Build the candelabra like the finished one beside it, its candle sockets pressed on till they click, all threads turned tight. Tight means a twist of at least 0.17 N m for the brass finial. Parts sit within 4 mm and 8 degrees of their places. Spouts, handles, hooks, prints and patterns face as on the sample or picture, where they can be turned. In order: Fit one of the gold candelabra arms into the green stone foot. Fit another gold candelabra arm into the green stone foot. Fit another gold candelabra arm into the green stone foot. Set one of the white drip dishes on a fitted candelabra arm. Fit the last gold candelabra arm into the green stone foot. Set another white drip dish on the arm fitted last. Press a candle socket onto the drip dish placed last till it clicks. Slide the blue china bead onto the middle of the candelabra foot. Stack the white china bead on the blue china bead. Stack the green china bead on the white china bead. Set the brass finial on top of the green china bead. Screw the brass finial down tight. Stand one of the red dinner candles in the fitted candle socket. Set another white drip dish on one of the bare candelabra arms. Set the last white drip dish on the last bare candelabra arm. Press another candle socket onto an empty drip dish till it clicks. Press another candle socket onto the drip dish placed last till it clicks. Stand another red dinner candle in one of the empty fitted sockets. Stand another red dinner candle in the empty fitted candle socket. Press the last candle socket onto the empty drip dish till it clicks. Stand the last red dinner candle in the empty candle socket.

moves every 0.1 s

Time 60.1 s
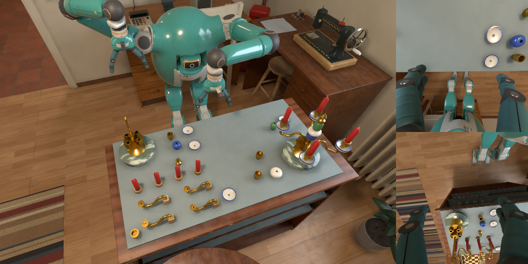C551 R427652460500600501596500528126t500425646i512574647m488574647e368608503 L519681434500600500404500472126t500575645i512426647m488426647e576634481

hold
R500496501e496503494 L500495500
R500488501499500500500e493502489 L500486501499500500500e498495501
R499480501e495491493 L499478501e497490503
R499478501e498480500 L500477500499500500500e495485504
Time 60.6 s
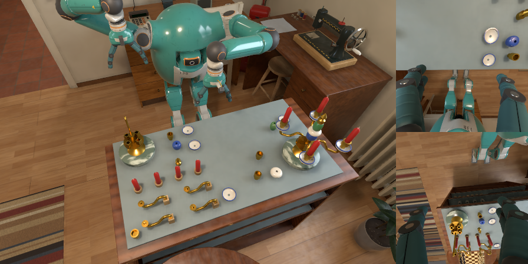C551 R427645460500600500596500528126t500425646i512574647m488574647e367607500 L518673434500600499404500472126t500575645i512426647m488426647e575631481

R501481500e501473505 L500481500e494484506
R501490499e502478504 L501492500501500500500e495492504
R501499498501500500500e502491500 L500503499502500500500e497502500
R501503498e501501497
hold
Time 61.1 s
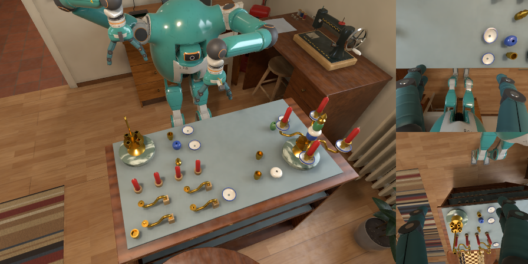C551 R427642460500600501596500528126t500425646i512574647m488574647e368599501 L519672434500600501404500472126t500575645i512426647m488426647e573628483

R500498500 L500496500
hold
L503500500t500494500i500506500m500506500
L509499501t500488500i500512500m500512500
L518499502500501500500t500488500i500512500m500512500
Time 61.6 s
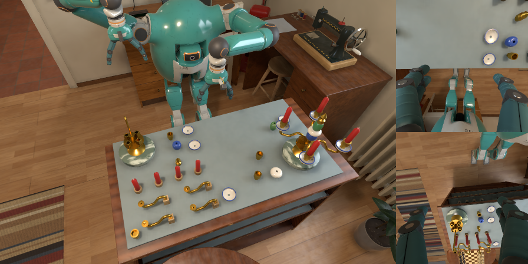C551 R427642460500600501596500528126t500425646i512574647m488574647e367599501 L520671434500600500404500472120t500569646i512432647m488432647e574628483

L529498504500503500500t500490500i500511500m500511500
L539498505500505500500t500493500i500511500m500511500
L549498506500508500500t500495500i500511500m500511500
L557498507500510500500t500495500i500511500m500511500
L562498508500511500500t500494500i500511500m500511500
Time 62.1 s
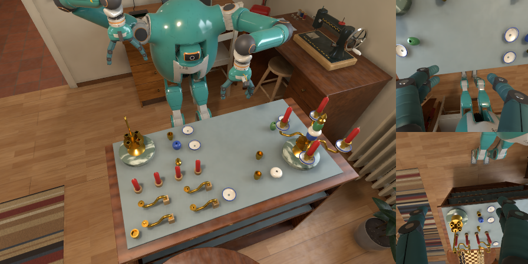C551 R427642460500600501596500528126t500425646i512574647m488574647e367599501 L543670438500600500401500484090t500557646i512449647m488449647e591629493

L563497509500512500500t500492500i500511500m500511500
L561497508501511500500t500492500i500511500m500511500
L557497507501510500500t500491500i500512500m500512500
L548498506500508499500t500491500i500512500m500512500
L538499505500505499500t500491500i500512500m500512500
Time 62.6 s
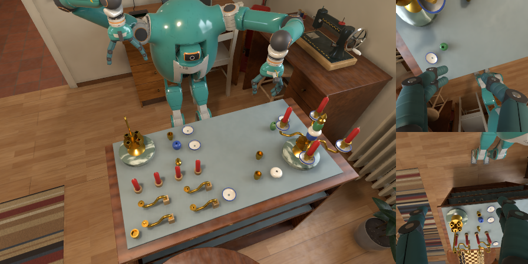C551 R428642460500600500596500528126t500425646i512574647m488574647e367599501 L575669443500600500400500503062t500545646i512466647m488466647e606630508

L527499503t500491500i500513500m500513500
L518499502500501500500t500489500i500506500m500507500
Lt500488500i500506500m500506500
Lt500487500i500504500m500504500
L500500500t500496499i500503499m500503499
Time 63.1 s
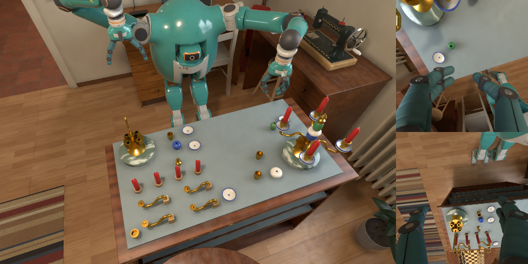C551 R427642460500600500596500528126t500425646i512574647m488574647e367599501 L583668444500600500400500505031t500527646i512479647m488479647e609630511

Lt500487495i500512496m500512496
Lt500495500i500501500m500501500 B501500499
Lt500486496i500509497m500509497 B503497493
Lt500503502i500495502m500495502 B508493483
Lt500502501i500496501 B513489471
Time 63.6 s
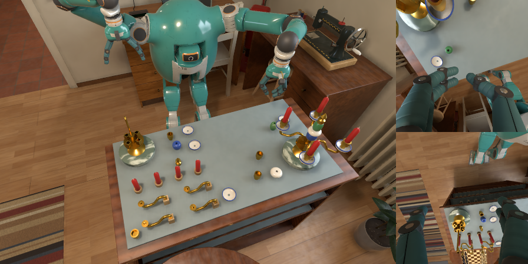C551 R423641460500600500597500525126t500425646i512574647m488574647e365599502 L579668439500600500400500509017t500518644i512484645m488484645e607630507

Lm500494502 B518485461
B522481452
B525478444
B528475437
B531473431
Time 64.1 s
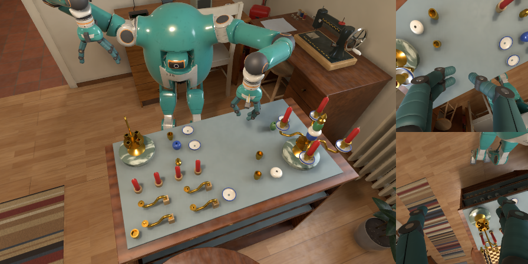C551 R396641458500600500600500504126t500425646i512574647m488574647e349599510 L543668405500600500404500529023t500521645i512480646m488480647e587630469

B533471427
B534469423
B534469422
B534469423
B533470424
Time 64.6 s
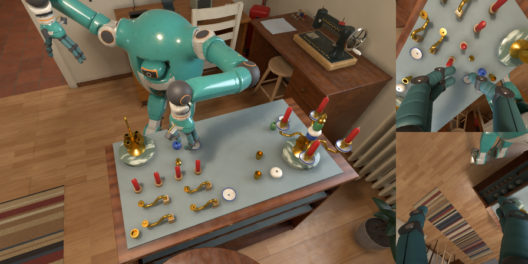C551 R358642465500600500597500475126t500425646i512574647m488574647e329599529 L484668371500600501417500556023t500521645i512480646m488480647e545630420

B531472429
B530473432
L500499501 B527476439
B524479446
B520483456
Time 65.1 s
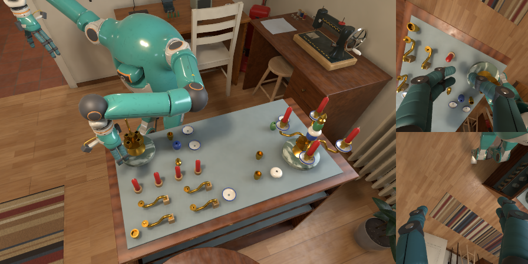C551 R330642479501600500588500453126t500425646i512574647m488574647e317599549 L430668359500600501433500574023t500521645i512480646m488480647e499630390

B516486465
B511491475
B506495486
hold
hold
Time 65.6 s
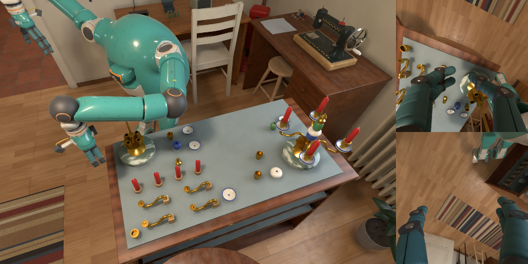C551 R324642484500600500585500447126t500425646i512574647m488574647e314599556 L416668357500600500437500578023t500521645i512480646m488480647e483630383

hold
hold
hold
L505502495
L512505490500501500500
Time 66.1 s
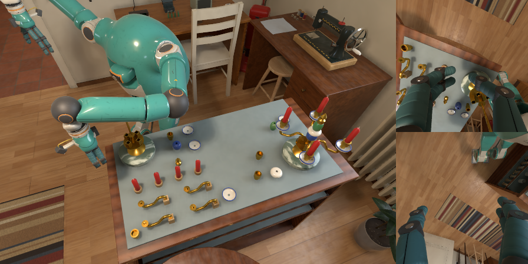C551 R324642484500600500585500447126t500425646i512574647m488574647e314599556 L418669356500600500438500578023t500521645i512480646m488480647e484630383

L518508484500502500500
L523511478500504499500
L530514472501506499500
L536517467501508499500
L539517464500509499500
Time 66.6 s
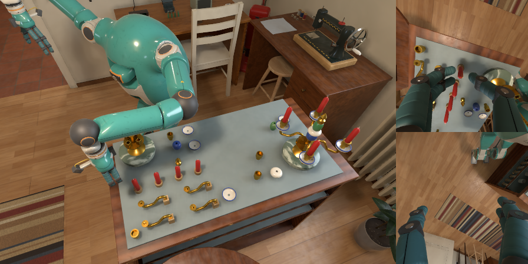C551 R324642484500600500585500447126t500425646i512574647m488574647e314599556 L431675344501600502445499583023t500521645i512480646m488480647e491633384

L539518464500510499500
L539518464500510499500
L538519464500510498500
L538520465500509498500
L534521468500508499500
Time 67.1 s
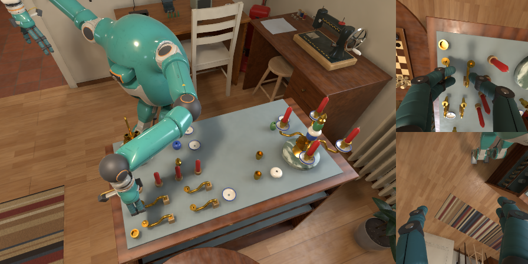C551 R324642484500600500585500447126t500425646i512574647m488574647e314599556 L456687323504600502462499593023t500521645i512480646m488480647e493637384

L529521473499506499500
L521519480499504499500
L513517488
L507514494
L503508497
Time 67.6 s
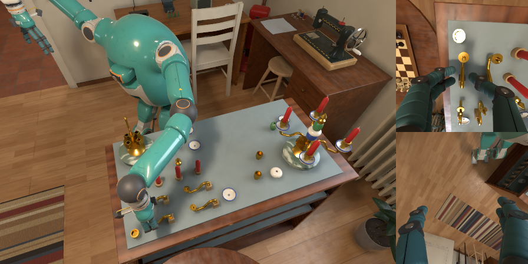C551 R324642484500600500585500447126t500425646i512574647m488574647e314599556 L465696315505600502467500594023t500521645i512480646m488480647e490641383

hold
hold
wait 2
L500508502
L500517503500500501500
L501521502
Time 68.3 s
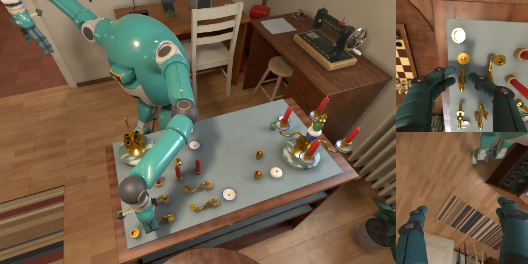C551 R324642484500600500585500447126t500425646i512574647m488574647e314599556 L464700316504600501467500594023t500521645i512480646m488480647e491643383

L501520501
L500520500
L499520500
L500518500
L500514500
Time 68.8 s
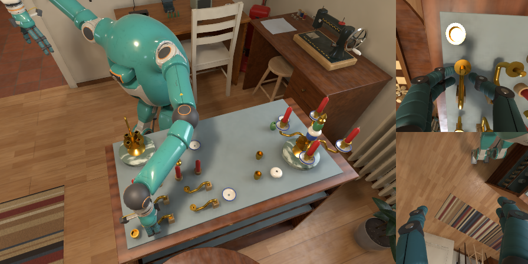C551 R324642484500600500585500447126t500425646i512574647m488574647e314599556 L464710316504600501467500594023t500521645i512480646m488480647e492648383

L501510500
L500507500
hold
L500501500
hold
L500500500
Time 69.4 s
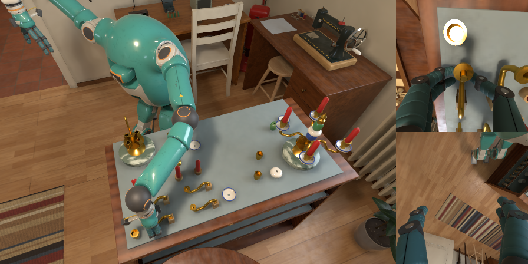C551 R324642484500600500585500447126t500425646i512574647m488574647e314599556 L465714316504600501467500594023t500521645i512480646m488480647e491649384

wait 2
Lt500496500i500504500m500505500
hold
Lt500496500i500504500m500505500
Lt500496500i500504500m500506500
Lt500496500i500504500m500505500
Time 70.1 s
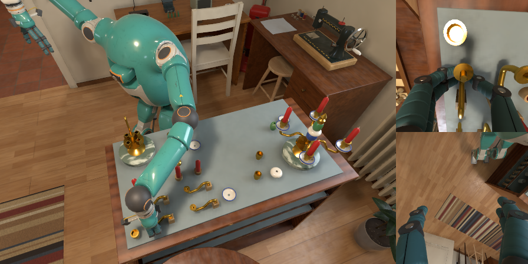C551 R324642484500600500585500447126t500425646i512574647m488574647e314599556 L465714316504600501467500594014t500516645i512485646m488486647e491649384

Lt500496500i500504500m500506499
Lt500496500i500505500m500506499
Lt500501500i500505500m500501500
Li500505500
Lt500493497i500504498m500506498
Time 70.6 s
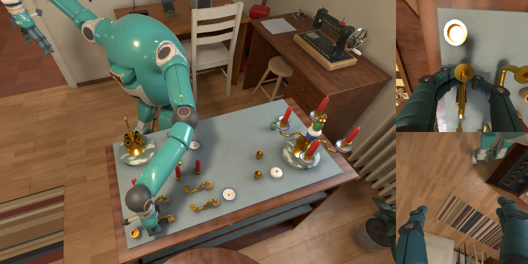C551 R324642484500600500585500447126t500425646i512574647m488574647e314599556 L465714316504600501467500594008t500515645i512490647m488489647e491649384

Lt500485494i500508496m500511495
Lt500479490i500512493m500515493
Lt500481491i500513494
hold
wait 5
Lt500491496i500507497m500508497
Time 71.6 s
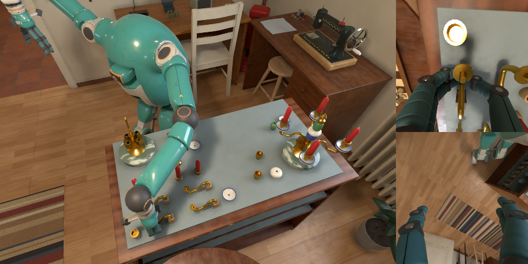C551 R324642484500600500585500447126t500425646i512574647m488574647e314599556 L465714316504600501467500594004t500512645i512490646m488491646e491649384

Lt500499500i500501500m500501500
Lt500501500i500498500m500498500
Lt500502500i500497500m500497500
Lt500503499i500496499m500496499
Lt500503500i500497500
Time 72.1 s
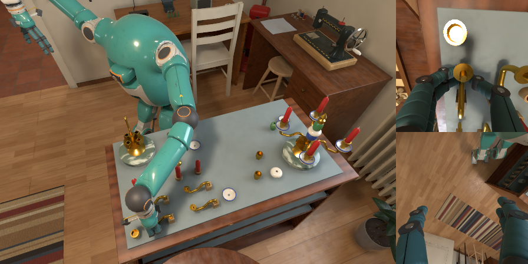C551 R324642484500600500585500447126t500425646i512574647m488574647e314599556 L465714316504600501467500594012t500515645i512486646m488487646e491649384

Lt500502500m500496500
Li500498500
L500499500t500501500i500498500
L500498500
L501498500m500499500
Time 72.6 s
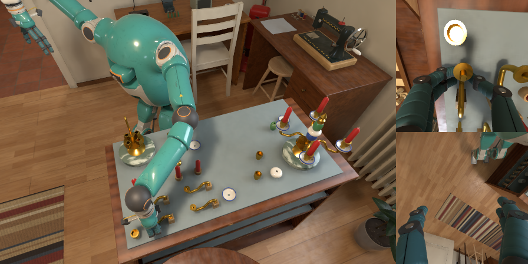C551 R324642484500600500585500447126t500425646i512574647m488574647e314599556 L465713316504600501467500594016t500517645i512484646m488484647e491649384

Lt500501500
hold
L500500500
hold
Lt500496500i500504500m500505500
hold
Lm500505500
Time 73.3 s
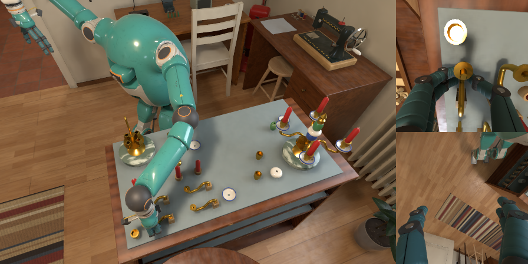C551 R324642484500600500585500447126t500425646i512574647m488574647e314599556 L465713316504600501467500594011t500515645i512486646m488487647e492649384

Lt500496500i500504500m500505500
Li500504500m500505500
Lt500501501m500501500
Lt500500501i500499500m500501499
Lt500492497i500504498m500506497
Lt500485493i500509496m500512495
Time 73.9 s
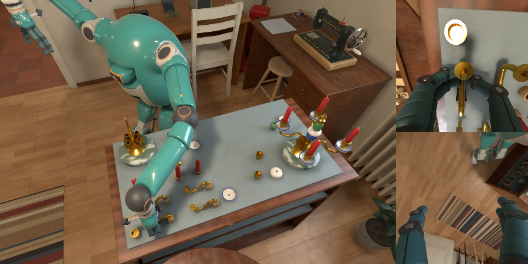C551 R324642484500600500585500447126t500425646i512574647m488574647e314599556 L465713316504600501467500594006t500513646i512489646m488489647e492649384

Lt500480490i500514494m500515494
Lt500482491
Lm500515493
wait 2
L500498500500499499500
L499495500501499498500
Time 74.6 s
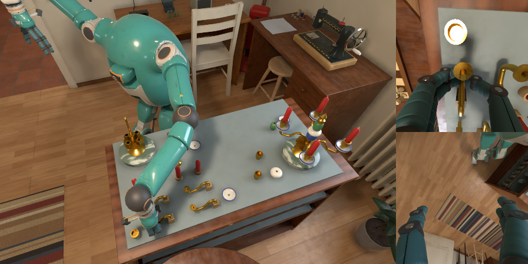C551 R324642484500600500585500447126t500425646i512574647m488574647e314599556 L465713316504600501466500594004t500512645i512490646m488490646e491649384

L499492500501500498500
L500489500
L500485500
L499481501
L498478502
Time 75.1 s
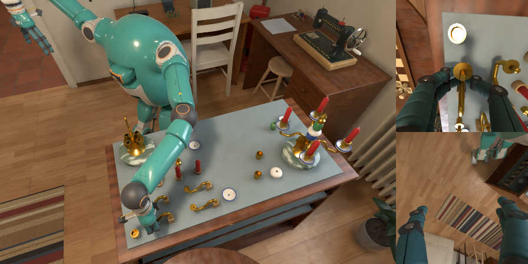C551 R324641484500600500585500447126t500425646i512574647m488574647e314599556 L465706316506600502466500594004t500512645i512490646m488490646e490646383

L495474505
L486471512500502500500
L476471520499504501500
L467474528498507502500
L460478534498509502500
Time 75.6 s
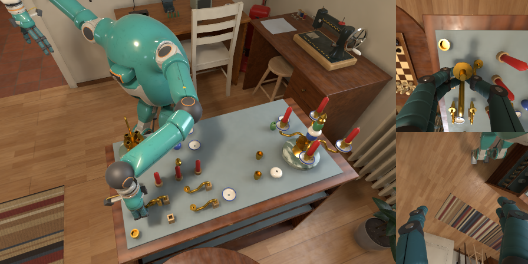C551 R324642484500600500585500447126t500425646i512574647m488574647e314599556 L454691324505600500472502596004t500512645i512490646m488490646e495639384

L457482536498510503500
L456485537497512504500e502492501
L456487538497513505500e498493500
L456488538498513505500e494497499
L456487539498513505500e488497497
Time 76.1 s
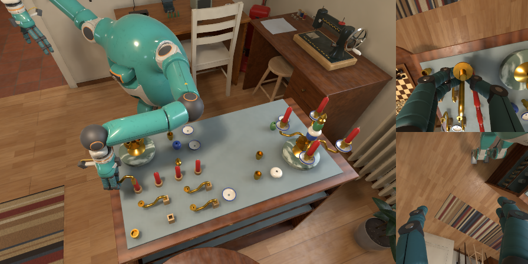C551 R324641484500600500585500447126t500425646i512574647m488574647e314599556 L432684342498600494492506599004t500512645i512490646m488490646e495635385

L458489539498513504500e487498497
L461486543498514505500e489496498
L468487547499514505500
L477487551499514505500
L486487554499513505500
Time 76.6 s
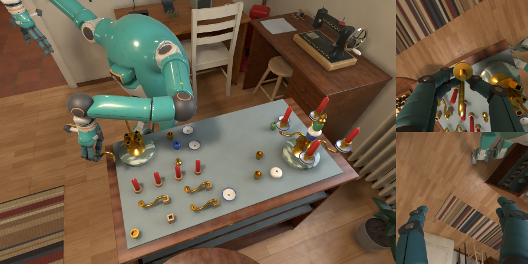C551 R324642484500600500585500447126t500425646i512574647m488574647e314599556 L409676368487599491519511597004t500512645i512490646m488490646e490634384

L498488556500512505500
L508490557500511505500
L514496555500510504500
L516503551500509503500
L513512539501506502500e512499504
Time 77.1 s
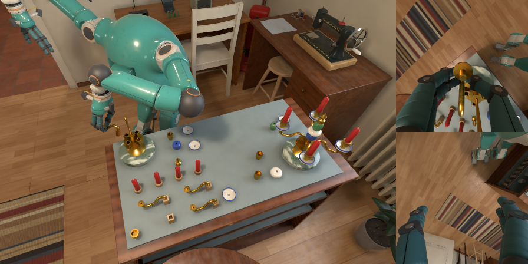C551 R324642484500600500585500447126t500425646i512574647m488574647e314599556 L412673398477597493538516591004t500512645i512490646m488490646e497632386

L508519528501503501500e507501502
L504521515e503505500
L502517505e501509499
L501509501e502506499
hold
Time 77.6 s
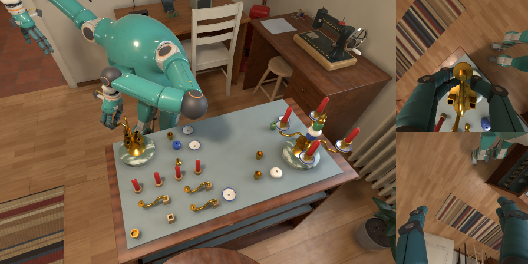C551 R324642484500600501585500447126t500425646i512574647m488574647e314599556 L414682406476597494540515590004t500512645i512490646m488490646e499634386

hold
hold
hold
L499502499500501499500
L498504499499501499500
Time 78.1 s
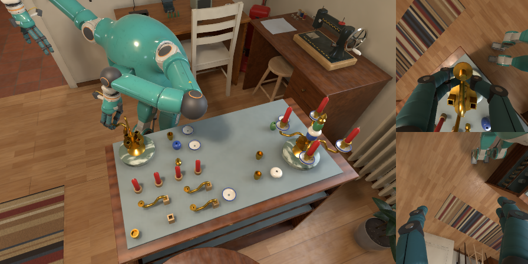C551 R324642484500600500585500447126t500425646i512574647m488574647e314599556 L414683406476597494541515590004t500512645i512490646m488490646e498634386

L498505500498501499500
L499504500
L500504499
L500505500
L500503501
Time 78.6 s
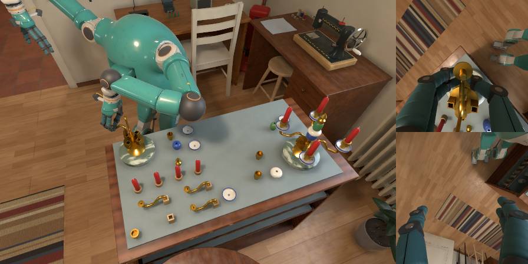C551 R324642484500600500585500447126t500425646i512574647m488574647e314599556 L414685406477597493541516590004t500512645i512490646m488490646e497636385

L501501502
L502500503t500482491m500514495
L502500503
L502501501
hold
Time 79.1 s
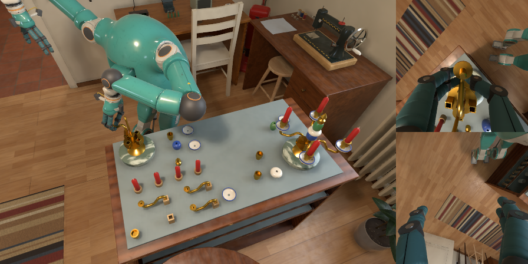C551 R324642484500600500585500447126t500425646i512574647m488574647e314599556 L414686407477597493541516590004t500511645i512490646m488490647e497636386

L502501499i500512495m500515493
L502501499
hold
L501500500500500499500
hold
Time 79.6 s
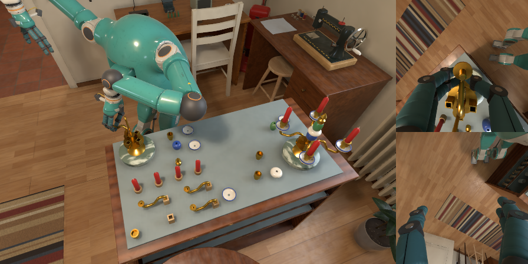C551 R324642484500600500585500447126t500425646i512574647m488574647e314599556 L415686407478597493542516589004t500511645i512490646m488490647e498636386

hold
L501501500500500500500
L500502500
L499503500501500498500
L499503500502499495500
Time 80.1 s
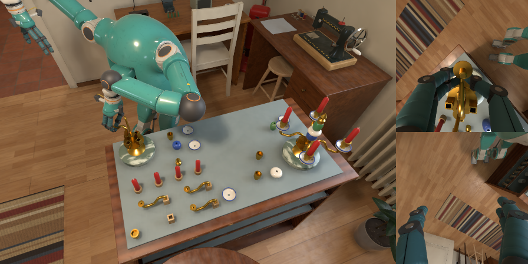C551 R324642484500600500585500447126t500425646i512574647m488574647e314599556 L414687407479598494542515590004t500511645i512490646m488490647e497636385

L499502500503499494500
L499502499503499494500
L499502499503500494500
L498503499502500494500
L498502499502499495500
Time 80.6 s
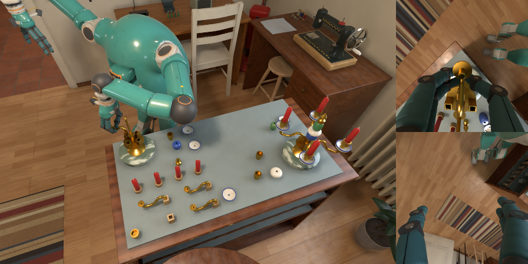C551 R324642484500600500585500447126t500425646i512574647m488574647e314599556 L414688406490599498542506590004t500511645i512490646m488490647e490637383

L499502499502499495500
hold
L500500500501500499500
hold
hold
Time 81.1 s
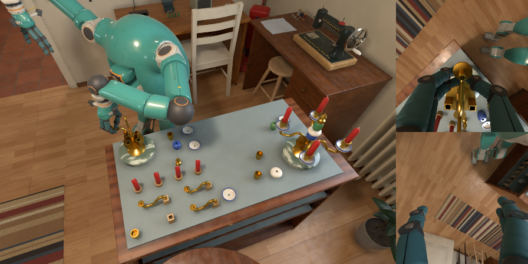C551 R324642484500600500585500447126t500425646i512574647m488574647e314599556 L414689406494600501542502591004t500511645i512490646m488490647e488638383

L499500500
L499501499
L500502499499500499500
L500503500
L500504500
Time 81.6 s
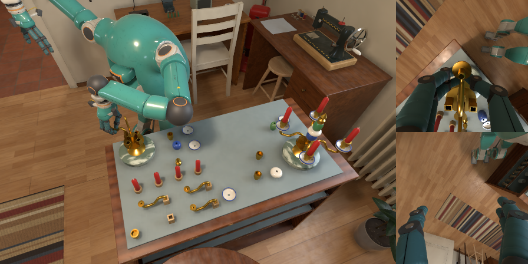C551 R324642484500600500585500447126t500425646i512574647m488574647e314599556 L413689406495600500542502591004t500511645i512490646m488490647e487638383

L499504500
L500504500500500499500
L501504500
L500504500499500499500
L499504500
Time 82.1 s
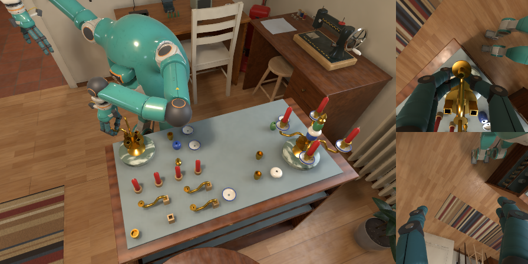C551 R324642484500600500585500447126t500425646i512574647m488574647e314599556 L413692406497600499542502591004t500511645i512490646m488490647e486640382

L500503500
L500503500500500499500
L500502500
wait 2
Lt500486493i500509496m500512495
Lt500495498i500503499m500504499
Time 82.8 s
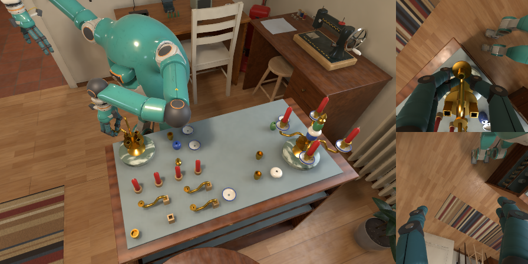C551 R324642484500600500585500447126t500425646i512574647m488574647e314599556 L413693406498600499542502591004t500511645i512490646m488490647e485640382

Lt500501500i500499500m500499500
Lt500502500i500498500m500498500
Lt500503500i500497500m500497500
L500500500t500504500i500495500m500496500
Lt500506500i500493500m500492499
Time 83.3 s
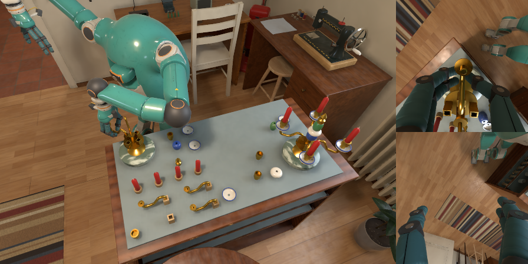C551 R324642484500600500585500447126t500425646i512574647m488574647e314599556 L413693406498600499542502591011t500515645i512487646m488487647e485640382

Lt500505500i500494500
Lt500504500
Lm500498500
hold
hold
L500493500i500499500
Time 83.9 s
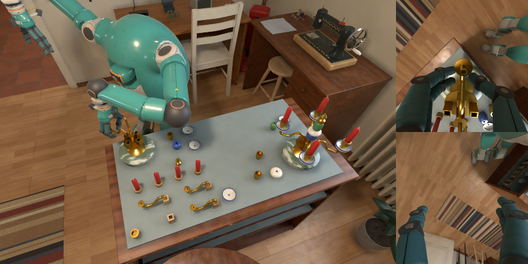C551 R324642484500600500585500447126t500425646i512574647m488574647e314599556 L413693406498600499542502591023t500521645i512481646m488480646e485640382

L500484498
L501474494
L503468487500499500500e506481503
L505469472500497500500
L507474456500494499500
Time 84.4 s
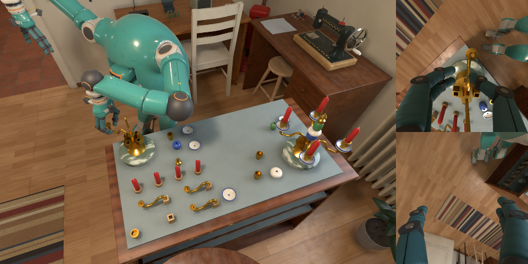C551 R324641484500600500585500447126t500425646i512574647m488574647e314599556 L414681401497600499541502591023t500521645i512480646m488480646e488633383

L509487446500492499500
L512497441499491499500
L518505442499489499500
L524507445500488499500
L533508450499488499500
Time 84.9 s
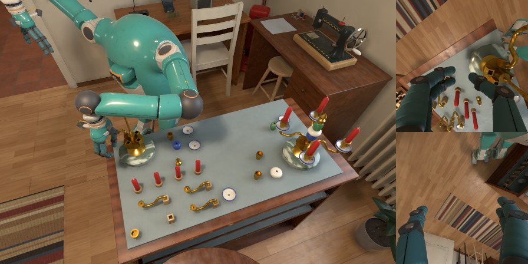C551 R324642484500600500585500447126t500425646i512574647m488574647e314599556 L424678369499600500522501597023t500521645i512480646m488480646e496633385

L541509455499488499500
L548509463499488499500e529496511
L553508470500487499500e531492514
L556508474500487499500
L557508476500487498500
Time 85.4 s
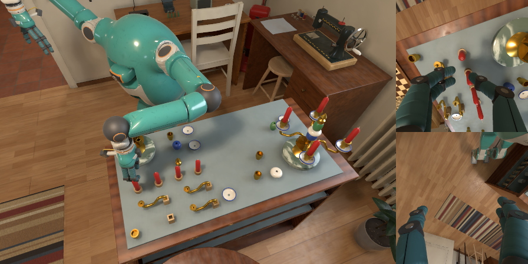C551 R324641484500600500585500447126t500425646i512574647m488574647e314599556 L448682351501600500501500600023t500521645i512480646m488480646e511631392

L558509478500487498500
L557508478500488499500
L557508478500489499500
L557509478500489499500
L555510479500490499500
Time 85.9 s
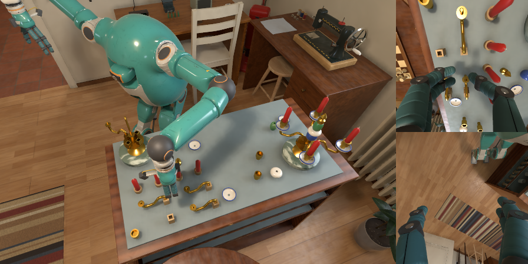C551 R324642484500600500585500447126t500425646i512574647m488574647e314599556 L480686339503600501478500598023t500521645i512480646m488480646e522629400

L552511480500491499500
L543513484500494499500
L534515487500496499500
L521515492
L511513496
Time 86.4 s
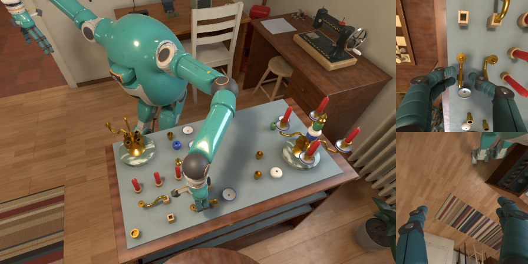C551 R324642484500600500585500447126t500425646i512574647m488574647e314599556 L505694331504600502466499594023t500521645i512480646m488480646e524631401

L504507498
L501503499
hold
hold
hold
L500508501
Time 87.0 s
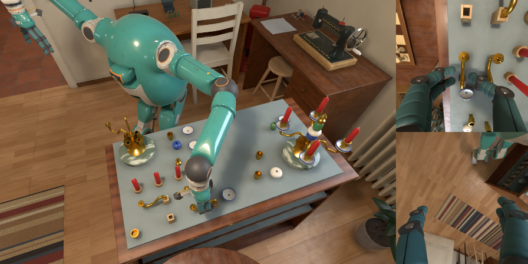C551 R324642484500600500585500447126t500425646i512574647m488574647e314599556 L506696330504600502466500594023t500521645i512480646m488480646e524632401

L500517502
L500521501499500499500
L500520500
L500520501500500500500
L500520501
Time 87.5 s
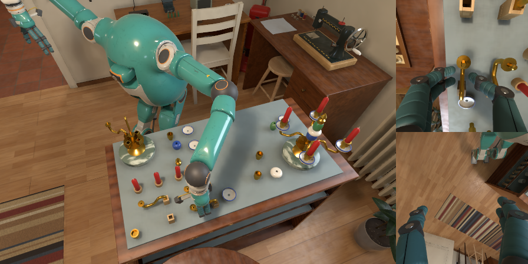C551 R324642484500600500585500447126t500425646i512574647m488574647e314599556 L506706331505600501466501594023t500521645i512480646m488480646e525635400

L500517500e497502496
L500514500e497501497
L500509500e499504498
L500507500e500505499
Le500501500
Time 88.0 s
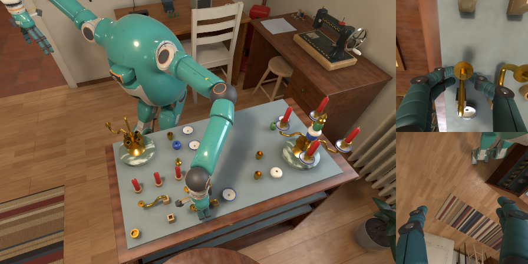C551 R324642484500600500585500447126t500425646i512574647m488574647e314599556 L506713331505600501466501594023t500521645i512480646m488480646e524637400

L500501500
L500500500
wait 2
L500499500t500496500i500504500m500504500
L500499500501500501500
L500499500t500496500m500504500
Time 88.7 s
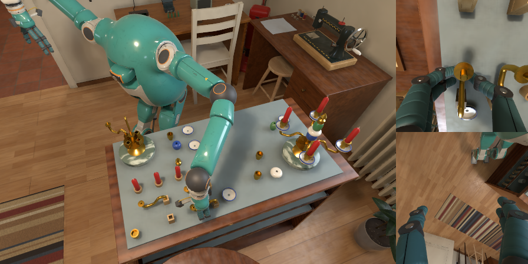C551 R324642484500600500585500447126t500425646i512574647m488574647e314600556 L506713331504600501466500594018t500518645i512482646m488483646e524637399

Lt500496500i500504500m500504500
Lt500496500i500504500m500504500
Lt500496500i500504500m500504500
Lt500496500i500504500m500504500
Lt500501500i500504500m500504500
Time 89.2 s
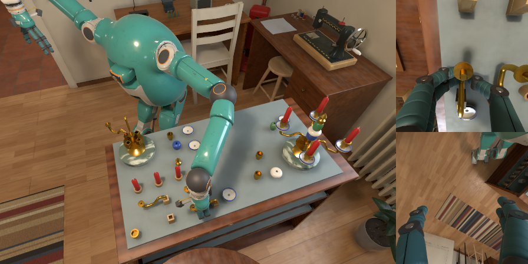C551 R324642484500600500585500447126t500425646i512574647m488574647e314599556 L506713331504600502466500594009t500514645i512487646m488487646e524637399

Lt500501500i500504500m500499500
Lt500495498i500502499m500502499
Lt500487495i500506497m500507497
Lt500480491i500511495m500513495
L500499500i500513494m500514494
L500498500500500499500t500482491i500514494m500514494
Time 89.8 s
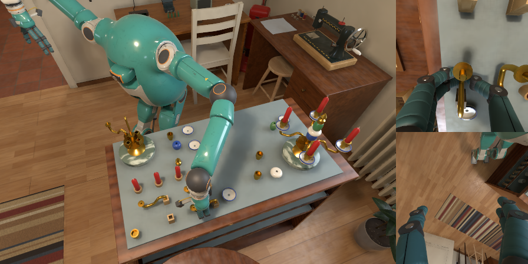C551 R324642484500600500585500447126t500425646i512574647m488574647e314600556 L506713331504600502466500594005t500511645i512489646m488489646e524637399

L499495500500500498500
L499492500500500498500
L500489500
L500485500
L500481500
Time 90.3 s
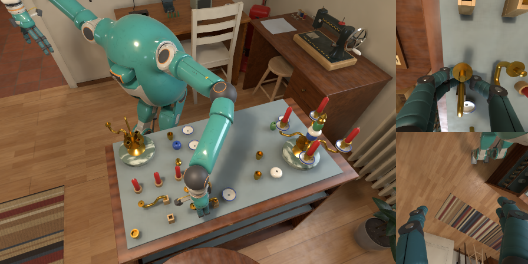C551 R324641484500600500585500447126t500425646i512574647m488574647e314599556 L506709331506600502466500594005t500511645i512489646m488489646e524635400

L498477501
L494475503
L484473509500498500500
L474472516499495501500
L463474523498491502500
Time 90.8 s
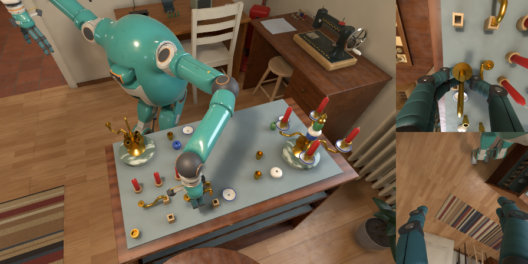C551 R324642484500600500585500447126t500425646i512574647m488574647e314599556 L501696333506600501464501593005t500511645i512489646m488489646e525630402

L456479527497488503500
L452484529496486503500
L451487530495484503500
L451489530494483503500
L451489529494482503500
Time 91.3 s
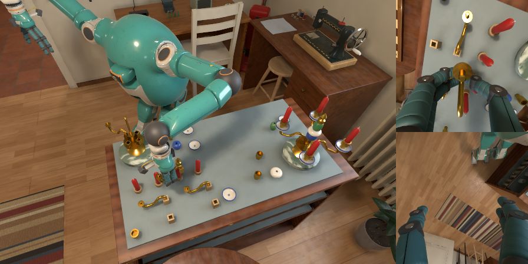C551 R324642484500600500585500447126t500425646i512574647m488574647e314599556 L473686349502600492439507579005t500511645i512489646m488489646e527626404

L450490530494482503500e490500491
L451490530494482503500
L450489530494483502500
L451491529494484501500
L451492529495485501500
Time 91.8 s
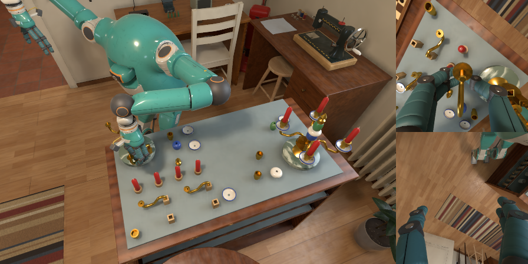C551 R324642484500600500585500447126t500425646i512574647m488574647e314599556 L445681365503598480417513555005t500511645i512489646m488489646e515629395

L454494528496487501500e456506477
L461498523497490500500
L469502519498494500500
L480507512500497500500
L489510506
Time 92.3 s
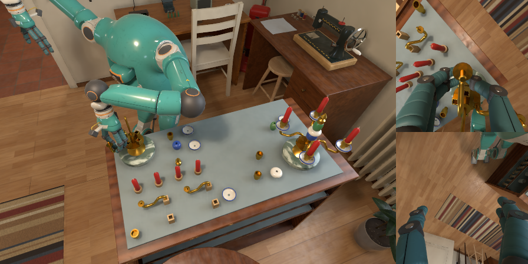C551 R324642484500600500585500447126t500425646i512574647m488574647e314599556 L425681376506597476410516541005t500511645i512489646m488489646e496632385

L496507502
hold
hold
hold
hold
L500504501501500499500
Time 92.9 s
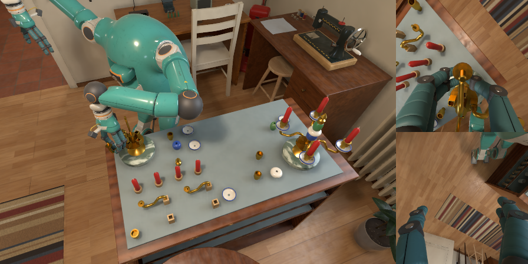C551 R324642484500600500585500447126t500425646i512574647m488574647e314599556 L424682376506597476410516540005t500511645i512489646m488489646e495633385

L500508501502499498500
L499508501
L499505500500500499500
L499503501t500483492m500515493
L498501502
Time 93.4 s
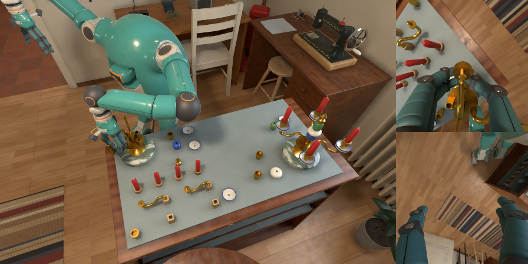C551 R324642484500600500585500447126t500425646i512574647m488574647e314599556 L424686377509597478410517540005t500511645i512489646m488489646e493635384

L497500502
L497500501
L499500501
L500500502
L501501502
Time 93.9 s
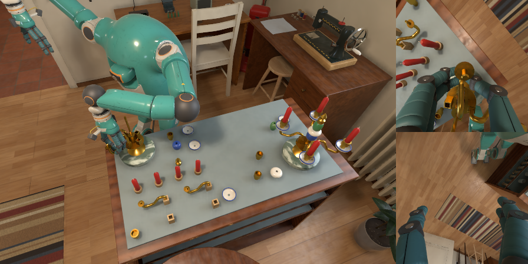C551 R324642484500600500585500447126t500425646i512574647m488574647e314599556 L423686378509597478410517540005t500511645i512489646m488489646e492635384

L501501502
hold
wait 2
L500501501
L500502501501500500500
L501503500503500502500
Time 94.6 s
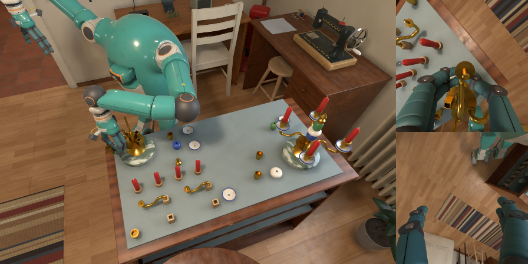C551 R324642484500600500585500447126t500425646i512574647m488574647e314599556 L423687378509597478410517540005t500511645i512489646m488489646e492636384

L501503499506499504500
L502503499507499504500
L502503499507499504500
L502502499507499505500
L501502499506500505500
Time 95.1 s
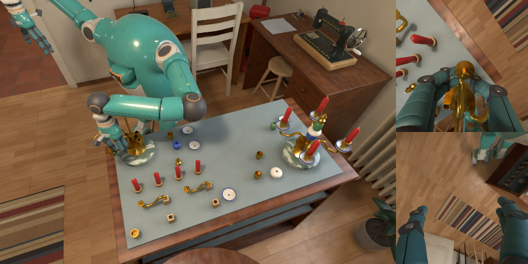C551 R324642484500600500585500447126t500425646i512574647m488574647e314599556 L424688377501599489409505540005t500511645i512489646m488489646e498637386

L501502499506500505500
L502503499506499504500
L501502499504499503500
hold
L500499500500500500500
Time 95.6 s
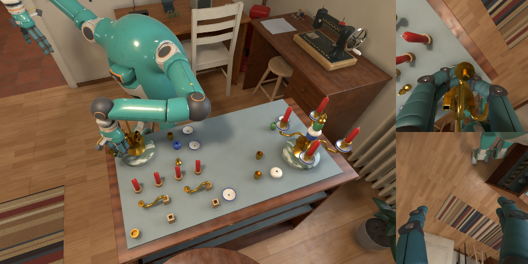C551 R324642484500600500585500447126t500425646i512574647m488574647e314599556 L424689377495600497408496540005t500511645i512489646m488489646e501637387

hold
L500500500
hold
L501501499
L501502500501500500500
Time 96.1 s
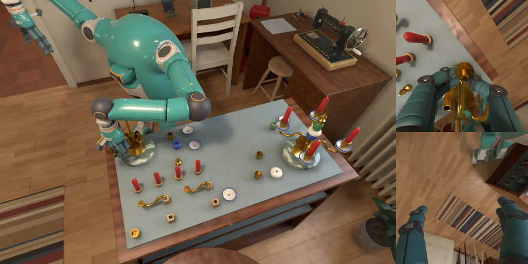C551 R324642484500600500585500447126t500425646i512574647m488574647e314599556 L425690376495600497408496540005t500511645i512489646m488489646e501637387

L501503501
L500504500501500499500
L499504499
L500504500
L501503501501500500500
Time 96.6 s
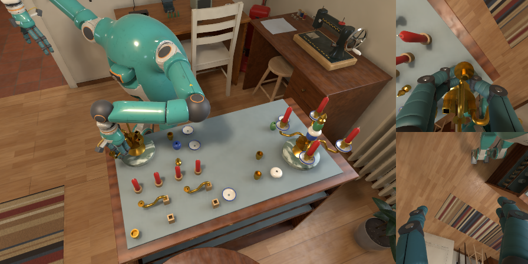C551 R324642484500600500585500447126t500425646i512574647m488574647e314599556 L425692376496600499408497540005t500511645i512489646m488489646e501638387

L500503500
L499504500
L500504500
L500503500501500499500
L500502500
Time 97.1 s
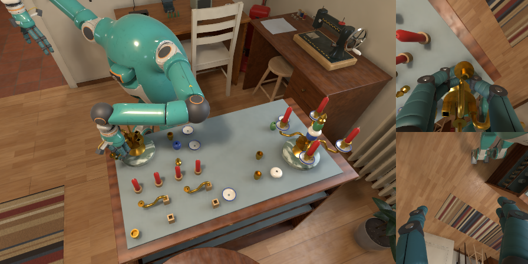C551 R324642484500600500585500447126t500425646i512574647m488574647e314599556 L425694376497600501408497540005t500511645i512489646m488489646e501639386

hold
hold
hold
Lt500491496i500507497m500507497
Lt500499500i500501500m500501500
Lt500501500i500498500m500499500
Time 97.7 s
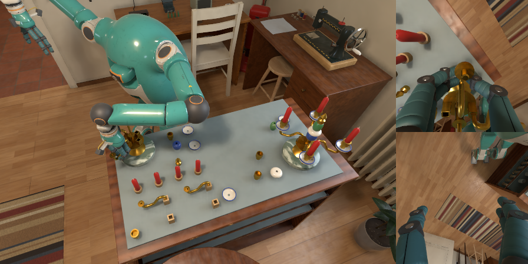C551 R324642484500600500585500447126t500425646i512574647m488574647e314599556 L425694376497600501408497540006t500512645i512489646m488489646e500640386

Lt500503500i500497500m500497500
Lt500503499i500496499m500496499
Lt500507500i500494500m500493500
Li500494500
Lt500505500
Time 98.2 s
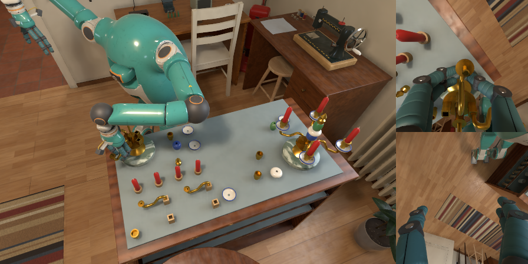C551 R324642484500600500585500447126t500425646i512574647m488574647e314599556 L425694376497600501408497540019t500519645i512483646m488482646e500639386

hold
Lt500501500
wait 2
L500493500
L501484500
L504473500
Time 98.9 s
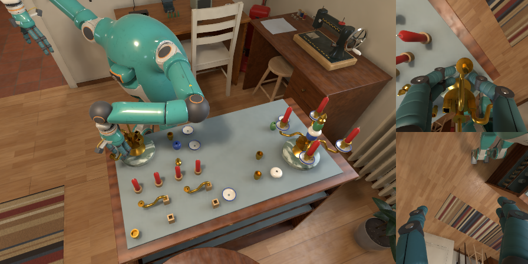C551 R324642484500600500585500447126t500425646i512574647m488574647e314599556 L425690376497600501408497540023t500521645i512481646m488481646e500638386

L509466499500501500500e507482504
L524468495500508500500
L539478490500516499500
L546494478501522498500
L544510465501525498500
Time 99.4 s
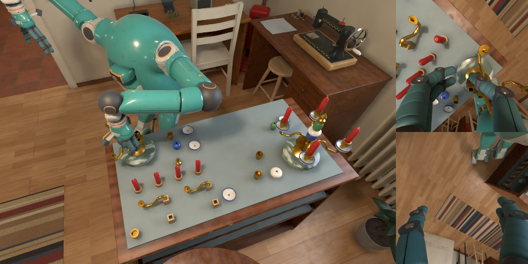C551 R324641484500600500585500447126t500425646i512574647m488574647e314600556 L440678372498600501419497558023t500521645i512481646m488481646e512631393

L535517453500527497500
L526518446500529497500
L519519445500527498500
L515520447499524498500
L511520456498518498500
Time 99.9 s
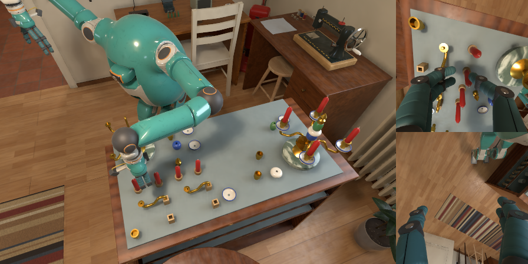C551 R324642484500600500585500447126t500425646i512574647m488574647e314600556 L455687344502600503456499590023t500521645i512481646m488481646e511636391

L508520466499512499500
L504518478499506499500
L501515489
L500508496
L500503500e501497501
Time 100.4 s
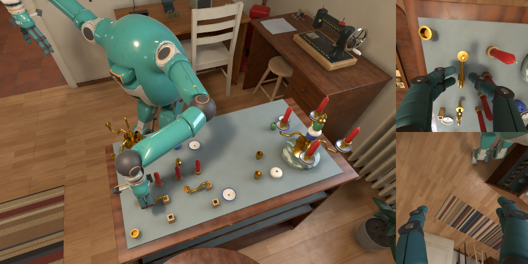C551 R324642484500600500585500447126t500425646i512574647m488574647e314600556 L458696333504600501466500594023t500521645i512481646m488481646e506641388

hold
hold
hold
hold
hold
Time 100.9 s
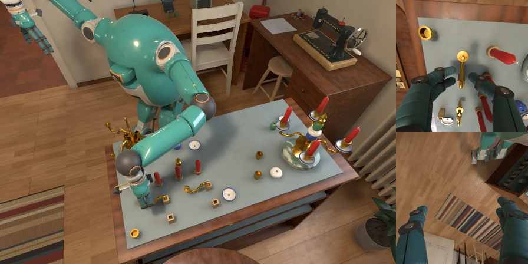C551 R324642484500600500585500447126t500425646i512574647m488574647e314599556 L458696334504600501466500594023t500521645i512481646m488481646e506640388

L499508499
L499517499500500501500
L499521500
L500520500
L500520500
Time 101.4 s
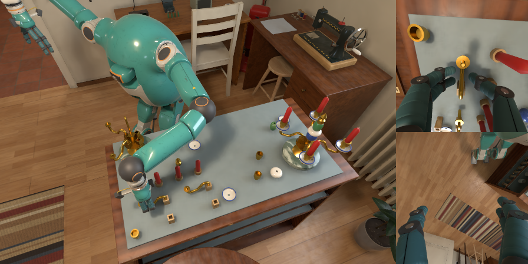C551 R324642484500600500585500447126t500425646i512574647m488574647e314599556 L458705333503600501466500594023t500521645i512481646m488481646e506643388

L500519500
L500517500
L500514500
L500510500
L500507500
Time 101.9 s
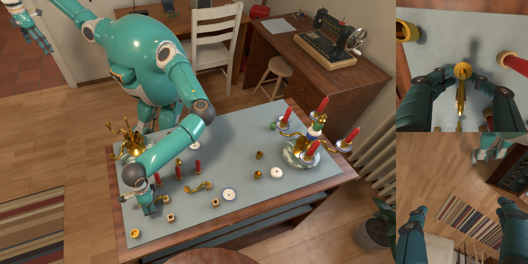C551 R324642484500600500585500447126t500425646i512574647m488574647e314599556 L458712333503600501466500594023t500521645i512481646m488481646e506646388

hold
hold
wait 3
L501500500t500495500i500504500m500504500
hold
L501500500t500495500m500504500
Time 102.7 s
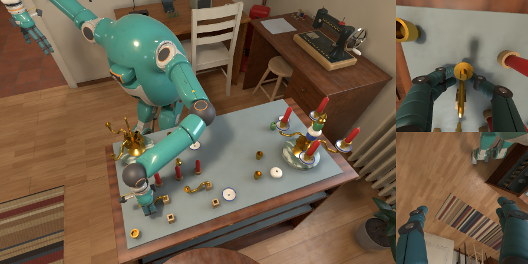C551 R324642484500600500585500447126t500425646i512574647m488574647e314599556 L458713333503600501466500594017t500518645i512483646m488483646e506646388

Lt500495500i500504500m500504500
L500500500501500499500t500495500m500504500
Lt500495500i500504500m500504500
Lt500499500i500504500m500504500
Lt500501500m500502500
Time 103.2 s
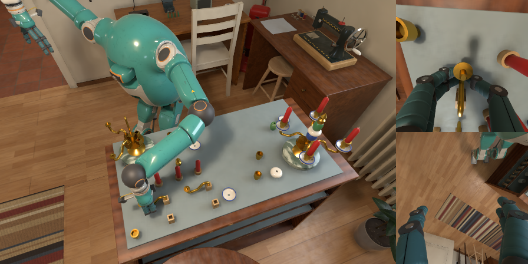C551 R324642484500600500585500447126t500425646i512574647m488574647e314599556 L458713333504600502466500594008t500514646i512488646m488488647e505647388

Lt500499499i500499500m500501500
Lt500491496i500503498m500505498
Lt500483493i500509496m500510496
Lt500480490i500514494m500514493
Lt500482491
L500498500500500499500m500515493
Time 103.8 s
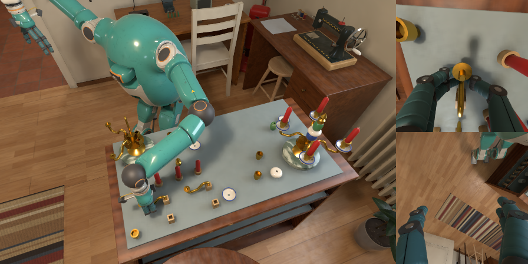C551 R324642484500600500585500447126t500425646i512574647m488574647e314599556 L458713333504600502466500594004t500510645i512488646m488489646e505647388

L500495500500500498500m500514494
L500492500
L500489500
L500484500
L500481500
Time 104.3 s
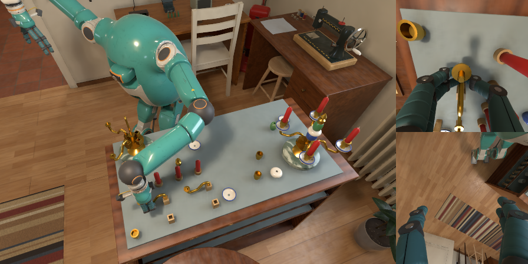C551 R324641484500600500585500447126t500425646i512574647m488574647e314599556 L458707333506600502466500594004t500510645i512488646m488489646e505645388

L500476501
L500471504501499499500
L499466511500493500500
L499463519498485501500
L499467526497472502500
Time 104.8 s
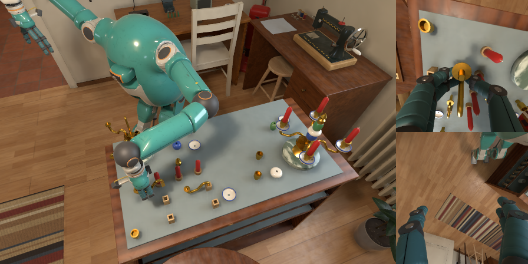C551 R324642484500600500585500447126t500425646i512574647m488574647e314599556 L458690340505600501451502587004t500510645i512488646m488489646e508638390

L499475529496460502500
L499482530495455501500
L499487530495455501500
L498490529495455500500
L498491528495454499500e506490505
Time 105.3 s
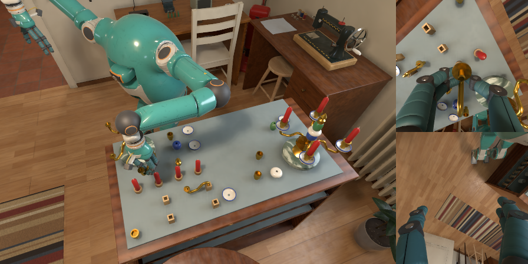C551 R324642484500600500585500447126t500425646i512574647m488574647e314599556 L457682354505600494405506530004t500510645i512488646m488489646e517631396

L498493528495454498500e502492503
Re499502500 L498494528495454497500e498494500
L498496529496454496500
L498496530497454495500
L497495531498455495500
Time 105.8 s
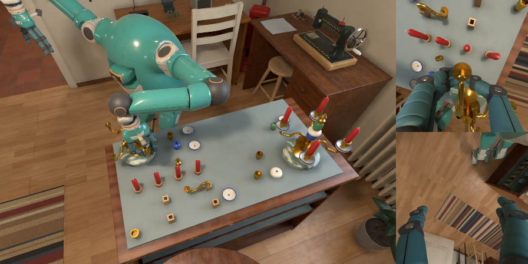C551 R324641484500600500585500447126t500425646i512574647m488574647e314599556 L455679372519598496421513440004t500510645i512488646m488489646e516628396

L498498532499458495500
L498500531500465496500
L498503528500473496500
L499507521500485498500t500484492m500515493
L499510513
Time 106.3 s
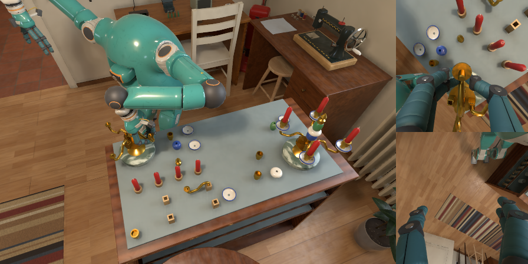C551 R324642484500600500585500447126t500425646i512574647m488574647e314599556 L454681386525597505459515410004t500510645i512488646m488489646e513629394

L500507506501499500500
hold
hold
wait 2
L499502500501500501500
L499504500501501502500
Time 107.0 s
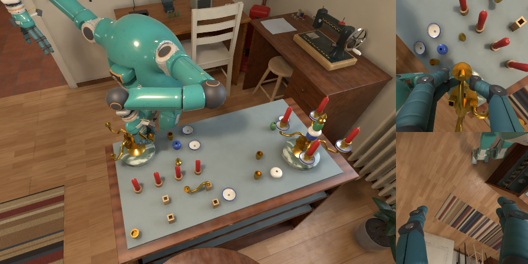C551 R324642484500600500585500447126t500425646i512574647m488574647e314599556 L454682387524597507460516410004t500510645i512489646m488489646e514630394

L499505500501501502500
L499505500
L500505500501500501500
L500504500
L499502499
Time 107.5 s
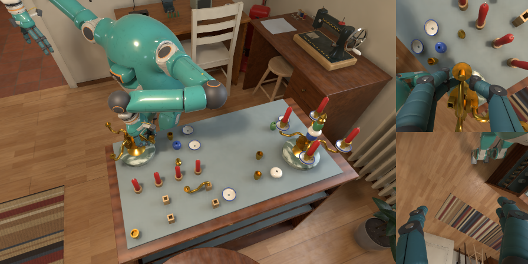C551 R324642484500600500585500447126t500425646i512574647m488574647e314599556 L454685387522597508458517411004t500510645i512489646m488489646e515630394

L498501497
L498500497
L499500498
L499500499
L498501500
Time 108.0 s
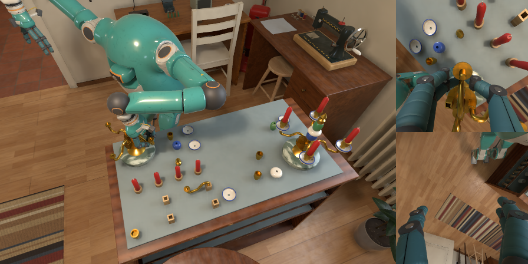C551 R324642484500600500585500447126t500425646i512574647m488574647e314599556 L453686386522597508458517411004t500510645i512489646m488489646e514631394

L498501501
L498501501
hold
hold
hold
L499501500
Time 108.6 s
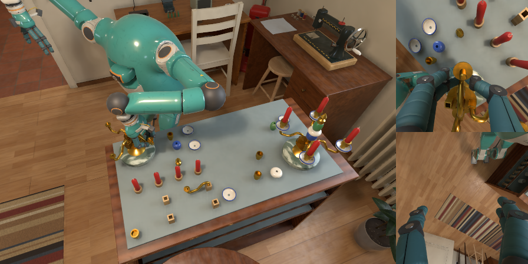C551 R324641484500600500585500447126t500425646i512574647m488574647e314599556 L453686386522597508458517411004t500510645i512489646m488489646e513631393

L499502500
L500502501499500502500
L501502501497500505500
L501502502496500506500
L500502502496499506500
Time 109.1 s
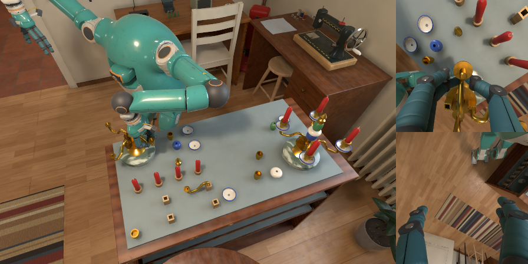C551 R324642484500600500585500447126t500425646i512574647m488574647e314599556 L453687387518598505458512410004t500510645i512489646m488489646e517630396

L501502502497499506500
L502502502497500507500
L502502502497500507500
L501502502497499506500
hold
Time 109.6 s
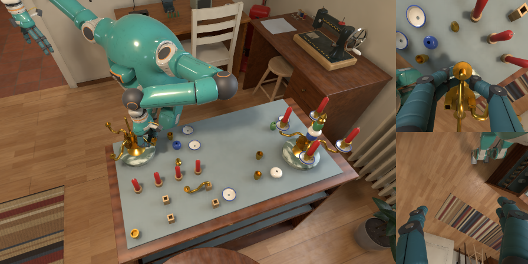C551 R324641484500600500585500447126t500425646i512574647m488574647e314599556 L454689387505600498458501409004t500510645i512489646m488489646e524626402

L499500500499500501500
hold
hold
L501500500
L501501499
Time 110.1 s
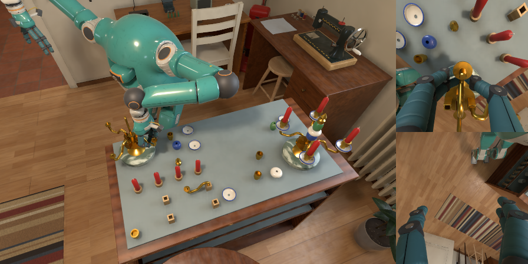C551 R324642484500600500585500447126t500425646i512574647m488574647e314599556 L454689387504600497458499409004t500510645i512489646m488489646e525626403

L500502500
L499503500501500501500
L500504500
L501504500
L501504500500500501500
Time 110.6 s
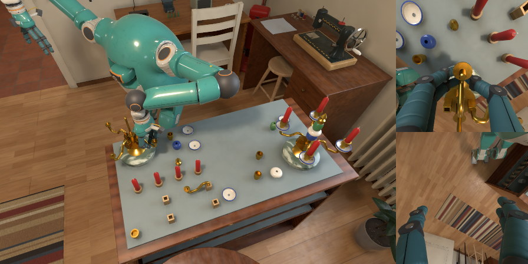C551 R324641484500600500585500447126t500425646i512574647m488574647e314599556 L454691387503600498458500409004t500510645i512489646m488489646e525626403

L500504500
L500503500
L501503500501500501500
L501504500t500485493i500514494m500516493
L500504500
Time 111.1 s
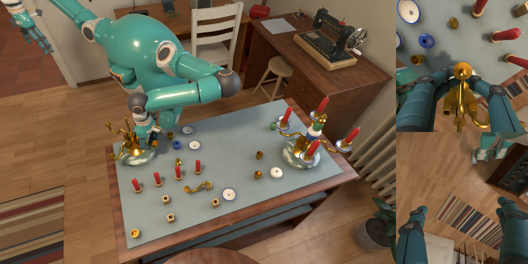C551 R324642484500600500585500447126t500425646i512574647m488574647e314599556 L454693387502600499458500409004t500510645i512489646m488489646e526626404

hold
hold
hold
Lt500492497i500507498m500508497
Lt500499500i500501500m500501500
Lt500501500i500499500m500499500
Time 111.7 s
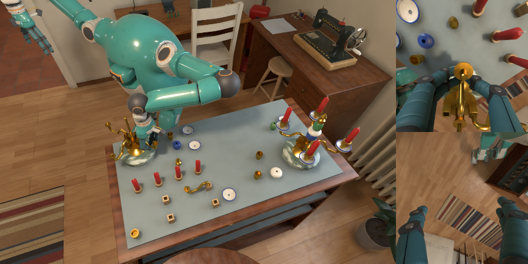C551 R324642484500600500585500447126t500425646i512574647m488574647e314599556 L454693387502600499458500409006t500512646i512488646m488488646e526627404

L500500500t500503500i500497500m500497500
Lt500503499i500496499m500496499
Lt500508500i500493500m500493500
hold
Li500496501
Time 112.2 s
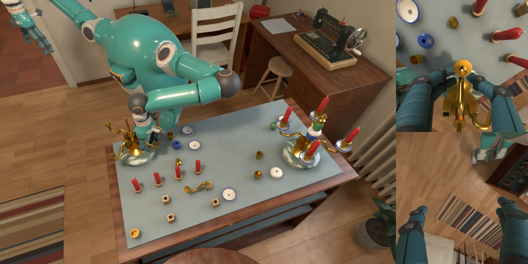C551 R324642484500600500585500447126t500425646i512574647m488574647e314599556 L454693387502600499458500409019t500519645i512482646m488482646e526627404

hold
Lt500501500
Li500499500
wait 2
L500492500t500508500i500492500m500492500
L500483500t500517500i500483500m500483500
L500473500t500522500i500478500m500478500
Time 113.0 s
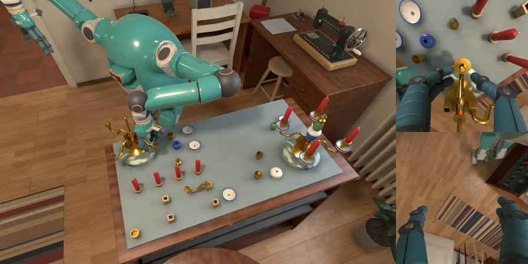C551 R324642484500600500585500447126t500425646i512574647m488574647e314599556 L454690387502600499458500409037t500528646i512474647m488474647e526626404

L502464498
L510455494500499500500
L519453490500498500500
L534467482500496500500
L547488474501495500500
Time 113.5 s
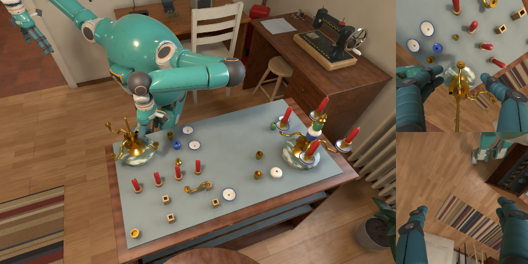C551 R324642484500600500585500447126t500425646i512574647m488574647e314599556 L463669383501600499461499408069t500544646i512457646m488458647e531619412

L552507471501493500500e520488532
L552520472500492500500e516491528
L551526472500492500500
L551526472500492500500
L551527472500492500500
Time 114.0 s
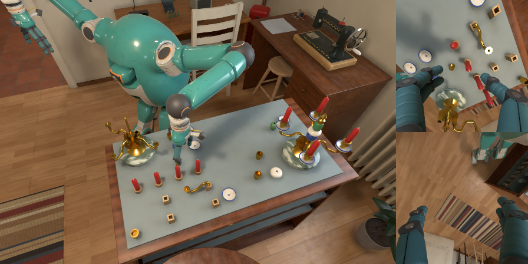C551 R324642484500600500585500447126t500425646i512574647m488574647e314599556 L492678368500600501475501403069t500544646i512457646m488457647e538614425

L551527472500491500500
L550528472500491500500
L549528473499492500500
L548528474499493500500
L545528475500494500500
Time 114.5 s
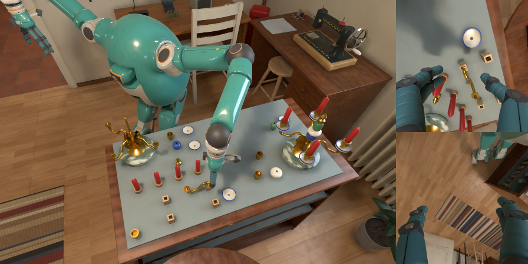C551 R324642484500600500585500447126t500425646i512574647m488574647e314599556 L520693353499600501490501400069t500544646i512457646m488457647e537615423

L536527480500496499500
L528525485499497499500
L517521490
L509516495
L503509498500500500500
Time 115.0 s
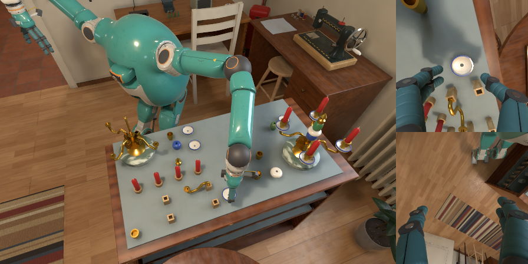C551 R324641484500600500585500447126t500425646i512574647m488574647e314599556 L534706346500600500495500400069t500544646i512457646m488457647e535621416

hold
hold
hold
hold
L500505501
L500510502499500499500
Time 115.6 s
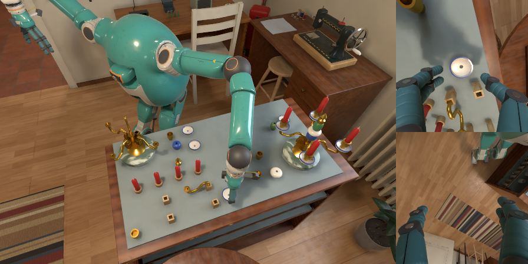C551 R324642484500600500585500447126t500425646i512574647m488574647e314599556 L534707346499600500495500400069t500544646i512457646m488457647e535622416

L499514501
L500514500
L500515500
L501513500
L500509500
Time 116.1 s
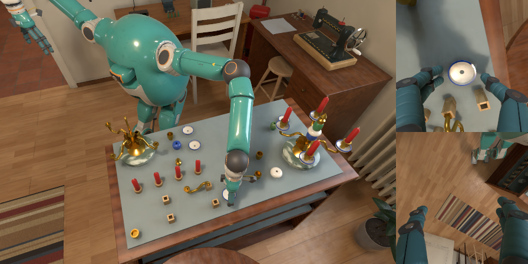C551 R324642484500600500585500447126t500425646i512574647m488574647e314599556 L534715347500600500495500400069t500544646i512457646m488457647e535624414

L500506500
hold
L500501500
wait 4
Lt500495500i500505500m500505500
hold
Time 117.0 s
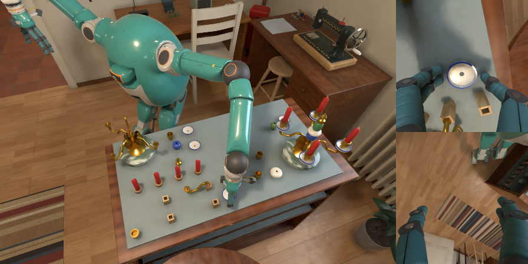C551 R324642484500600500585500447126t500425646i512574647m488574647e314599556 L534716347500600500495500400068t500543646i512458646m488458647e534624413

Lt500495500i500505500m500505500
Lt500495500i500505500m500505500
Lt500495500i500505500m500505500
Lt500495500i500505500m500505500
Lt500495500i500505500m500505500
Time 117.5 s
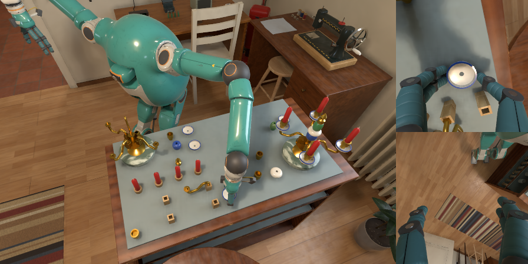C551 R324642484500600500585500447126t500425646i512574647m488574647e314599556 L534716347500600500495500400053t500535646i512465646m488466647e534624413

Lt500495500i500505500m500505500
Lt500499500i500501500m500501500
Lt500495499i500503500m500503500
Lt500491498i500506499m500506499
Lt500488497i500509498m500508498
L500498500m500509498
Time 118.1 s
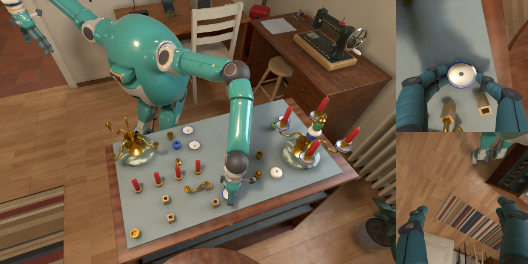C551 R324642484500600500585500447126t500425646i512574647m488574647e314599556 L534716347500600500495500400048t500533645i512467646m488468647e534624413

L500495500t500488497i500510498m500509498
L499488500
L498479500
L493470501
L485462503
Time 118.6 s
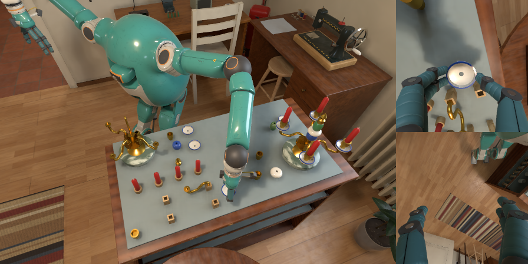C551 R324641484500600500585500447126t500425646i512574647m488574647e314599556 L532705347500600499495499400048t500533645i512467646m488468646e535621416

L473460506500498500500
L460462508500496500500e504494509
L450469510501495500500
L444476510501494500500
L443482511500493500500
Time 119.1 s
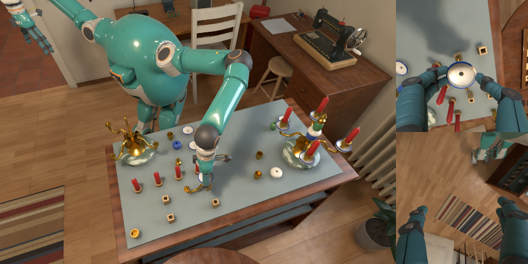C551 R324642484500600500585500447126t500425646i512574647m488574647e314599556 L507688351501600500503500400048t500533645i512467646m488468646e536618419

L441485512500493501500
L440485512501492501500
L440485512501492501500
L441486512500492500500
L441486512500492500500
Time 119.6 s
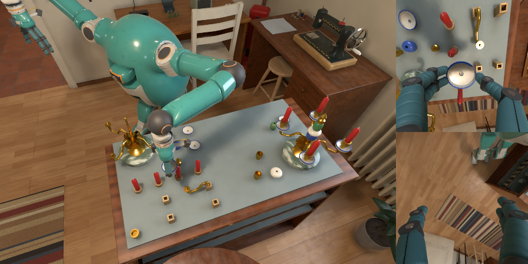C551 R324642484500600500585500447126t500425646i512574647m488574647e314599556 L474680357501600500518500402048t500533645i512467646m488468646e530622409

L440485512500492501500
L441485511500492501500e466507471
L440486512501492500500
L440485512501493500500
L442487511500493501500
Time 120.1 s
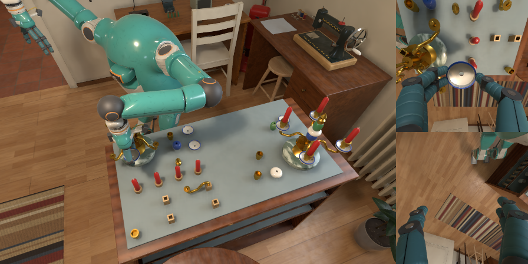C551 R324642484500600500585500447126t500425646i512574647m488574647e314599556 L441672363500600500531500405048t500533645i512467646m488468646e510627393

L443489511500494501500
L448492511500495500500
L457497509500497500500
L469503506500498501500
L482509503
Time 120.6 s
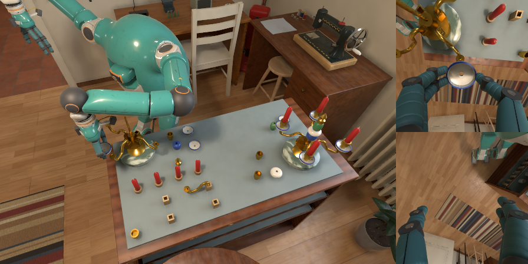C551 R324642484500600500585500447126t500425646i512574647m488574647e314599556 L417670367500600500538500408048t500533645i512467646m488468646e488629384

L491509502
hold
hold
hold
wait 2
L501501500
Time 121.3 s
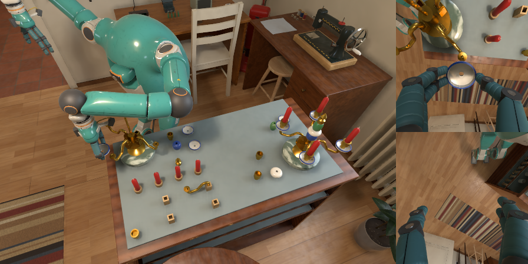C551 R324642484500600500585500447126t500425646i512574647m488574647e314600556 L416672367500600500538500408048t500533645i512467646m488468646e487630384

L502503500
L503504501
L504504501
L504504501
L504504501
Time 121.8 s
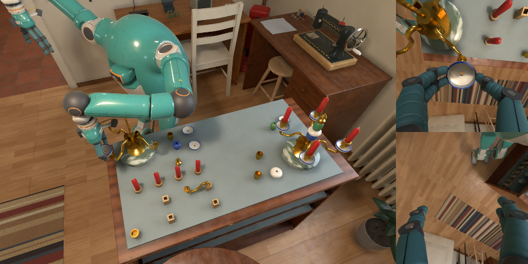C551 R324642484500600500585500447126t500425646i512574647m488574647e314600556 L418674368500600500538500408048t500533645i512467646m488468646e489630384

L503504501
L503504501
L504504502
L504504502
L503503501
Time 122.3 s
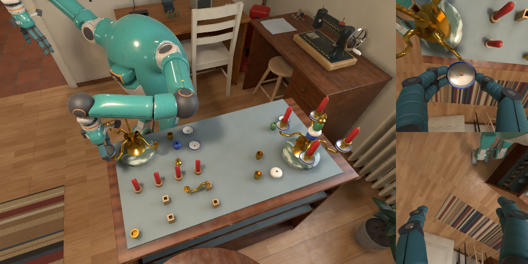C551 R324642484500600500585500447126t500425646i512574647m488574647e314600556 L419676369500600500538500408048t500533645i512467646m488468646e491631384

L503504501
L504504501
L504504501
L503504501
L501504500
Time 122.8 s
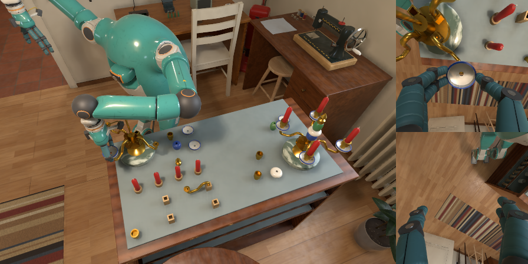C551 R324642484500600500585500447126t500425646i512574647m488574647e314600556 L421679369500600500538500408048t500533645i512467646m488468646e493632385

L500504500
L500505500
L500505500
L500504500
L500504500
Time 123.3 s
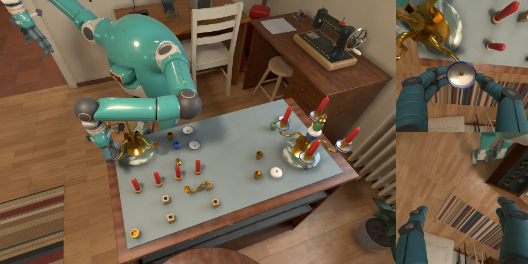C551 R324642484500600500585500447126t500425646i512574647m488574647e314600556 L421681369500600500538500408048t500533645i512467646m488468646e494633385

L500505500
L500505500
L500505500
hold
L500501500
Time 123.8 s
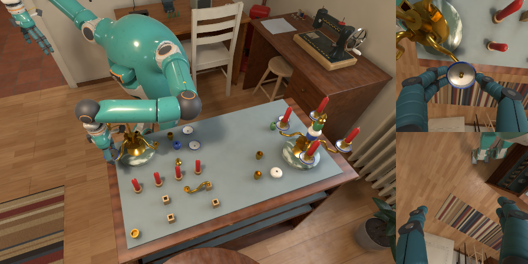C551 R324641484500600500585500447126t500425646i512574647m488574647e314600556 L421683369500600500538500408048t500533645i512467646m488468646e494634385

hold
hold
L500500500t500494499i500505499m500505499
Lt500499500i500500501m500500501
Lt500501500i500498500m500498500
Lt500503500i500497500m500497500
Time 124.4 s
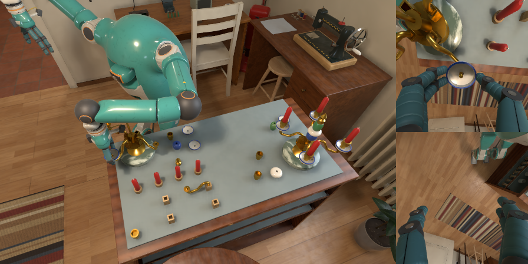C551 R324642484500600500585500447126t500425646i512574647m488574647e314600556 L421683369500600500538500408051t500534645i512466647m488466647e494634385

L500500500t500504500i500496500m500496500
Lt500507500i500494500m500494500
Lt500505500i500496500
hold
hold
hold
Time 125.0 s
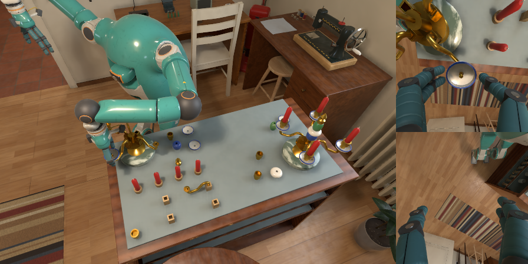C551 R324642484500600500585500447126t500425646i512574647m488574647e314600556 L421683369500600500538500408063t500541645i512461647m488461647e494634385

L500492500
L502483500
L508475498
L516471495500503499500e509485505
L528476491500518500500e521486509
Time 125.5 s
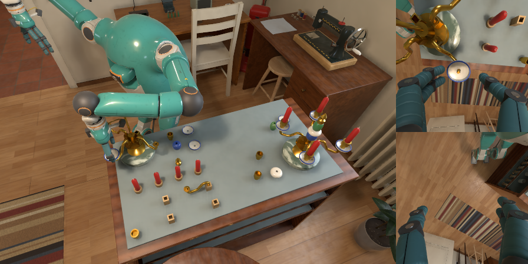C551 R324642484500600500585500447126t500425646i512574647m488574647e314599556 L424675368500600500538500407063t500541645i512461647m488460647e496629386

L538486489500533500500
L541497488500542500500
L539504489500545500500
L535508490500545500500
L532510490500545500500
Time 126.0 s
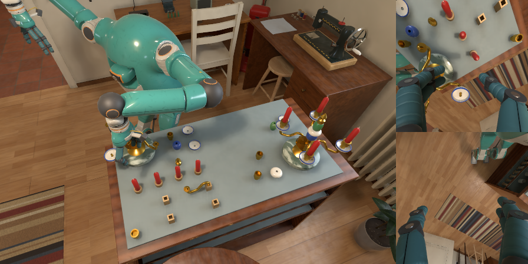C551 R324642484500600500585500447126t500425646i512574647m488574647e314599556 L446671363499600501463500407063t500541645i512461647m488460647e512627393

L530510491500544500500
L531510491500545500500
L530510491500546500500
L529510491500545500500
L529510492500545500500
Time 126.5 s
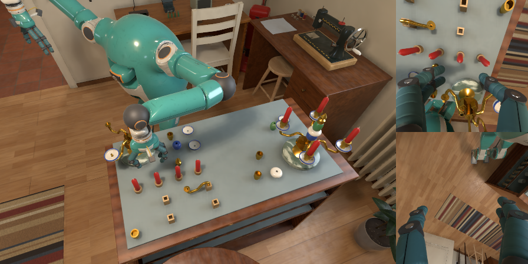C551 R324642484500600500585500447126t500425646i512574647m488574647e314599556 L462677358499600501406500466063t500541645i512461647m488460647e523627401

L529510492501545499500
L530510491501545499500
L530511491500545500500
L531512491500546500500
L533513491500545499500
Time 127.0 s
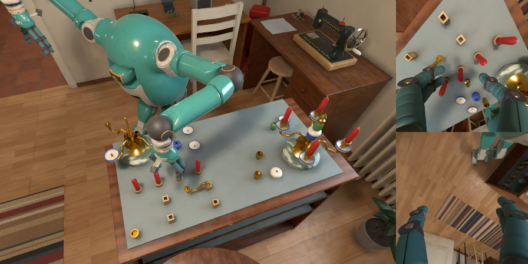C551 R324642484500600500585500447126t500425646i512574647m488574647e314599556 L479683354501600502412500548063t500541645i512461647m488460647e529624407

L534514490500543499500
L534515490500541500500
L531517491500535500500
L527518492500526499500
L518517495500514499500
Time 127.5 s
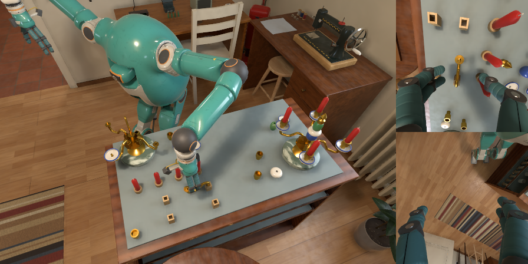C551 R324642484500600500585500447126t500425646i512574647m488574647e314599556 L497692349503600501462501592063t500541645i512461647m488460647e532622412

L509515497500505500500
L504509499
L501503500
hold
hold
hold
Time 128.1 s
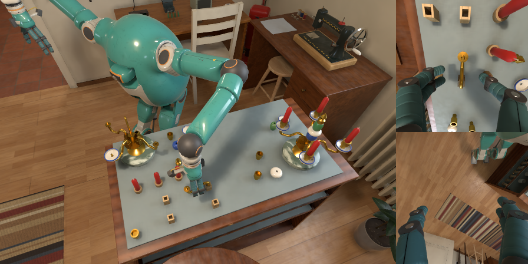C551 R324642484500600500585500447126t500425646i512574647m488574647e314599556 L499696348503600500466501594063t500541645i512461647m488460647e533622412

L500508500t500492500i500508500m500508500
L500517500t500488500i500512500m500512500
L500521500t500488500i500512500m500512500
L500520500t500488500i500512500m500512500
L500520500t500498500i500502500m500502500
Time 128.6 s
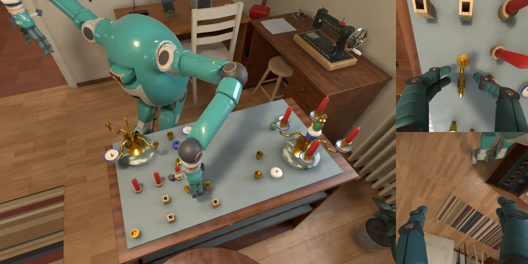C551 R324642484500600500585500447126t500425646i512574647m488574647e314599556 L499704348503600501466501594038t500528645i512473647m488473647e532624411

L500520500t500495499i500504499m500505499
L500518500t500495500i500505500m500505500
L500514500t500495499i500504499m500504499
L500510500t500498500i500502500m500502500
L500506500t500498500i500501500m500502500
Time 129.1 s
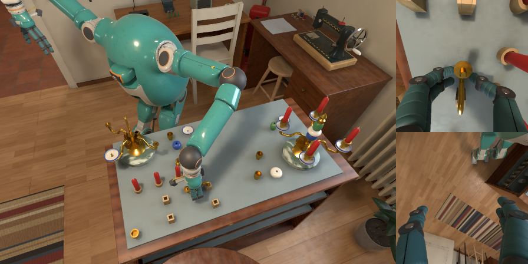C551 R324642484500600500585500447126t500425646i512574647m488574647e314599556 L499712348503600501466501594026t500522645i512478646m488478646e531628409

L500503500t500495499i500504499m500504499
Lt500499500i500501500m500501500
Lt500496499i500504499m500503499
Lt500502501i500500501m500499501
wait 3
Lt500495500i500505500m500505500
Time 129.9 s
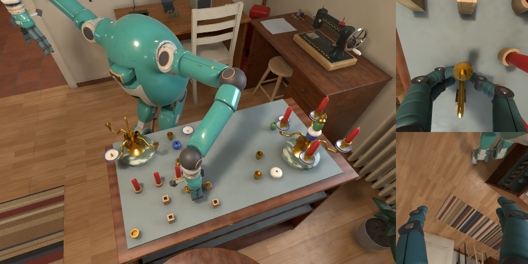C551 R324642484500600500585500447126t500425646i512574647m488574647e314599556 L499713348503600500466501594023t500520645i512480647m488480647e531628409

Lt500495500
Lt500495500i500505500m500505500
Lt500495500i500505500m500505500
Lt500495500i500505500m500505500
Lt500495500i500505500m500506500
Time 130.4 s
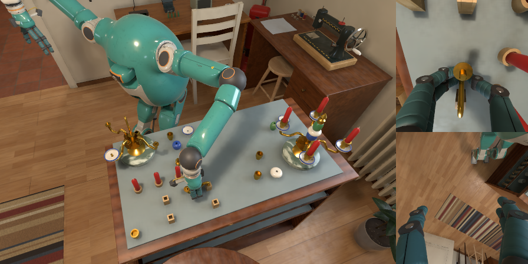C551 R324642484500600500585500447126t500425646i512574647m488574647e314599556 L499713348503600500466501594009t500513645i512487647m488487647e531628409

Lt500499500i500505500m500506500
Lt500497499i500503499m500503499
Lt500489495i500508496m500508496
Lt500482491i500512494m500512494
Lt500480489i500514493m500514493
hold
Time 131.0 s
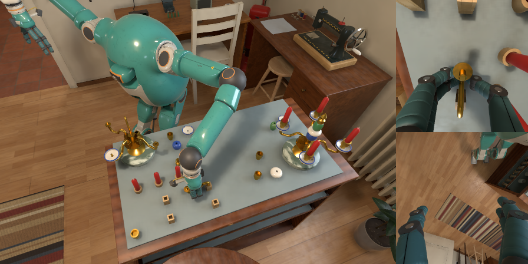C551 R324642484500600500585500447126t500425646i512574647m488574647e314599556 L499713348503600500466501594004t500511645i512490646m488489647e531628409

Lt500481491i500514494
hold
hold
L500498500501500498500
L500495500501500497500
L500492499
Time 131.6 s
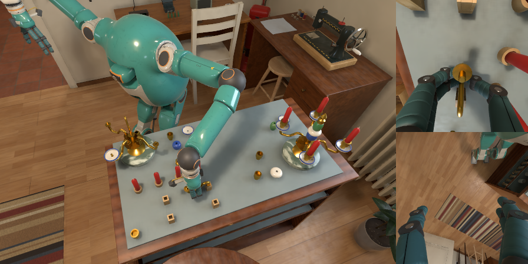C551 R324642484500600500585500447126t500425646i512574647m488574647e314599556 L499712348506600502466501594004t500511645i512489646m488489647e531628408

L500488500
L500484500
L500482500
L499478501
L497474502500499500500
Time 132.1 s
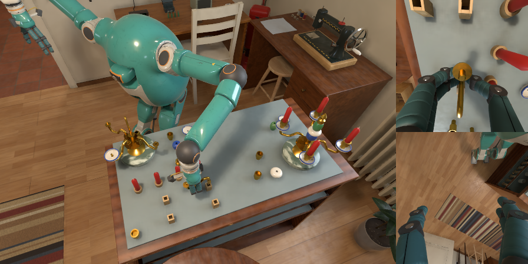C551 R324642484500600500585500447126t500425646i512574647m488574647e314599556 L499702349506600501466501594004t500511645i512489646m488489647e532625410

L491468506500496500500
L483466512500491500500
L475469517500478500500
L469476521501466500500
L467484523501462500500
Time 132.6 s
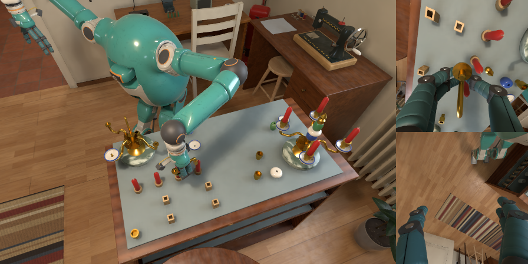C551 R324642484500600500585500447126t500425646i512574647m488574647e314599556 L488688356505600503438501579004t500511645i512489646m488489647e532622412

L468491523501463500500
L470495521501468500500
L473497518500475500500
L480499514500484500500
L486500510500492500500
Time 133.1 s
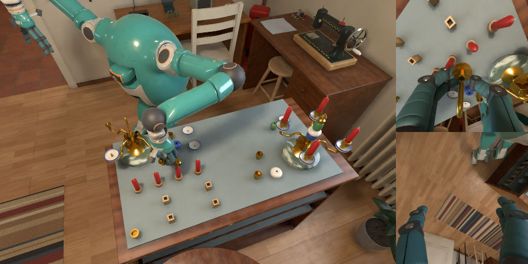C551 R324642484500600500585500447126t500425646i512574647m488574647e314599556 L472685366503600505407501536004t500511645i512489646m488489647e530624409

L493500505
L498500502
hold
hold
B500500501
B499501508
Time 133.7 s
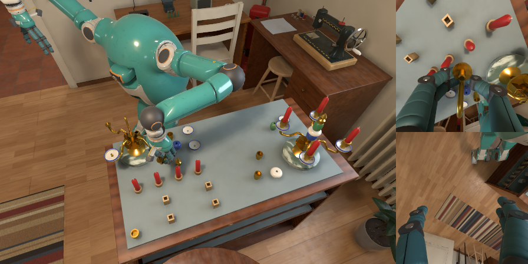C551 R324642484500600500585500448126t500425646i512574647m488574647e314599556 L471685367503600505406501535004t500511645i512489646m488489647e530624408

B497503521
B495504536
B494505549
B493507558
B492508566
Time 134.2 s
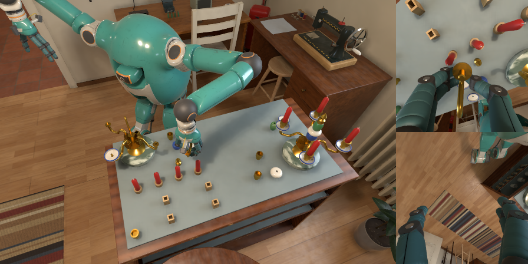C551 R333642467500600501593500463126t500425646i512574647m488574647e312599539 L499685377502600506402501519004t500511645i512489646m488489647e547624425

B491508571
B491508572
B491507568
B492507563
B494506554
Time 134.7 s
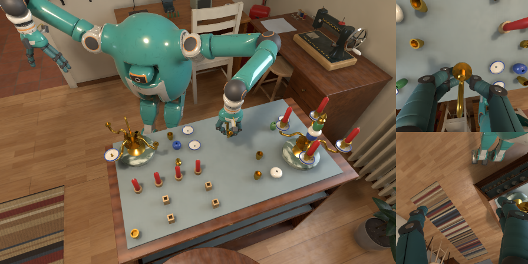C551 R351641447500600501599500486126t500425646i512574647m488574647e314599509 L533685399500600506400501495004t500511645i512489646m488489647e570624460

B495505544
B496503530
B498501515
hold
hold
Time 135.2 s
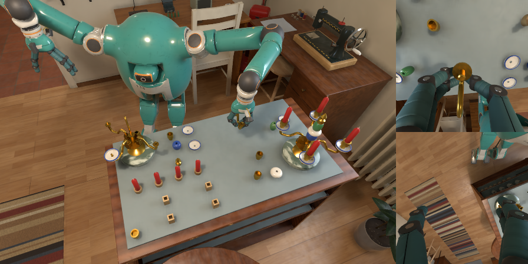C551 R360642440500600500600500496126t500425646i512574647m488574647e316599498 L545685410500600506401501485004t500511645i512489646m488489647e576624475

hold
Lt500482491m500515493
hold
hold
L498499500
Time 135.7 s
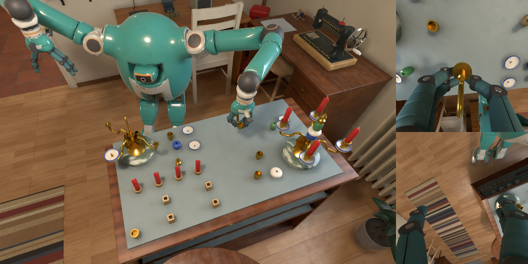C551 R360642440500600500600500495126t500425646i512574647m488574647e316599498 L545685410500600506401501485004t500511645i512489646m488489647e576624474

L492499501500498500500
L484498502500496500500
L473497503499489499500
L463497503498480498500
L455496504498471497500
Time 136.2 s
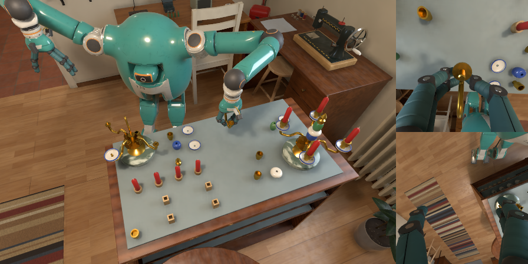C551 R360642440500600500600500495126t500425646i512574647m488574647e316599498 L531684411501600504407503463004t500511645i512489646m488489647e576627469

L450495505498464497500
L449495505498461496500e485512462
L451496505499459496500e478505459
L451496504500457496500e474506457
L453496504500457495500e469507456
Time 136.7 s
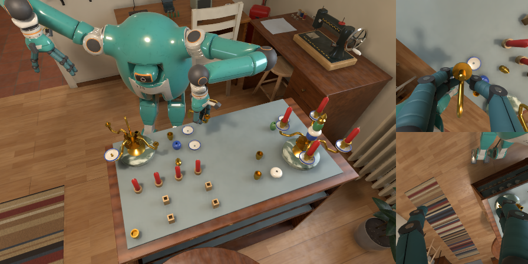C551 R360642440500600501600500495126t500425646i512574647m488574647e316599498 L504681413507600505458507410004t500511645i512489646m488489647e566632448

L454496504501457495500e464504458
L453495504502456496500e462497463
L453495504503457496500e463490469
L453496504503456496500e463490473
L451496504504456497500
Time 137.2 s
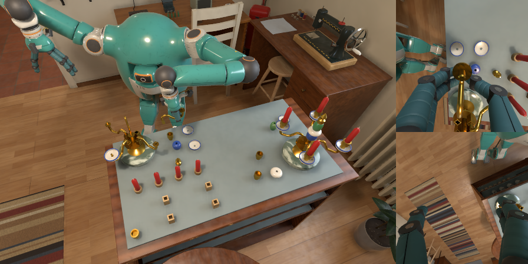C551 R359642440500600501600500495126t500425646i512574647m488574647e316599498 L478679415508598516538512408004t500511645i512489646m488489647e546630428

L450496504504457498500
L448497504505458498500
L447498505505461499500
L452501505503469500500
L460505504502479500500
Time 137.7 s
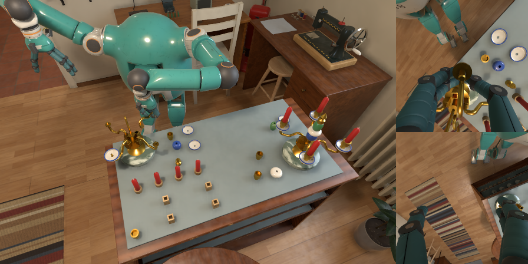C551 R359642440500600501600500495126t500425646i512574647m488574647e316599498 L450679417496597525587515454004t500511645i512489646m488489647e526629418

L473509502501489501500
L485511501500496501500
L494508500
hold
L500500500
hold
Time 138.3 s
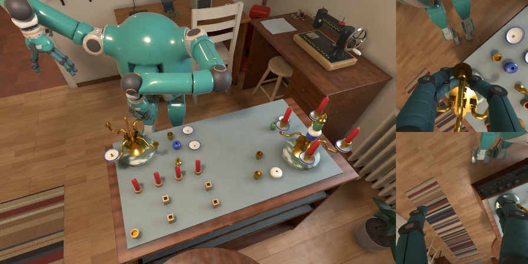C551 R360642440500600500600500495126t500425646i512574647m488574647e316599498 L444682417494597525590516460004t500511645i512489646m488489647e520631416

hold
hold
L500503500500499501500
L499507500500498502500
L499507500
L500505500
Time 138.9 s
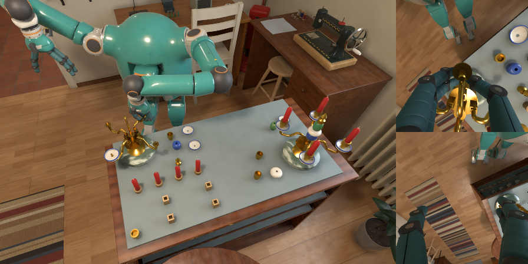C551 R360642440500600500600500495126t500425646i512574647m488574647e316599498 L443685417492596525590518461004t500511645i512489646m488489647e521633416

L501503500
L503501499
L503500498
L503500498
hold
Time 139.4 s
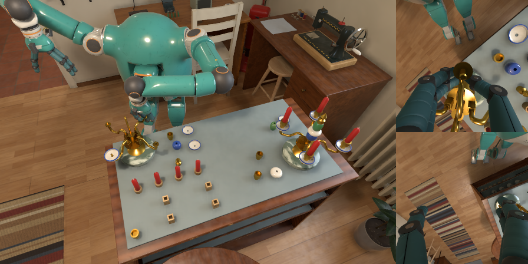C551 R360642440500600500600500495126t500425646i512574647m488574647e316599498 L445686416492596525590518461004t500511645i512490646m488489647e522633416

L500501498
L499501498
L499501498
hold
L500500499500499500500
hold
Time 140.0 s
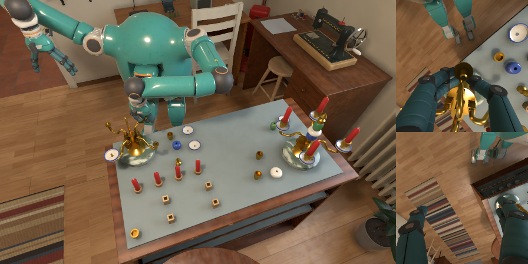C551 R360641440500600500600500495126t500425646i512574647m488574647e316599498 L444686416492596525591518461004t500511645i512490646m488489647e522634416

hold
L500501499
L500502500
L499502501497500499500
L499502501495500497500
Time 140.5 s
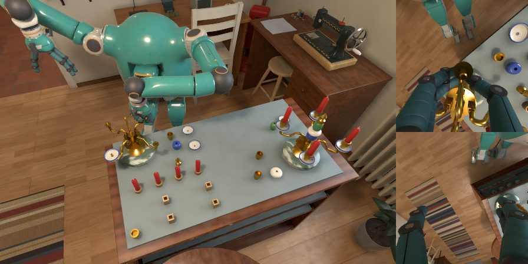C551 R360642440500600500600500495126t500425646i512574647m488574647e316599498 L444687416493597523591516461004t500511645i512489646m488489647e522634416

L498502501494500496500
L498502501493500497500
L499502501493500497500
L499502502494499496500
L498503502494499496500
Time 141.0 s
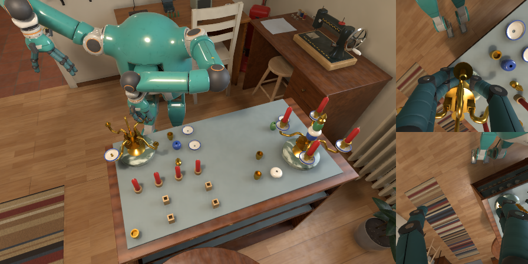C551 R360642440500600500600500495126t500425646i512574647m488574647e316599498 L443688417500599511592504460004t500511645i512489646m488489647e518631416

L498502502494500497500
hold
L500500500
L500500500500500500500
hold
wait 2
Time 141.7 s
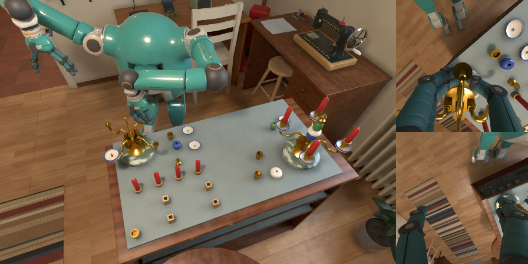C551 R360642440500600500600500495126t500425646i512574647m488574647e316599498 L443689417502600507592501460004t500511645i512489646m488489646e516629415

hold
L499500499
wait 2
L500501500
L501501501
L500502500499500500500
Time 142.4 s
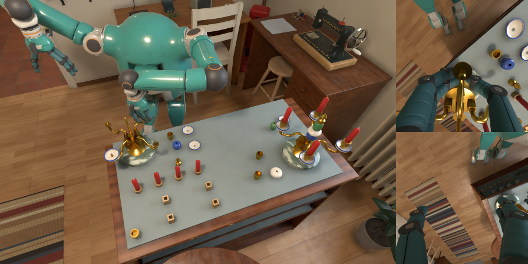C551 R360642440500600500600500495126t500425646i512574647m488574647e316599498 L443689417502600507592501460004t500511645i512489646m488489646e516630415

L499503500
L500504500
L501504501499500501500
L500504500
L500504499
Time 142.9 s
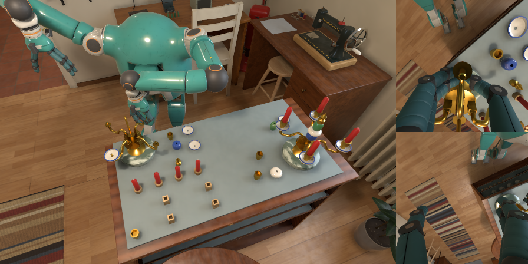C551 R360642440500600501600500495126t500425646i512574647m488574647e316599498 L443691417501600505592501460004t500511645i512489646m488489646e517631415

L500503500499500500500
L500503501
L500504501
L500504500499500501500
hold
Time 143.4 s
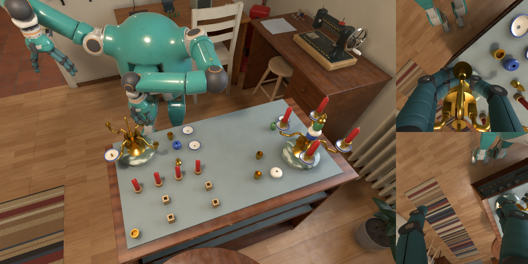C551 R360642440500600500600500495126t500425646i512574647m488574647e316599498 L443693417501600504592501460004t500511645i512489646m488489646e517632415

L500500500500500500500
hold
hold
L500500500t500491496i500508497m500508497
Lt500499500i500501500m500501500
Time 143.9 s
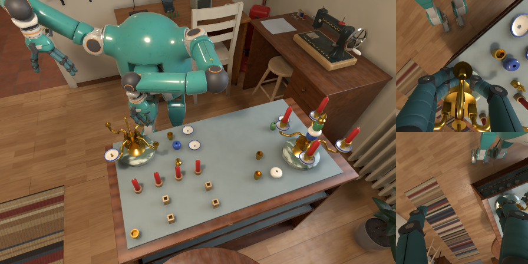C551 R360642440500600500600500495126t500425646i512574647m488574647e316599498 L443694417501600504592501460005t500511645i512489646m488489646e517632415

Lt500501500i500498500m500498500
Lt500502500i500497500m500497500
Lt500503499i500496499m500496499
Lt500508500i500493500m500493500
hold
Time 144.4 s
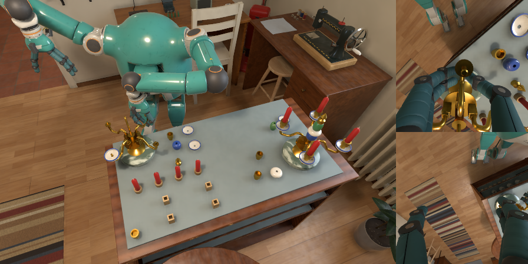C551 R360642440500600500600500495126t500425646i512574647m488574647e316599498 L443694417501600504592501460017t500518645i512483646m488483646e517632415

Li500495500
hold
hold
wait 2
L500492500t500508500i500492500m500492500
L500483500t500517500i500484500m500483500
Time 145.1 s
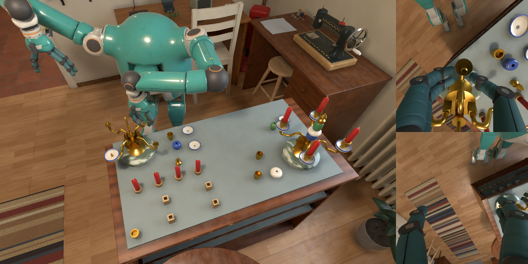C551 R360642440500600501600500495126t500425646i512574647m488574647e316599498 L443692417501600504592501460026t500522646i512479646m488479647e517631415

L501473499t500522500i500478500m500478500
L503465496500501500500
L508458488500508500500
L516459479500517500500
L527483470499527500500i500499500
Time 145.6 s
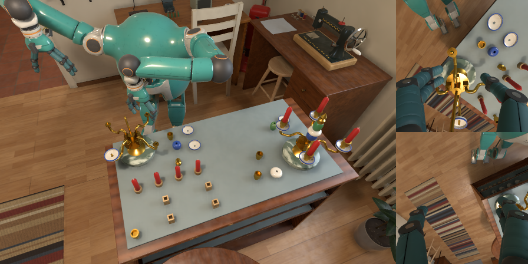C551 R359641440500600500600500495126t500425646i512574647m488574647e316599498 L447673412501600503586501449069t500544646i512457646m488458647e520622418

L537512466499535500500
L546528473499540500500e540519510
L552531485499544501500
L554531496499545501500
L553531503499544501500
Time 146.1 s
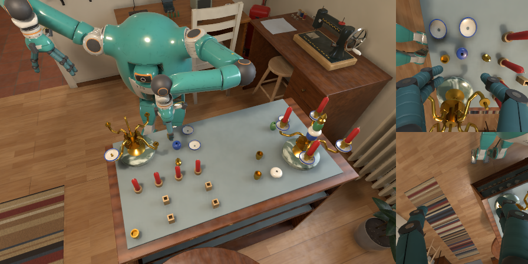C551 R360642440500600500600500495126t500425646i512574647m488574647e316599498 L476687402501600501519501402070t500544646i512457646m488457647e542632426

L551532505499540500500
L548532505499535500500
L540530505500527500500
L529526504500518500500
L518522503500510500500
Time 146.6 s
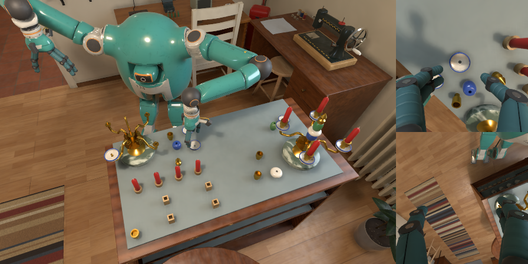C551 R360641440500600500600500495126t500425646i512574647m488574647e316599498 L497703405500600500469500405070t500544646i512457646m488457647e561638441

L509516501
L503509500
hold
hold
hold
hold
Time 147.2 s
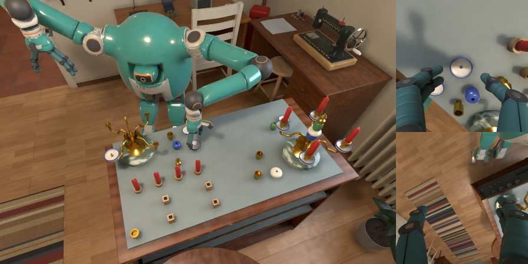C551 R360642440500600500600500495126t500425646i512574647m488574647e316599498 L499706405500600500467500405070t500544646i512457646m488457647e563639442

L500505501e500498500
L500510501500499500500
L500514501
L499516500
L500515500
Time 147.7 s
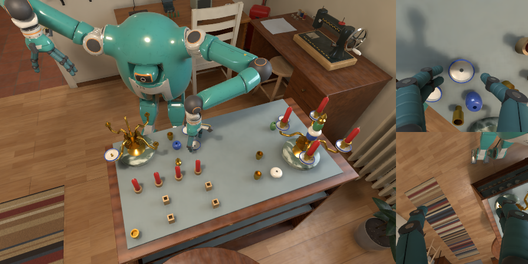C551 R360642440500600500600500495126t500425646i512574647m488574647e316599498 L498713406500600500468500405070t500544646i512457646m488457647e562641442

L500513500
L500510500500500501500
L500507500
hold
hold
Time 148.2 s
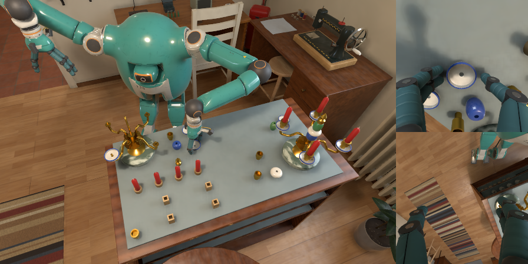C551 R360642440500600500600500495126t500425646i512574647m488574647e316599498 L498717406500600500468500405070t500544646i512457646m488457647e562643442

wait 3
Lt500495500i500505500m500505500
hold
Lt500495500i500505500m500505500
Lt500495500i500505500m500505500
Lt500495500i500505500m500505500
Lt500495500i500505500m500505500
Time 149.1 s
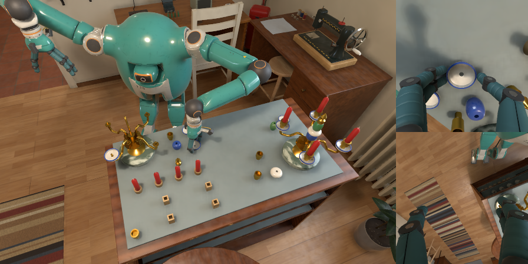C551 R360642440500600500600500495126t500425646i512574647m488574647e316599498 L498717406500600500468500405054t500536646i512465646m488465647e562643442

Lt500495500i500505500m500505500
Lt500495500i500505500m500505500
Lt500500499i500499500m500505500
Lt500496499i500502499m500503499
Lt500491498i500506499m500505499
Lt500487498i500509499m500508498
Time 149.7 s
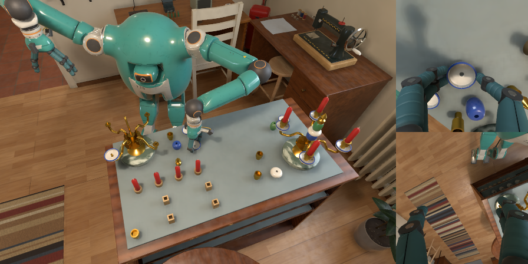C551 R360642440500600500600500495126t500425646i512574647m488574647e316599498 L498717406500600500468500405049t500533645i512467646m488468647e562643442

L500498500
L500495500i500509499m500509498
L499489500
L497480501
L491472503500499500500
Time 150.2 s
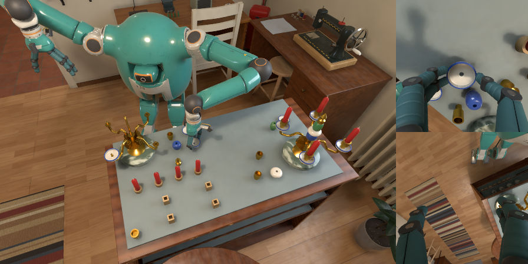C551 R360642440500600500600500495126t500425646i512574647m488574647e316599498 L497710406499600500468500405048t500533645i512467647m488468647e562641442

L482466506500497499500
L471463509501494499500
L462462511501490500500e476487478
L456463513500487500500e470484475
L453466515500486500500
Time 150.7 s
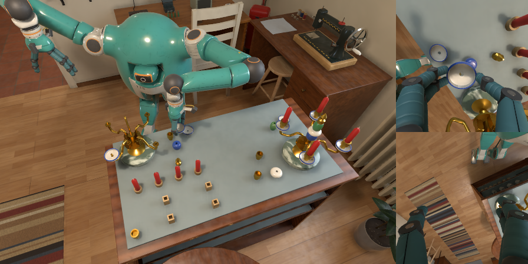C551 R360642440500600501600500495126t500425646i512574647m488574647e316599498 L478690411500600500485500401048t500533645i512467647m488468647e552634432

L452467516501486500500
L451468516501486500500
L451470516500486500500
L453472515500487500500
L457477514501490501500
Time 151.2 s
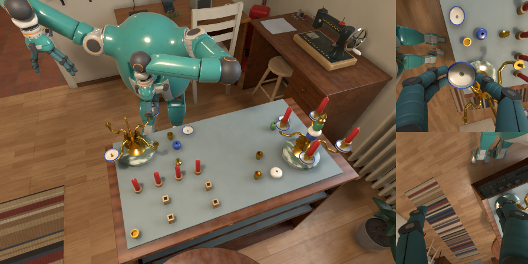C551 R359642440500600501600500495126t500425646i512574647m488574647e316599498 L452673419501600500510500400048t500533645i512467647m488468647e528625420

L462484512501493501500
L471493509500496500500
L482502506
L491505503
L497503501500500501500
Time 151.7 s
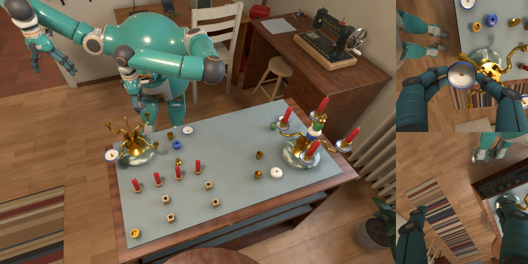C551 R359642440500600501600500495126t500425646i512574647m488574647e316599498 L440672423501600501515501401048t500533645i512467647m488468647e514622416

hold
hold
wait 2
L501501500
L503503500
L504504500
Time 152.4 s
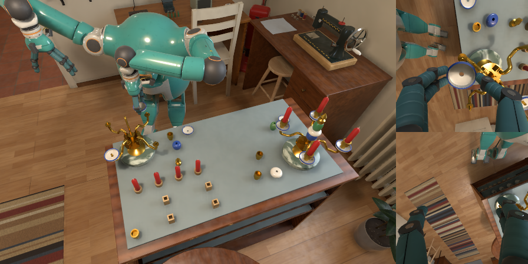C551 R360642440500600500600500495126t500425646i512574647m488574647e316599498 L441672423500600501515501401048t500533645i512467647m488468647e515623416

L504504500
L504504500
L503504501
L503504501
L504504500
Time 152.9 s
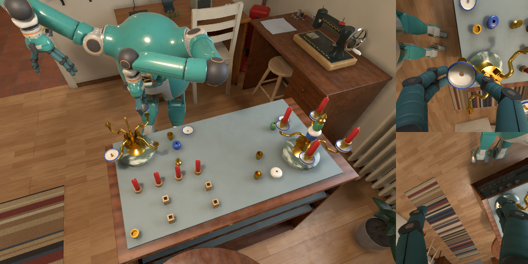C551 R360642440500600500600500495126t500425646i512574647m488574647e316599498 L443675423500600501515501401048t500533645i512467647m488468647e517624417

L504504500
L504504500
L504504500
L504504501
L503504501e504499501
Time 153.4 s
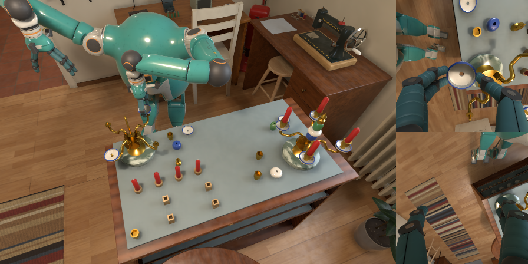C551 R360642440500600500600500495126t500425646i512574647m488574647e316599498 L445677423500600501515501401048t500533645i512467647m488468647e519625417

L503504500
L503504500
L502505500
L500504500
L500504500
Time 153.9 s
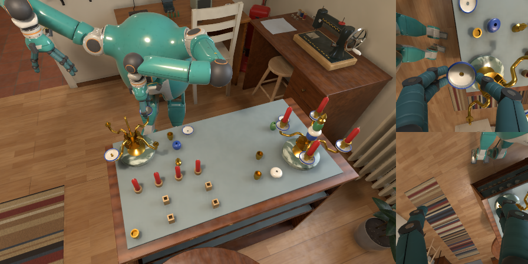C551 R360642440500600500600500495126t500425646i512574647m488574647e316599498 L446679423500600501515501401048t500533645i512467647m488468647e520626417

L500505500
L500505500
L500504500
L500504500
L500504500
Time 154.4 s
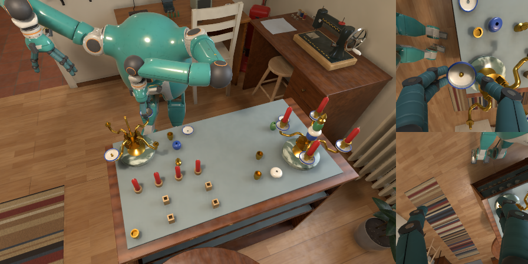C551 R360642440500600500600500495126t500425646i512574647m488574647e316599498 L446682423500600501515501401048t500533645i512467647m488468647e520627417

L500504500
L500504500
hold
hold
L500500500
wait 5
L500500500t500493499i500506499m500505499
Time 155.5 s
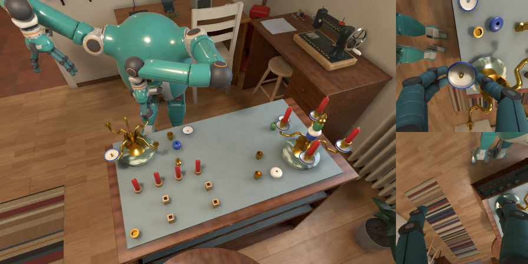C551 R360642440500600500600500495126t500425646i512574647m488574647e316599498 L446683423500600501515501401048t500533645i512467647m488468647e520628417

L500499500t500499500i500501500m500501500
Lt500501500i500499500m500499500
Lt500502500i500497500m500497500
Lt500503500i500496500m500496500
Lt500506500i500494500m500493500
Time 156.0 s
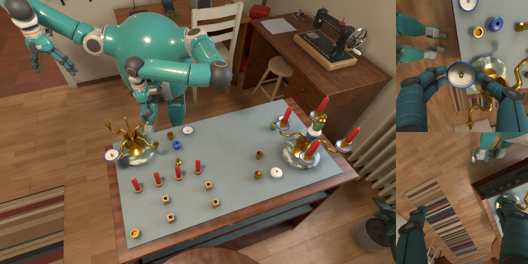C551 R360642440500600500600500495126t500425646i512574647m488574647e316599498 L446683423500600501515501401054t500536646i512464647m488465647e520628417

Lt500506500
hold
hold
hold
L501493500
L504485500
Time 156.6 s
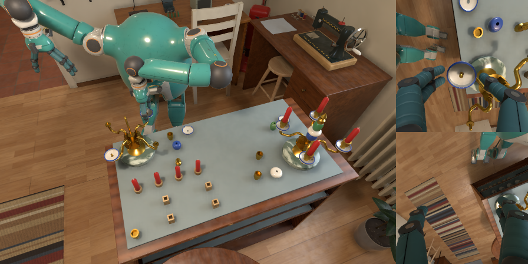C551 R360642440500600500600500495126t500425646i512574647m488574647e316599498 L446682423500600501515501401064t500541646i512460647m488460647e520627417

L513480499
L525480497
L540487495
L553497494500501500500
L559505491
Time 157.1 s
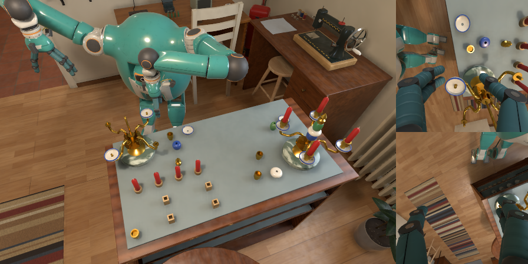C551 R359642440500600500600500495126t500425646i512574647m488574647e316599498 L460674422500600500515501401064t500541646i512460647m488460647e538624424

L559509489500501499500
L558511484500502499500
L556511479e542503538
L554512475500501499500e534499536
L553512472500502499500e524500530
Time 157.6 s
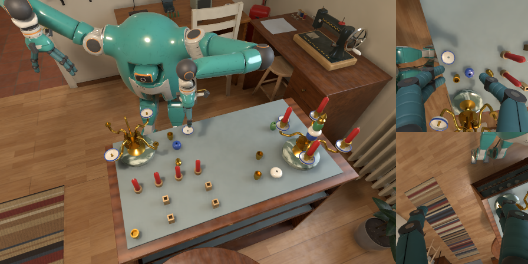C551 R360641440500600500600500495126t500425646i512574647m488574647e316599498 L492679414500600501513501401064t500541646i512460647m488460647e562627445

L551512468
L549512465499502500500
L549512464
L548511464499502499500
L548511464
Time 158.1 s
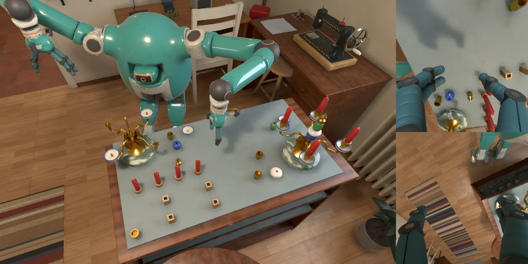C551 R360642440500600500600500495126t500425646i512574647m488574647e316599498 L524686395500600500509500400064t500541646i512460647m488460647e569629454

L548512464500502500500
L548512463
L547513464499501499500
L545514465499501499500
L543515467
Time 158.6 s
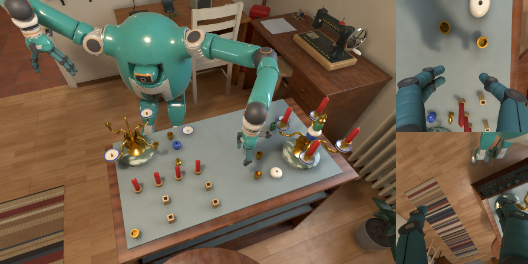C551 R360641440500600500600500495126t500425646i512574647m488574647e316599498 L551693376500600501507501400064t500541646i512460647m488460647e567635448

L535516472499501500500
L527516478
L516515486499501499500
L508514492
L503508497
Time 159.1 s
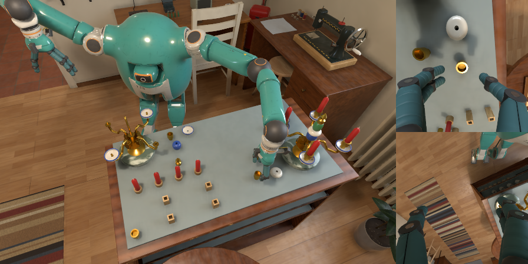C551 R360642440500600500600500495126t500425646i512574647m488574647e316599498 L564701366500600500505500400064t500541646i512460647m488460647e561641441

hold
L500500500
hold
hold
L500505500t500496500i500504500m500504500
L500510500t500493500i500506500m500506500
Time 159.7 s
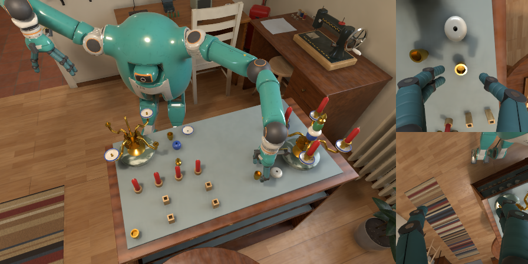C551 R360642440500600500600500495126t500425646i512574647m488574647e316599498 L565703366500600500505500400063t500541646i512461647m488461647e561641441

L499514500t500496500i500503500m500503500
L500515500t500497500i500503500m500503500
L500515500t500495500i500505500m500505500
L500514500
L500510500t500496500i500505500m500505500
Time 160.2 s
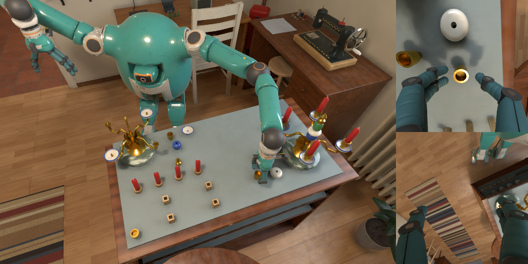C551 R360642440500600500600500495126t500425646i512574647m488574647e316599498 L565711366500600500505500400048t500533646i512467647m488467647e561645440

L500506500t500495499i500504499m500504499
L500503500t500499500i500502500m500502500
hold
Lt500501500
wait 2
Lt500495500i500505500m500505500
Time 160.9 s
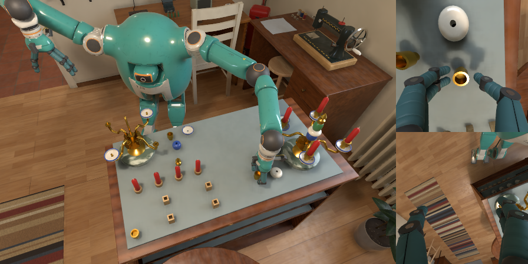C551 R360642440500600500600500495126t500425646i512574647m488574647e316599498 L565712366500600500505500400043t500531645i512470647m488471647e561646440

hold
Lt500495500i500505500m500505500
Lt500495500i500505500m500505500
Lt500495500i500505500m500505500
Lt500495500i500505500m500505500
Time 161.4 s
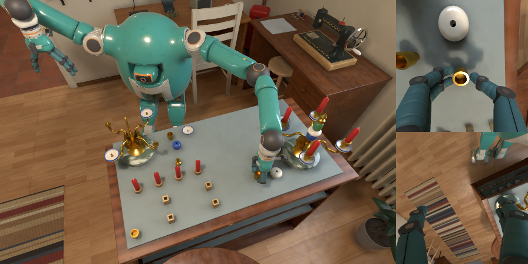C551 R360642440500600500600500495126t500425646i512574647m488574647e316599498 L565712366500600500505500400027t500522645i512478647m488478647e561646440

Lt500495500i500505500m500505500
Lt500495500i500505500m500505500
Lt500501500i500506500m500505500
Lt500493497i500506498m500505498
Lt500479491i500515494m500515494
Lt500466482i500523489m500523489
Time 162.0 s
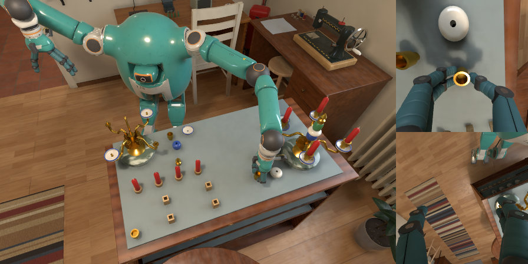C551 R360642440500600500600500495126t500425646i512574647m488574647e316599498 L565712366500600500505500400019t500520645i512483647m488483646e561646440

L500498500t500465480i500526487m500526488
L500495500t500466480i500527487m500527487
L496489502e502491501
L490482505t500467481
L480478510i500528486
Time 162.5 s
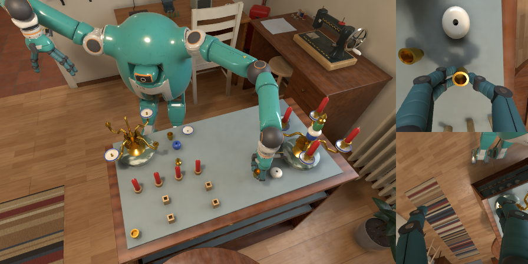C551 R360642440500600501600500495126t500425646i512574647m488574647e316599498 L563709366500600500505500400017t500517644i512483647m488483646e562642441

L469477516
L458477521
L450478525
L447480527501501501500
L445481528
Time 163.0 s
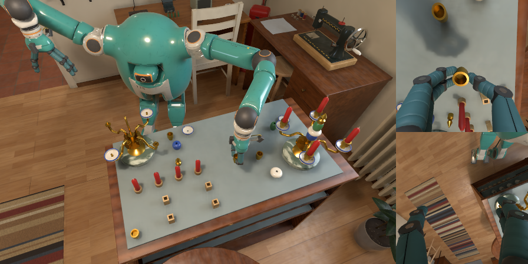C551 R360642440500600501600500495126t500425646i512574647m488574647e316599498 L539696378500600500505500400017t500517644i512483647m488483646e566635448

L444481529501501500500
L443481529e494491494
L443481528501501501500
L444481528501501501500
L445482528
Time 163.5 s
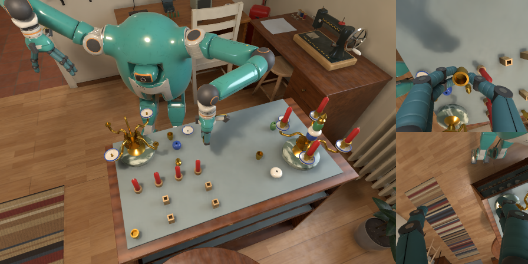C551 R360641440500600500600500495126t500425646i512574647m488574647e316599498 L511687391500600500503500400017t500517644i512483647m488483646e562631443

L445481528500501501500
L444481528
L444482528501501500500e469490474
L445482528501501500500
L445482528
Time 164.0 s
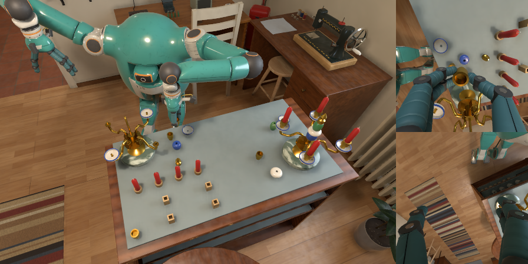C551 R360642440500600501600500495126t500425646i512574647m488574647e316599498 L477676408501600500501500400017t500517644i512483647m488483646e547627430

L445482527501501501500
L447484527
L452488524
L459494521500501500500
L470501515
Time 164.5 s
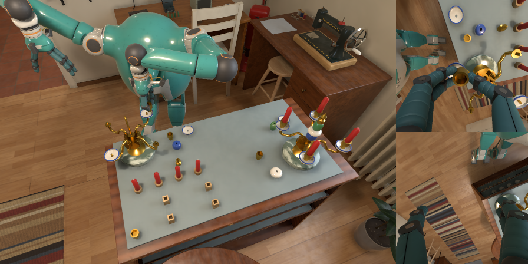C551 R359642440500600501600500495126t500425646i512574647m488574647e316599498 L451669420500600501500501400017t500517644i512483647m488483646e523622419

L481507509500500501500
L491508504
hold
hold
L500500500
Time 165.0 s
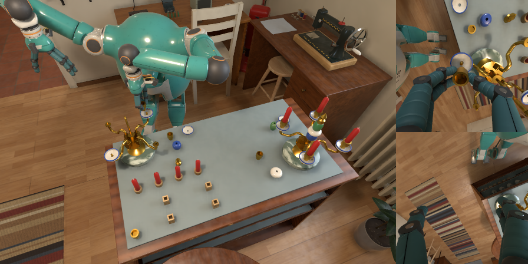C551 R360642440500600500600500495126t500425646i512574647m488574647e316599498 L444671423500600500500500400017t500517644i512483647m488483646e517623417

hold
hold
L502501500
L503503500
L504504500
L504504500501500500500
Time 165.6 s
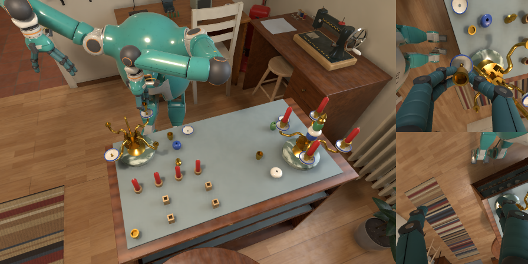C551 R360642440500600500600500495126t500425646i512574647m488574647e316599498 L445672423500600500500500400017t500517644i512483647m488483646e519624417

L504504500
L504504500
L502504500
L501504500
L500504500
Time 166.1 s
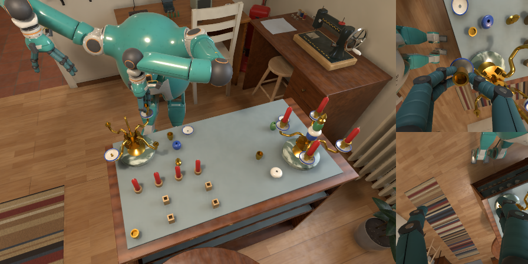C551 R360642440500600500600500495126t500425646i512574647m488574647e316599498 L446675423500600501500501400017t500517644i512483647m488483646e520625417

L500504500
L500504500
L500504500
L500504500
L500505500
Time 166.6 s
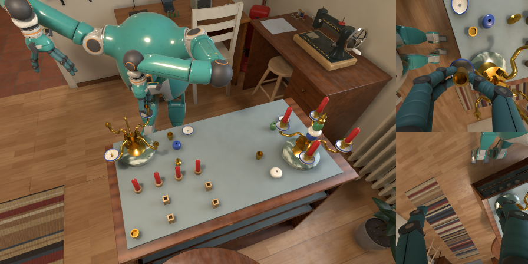C551 R360641440500600500600500495126t500425646i512574647m488574647e316599498 L446677423500600501500501400017t500517644i512483646m488483646e520626417

Lt500468482m500528486
hold
hold
L500505499
L500507500
L500508500
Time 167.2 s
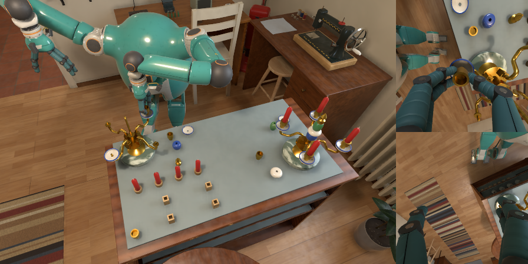C551 R360641440500600500600500495126t500425646i512574647m488574647e316599498 L446678424500600501500501400017t500517644i512483646m488483646e520627417

L500509499
L500510499
L500511499
L500510500t500467481i500527487m500527487
L500512500
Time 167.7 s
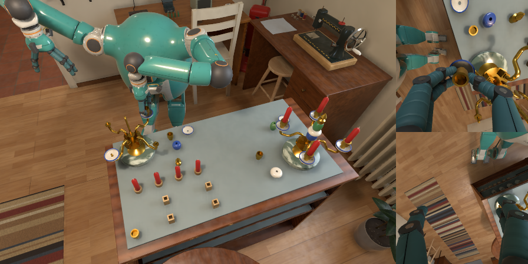C551 R360641440500600500600500495126t500425646i512574647m488574647e316599498 L446679423499600501500501400017t500517644i512483646m488483646e521628417

L500513500
hold
hold
L500506500t500475488i500521492m500521492
L501501500t500491497i500508498m500508498
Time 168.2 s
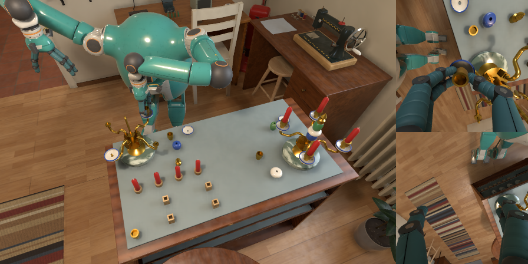C551 R360642440500600501600500495126t500425646i512574647m488574647e316599498 L446679423499600501500501400018t500517644i512482646m488483646e520628417

L500501500t500501500i500499500m500499500
L500501500t500502500i500498500m500498500
Lt500503500i500497500m500497500
Lt500503500i500497500m500497500
Lt500507500i500493500m500493500
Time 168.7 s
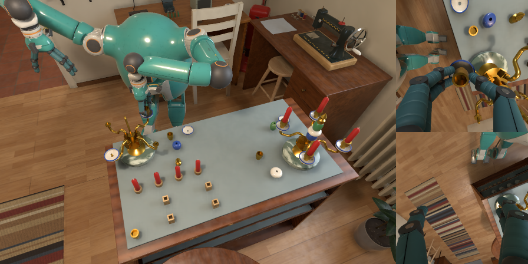C551 R360641440500600500600500495126t500425646i512574647m488574647e316600498 L446679423500600501500501400026t500522644i512478646m488479646e520628417

Lt500506501i500495500
Lt500505501i500496500
hold
L501500500t500505500i500496500m500496500
L503495500t500510500i500491500m500491500
L507491501i500491500
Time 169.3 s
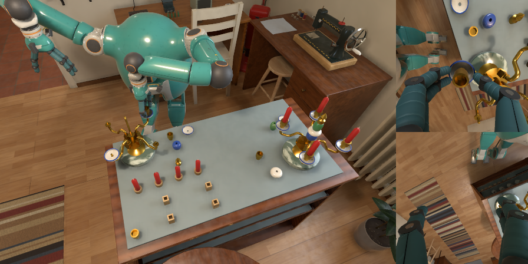C551 R360641440500600500600500495126t500425646i512574647m488574647e316600498 L447679423500600501500501400040t500529645i512472646m488472646e521627417

L517495502500503500500e517495506
L528503502500507500500e528500509
L538514501500512500500e538508513
L543522497500518500500
L541526486499522499500
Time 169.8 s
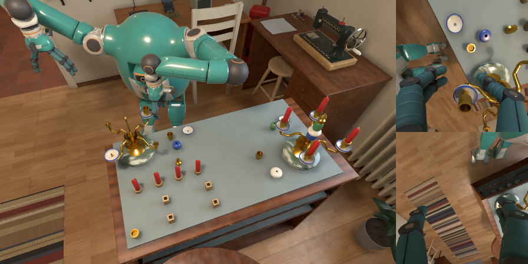C551 R360641440500600500600500495126t500425646i512574647m488574647e316599498 L463682424500600501482501402055t500537645i512464646m488465646e538629423

L535530475500523499500
L525528466500522500500
L518527462499520500500
L512525467499515500500
L507523476499509500500
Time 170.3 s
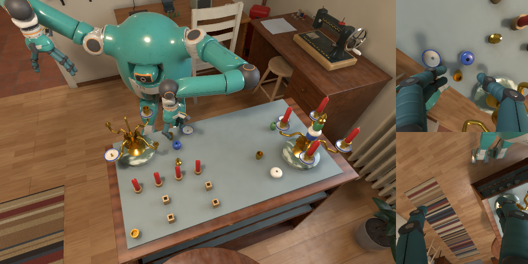C551 R360641440500600500600500495126t500425646i512574647m488574647e316599498 L477697407500600501447501415055t500537645i512464646m488465646e548639429

L504520486499505500500
L502515494
L500509498
hold
hold
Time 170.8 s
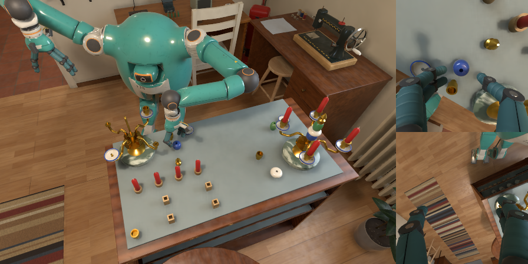C551 R360641440500600500600500495126t500425646i512574647m488574647e316599498 L478704403500600500443500418055t500537645i512464646m488465646e548643429

hold
hold
L500505501
L499511501501500500500
L499516501
L500518500
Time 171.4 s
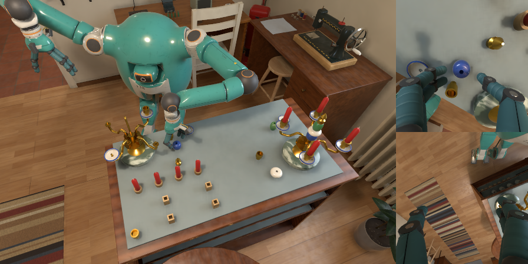C551 R360642440500600500600500495126t500425646i512574647m488574647e316599498 L478707404500600501443501418055t500537645i512464646m488465646e548645428

L500517500
L500514500
L500510500
L500507500e499500499
L500504500
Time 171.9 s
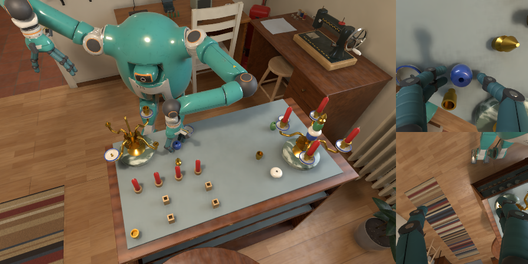C551 R360642440500600500600500495126t500425646i512574647m488574647e316599498 L478715404500600501443501418055t500537645i512464646m488465646e548648428

hold
hold
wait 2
Lt500495500i500505500m500505500
hold
Lt500495500
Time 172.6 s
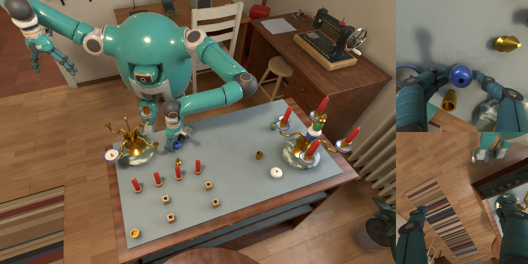C551 R360642440500600500600500495126t500425646i512574647m488574647e316599498 L478715404500600501443501418049t500534645i512467646m488468646e548648428

Lt500495500i500505500m500505500
Lt500495500i500505500m500505500
Lt500495500m500505500
Lt500495500i500504500m500505500
Lt500495500i500504500m500504500
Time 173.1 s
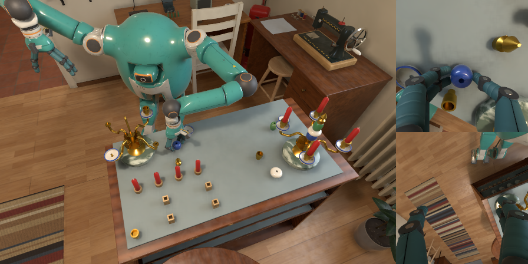C551 R360642440500600500600500495126t500425646i512574647m488574647e316599498 L478715404500600501443501418036t500527646i512473646m488474646e548648428

Lt500500501i500504500m500505500
Lt500496498i500503499m500503499
Lt500490497i500506498m500506498
Lt500485495i500508497m500508497
L500499500t500487496i500509498
L500495500t500487496i500510498m500510498
L500488500
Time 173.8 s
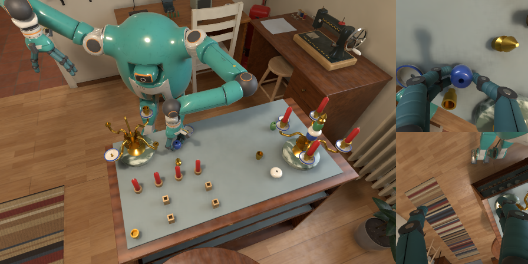C551 R360642440500600500600500495126t500425646i512574647m488574647e316599498 L478714404500600501443501418033t500525645i512474646m488476646e548648428

L500480500
L500470500
L500461500
L499453500
L497448499500501499500
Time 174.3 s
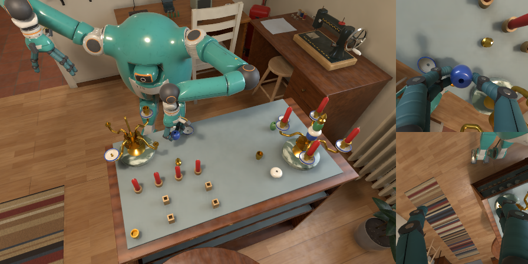C551 R360641440500600500600500495126t500425646i512574647m488574647e316599498 L477693404500600500443500418033t500525645i512474646m488476646e548639428

L493444498500505499500
L486444498500511500500
L478449497500516500500e476475490
L469453496500519500500e467475487
L461459495500520500500e461471488
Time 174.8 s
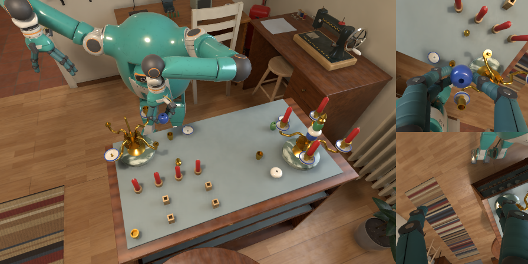C551 R360642440500600501600500495126t500425646i512574647m488574647e316599498 L466665402500600500424500436032t500525645i512474646m488476646e537625424

L455465494500521500500e457468491
L452471494500520500500e453471493
L450475494500518500500e449478494
L455483494499514500500e455481498
L461488494499510501500e462484501
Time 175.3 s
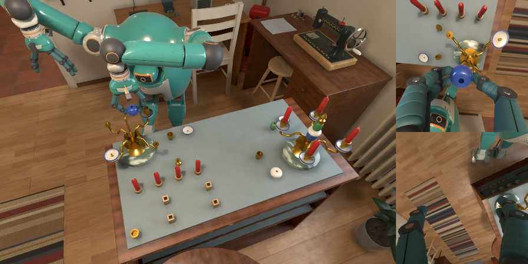C551 R359642440500600501600500495126t500425646i512574647m488574647e316599498 L440651398501600500407501464032t500525645i512474646m488476646e511611420

L472497496500505501500
L482503498
L491508498
L497504499499500500500
hold
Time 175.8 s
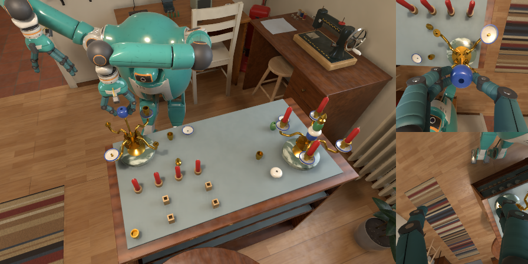C551 R360642440500600501600500495126t500425646i512574647m488574647e316599498 L433653397500600500406500467032t500525645i512474646m488476646e503610419

hold
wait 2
L500501500
L501503500
L501504500
L501505500
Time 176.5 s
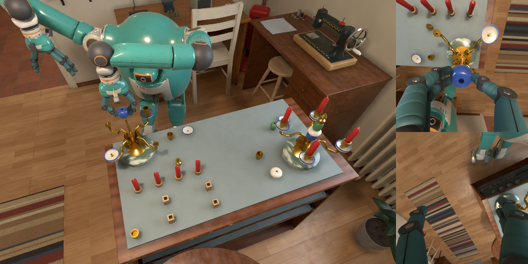C551 R360642440500600500600500495126t500425646i512574647m488574647e316599498 L434654397500600499406500466032t500525645i512474646m488476646e503611419

L500505500
L500505500
L500505500
L500505500
L500504500
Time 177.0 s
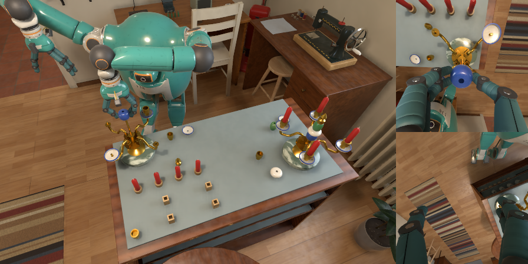C551 R360642440500600500600500495126t500425646i512574647m488574647e316599498 L434657397500600500406500467032t500525645i512474646m488476646e504612418

hold
hold
hold
L500505500
L500511500
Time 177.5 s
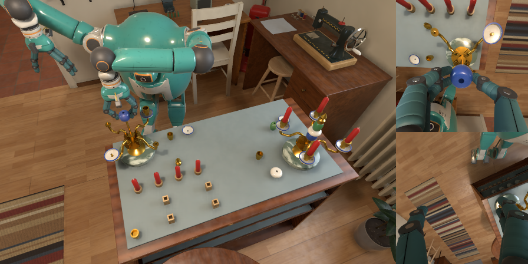C551 R360641440500600500600500495126t500425646i512574647m488574647e316599498 L434658397500600499406500466032t500525645i512474646m488476646e504613418

L500518500
L500523500
L500528500
L500529500
L501529500
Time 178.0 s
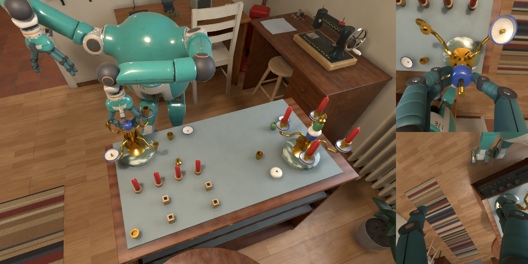C551 R360642440500600500600500495126t500425646i512574647m488574647e316599498 L434673397500600499406500466032t500525645i512474646m488476646e505619416

L500525500
L500520500
L500515500
L500509500
L500506500
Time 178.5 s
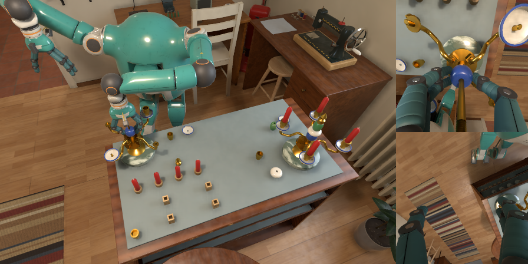C551 R360642440500600500600500495126t500425646i512574647m488574647e316599498 L434681397500600499406500466032t500525645i512474646m488476646e506625415

hold
hold
hold
Lt500494499i500505499m500505499
L500499500t500501500i500501500m500501500
Lt500501500i500499500m500498500
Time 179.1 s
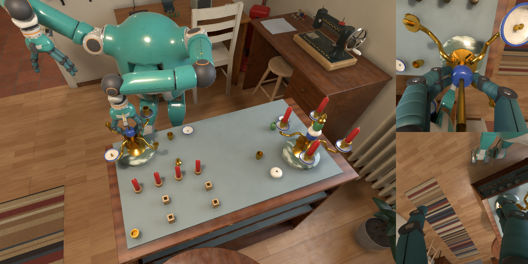C551 R360642440500600500600500495126t500425646i512574647m488574647e316599498 L434682397500600499406500466034t500526646i512474647m488476647e506625415

L500499500t500502500i500497500m500497500
Lt500503500i500496500m500496500
Lt500506500i500494500m500493500
Li500496500
Lm500496500
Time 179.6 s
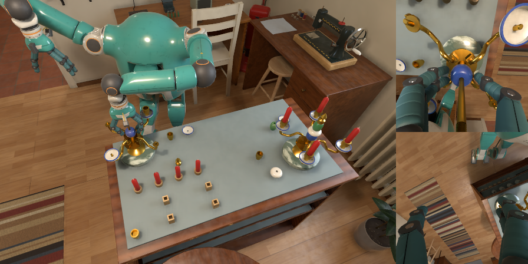C551 R360642440500600500600500495126t500425646i512574647m488574647e316599498 L434682397500600499406500466047t500532646i512468647m488468647e506625415

hold
hold
L500492500
L501483498
L505474493
L509469486500498500500
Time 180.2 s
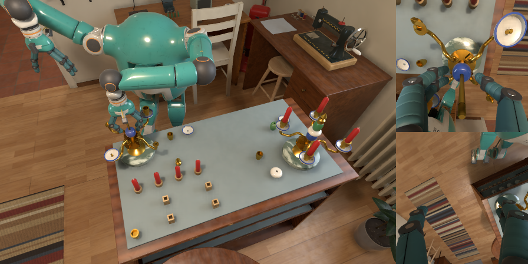C551 R359642440500600500600500495126t500425646i512574647m488574647e316599498 L435675396500600499406500467048t500533646i512468647m488468647e506622416

L518471472500489500500
L526479458500480500500
L532492449500473500500
L534502446500469500500
L535509445500466500500
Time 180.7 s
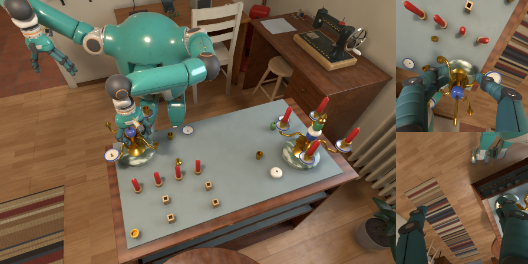C551 R360642440500600500600500495126t500425646i512574647m488574647e316599498 L449666373500600500426500433048t500533646i512468647m488468647e509619416

L535511446500464500500
L539512450499461500500
L544514456499459499500
L551515465499458499500
L557515476499456500500
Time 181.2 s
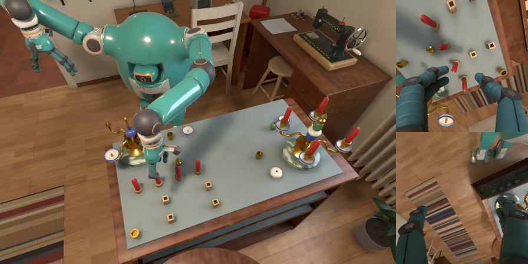C551 R359642440500600500600500495126t500425646i512574647m488574647e316599498 L473673349500600500492500400048t500533646i512468647m488468647e506625415

L561515489499455500500
L563515500500455500500
L563515509500455500500e556500515
L562514514500454500500
L562514516500454500500
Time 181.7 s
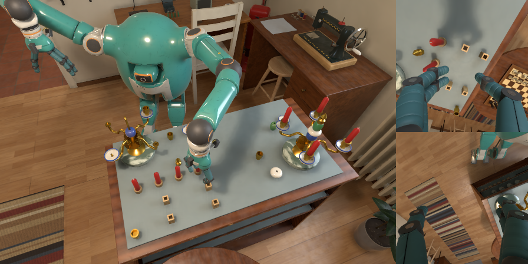C551 R360642440500600501600500495126t500425646i512574647m488574647e316599498 L508682350500600500571500429048t500533646i512468647m488468647e532627421

L562514516500455500500
L562514516500456500500
L561514515500457500500
L562514515500458500500
L562514515500460500500
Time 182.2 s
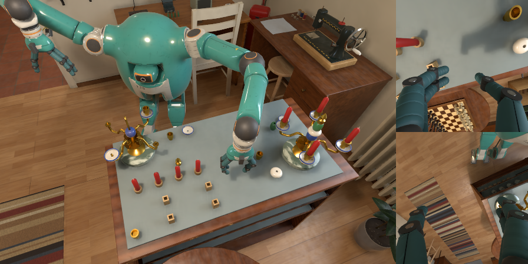C551 R360641440500600500600500495126t500425646i512574647m488574647e316599498 L538689359500600499600500497048t500533646i512468647m488468647e553629434

L561514515500462500500
L561515515500465500500
L560516515500468500500
L556517514500472500500
L547517512500478500500
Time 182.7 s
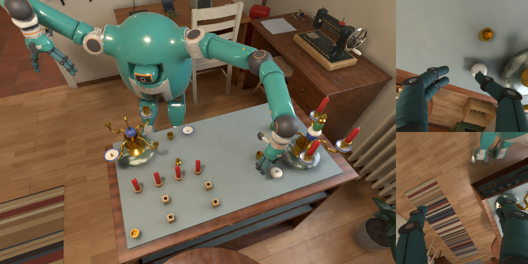C551 R360642440500600500600500495126t500425646i512574647m488574647e316599498 L575698369500600499577501564048t500533646i512468647m488468647e562633442

L536517509500486499500
L523517505500493499500
L511515503
L504509501
L501502500
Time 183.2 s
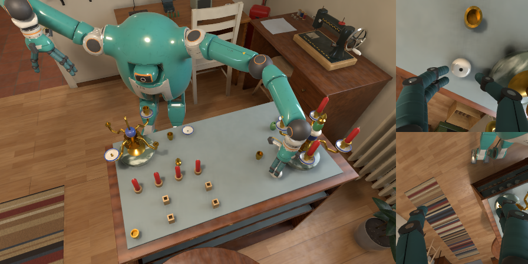C551 R360642440500600500600500495126t500425646i512574647m488574647e316599498 L586706372500600500567500574048t500533646i512468647m488468647e562637442

hold
hold
hold
L500502500t500508500i500492500m500492500
L500504500
L500504499
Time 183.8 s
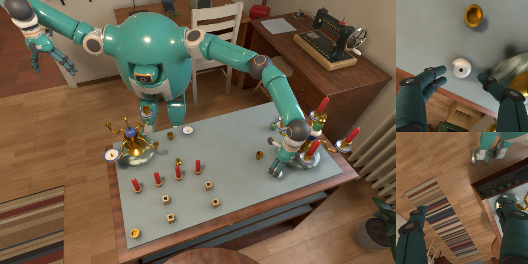C551 R360642440500600500600500495126t500425646i512574647m488574647e316599498 L586707372501600499568500574060t500539646i512462647m488462647e562638442

L500504499
L499504500
L500505500
L500509500
L499514500500500501500
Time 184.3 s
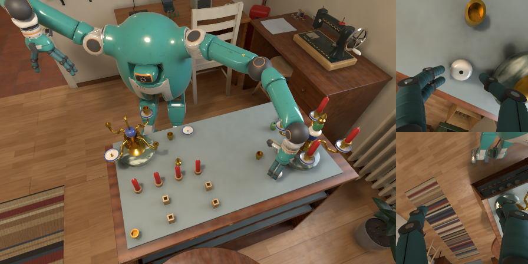C551 R360642440500600500600500495126t500425646i512574647m488574647e316599498 L586710372501600500568500574063t500541646i512460647m488460647e562639442

L500516500
L501514500
L500509500
L499506500
hold
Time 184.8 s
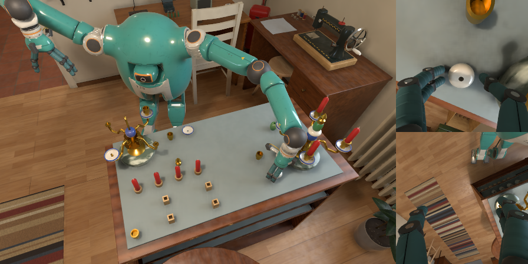C551 R360642440500600500600500495126t500425646i512574647m488574647e316599498 L586716372500600499568500574063t500541646i512460647m488460647e562642441

L500501500
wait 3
Lt500495500i500505500m500505500
hold
Lt500495500i500505500m500505500
Lt500495500i500505500m500505500
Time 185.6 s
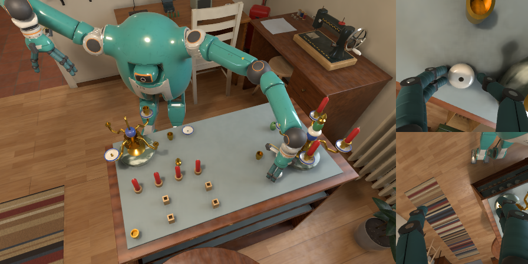C551 R360642440500600500600500495126t500425646i512574647m488574647e316599498 L586716372500600499568500574054t500536646i512465647m488465647e562643441

Lt500495500i500505500m500505500
Lt500495500i500505500m500505500
Lt500495500i500505500m500505500
Lt500495500i500505500m500505500
Lt500499500i500501500m500506500
Lt500497499i500502499m500503499
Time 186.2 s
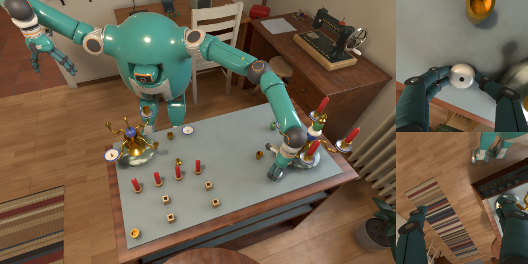C551 R360642440500600500600500495126t500425646i512574647m488574647e316599498 L586716372500600499568500574043t500531646i512470647m488471647e562643441

Lt500491497i500506498m500506498
Lt500486496i500510498m500509497
L500499500t500486496m500510498
L500495500i500510498m500510498
L496488500e501489501
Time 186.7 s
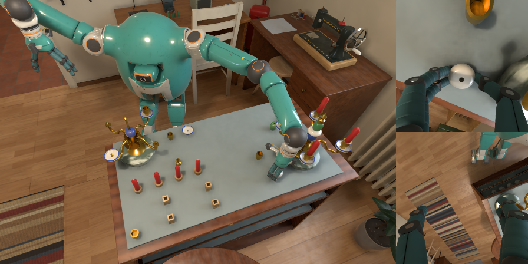C551 R360642440500600501600500495126t500425646i512574647m488574647e316599498 L586715372500600500568500574040t500529645i512472646m488472646e562642441

L490481501
L480475504500503500500
L468473507500508500500
L456472509500512500500
L447472510501516500500
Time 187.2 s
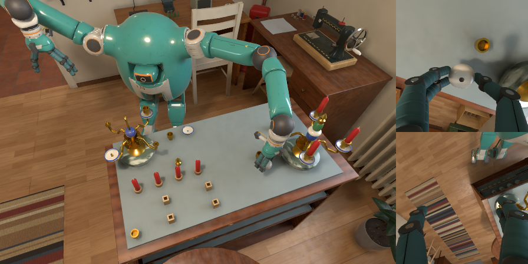C551 R360641440500600501600500495126t500425646i512574647m488574647e316599498 L572703374500600499575500566040t500529645i512472646m488472646e566631448

L443472511501519500500
L440472511500521500500
L441473511500522500500
L441474512501524501500
L441474512501525501500e492489492
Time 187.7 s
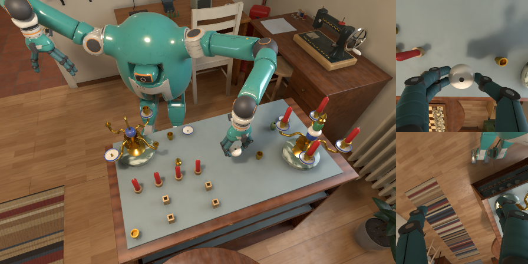C551 R360642440500600501600500495126t500425646i512574647m488574647e316599498 L536686380500600500596500527040t500529645i512472646m488472646e565624449

L441474511500525500500e488488487
L440473511500526500500e485489484
L441475512501526500500e482491481
L442474511501526501500e479490480
L442474511501526501500e474489478
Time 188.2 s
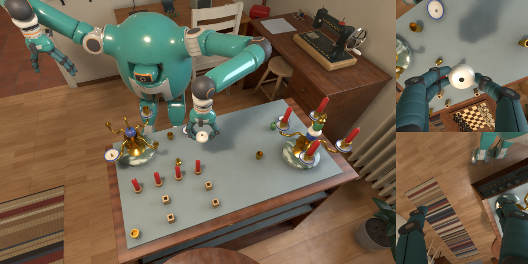C551 R360642440500600501600500495126t500425646i512574647m488574647e316599498 L507673385500600500598500482040t500529645i512472646m488472646e556619441

L440473512500526500500e470489477
L441474512500525500500e467488478
L441474512500524500500e462487478
L441473511500523500500e459487480
L441474511500522501500e455488481
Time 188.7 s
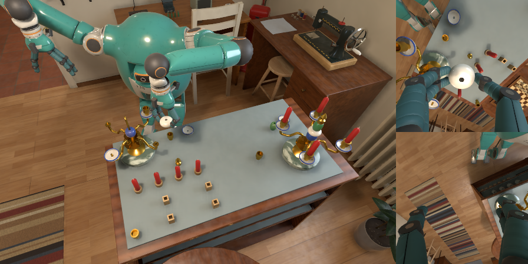C551 R360641440500600500600500495126t500425646i512574647m488574647e316599498 L471657391500600499576499436040t500529645i512472646m488472646e537612428

L441474511500521501500e452488485
L441477511500519500500e450488488
L443481511500517500500e449488492
L448490510500513501500
L459503508500508500500
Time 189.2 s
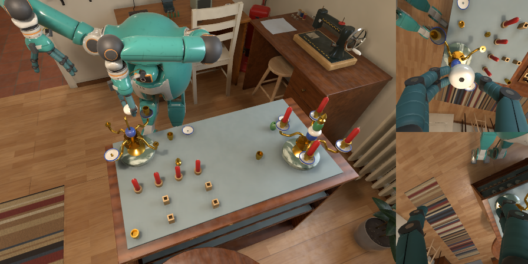C551 R359642440500600501600500495126t500425646i512574647m488574647e316599498 L440648396500600500553500415040t500529645i512472646m488472646e510606422

L472511505500504500500
L486516502
L496513501
L500506501
hold
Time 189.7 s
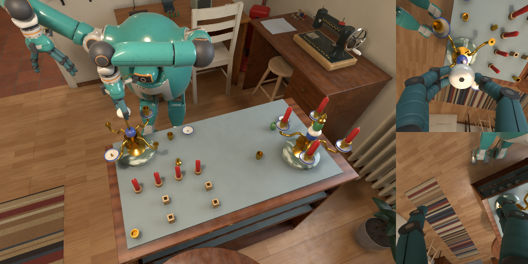C551 R360641440500600500600500495126t500425646i512574647m488574647e316599498 L434654397500600500551500414040t500529645i512472646m488472646e504608420

hold
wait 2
L500501499
L500503499
L499504499
L499503499
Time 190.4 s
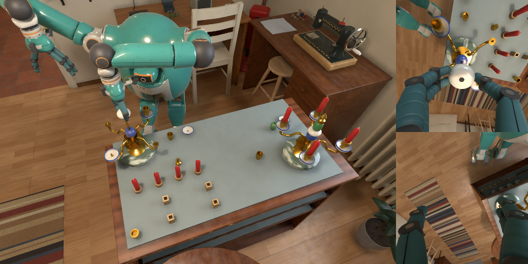C551 R360642440500600500600500495126t500425646i512574647m488574647e316600498 L434655397500600500551500414040t500529645i512472646m488472646e504609420

L499503499501500499500
L500504500
L500505500500500500500
L500505500
L500505500
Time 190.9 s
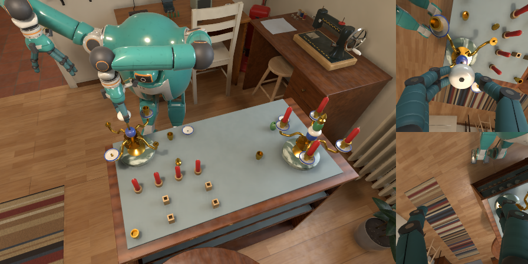C551 R360642440500600500600500495126t500425646i512574647m488574647e316600498 L434657396501600500551500414040t500529645i512472646m488472646e504610419

L500505500
L500504500
hold
hold
hold
L500505500
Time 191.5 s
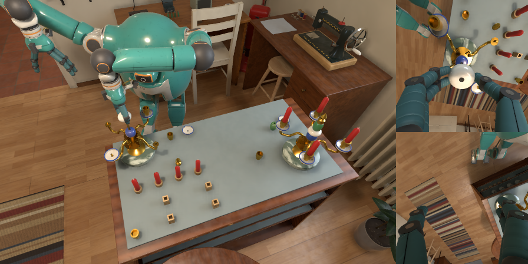C551 R360642440500600500600500495126t500425646i512574647m488574647e316599498 L434659396501600500551500414040t500529645i512472646m488472646e504611419

L500511500
L501517500
L501520500
L500522501
L500522501
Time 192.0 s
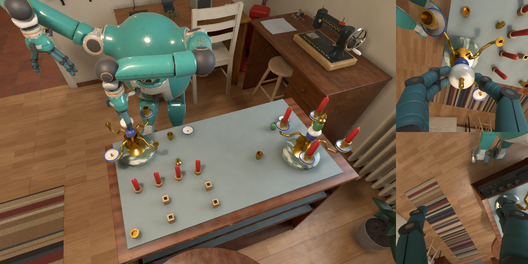C551 R360642440500600500600500495126t500425646i512574647m488574647e316600498 L434668397501600500551500414040t500529645i512472646m488472646e505615417

L500518500
L500514500
L500509500
L500506500
hold
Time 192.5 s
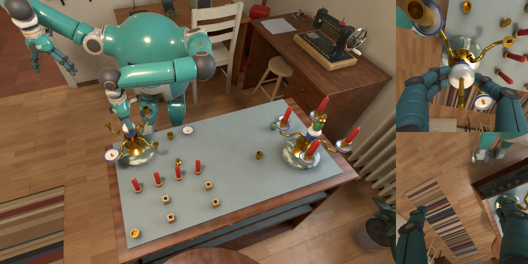C551 R360642440500600500600500495126t500425646i512574647m488574647e316600498 L434675397501600500551500414040t500529645i512472646m488472646e506618416

hold
hold
Lt500493499i500505499m500505499
Lt500501500i500501500m500501500
L500499500t500501500i500498500m500498500
Lt500502500i500497500m500497500
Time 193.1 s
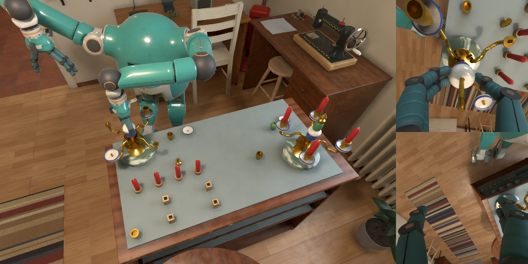C551 R360642440500600500600500495126t500425646i512574647m488574647e316600498 L434675397501600500551500414043t500531645i512471646m488471647e506619416

Lt500503500i500496500m500496500
Lt500506500i500494500m500494500
hold
hold
Li500498500
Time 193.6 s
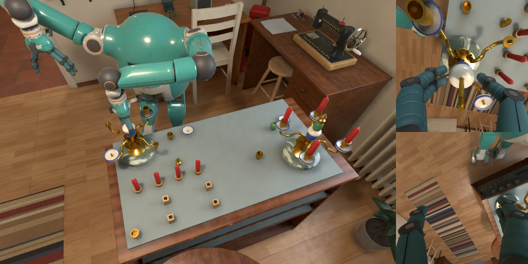C551 R360642440500600500600500495126t500425646i512574647m488574647e316599498 L434675397501600500551500414055t500537645i512464646m488464647e505618416

Lt500501500
L500499500
L501492500
L502484501
L507474503
L515468506
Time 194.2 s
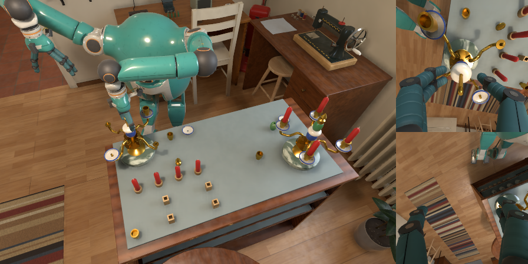C551 R359642440500600500600500495126t500425646i512574647m488574647e316600498 L436666398501600500551500414056t500537645i512464646m488464647e507615417

L530470512500501500500
L545476518
L555487522500501500500
L560498524
L560505524501502500500e560501527
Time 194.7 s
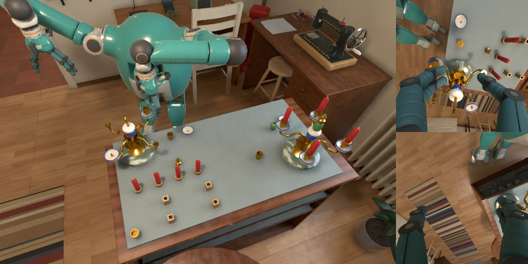C551 R360642440500600500600500495126t500425646i512574647m488574647e316600498 L463659409500600500550500413056t500537645i512464646m488464647e531611426

L560507524
L560507524500502499500
L561508524500502499500
L561508522
L561508520501502500500
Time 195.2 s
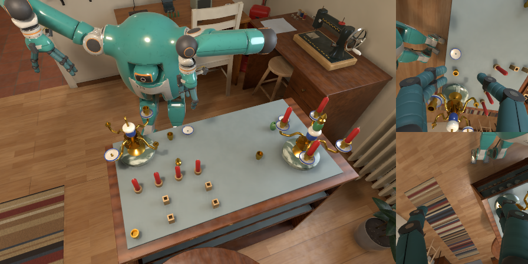C551 R360642440500600500600500495126t500425646i512574647m488574647e316599498 L493662421500600499547499412056t500537645i512464646m488464647e562614449

L561507517
L562507515501502499500
L563507512500502499500
L564507508500502499500
L564507505500502499500e508505554
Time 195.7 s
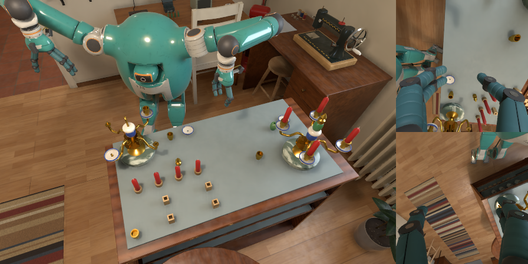C551 R360641440500600500600500495126t500425646i512574647m488574647e316599498 L531667430500600500543500410056t500537645i512464646m488464647e576617485

L564507503500502499500e504506546
L564507501500502500500e501504537
L565507501500502500500e499502530
L564508501500502499500e498501521
L564510501500502499500e498501514
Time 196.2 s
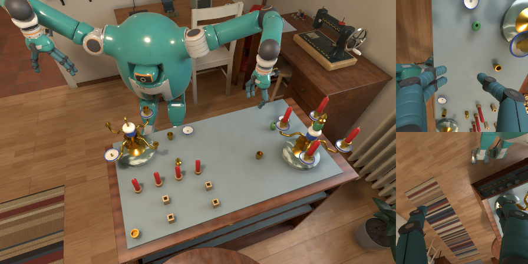C551 R360642440500600501600500495126t500425646i512574647m488574647e316599498 L566671432499600500540500408056t500537645i512464646m488464647e577619505

L562516500500502499500e499501508
L558526500e500501503
L547537500500501499500e501501498
L535546500e501501494
L521546499e501501492
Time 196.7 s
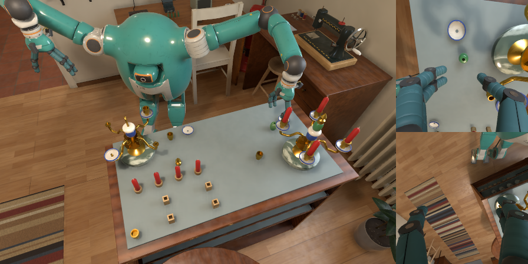C551 R360642440500600501600500495126t500425646i512574647m488574647e316599498 L592690434499600501539501408056t500537645i512464646m488464647e577620506

L510540499e502502492
L503528500499501500500
L500520500
L500511500
hold
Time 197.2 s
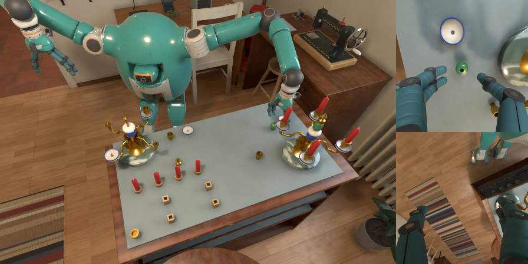C551 R360642440500600500600500495126t500425646i512574647m488574647e316599498 L594702433499600500537500407056t500537645i512464646m488464647e577621503

hold
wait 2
L499506499500499499500t500499500i500501500m500501500
L499512499t500494500i500504500m500504500
L500517500t500499500i500501500m500501500
L500518500t500494499i500505499m500505499
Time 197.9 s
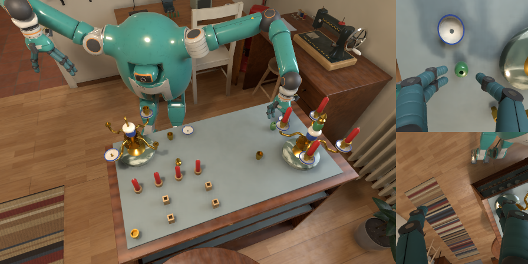C551 R360642440500600500600500495126t500425646i512574647m488574647e316599498 L594706433500600500538500408051t500534645i512466646m488466647e577621501

L500518500t500499500i500502500m500502500
L500516500t500495500i500503500m500504500
L500512499t500501501i500500501m500500501
L500508500
Lt500502500m500499500
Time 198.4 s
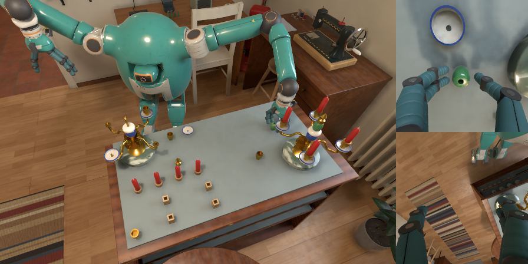C551 R360642440500600500600500495126t500425646i512574647m488574647e316599498 L594714433501600500538500408047t500532646i512468647m488468647e578621497

L500501500
hold
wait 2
Lt500495500i500506500m500505500
hold
Lt500495500i500506500m500505500
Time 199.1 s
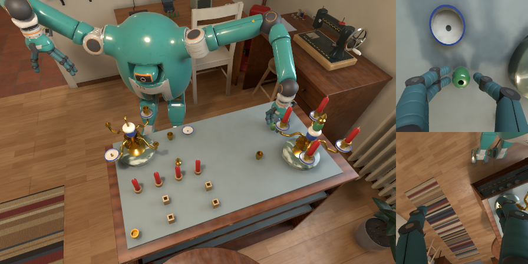C551 R360642440500600500600500495126t500425646i512574647m488574647e316599498 L594714433501600500538500408040t500529645i512472647m488472647e578621497

Lt500495500i500506500m500505500
Lt500495500i500506500m500505500
Lt500495500i500506500m500505500
Lt500495500i500506500m500505500
Lt500495500i500506500m500505500
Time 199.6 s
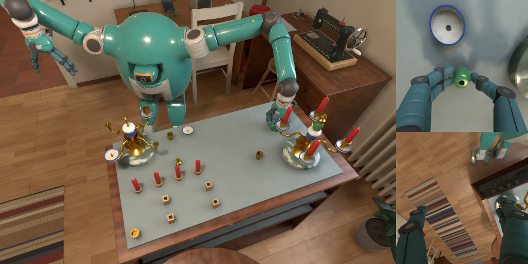C551 R360642440500600500600500495126t500425646i512574647m488574647e316599498 L594714433501600500538500408027t500523646i512479647m488478647e578621497

Lt500501500i500501499m500505500
Lt500497499i500503499m500502499
Lt500492497i500507497m500505498
Lt500487495i500509497m500507497
L500498500t500490497i500507498m500506498
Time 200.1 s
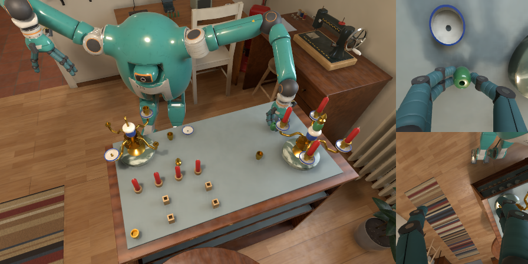C551 R360642440500600500600500495126t500425646i512574647m488574647e316599498 L594714433501600500538500408024t500522645i512481646m488480646e578621497

L500495500i500507498
L496489501
L490482501
L480478502500501500500e499500514
L467476503500503500500t500490497i500508498m500507498e499501516
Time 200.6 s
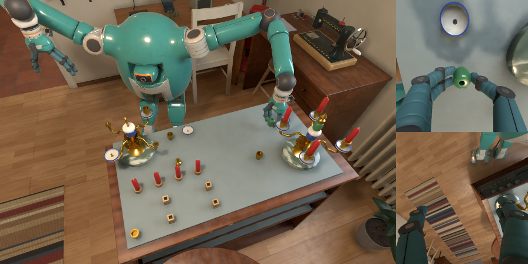C551 R360642440500600501600500495126t500425646i512574647m488574647e316599498 L587706434501600500537500407024t500522645i512481647m488480646e577620502

L456475504500504500500t500488496i500509497e498499515
L447476505500505500500t500487496i500510497m500509498e498498511
L443478505501507501500m500509497e499499505
L440478504501507501500e500500497
L440479501500508501500e501501488
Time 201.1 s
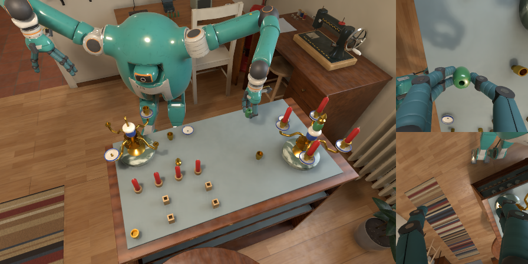C551 R360642440500600501600500495126t500425646i512574647m488574647e316599498 L557693435501600500526500404024t500521645i512481647m488480646e577620506

L441479498500508501500e502501479
L442479495501508501500
L441479491501509501500
L441478488500509501500
L443479485500509501500
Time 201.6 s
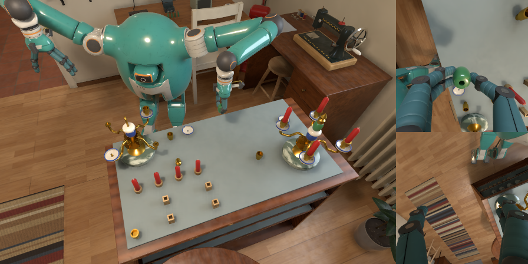C551 R360641440500600500600500495126t500425646i512574647m488574647e316599498 L525681430500600500510500400024t500521645i512481647m488480646e577619487

L444479483500509501500
L444478481500509500500e477491437
L444478480500510500500e470488439
L444478481500510501500e465488445
L444479481500509501500e461490449
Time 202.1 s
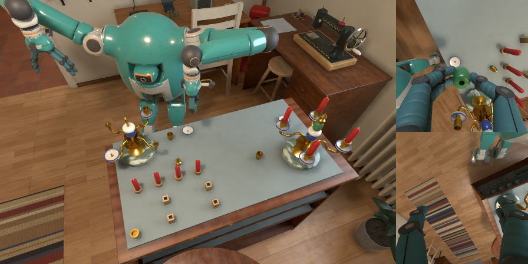C551 R360642440500600501600500495126t500425646i512574647m488574647e316599498 L494669419500600500492500400024t500521645i512481647m488480646e564614453

L445479481500509501500e455489454
L444478481500508501500e451488459
L444479481500508500500e448488464
L444479481500508500500e446488470
L444479481500508501500
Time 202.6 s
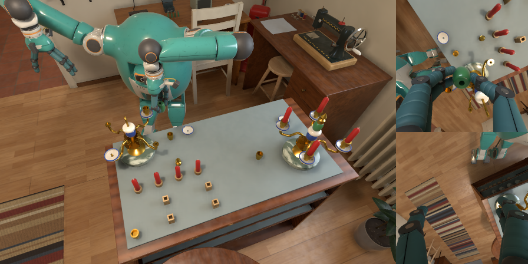C551 R360642440500600501600500495126t500425646i512574647m488574647e316599498 L463657407500600501476501403024t500521645i512481647m488480646e537608430

L444480481500507501500
L446481482499506501500
L451486484499505501500
L459492486499503500500
L469499489499502500500
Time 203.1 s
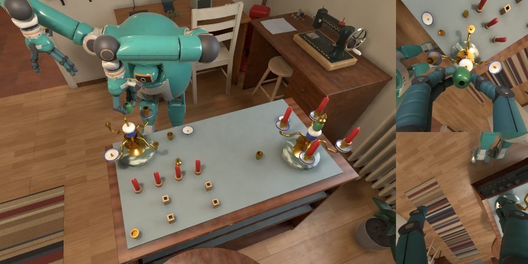C551 R359642440500600500600500495126t500425646i512574647m488574647e316600498 L437649398500600500467500406024t500521645i512481647m488480646e508605422

L481506493
L491507496
hold
L500501500
hold
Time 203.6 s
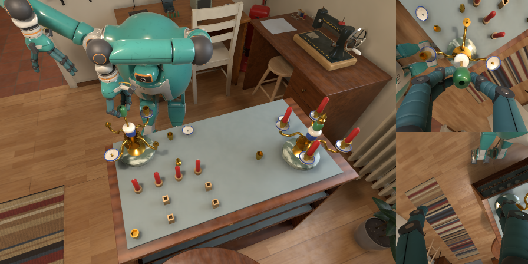C551 R360641440500600500600500495126t500425646i512574647m488574647e316600498 L433652396500600500467500406024t500521645i512481647m488480646e503606421

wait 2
L501501500
L501503500
L501504500
L500505500
L500505500
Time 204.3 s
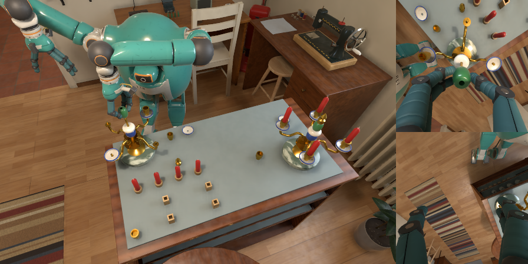C551 R360642440500600500600500495126t500425646i512574647m488574647e316600498 L434653396500600500467500406024t500521645i512481647m488480646e503607420

L500505500
L500505500
L500505500
L500504500
hold
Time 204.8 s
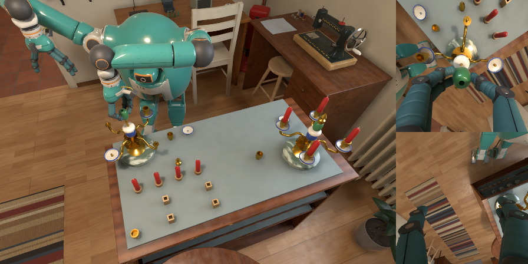C551 R360642440500600500600500495126t500425646i512574647m488574647e316600498 L434656396500600500467500406024t500521645i512481647m488480646e504608420

hold
hold
L500505500
L500511500
L500517500
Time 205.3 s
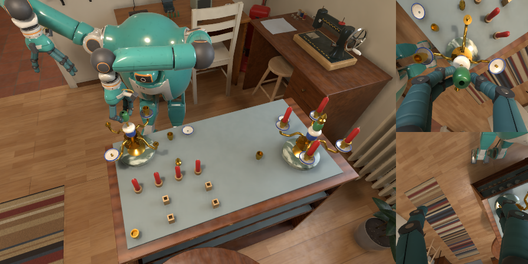C551 R360642440500600500600500495126t500425646i512574647m488574647e316600498 L434659396500600500467500406024t500521645i512481647m488480646e504610419

L500518501
L500517501
L501513500
L500509500
L500506500
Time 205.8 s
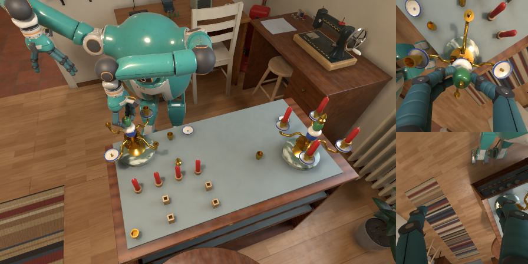C551 R360642440500600500600500495126t500425646i512574647m488574647e316600498 L434667396500600500467500406024t500521645i512481647m488480646e505613418

hold
L500501500
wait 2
Lt500494498i500505499m500505499
L500499500t500501500i500501500m500501500
Lt500502500i500499500m500498500
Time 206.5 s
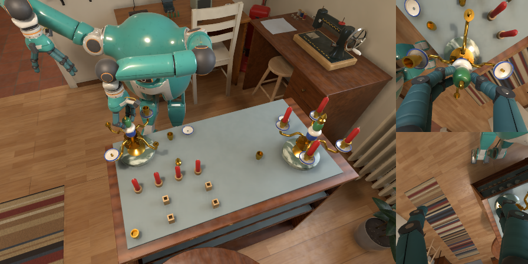C551 R360642440500600500600500495126t500425646i512574647m488574647e316600498 L434667396500600500467500406026t500523645i512480647m488480647e505614418

Lt500502500i500497500m500497500
Lt500503500i500496500m500496500
Lt500506500i500492500m500493500
Lt500505500
Lm500496500
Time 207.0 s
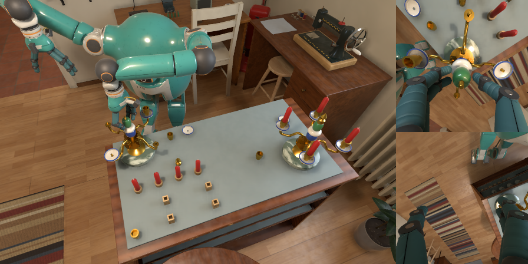C551 R360642440500600500600500495126t500425646i512574647m488574647e316600498 L434667396500600500467500406039t500529646i512472647m488472647e505614418

hold
hold
L500493500
L502485500
L506477498e504486506
L513473495
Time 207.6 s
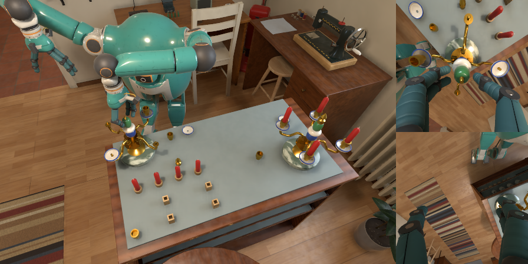C551 R360642440500600500600500495126t500425646i512574647m488574647e316600498 L435661396500600500467500406041t500529645i512471647m488472647e506610419

L529480490500503500500
L543493485500506500500
L550508483501508500500
L550519483501510500500
L547528484500511500500
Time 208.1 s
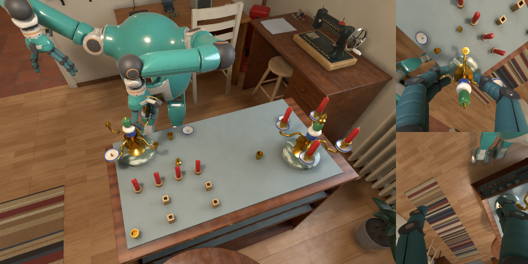C551 R360642440500600500600500495126t500425646i512574647m488574647e316600498 L457660389499600501456500410041t500529645i512471647m488472647e523612422

L544532485500511500500
L540538487500511499500
L534544488500510499500
L526547491500508500500e519520504
L519548493500506500500e513519502
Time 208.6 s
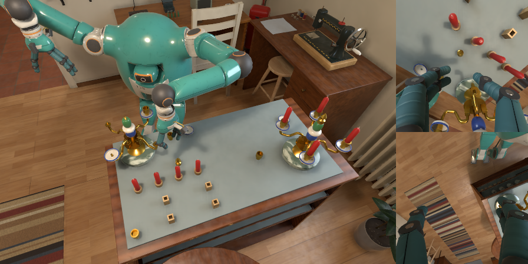C551 R360641440500600500600500495126t500425646i512574647m488574647e316599498 L476679383500600501441501419041t500529645i512471647m488472647e539624425

L512543496
L506537499
L502526499499500500500
L500518500
L500508500
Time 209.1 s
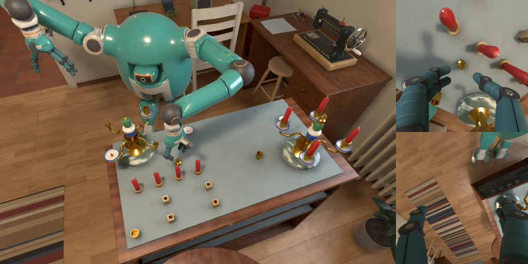C551 R360641440500600500600500495126t500425646i512574647m488574647e316599498 L481700382500600500437500422041t500529645i512471647m488472647e541632425

L500503500
L500500500
hold
hold
L500507500t500499500i500502500m500501500
L500515500i500501500
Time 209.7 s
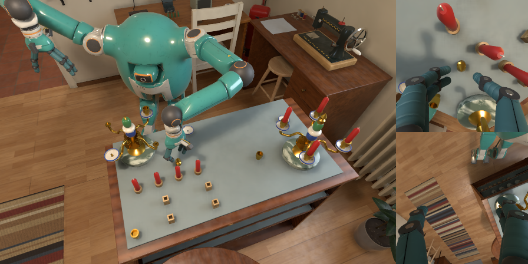C551 R360642440500600500600500495126t500425646i512574647m488574647e316599498 L481703382500600500437500422040t500529645i512472647m488472647e541633425

L500519501
L500519500
L500519500
L500518500
L500516500
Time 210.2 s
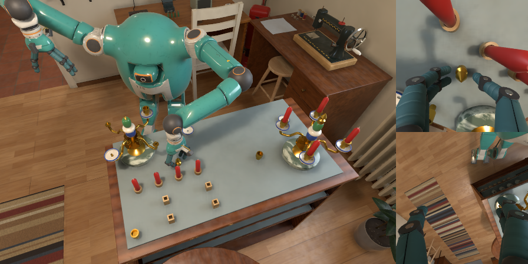C551 R360642440500600500600500495126t500425646i512574647m488574647e316599498 L481712382500600500437501422039t500529645i512472647m488472647e541638424

L500513500
L500509500
L500506500
L500503500
L500501500
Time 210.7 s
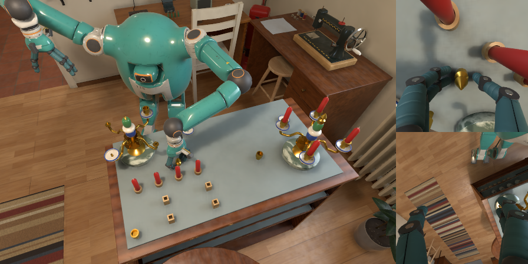C551 R360642440500600500600500495126t500425646i512574647m488574647e316599498 L481717382500600500437500422039t500529645i512473646m488472647e540640423

hold
hold
Li500501499
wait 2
Lt500495500i500504500m500505500
hold
Lt500495500i500504501m500505500
Lt500495500i500504500m500505500
Lt500495500i500505500m500505500
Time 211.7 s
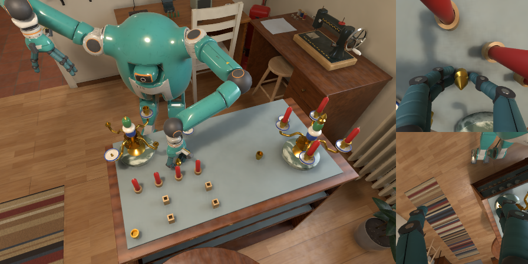C551 R360642440500600500600500495126t500425646i512574647m488574647e316599498 L481717382500600500437500422026t500522645i512478647m488479647e540640423

Lt500495500i500505500m500505500
Lt500495500i500505500m500505500
Lt500495500i500505500m500505500
Lt500495500i500505500m500505500
Lt500499500i500501500m500501500
Lt500491496i500506497m500506497
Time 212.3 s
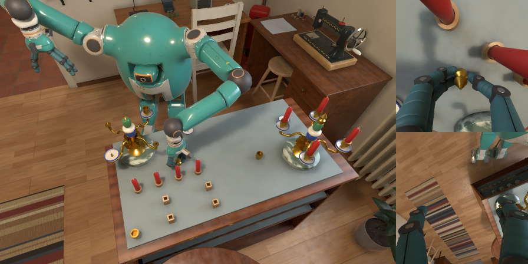C551 R360642440500600500600500495126t500425646i512574647m488574647e316599498 L481717382500600500437500422016t500517646i512483647m488484647e540640423

Lt500483492i500512495m500512495
Lt500479489i500516493m500516493
hold
L500498500t500481491i500516493m500516493
L500495500
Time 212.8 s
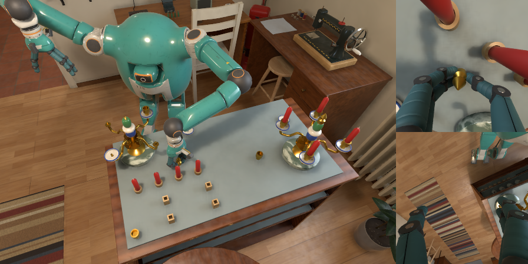C551 R360642440500600500600500495126t500425646i512574647m488574647e316599498 L481717382500600500437501422013t500514644i512484646m488485646e540640423

L500487500
L499479500
L497469500e501482502
L495459502500499500500e499477502
L490451504500490500500e496475502
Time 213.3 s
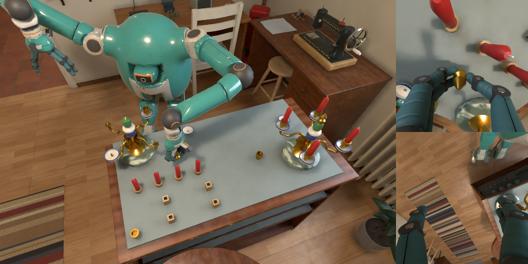C551 R360642440500600501600500495126t500425646i512574647m488574647e316600498 L480705382500600500438500422013t500514644i512484646m488485646e541633424

L485447505500474500500
L480450506500462500500
L477456507500458500500
L476462508500457500500
L475466509501457500500
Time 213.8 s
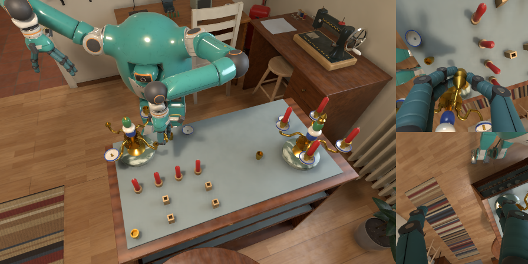C551 R360642440500600501600500495126t500425646i512574647m488574647e316599498 L469677386500600499499499400013t500514644i512484646m488485646e534620423

L473468509501457500500e478476499
L472470509500457500500
L470470510500456500500
L469470511500457500500
L467470512500457500500
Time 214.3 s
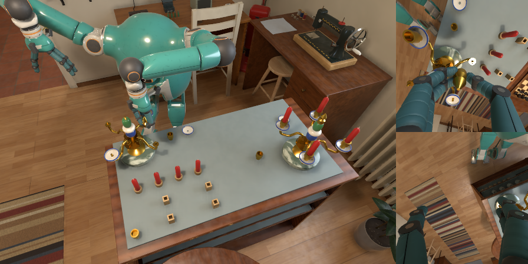C551 R360641440500600500600500495126t500425646i512574647m488574647e316600498 L453660391500600500572500431013t500514644i512484646m488485646e520608423

L464470512500458500500
L463476512500466500500
L466489512500478500500
L475501509500488501500
L488510504
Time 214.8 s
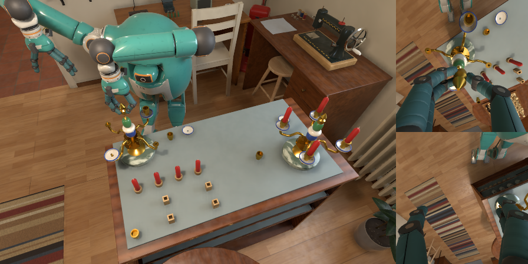C551 R359642440500600501600500495126t500425646i512574647m488574647e316600498 L435651396500600500597500477013t500514644i512484646m488485646e504600424

L496511501
L500506500500500500500
L500501500
hold
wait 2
L501500500
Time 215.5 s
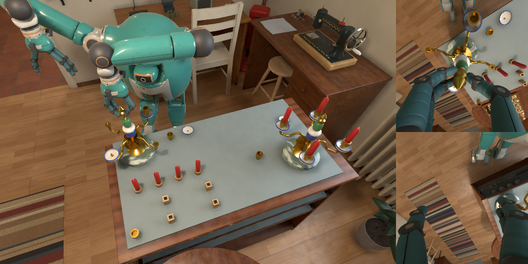C551 R360642440500600500600500495126t500425646i512574647m488574647e316600498 L434654397500600500598500478013t500514644i512484646m488485646e503602423

L501501500500500501500
L502502500
L502502499501500502500
L501503499
L500504500
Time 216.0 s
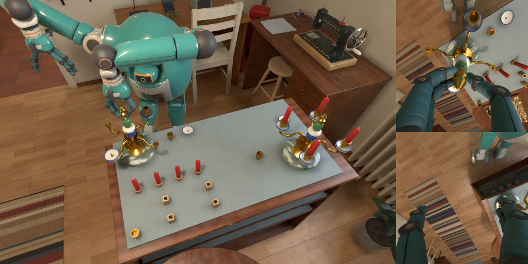C551 R360642440500600500600500495126t500425646i512574647m488574647e316600498 L435655396498600501598502478013t500514644i512484646m488485646e505603423

L500504501
L500504500
L500504500
L500505500
L500504500
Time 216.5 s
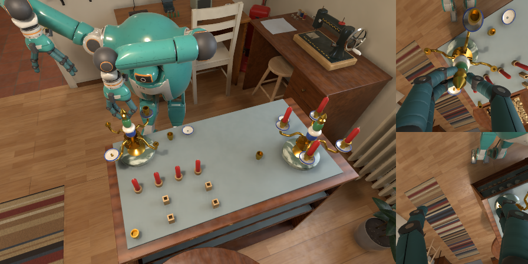C551 R360642440500600500600500495126t500425646i512574647m488574647e316600498 L435658396498600501597502478013t500514644i512484646m488485646e506604422

L500504500
L500503500
hold
hold
L500502500499522500500
L500502500499544500500
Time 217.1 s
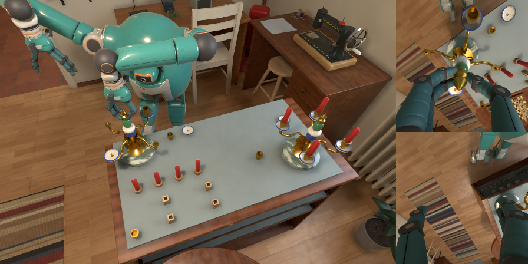C551 R360642440500600500600500495126t500425646i512574647m488574647e316600498 L435659396497600500597503474012t500515644i512484646m488485646e506605422

L501502501499551500500
L501502501499552500500
L501502501499553500500e501507497
L501502501499553499500
L502502502498552499500
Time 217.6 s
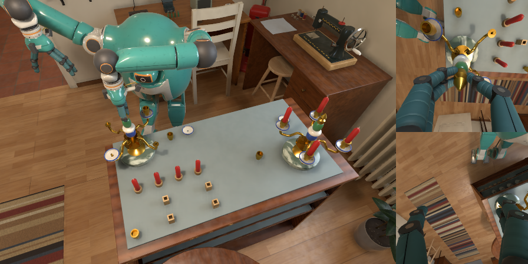C551 R359642440500600500600500495126t500425646i512574647m488574647e316599498 L434659396497600500525501403012t500515645i512485646m488485646e506609420

L502502502499553500500
L503502501499552500500
L503502501499553500500
L504502501498552500500
L504502500498552500500
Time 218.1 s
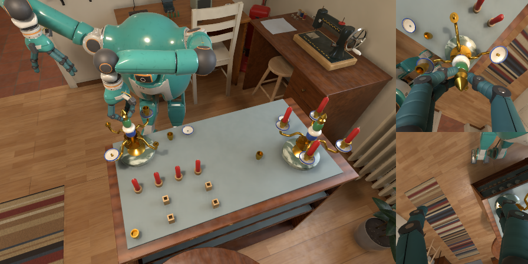C551 R359642440500600500600500495126t500425646i512574647m488574647e316599498 L434659396496600500433498425013t500516645i512486645m488486645e506615418

L504502500499553499500
L504502500499552499500
L504502499499552500500
L504502499498552500500i500513495m500513495
L504502499498552500500e501503499
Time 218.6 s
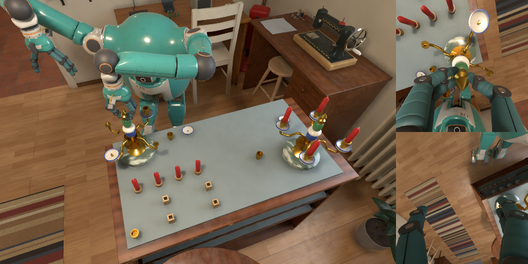C551 R359642440500600500600500495126t500425646i512574647m488574647e316599498 L434659397496600501401496514013t500517645i512486645m488487645e505619416

L504502498498553499500e501501500
L503502498498552499500e501497501
L503502498499552500500
L503502498499553500500
L503502498499552500500e500503499
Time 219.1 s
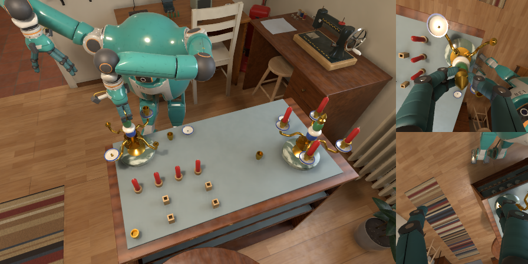C551 R359642440500600500600500495126t500425646i512574647m488574647e316600498 L434659397497600501448498586013t500516645i512486645m488487645e505620416

L503502498498552500500e503494502
L503502498498552500500
L502502498498553500500
L502502498499553500500
L502502498499552500500
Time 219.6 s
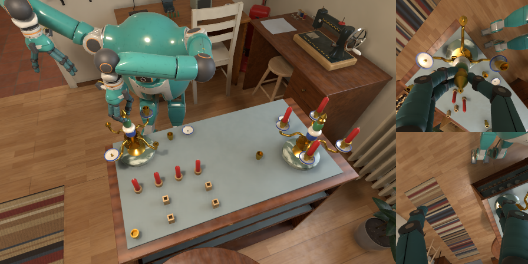C551 R359642440500600500600500495126t500425646i512574647m488574647e316599498 L434659397497600501543501590013t500516645i512485645m488487645e505620416

L502502498498548500500
L501502498499530500500
L501502498500511499500
hold
hold
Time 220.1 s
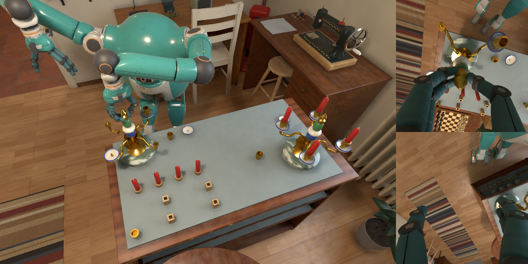C551 R360642440500600500600500495126t500425646i512574647m488574647e316599498 L434659397498600501585501553013t500516645i512485646m488486646e504622415

L500500499500500500500
hold
hold
hold
L500500500
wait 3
Li500514495m500513495
Lt500490497i500507498m500506498
Lt500501500i500500499m500500501
Lt500502500i500499500m500499500
Lt500503500i500497500m500498500
Lt500503500i500497500m500496500
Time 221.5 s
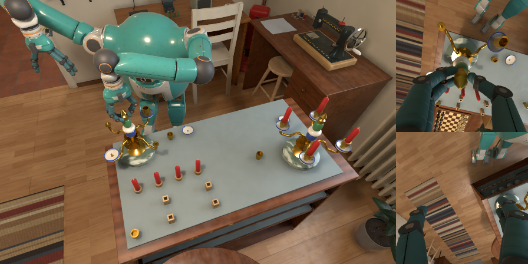C551 R360642440500600500600500495126t500425646i512574647m488574647e316599498 L434659397498600501584501554018t500519645i512482646m488484646e504622415

Li500497500m500497500
Lm500497500
Lt500501500m500497500
Lt500502500i500499500
Li500499500m500498500
L500501499500486500500i500499500e503490503
L501502499500465500500
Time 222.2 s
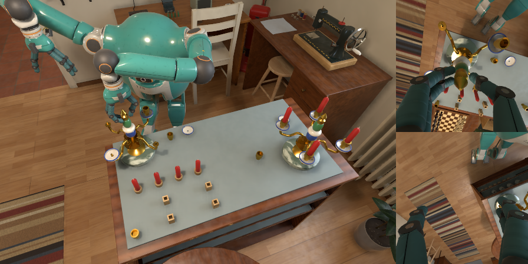C551 R360641440500600500600500495126t500425646i512574647m488574647e316599498 L434659397498600501580501560025t500522645i512480646m488479646e505620416

L501501499501452500500e504487504
L500501500502448500500i500499500
L500500500501447499500
L500500500501447499500
L500500500501447499500
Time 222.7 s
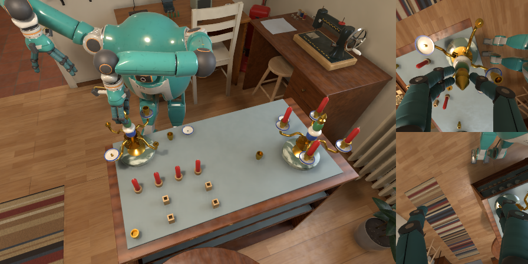C551 R360642440500600501600500495126t500425646i512574647m488574647e316599498 L435660397498600501496499600026t500522645i512479646m488479646e506615417

L500500500501448500500
L500500500501448500500
L501500500501447499500e500489504
L500500500501447499500
L500500500501448500500
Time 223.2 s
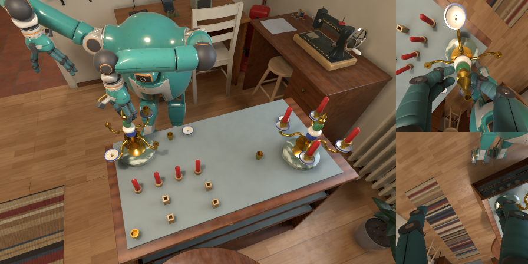C551 R360642440500600500600500495126t500425646i512574647m488574647e316599498 L435660397499600501414498551027t500523645i512479646m488479646e506611419

L500500499501448500500
L500500499501447499500
L500500500501447499500e499489504
L500500500501447499500
L501500500501447500500
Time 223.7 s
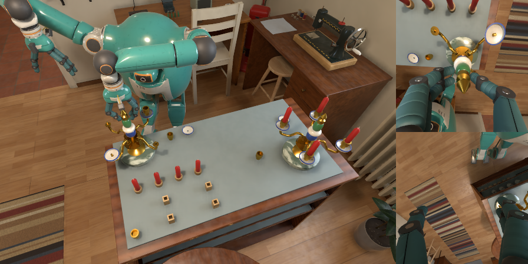C551 R360641440500600500600500495126t500425646i512574647m488574647e316599498 L435659396498600502411499455027t500523645i512479646m488479646e505606421

L500500500501447500500
L500500500501447499500
L500500500501447499500
L500500501501448499500
L500500500501448500500
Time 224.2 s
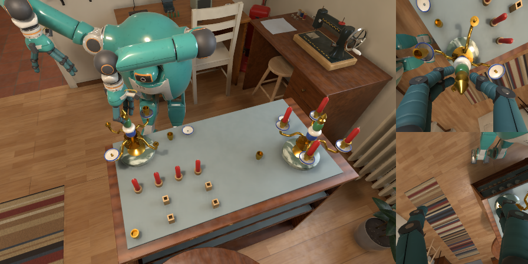C551 R360642440500600500600500495126t500425646i512574647m488574647e316599498 L435659396498600501489501401027t500523645i512479646m488479646e505601424

L500501500501447500500
L500500500501447499500
L500500501501448499500
L499500500501447500500e496486509
L500500500501447500500
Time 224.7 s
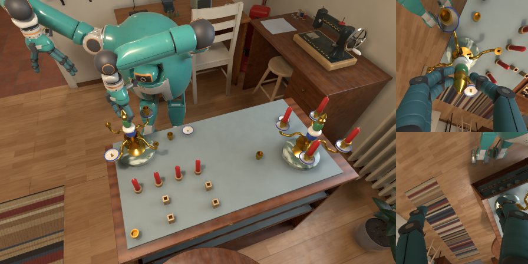C551 R360642440500600501600500495126t500425646i512574647m488574647e316599498 L435660396497600501578503437027t500523645i512479646m488479646e503595427

L500500500501448499500e493485511
L500500500501462499500
L500500500500483500500
L501500500500496500500
hold
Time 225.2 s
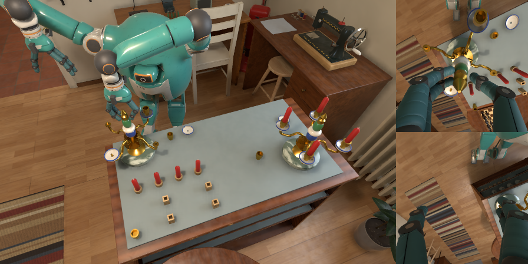C551 R359642440500600500600500495126t500425646i512574647m488574647e316600498 L435660397498600501599502488027t500523645i512479646m488479646e501590430

hold
hold
Lt500495500i500504500m500505500
hold
Lt500495500
Lt500495500i500504500m500500499
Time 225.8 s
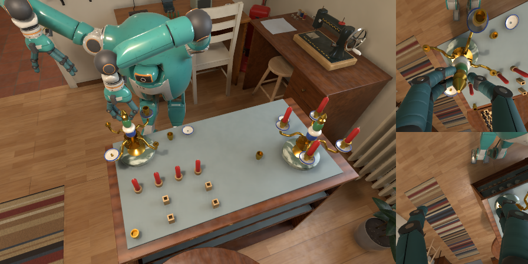C551 R360642440500600500600500495126t500425646i512574647m488574647e316600498 L435660397498600501599502488019t500518645i512481646m488482647e501591430

L500500500t500495500i500504500m500499500
Lt500498500i500499500
Lt500491496i500507497m500510497
Lt500481491i500515494m500517494
L500500500500505500500t500475486i500521491m500522491
L500499500500524500500t500481490i500515494m500515494
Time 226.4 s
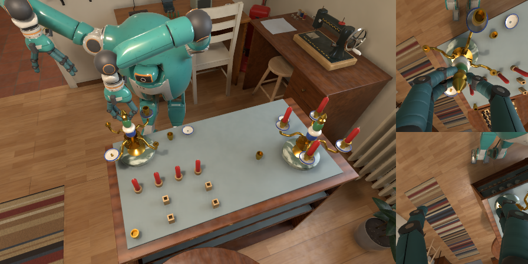C551 R360642440500600501600500495126t500425646i512574647m488574647e316600498 L435660396498600501599502485013t500514645i512484646m488484646e501591430

L500499500499542501500t500484492i500513495m500513495
L500499500499550501500e506510493
L500499501499551500500
L500499501499551500500t500482492i500514495m500514495
L500499502499552500500t500479490i500515494m500516494
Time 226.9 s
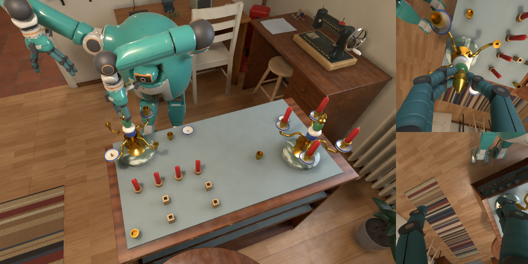C551 R359642440500600500600500495126t500425646i512574647m488574647e316599498 L434660396498600501550502414013t500514645i512485646m488484646e504597426

L501499502499552500500t500477488i500517493m500518493
L501499502499552500500t500475487i500518493m500519492e503509495
L502499502499552500500i500517493
L502499502499551500500t500475486
L503499502499552500500
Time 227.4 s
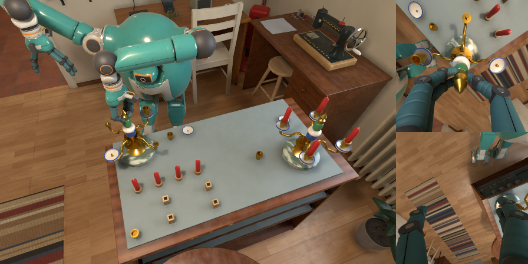C551 R359642440500600501600500495126t500425646i512574647m488574647e316599498 L434660396498600500456499410012t500515645i512486645m488485646e505603423

L503499502499551500500e503508496
L504499501499552500500
L504499501499551500500
L504499500499551500500
L504499500499551500500
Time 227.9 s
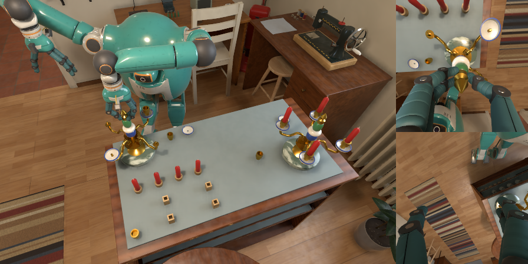C551 R359642440500600500600500495126t500425646i512574647m488574647e316599498 L434660396497600501401498485012t500516645i512486645m488486646e506608420

L504499500498552500500i500515493m500516493e502507497
L504499500498551500500e502505498
L504499499499551500500e502508497
L504499499499552500500e500507497
L504499498498551500500
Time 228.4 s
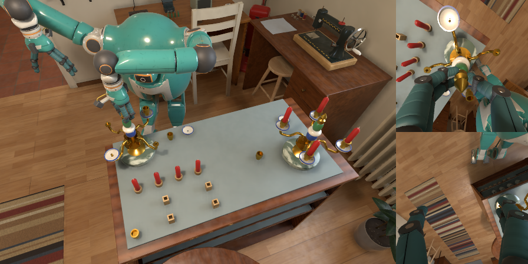C551 R359642440500600501600500495126t500425646i512574647m488574647e316599498 L434660397497600501433498574012t500516645i512486645m488486646e506613418

L504499498498551500500
L504499498499551500500
L503499498499551500500
L503499497498551500500
L503499497498551500500
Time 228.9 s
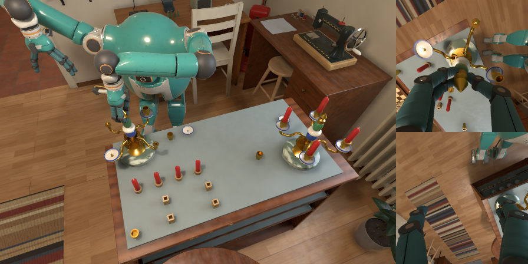C551 R359642440500600500600500495126t500425646i512574647m488574647e316599498 L434660397497600501514500599012t500515645i512486645m488486646e506618417

L502499497499551500500
L502499497499546500500e500503499
L502499497499528500500
L501499498499509500500
hold
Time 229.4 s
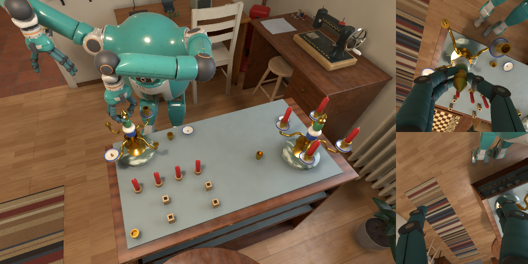C551 R359642440500600500600500495126t500425646i512574647m488574647e316599498 L434660397498600501577501564012t500515645i512485645m488485646e506620416

hold
L500500500500500500500
hold
L500500499
hold
L500500500500500500500
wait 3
Lt500477489i500515494m500516494
Lt500489496i500507498m500507498
Lt500501500i500499500m500499500
Lt500502500i500498500m500498500
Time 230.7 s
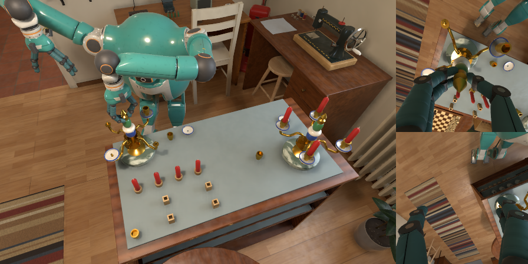C551 R360642440500600500600500495126t500425646i512574647m488574647e316599498 L434660397498600501577501564013t500515645i512485646m488484646e506620416

Lt500503500i500497500m500497500
Lt500503500i500497500m500497500
hold
hold
L500500500500499500500t500502500i500499500m500499500
L500499499500484500500t500502500i500499500m500499500
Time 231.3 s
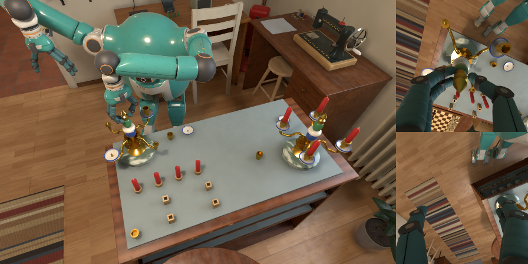C551 R360642440500600500600500495126t500425646i512574647m488574647e316599498 L434660397498600501575501566023t500520645i512480646m488480646e506620416

L501499498501463500500t500502500i500498500m500499500
L501499498501451500500t500502500m500499500
L501500499501449500500
L500499500501449500500m500499500
L499499500501448499500e500489504
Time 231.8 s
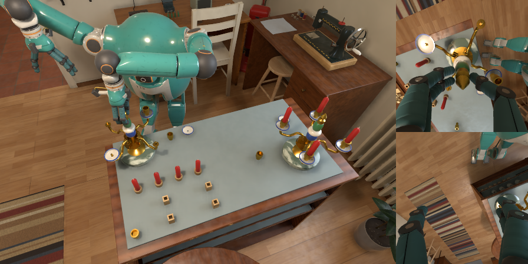C551 R360642440500600500600500495126t500425646i512574647m488574647e316599498 L435660396498600500493500600026t500522645i512479646m488479646e506617417

L500500500501448499500
L500500500501448500500
L500501500501449500500
L500500500501449500500
L500500500501448500500e500489504
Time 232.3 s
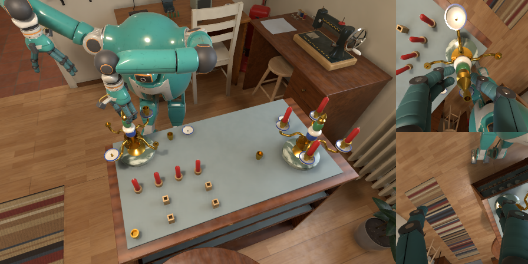C551 R360642440500600501600500495126t500425646i512574647m488574647e316599498 L435660397498600500413498550027t500523645i512479646m488479646e506612418

L500500500501448500500
L500500500501449500500t500499500
L500499500501449500500
L500500500502448500500
L500500500502449499500e498490505
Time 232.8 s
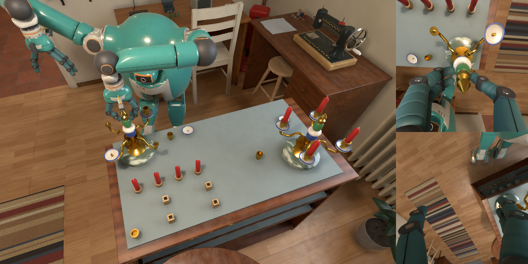C551 R360642440500600500600500495126t500425646i512574647m488574647e316600498 L435660396498600501410499456027t500523645i512479646m488479646e506608420

L500500500501449499500
L500500500501448499500
L501501500501449500500
L500500500501448500500e499487507
L500500500501448500500
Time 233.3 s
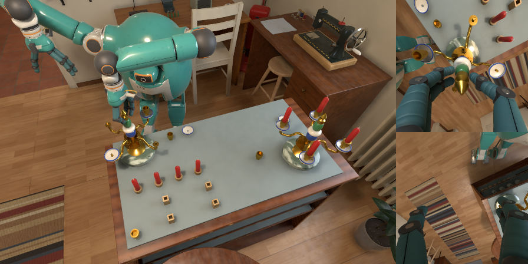C551 R360642440500600501600500495126t500425646i512574647m488574647e316599498 L435660396498600501487501401027t500522645i512479646m488479646e505601423

L500500500501449499500
L500500500501449499500
L500499500501449500500
L500500500501448500500
L500500500501448499500
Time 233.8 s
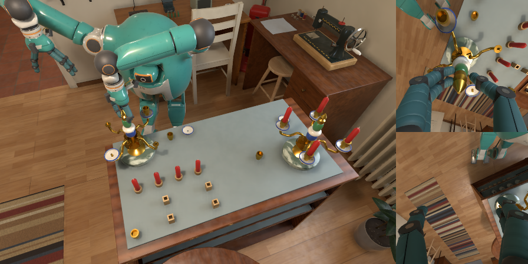C551 R360642440500600500600500495126t500425646i512574647m488574647e316599498 L435660396498600501575502433027t500522645i512479646m488479646e504596427

L500500500501449499500e494487509
L500500500501450500500
L500500500501464500500
L500500500500484500500
hold
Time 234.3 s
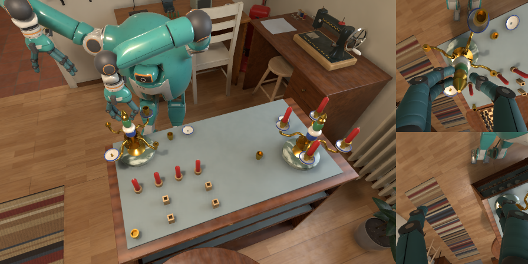C551 R360642440500600500600500495126t500425646i512574647m488574647e316600498 L435660396498600501599502489027t500522645i512479646m488479646e501591430

hold
Lt500499500m500501500
Lt500496500i500504500m500504500
hold
Lt500496500m500504500
Lt500496500i500504500m500504500
Lt500496500m500505500
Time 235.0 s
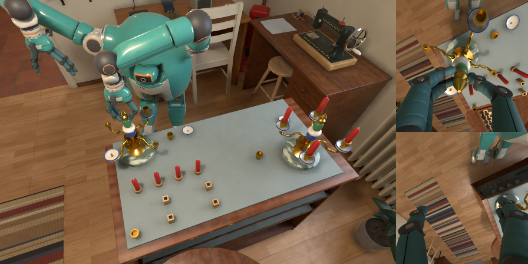C551 R359642440500600500600500495126t500425646i512574647m488574647e316600498 L435660396498600501599502489018t500518645i512482646m488482647e501591430

Lt500496500i500499500m500499500
Lt500494498i500504499m500505498
Lt500485493i500512496m500513495
Lt500476487i500521491m500521491
L500500500500501500500t500476487i500521491m500521491
L500499500500516500500t500476487m500521491
L500499500499536500500
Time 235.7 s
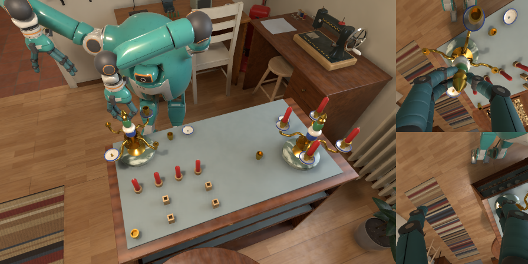C551 R360642440500600500600500495126t500425646i512574647m488574647e316600498 L435660396498600501598502479012t500514644i512484646m488485646e502592430

L500499500499548501500
L500499501499551501500
L500499501499552500500
L501499502499552500500e503508495
L501499502499551500500
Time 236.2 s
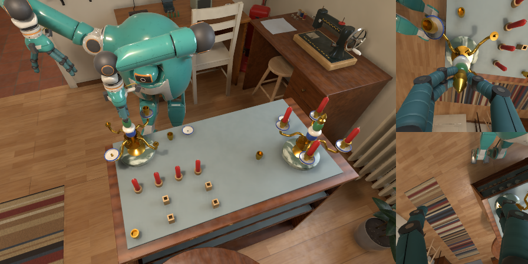C551 R359642440500600500600500495126t500425646i512574647m488574647e316600498 L434660396497600501531502405012t500514644i512485646m488485646e504598425

L501499502499552500500
L502499502499552500500
L503499502498552500500
L503499502498552500500
L503499501499552500500
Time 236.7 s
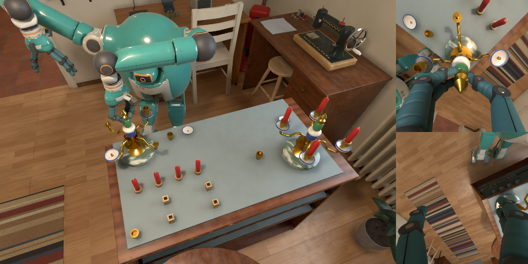C551 R359642440500600500600500495126t500425646i512574647m488574647e316599498 L434660396497600500439499421012t500515645i512486645m488486646e505604422

L503499501499552500500e503507497
L504499501499552500500i500517493m500518492
L504499500498551500500
L504499500498551500500
L504499499498551500500
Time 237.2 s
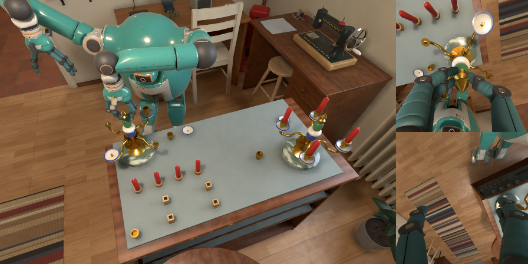C551 R359642440500600500600500495126t500425646i512574647m488574647e316600498 L434660397497600500400497507012t500516645i512486645m488487646e506609420

L504499499499552500500
L503499499499552500500e502506498
L503499499498552500500
L503499499498551500500
L503499498499550500500
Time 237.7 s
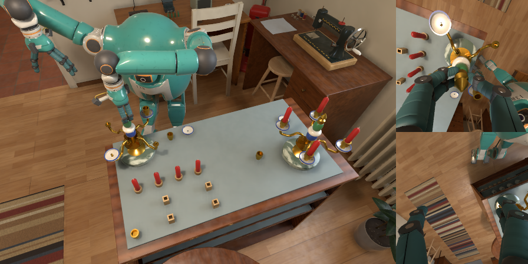C551 R359642440500600500600500495126t500425646i512574647m488574647e316600498 L434660397497600500450498587012t500516645i512486646m488487646e506614418

L503499498499551500500t500473486m500517493
L503499498498551500500
L503499498498552500500
L502499498499552500500e500504499
L502499498499551500500
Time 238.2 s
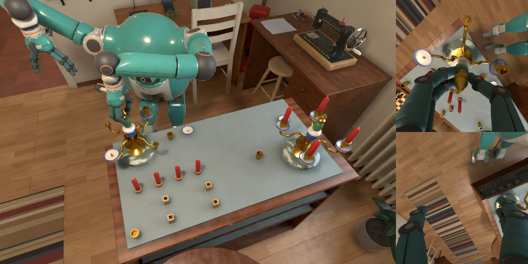C551 R359641440500600500600500495126t500425646i512574647m488574647e316600498 L434660397497600501543500590012t500515645i512486646m488486646e506618416

L502499498498551501500
L501499498499537501500
L501499498499515500500
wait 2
L500500500500500500500
hold
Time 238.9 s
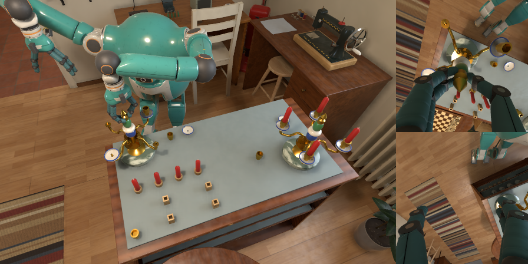C551 R360642440500600500600500495126t500425646i512574647m488574647e316600498 L434661397497600501577502563012t500515645i512485646m488486646e506621416

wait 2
Lt500480490i500514494m500514494
Lt500493497i500505498m500505498
Lt500501500i500499500m500499500
Lt500502500i500498500m500498500
Lt500503500i500497500m500497500
Lt500504500i500496500m500496500
Lt500505500i500496500m500495500
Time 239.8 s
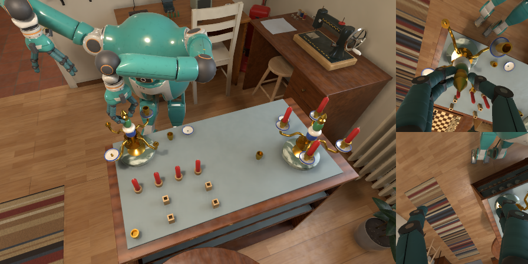C551 R360642440500600501600500495126t500425646i512574647m488574647e316600498 L434661397497600501577502564021t500520645i512481646m488482646e506620416

Lt500503500
L500500500500496500500
L500500499501478500500
L501499498502459500500
L501499499502450499500
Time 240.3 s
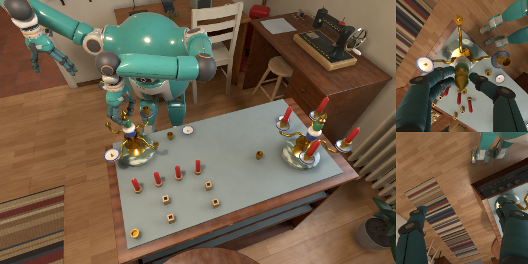C551 R360642440500600500600500495126t500425646i512574647m488574647e316600498 L435660396497600501544500590026t500522645i512479646m488478647e506620416

L500499500501448499500t500501500
L500500500501448500500
L500500500502449500500e502491503
L500500500502449500500
L500500500501449500500
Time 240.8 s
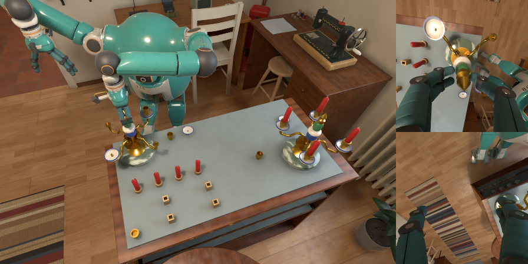C551 R360641440500600500600500495126t500425646i512574647m488574647e316599498 L435660396497600501451497587027t500523645i512479646m488478647e507615417

L500500500502448499500
L500500500502448500500
L500500500501448500500e501489504
L501500500501448499500
L500500500502449500500
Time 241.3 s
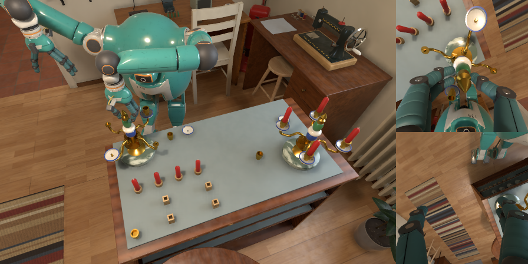C551 R360642440500600501600500495126t500425646i512574647m488574647e316600498 L435660396497600501401497517028t500523645i512479646m488478647e507611419

L500500500502449500500t500499500
L500500500502448500500
L500500500502449499500e499488505
L500500500501449499500
L500499500501448500500
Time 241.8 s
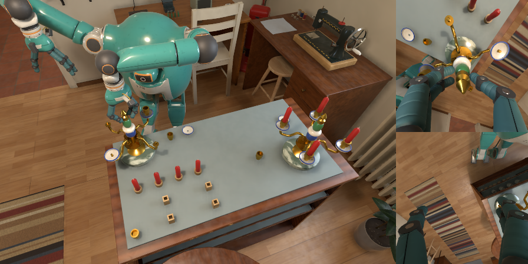C551 R360641440500600500600500495126t500425646i512574647m488574647e316599499 L435660396497600500438498422027t500523645i512479646m488478647e507605422

L500501500502448500500
L500500500502448500500
L500500500501449499500e496487507
L500500501502449499500
L500500500502448500500
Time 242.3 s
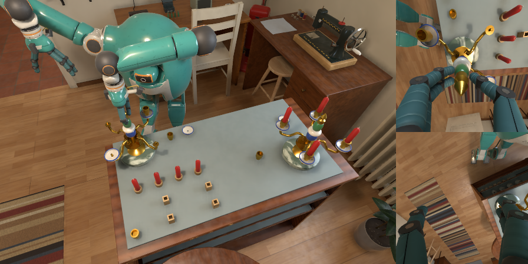C551 R359642440500600501600500495126t500425646i512574647m488574647e316600498 L435661397497600501521501402027t500523645i512479646m488478647e505600424

L500498500501449500500
L500500500501449499500
L500500500502449499500e494487508
L500501500502449500500
L500500500501452500500
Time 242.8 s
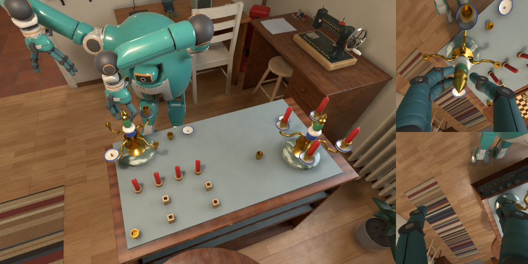C551 R360641440500600500600500495126t500425646i512574647m488574647e316599498 L435660396497600501596503471027t500523645i512479646m488478647e503593428

L500501500501470500500
hold
hold
L501500500500500500500
hold
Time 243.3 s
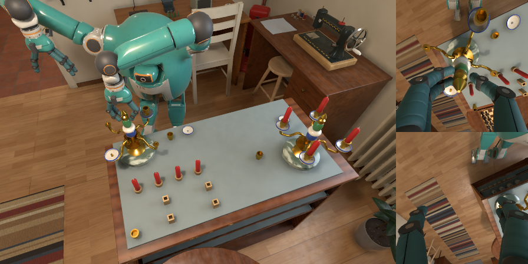C551 R360642440500600500600500495126t500425646i512574647m488574647e316599498 L435660396497600501599503489027t500523645i512479646m488478647e502592429

L500500500t500496500i500504500m500504500
Lm500505500
Lt500496500i500504500
Lt500496500i500505500m500505500
Lt500496500i500505500m500505500
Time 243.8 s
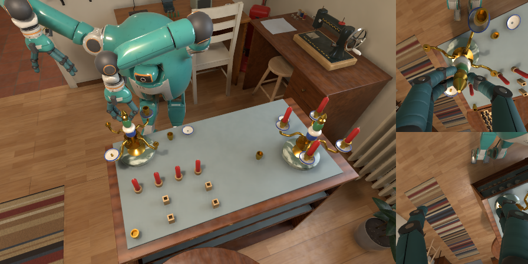C551 R359642440500600500600500495126t500425646i512574647m488574647e316599498 L434660396497600501599503488017t500517645i512483647m488483647e502592429

Lt500496500i500499500m500500499
Lt500496498i500504498m500504498
Lt500486493i500512495m500512495
Lt500477488i500520492m500520492
Lt500476487i500521491m500521491
L500499500500503500500
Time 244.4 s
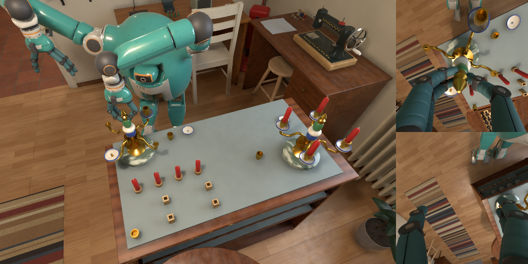C551 R360642440500600500600500495126t500425646i512574647m488574647e316599498 L435660396497600501599503488012t500515644i512485646m488485646e502592429

L500499500499522500500
L500499500498541500500
L500499500498549500500
L500499501499552500500
L501499501499553500500
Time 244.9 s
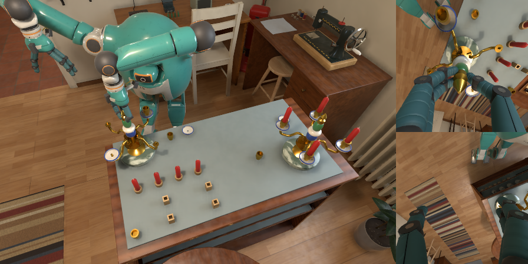C551 R359642440500600501600500495126t500425646i512574647m488574647e316599498 L434661396497600500561502420012t500515644i512485646m488485646e504597426

L501499501499552501500e505509495
L501499502498552501500
L502499502498552500500
L502499502498552500500
L502499501498552500500
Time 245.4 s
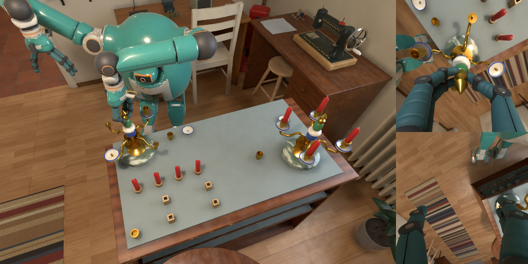C551 R359642440500600501600500495126t500425646i512574647m488574647e316599498 L434661396496600500477499403012t500515644i512486645m488486646e506603423

L503499501499552500500
L503499501499551500500
L503499501498551500500e502507497
L503499500498551500500t500475487i500517493m500518492
L503499500498552500500
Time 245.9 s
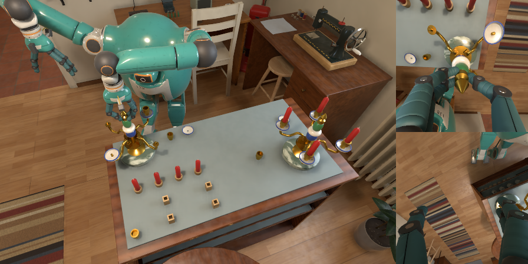C551 R359642440500600501600500495126t500425646i512574647m488574647e316600498 L434661397497600501406497465012t500516645i512487645m488487645e506609420

L503499500498552501500
L503499499498551501500
L503499499498551500500e502506498
L503499499498552500500
L503499499499552500500
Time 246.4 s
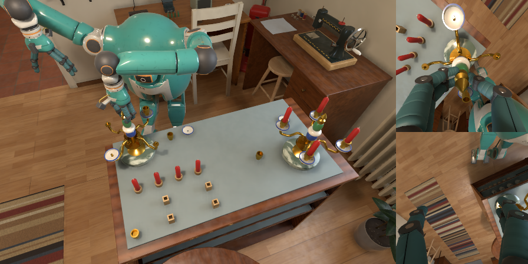C551 R359642440500600500600500495126t500425646i512574647m488574647e316600498 L434661397497600501425497566012t500516645i512487645m488487645e507613418

L503499498499551500500
L503499498498551500500t500474487m500516493
L503499498498552501500
L503499498498552501500e501503499
L502499498498551500500
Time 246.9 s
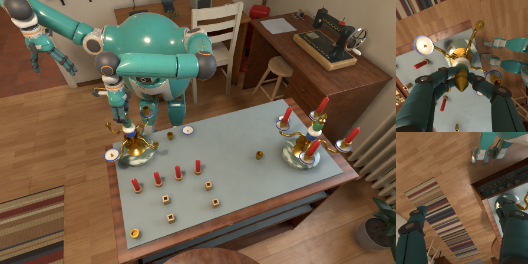C551 R359641440500600500600500495126t500425646i512574647m488574647e316600498 L434661397497600501513499599012t500516645i512486646m488487645e506618417

L502499498498551500500
L502499498498551500500
L502499498498548500500
L502499498499530500500
hold
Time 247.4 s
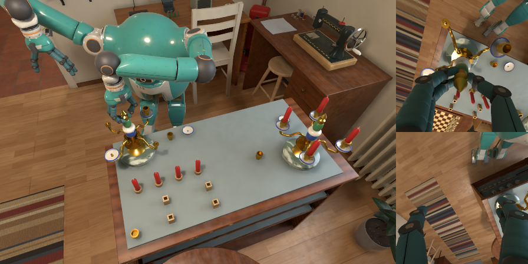C551 R359642440500600500600500495126t500425646i512574647m488574647e316600498 L434661397497600501577502563012t500515644i512486646m488486646e506621416

L501499498500501500500
hold
L500500500500500500500
hold
hold
hold
L500500500
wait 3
Lt500476488
Lt500488495i500509497m500508497
Lt500501500i500500501m500500501
Lt500502500i500498500m500499500
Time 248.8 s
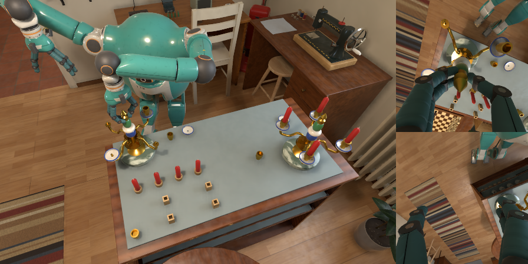C551 R360642440500600500600500495126t500425646i512574647m488574647e316600498 L434661397497600501578502563015t500517645i512485647m488485647e506621416

Lt500503500i500497500m500498500
Lt500503499i500496499m500496499
Lt500503500
Lt500501500m500497500
Lt500501500i500498500m500497500
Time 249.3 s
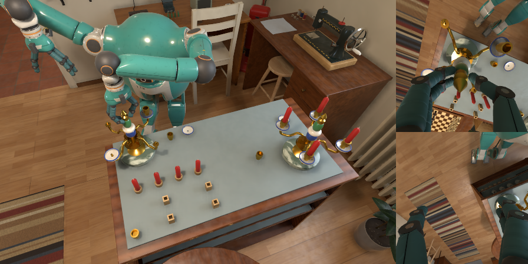C551 R360642440500600500600500495126t500425646i512574647m488574647e316600498 L434661397497600501578502563023t500521645i512481646m488481646e506621416

L500500499500486500500t500501501
L501499498501465500500t500502501m500498501
L501498499502452499500i500499501
L500499500502449499500
L500500500501448500500i500499500
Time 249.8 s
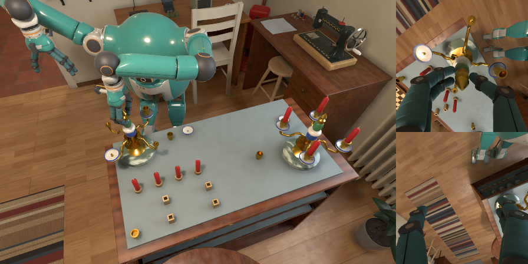C551 R360642440500600500600500495126t500425646i512574647m488574647e316600498 L434661397498600501515499599026t500522645i512479647m488478647e506619416

L501500500501448500500
L500500500501449500500e501490503
L500500500501449499500
L500499500502449499500
L500500500502448500500
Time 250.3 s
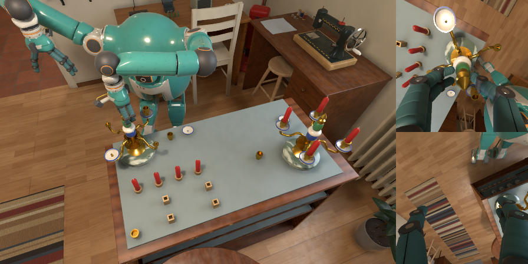C551 R359642440500600500600500495126t500425646i512574647m488574647e316600498 L435661397497600501427497568027t500523646i512479646m488478647e506615417

L500500500501448500500
L500500500501449500500e501489504
L500500500501448499500
L500500500502448499500
L500500500502448500500
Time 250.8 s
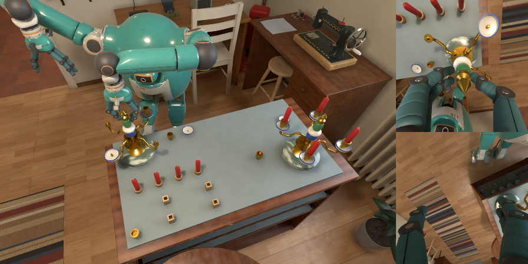C551 R359641440500600500600500495126t500425646i512574647m488574647e316600498 L435661397497600501403498477027t500523646i512479646m488478647e506610419

L500500499501448500500
L500500500501449499500
L500500500501449499500e499488506
L500500500501449500500
L500500500501448500500
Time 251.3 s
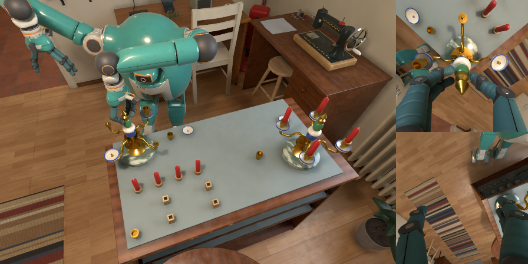C551 R360641440500600500600500495126t500425646i512574647m488574647e316600498 L435661396497600500465499406027t500523646i512479646m488478647e506605422

L500500501502449500500
L500500500502448500500
L500500500502448499500e496487507
L500500500501448499500
L500499500501449499500
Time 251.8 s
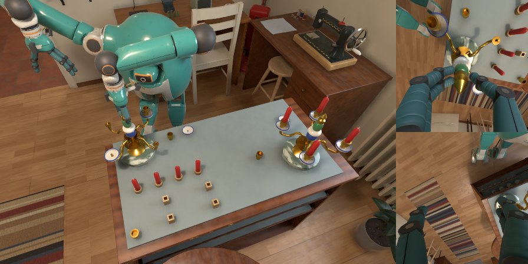C551 R360641440500600500600500495126t500425646i512574647m488574647e316599498 L435661397498600500558502418027t500523646i512479646m488478647e505599425

L500501500502449500500
L500500500501448500500
L500500500501449499500
L500500500501462500500
L500500500501483500500
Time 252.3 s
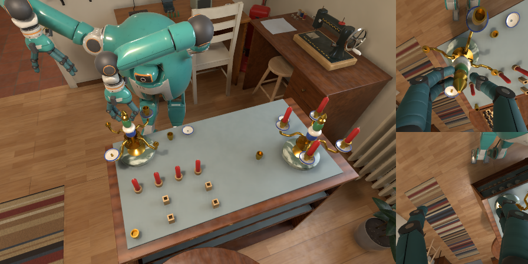C551 R359642440500600500600500495126t500425646i512574647m488574647e316599498 L435661396497600501599503487027t500523646i512479646m488478647e503594428

hold
L500500500500500500500
hold
Lt500499500m500501500
Lt500495500i500505500m500506500
Lt500495500
Lt500495500m500506500
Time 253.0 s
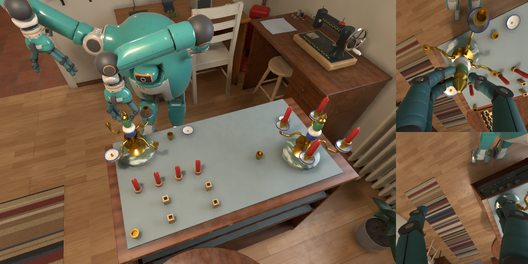C551 R360642440500600500600500495126t500425646i512574647m488574647e316599498 L435661397497600501599503488020t500519646i512481646m488482647e503594428

Lt500495500i500505500m500501500
Lt500495500i500505500
Lt500498499i500501500m500503499
Lt500489495i500508497m500512496
Lt500480490i500515493m500519492
Lt500477488i500518492m500521491
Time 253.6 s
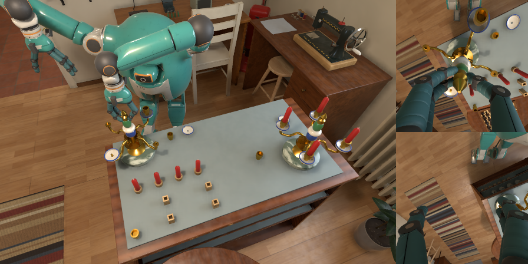C551 R360642440500600501600500495126t500425646i512574647m488574647e316599498 L435661396497600501599503488014t500515645i512485646m488484647e503594428

Lt500477488i500518492
L500499500499513500500
L500499500499532500500t500477488i500518492m500520491e502505497
L500499500499544500500t500476488m500521491
L500499500499548501500i500519492
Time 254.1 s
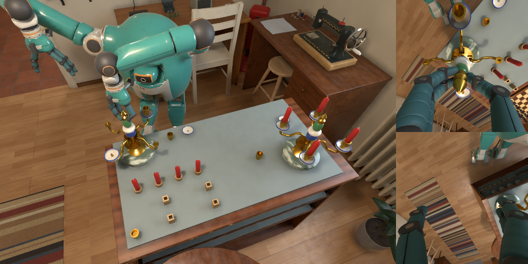C551 R359642440500600501600500495126t500425646i512574647m488574647e316600498 L434661396497600501582502442012t500515645i512485646m488485646e504596427

L500499501499549501500t500475487m500522491
L501499501499548500500
L501499501499548500500
L501499502499548500500e501507496
L502499502499548500500
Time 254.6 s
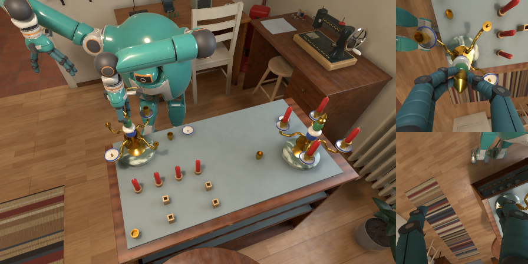C551 R359642440500600501600500495126t500425646i512574647m488574647e316600498 L434661396497600501504501400012t500515645i512486646m488485647e505602423

L502499502499548500500
L502499501499548501500
L503499501498548501500
L503499501498548500500
L503499501499549500500e501506497
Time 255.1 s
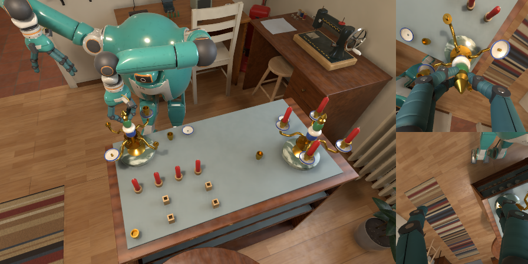C551 R359642440500600500600500495126t500425646i512574647m488574647e316600498 L434661396497600501429498429012t500516645i512487646m488486647e506608420

L503499500499548500500
L503500500498548500500
L503500500498548500500
L503499500499547500500
L503499499499542500500
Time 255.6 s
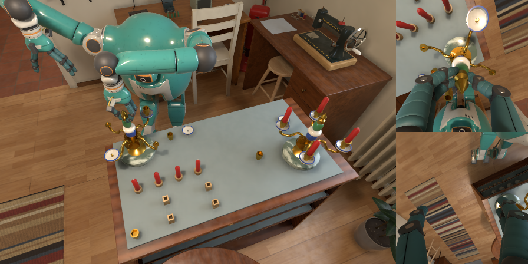C551 R359642440500600501600500495126t500425646i512574647m488574647e316600498 L434661397497600501402497520012t500516645i512487646m488487646e506612419

L503499499499534500500
L503499499499528500500
L503499499499527500500t500473485m500519491
L503499499499527501500
L503499499499526501500e503501500
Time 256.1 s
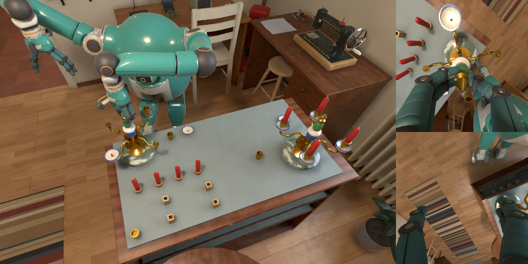C551 R359642440500600500600500495126t500425646i512574647m488574647e316600498 L434661397497600501426497568012t500516645i512487646m488487646e506615417

L503499499499526500500
L502499499499526500500
L502499498499522500500
L502499498500515500500
L502499499500510500500
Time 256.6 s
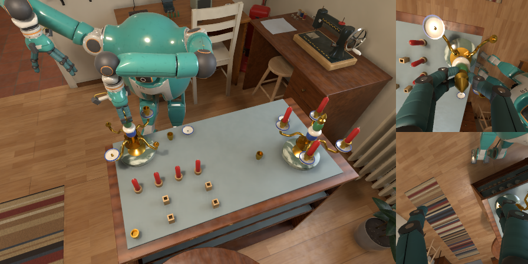C551 R359642440500600500600500495126t500425646i512574647m488574647e316599498 L434661397497600501457498590012t500516645i512487646m488487646e506617417

L502499499500508500500
L502499498499508500500
L500500500500497500500
hold
hold
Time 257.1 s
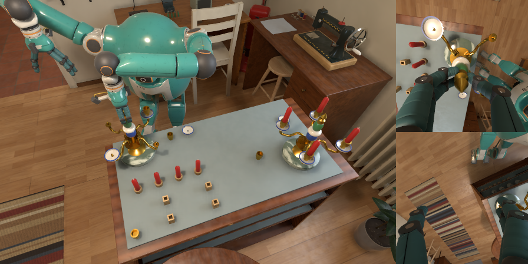C551 R360642440500600500600500495126t500425646i512574647m488574647e316599498 L434661397497600501459498591012t500516645i512486646m488486646e506617417

hold
hold
L501500499500511500500
L501500499500520501500
L500500500500515501500
Lm500518492
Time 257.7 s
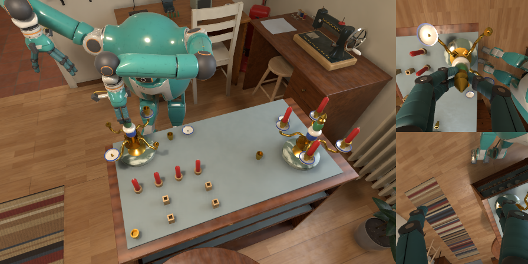C551 R360642440500600500600500495126t500425646i512574647m488574647e316599498 L434661397497600501477498597012t500516645i512486646m488487646e506618417

hold
L500500499500501500500
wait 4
L500499500t500485494i500509497m500509497
Lt500501500i500501500m500501500
Lt500502500i500499500m500499500
L500499499t500503500i500498500m500498500
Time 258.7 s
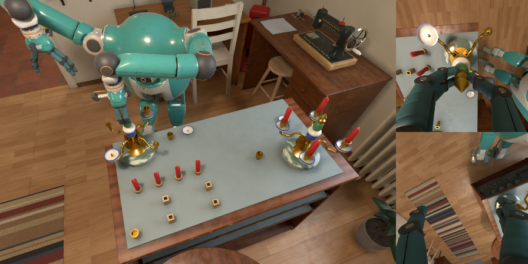C551 R360642440500600501600500495126t500425646i512574647m488574647e316600498 L434661397498600501478498597016t500518646i512485646m488485647e506618417

Lt500503500i500496500m500496500
Lt500506500i500492500m500491500
Lt500506500m500490500
Lm500493500
Lt500502500i500497500m500497500
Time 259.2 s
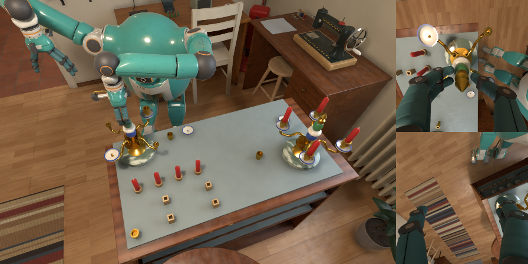C551 R360642440500600500600500495126t500425646i512574647m488574647e316599498 L434661397497600501478498598032t500525646i512477646m488476647e506618417

hold
L500499500
L501493500
L501485500
L503476500
L507471499
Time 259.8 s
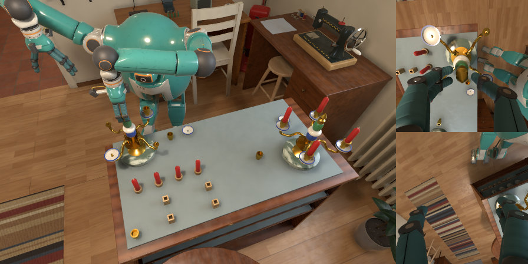C551 R360642440500600500600500495126t500425646i512574647m488574647e316600498 L435655397497600501478498598033t500526646i512476646m488475647e505615417

L521476497e516479509
L535488493e529485509
L540509486500501499500e534504504
L537527478e530515500
L529537469500501499500
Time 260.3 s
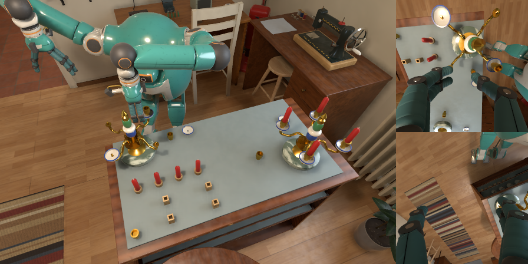C551 R360641440500600500600500495126t500425646i512574647m488574647e316600498 L450652393498600501479498598033t500526646i512476646m488475647e519613420

L521537462499501499500
L514536459499501499500
L510536458
L508536459499501499500
L507536462
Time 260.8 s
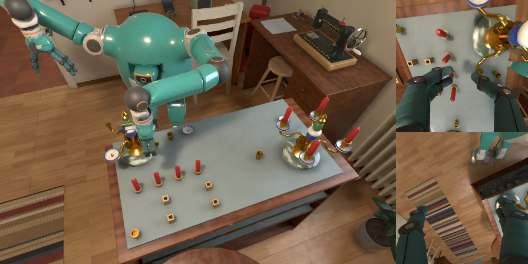C551 R360641440500600500600500495126t500425646i512574647m488574647e316600498 L460672371499600501481499598033t500526646i512475646m488475647e517625416

L506533469
L504528477
L502521487
L501516494
L500509498
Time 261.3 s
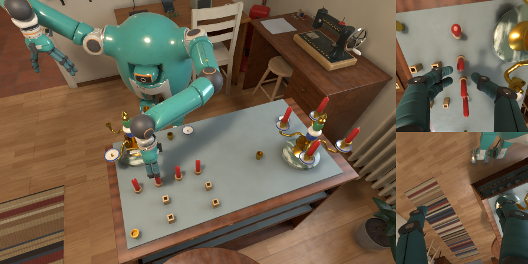C551 R360641440500600500600500495126t500425646i512574647m488574647e316600498 L463688358500600500481500598033t500526646i512475646m488475647e512633414

hold
hold
L500499500
hold
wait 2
L501507500t500501500i500499500
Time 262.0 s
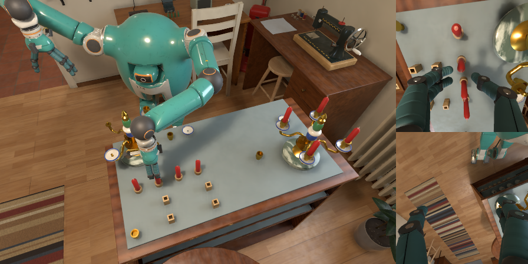C551 R360642440500600500600500495126t500425646i512574647m488574647e316600498 L463689358500600500481500598033t500526646i512475646m488475647e512633414

L501515500500501500500
L501519500
L500518500
L500518500
L499517500
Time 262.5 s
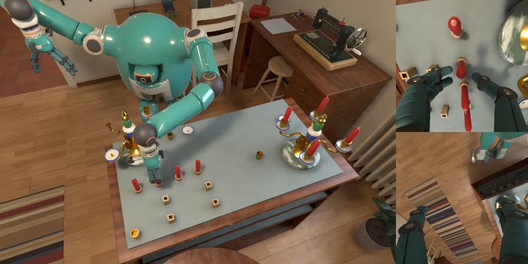C551 R360642440500600501600500495126t500425646i512574647m488574647e316600498 L463697358500600500482500598035t500527646i512475647m488475647e513638414

L500515500
L500512499
L500509500
L500506500
L500503500
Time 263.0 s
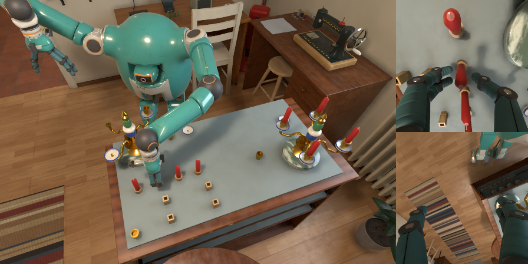C551 R360642440500600500600500495126t500425646i512574647m488574647e316600498 L463704358500600500482500598035t500527646i512475647m488475647e513641413

hold
L500500500
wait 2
Lt500494500i500505500m500505500
hold
Lt500494500i500505500m500505500
Lt500494500i500505500m500505500
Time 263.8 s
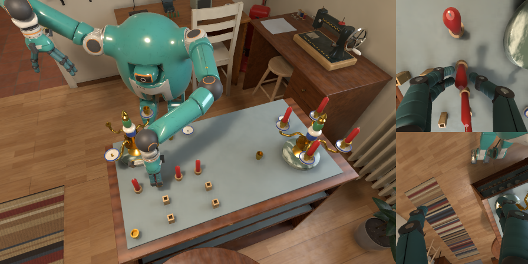C551 R360642440500600500600500495126t500425646i512574647m488574647e316600498 L463704358500600500482500598025t500521646i512479647m488479647e513641413

Lt500494500i500505500m500505500
Lt500494500i500505500m500505500
Lt500494500i500505500m500505500
Lt500494500i500505500m500505500
Lt500498500i500501500m500501500
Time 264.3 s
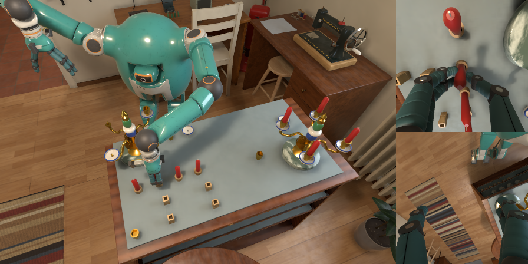C551 R360642440500600500600500495126t500425646i512574647m488574647e316600498 L463704358500600500482500598012t500514646i512484647m488485647e513641413

Lt500490495i500507497m500508497
Lt500480489i500515493m500515493
Lt500474484i500521490m500521490
L500498500t500476486m500520491
L500495500
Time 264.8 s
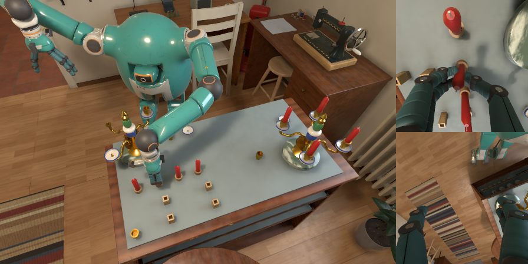C551 R360642440500600501600500495126t500425646i512574647m488574647e316600498 L463704358500600500482500598008t500511644i512485646m488486646e513641413

L500490500i500521491m500520491
L500485500t500477488
L500480500
L500475500
L500467501
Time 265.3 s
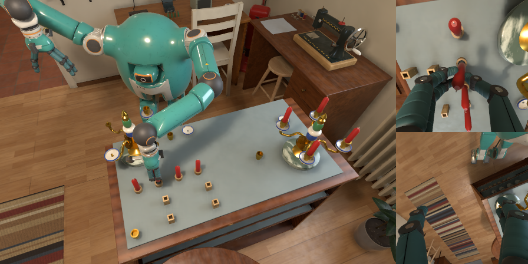C551 R360642440500600500600500495126t500425646i512574647m488574647e316600498 L463695358500600500482500598008t500511645i512485646m488486646e513636414

L499459503
L498451509
L496446518e503469506
L494449529
L491457541
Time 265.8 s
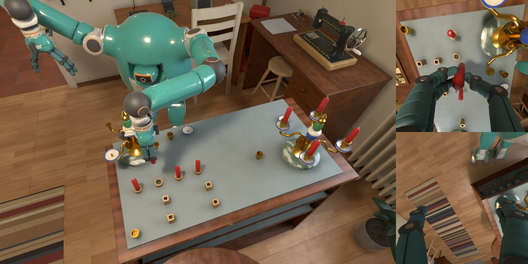C551 R360641440500600500600500495126t500425646i512574647m488574647e316599498 L461668366500600500482500598008t500511645i512485646m488486646e515622417

L490469550
L489477556
L488484559
L487487561e508484508
L487490560
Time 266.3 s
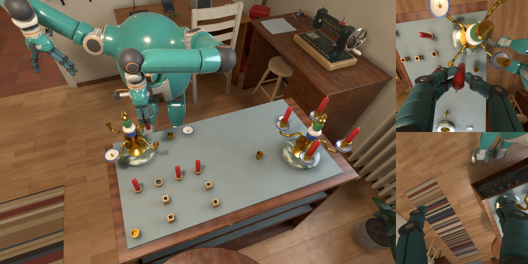C551 R360642440500600501600500495126t500425646i512574647m488574647e316599498 L454656396500600499482501598008t500511645i512485646m488486646e523613422

L488492558
L489496553
L490500544
L492505533
L495509520
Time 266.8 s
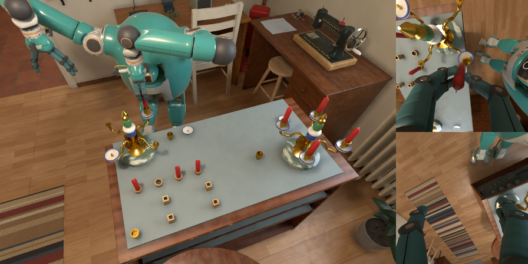C551 R360642440500600501600500495126t500425646i512574647m488574647e316599498 L448654421500600499482501598008t500511645i512485646m488486646e522608423

L498509509
hold
L500501500
hold
hold
hold
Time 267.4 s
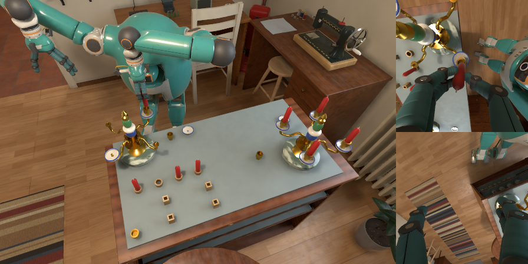C551 R360642440500600500600500495126t500425646i512574647m488574647e316599498 L447657425500600500482500598008t500511645i512485646m488486646e521609423

L500501500e499497501
L498502501498500499500e499495502
L497503501497500499500
L497504501497500500500
L498503501497500500500
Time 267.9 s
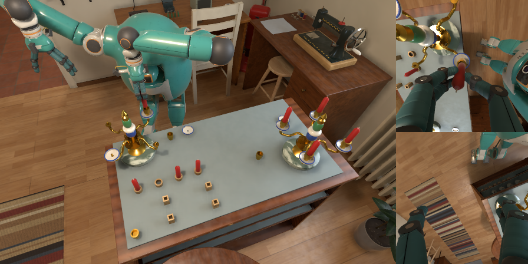C551 R359641440500600500600500495126t500425646i512574647m488574647e316600498 L446658425501600496482504598008t500511645i512485646m488486646e520608423

L500505500
L500506500
L500506500
L500506500
L500506500t500478488i500522490m500521490
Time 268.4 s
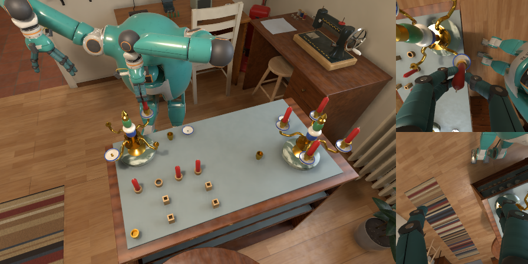C551 R360642440500600500600500495126t500425646i512574647m488574647e316600498 L446661425501600495482505598008t500511645i512485646m488486646e520609422

L500504500
hold
hold
L500505500
L500507500
L500508500
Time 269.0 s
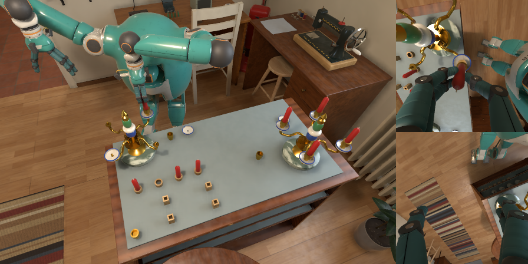C551 R360642440500600500600500495126t500425646i512574647m488574647e316600498 L446663425501600495482505598008t500511645i512486646m488487646e520610422

L500508500
L500509500
L500510499
L500511499
L500510500
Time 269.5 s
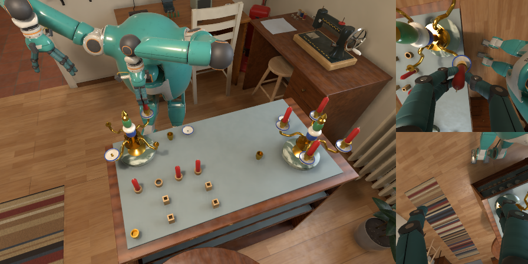C551 R360642440500600500600500495126t500425646i512574647m488574647e316600498 L446665425501600495482505598008t500511645i512486646m488487646e520611421

L500510500
L500511499
Lt500476487i500519492m500519492
hold
hold
L501505499t500487495i500510497m500510497
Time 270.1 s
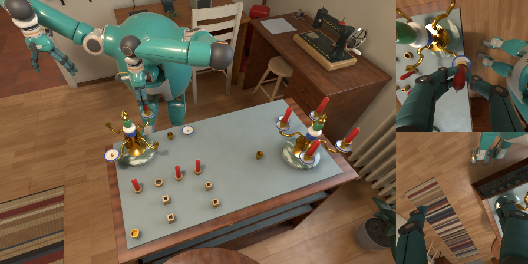C551 R360642440500600500600500495126t500425646i512574647m488574647e316600498 L446666425501600495482505598008t500511644i512486646m488487645e520612421

L501501499t500501500i500501500m500501500
L500501499t500502500i500499500m500499500
Lt500502500i500498500m500498500
Lt500503500i500497500m500496500
Lt500508500i500493500m500492500
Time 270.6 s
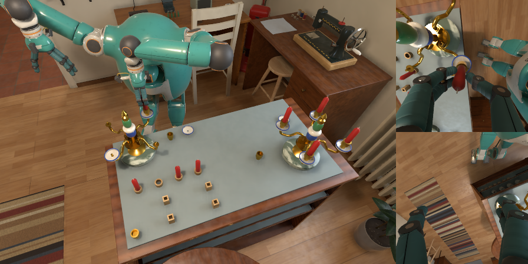C551 R360641440500600500600500495126t500425646i512574647m488574647e316600498 L446666425501600495482505598016t500516645i512482646m488484646e520612421

Lt500509500i500492500m500491500
Li500494500m500494500
Li500498500
hold
L500499500t500506501i500496500m500495501
L501493500t500514501i500487500m500487501
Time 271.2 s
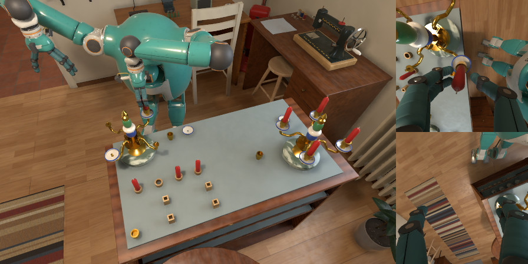C551 R360641440500600500600500495126t500425646i512574647m488574647e316600498 L446666425501600495482505598030t500524645i512476646m488476646e520612421

L502486500t500519500i500481500m500481500
L506478499t500515500m500485500
L513475499500499500500
L529486498500496500500e529493513
L544500497500492500500e543500517
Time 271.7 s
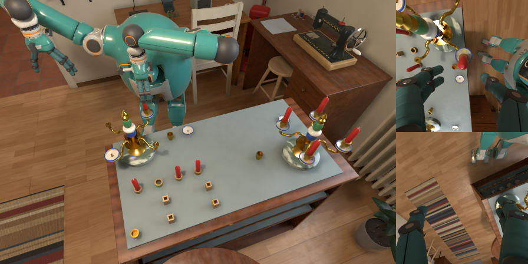C551 R359642440500600500600500495126t500425646i512574647m488574647e316600498 L453656424501600495479505598069t500544646i512458647m488458647e527608425

L550515497500489500500e547510518
L548525497500488500500e547516519
L545530497501487500500e544516522
L542528497500488500500
L536526498500490499500
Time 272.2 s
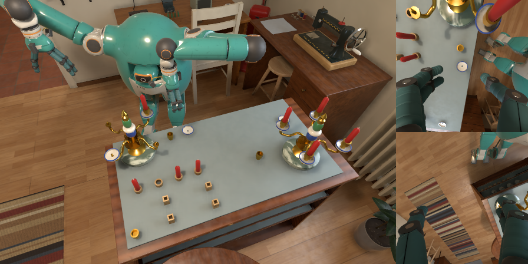C551 R360642440500600501600500495126t500425646i512574647m488574647e316600498 L479669423501600496458504591069t500544646i512457646m488458647e551615438

L530521499500493499500
L521515499500496500500
L514510499
L507505499
hold
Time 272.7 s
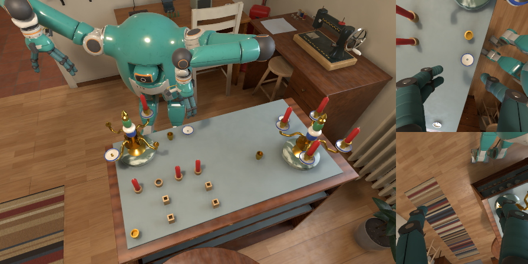C551 R360641440500600500600500495126t500425646i512574647m488574647e316600498 L489676423502600496452504588069t500544646i512457646m488458647e560619445

hold
hold
B497495504
B491487510
B486479516
B483474519
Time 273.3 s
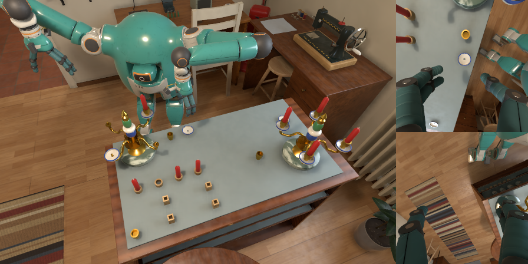C551 R358641440500600501600500497126t500425646i512574647m488574647e312599498 L488677426502600496450504587069t500544646i512457646m488458647e557619452

B482472521
B483473520
B486478517
B491487511
hold
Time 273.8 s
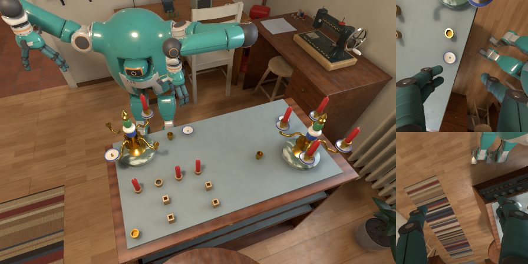C551 R349642445500600500600500505126t500425646i512574647m488574647e301600498 L480676440503600496444505583069t500544646i512457646m488458647e549619468

hold
hold
hold
hold
hold
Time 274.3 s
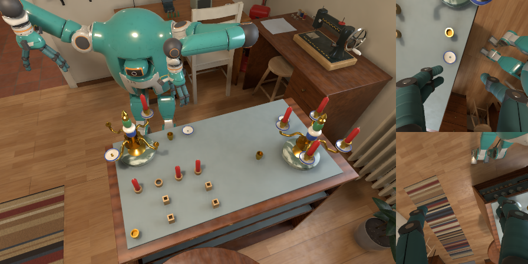C551 R350642444500600500600500505126t500425646i512574647m488574647e301600498 L480676440502600496444505583069t500544646i512457646m488458647e549619468

hold
L502501500
L508501500
L516502501500499500500
L527505501500497500500
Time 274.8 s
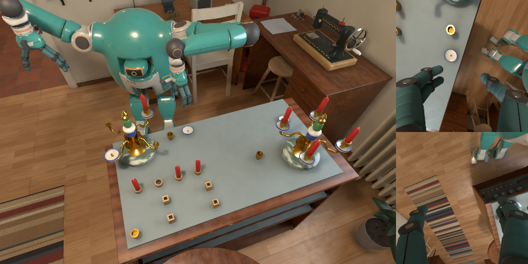C551 R349642444500600500600500505126t500425646i512574647m488574647e301600498 L484677440502600496443505582069t500544646i512457646m488458647e551619472

L537507501500494500500
L548509502500491500500
L557510502501489500500
L560511502501487500500
L561511502500486500500
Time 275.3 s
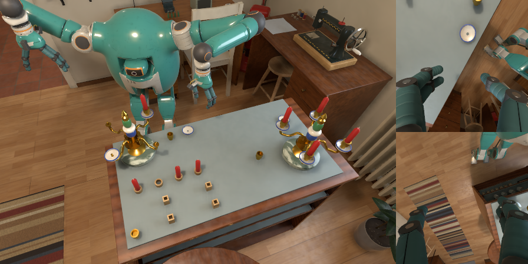C551 R350641445500600500600500505126t500425646i512574647m488574647e301600498 L511682442502600497429503571069t500544646i512457646m488458647e561620497

L561511502500486500500
L562511501501485500500
L562511501501484500500
L562511501500483500500e500500522
L562511502500483500500
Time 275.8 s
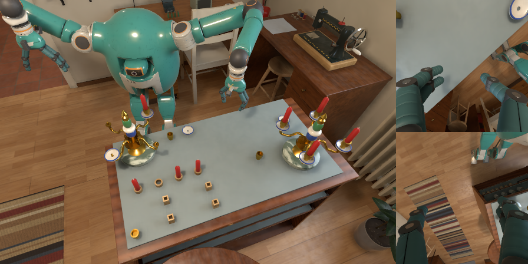C551 R349641444500600500600500505126t500425646i512574647m488574647e301600498 L545688443502600499412502547069t500544646i512457646m488458647e561618516

L561511501500484500500
L562512502500484500500
L562512502500484500500
L561511502500485500500
L561512501500487500500
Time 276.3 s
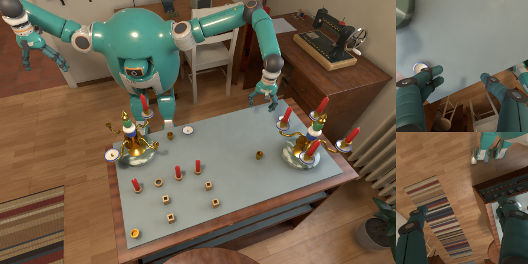C551 R349642444500600500600500505126t500425646i512574647m488574647e301599498 L579694445500600500402500519069t500544646i512457646m488458647e561619516

L560513501500488500500
L557515501500489500500
L548516501500492500500
L536516501500495499500
L523515500499497499500
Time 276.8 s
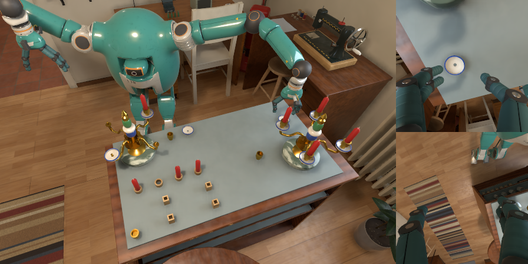C551 R350642444500600500600500505126t500425646i512574647m488574647e301599498 L607702447499600500400499501069t500544646i512457646m488458647e563624504

L512514500
L505508500500500499500
hold
L499500500
hold
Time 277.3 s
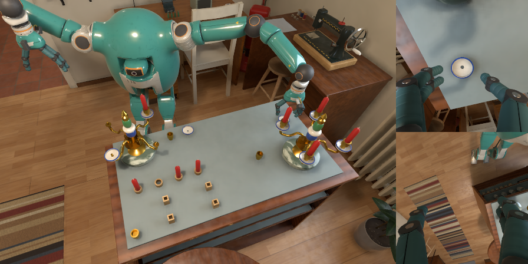C551 R350641444500600500600500505126t500425646i512574647m488574647e301599498 L610706447500600500400500500069t500544646i512457646m488458647e563626501

hold
hold
L499505500
L499510501
L499514501
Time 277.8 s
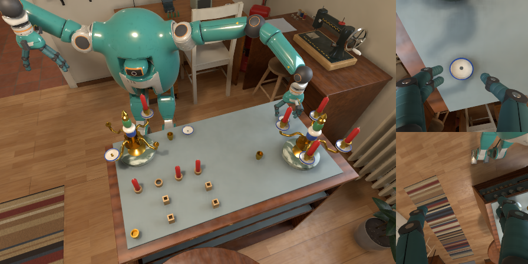C551 R349642444500600500600500505126t500425646i512574647m488574647e301599498 L610708447500600500400500500069t500544646i512457646m488458647e563627501

L500516500
L500516499
L500514500
L499510500
L500506500
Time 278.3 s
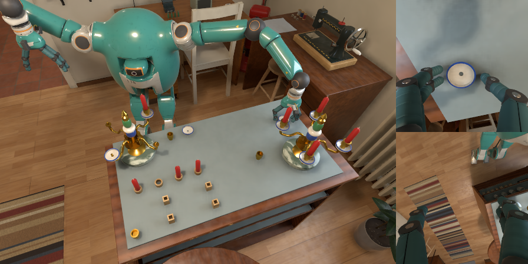C551 R350642444500600500600500505126t500425646i512574647m488574647e301599498 L610716447500600500400500500069t500544646i512457646m488458647e563629499

L500503500
hold
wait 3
Lt500495500i500505500m500505500
hold
Lt500495500i500505500m500505500
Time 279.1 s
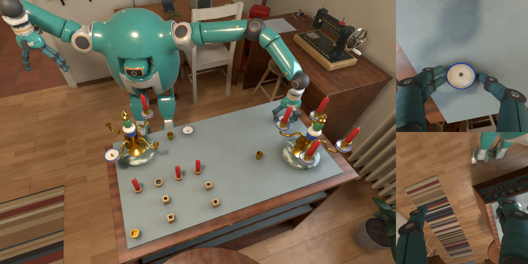C551 R350642444500600500600500505126t500425646i512574647m488574647e301599498 L610716447500600500400500500062t500540646i512461646m488461647e563629498

Lt500495500i500505500m500505500
Lt500495500i500505500m500505500
Lt500495500i500505500m500505500
Lt500495500i500505500m500505500
Lt500495500i500505500m500505500
Lt500500499i500505500m500500499
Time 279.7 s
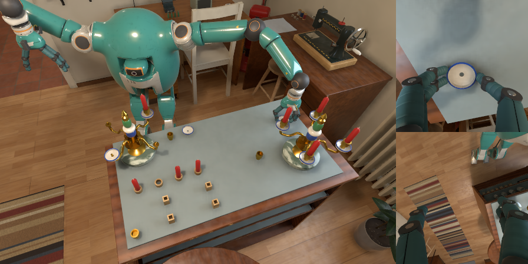C551 R350642444500600500600500505126t500425646i512574647m488574647e301599498 L610716447500600500400500500050t500534646i512467647m488466647e563629498

Lt500497499i500502500m500502499
Lt500492498i500504499m500506499
Lt500487498i500506499m500509499
L500498500i500508499
L500495500i500508498m500509498
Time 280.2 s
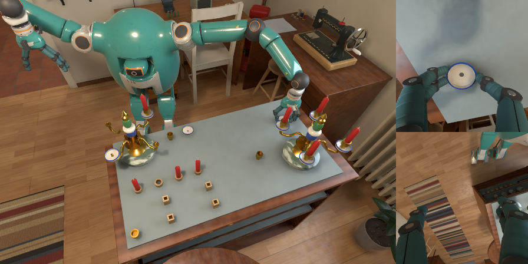C551 R350642444500600500600500505126t500425646i512574647m488574647e301599498 L610716447500600500400500500048t500533645i512468647m488467647e563629499

L499488500i500509498m500510498
L496480499
L487472497500499500500t500488497
L475468494
L464468491500499500500
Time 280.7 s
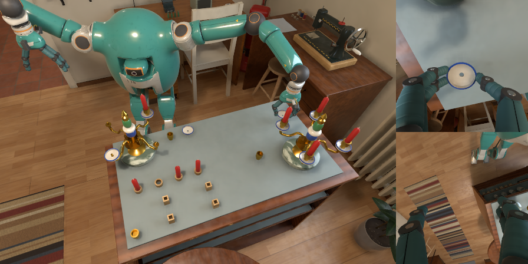C551 R350641444500600500600500505126t500425646i512574647m488574647e301599498 L604704446500600500400500500048t500533645i512468646m488467646e563624504

L453470488500498500500
L446475487501497501500
L443479487501497501500
L443481486500497500500e500500503
L443481486500497501500
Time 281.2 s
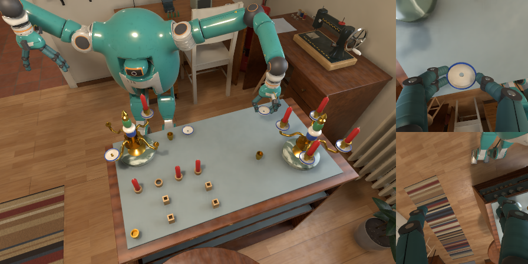C551 R349642444500600501600500505126t500425646i512574647m488574647e301599498 L575691438501600500400501495048t500533645i512468646m488467646e562620510

L442481486500497501500
L441482486500496501500
L442482486500496501500
L442482486500496501500
L442482486500496501500
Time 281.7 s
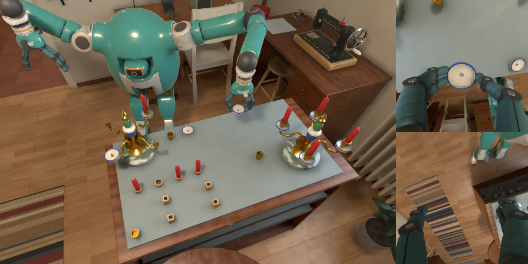C551 R350641444500600500600500505126t500425646i512574647m488574647e301600498 L543681429500600500401500488048t500533645i512468646m488467646e561621502

L442482486500496501500
L441481486500496500500e490498462
L442482486501496500500e486495459
L442481486501496501500e481494456
L442482486500496501500e478496456
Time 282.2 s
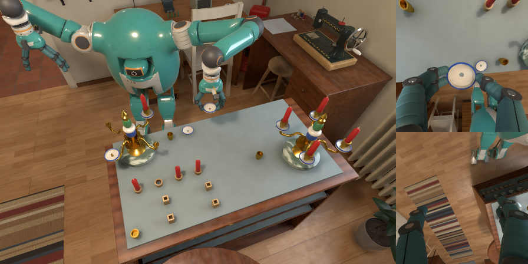C551 R349642444500600500600500505126t500425646i512574647m488574647e301599498 L511670421500600501402500481048t500533645i512468646m488467646e555619480

L441482486500496500500e473493456
L442482487500495500500
L441481488500495501500
L442481490500496501500
L442482492500497500500
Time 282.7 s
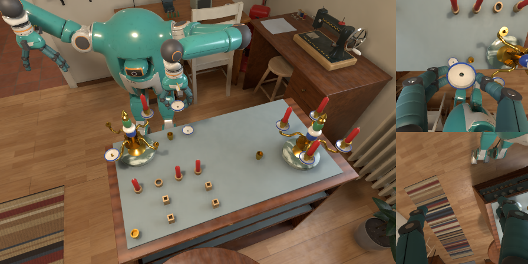C551 R350641444500600500600500505126t500425646i512574647m488574647e301600498 L479660413500600501404500473048t500533645i512468646m488467646e538615457

L442482495500497500500e456486472
L440481497500496501500e453484476
L441482500499496501500e453486480
L440483502500497500500e450487483
L441482504500497500500e449486488
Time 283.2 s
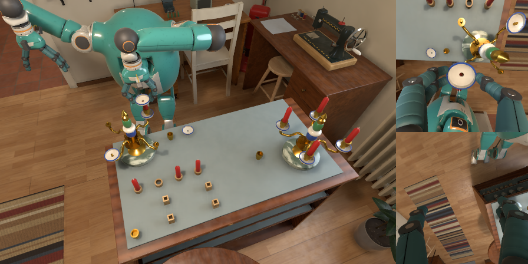C551 R350642444500600501600500505126t500425646i512574647m488574647e301599498 L446650411500600501406500467048t500533645i512468646m488467646e512607443

L440483506500497501500e448487492
L441486506500497501500
L442495506499497500500
L443509506499497500500
L452527505
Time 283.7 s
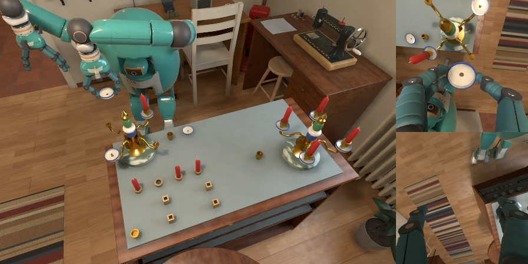C551 R349641445500600500600500505126t500425646i512574647m488574647e301599498 L413646414500600501408501461048t500533645i512468646m488467646e481603439

L468542503500499501500
L484548502
L494543501
L498534500
L500524500
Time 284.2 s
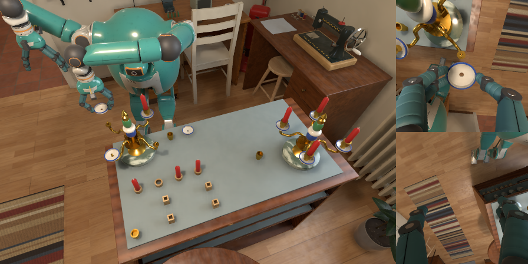C551 R350642444500600500600500505126t500425646i512574647m488574647e301599498 L404668415500600501408500460048t500533645i512468646m488467646e475614435

L500514500
L501505500
L501501500
hold
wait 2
L500501499
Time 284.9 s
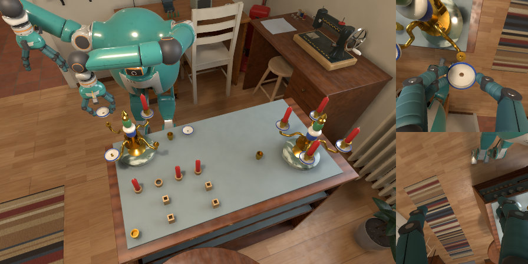C551 R349642444500600500600500505126t500425646i512574647m488574647e301599498 L404672415500600500408500460048t500533645i512468646m488467646e476616435

L501502498
L501503497
L502503496
L502504497
L502504497
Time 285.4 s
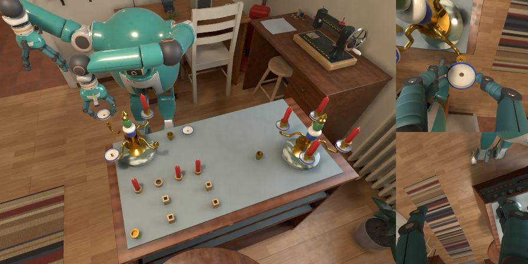C551 R350642444500600500600500505126t500425646i512574647m488574647e301599498 L405674413500600500408500460048t500533645i512468646m488467646e476617434

L501503497
L501503497
L501503497
L502503497
L502503497
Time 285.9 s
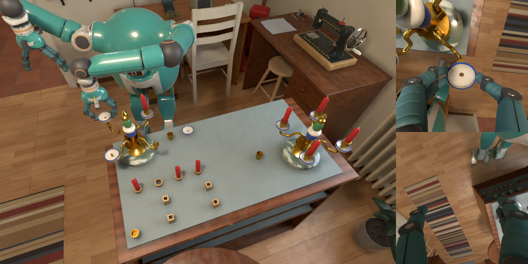C551 R349642444500600500600500505126t500425646i512574647m488574647e301599498 L406676411500600500408500460048t500533645i512468646m488467646e477618434

L502504497
L502504497
L501503496
L501503496
L502503497
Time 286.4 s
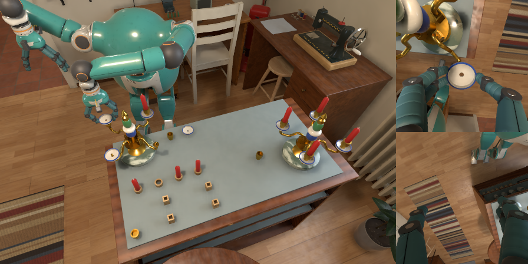C551 R349642444500600500600500505126t500425646i512574647m488574647e301599498 L407678409500600500408500460048t500533645i512468646m488467646e477619433

L502504498
L501504499
L500504500
L500504500
L500505500
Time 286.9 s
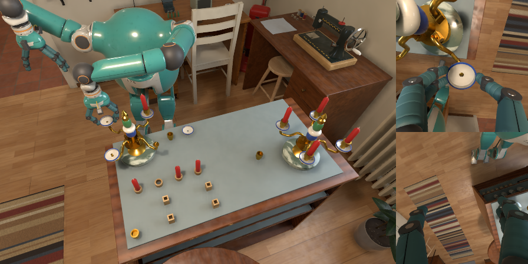C551 R349642444500600500600500505126t500425646i512574647m488574647e301599498 L407680409500600500408500460048t500533645i512468646m488467646e478620433

L500505500
L499505500
L499504500e499499500
L500504500e500498500
L501504500
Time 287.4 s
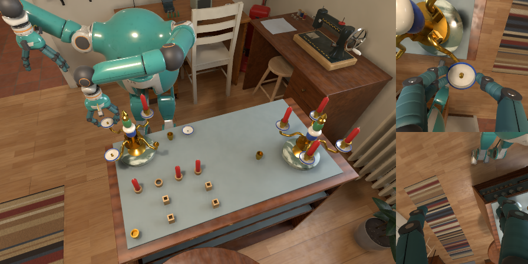C551 R349642444500600501600500505126t500425646i512574647m488574647e301600498 L407683409500600500408500460048t500533645i512468646m488467646e478621433

L500503500
hold
hold
L500500500t500492498i500507498m500507499
Lt500497500i500502500m500502500
Lt500501500i500499500m500499500
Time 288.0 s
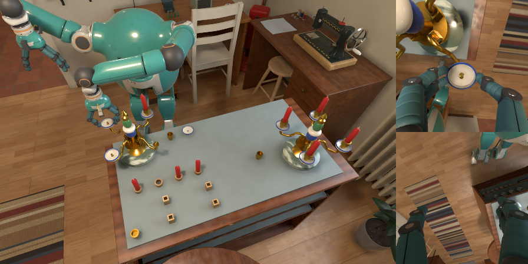C551 R350642444500600500600500505126t500425646i512574647m488574647e301600498 L407683409500600500408500460048t500533645i512468646m488467646e478621433

Lt500502500i500498500m500498500
Lt500503500i500497500m500497500
Lt500504500i500496500m500496500
Lt500506500i500494500m500495500
hold
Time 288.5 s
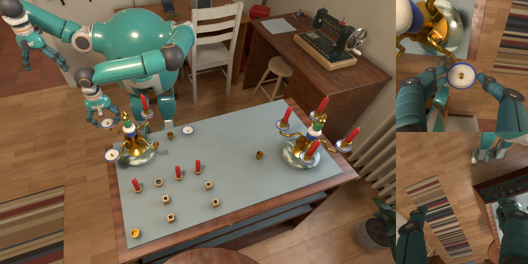C551 R349642444500600500600500505126t500425646i512574647m488574647e301600498 L407683409500600500408500460058t500538646i512464646m488463647e478621433

Lt500503500
hold
L500499500t500503500i500496500m500496500
L500492500
L501484501
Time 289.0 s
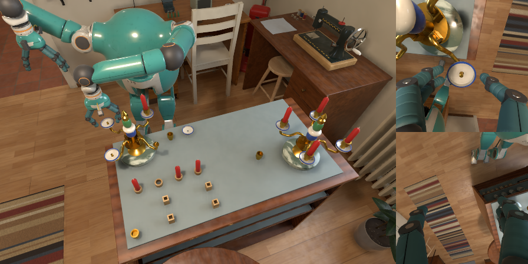C551 R349642444500600501600500505126t500425646i512574647m488574647e301600498 L407681409500600500408500460068t500543645i512458646m488458647e478620433

L503474503
L505467506t500501500
L514462514
L523463525500501500500
L533478534500503500500
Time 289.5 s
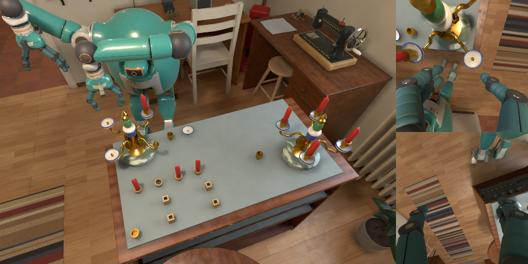C551 R349642444500600500600500505126t500425646i512574647m488574647e301600498 L415663418499600500408499461069t500544645i512457646m488457647e485611436

L540495541500504500500
L543509541501504500500
L545516539501504500500e547501510
L549520532501504499500
L552521524501504499500
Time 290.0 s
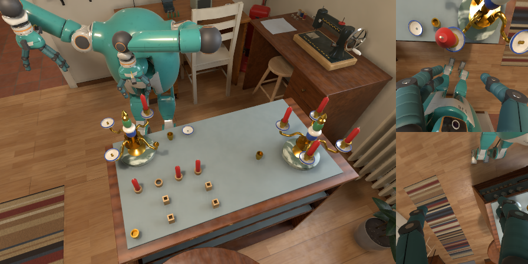C551 R349641444500600500600500505126t500425646i512574647m488574647e301599498 L436668437499600499405499468069t500544645i512457646m488457647e511609442

L555522513501505499500
L557520502501505500500
L556519491500504500500e551514530
L555520484500504499500e545512532
L553523480500504499500
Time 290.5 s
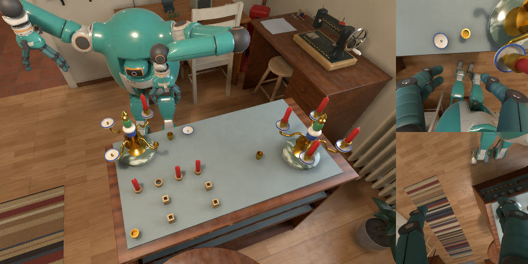C551 R350642444500600500600500505126t500425646i512574647m488574647e301600498 L467679437499600500403499476069t500544645i512457646m488457647e539617457

L549526478500504499500
L543533480500504499500
L536539484500503500500
L524539489
L512534494
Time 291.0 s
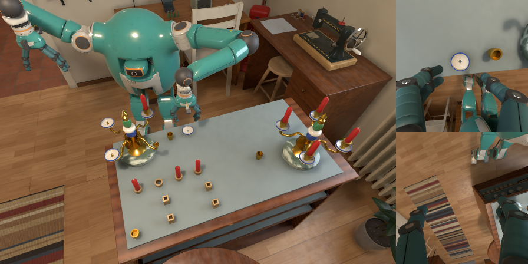C551 R350641444500600500600500505126t500425646i512574647m488574647e301600498 L489699428499600500402499482070t500544645i512457646m488457647e551627468

L505527497
L502519500
L500510501e498500498
Le498496499
hold
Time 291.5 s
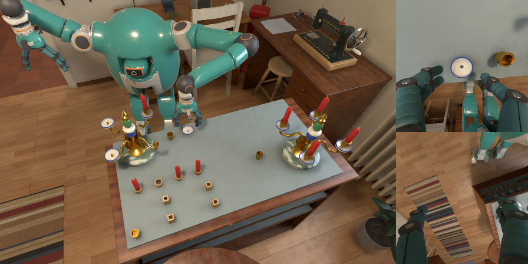C551 R350641444500600500600500505126t500425646i512574647m488574647e301599498 L490706428500600500402500481070t500544645i512457646m488457647e551630467

L500500500
hold
hold
hold
L500505500500501499500
L500511499
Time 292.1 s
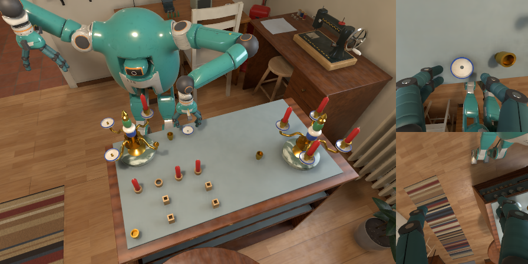C551 R349642445500600500600500505126t500425646i512574647m488574647e301599498 L490708428500600500402500482070t500544645i512457646m488457647e551630467

L500514500
L500516500
L499516500
L499513500
L500509500
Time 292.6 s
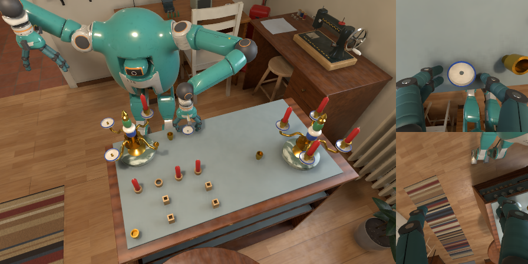C551 R349642444500600500600500505126t500425646i512574647m488574647e301599498 L490716428501600500402501482070t500544645i512457646m488457647e550634465

L500506500
L500504500
hold
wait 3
Lt500495500i500505500m500505500
hold
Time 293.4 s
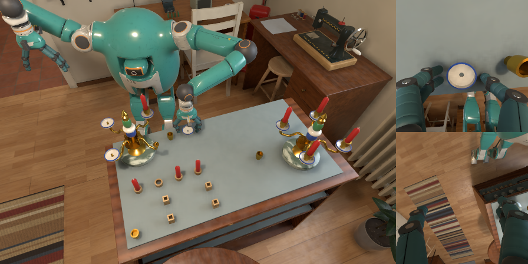C551 R350642444500600500600500505126t500425646i512574647m488574647e301599498 L490717428501600500402501482068t500543646i512458646m488458647e550635464

Lt500495500i500505500m500505500
Lt500495500i500505500m500505500
Lt500495500i500505500m500505500
Lt500495500i500505500m500505500
Lt500495500i500505500m500505500
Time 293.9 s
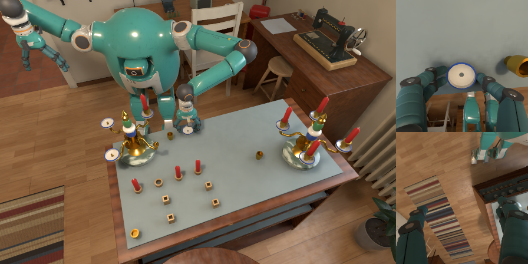C551 R350642444500600500600500505126t500425646i512574647m488574647e301599498 L490717428501600500402501482053t500535646i512466646m488465647e550635464

Lt500495500i500505500m500505500
Lt500499500i500501500m500501500
Lt500495499i500503500m500503500
Lt500491498i500506499m500506499
Lt500488497i500508498m500509498
L500498500i500509498
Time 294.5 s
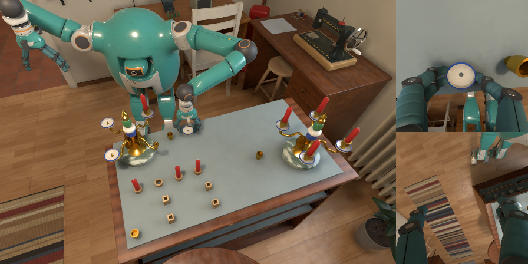C551 R350642444500600500600500505126t500425646i512574647m488574647e301599498 L490717428501600500402501482048t500533645i512467646m488467647e550635464

L500495500t500489497i500510498m500510498
L499488498t500489498
L496481495
L491473488
L485467482
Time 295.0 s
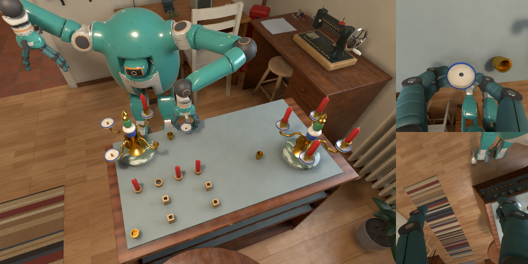C551 R350641445500600500600500505126t500425646i512574647m488574647e301599498 L487707424500600500402500482048t500533645i512468646m488468646e549632463

L479463475
L475460469
L472458467e472486475
L470458465500501500500e468484475
L471461465500501500500e466484477
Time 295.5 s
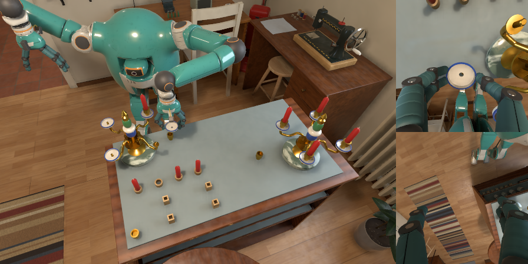C551 R349642444500600501600500505126t500425646i512574647m488574647e301599498 L473684406500600500401500483048t500533645i512468646m488468646e535625451

L472462466e465487479
L474467469e465490481
L477474472
L482486478
L489498486
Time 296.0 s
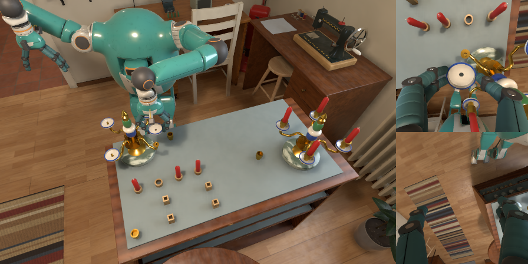C551 R349642444500600501600500505126t500425646i512574647m488574647e301600498 L462671392500600501401500483048t500533645i512468646m488468646e517620440

L494503492
hold
L500501500
hold
hold
hold
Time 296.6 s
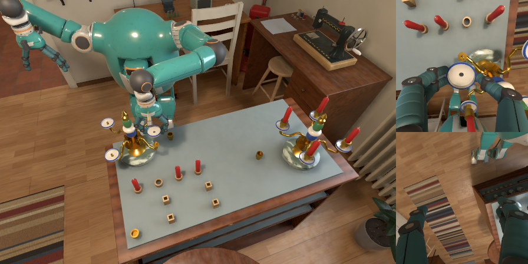C551 R350642444500600500600500505126t500425646i512574647m488574647e301600498 L460672390500600500401500483048t500533645i512468646m488468646e516621439

L500501499
L500502497
L500503496
L500504497
L501504497
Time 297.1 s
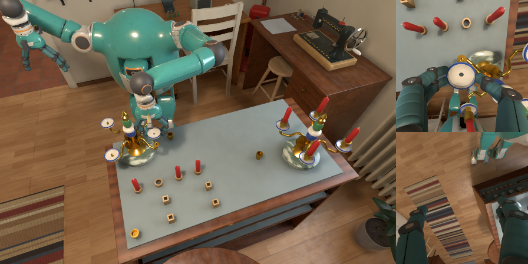C551 R349642444500600500600500505126t500425646i512574647m488574647e301600498 L460673389500600500401500483048t500533645i512468646m488468646e515621439

L501504497
L501504496
L501503496
L500503497
L500504497
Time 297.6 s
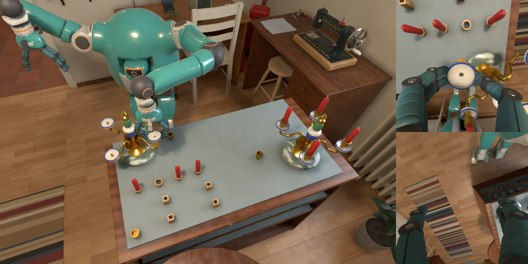C551 R350642444500600500600500505126t500425646i512574647m488574647e301600498 L461675387500600500401500483048t500533645i512468646m488468646e514622438

L500504496
L500504496
L501503497
L501503497
L501503496
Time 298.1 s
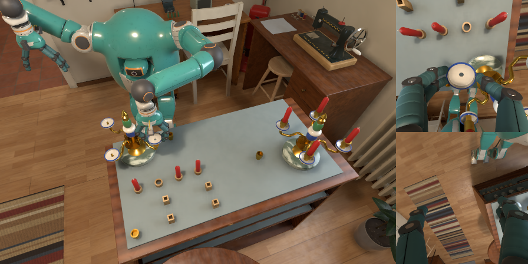C551 R350642444500600500600500505126t500425646i512574647m488574647e301600498 L461677385500600500401500483048t500533645i512468646m488468646e513624438

L500504496
L500504497
L500504499
L500504500
L500505501
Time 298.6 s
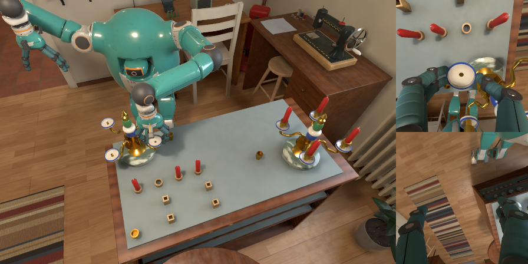C551 R350642444500600500600500505126t500425646i512574647m488574647e301600498 L461679384500600500401500483048t500533645i512468646m488468646e513625437

L500505500
L500504500
L500504500
L500504500
L500504500
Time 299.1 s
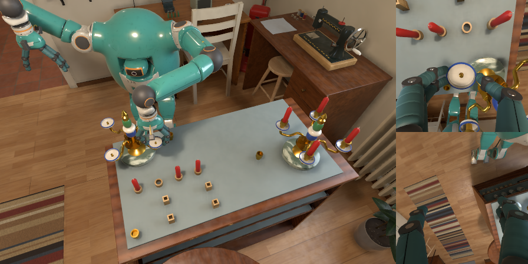C551 R350642444500600500600500505126t500425646i512574647m488574647e301600498 L461682384500600500401500483048t500533645i512468646m488468646e513626437

L500505500
L500504500
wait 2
Lt500494499i500505499m500504499
L500500500t500501500i500501500m500501500
Lt500502500i500498500m500499500
Lt500503500i500497500m500497500
Lt500503500i500496500m500496500
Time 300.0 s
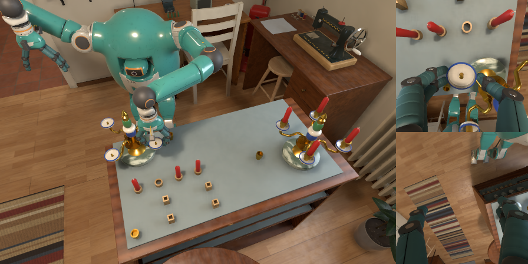C551 R350642444500600501600500505126t500425646i512574647m488574647e301600498 L461683384500600500401500483052t500535645i512466646m488466646e513627437

Lt500506500i500494500m500494500
Lt500505500
hold
hold
hold
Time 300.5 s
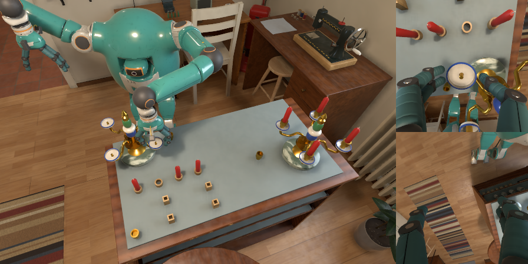C551 R350642444500600500600500505126t500425646i512574647m488574647e301600498 L461683384500600500401500483063t500541645i512460646m488461646e513627437

L500492500
L502484500
L507476500
L514472501
L530475501500501500500
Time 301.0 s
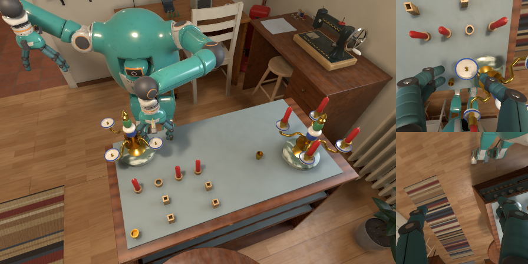C551 R349642444500600500600500505126t500425646i512574647m488574647e301600498 L466672384500600500401500483063t500541645i512460646m488461646e515623439

L545483502500502500500
L554496502500502500500
L557507502500503500500e535502520
L557514502500503500500e533503521
L556516502500504500500
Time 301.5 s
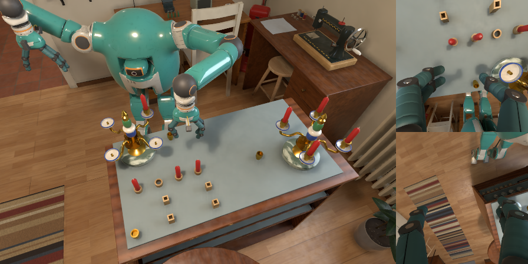C551 R350642444500600500600500505126t500425646i512574647m488574647e301600498 L496673386500600500401500489063t500541645i512460646m488461646e532622449

L556517502500504500500
L556517502500504500500
L556517502501504500500
L557517502500504500500
L556517502500504499500
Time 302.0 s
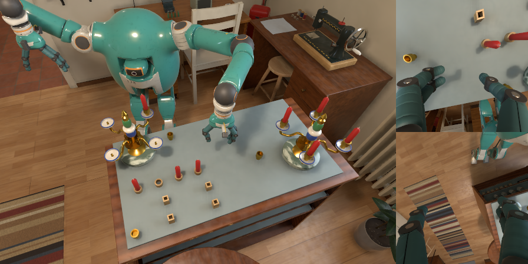C551 R350642444500600500600500505126t500425646i512574647m488574647e301600498 L527683388499600500400499496063t500541645i512460646m488461646e545627459

L556517502500504499500
L556517501500503500500
L556517501500503500500
L554519502500503499500
L549520502499503499500
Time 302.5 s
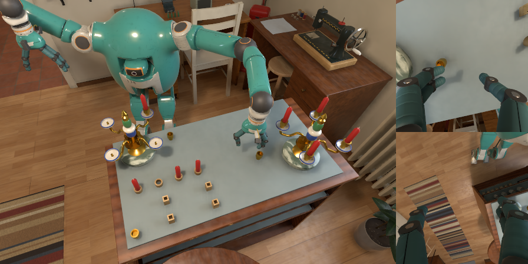C551 R350642444500600500600500505126t500425646i512574647m488574647e301600498 L557693390500600500400500502063t500541645i512460646m488461646e549632464

L541520502499502500500
L532520501500502500500
L519517500
L510514500500500499500
L504508500
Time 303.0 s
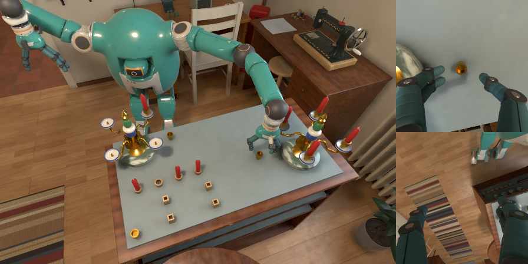C551 R350642444500600500600500505126t500425646i512574647m488574647e301600498 L570702391500600500400500505063t500541645i512460646m488461646e549638462

hold
hold
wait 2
L500505501t500492500i500508500m500505500e500498500
L499511501t500490500i500510500
L499514500t500495500i500505500m500505500
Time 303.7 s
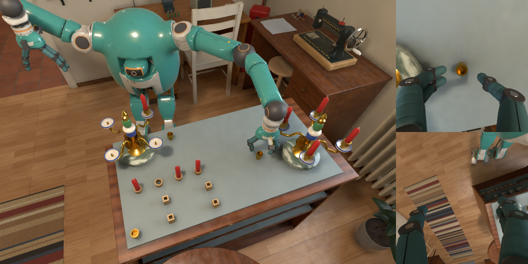C551 R350641444500600500600500505126t500425646i512574647m488574647e301599498 L570704391500600500400500504054t500535645i512465646m488464646e549638462

L500517500t500495500i500505500m500505500
L501516500m500505500
L500513500t500499500i500500501m500501500
L499510500t500496500i500503500m500503500
L500507500t500499500i500501500
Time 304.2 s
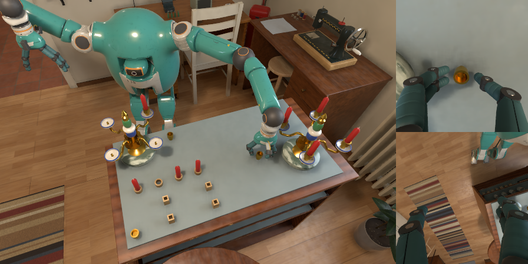C551 R350642444500600500600500505126t500425646i512574647m488574647e301599498 L570712391500600500400500504045t500531645i512469647m488468646e549642462

L500503500t500496499i500504499m500503499
L500501500t500501500i500501500m500501500
hold
Li500499500
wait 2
Lt500495500i500505500m500505500
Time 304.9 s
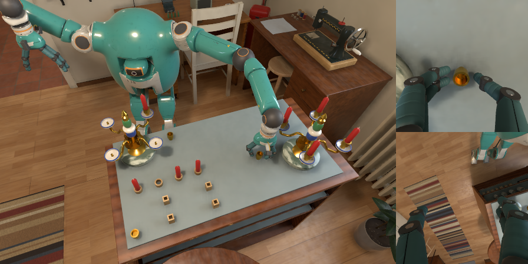C551 R350642444500600500600500505126t500425646i512574647m488574647e301599498 L570713391500600500400500504043t500530645i512471646m488470646e549642462

Li500505500
Lt500495500
Lt500495500i500505500m500505500
Lt500495500i500504500m500505500
Lt500495500i500504500
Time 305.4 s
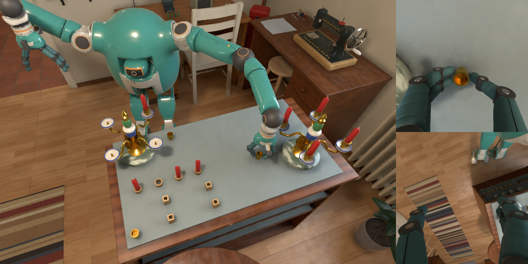C551 R350642444500600500600500505126t500425646i512574647m488574647e301599498 L570713391500600500400500504027t500522645i512478646m488478646e549642462

Lt500495500i500504500m500505500
Lt500495500i500504500m500504500
Lt500500501i500505500m500505500
Lt500494498i500504499m500504499
Lt500480491i500514495m500514495
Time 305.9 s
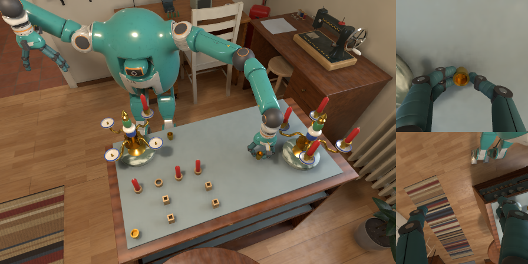C551 R349642444500600500600500505126t500425646i512574647m488574647e301599498 L570712391500600500400500504022t500520646i512481647m488481647e549642462

Lt500467481i500523489m500523489
L500498500t500466479i500526487m500526487
L500495500t500467480i500527487m500528487
L497489501t500468481
L491482504t500468482i500528487
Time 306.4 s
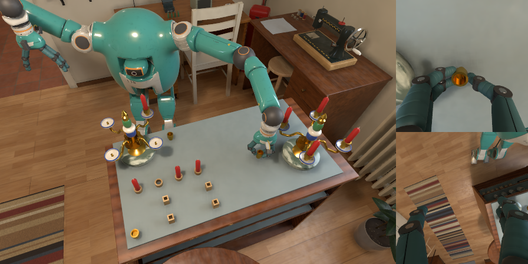C551 R350642444500600501600500505126t500425646i512574647m488574647e301599498 L569709391500600500400500504017t500516644i512482646m488482646e549641462

L482477509
L471475514
L460475519500501500500
L453476523500502500500
L448477524
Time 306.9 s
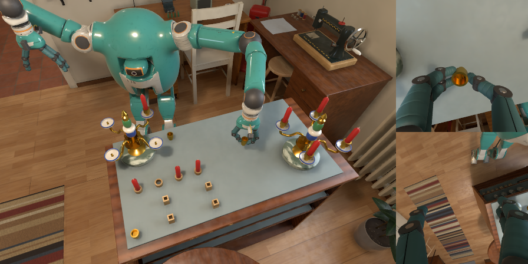C551 R350642444500600501600500505126t500425646i512574647m488574647e301599498 L548696400501600499400501506017t500516644i512482646m488482646e555631473

L446478524501502501500
L445478521501502501500
L444479518500502501500e497489499
Re500501500 L443479515500502501500e493489492
L442478513501502500500
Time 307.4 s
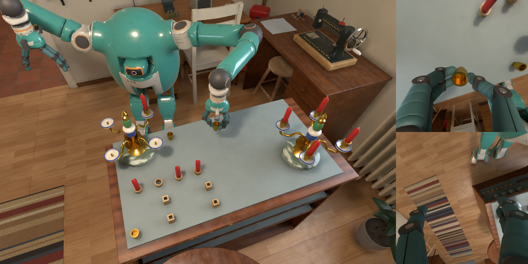C551 R350641444500600500600500505126t500425646i512574647m488574647e301598499 L521685409500600499400500509017t500516644i512482646m488482646e555625476

L442480510501503500500
L442475505500503501500
L442478504501502501500
L441478502500502501500e472491468
L441478501500502500500e467487468
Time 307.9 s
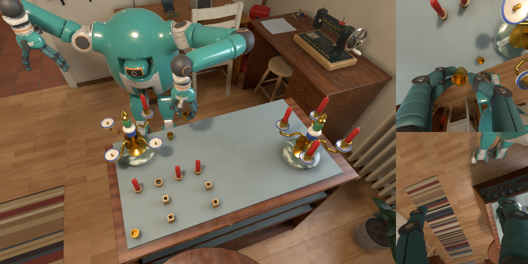C551 R350641444500600501600500505126t500425646i512574647m488574647e301599498 L489673412500600500401500514017t500516644i512482646m488482646e544621461

L441479501500502500500
L442480501500502500500
L441478501500503501500
L442478501
L441478501500502500500e450486479
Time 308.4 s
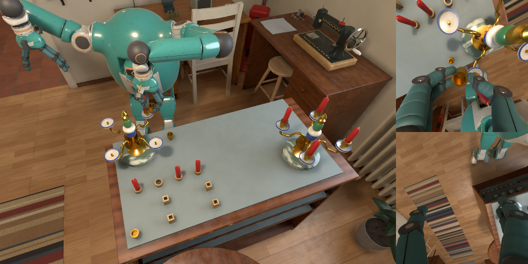C551 R350642444500600501600500505126t500425646i512574647m488574647e301599498 L453660412500600500402500518017t500516644i512482646m488482646e522615445

L441478502500502500500e448484484
L441479502500502501500e447485488
L441482501500502501500e445489491
L440489501500502500500e442492494
L444501501
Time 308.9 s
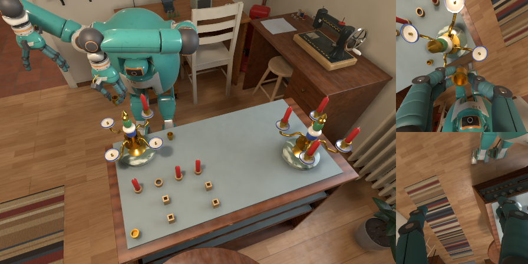C551 R349642444500600501600500505126t500425646i512574647m488574647e301599498 L420652412501600500402500522017t500516644i512482646m488482646e491608438

L453522501500501500500
L466534500
L482537500t500469483
L493532500
L498524500
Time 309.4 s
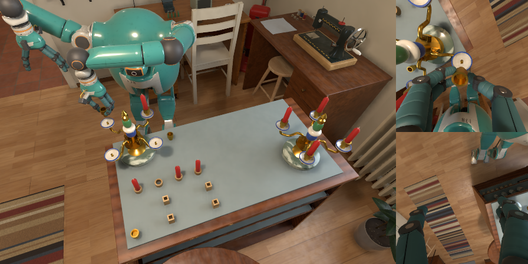C551 R349642444500600501600500505126t500425646i512574647m488574647e301599498 L407667411501600500403501523017t500516644i512482646m488482646e477616435

L500514500
L500505500
L500501500500500501500
hold
hold
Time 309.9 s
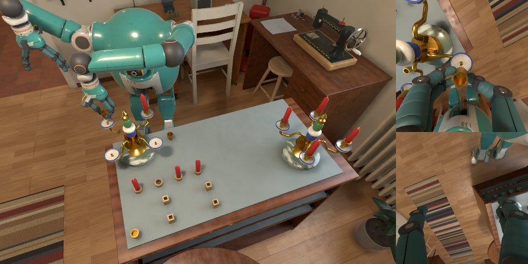C551 R349642444500600500600500505126t500425646i512574647m488574647e301599498 L407671411500600500403500523017t500516644i512482646m488482646e478618434

hold
L500499500
hold
hold
L501499500
hold
L500499500
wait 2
L500502498
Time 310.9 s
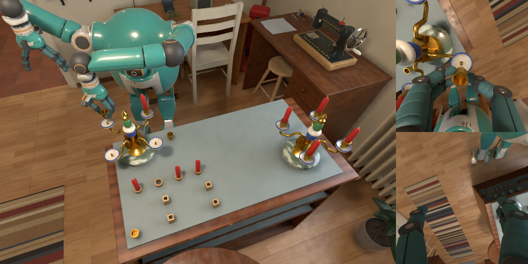C551 R349642444500600500600500505126t500425646i512574647m488574647e301599498 L407671411500600500403500523017t500516644i512482646m488482646e478618434

L499504497499500499500
L499505497
L499504497i500529486m500528486
L499504497500500499500
L499504497
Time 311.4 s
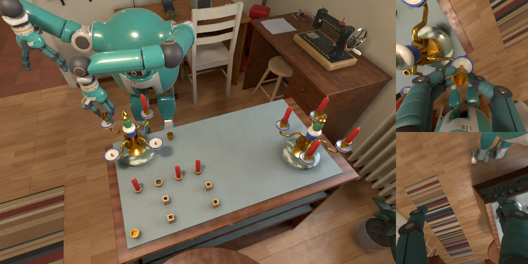C551 R349642444500600500600500505126t500425646i512574647m488574647e301599498 L407673410501600499403501523017t500516644i512482646m488482646e477619434

L499504498
L500504499
L500504500
L500505500
L500505500
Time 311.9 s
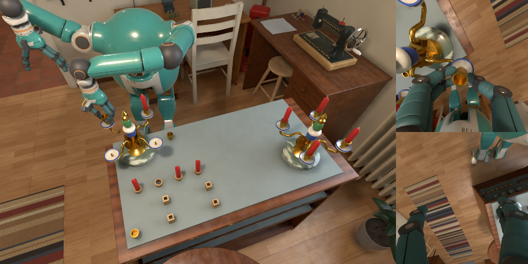C551 R350642444500600500600500505126t500425646i512574647m488574647e301599498 L407675409502600499403502523017t500516644i512482646m488482646e476620433

L500504500
L500504500
L500505500
L500505500
hold
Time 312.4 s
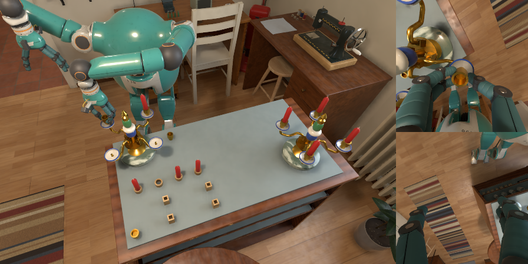C551 R350641445500600500600500505126t500425646i512574647m488574647e301599498 L407677409501600499403502523017t500517644i512482646m488482646e476621433

hold
L500505500
L501507500
L501509500
L501510500
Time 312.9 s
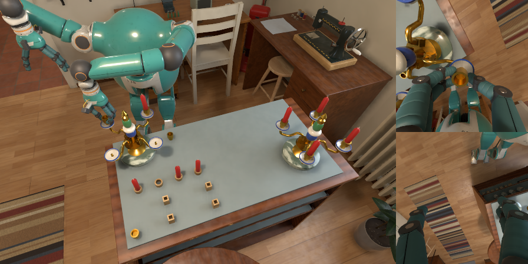C551 R350641445500600500600500505126t500425646i512574647m488574647e301599498 L407678409501600499403501523017t500517644i512482646m488482646e477621433

L501511500
L501512499
L501513499t500467481i500527488m500526488
L501514499
L501512499
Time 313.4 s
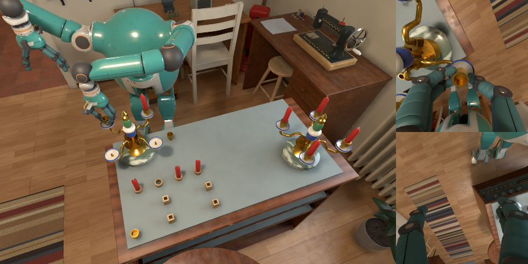C551 R350642445500600500600500505126t500425646i512574647m488574647e301599498 L406679409501600499403501523017t500516644i512482646m488482645e477622433

hold
hold
L501507499t500474487i500520492m500520493
L501503499t500491497i500507498m500507498
L501502499t500501500i500499500m500499500
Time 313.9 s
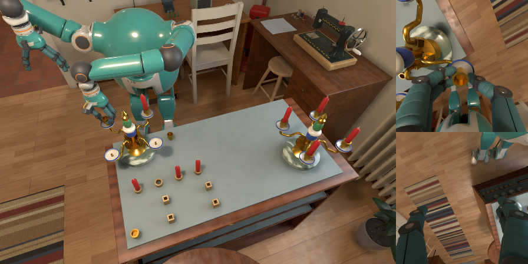C551 R349642445500600501600500505126t500425646i512574647m488574647e301599498 L406679409502600499403502523018t500517644i512482646m488482645e476622433

Lt500502500i500498500m500498500
L501503500t500503500i500497500m500497500
Lt500503500i500496500m500497500
Lt500507500i500494500m500494500
Lt500507501m500495501
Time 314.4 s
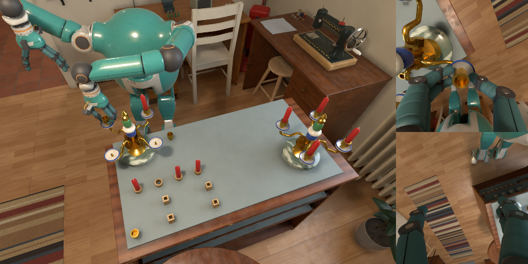C551 R350641444500600500600500505126t500425646i512574647m488574647e301599498 L407679409502600499403502523028t500523645i512477646m488477646e477622433

hold
hold
hold
Li500499501
hold
L500501500
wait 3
L500493500t500503500i500498500m500497500
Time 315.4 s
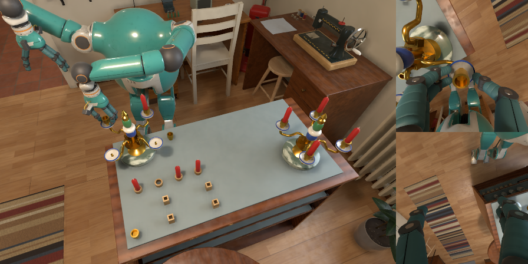C551 R350641444500600500600500505126t500425646i512574647m488574647e301599498 L407680409502600499403502523037t500528646i512473647m488474646e477622433

L500483500
L500472500
L503464500
L510454500500499500500
L520449502500497500500
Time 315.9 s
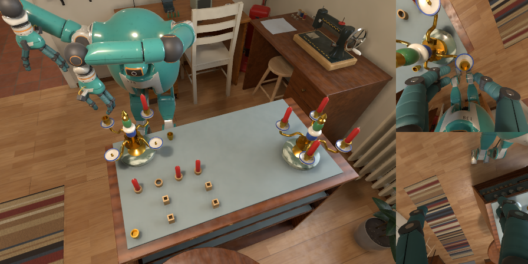C551 R349641444500600500600500505126t500425646i512574647m488574647e301599498 L410660410501600499402501521042t500531646i512471647m488471647e477614435

L537459503500493500500
L552473504500490500500e548483507
L560490504501488500500e557493507
L563503504501487500500e559501510
L563513504501486500500e561508512
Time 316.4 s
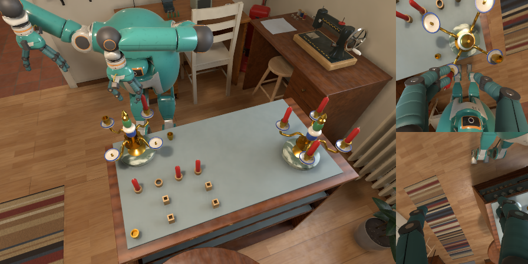C551 R350642444500600501600500505126t500425646i512574647m488574647e301599498 L440652412501600500400501500043t500531646i512471647m488471647e503607440

L561517505501486500500e557509517
L558526505500486500500e554512519
L552538504501487500500e547518519
L539547503501488500500
L527556502500490500500
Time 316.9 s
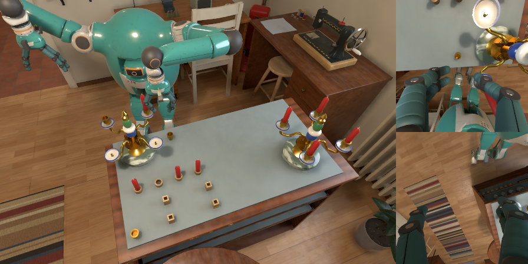C551 R350642445500600500600500505126t500425646i512574647m488574647e301600498 L465668415500600501403500478043t500531646i512471647m488471647e531616450

L515559501500493500500
L507558500500496500500
L502550500e502519496
L500542501
L499530500
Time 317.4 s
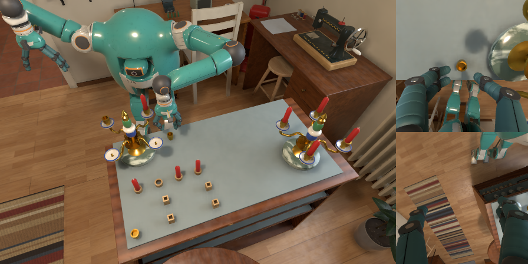C551 R350641444500600500600500505126t500425646i512574647m488574647e301599498 L470697416500600500404500471043t500531646i512471647m488471647e535628450

L500520500
L500510500
hold
hold
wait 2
L500505500
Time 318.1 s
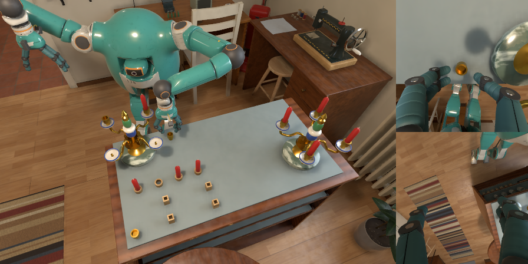C551 R350642444500600500600500505126t500425646i512574647m488574647e301599498 L470702416500600500404500471043t500531646i512471647m488471647e535631449

L499510500
L499514500
L500515500
L500515500
L500513500
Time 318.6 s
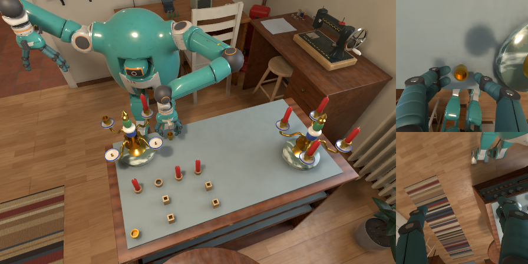C551 R350642444500600500600500505126t500425646i512574647m488574647e301599498 L470710416500600500404500471043t500531646i512471647m488471647e535634448

L500510500
L500507500
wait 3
L500500500
hold
hold
Lt500495500i500506500m500505500
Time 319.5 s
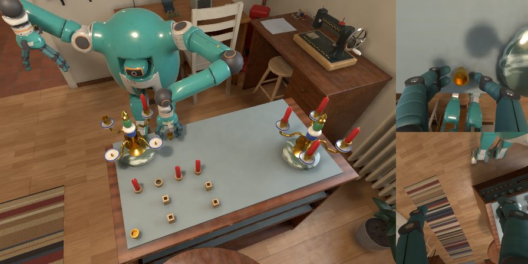C551 R350642444500600500600500505126t500425646i512574647m488574647e301599498 L470713416500600500404500471043t500531646i512471647m488471647e534636448

hold
Lt500495500i500506500m500505500
Lt500495500i500506500m500505500
Lt500495500i500506500m500505500
Lt500495500i500506500m500505500
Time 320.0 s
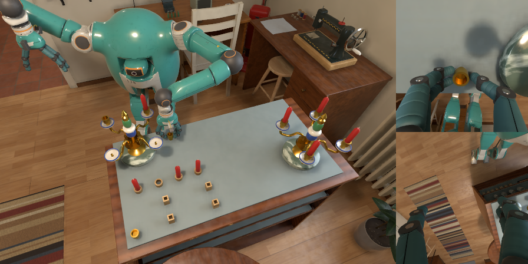C551 R350642444500600500600500505126t500425646i512574647m488574647e301599498 L470713416500600500404500471027t500523646i512479647m488478647e534636448

Lt500495500i500506500m500505500
Lt500495500i500506500m500505500
Lt500500499i500501499m500505500
Lt500492497i500507497m500505498
Lt500478490i500517493m500514494
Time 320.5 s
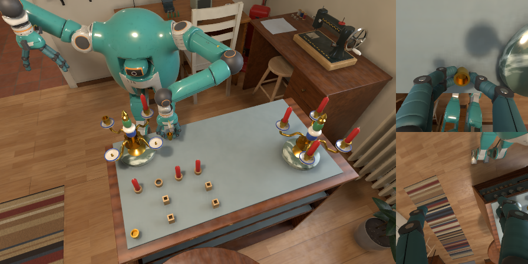C551 R349642444500600500600500505126t500425646i512574647m488574647e301599498 L470713416500600500404500471021t500521646i512483647m488482647e534636448

Lt500466482i500526488m500523489
L500498500t500465479i500529486m500526487
L500495500t500466480
L500488500t500467481
L500481499
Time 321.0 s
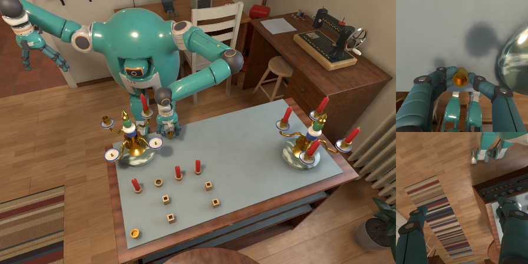C551 R350642444500600500600500505126t500425646i512574647m488574647e301599498 L470710416500600500404500471017t500517644i512483647m488483646e535635448

L499472498m500527487
L499464497e497479502
L498457493501499500500
L496452487
L493452480500499500500
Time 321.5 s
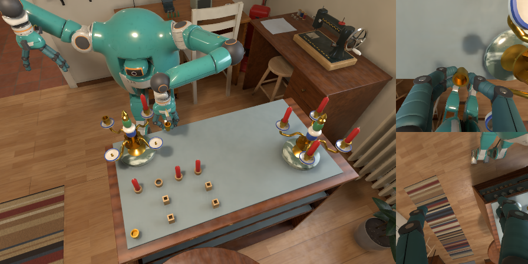C551 R349642444500600501600500505126t500425646i512574647m488574647e301599498 L469692413500600501405500470017t500518644i512483647m488483646e533625449

L490456472500498500500
L488462466
L486469462500499500500
L487478463500499500500
L488486466
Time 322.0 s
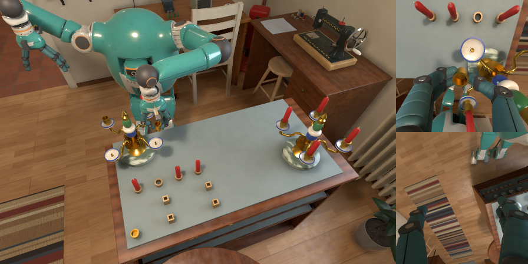C551 R349642444500600500600500505126t500425646i512574647m488574647e301599498 L463671396499600501405500468017t500518644i512483647m488483646e519619442

L491496474499499500500
L495505485
L499507493
L500504498
hold
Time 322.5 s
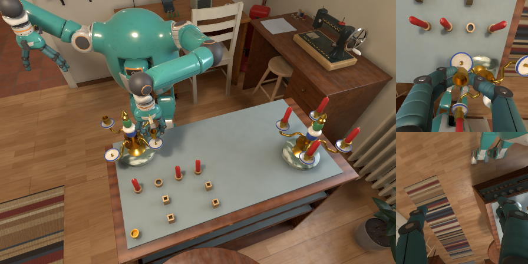C551 R350642444500600500600500505126t500425646i512574647m488574647e301599498 L460671386500600501406500467017t500518644i512483647m488483646e513621438

L500500500
hold
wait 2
L500501499500500499500
L501503498
L501503497
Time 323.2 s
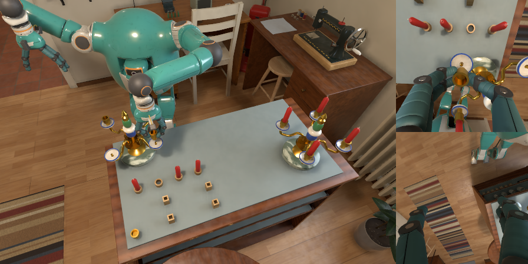C551 R349642444500600500600500505126t500425646i512574647m488574647e301599498 L460672386500600501406501467017t500518644i512483647m488483646e512621438

L501503497
L501503497
L501503497t500468482
L501503497500500499500
L501503498
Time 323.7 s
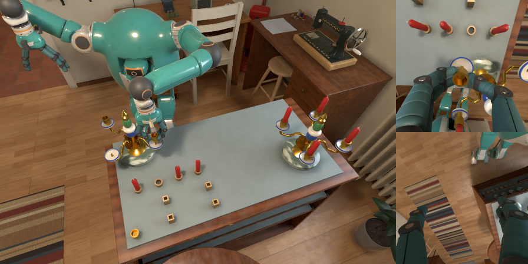C551 R350642444500600500600500505126t500425646i512574647m488574647e301599498 L461673384501600501406501467017t500518644i512483647m488483646e512622437

L500504499
L500504499
L500504500
L500504500
L500505500
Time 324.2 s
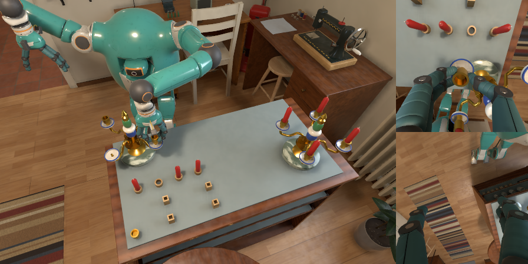C551 R350642444500600500600500505126t500425646i512574647m488574647e301599498 L461676384501600501406501467017t500518644i512483647m488483646e512623437

L500505500
L500505500
L500505500
hold
L500503500
hold
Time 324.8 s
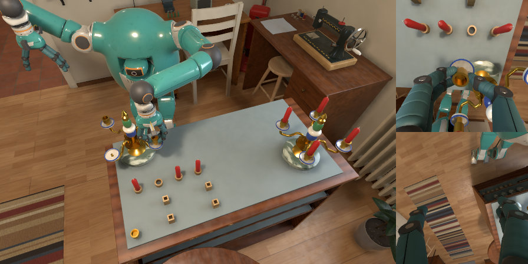C551 R349642445500600500600500505126t500425646i512574647m488574647e301599498 L461677384501600500406501467017t500518644i512483647m488483646e512624437

hold
L500505500
L500507500t500468483m500528486
L500509500
L500510500
L500511500
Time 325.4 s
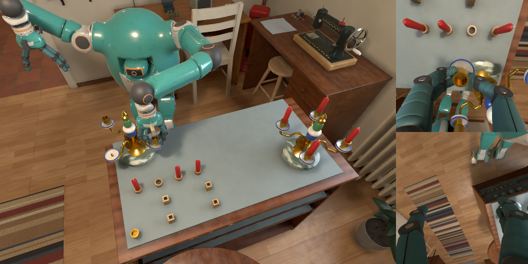C551 R349642445500600500600500505126t500425646i512574647m488574647e301599498 L461678384501600500406501467017t500518644i512483646m488483646e512624437

L500513500e501502500
L500513500
L500513501t500467481m500526488
hold
L500513500
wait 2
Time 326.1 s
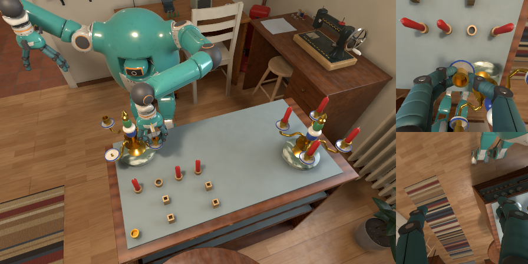C551 R349642445500600500600500505126t500425646i512574647m488574647e301599498 L461679384501600500406501466017t500517644i512483646m488483645e512624437

L500508500t500482492i500515494m500514495
L500504500t500500501i500501500m500501500
L500503500t500502500i500499500m500499500
Lt500503500i500498500m500498500
Lt500503499i500497500m500497500
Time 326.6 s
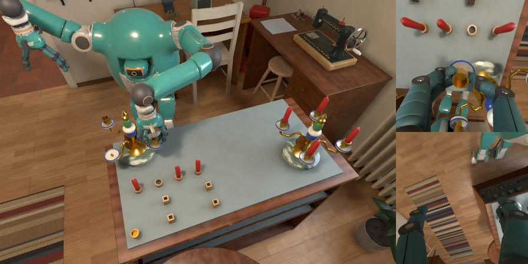C551 R350641444500600500600500505126t500425646i512574647m488574647e301600498 L461679384501600501406502467023t500520644i512480647m488480646e512624437

Lt500507500i500492500m500494500
Lt500508501i500492500m500492501
Lt500505501i500494500m500495501
Li500498500
hold
L500499500
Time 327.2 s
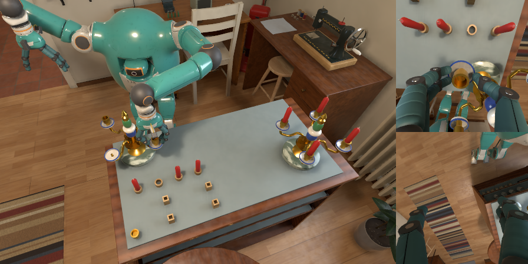C551 R350641444500600500600500505126t500425646i512574647m488574647e301599498 L461680384501600501406501467037t500528645i512473647m488473647e512624437

L500493500
L501485499
L504476497
L509473492
L521485481
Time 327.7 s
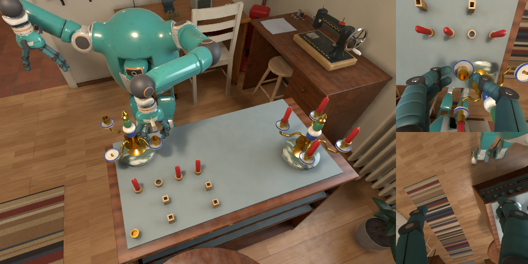C551 R349641445500600500600500505126t500425646i512574647m488574647e301599498 L464669381501600500406501467037t500528645i512473647m488473647e511620438

L531505472
L535523469500500501500
L532533471
L526535477
L518530484
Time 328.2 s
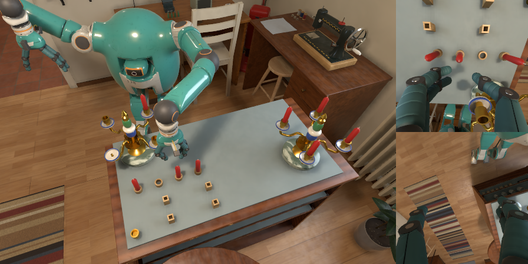C551 R350641444500600500600500505126t500425646i512574647m488574647e301599498 L481683367500600501406500467037t500528645i512473647m488473647e510628435

L510523490
L504517495
L501510499
hold
hold
hold
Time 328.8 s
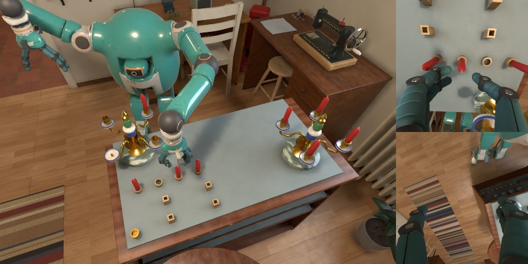C551 R350641444500600500600500505126t500425646i512574647m488574647e301599498 L483689365500600500406500467037t500528645i512473647m488473647e509632435

hold
L500507499500501501500t500498500i500503499m500503499
L500514499t500492498i500508498m500508498
L500518500t500496499i500504499m500504499
L499518500499500500500t500501501i500499501m500499501
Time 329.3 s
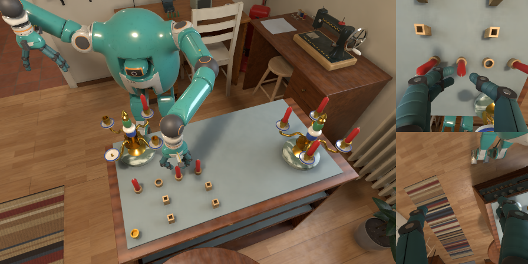C551 R350642444500600500600500505126t500425646i512574647m488574647e301599498 L483695365500600500405500468027t500523644i512478646m488478646e510635434

L499518500
L501517500i500497501m500497501
L500516500
L500513500t500501500
L500509500
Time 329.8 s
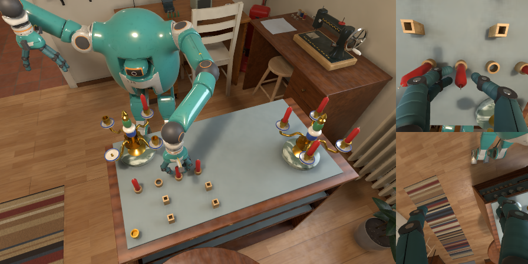C551 R350641444500600500600500505126t500425646i512574647m488574647e301599498 L483702365500600500405499468034t500526646i512475647m488475647e511639434

L500506500
hold
hold
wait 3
Lt500495500i500506500m500506500
hold
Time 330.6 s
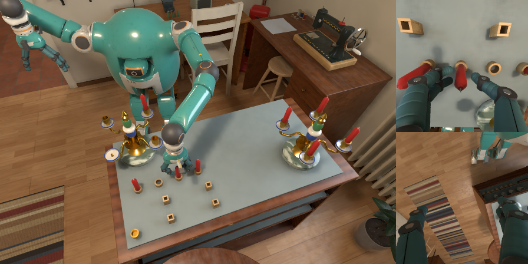C551 R350642444500600500600500505126t500425646i512574647m488574647e301599498 L483704365500600499405499468030t500524646i512477647m488477647e510640434

Lt500495500m500506500
Lt500495500i500506500m500506500
Lt500495500i500506500m500506500
Lt500495500i500506500m500506500
Lt500495500i500506500m500506500
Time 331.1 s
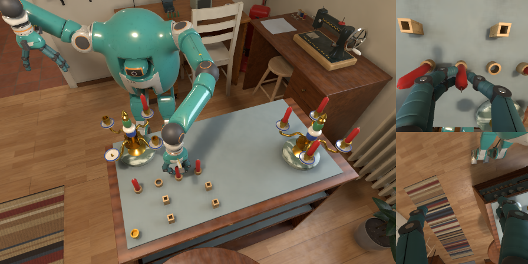C551 R350642444500600500600500505126t500425646i512574647m488574647e301599498 L483704365500600499405499468016t500518646i512485647m488485647e510640434

Lt500495500i500506500m500506500
Lt500500499i500506500m500501500
Lt500494498i500504498m500505498
Lt500484493i500511495m500513494
Lt500479490i500513493m500516493
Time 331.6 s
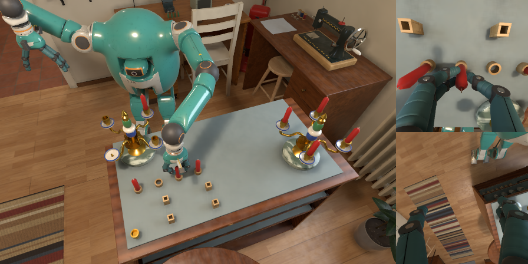C551 R350642444500600501600500505126t500425646i512574647m488574647e301599498 L483704365500600499405499468010t500515645i512489647m488487647e510640434

L500499500t500480491
L500495501i500513494
L500490500
L500485500m500516493
L500480500
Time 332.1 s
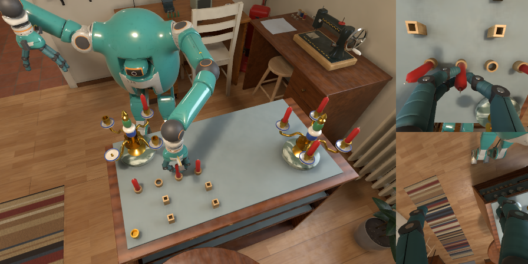C551 R350642444500600500600500505126t500425646i512574647m488574647e301599498 L483699365500600499405499467009t500514645i512489646m488487647e511638434

L500475500
L499468500
L499460500
L498451500
L495444501
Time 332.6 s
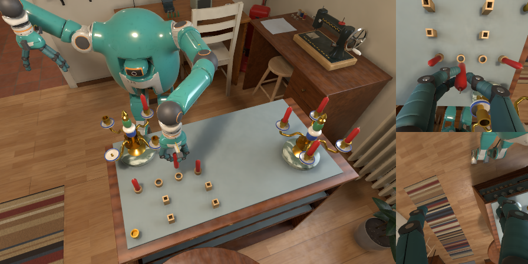C551 R350641444500600500600500505126t500425646i512574647m488574647e301599498 L482677365499600499405499467009t500514645i512489646m488487647e509628435

L487444504
L476447508
L465455512
L455466515501500499500
L448477517
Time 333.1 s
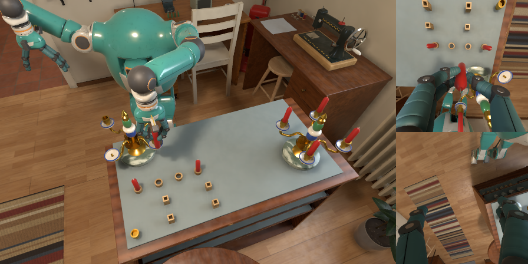C551 R350642444500600501600500505126t500425646i512574647m488574647e301599498 L464652370500600500405500468009t500514645i512489646m488487647e496615435

L444486518
L443492520
L443494521
L443494523e470492505
L445494527e472491506
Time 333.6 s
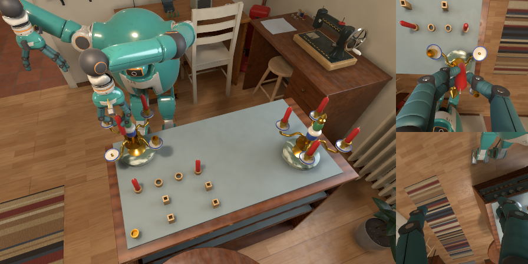C551 R350642444500600501600500505126t500425646i512574647m488574647e301599498 L435648380500600500405500468009t500514645i512489646m488487647e480611436

L450494532
L453493539
L461497543
L468501546
L476510541501499501500t500481491i500514494m500517493
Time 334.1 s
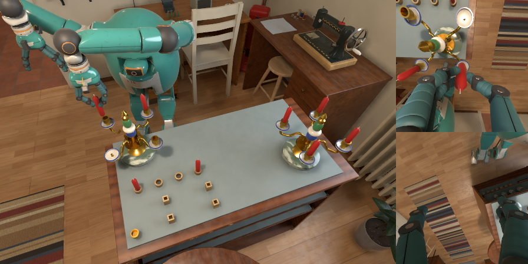C551 R349642444500600501600500505126t500425646i512574647m488574647e301599498 L410647404500600500405500467009t500514645i512489646m488487647e473607439

L484519530t500478490i500516493m500519492
L492523516t500476488i500518492m500521490
L497521506t500477489i500517492m500520491
L499514502t500483492i500513494m500516493
hold
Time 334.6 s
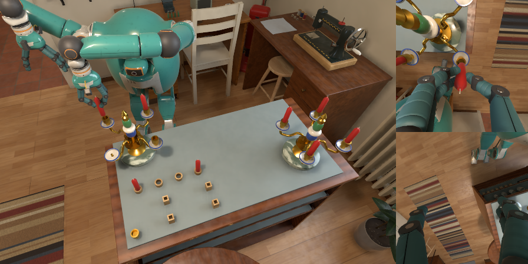C551 R350642444500600501600500505126t500425646i512574647m488574647e301599498 L406657410500600501406500467009t500514645i512489646m488487647e475610437

hold
hold
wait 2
L501501499
L501503498
L502504497
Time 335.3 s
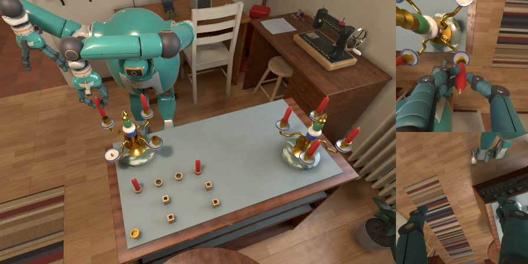C551 R349642444500600500600500505126t500425646i512574647m488574647e301599498 L406657410500600501406500467009t500514645i512489646m488487647e475611437

L502504497
L502504498
L501505499
L500505499
L500506500
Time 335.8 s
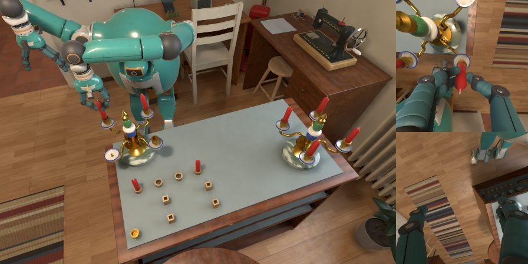C551 R350642444500600500600500505126t500425646i512574647m488574647e301599498 L407660409500600501406500467009t500514645i512489646m488487647e476612436

L500506500
L500505500
L500505500t500481491i500514494m500518492
L500500500t500478489i500517493m500520491
Lt500476488i500518492m500521490
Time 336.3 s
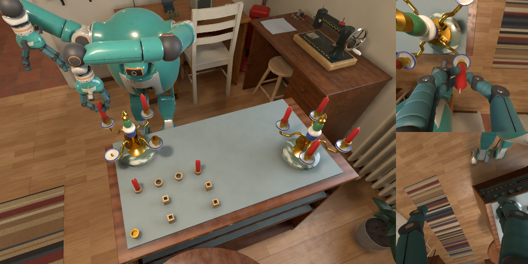C551 R350642445500600500600500505126t500425646i512574647m488574647e301599498 L407661409500600501406500467008t500514645i512489646m488487647e476613436

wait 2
Lt500477488
hold
Lt500478489i500517492
L500501500t500483492i500513494m500517493
L500504500
L501506499
L501508499t500480491i500514494m500518492
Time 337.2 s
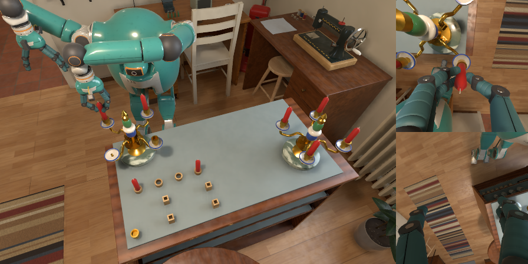C551 R350641445500600500600500505126t500425646i512574647m488574647e301599498 L407662409499600501406500467008t500514645i512489646m488488647e476613436

L501509499t500478489i500516492m500520490
L501510499500500499500t500476487i500518491m500522489
L501511499t500475487
L500511499
L500511499
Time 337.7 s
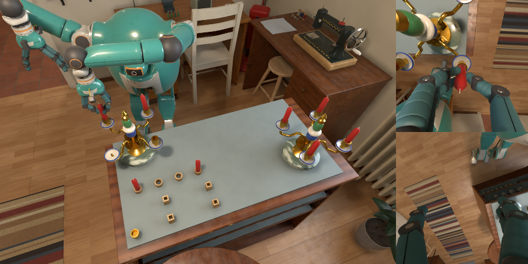C551 R349642445500600500600500505126t500425646i512574647m488574647e301599498 L407664409500600500406500467008t500514645i512490646m488488646e476614435

L501512499
hold
L501508499
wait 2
L501505499t500484493i500512495m500515494
L501502499t500496499i500503499m500504499
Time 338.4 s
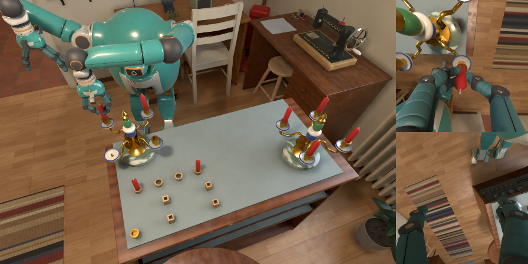C551 R350642445500600500600500505126t500425646i512574647m488574647e301599498 L407665409500600500406500467008t500514645i512490646m488488646e476615435

L501502499t500501500i500499500m500499500
Lt500502500i500498500m500498500
Lt500503500i500497500m500497500
Lt500505500i500493500m500495500
Lt500509500i500489500m500491500
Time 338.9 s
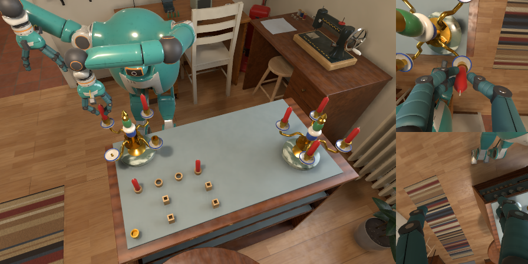C551 R350641444500600500600500505126t500425646i512574647m488574647e301599498 L407666408500600501406500467016t500518645i512486646m488484647e476615435

Lt500506500i500491500
Lt500503500m500496500
hold
L500499500t500502500i500497500m500498500
L500493500
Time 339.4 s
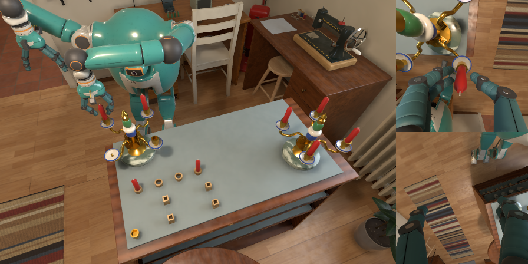C551 R350641444500600500600500505126t500425646i512574647m488574647e301599498 L407666408500600501406500467031t500524645i512477646m488477647e476615435

L501484499t500502500m500498500
L503475494
L506469487
L512473472
L518482457
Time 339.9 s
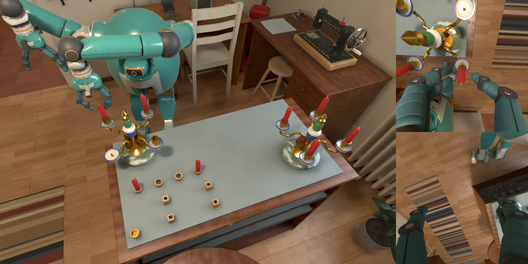C551 R350641445500600500600500505126t500425646i512574647m488574647e301599498 L409654404500600501406500467034t500526645i512475646m488475647e474610437

L523497448
L527509447499501500500
L535517451
L543520459
L550521469
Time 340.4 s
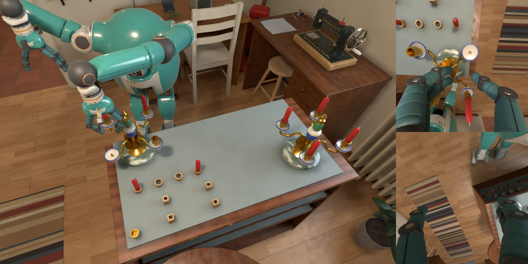C551 R349642444500600500600500505126t500425646i512574647m488574647e301599498 L428657376500600501405500468034t500526645i512475646m488475647e470616435

L556521478499501500500
L558521488
L560521495500501500500
L560520499
L559519500
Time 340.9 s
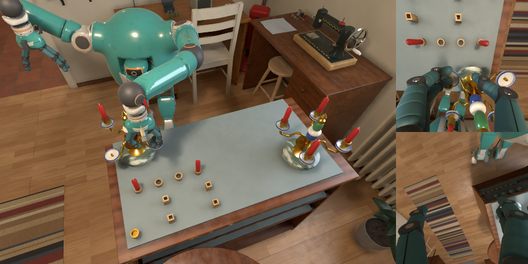C551 R350641444500600500600500505126t500425646i512574647m488574647e301599498 L460669371500600500405500469034t500526645i512475646m488475647e499622434

L559519500500501500500
L560520501
L558522501
L554522500
L544522500
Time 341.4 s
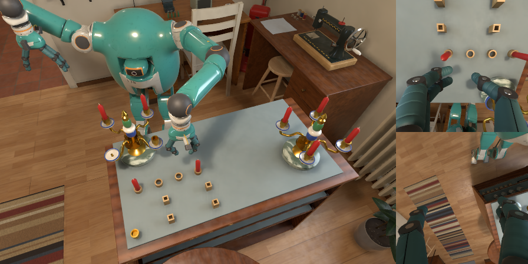C551 R350641444500600500600500505126t500425646i512574647m488574647e301599498 L492680372499600500405500470034t500526645i512475646m488475647e521628440

L533521501e518506509
L521518500
L511514500
L504509500
hold
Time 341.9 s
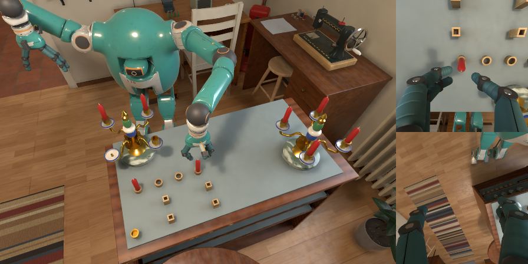C551 R350642444500600500600500505126t500425646i512574647m488574647e301599498 L503689372500600500405500470034t500526645i512475646m488475647e527631443

hold
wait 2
L499508500
L499515500499501500500
L500518499
L501517499
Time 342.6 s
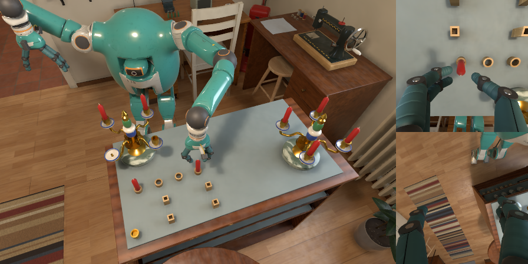C551 R349642444500600501600500505126t500425646i512574647m488574647e301599498 L503693372500600499404500471034t500526645i512475646m488475647e527633443

L500518500
L499517501
L499515500
L500513500
L500509500
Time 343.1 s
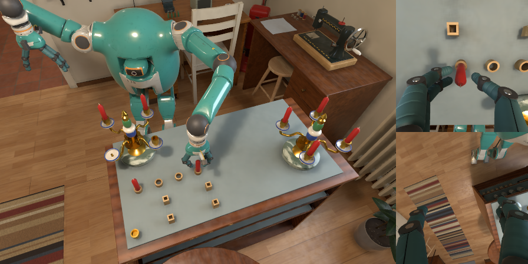C551 R350642444500600500600500505126t500425646i512574647m488574647e301599498 L503702372500600499404500471034t500526645i512475646m488475647e527637443

L500506500
L500503500
hold
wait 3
Lt500495500i500504500m500505500
hold
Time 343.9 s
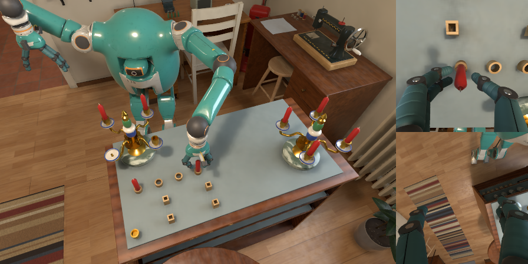C551 R350642444500600500600500505126t500425646i512574647m488574647e301599498 L503704372500600499404500471034t500526645i512475646m488475647e527638443

Lt500495500i500504500m500505500
Lt500495500i500504500m500505500
Lt500495500i500504500m500505500
Lt500495500i500504500m500505500
Lt500495500i500504500m500505500
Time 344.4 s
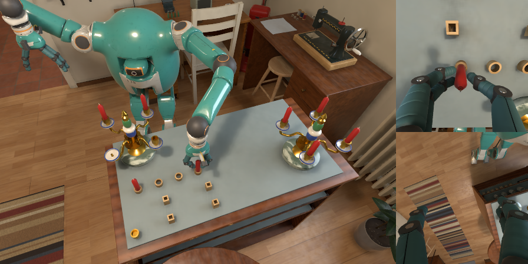C551 R350642444500600500600500505126t500425646i512574647m488574647e301599498 L503704372500600499404500471018t500517645i512481646m488483647e527638443

Lt500495500i500504500m500505500
Lt500500501i500504500m500501500
Lt500501500i500504501
Li500504500
Lt500498499i500500499m500502499
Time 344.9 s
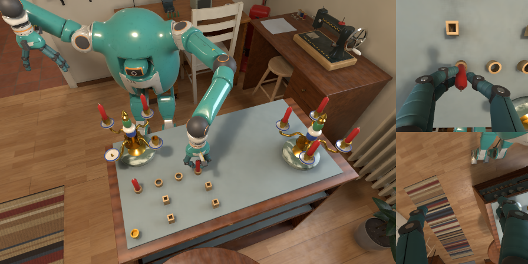C551 R350642444500600500600500505126t500425646i512574647m488574647e301599498 L503704372500600499404500471014t500517646i512486647m488485647e527638443

Lt500488495i500506497m500509497
Lt500479491i500512495m500515494
Lt500477488i500516493m500518492
Lt500479490i500517493m500518492
L500498500
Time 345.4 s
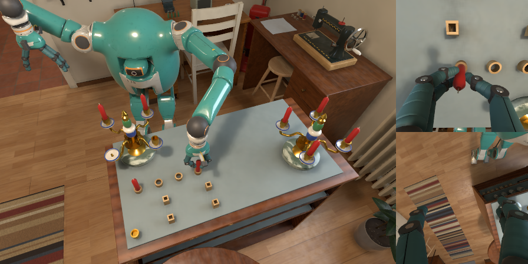C551 R350642444500600500600500505126t500425646i512574647m488574647e301599498 L503704372500600499404500471009t500512644i512487646m488486646e527638443

L500495500t500480490m500519492
L500490500t500479490
L500485500
L496481501t500478489i500518492m500520491
L489479503
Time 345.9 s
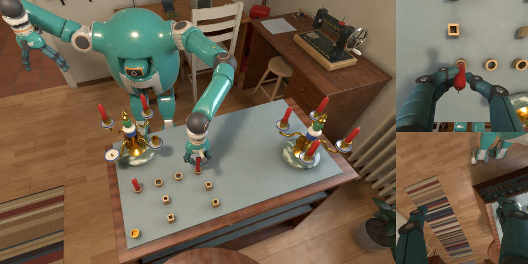C551 R350641444500600500600500505126t500425646i512574647m488574647e301599498 L502698372500600499404500471008t500512645i512487646m488487646e528635443

L482475506t500477488i500519492
L476469508i500519491m500521490
L470462510501501499500
L465456511
L463453512
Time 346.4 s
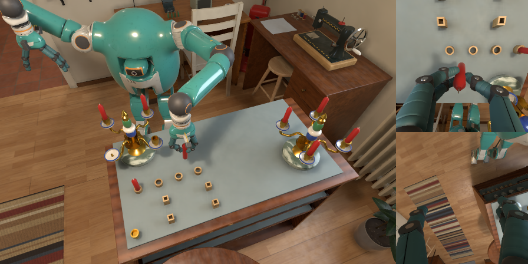C551 R350641444500600501600500505126t500425646i512574647m488574647e301599498 L488679377501600500404501472008t500512645i512487646m488487646e523626442

L464453512
L464454512501501500500
L463456512e474474497
L464466511e477480499
L468480510e480489497
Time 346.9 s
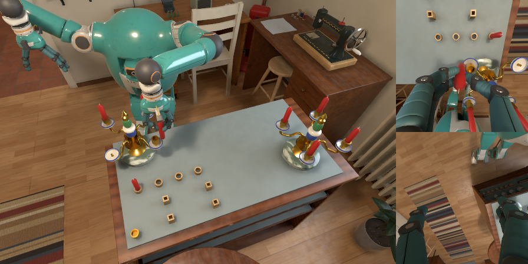C551 R349642444500600501600500505126t500425646i512574647m488574647e301599498 L467656383501600500404501473008t500512645i512487646m488487646e511614440

L476495507
L488509504
L496512501
L500506500
hold
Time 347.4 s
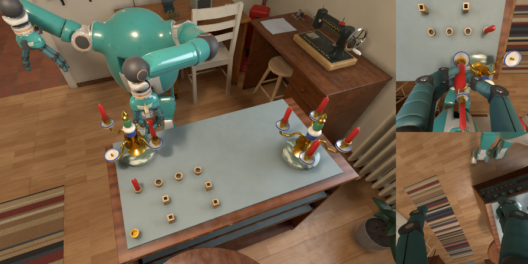C551 R350642444500600501600500505126t500425646i512574647m488574647e301599499 L461657385501600501404501473008t500512645i512487646m488487646e508614439

hold
hold
hold
L501502499
L501503498
L501504498
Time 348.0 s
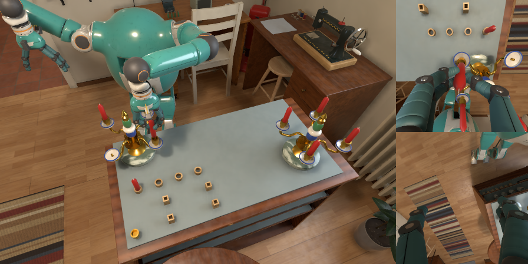C551 R350642444500600500600500505126t500425646i512574647m488574647e301599499 L461657384501600501404501473008t500512645i512487646m488487646e509615439

L501505498
L501505498
L501505499
L500505500
L500506500
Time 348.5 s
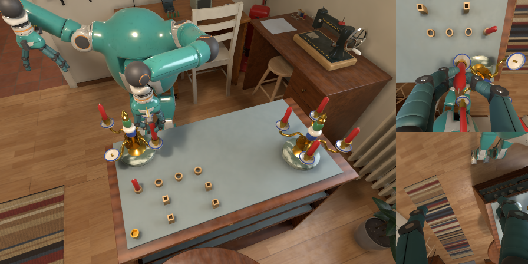C551 R350642444500600500600500505126t500425646i512574647m488574647e301599499 L461660384501600501404501473008t500512645i512487646m488487646e509616438

L500506500
L500505500
L500505500
L500500500
hold
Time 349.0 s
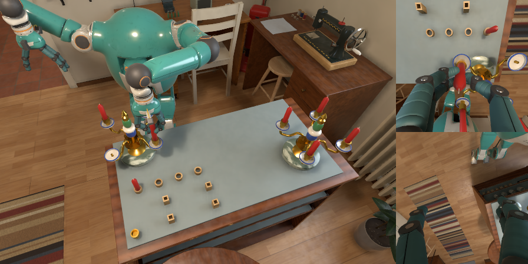C551 R349642445500600500600500505126t500425646i512574647m488574647e301599499 L461662384501600501404501473008t500513645i512487646m488487646e509617438

L500499500
hold
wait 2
L500502500
L499505500
L499507500
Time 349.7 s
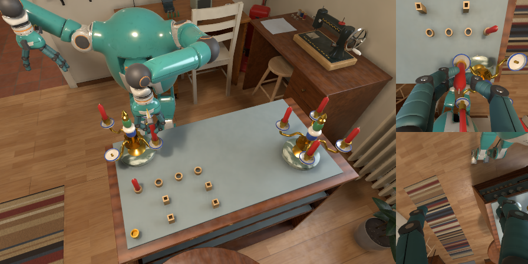C551 R350641445500600500600500505126t500425646i512574647m488574647e301599499 L461662384500600500404501473008t500512645i512487646m488487646e509617438

L499508500
L499510500
L499511500
L500511500
L500511499
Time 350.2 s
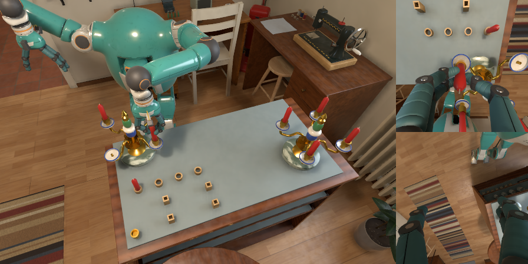C551 R349642445500600500600500505126t500425646i512574647m488574647e301599499 L461665384501600500404501473008t500512645i512488645m488487646e510618438

L500511499
L500511500
L500509500
L500509500
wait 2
L500506500t500488495i500510496m500511496
L500503500t500500501i500501500m500501500
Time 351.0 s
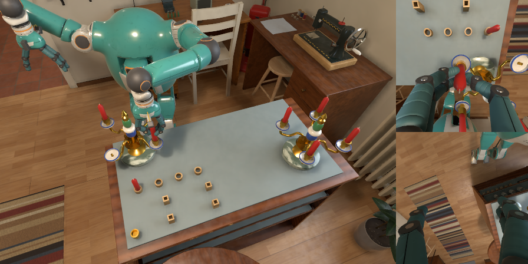C551 R349642445500600501600500505126t500425646i512574647m488574647e301599499 L461666384501600500404501473008t500513645i512487645m488487646e510618438

L499503500t500501500i500499500m500499500
L499503500t500502500i500498500m500498500
Lt500503499i500496500m500496500
Lt500508499i500492500m500492500
Lt500509500i500491501m500491500
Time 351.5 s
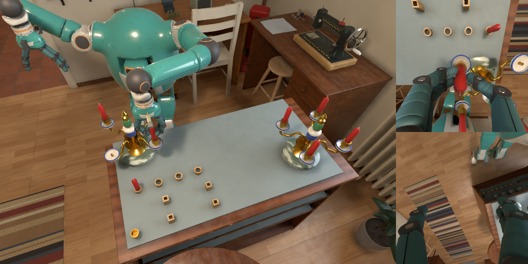C551 R349641444500600500600500505126t500425646i512574647m488574647e301599499 L461666384501600501404501473018t500518645i512483646m488482646e510619438

Lt500506500i500494500m500495500
Li500498500
hold
L500499500t500505500i500495500m500495500
L500493500t500507501i500493501m500494501
L500484500m500494500
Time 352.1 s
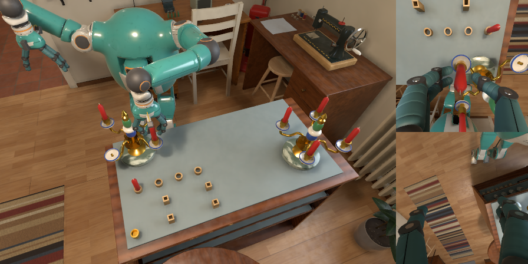C551 R350641444500600500600500505126t500425646i512574647m488574647e301599499 L461665384501600501404501473036t500527645i512474646m488474647e510618438

L501474500
L503465501
L510456502
L521455505e505475512
L538475509500501500500e525482517
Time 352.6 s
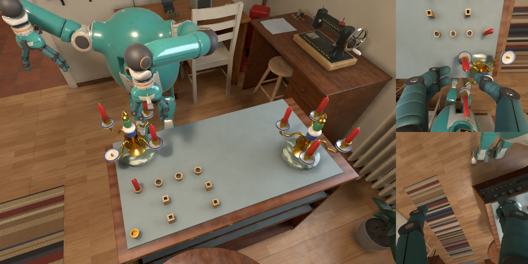C551 R349641444500600500600500505126t500425646i512574647m488574647e301599499 L465645385500600500404500473043t500530646i512471647m488470646e509608441

L551502513e543498520
L555524513e550511520
L553534512e547516520
L549535512e543515523
L549538513e539516524
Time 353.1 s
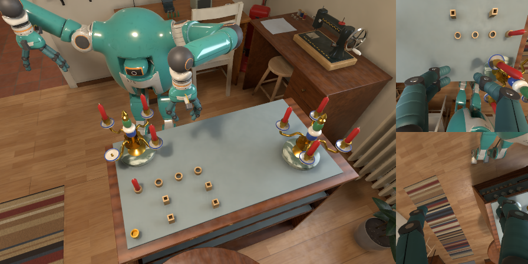C551 R350641444500600500600500505126t500425646i512574647m488574647e301599499 L493656392500600500404500474043t500530646i512471647m488470646e533613453

L550537513
L550537512
L548536511500501500500
L545534511
L539529510
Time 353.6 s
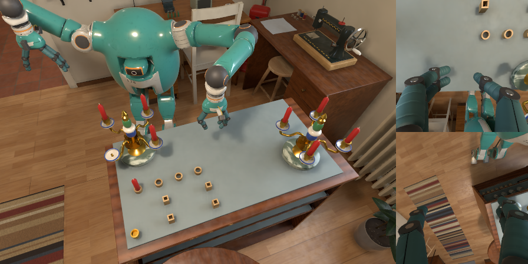C551 R350641444500600500600500505126t500425646i512574647m488574647e301599499 L520676400500600500403500474043t500530646i512471647m488470646e549621468

L531523508
L523518506
L516512503
L508506502
hold
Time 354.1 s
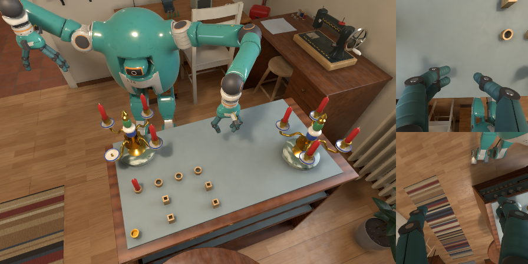C551 R350641444500600500600500505126t500425646i512574647m488574647e301599499 L531684403500600501403500474043t500530646i512471647m488470646e554624474

hold
hold
hold
hold
B501499494
B504497484
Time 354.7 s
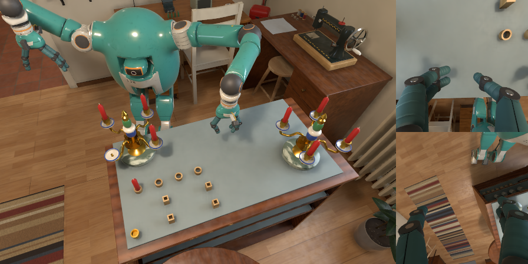C551 R349641445500600500600500504126t500425646i512574647m488574647e301599499 L530684402500600500403500475043t500530646i512471647m488470646e553624473

B507495473
B510494462
B512492452
B513490444
B515489436
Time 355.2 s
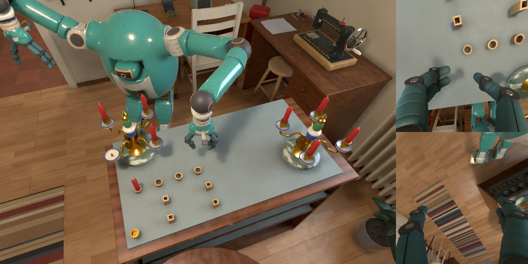C551 R331641453500600500599500486126t500425646i512574647m488574647e294599513 L502684379500600500400500493043t500530646i512471647m488470646e540624448

B517488431
B518487426
B518486424
B518486423
B517487425
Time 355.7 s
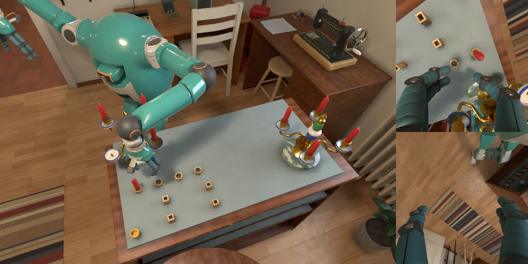C551 R307642473500600500591500459126t500425646i512574647m488574647e289599541 L450684353501600500402501521043t500530646i512471647m488470646e506624409

B517487426
B517488431
B515489437
B513490445
B511492452
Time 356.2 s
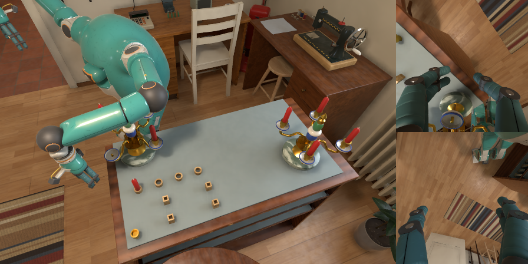C551 R292642495500600500578500438126t500425646i512574647m488574647e291599566 L401684344501600500410501544043t500530646i512471647m488470646e468624384

B509494462
B507496473
B504497484
hold
hold
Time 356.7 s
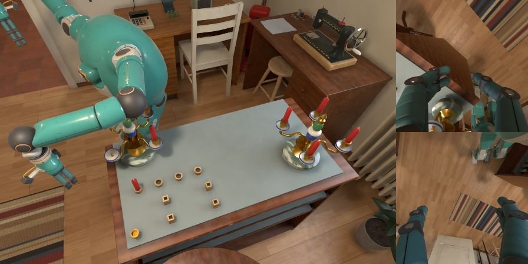C551 R288642502500600500574500432126t500425646i512574647m488574647e293599575 L386684344501600500414501551043t500530646i512471647m488470646e452624378

hold
hold
hold
hold
hold
hold
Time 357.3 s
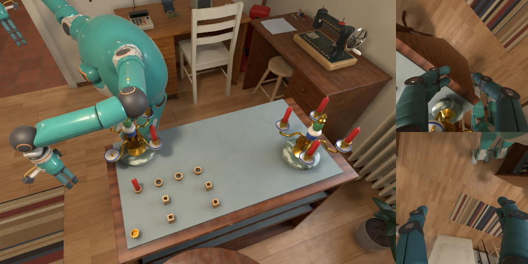C551 R288642502500600500574500432126t500425646i512574647m488574647e293599575 L387684344501600500414501551043t500530646i512471647m488470646e453624378

L507501496
L514503491
L523504486
L530506481
L539507476
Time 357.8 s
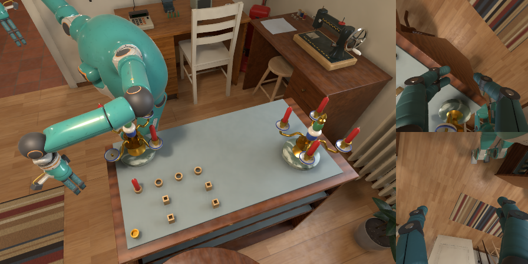C551 R288642502500600500574500432126t500425646i512574647m488574647e293599575 L396686338500600500414500551043t500530646i512471647m488470646e458624379

L546509471
L549509469500501500500
L550510468
L551510468
L551510468
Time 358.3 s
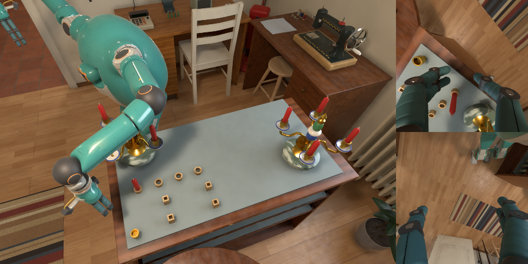C551 R288642502500600500574500432126t500425646i512574647m488574647e293599575 L423691322500600501414500551043t500530646i512471647m488470646e466626382

L548511470499501500500
L545513472e496505497
L538515476
L528515481
L519515489
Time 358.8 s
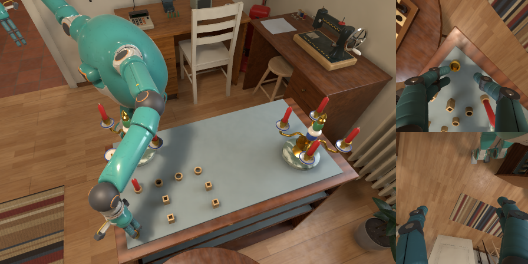C551 R288642502500600500574500432126t500425646i512574647m488574647e293599575 L446698309500600500415500552043t500530646i512471647m488470646e464630381

L509513494
L504508497
hold
hold
hold
hold
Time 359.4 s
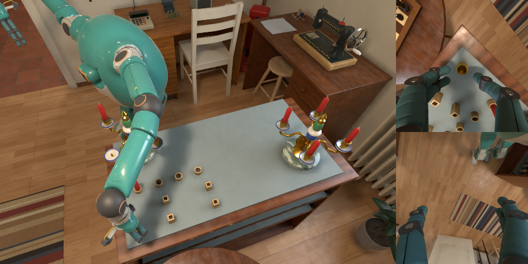C551 R288642502500600500574500432126t500425646i512574647m488574647e293599575 L449702307500600500415501552043t500530646i512471647m488470646e463632380

L499505501
L499510501
L499514500
L499516500
L500516500
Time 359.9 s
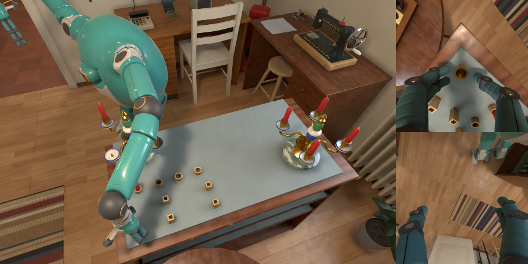C551 R288642502500600500574500432126t500425646i512574647m488574647e293599575 L448708307500600500415501552043t500530646i512471647m488470646e463634379

L500514500
L500510500
L500507500
hold
hold
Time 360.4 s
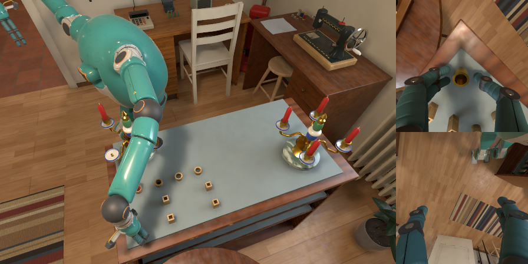C551 R288642502500600500574500432126t500425646i512574647m488574647e293599575 L449713307500600500415501552043t500530646i512471647m488470646e462636379

hold
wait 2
Lt500494500i500506500m500505500
hold
Lt500494500i500506500
Lt500494500i500506500m500505500
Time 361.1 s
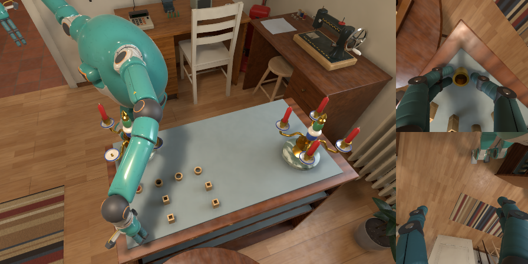C551 R288642502500600500574500432126t500425646i512574647m488574647e293599575 L449713307500600499415501552032t500525646i512476647m488475646e462636379

Lt500494500i500506500m500505500
Lt500494500i500506500
Lt500494500i500506500m500505500
Lt500499499i500501499m500504500
Lt500500499m500501500
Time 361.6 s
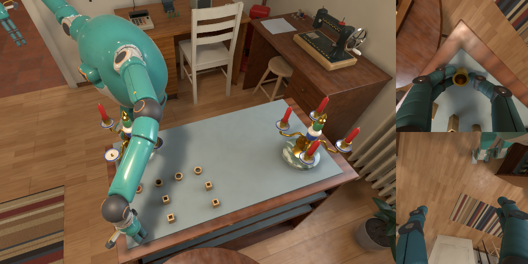C551 R288642502500600500574500432126t500425646i512574647m488574647e293599575 L449712307500600499415501552022t500519646i512481647m488480647e462636379

Lt500485494i500512496m500509497
Lt500471486i500522491m500518492
Lt500470484i500524490m500521491
L500498500t500475487i500522491m500519492
L500495500t500476488
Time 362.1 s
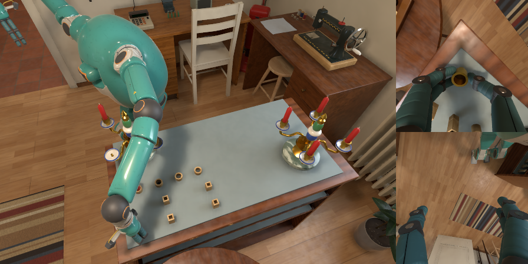C551 R288642502500600500574500432126t500425646i512574647m488574647e293599575 L449712307500600499415501552018t500516645i512482646m488481646e462636379

L500488501
L499480502
L497471505
L496463511t500473486i500525490m500522491
L493460520501501501500t500470483i500527488m500524489
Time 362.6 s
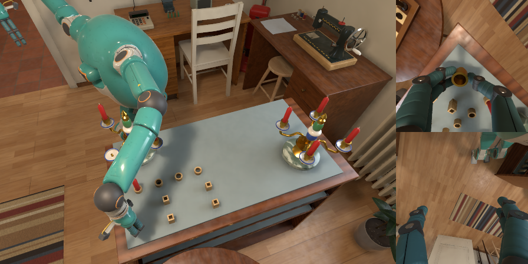C551 R288642502500600500574500432126t500425646i512574647m488574647e293599575 L447698311500600499415501552018t500516645i512482647m488481646e466630382

L489460530t500467480i500530486m500527487
L485463539500501500500t500467481
L483468545500502500500m500527488
L482474548501503500500
L481478550
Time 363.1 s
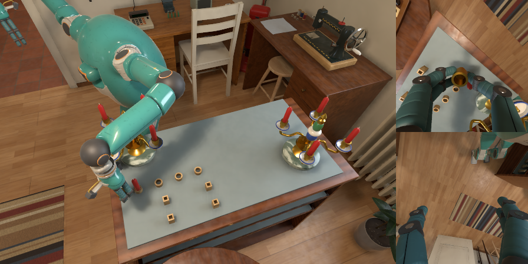C551 R288642502500600500574500432126t500425646i512574647m488574647e293599575 L439681331500600499417500555017t500516645i512482646m488481646e480620393

L481480550501502500500
L481480552501503501500
L481481551
L481483550501502500500e509499510
L483487545e507501506
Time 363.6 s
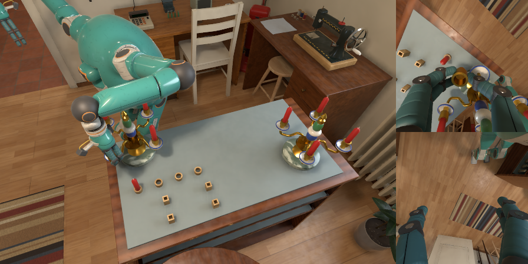C551 R289642502500600500574500432126t500425646i512574647m488574647e293599575 L428671359500600499419500559017t500516645i512482646m488481646e488617403

L485493537
L489500528502501501500
L493507517
L496507508
L498504503
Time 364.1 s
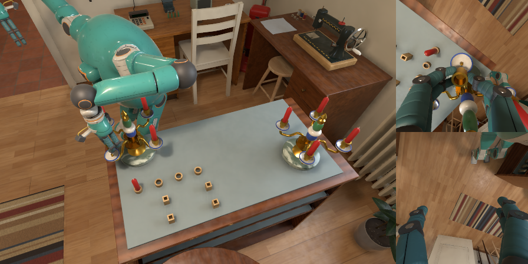C551 R288642502500600500574500432126t500425646i512574647m488574647e293598575 L422671372499600500420499560017t500516645i512482646m488481646e490617404

hold
hold
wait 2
L499501499
L498503498
L497504497
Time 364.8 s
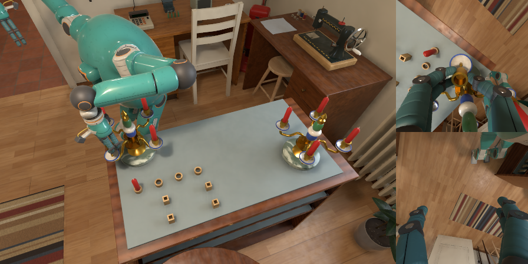C551 R288642502500600500574500432126t500425646i512574647m488574647e293598575 L422672371499600501420499560017t500516645i512482646m488481646e489617403

L497504497499500499500
L498504498
L498504498
L499504499
L499504500
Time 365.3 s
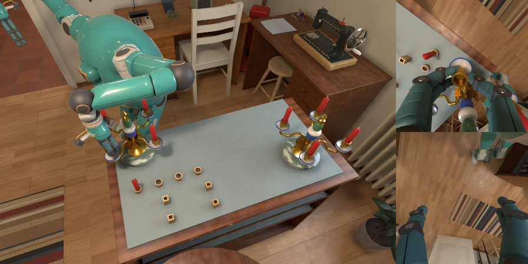C551 R288642502500600500574500432126t500425646i512574647m488574647e293598575 L421674370500600500420500560017t500516645i512482646m488481646e488617402

L500504500
L500504500
L500504500
L500504500
L500504500
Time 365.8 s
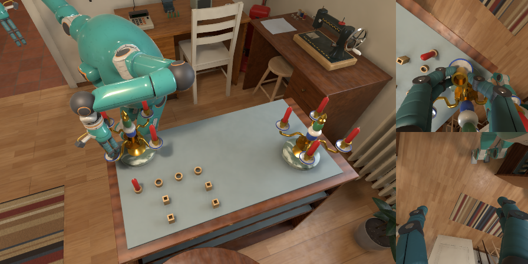C551 R288642502500600500574500432126t500425646i512574647m488574647e293598575 L421676370500600500420500560017t500516645i512482646m488481646e488617402

L500505500t500468482m500527487
hold
hold
hold
L500505500
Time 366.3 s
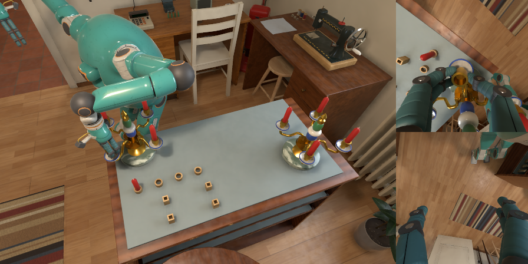C551 R288642502500600500574500432126t500425646i512574647m488574647e293598575 L421677370500600500420500560017t500516645i512482646m488481646e488617402

L500507500
L500508501
L500509501
L500510500
L501511500
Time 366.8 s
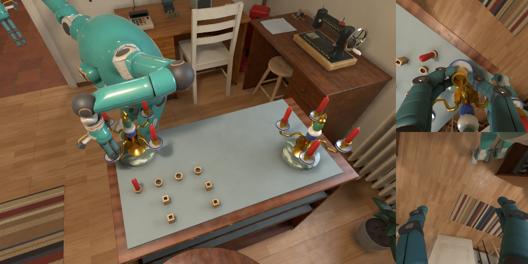C551 R288642503500600500574500432126t500425646i512574647m488574647e293598575 L420679370500600499420501560017t500516645i512482646m488482645e488617402

L501512501t500466480i500529487m500525489
L501511501
hold
L501512500
hold
L501511500
L501510500t500474487i500522491m500520493
L501506500t500491497i500508498m500507499
L501501500t500501500i500499500m500499500
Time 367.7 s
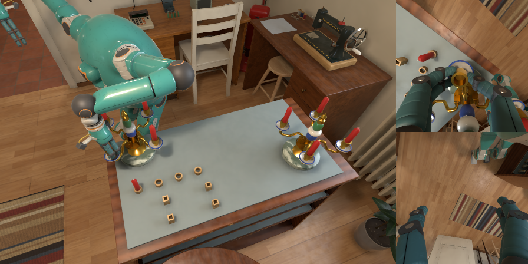C551 R288642503500600500574500432126t500425646i512574647m488574647e293598575 L421679370500600499420501560018t500516644i512481646m488481645e488617402

L501500500t500502500i500498500m500498500
Lt500503500i500497500m500497500
Lt500503500i500497500m500496500
Lt500508500i500493500m500493500
Lm500495501
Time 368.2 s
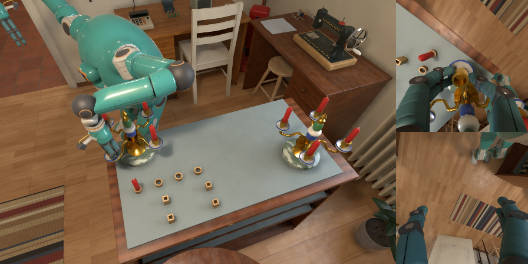C551 R289641502500600500574500432126t500425646i512574647m488574647e293598575 L421679370500600500420500560029t500522645i512477647m488476646e488617402

Lt500506501i500496500m500498501
hold
hold
L500494500
L500486500
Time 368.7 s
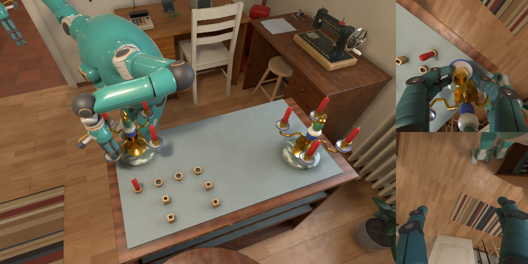C551 R289641502500600500574500432126t500425646i512574647m488574647e293598575 L421678370500600500420500560038t500528646i512473647m488474646e488617402

L502477498m500499500
L506471494
L516471485
L527478475
L534497469500501500500e508503508
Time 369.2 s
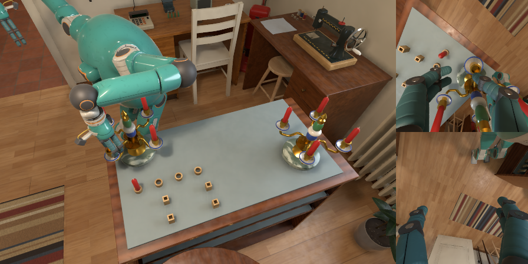C551 R288641502500600500574500432126t500425646i512574647m488574647e293598575 L430664362500600500420500560038t500528646i512473647m488473646e490617404

L534517468500502500500
L528532473500502500500
L521540480
L513539488
L507534494
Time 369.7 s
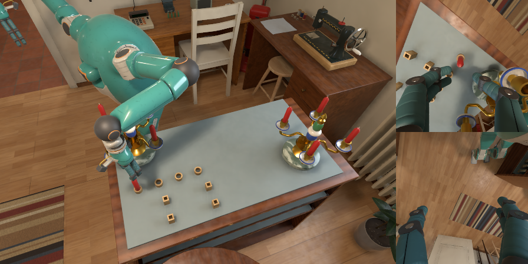C551 R288641502500600500574500432126t500425646i512574647m488574647e293598575 L442682351500600501421500561038t500528646i512473647m488473646e492617406

L502526498
L500518500
L500509500
hold
hold
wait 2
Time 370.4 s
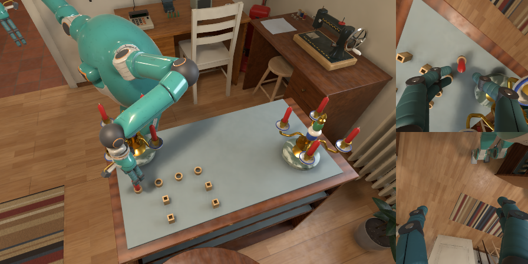C551 R288641502500600500574500432126t500425646i512574647m488574647e293598575 L443689351500600500421500561038t500528646i512473647m488473646e491617406

L500507501500501500500t500497499i500502500m500502500
L499515501t500491498i500506499m500506499
L499518500500501500500t500496499i500503499m500502499
L500518500t500502500i500499500m500500501
L500518500t500504501i500498501m500498501
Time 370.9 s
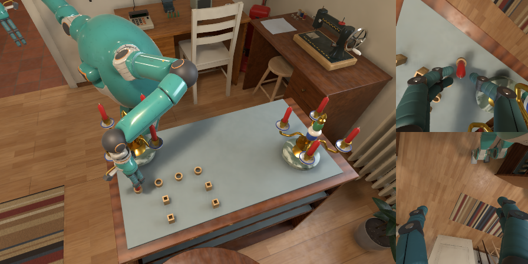C551 R288642502500600500574500432126t500425646i512574647m488574647e293598575 L442696351500600500422500563030t500523645i512476646m488476646e490618405

L500517500
L500515500
L500512501
L500509501
L500506500
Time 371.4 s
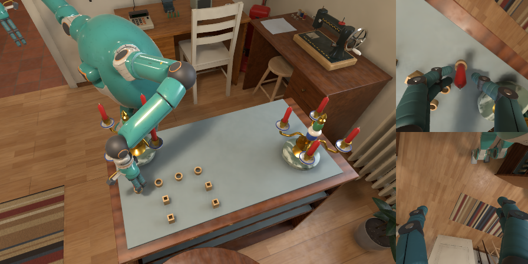C551 R288642502500600500574500432126t500425646i512574647m488574647e293598575 L442703351500600500422500563035t500526645i512474647m488474647e489618403

hold
hold
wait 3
Lt500495500i500506500m500505500
hold
Lt500495500i500506500m500506500
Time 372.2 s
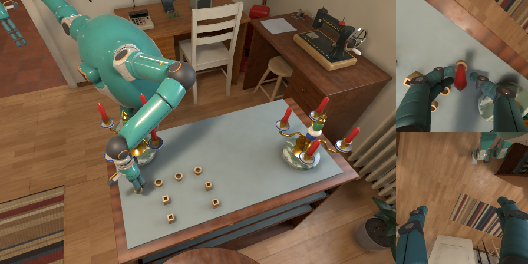C551 R288642502500600500574500432126t500425646i512574647m488574647e293598575 L442704351500600500422500563026t500522645i512479647m488478647e489618403

Lt500495500i500506500m500506500
Lt500495500i500506500m500506500
Lt500495500i500506500m500506500
Lt500495500i500506500m500506500
Lt500495500i500506500m500506500
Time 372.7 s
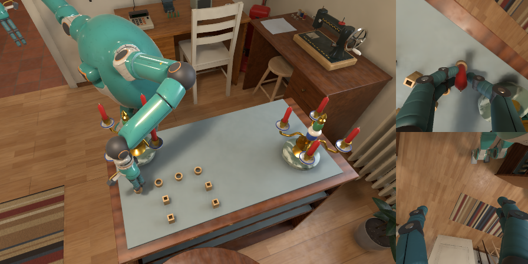C551 R288642502500600500574500432126t500425646i512574647m488574647e293598575 L442704351500600500422500563014t500516645i512486647m488485647e489618403

Lt500499500i500502500m500501500
Lt500490496i500508497m500508497
Lt500481491i500515493m500515493
Lt500474486i500520490m500521490
L500499500i500520490
L500495500t500475487i500521490
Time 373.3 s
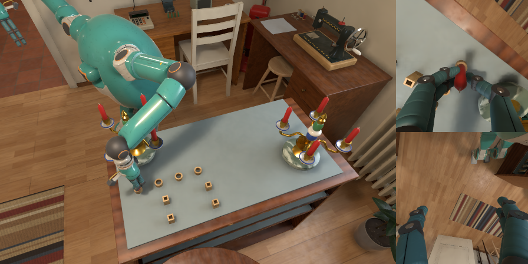C551 R288642502500600500574500432126t500425646i512574647m488574647e293598575 L442704351500600500422500563008t500514645i512488647m488488646e489618403

L500490500t500476487
L500485500m500520490
L500481500e504502504
L500478500
L499473501
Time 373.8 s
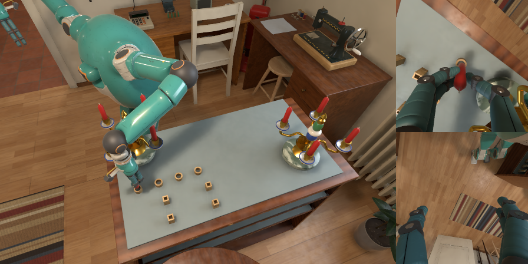C551 R288642502500600500574500432126t500425646i512574647m488574647e293599575 L442695351500600500422500563008t500513645i512489647m488488646e491618405

L498464502
L495457505
L492453509
L487452513501501499500
L481454518
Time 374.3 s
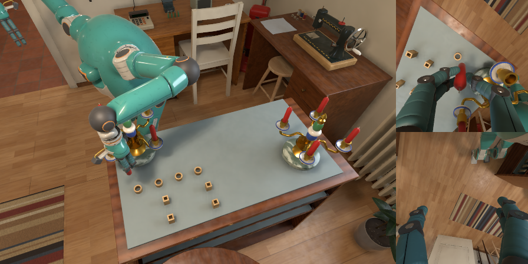C551 R289641502500600500574500432126t500425646i512574647m488574647e293599575 L439672355500600500422500563008t500513645i512489647m488488646e492617407

L477460522500502500500
L474466526
L473475527
L476484523
L482493518501501500500
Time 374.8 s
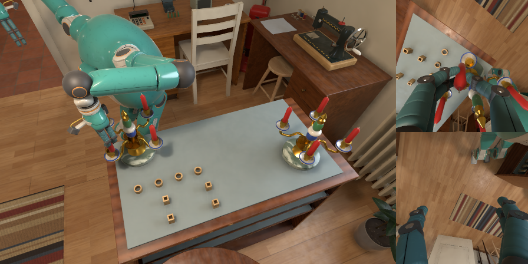C551 R288642502500600500574500432126t500425646i512574647m488574647e293599575 L425655368500600500424500564008t500513645i512489647m488488646e488616402

L489503511
L495507505
L499505502
hold
hold
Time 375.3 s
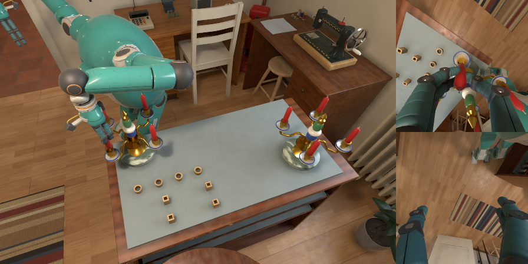C551 R288642502500600500574500432126t500425646i512574647m488574647e293599575 L422657371500600500424500565008t500513645i512489647m488488646e487616402

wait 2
L499501499
L499502498
L498502498499500500500
L498502498
L498503498
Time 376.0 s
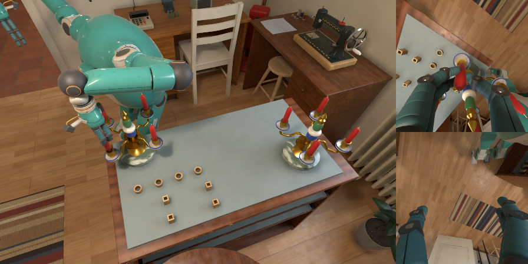C551 R288642502500600500574500432126t500425646i512574647m488574647e293599575 L421658370500600499424500565008t500513645i512489647m488488646e487616401

L499503498
L499504498499500499500
L499505499
L500505500500500500500
L500505500
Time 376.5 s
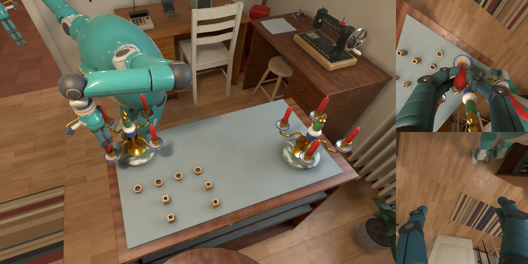C551 R288642502500600500574500432126t500425646i512574647m488574647e293599575 L421660369501600499424501565008t500513645i512489647m488488646e486616401

L500506501
L500506501
L500500500
hold
L500500499
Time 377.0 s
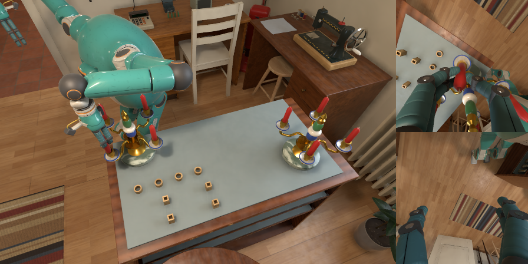C551 R288642502500600500574500432126t500425646i512574647m488574647e293599575 L421661369501600499424501565008t500513644i512489646m488488646e487616401

hold
hold
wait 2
L500498500
L500496500
hold
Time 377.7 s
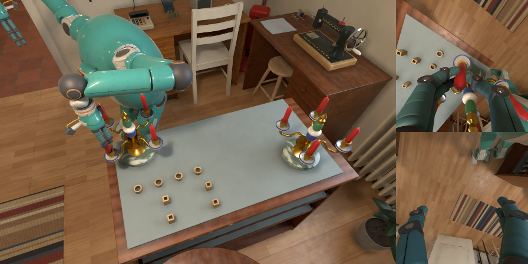C551 R288642502500600500574500432126t500425646i512574647m488574647e293599575 L421660369501600499424501565008t500513644i512489646m488488646e486616401

L500498501
hold
hold
L501502500
L501504500
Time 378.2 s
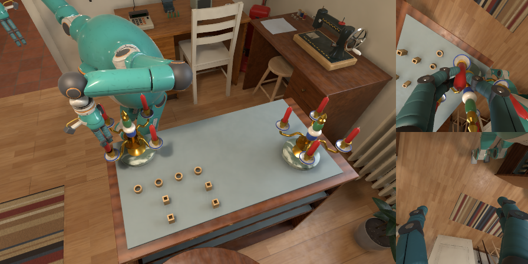C551 R288642502500600500574500432126t500425646i512574647m488574647e293599575 L421660370501600499424501565008t500513644i512489646m488488646e487616401

L500505500
L500505500
L500505500
L500505500
L500500500
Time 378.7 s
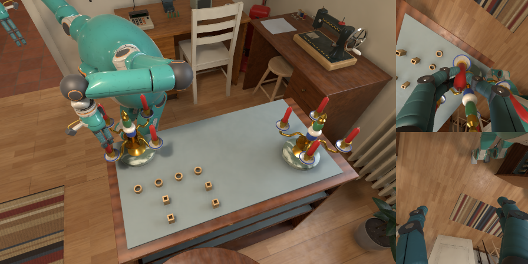C551 R288641502500600500574500432126t500425646i512574647m488574647e293599575 L421662370501600499424501565008t500513644i512489646m488488646e487616401

hold
hold
hold
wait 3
L500502500
L500505501
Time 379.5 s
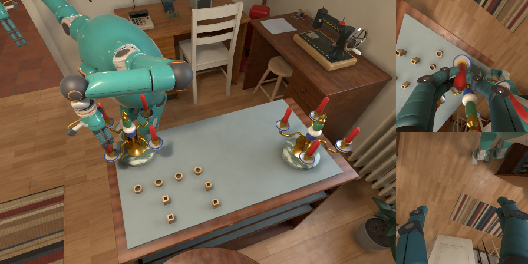C551 R288641502500600500574500432126t500425646i512574647m488574647e293599575 L421662370500600499424501565008t500513644i512489646m488488646e487616401

L500507501
L500508501
L501509500
L501509500
L500509501
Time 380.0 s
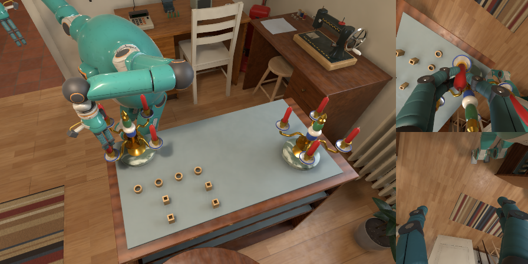C551 R288642502500600500574500432126t500425646i512574647m488574647e293599575 L421664370500600499424501565008t500513644i512489646m488488646e487616402

L500510501
L500510500
L500509500
L501509500
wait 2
L501505501t500488495i500511496m500511496
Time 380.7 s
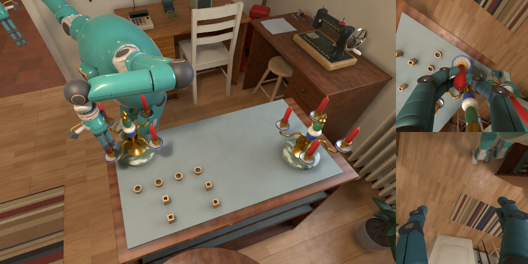C551 R288642503500600500574500432126t500425646i512574647m488574647e293599575 L421666370500600498424501565008t500513644i512489646m488488646e488616402

L501501501t500501500i500501500m500501500
Lt500501500i500499500m500499500
Lt500502500i500497500m500497500
Lt500502500i500496500m500496500
Lt500507500i500490500m500492500
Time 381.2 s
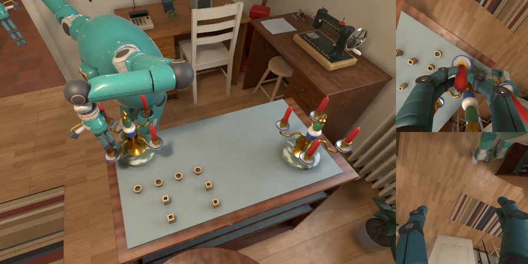C551 R288642502500600500574500432126t500425646i512574647m488574647e293599575 L421666370501600499424501565014t500517645i512485647m488484646e488616402

Lt500509500i500490499m500492500
Lt500506501i500493500
Lm500497500
hold
L500499500t500505500i500495500m500495500
L500493499t500513500i500487500m500487500
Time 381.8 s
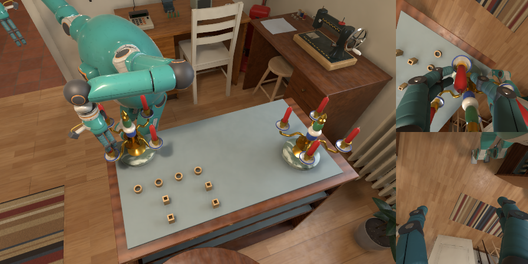C551 R288641502500600500574500432126t500425646i512574647m488574647e293599575 L421666370501600499424501565032t500525646i512476647m488476646e488616402

L499485499t500517500i500484500m500483500
L498475497
L497467493t500507500m500493500
L494461482
L489461471
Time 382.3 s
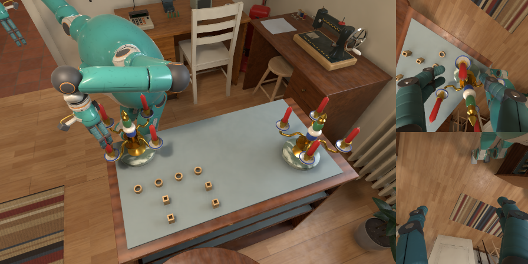C551 R289641502500600500574500432126t500425646i512574647m488574647e293599575 L420651366500600499424501565064t500541646i512460647m488460646e483616397

L484470460501500500500
L482482454
L483494457e466500480
L487502466500500500500
L492508478
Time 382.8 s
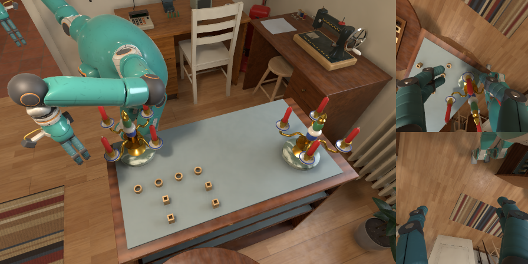C551 R288642502500600500574500432126t500425646i512574647m488574647e293599575 L412642344500600501424499565064t500542646i512460647m488460646e465617384

L496512488
L499509495
L500503499
hold
hold
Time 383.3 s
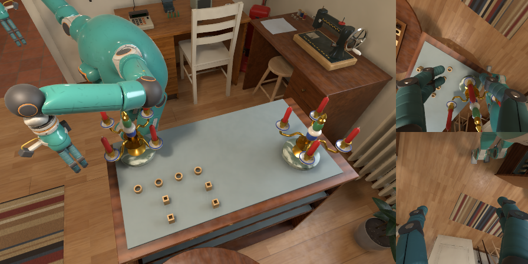C551 R288641502500600500574500432126t500425646i512574647m488574647e293599575 L411646341500600501424500565064t500542646i512460647m488460646e464618383

hold
hold
hold
hold
hold
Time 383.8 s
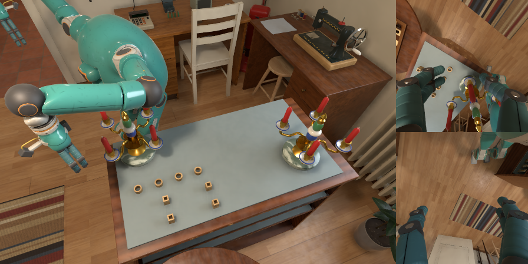C551 R288642502500600500574500432126t500425646i512574647m488574647e293599575 L411646341500600500424500565064t500542646i512460647m488460646e464618383

hold
hold
hold
hold
hold
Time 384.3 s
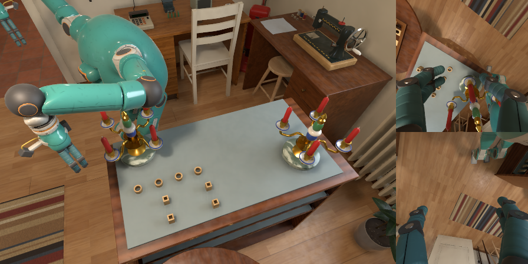C551 R288642502500600500574500432126t500425646i512574647m488574647e293599575 L411646341500600500424500565064t500542646i512460647m488460646e464618383

done
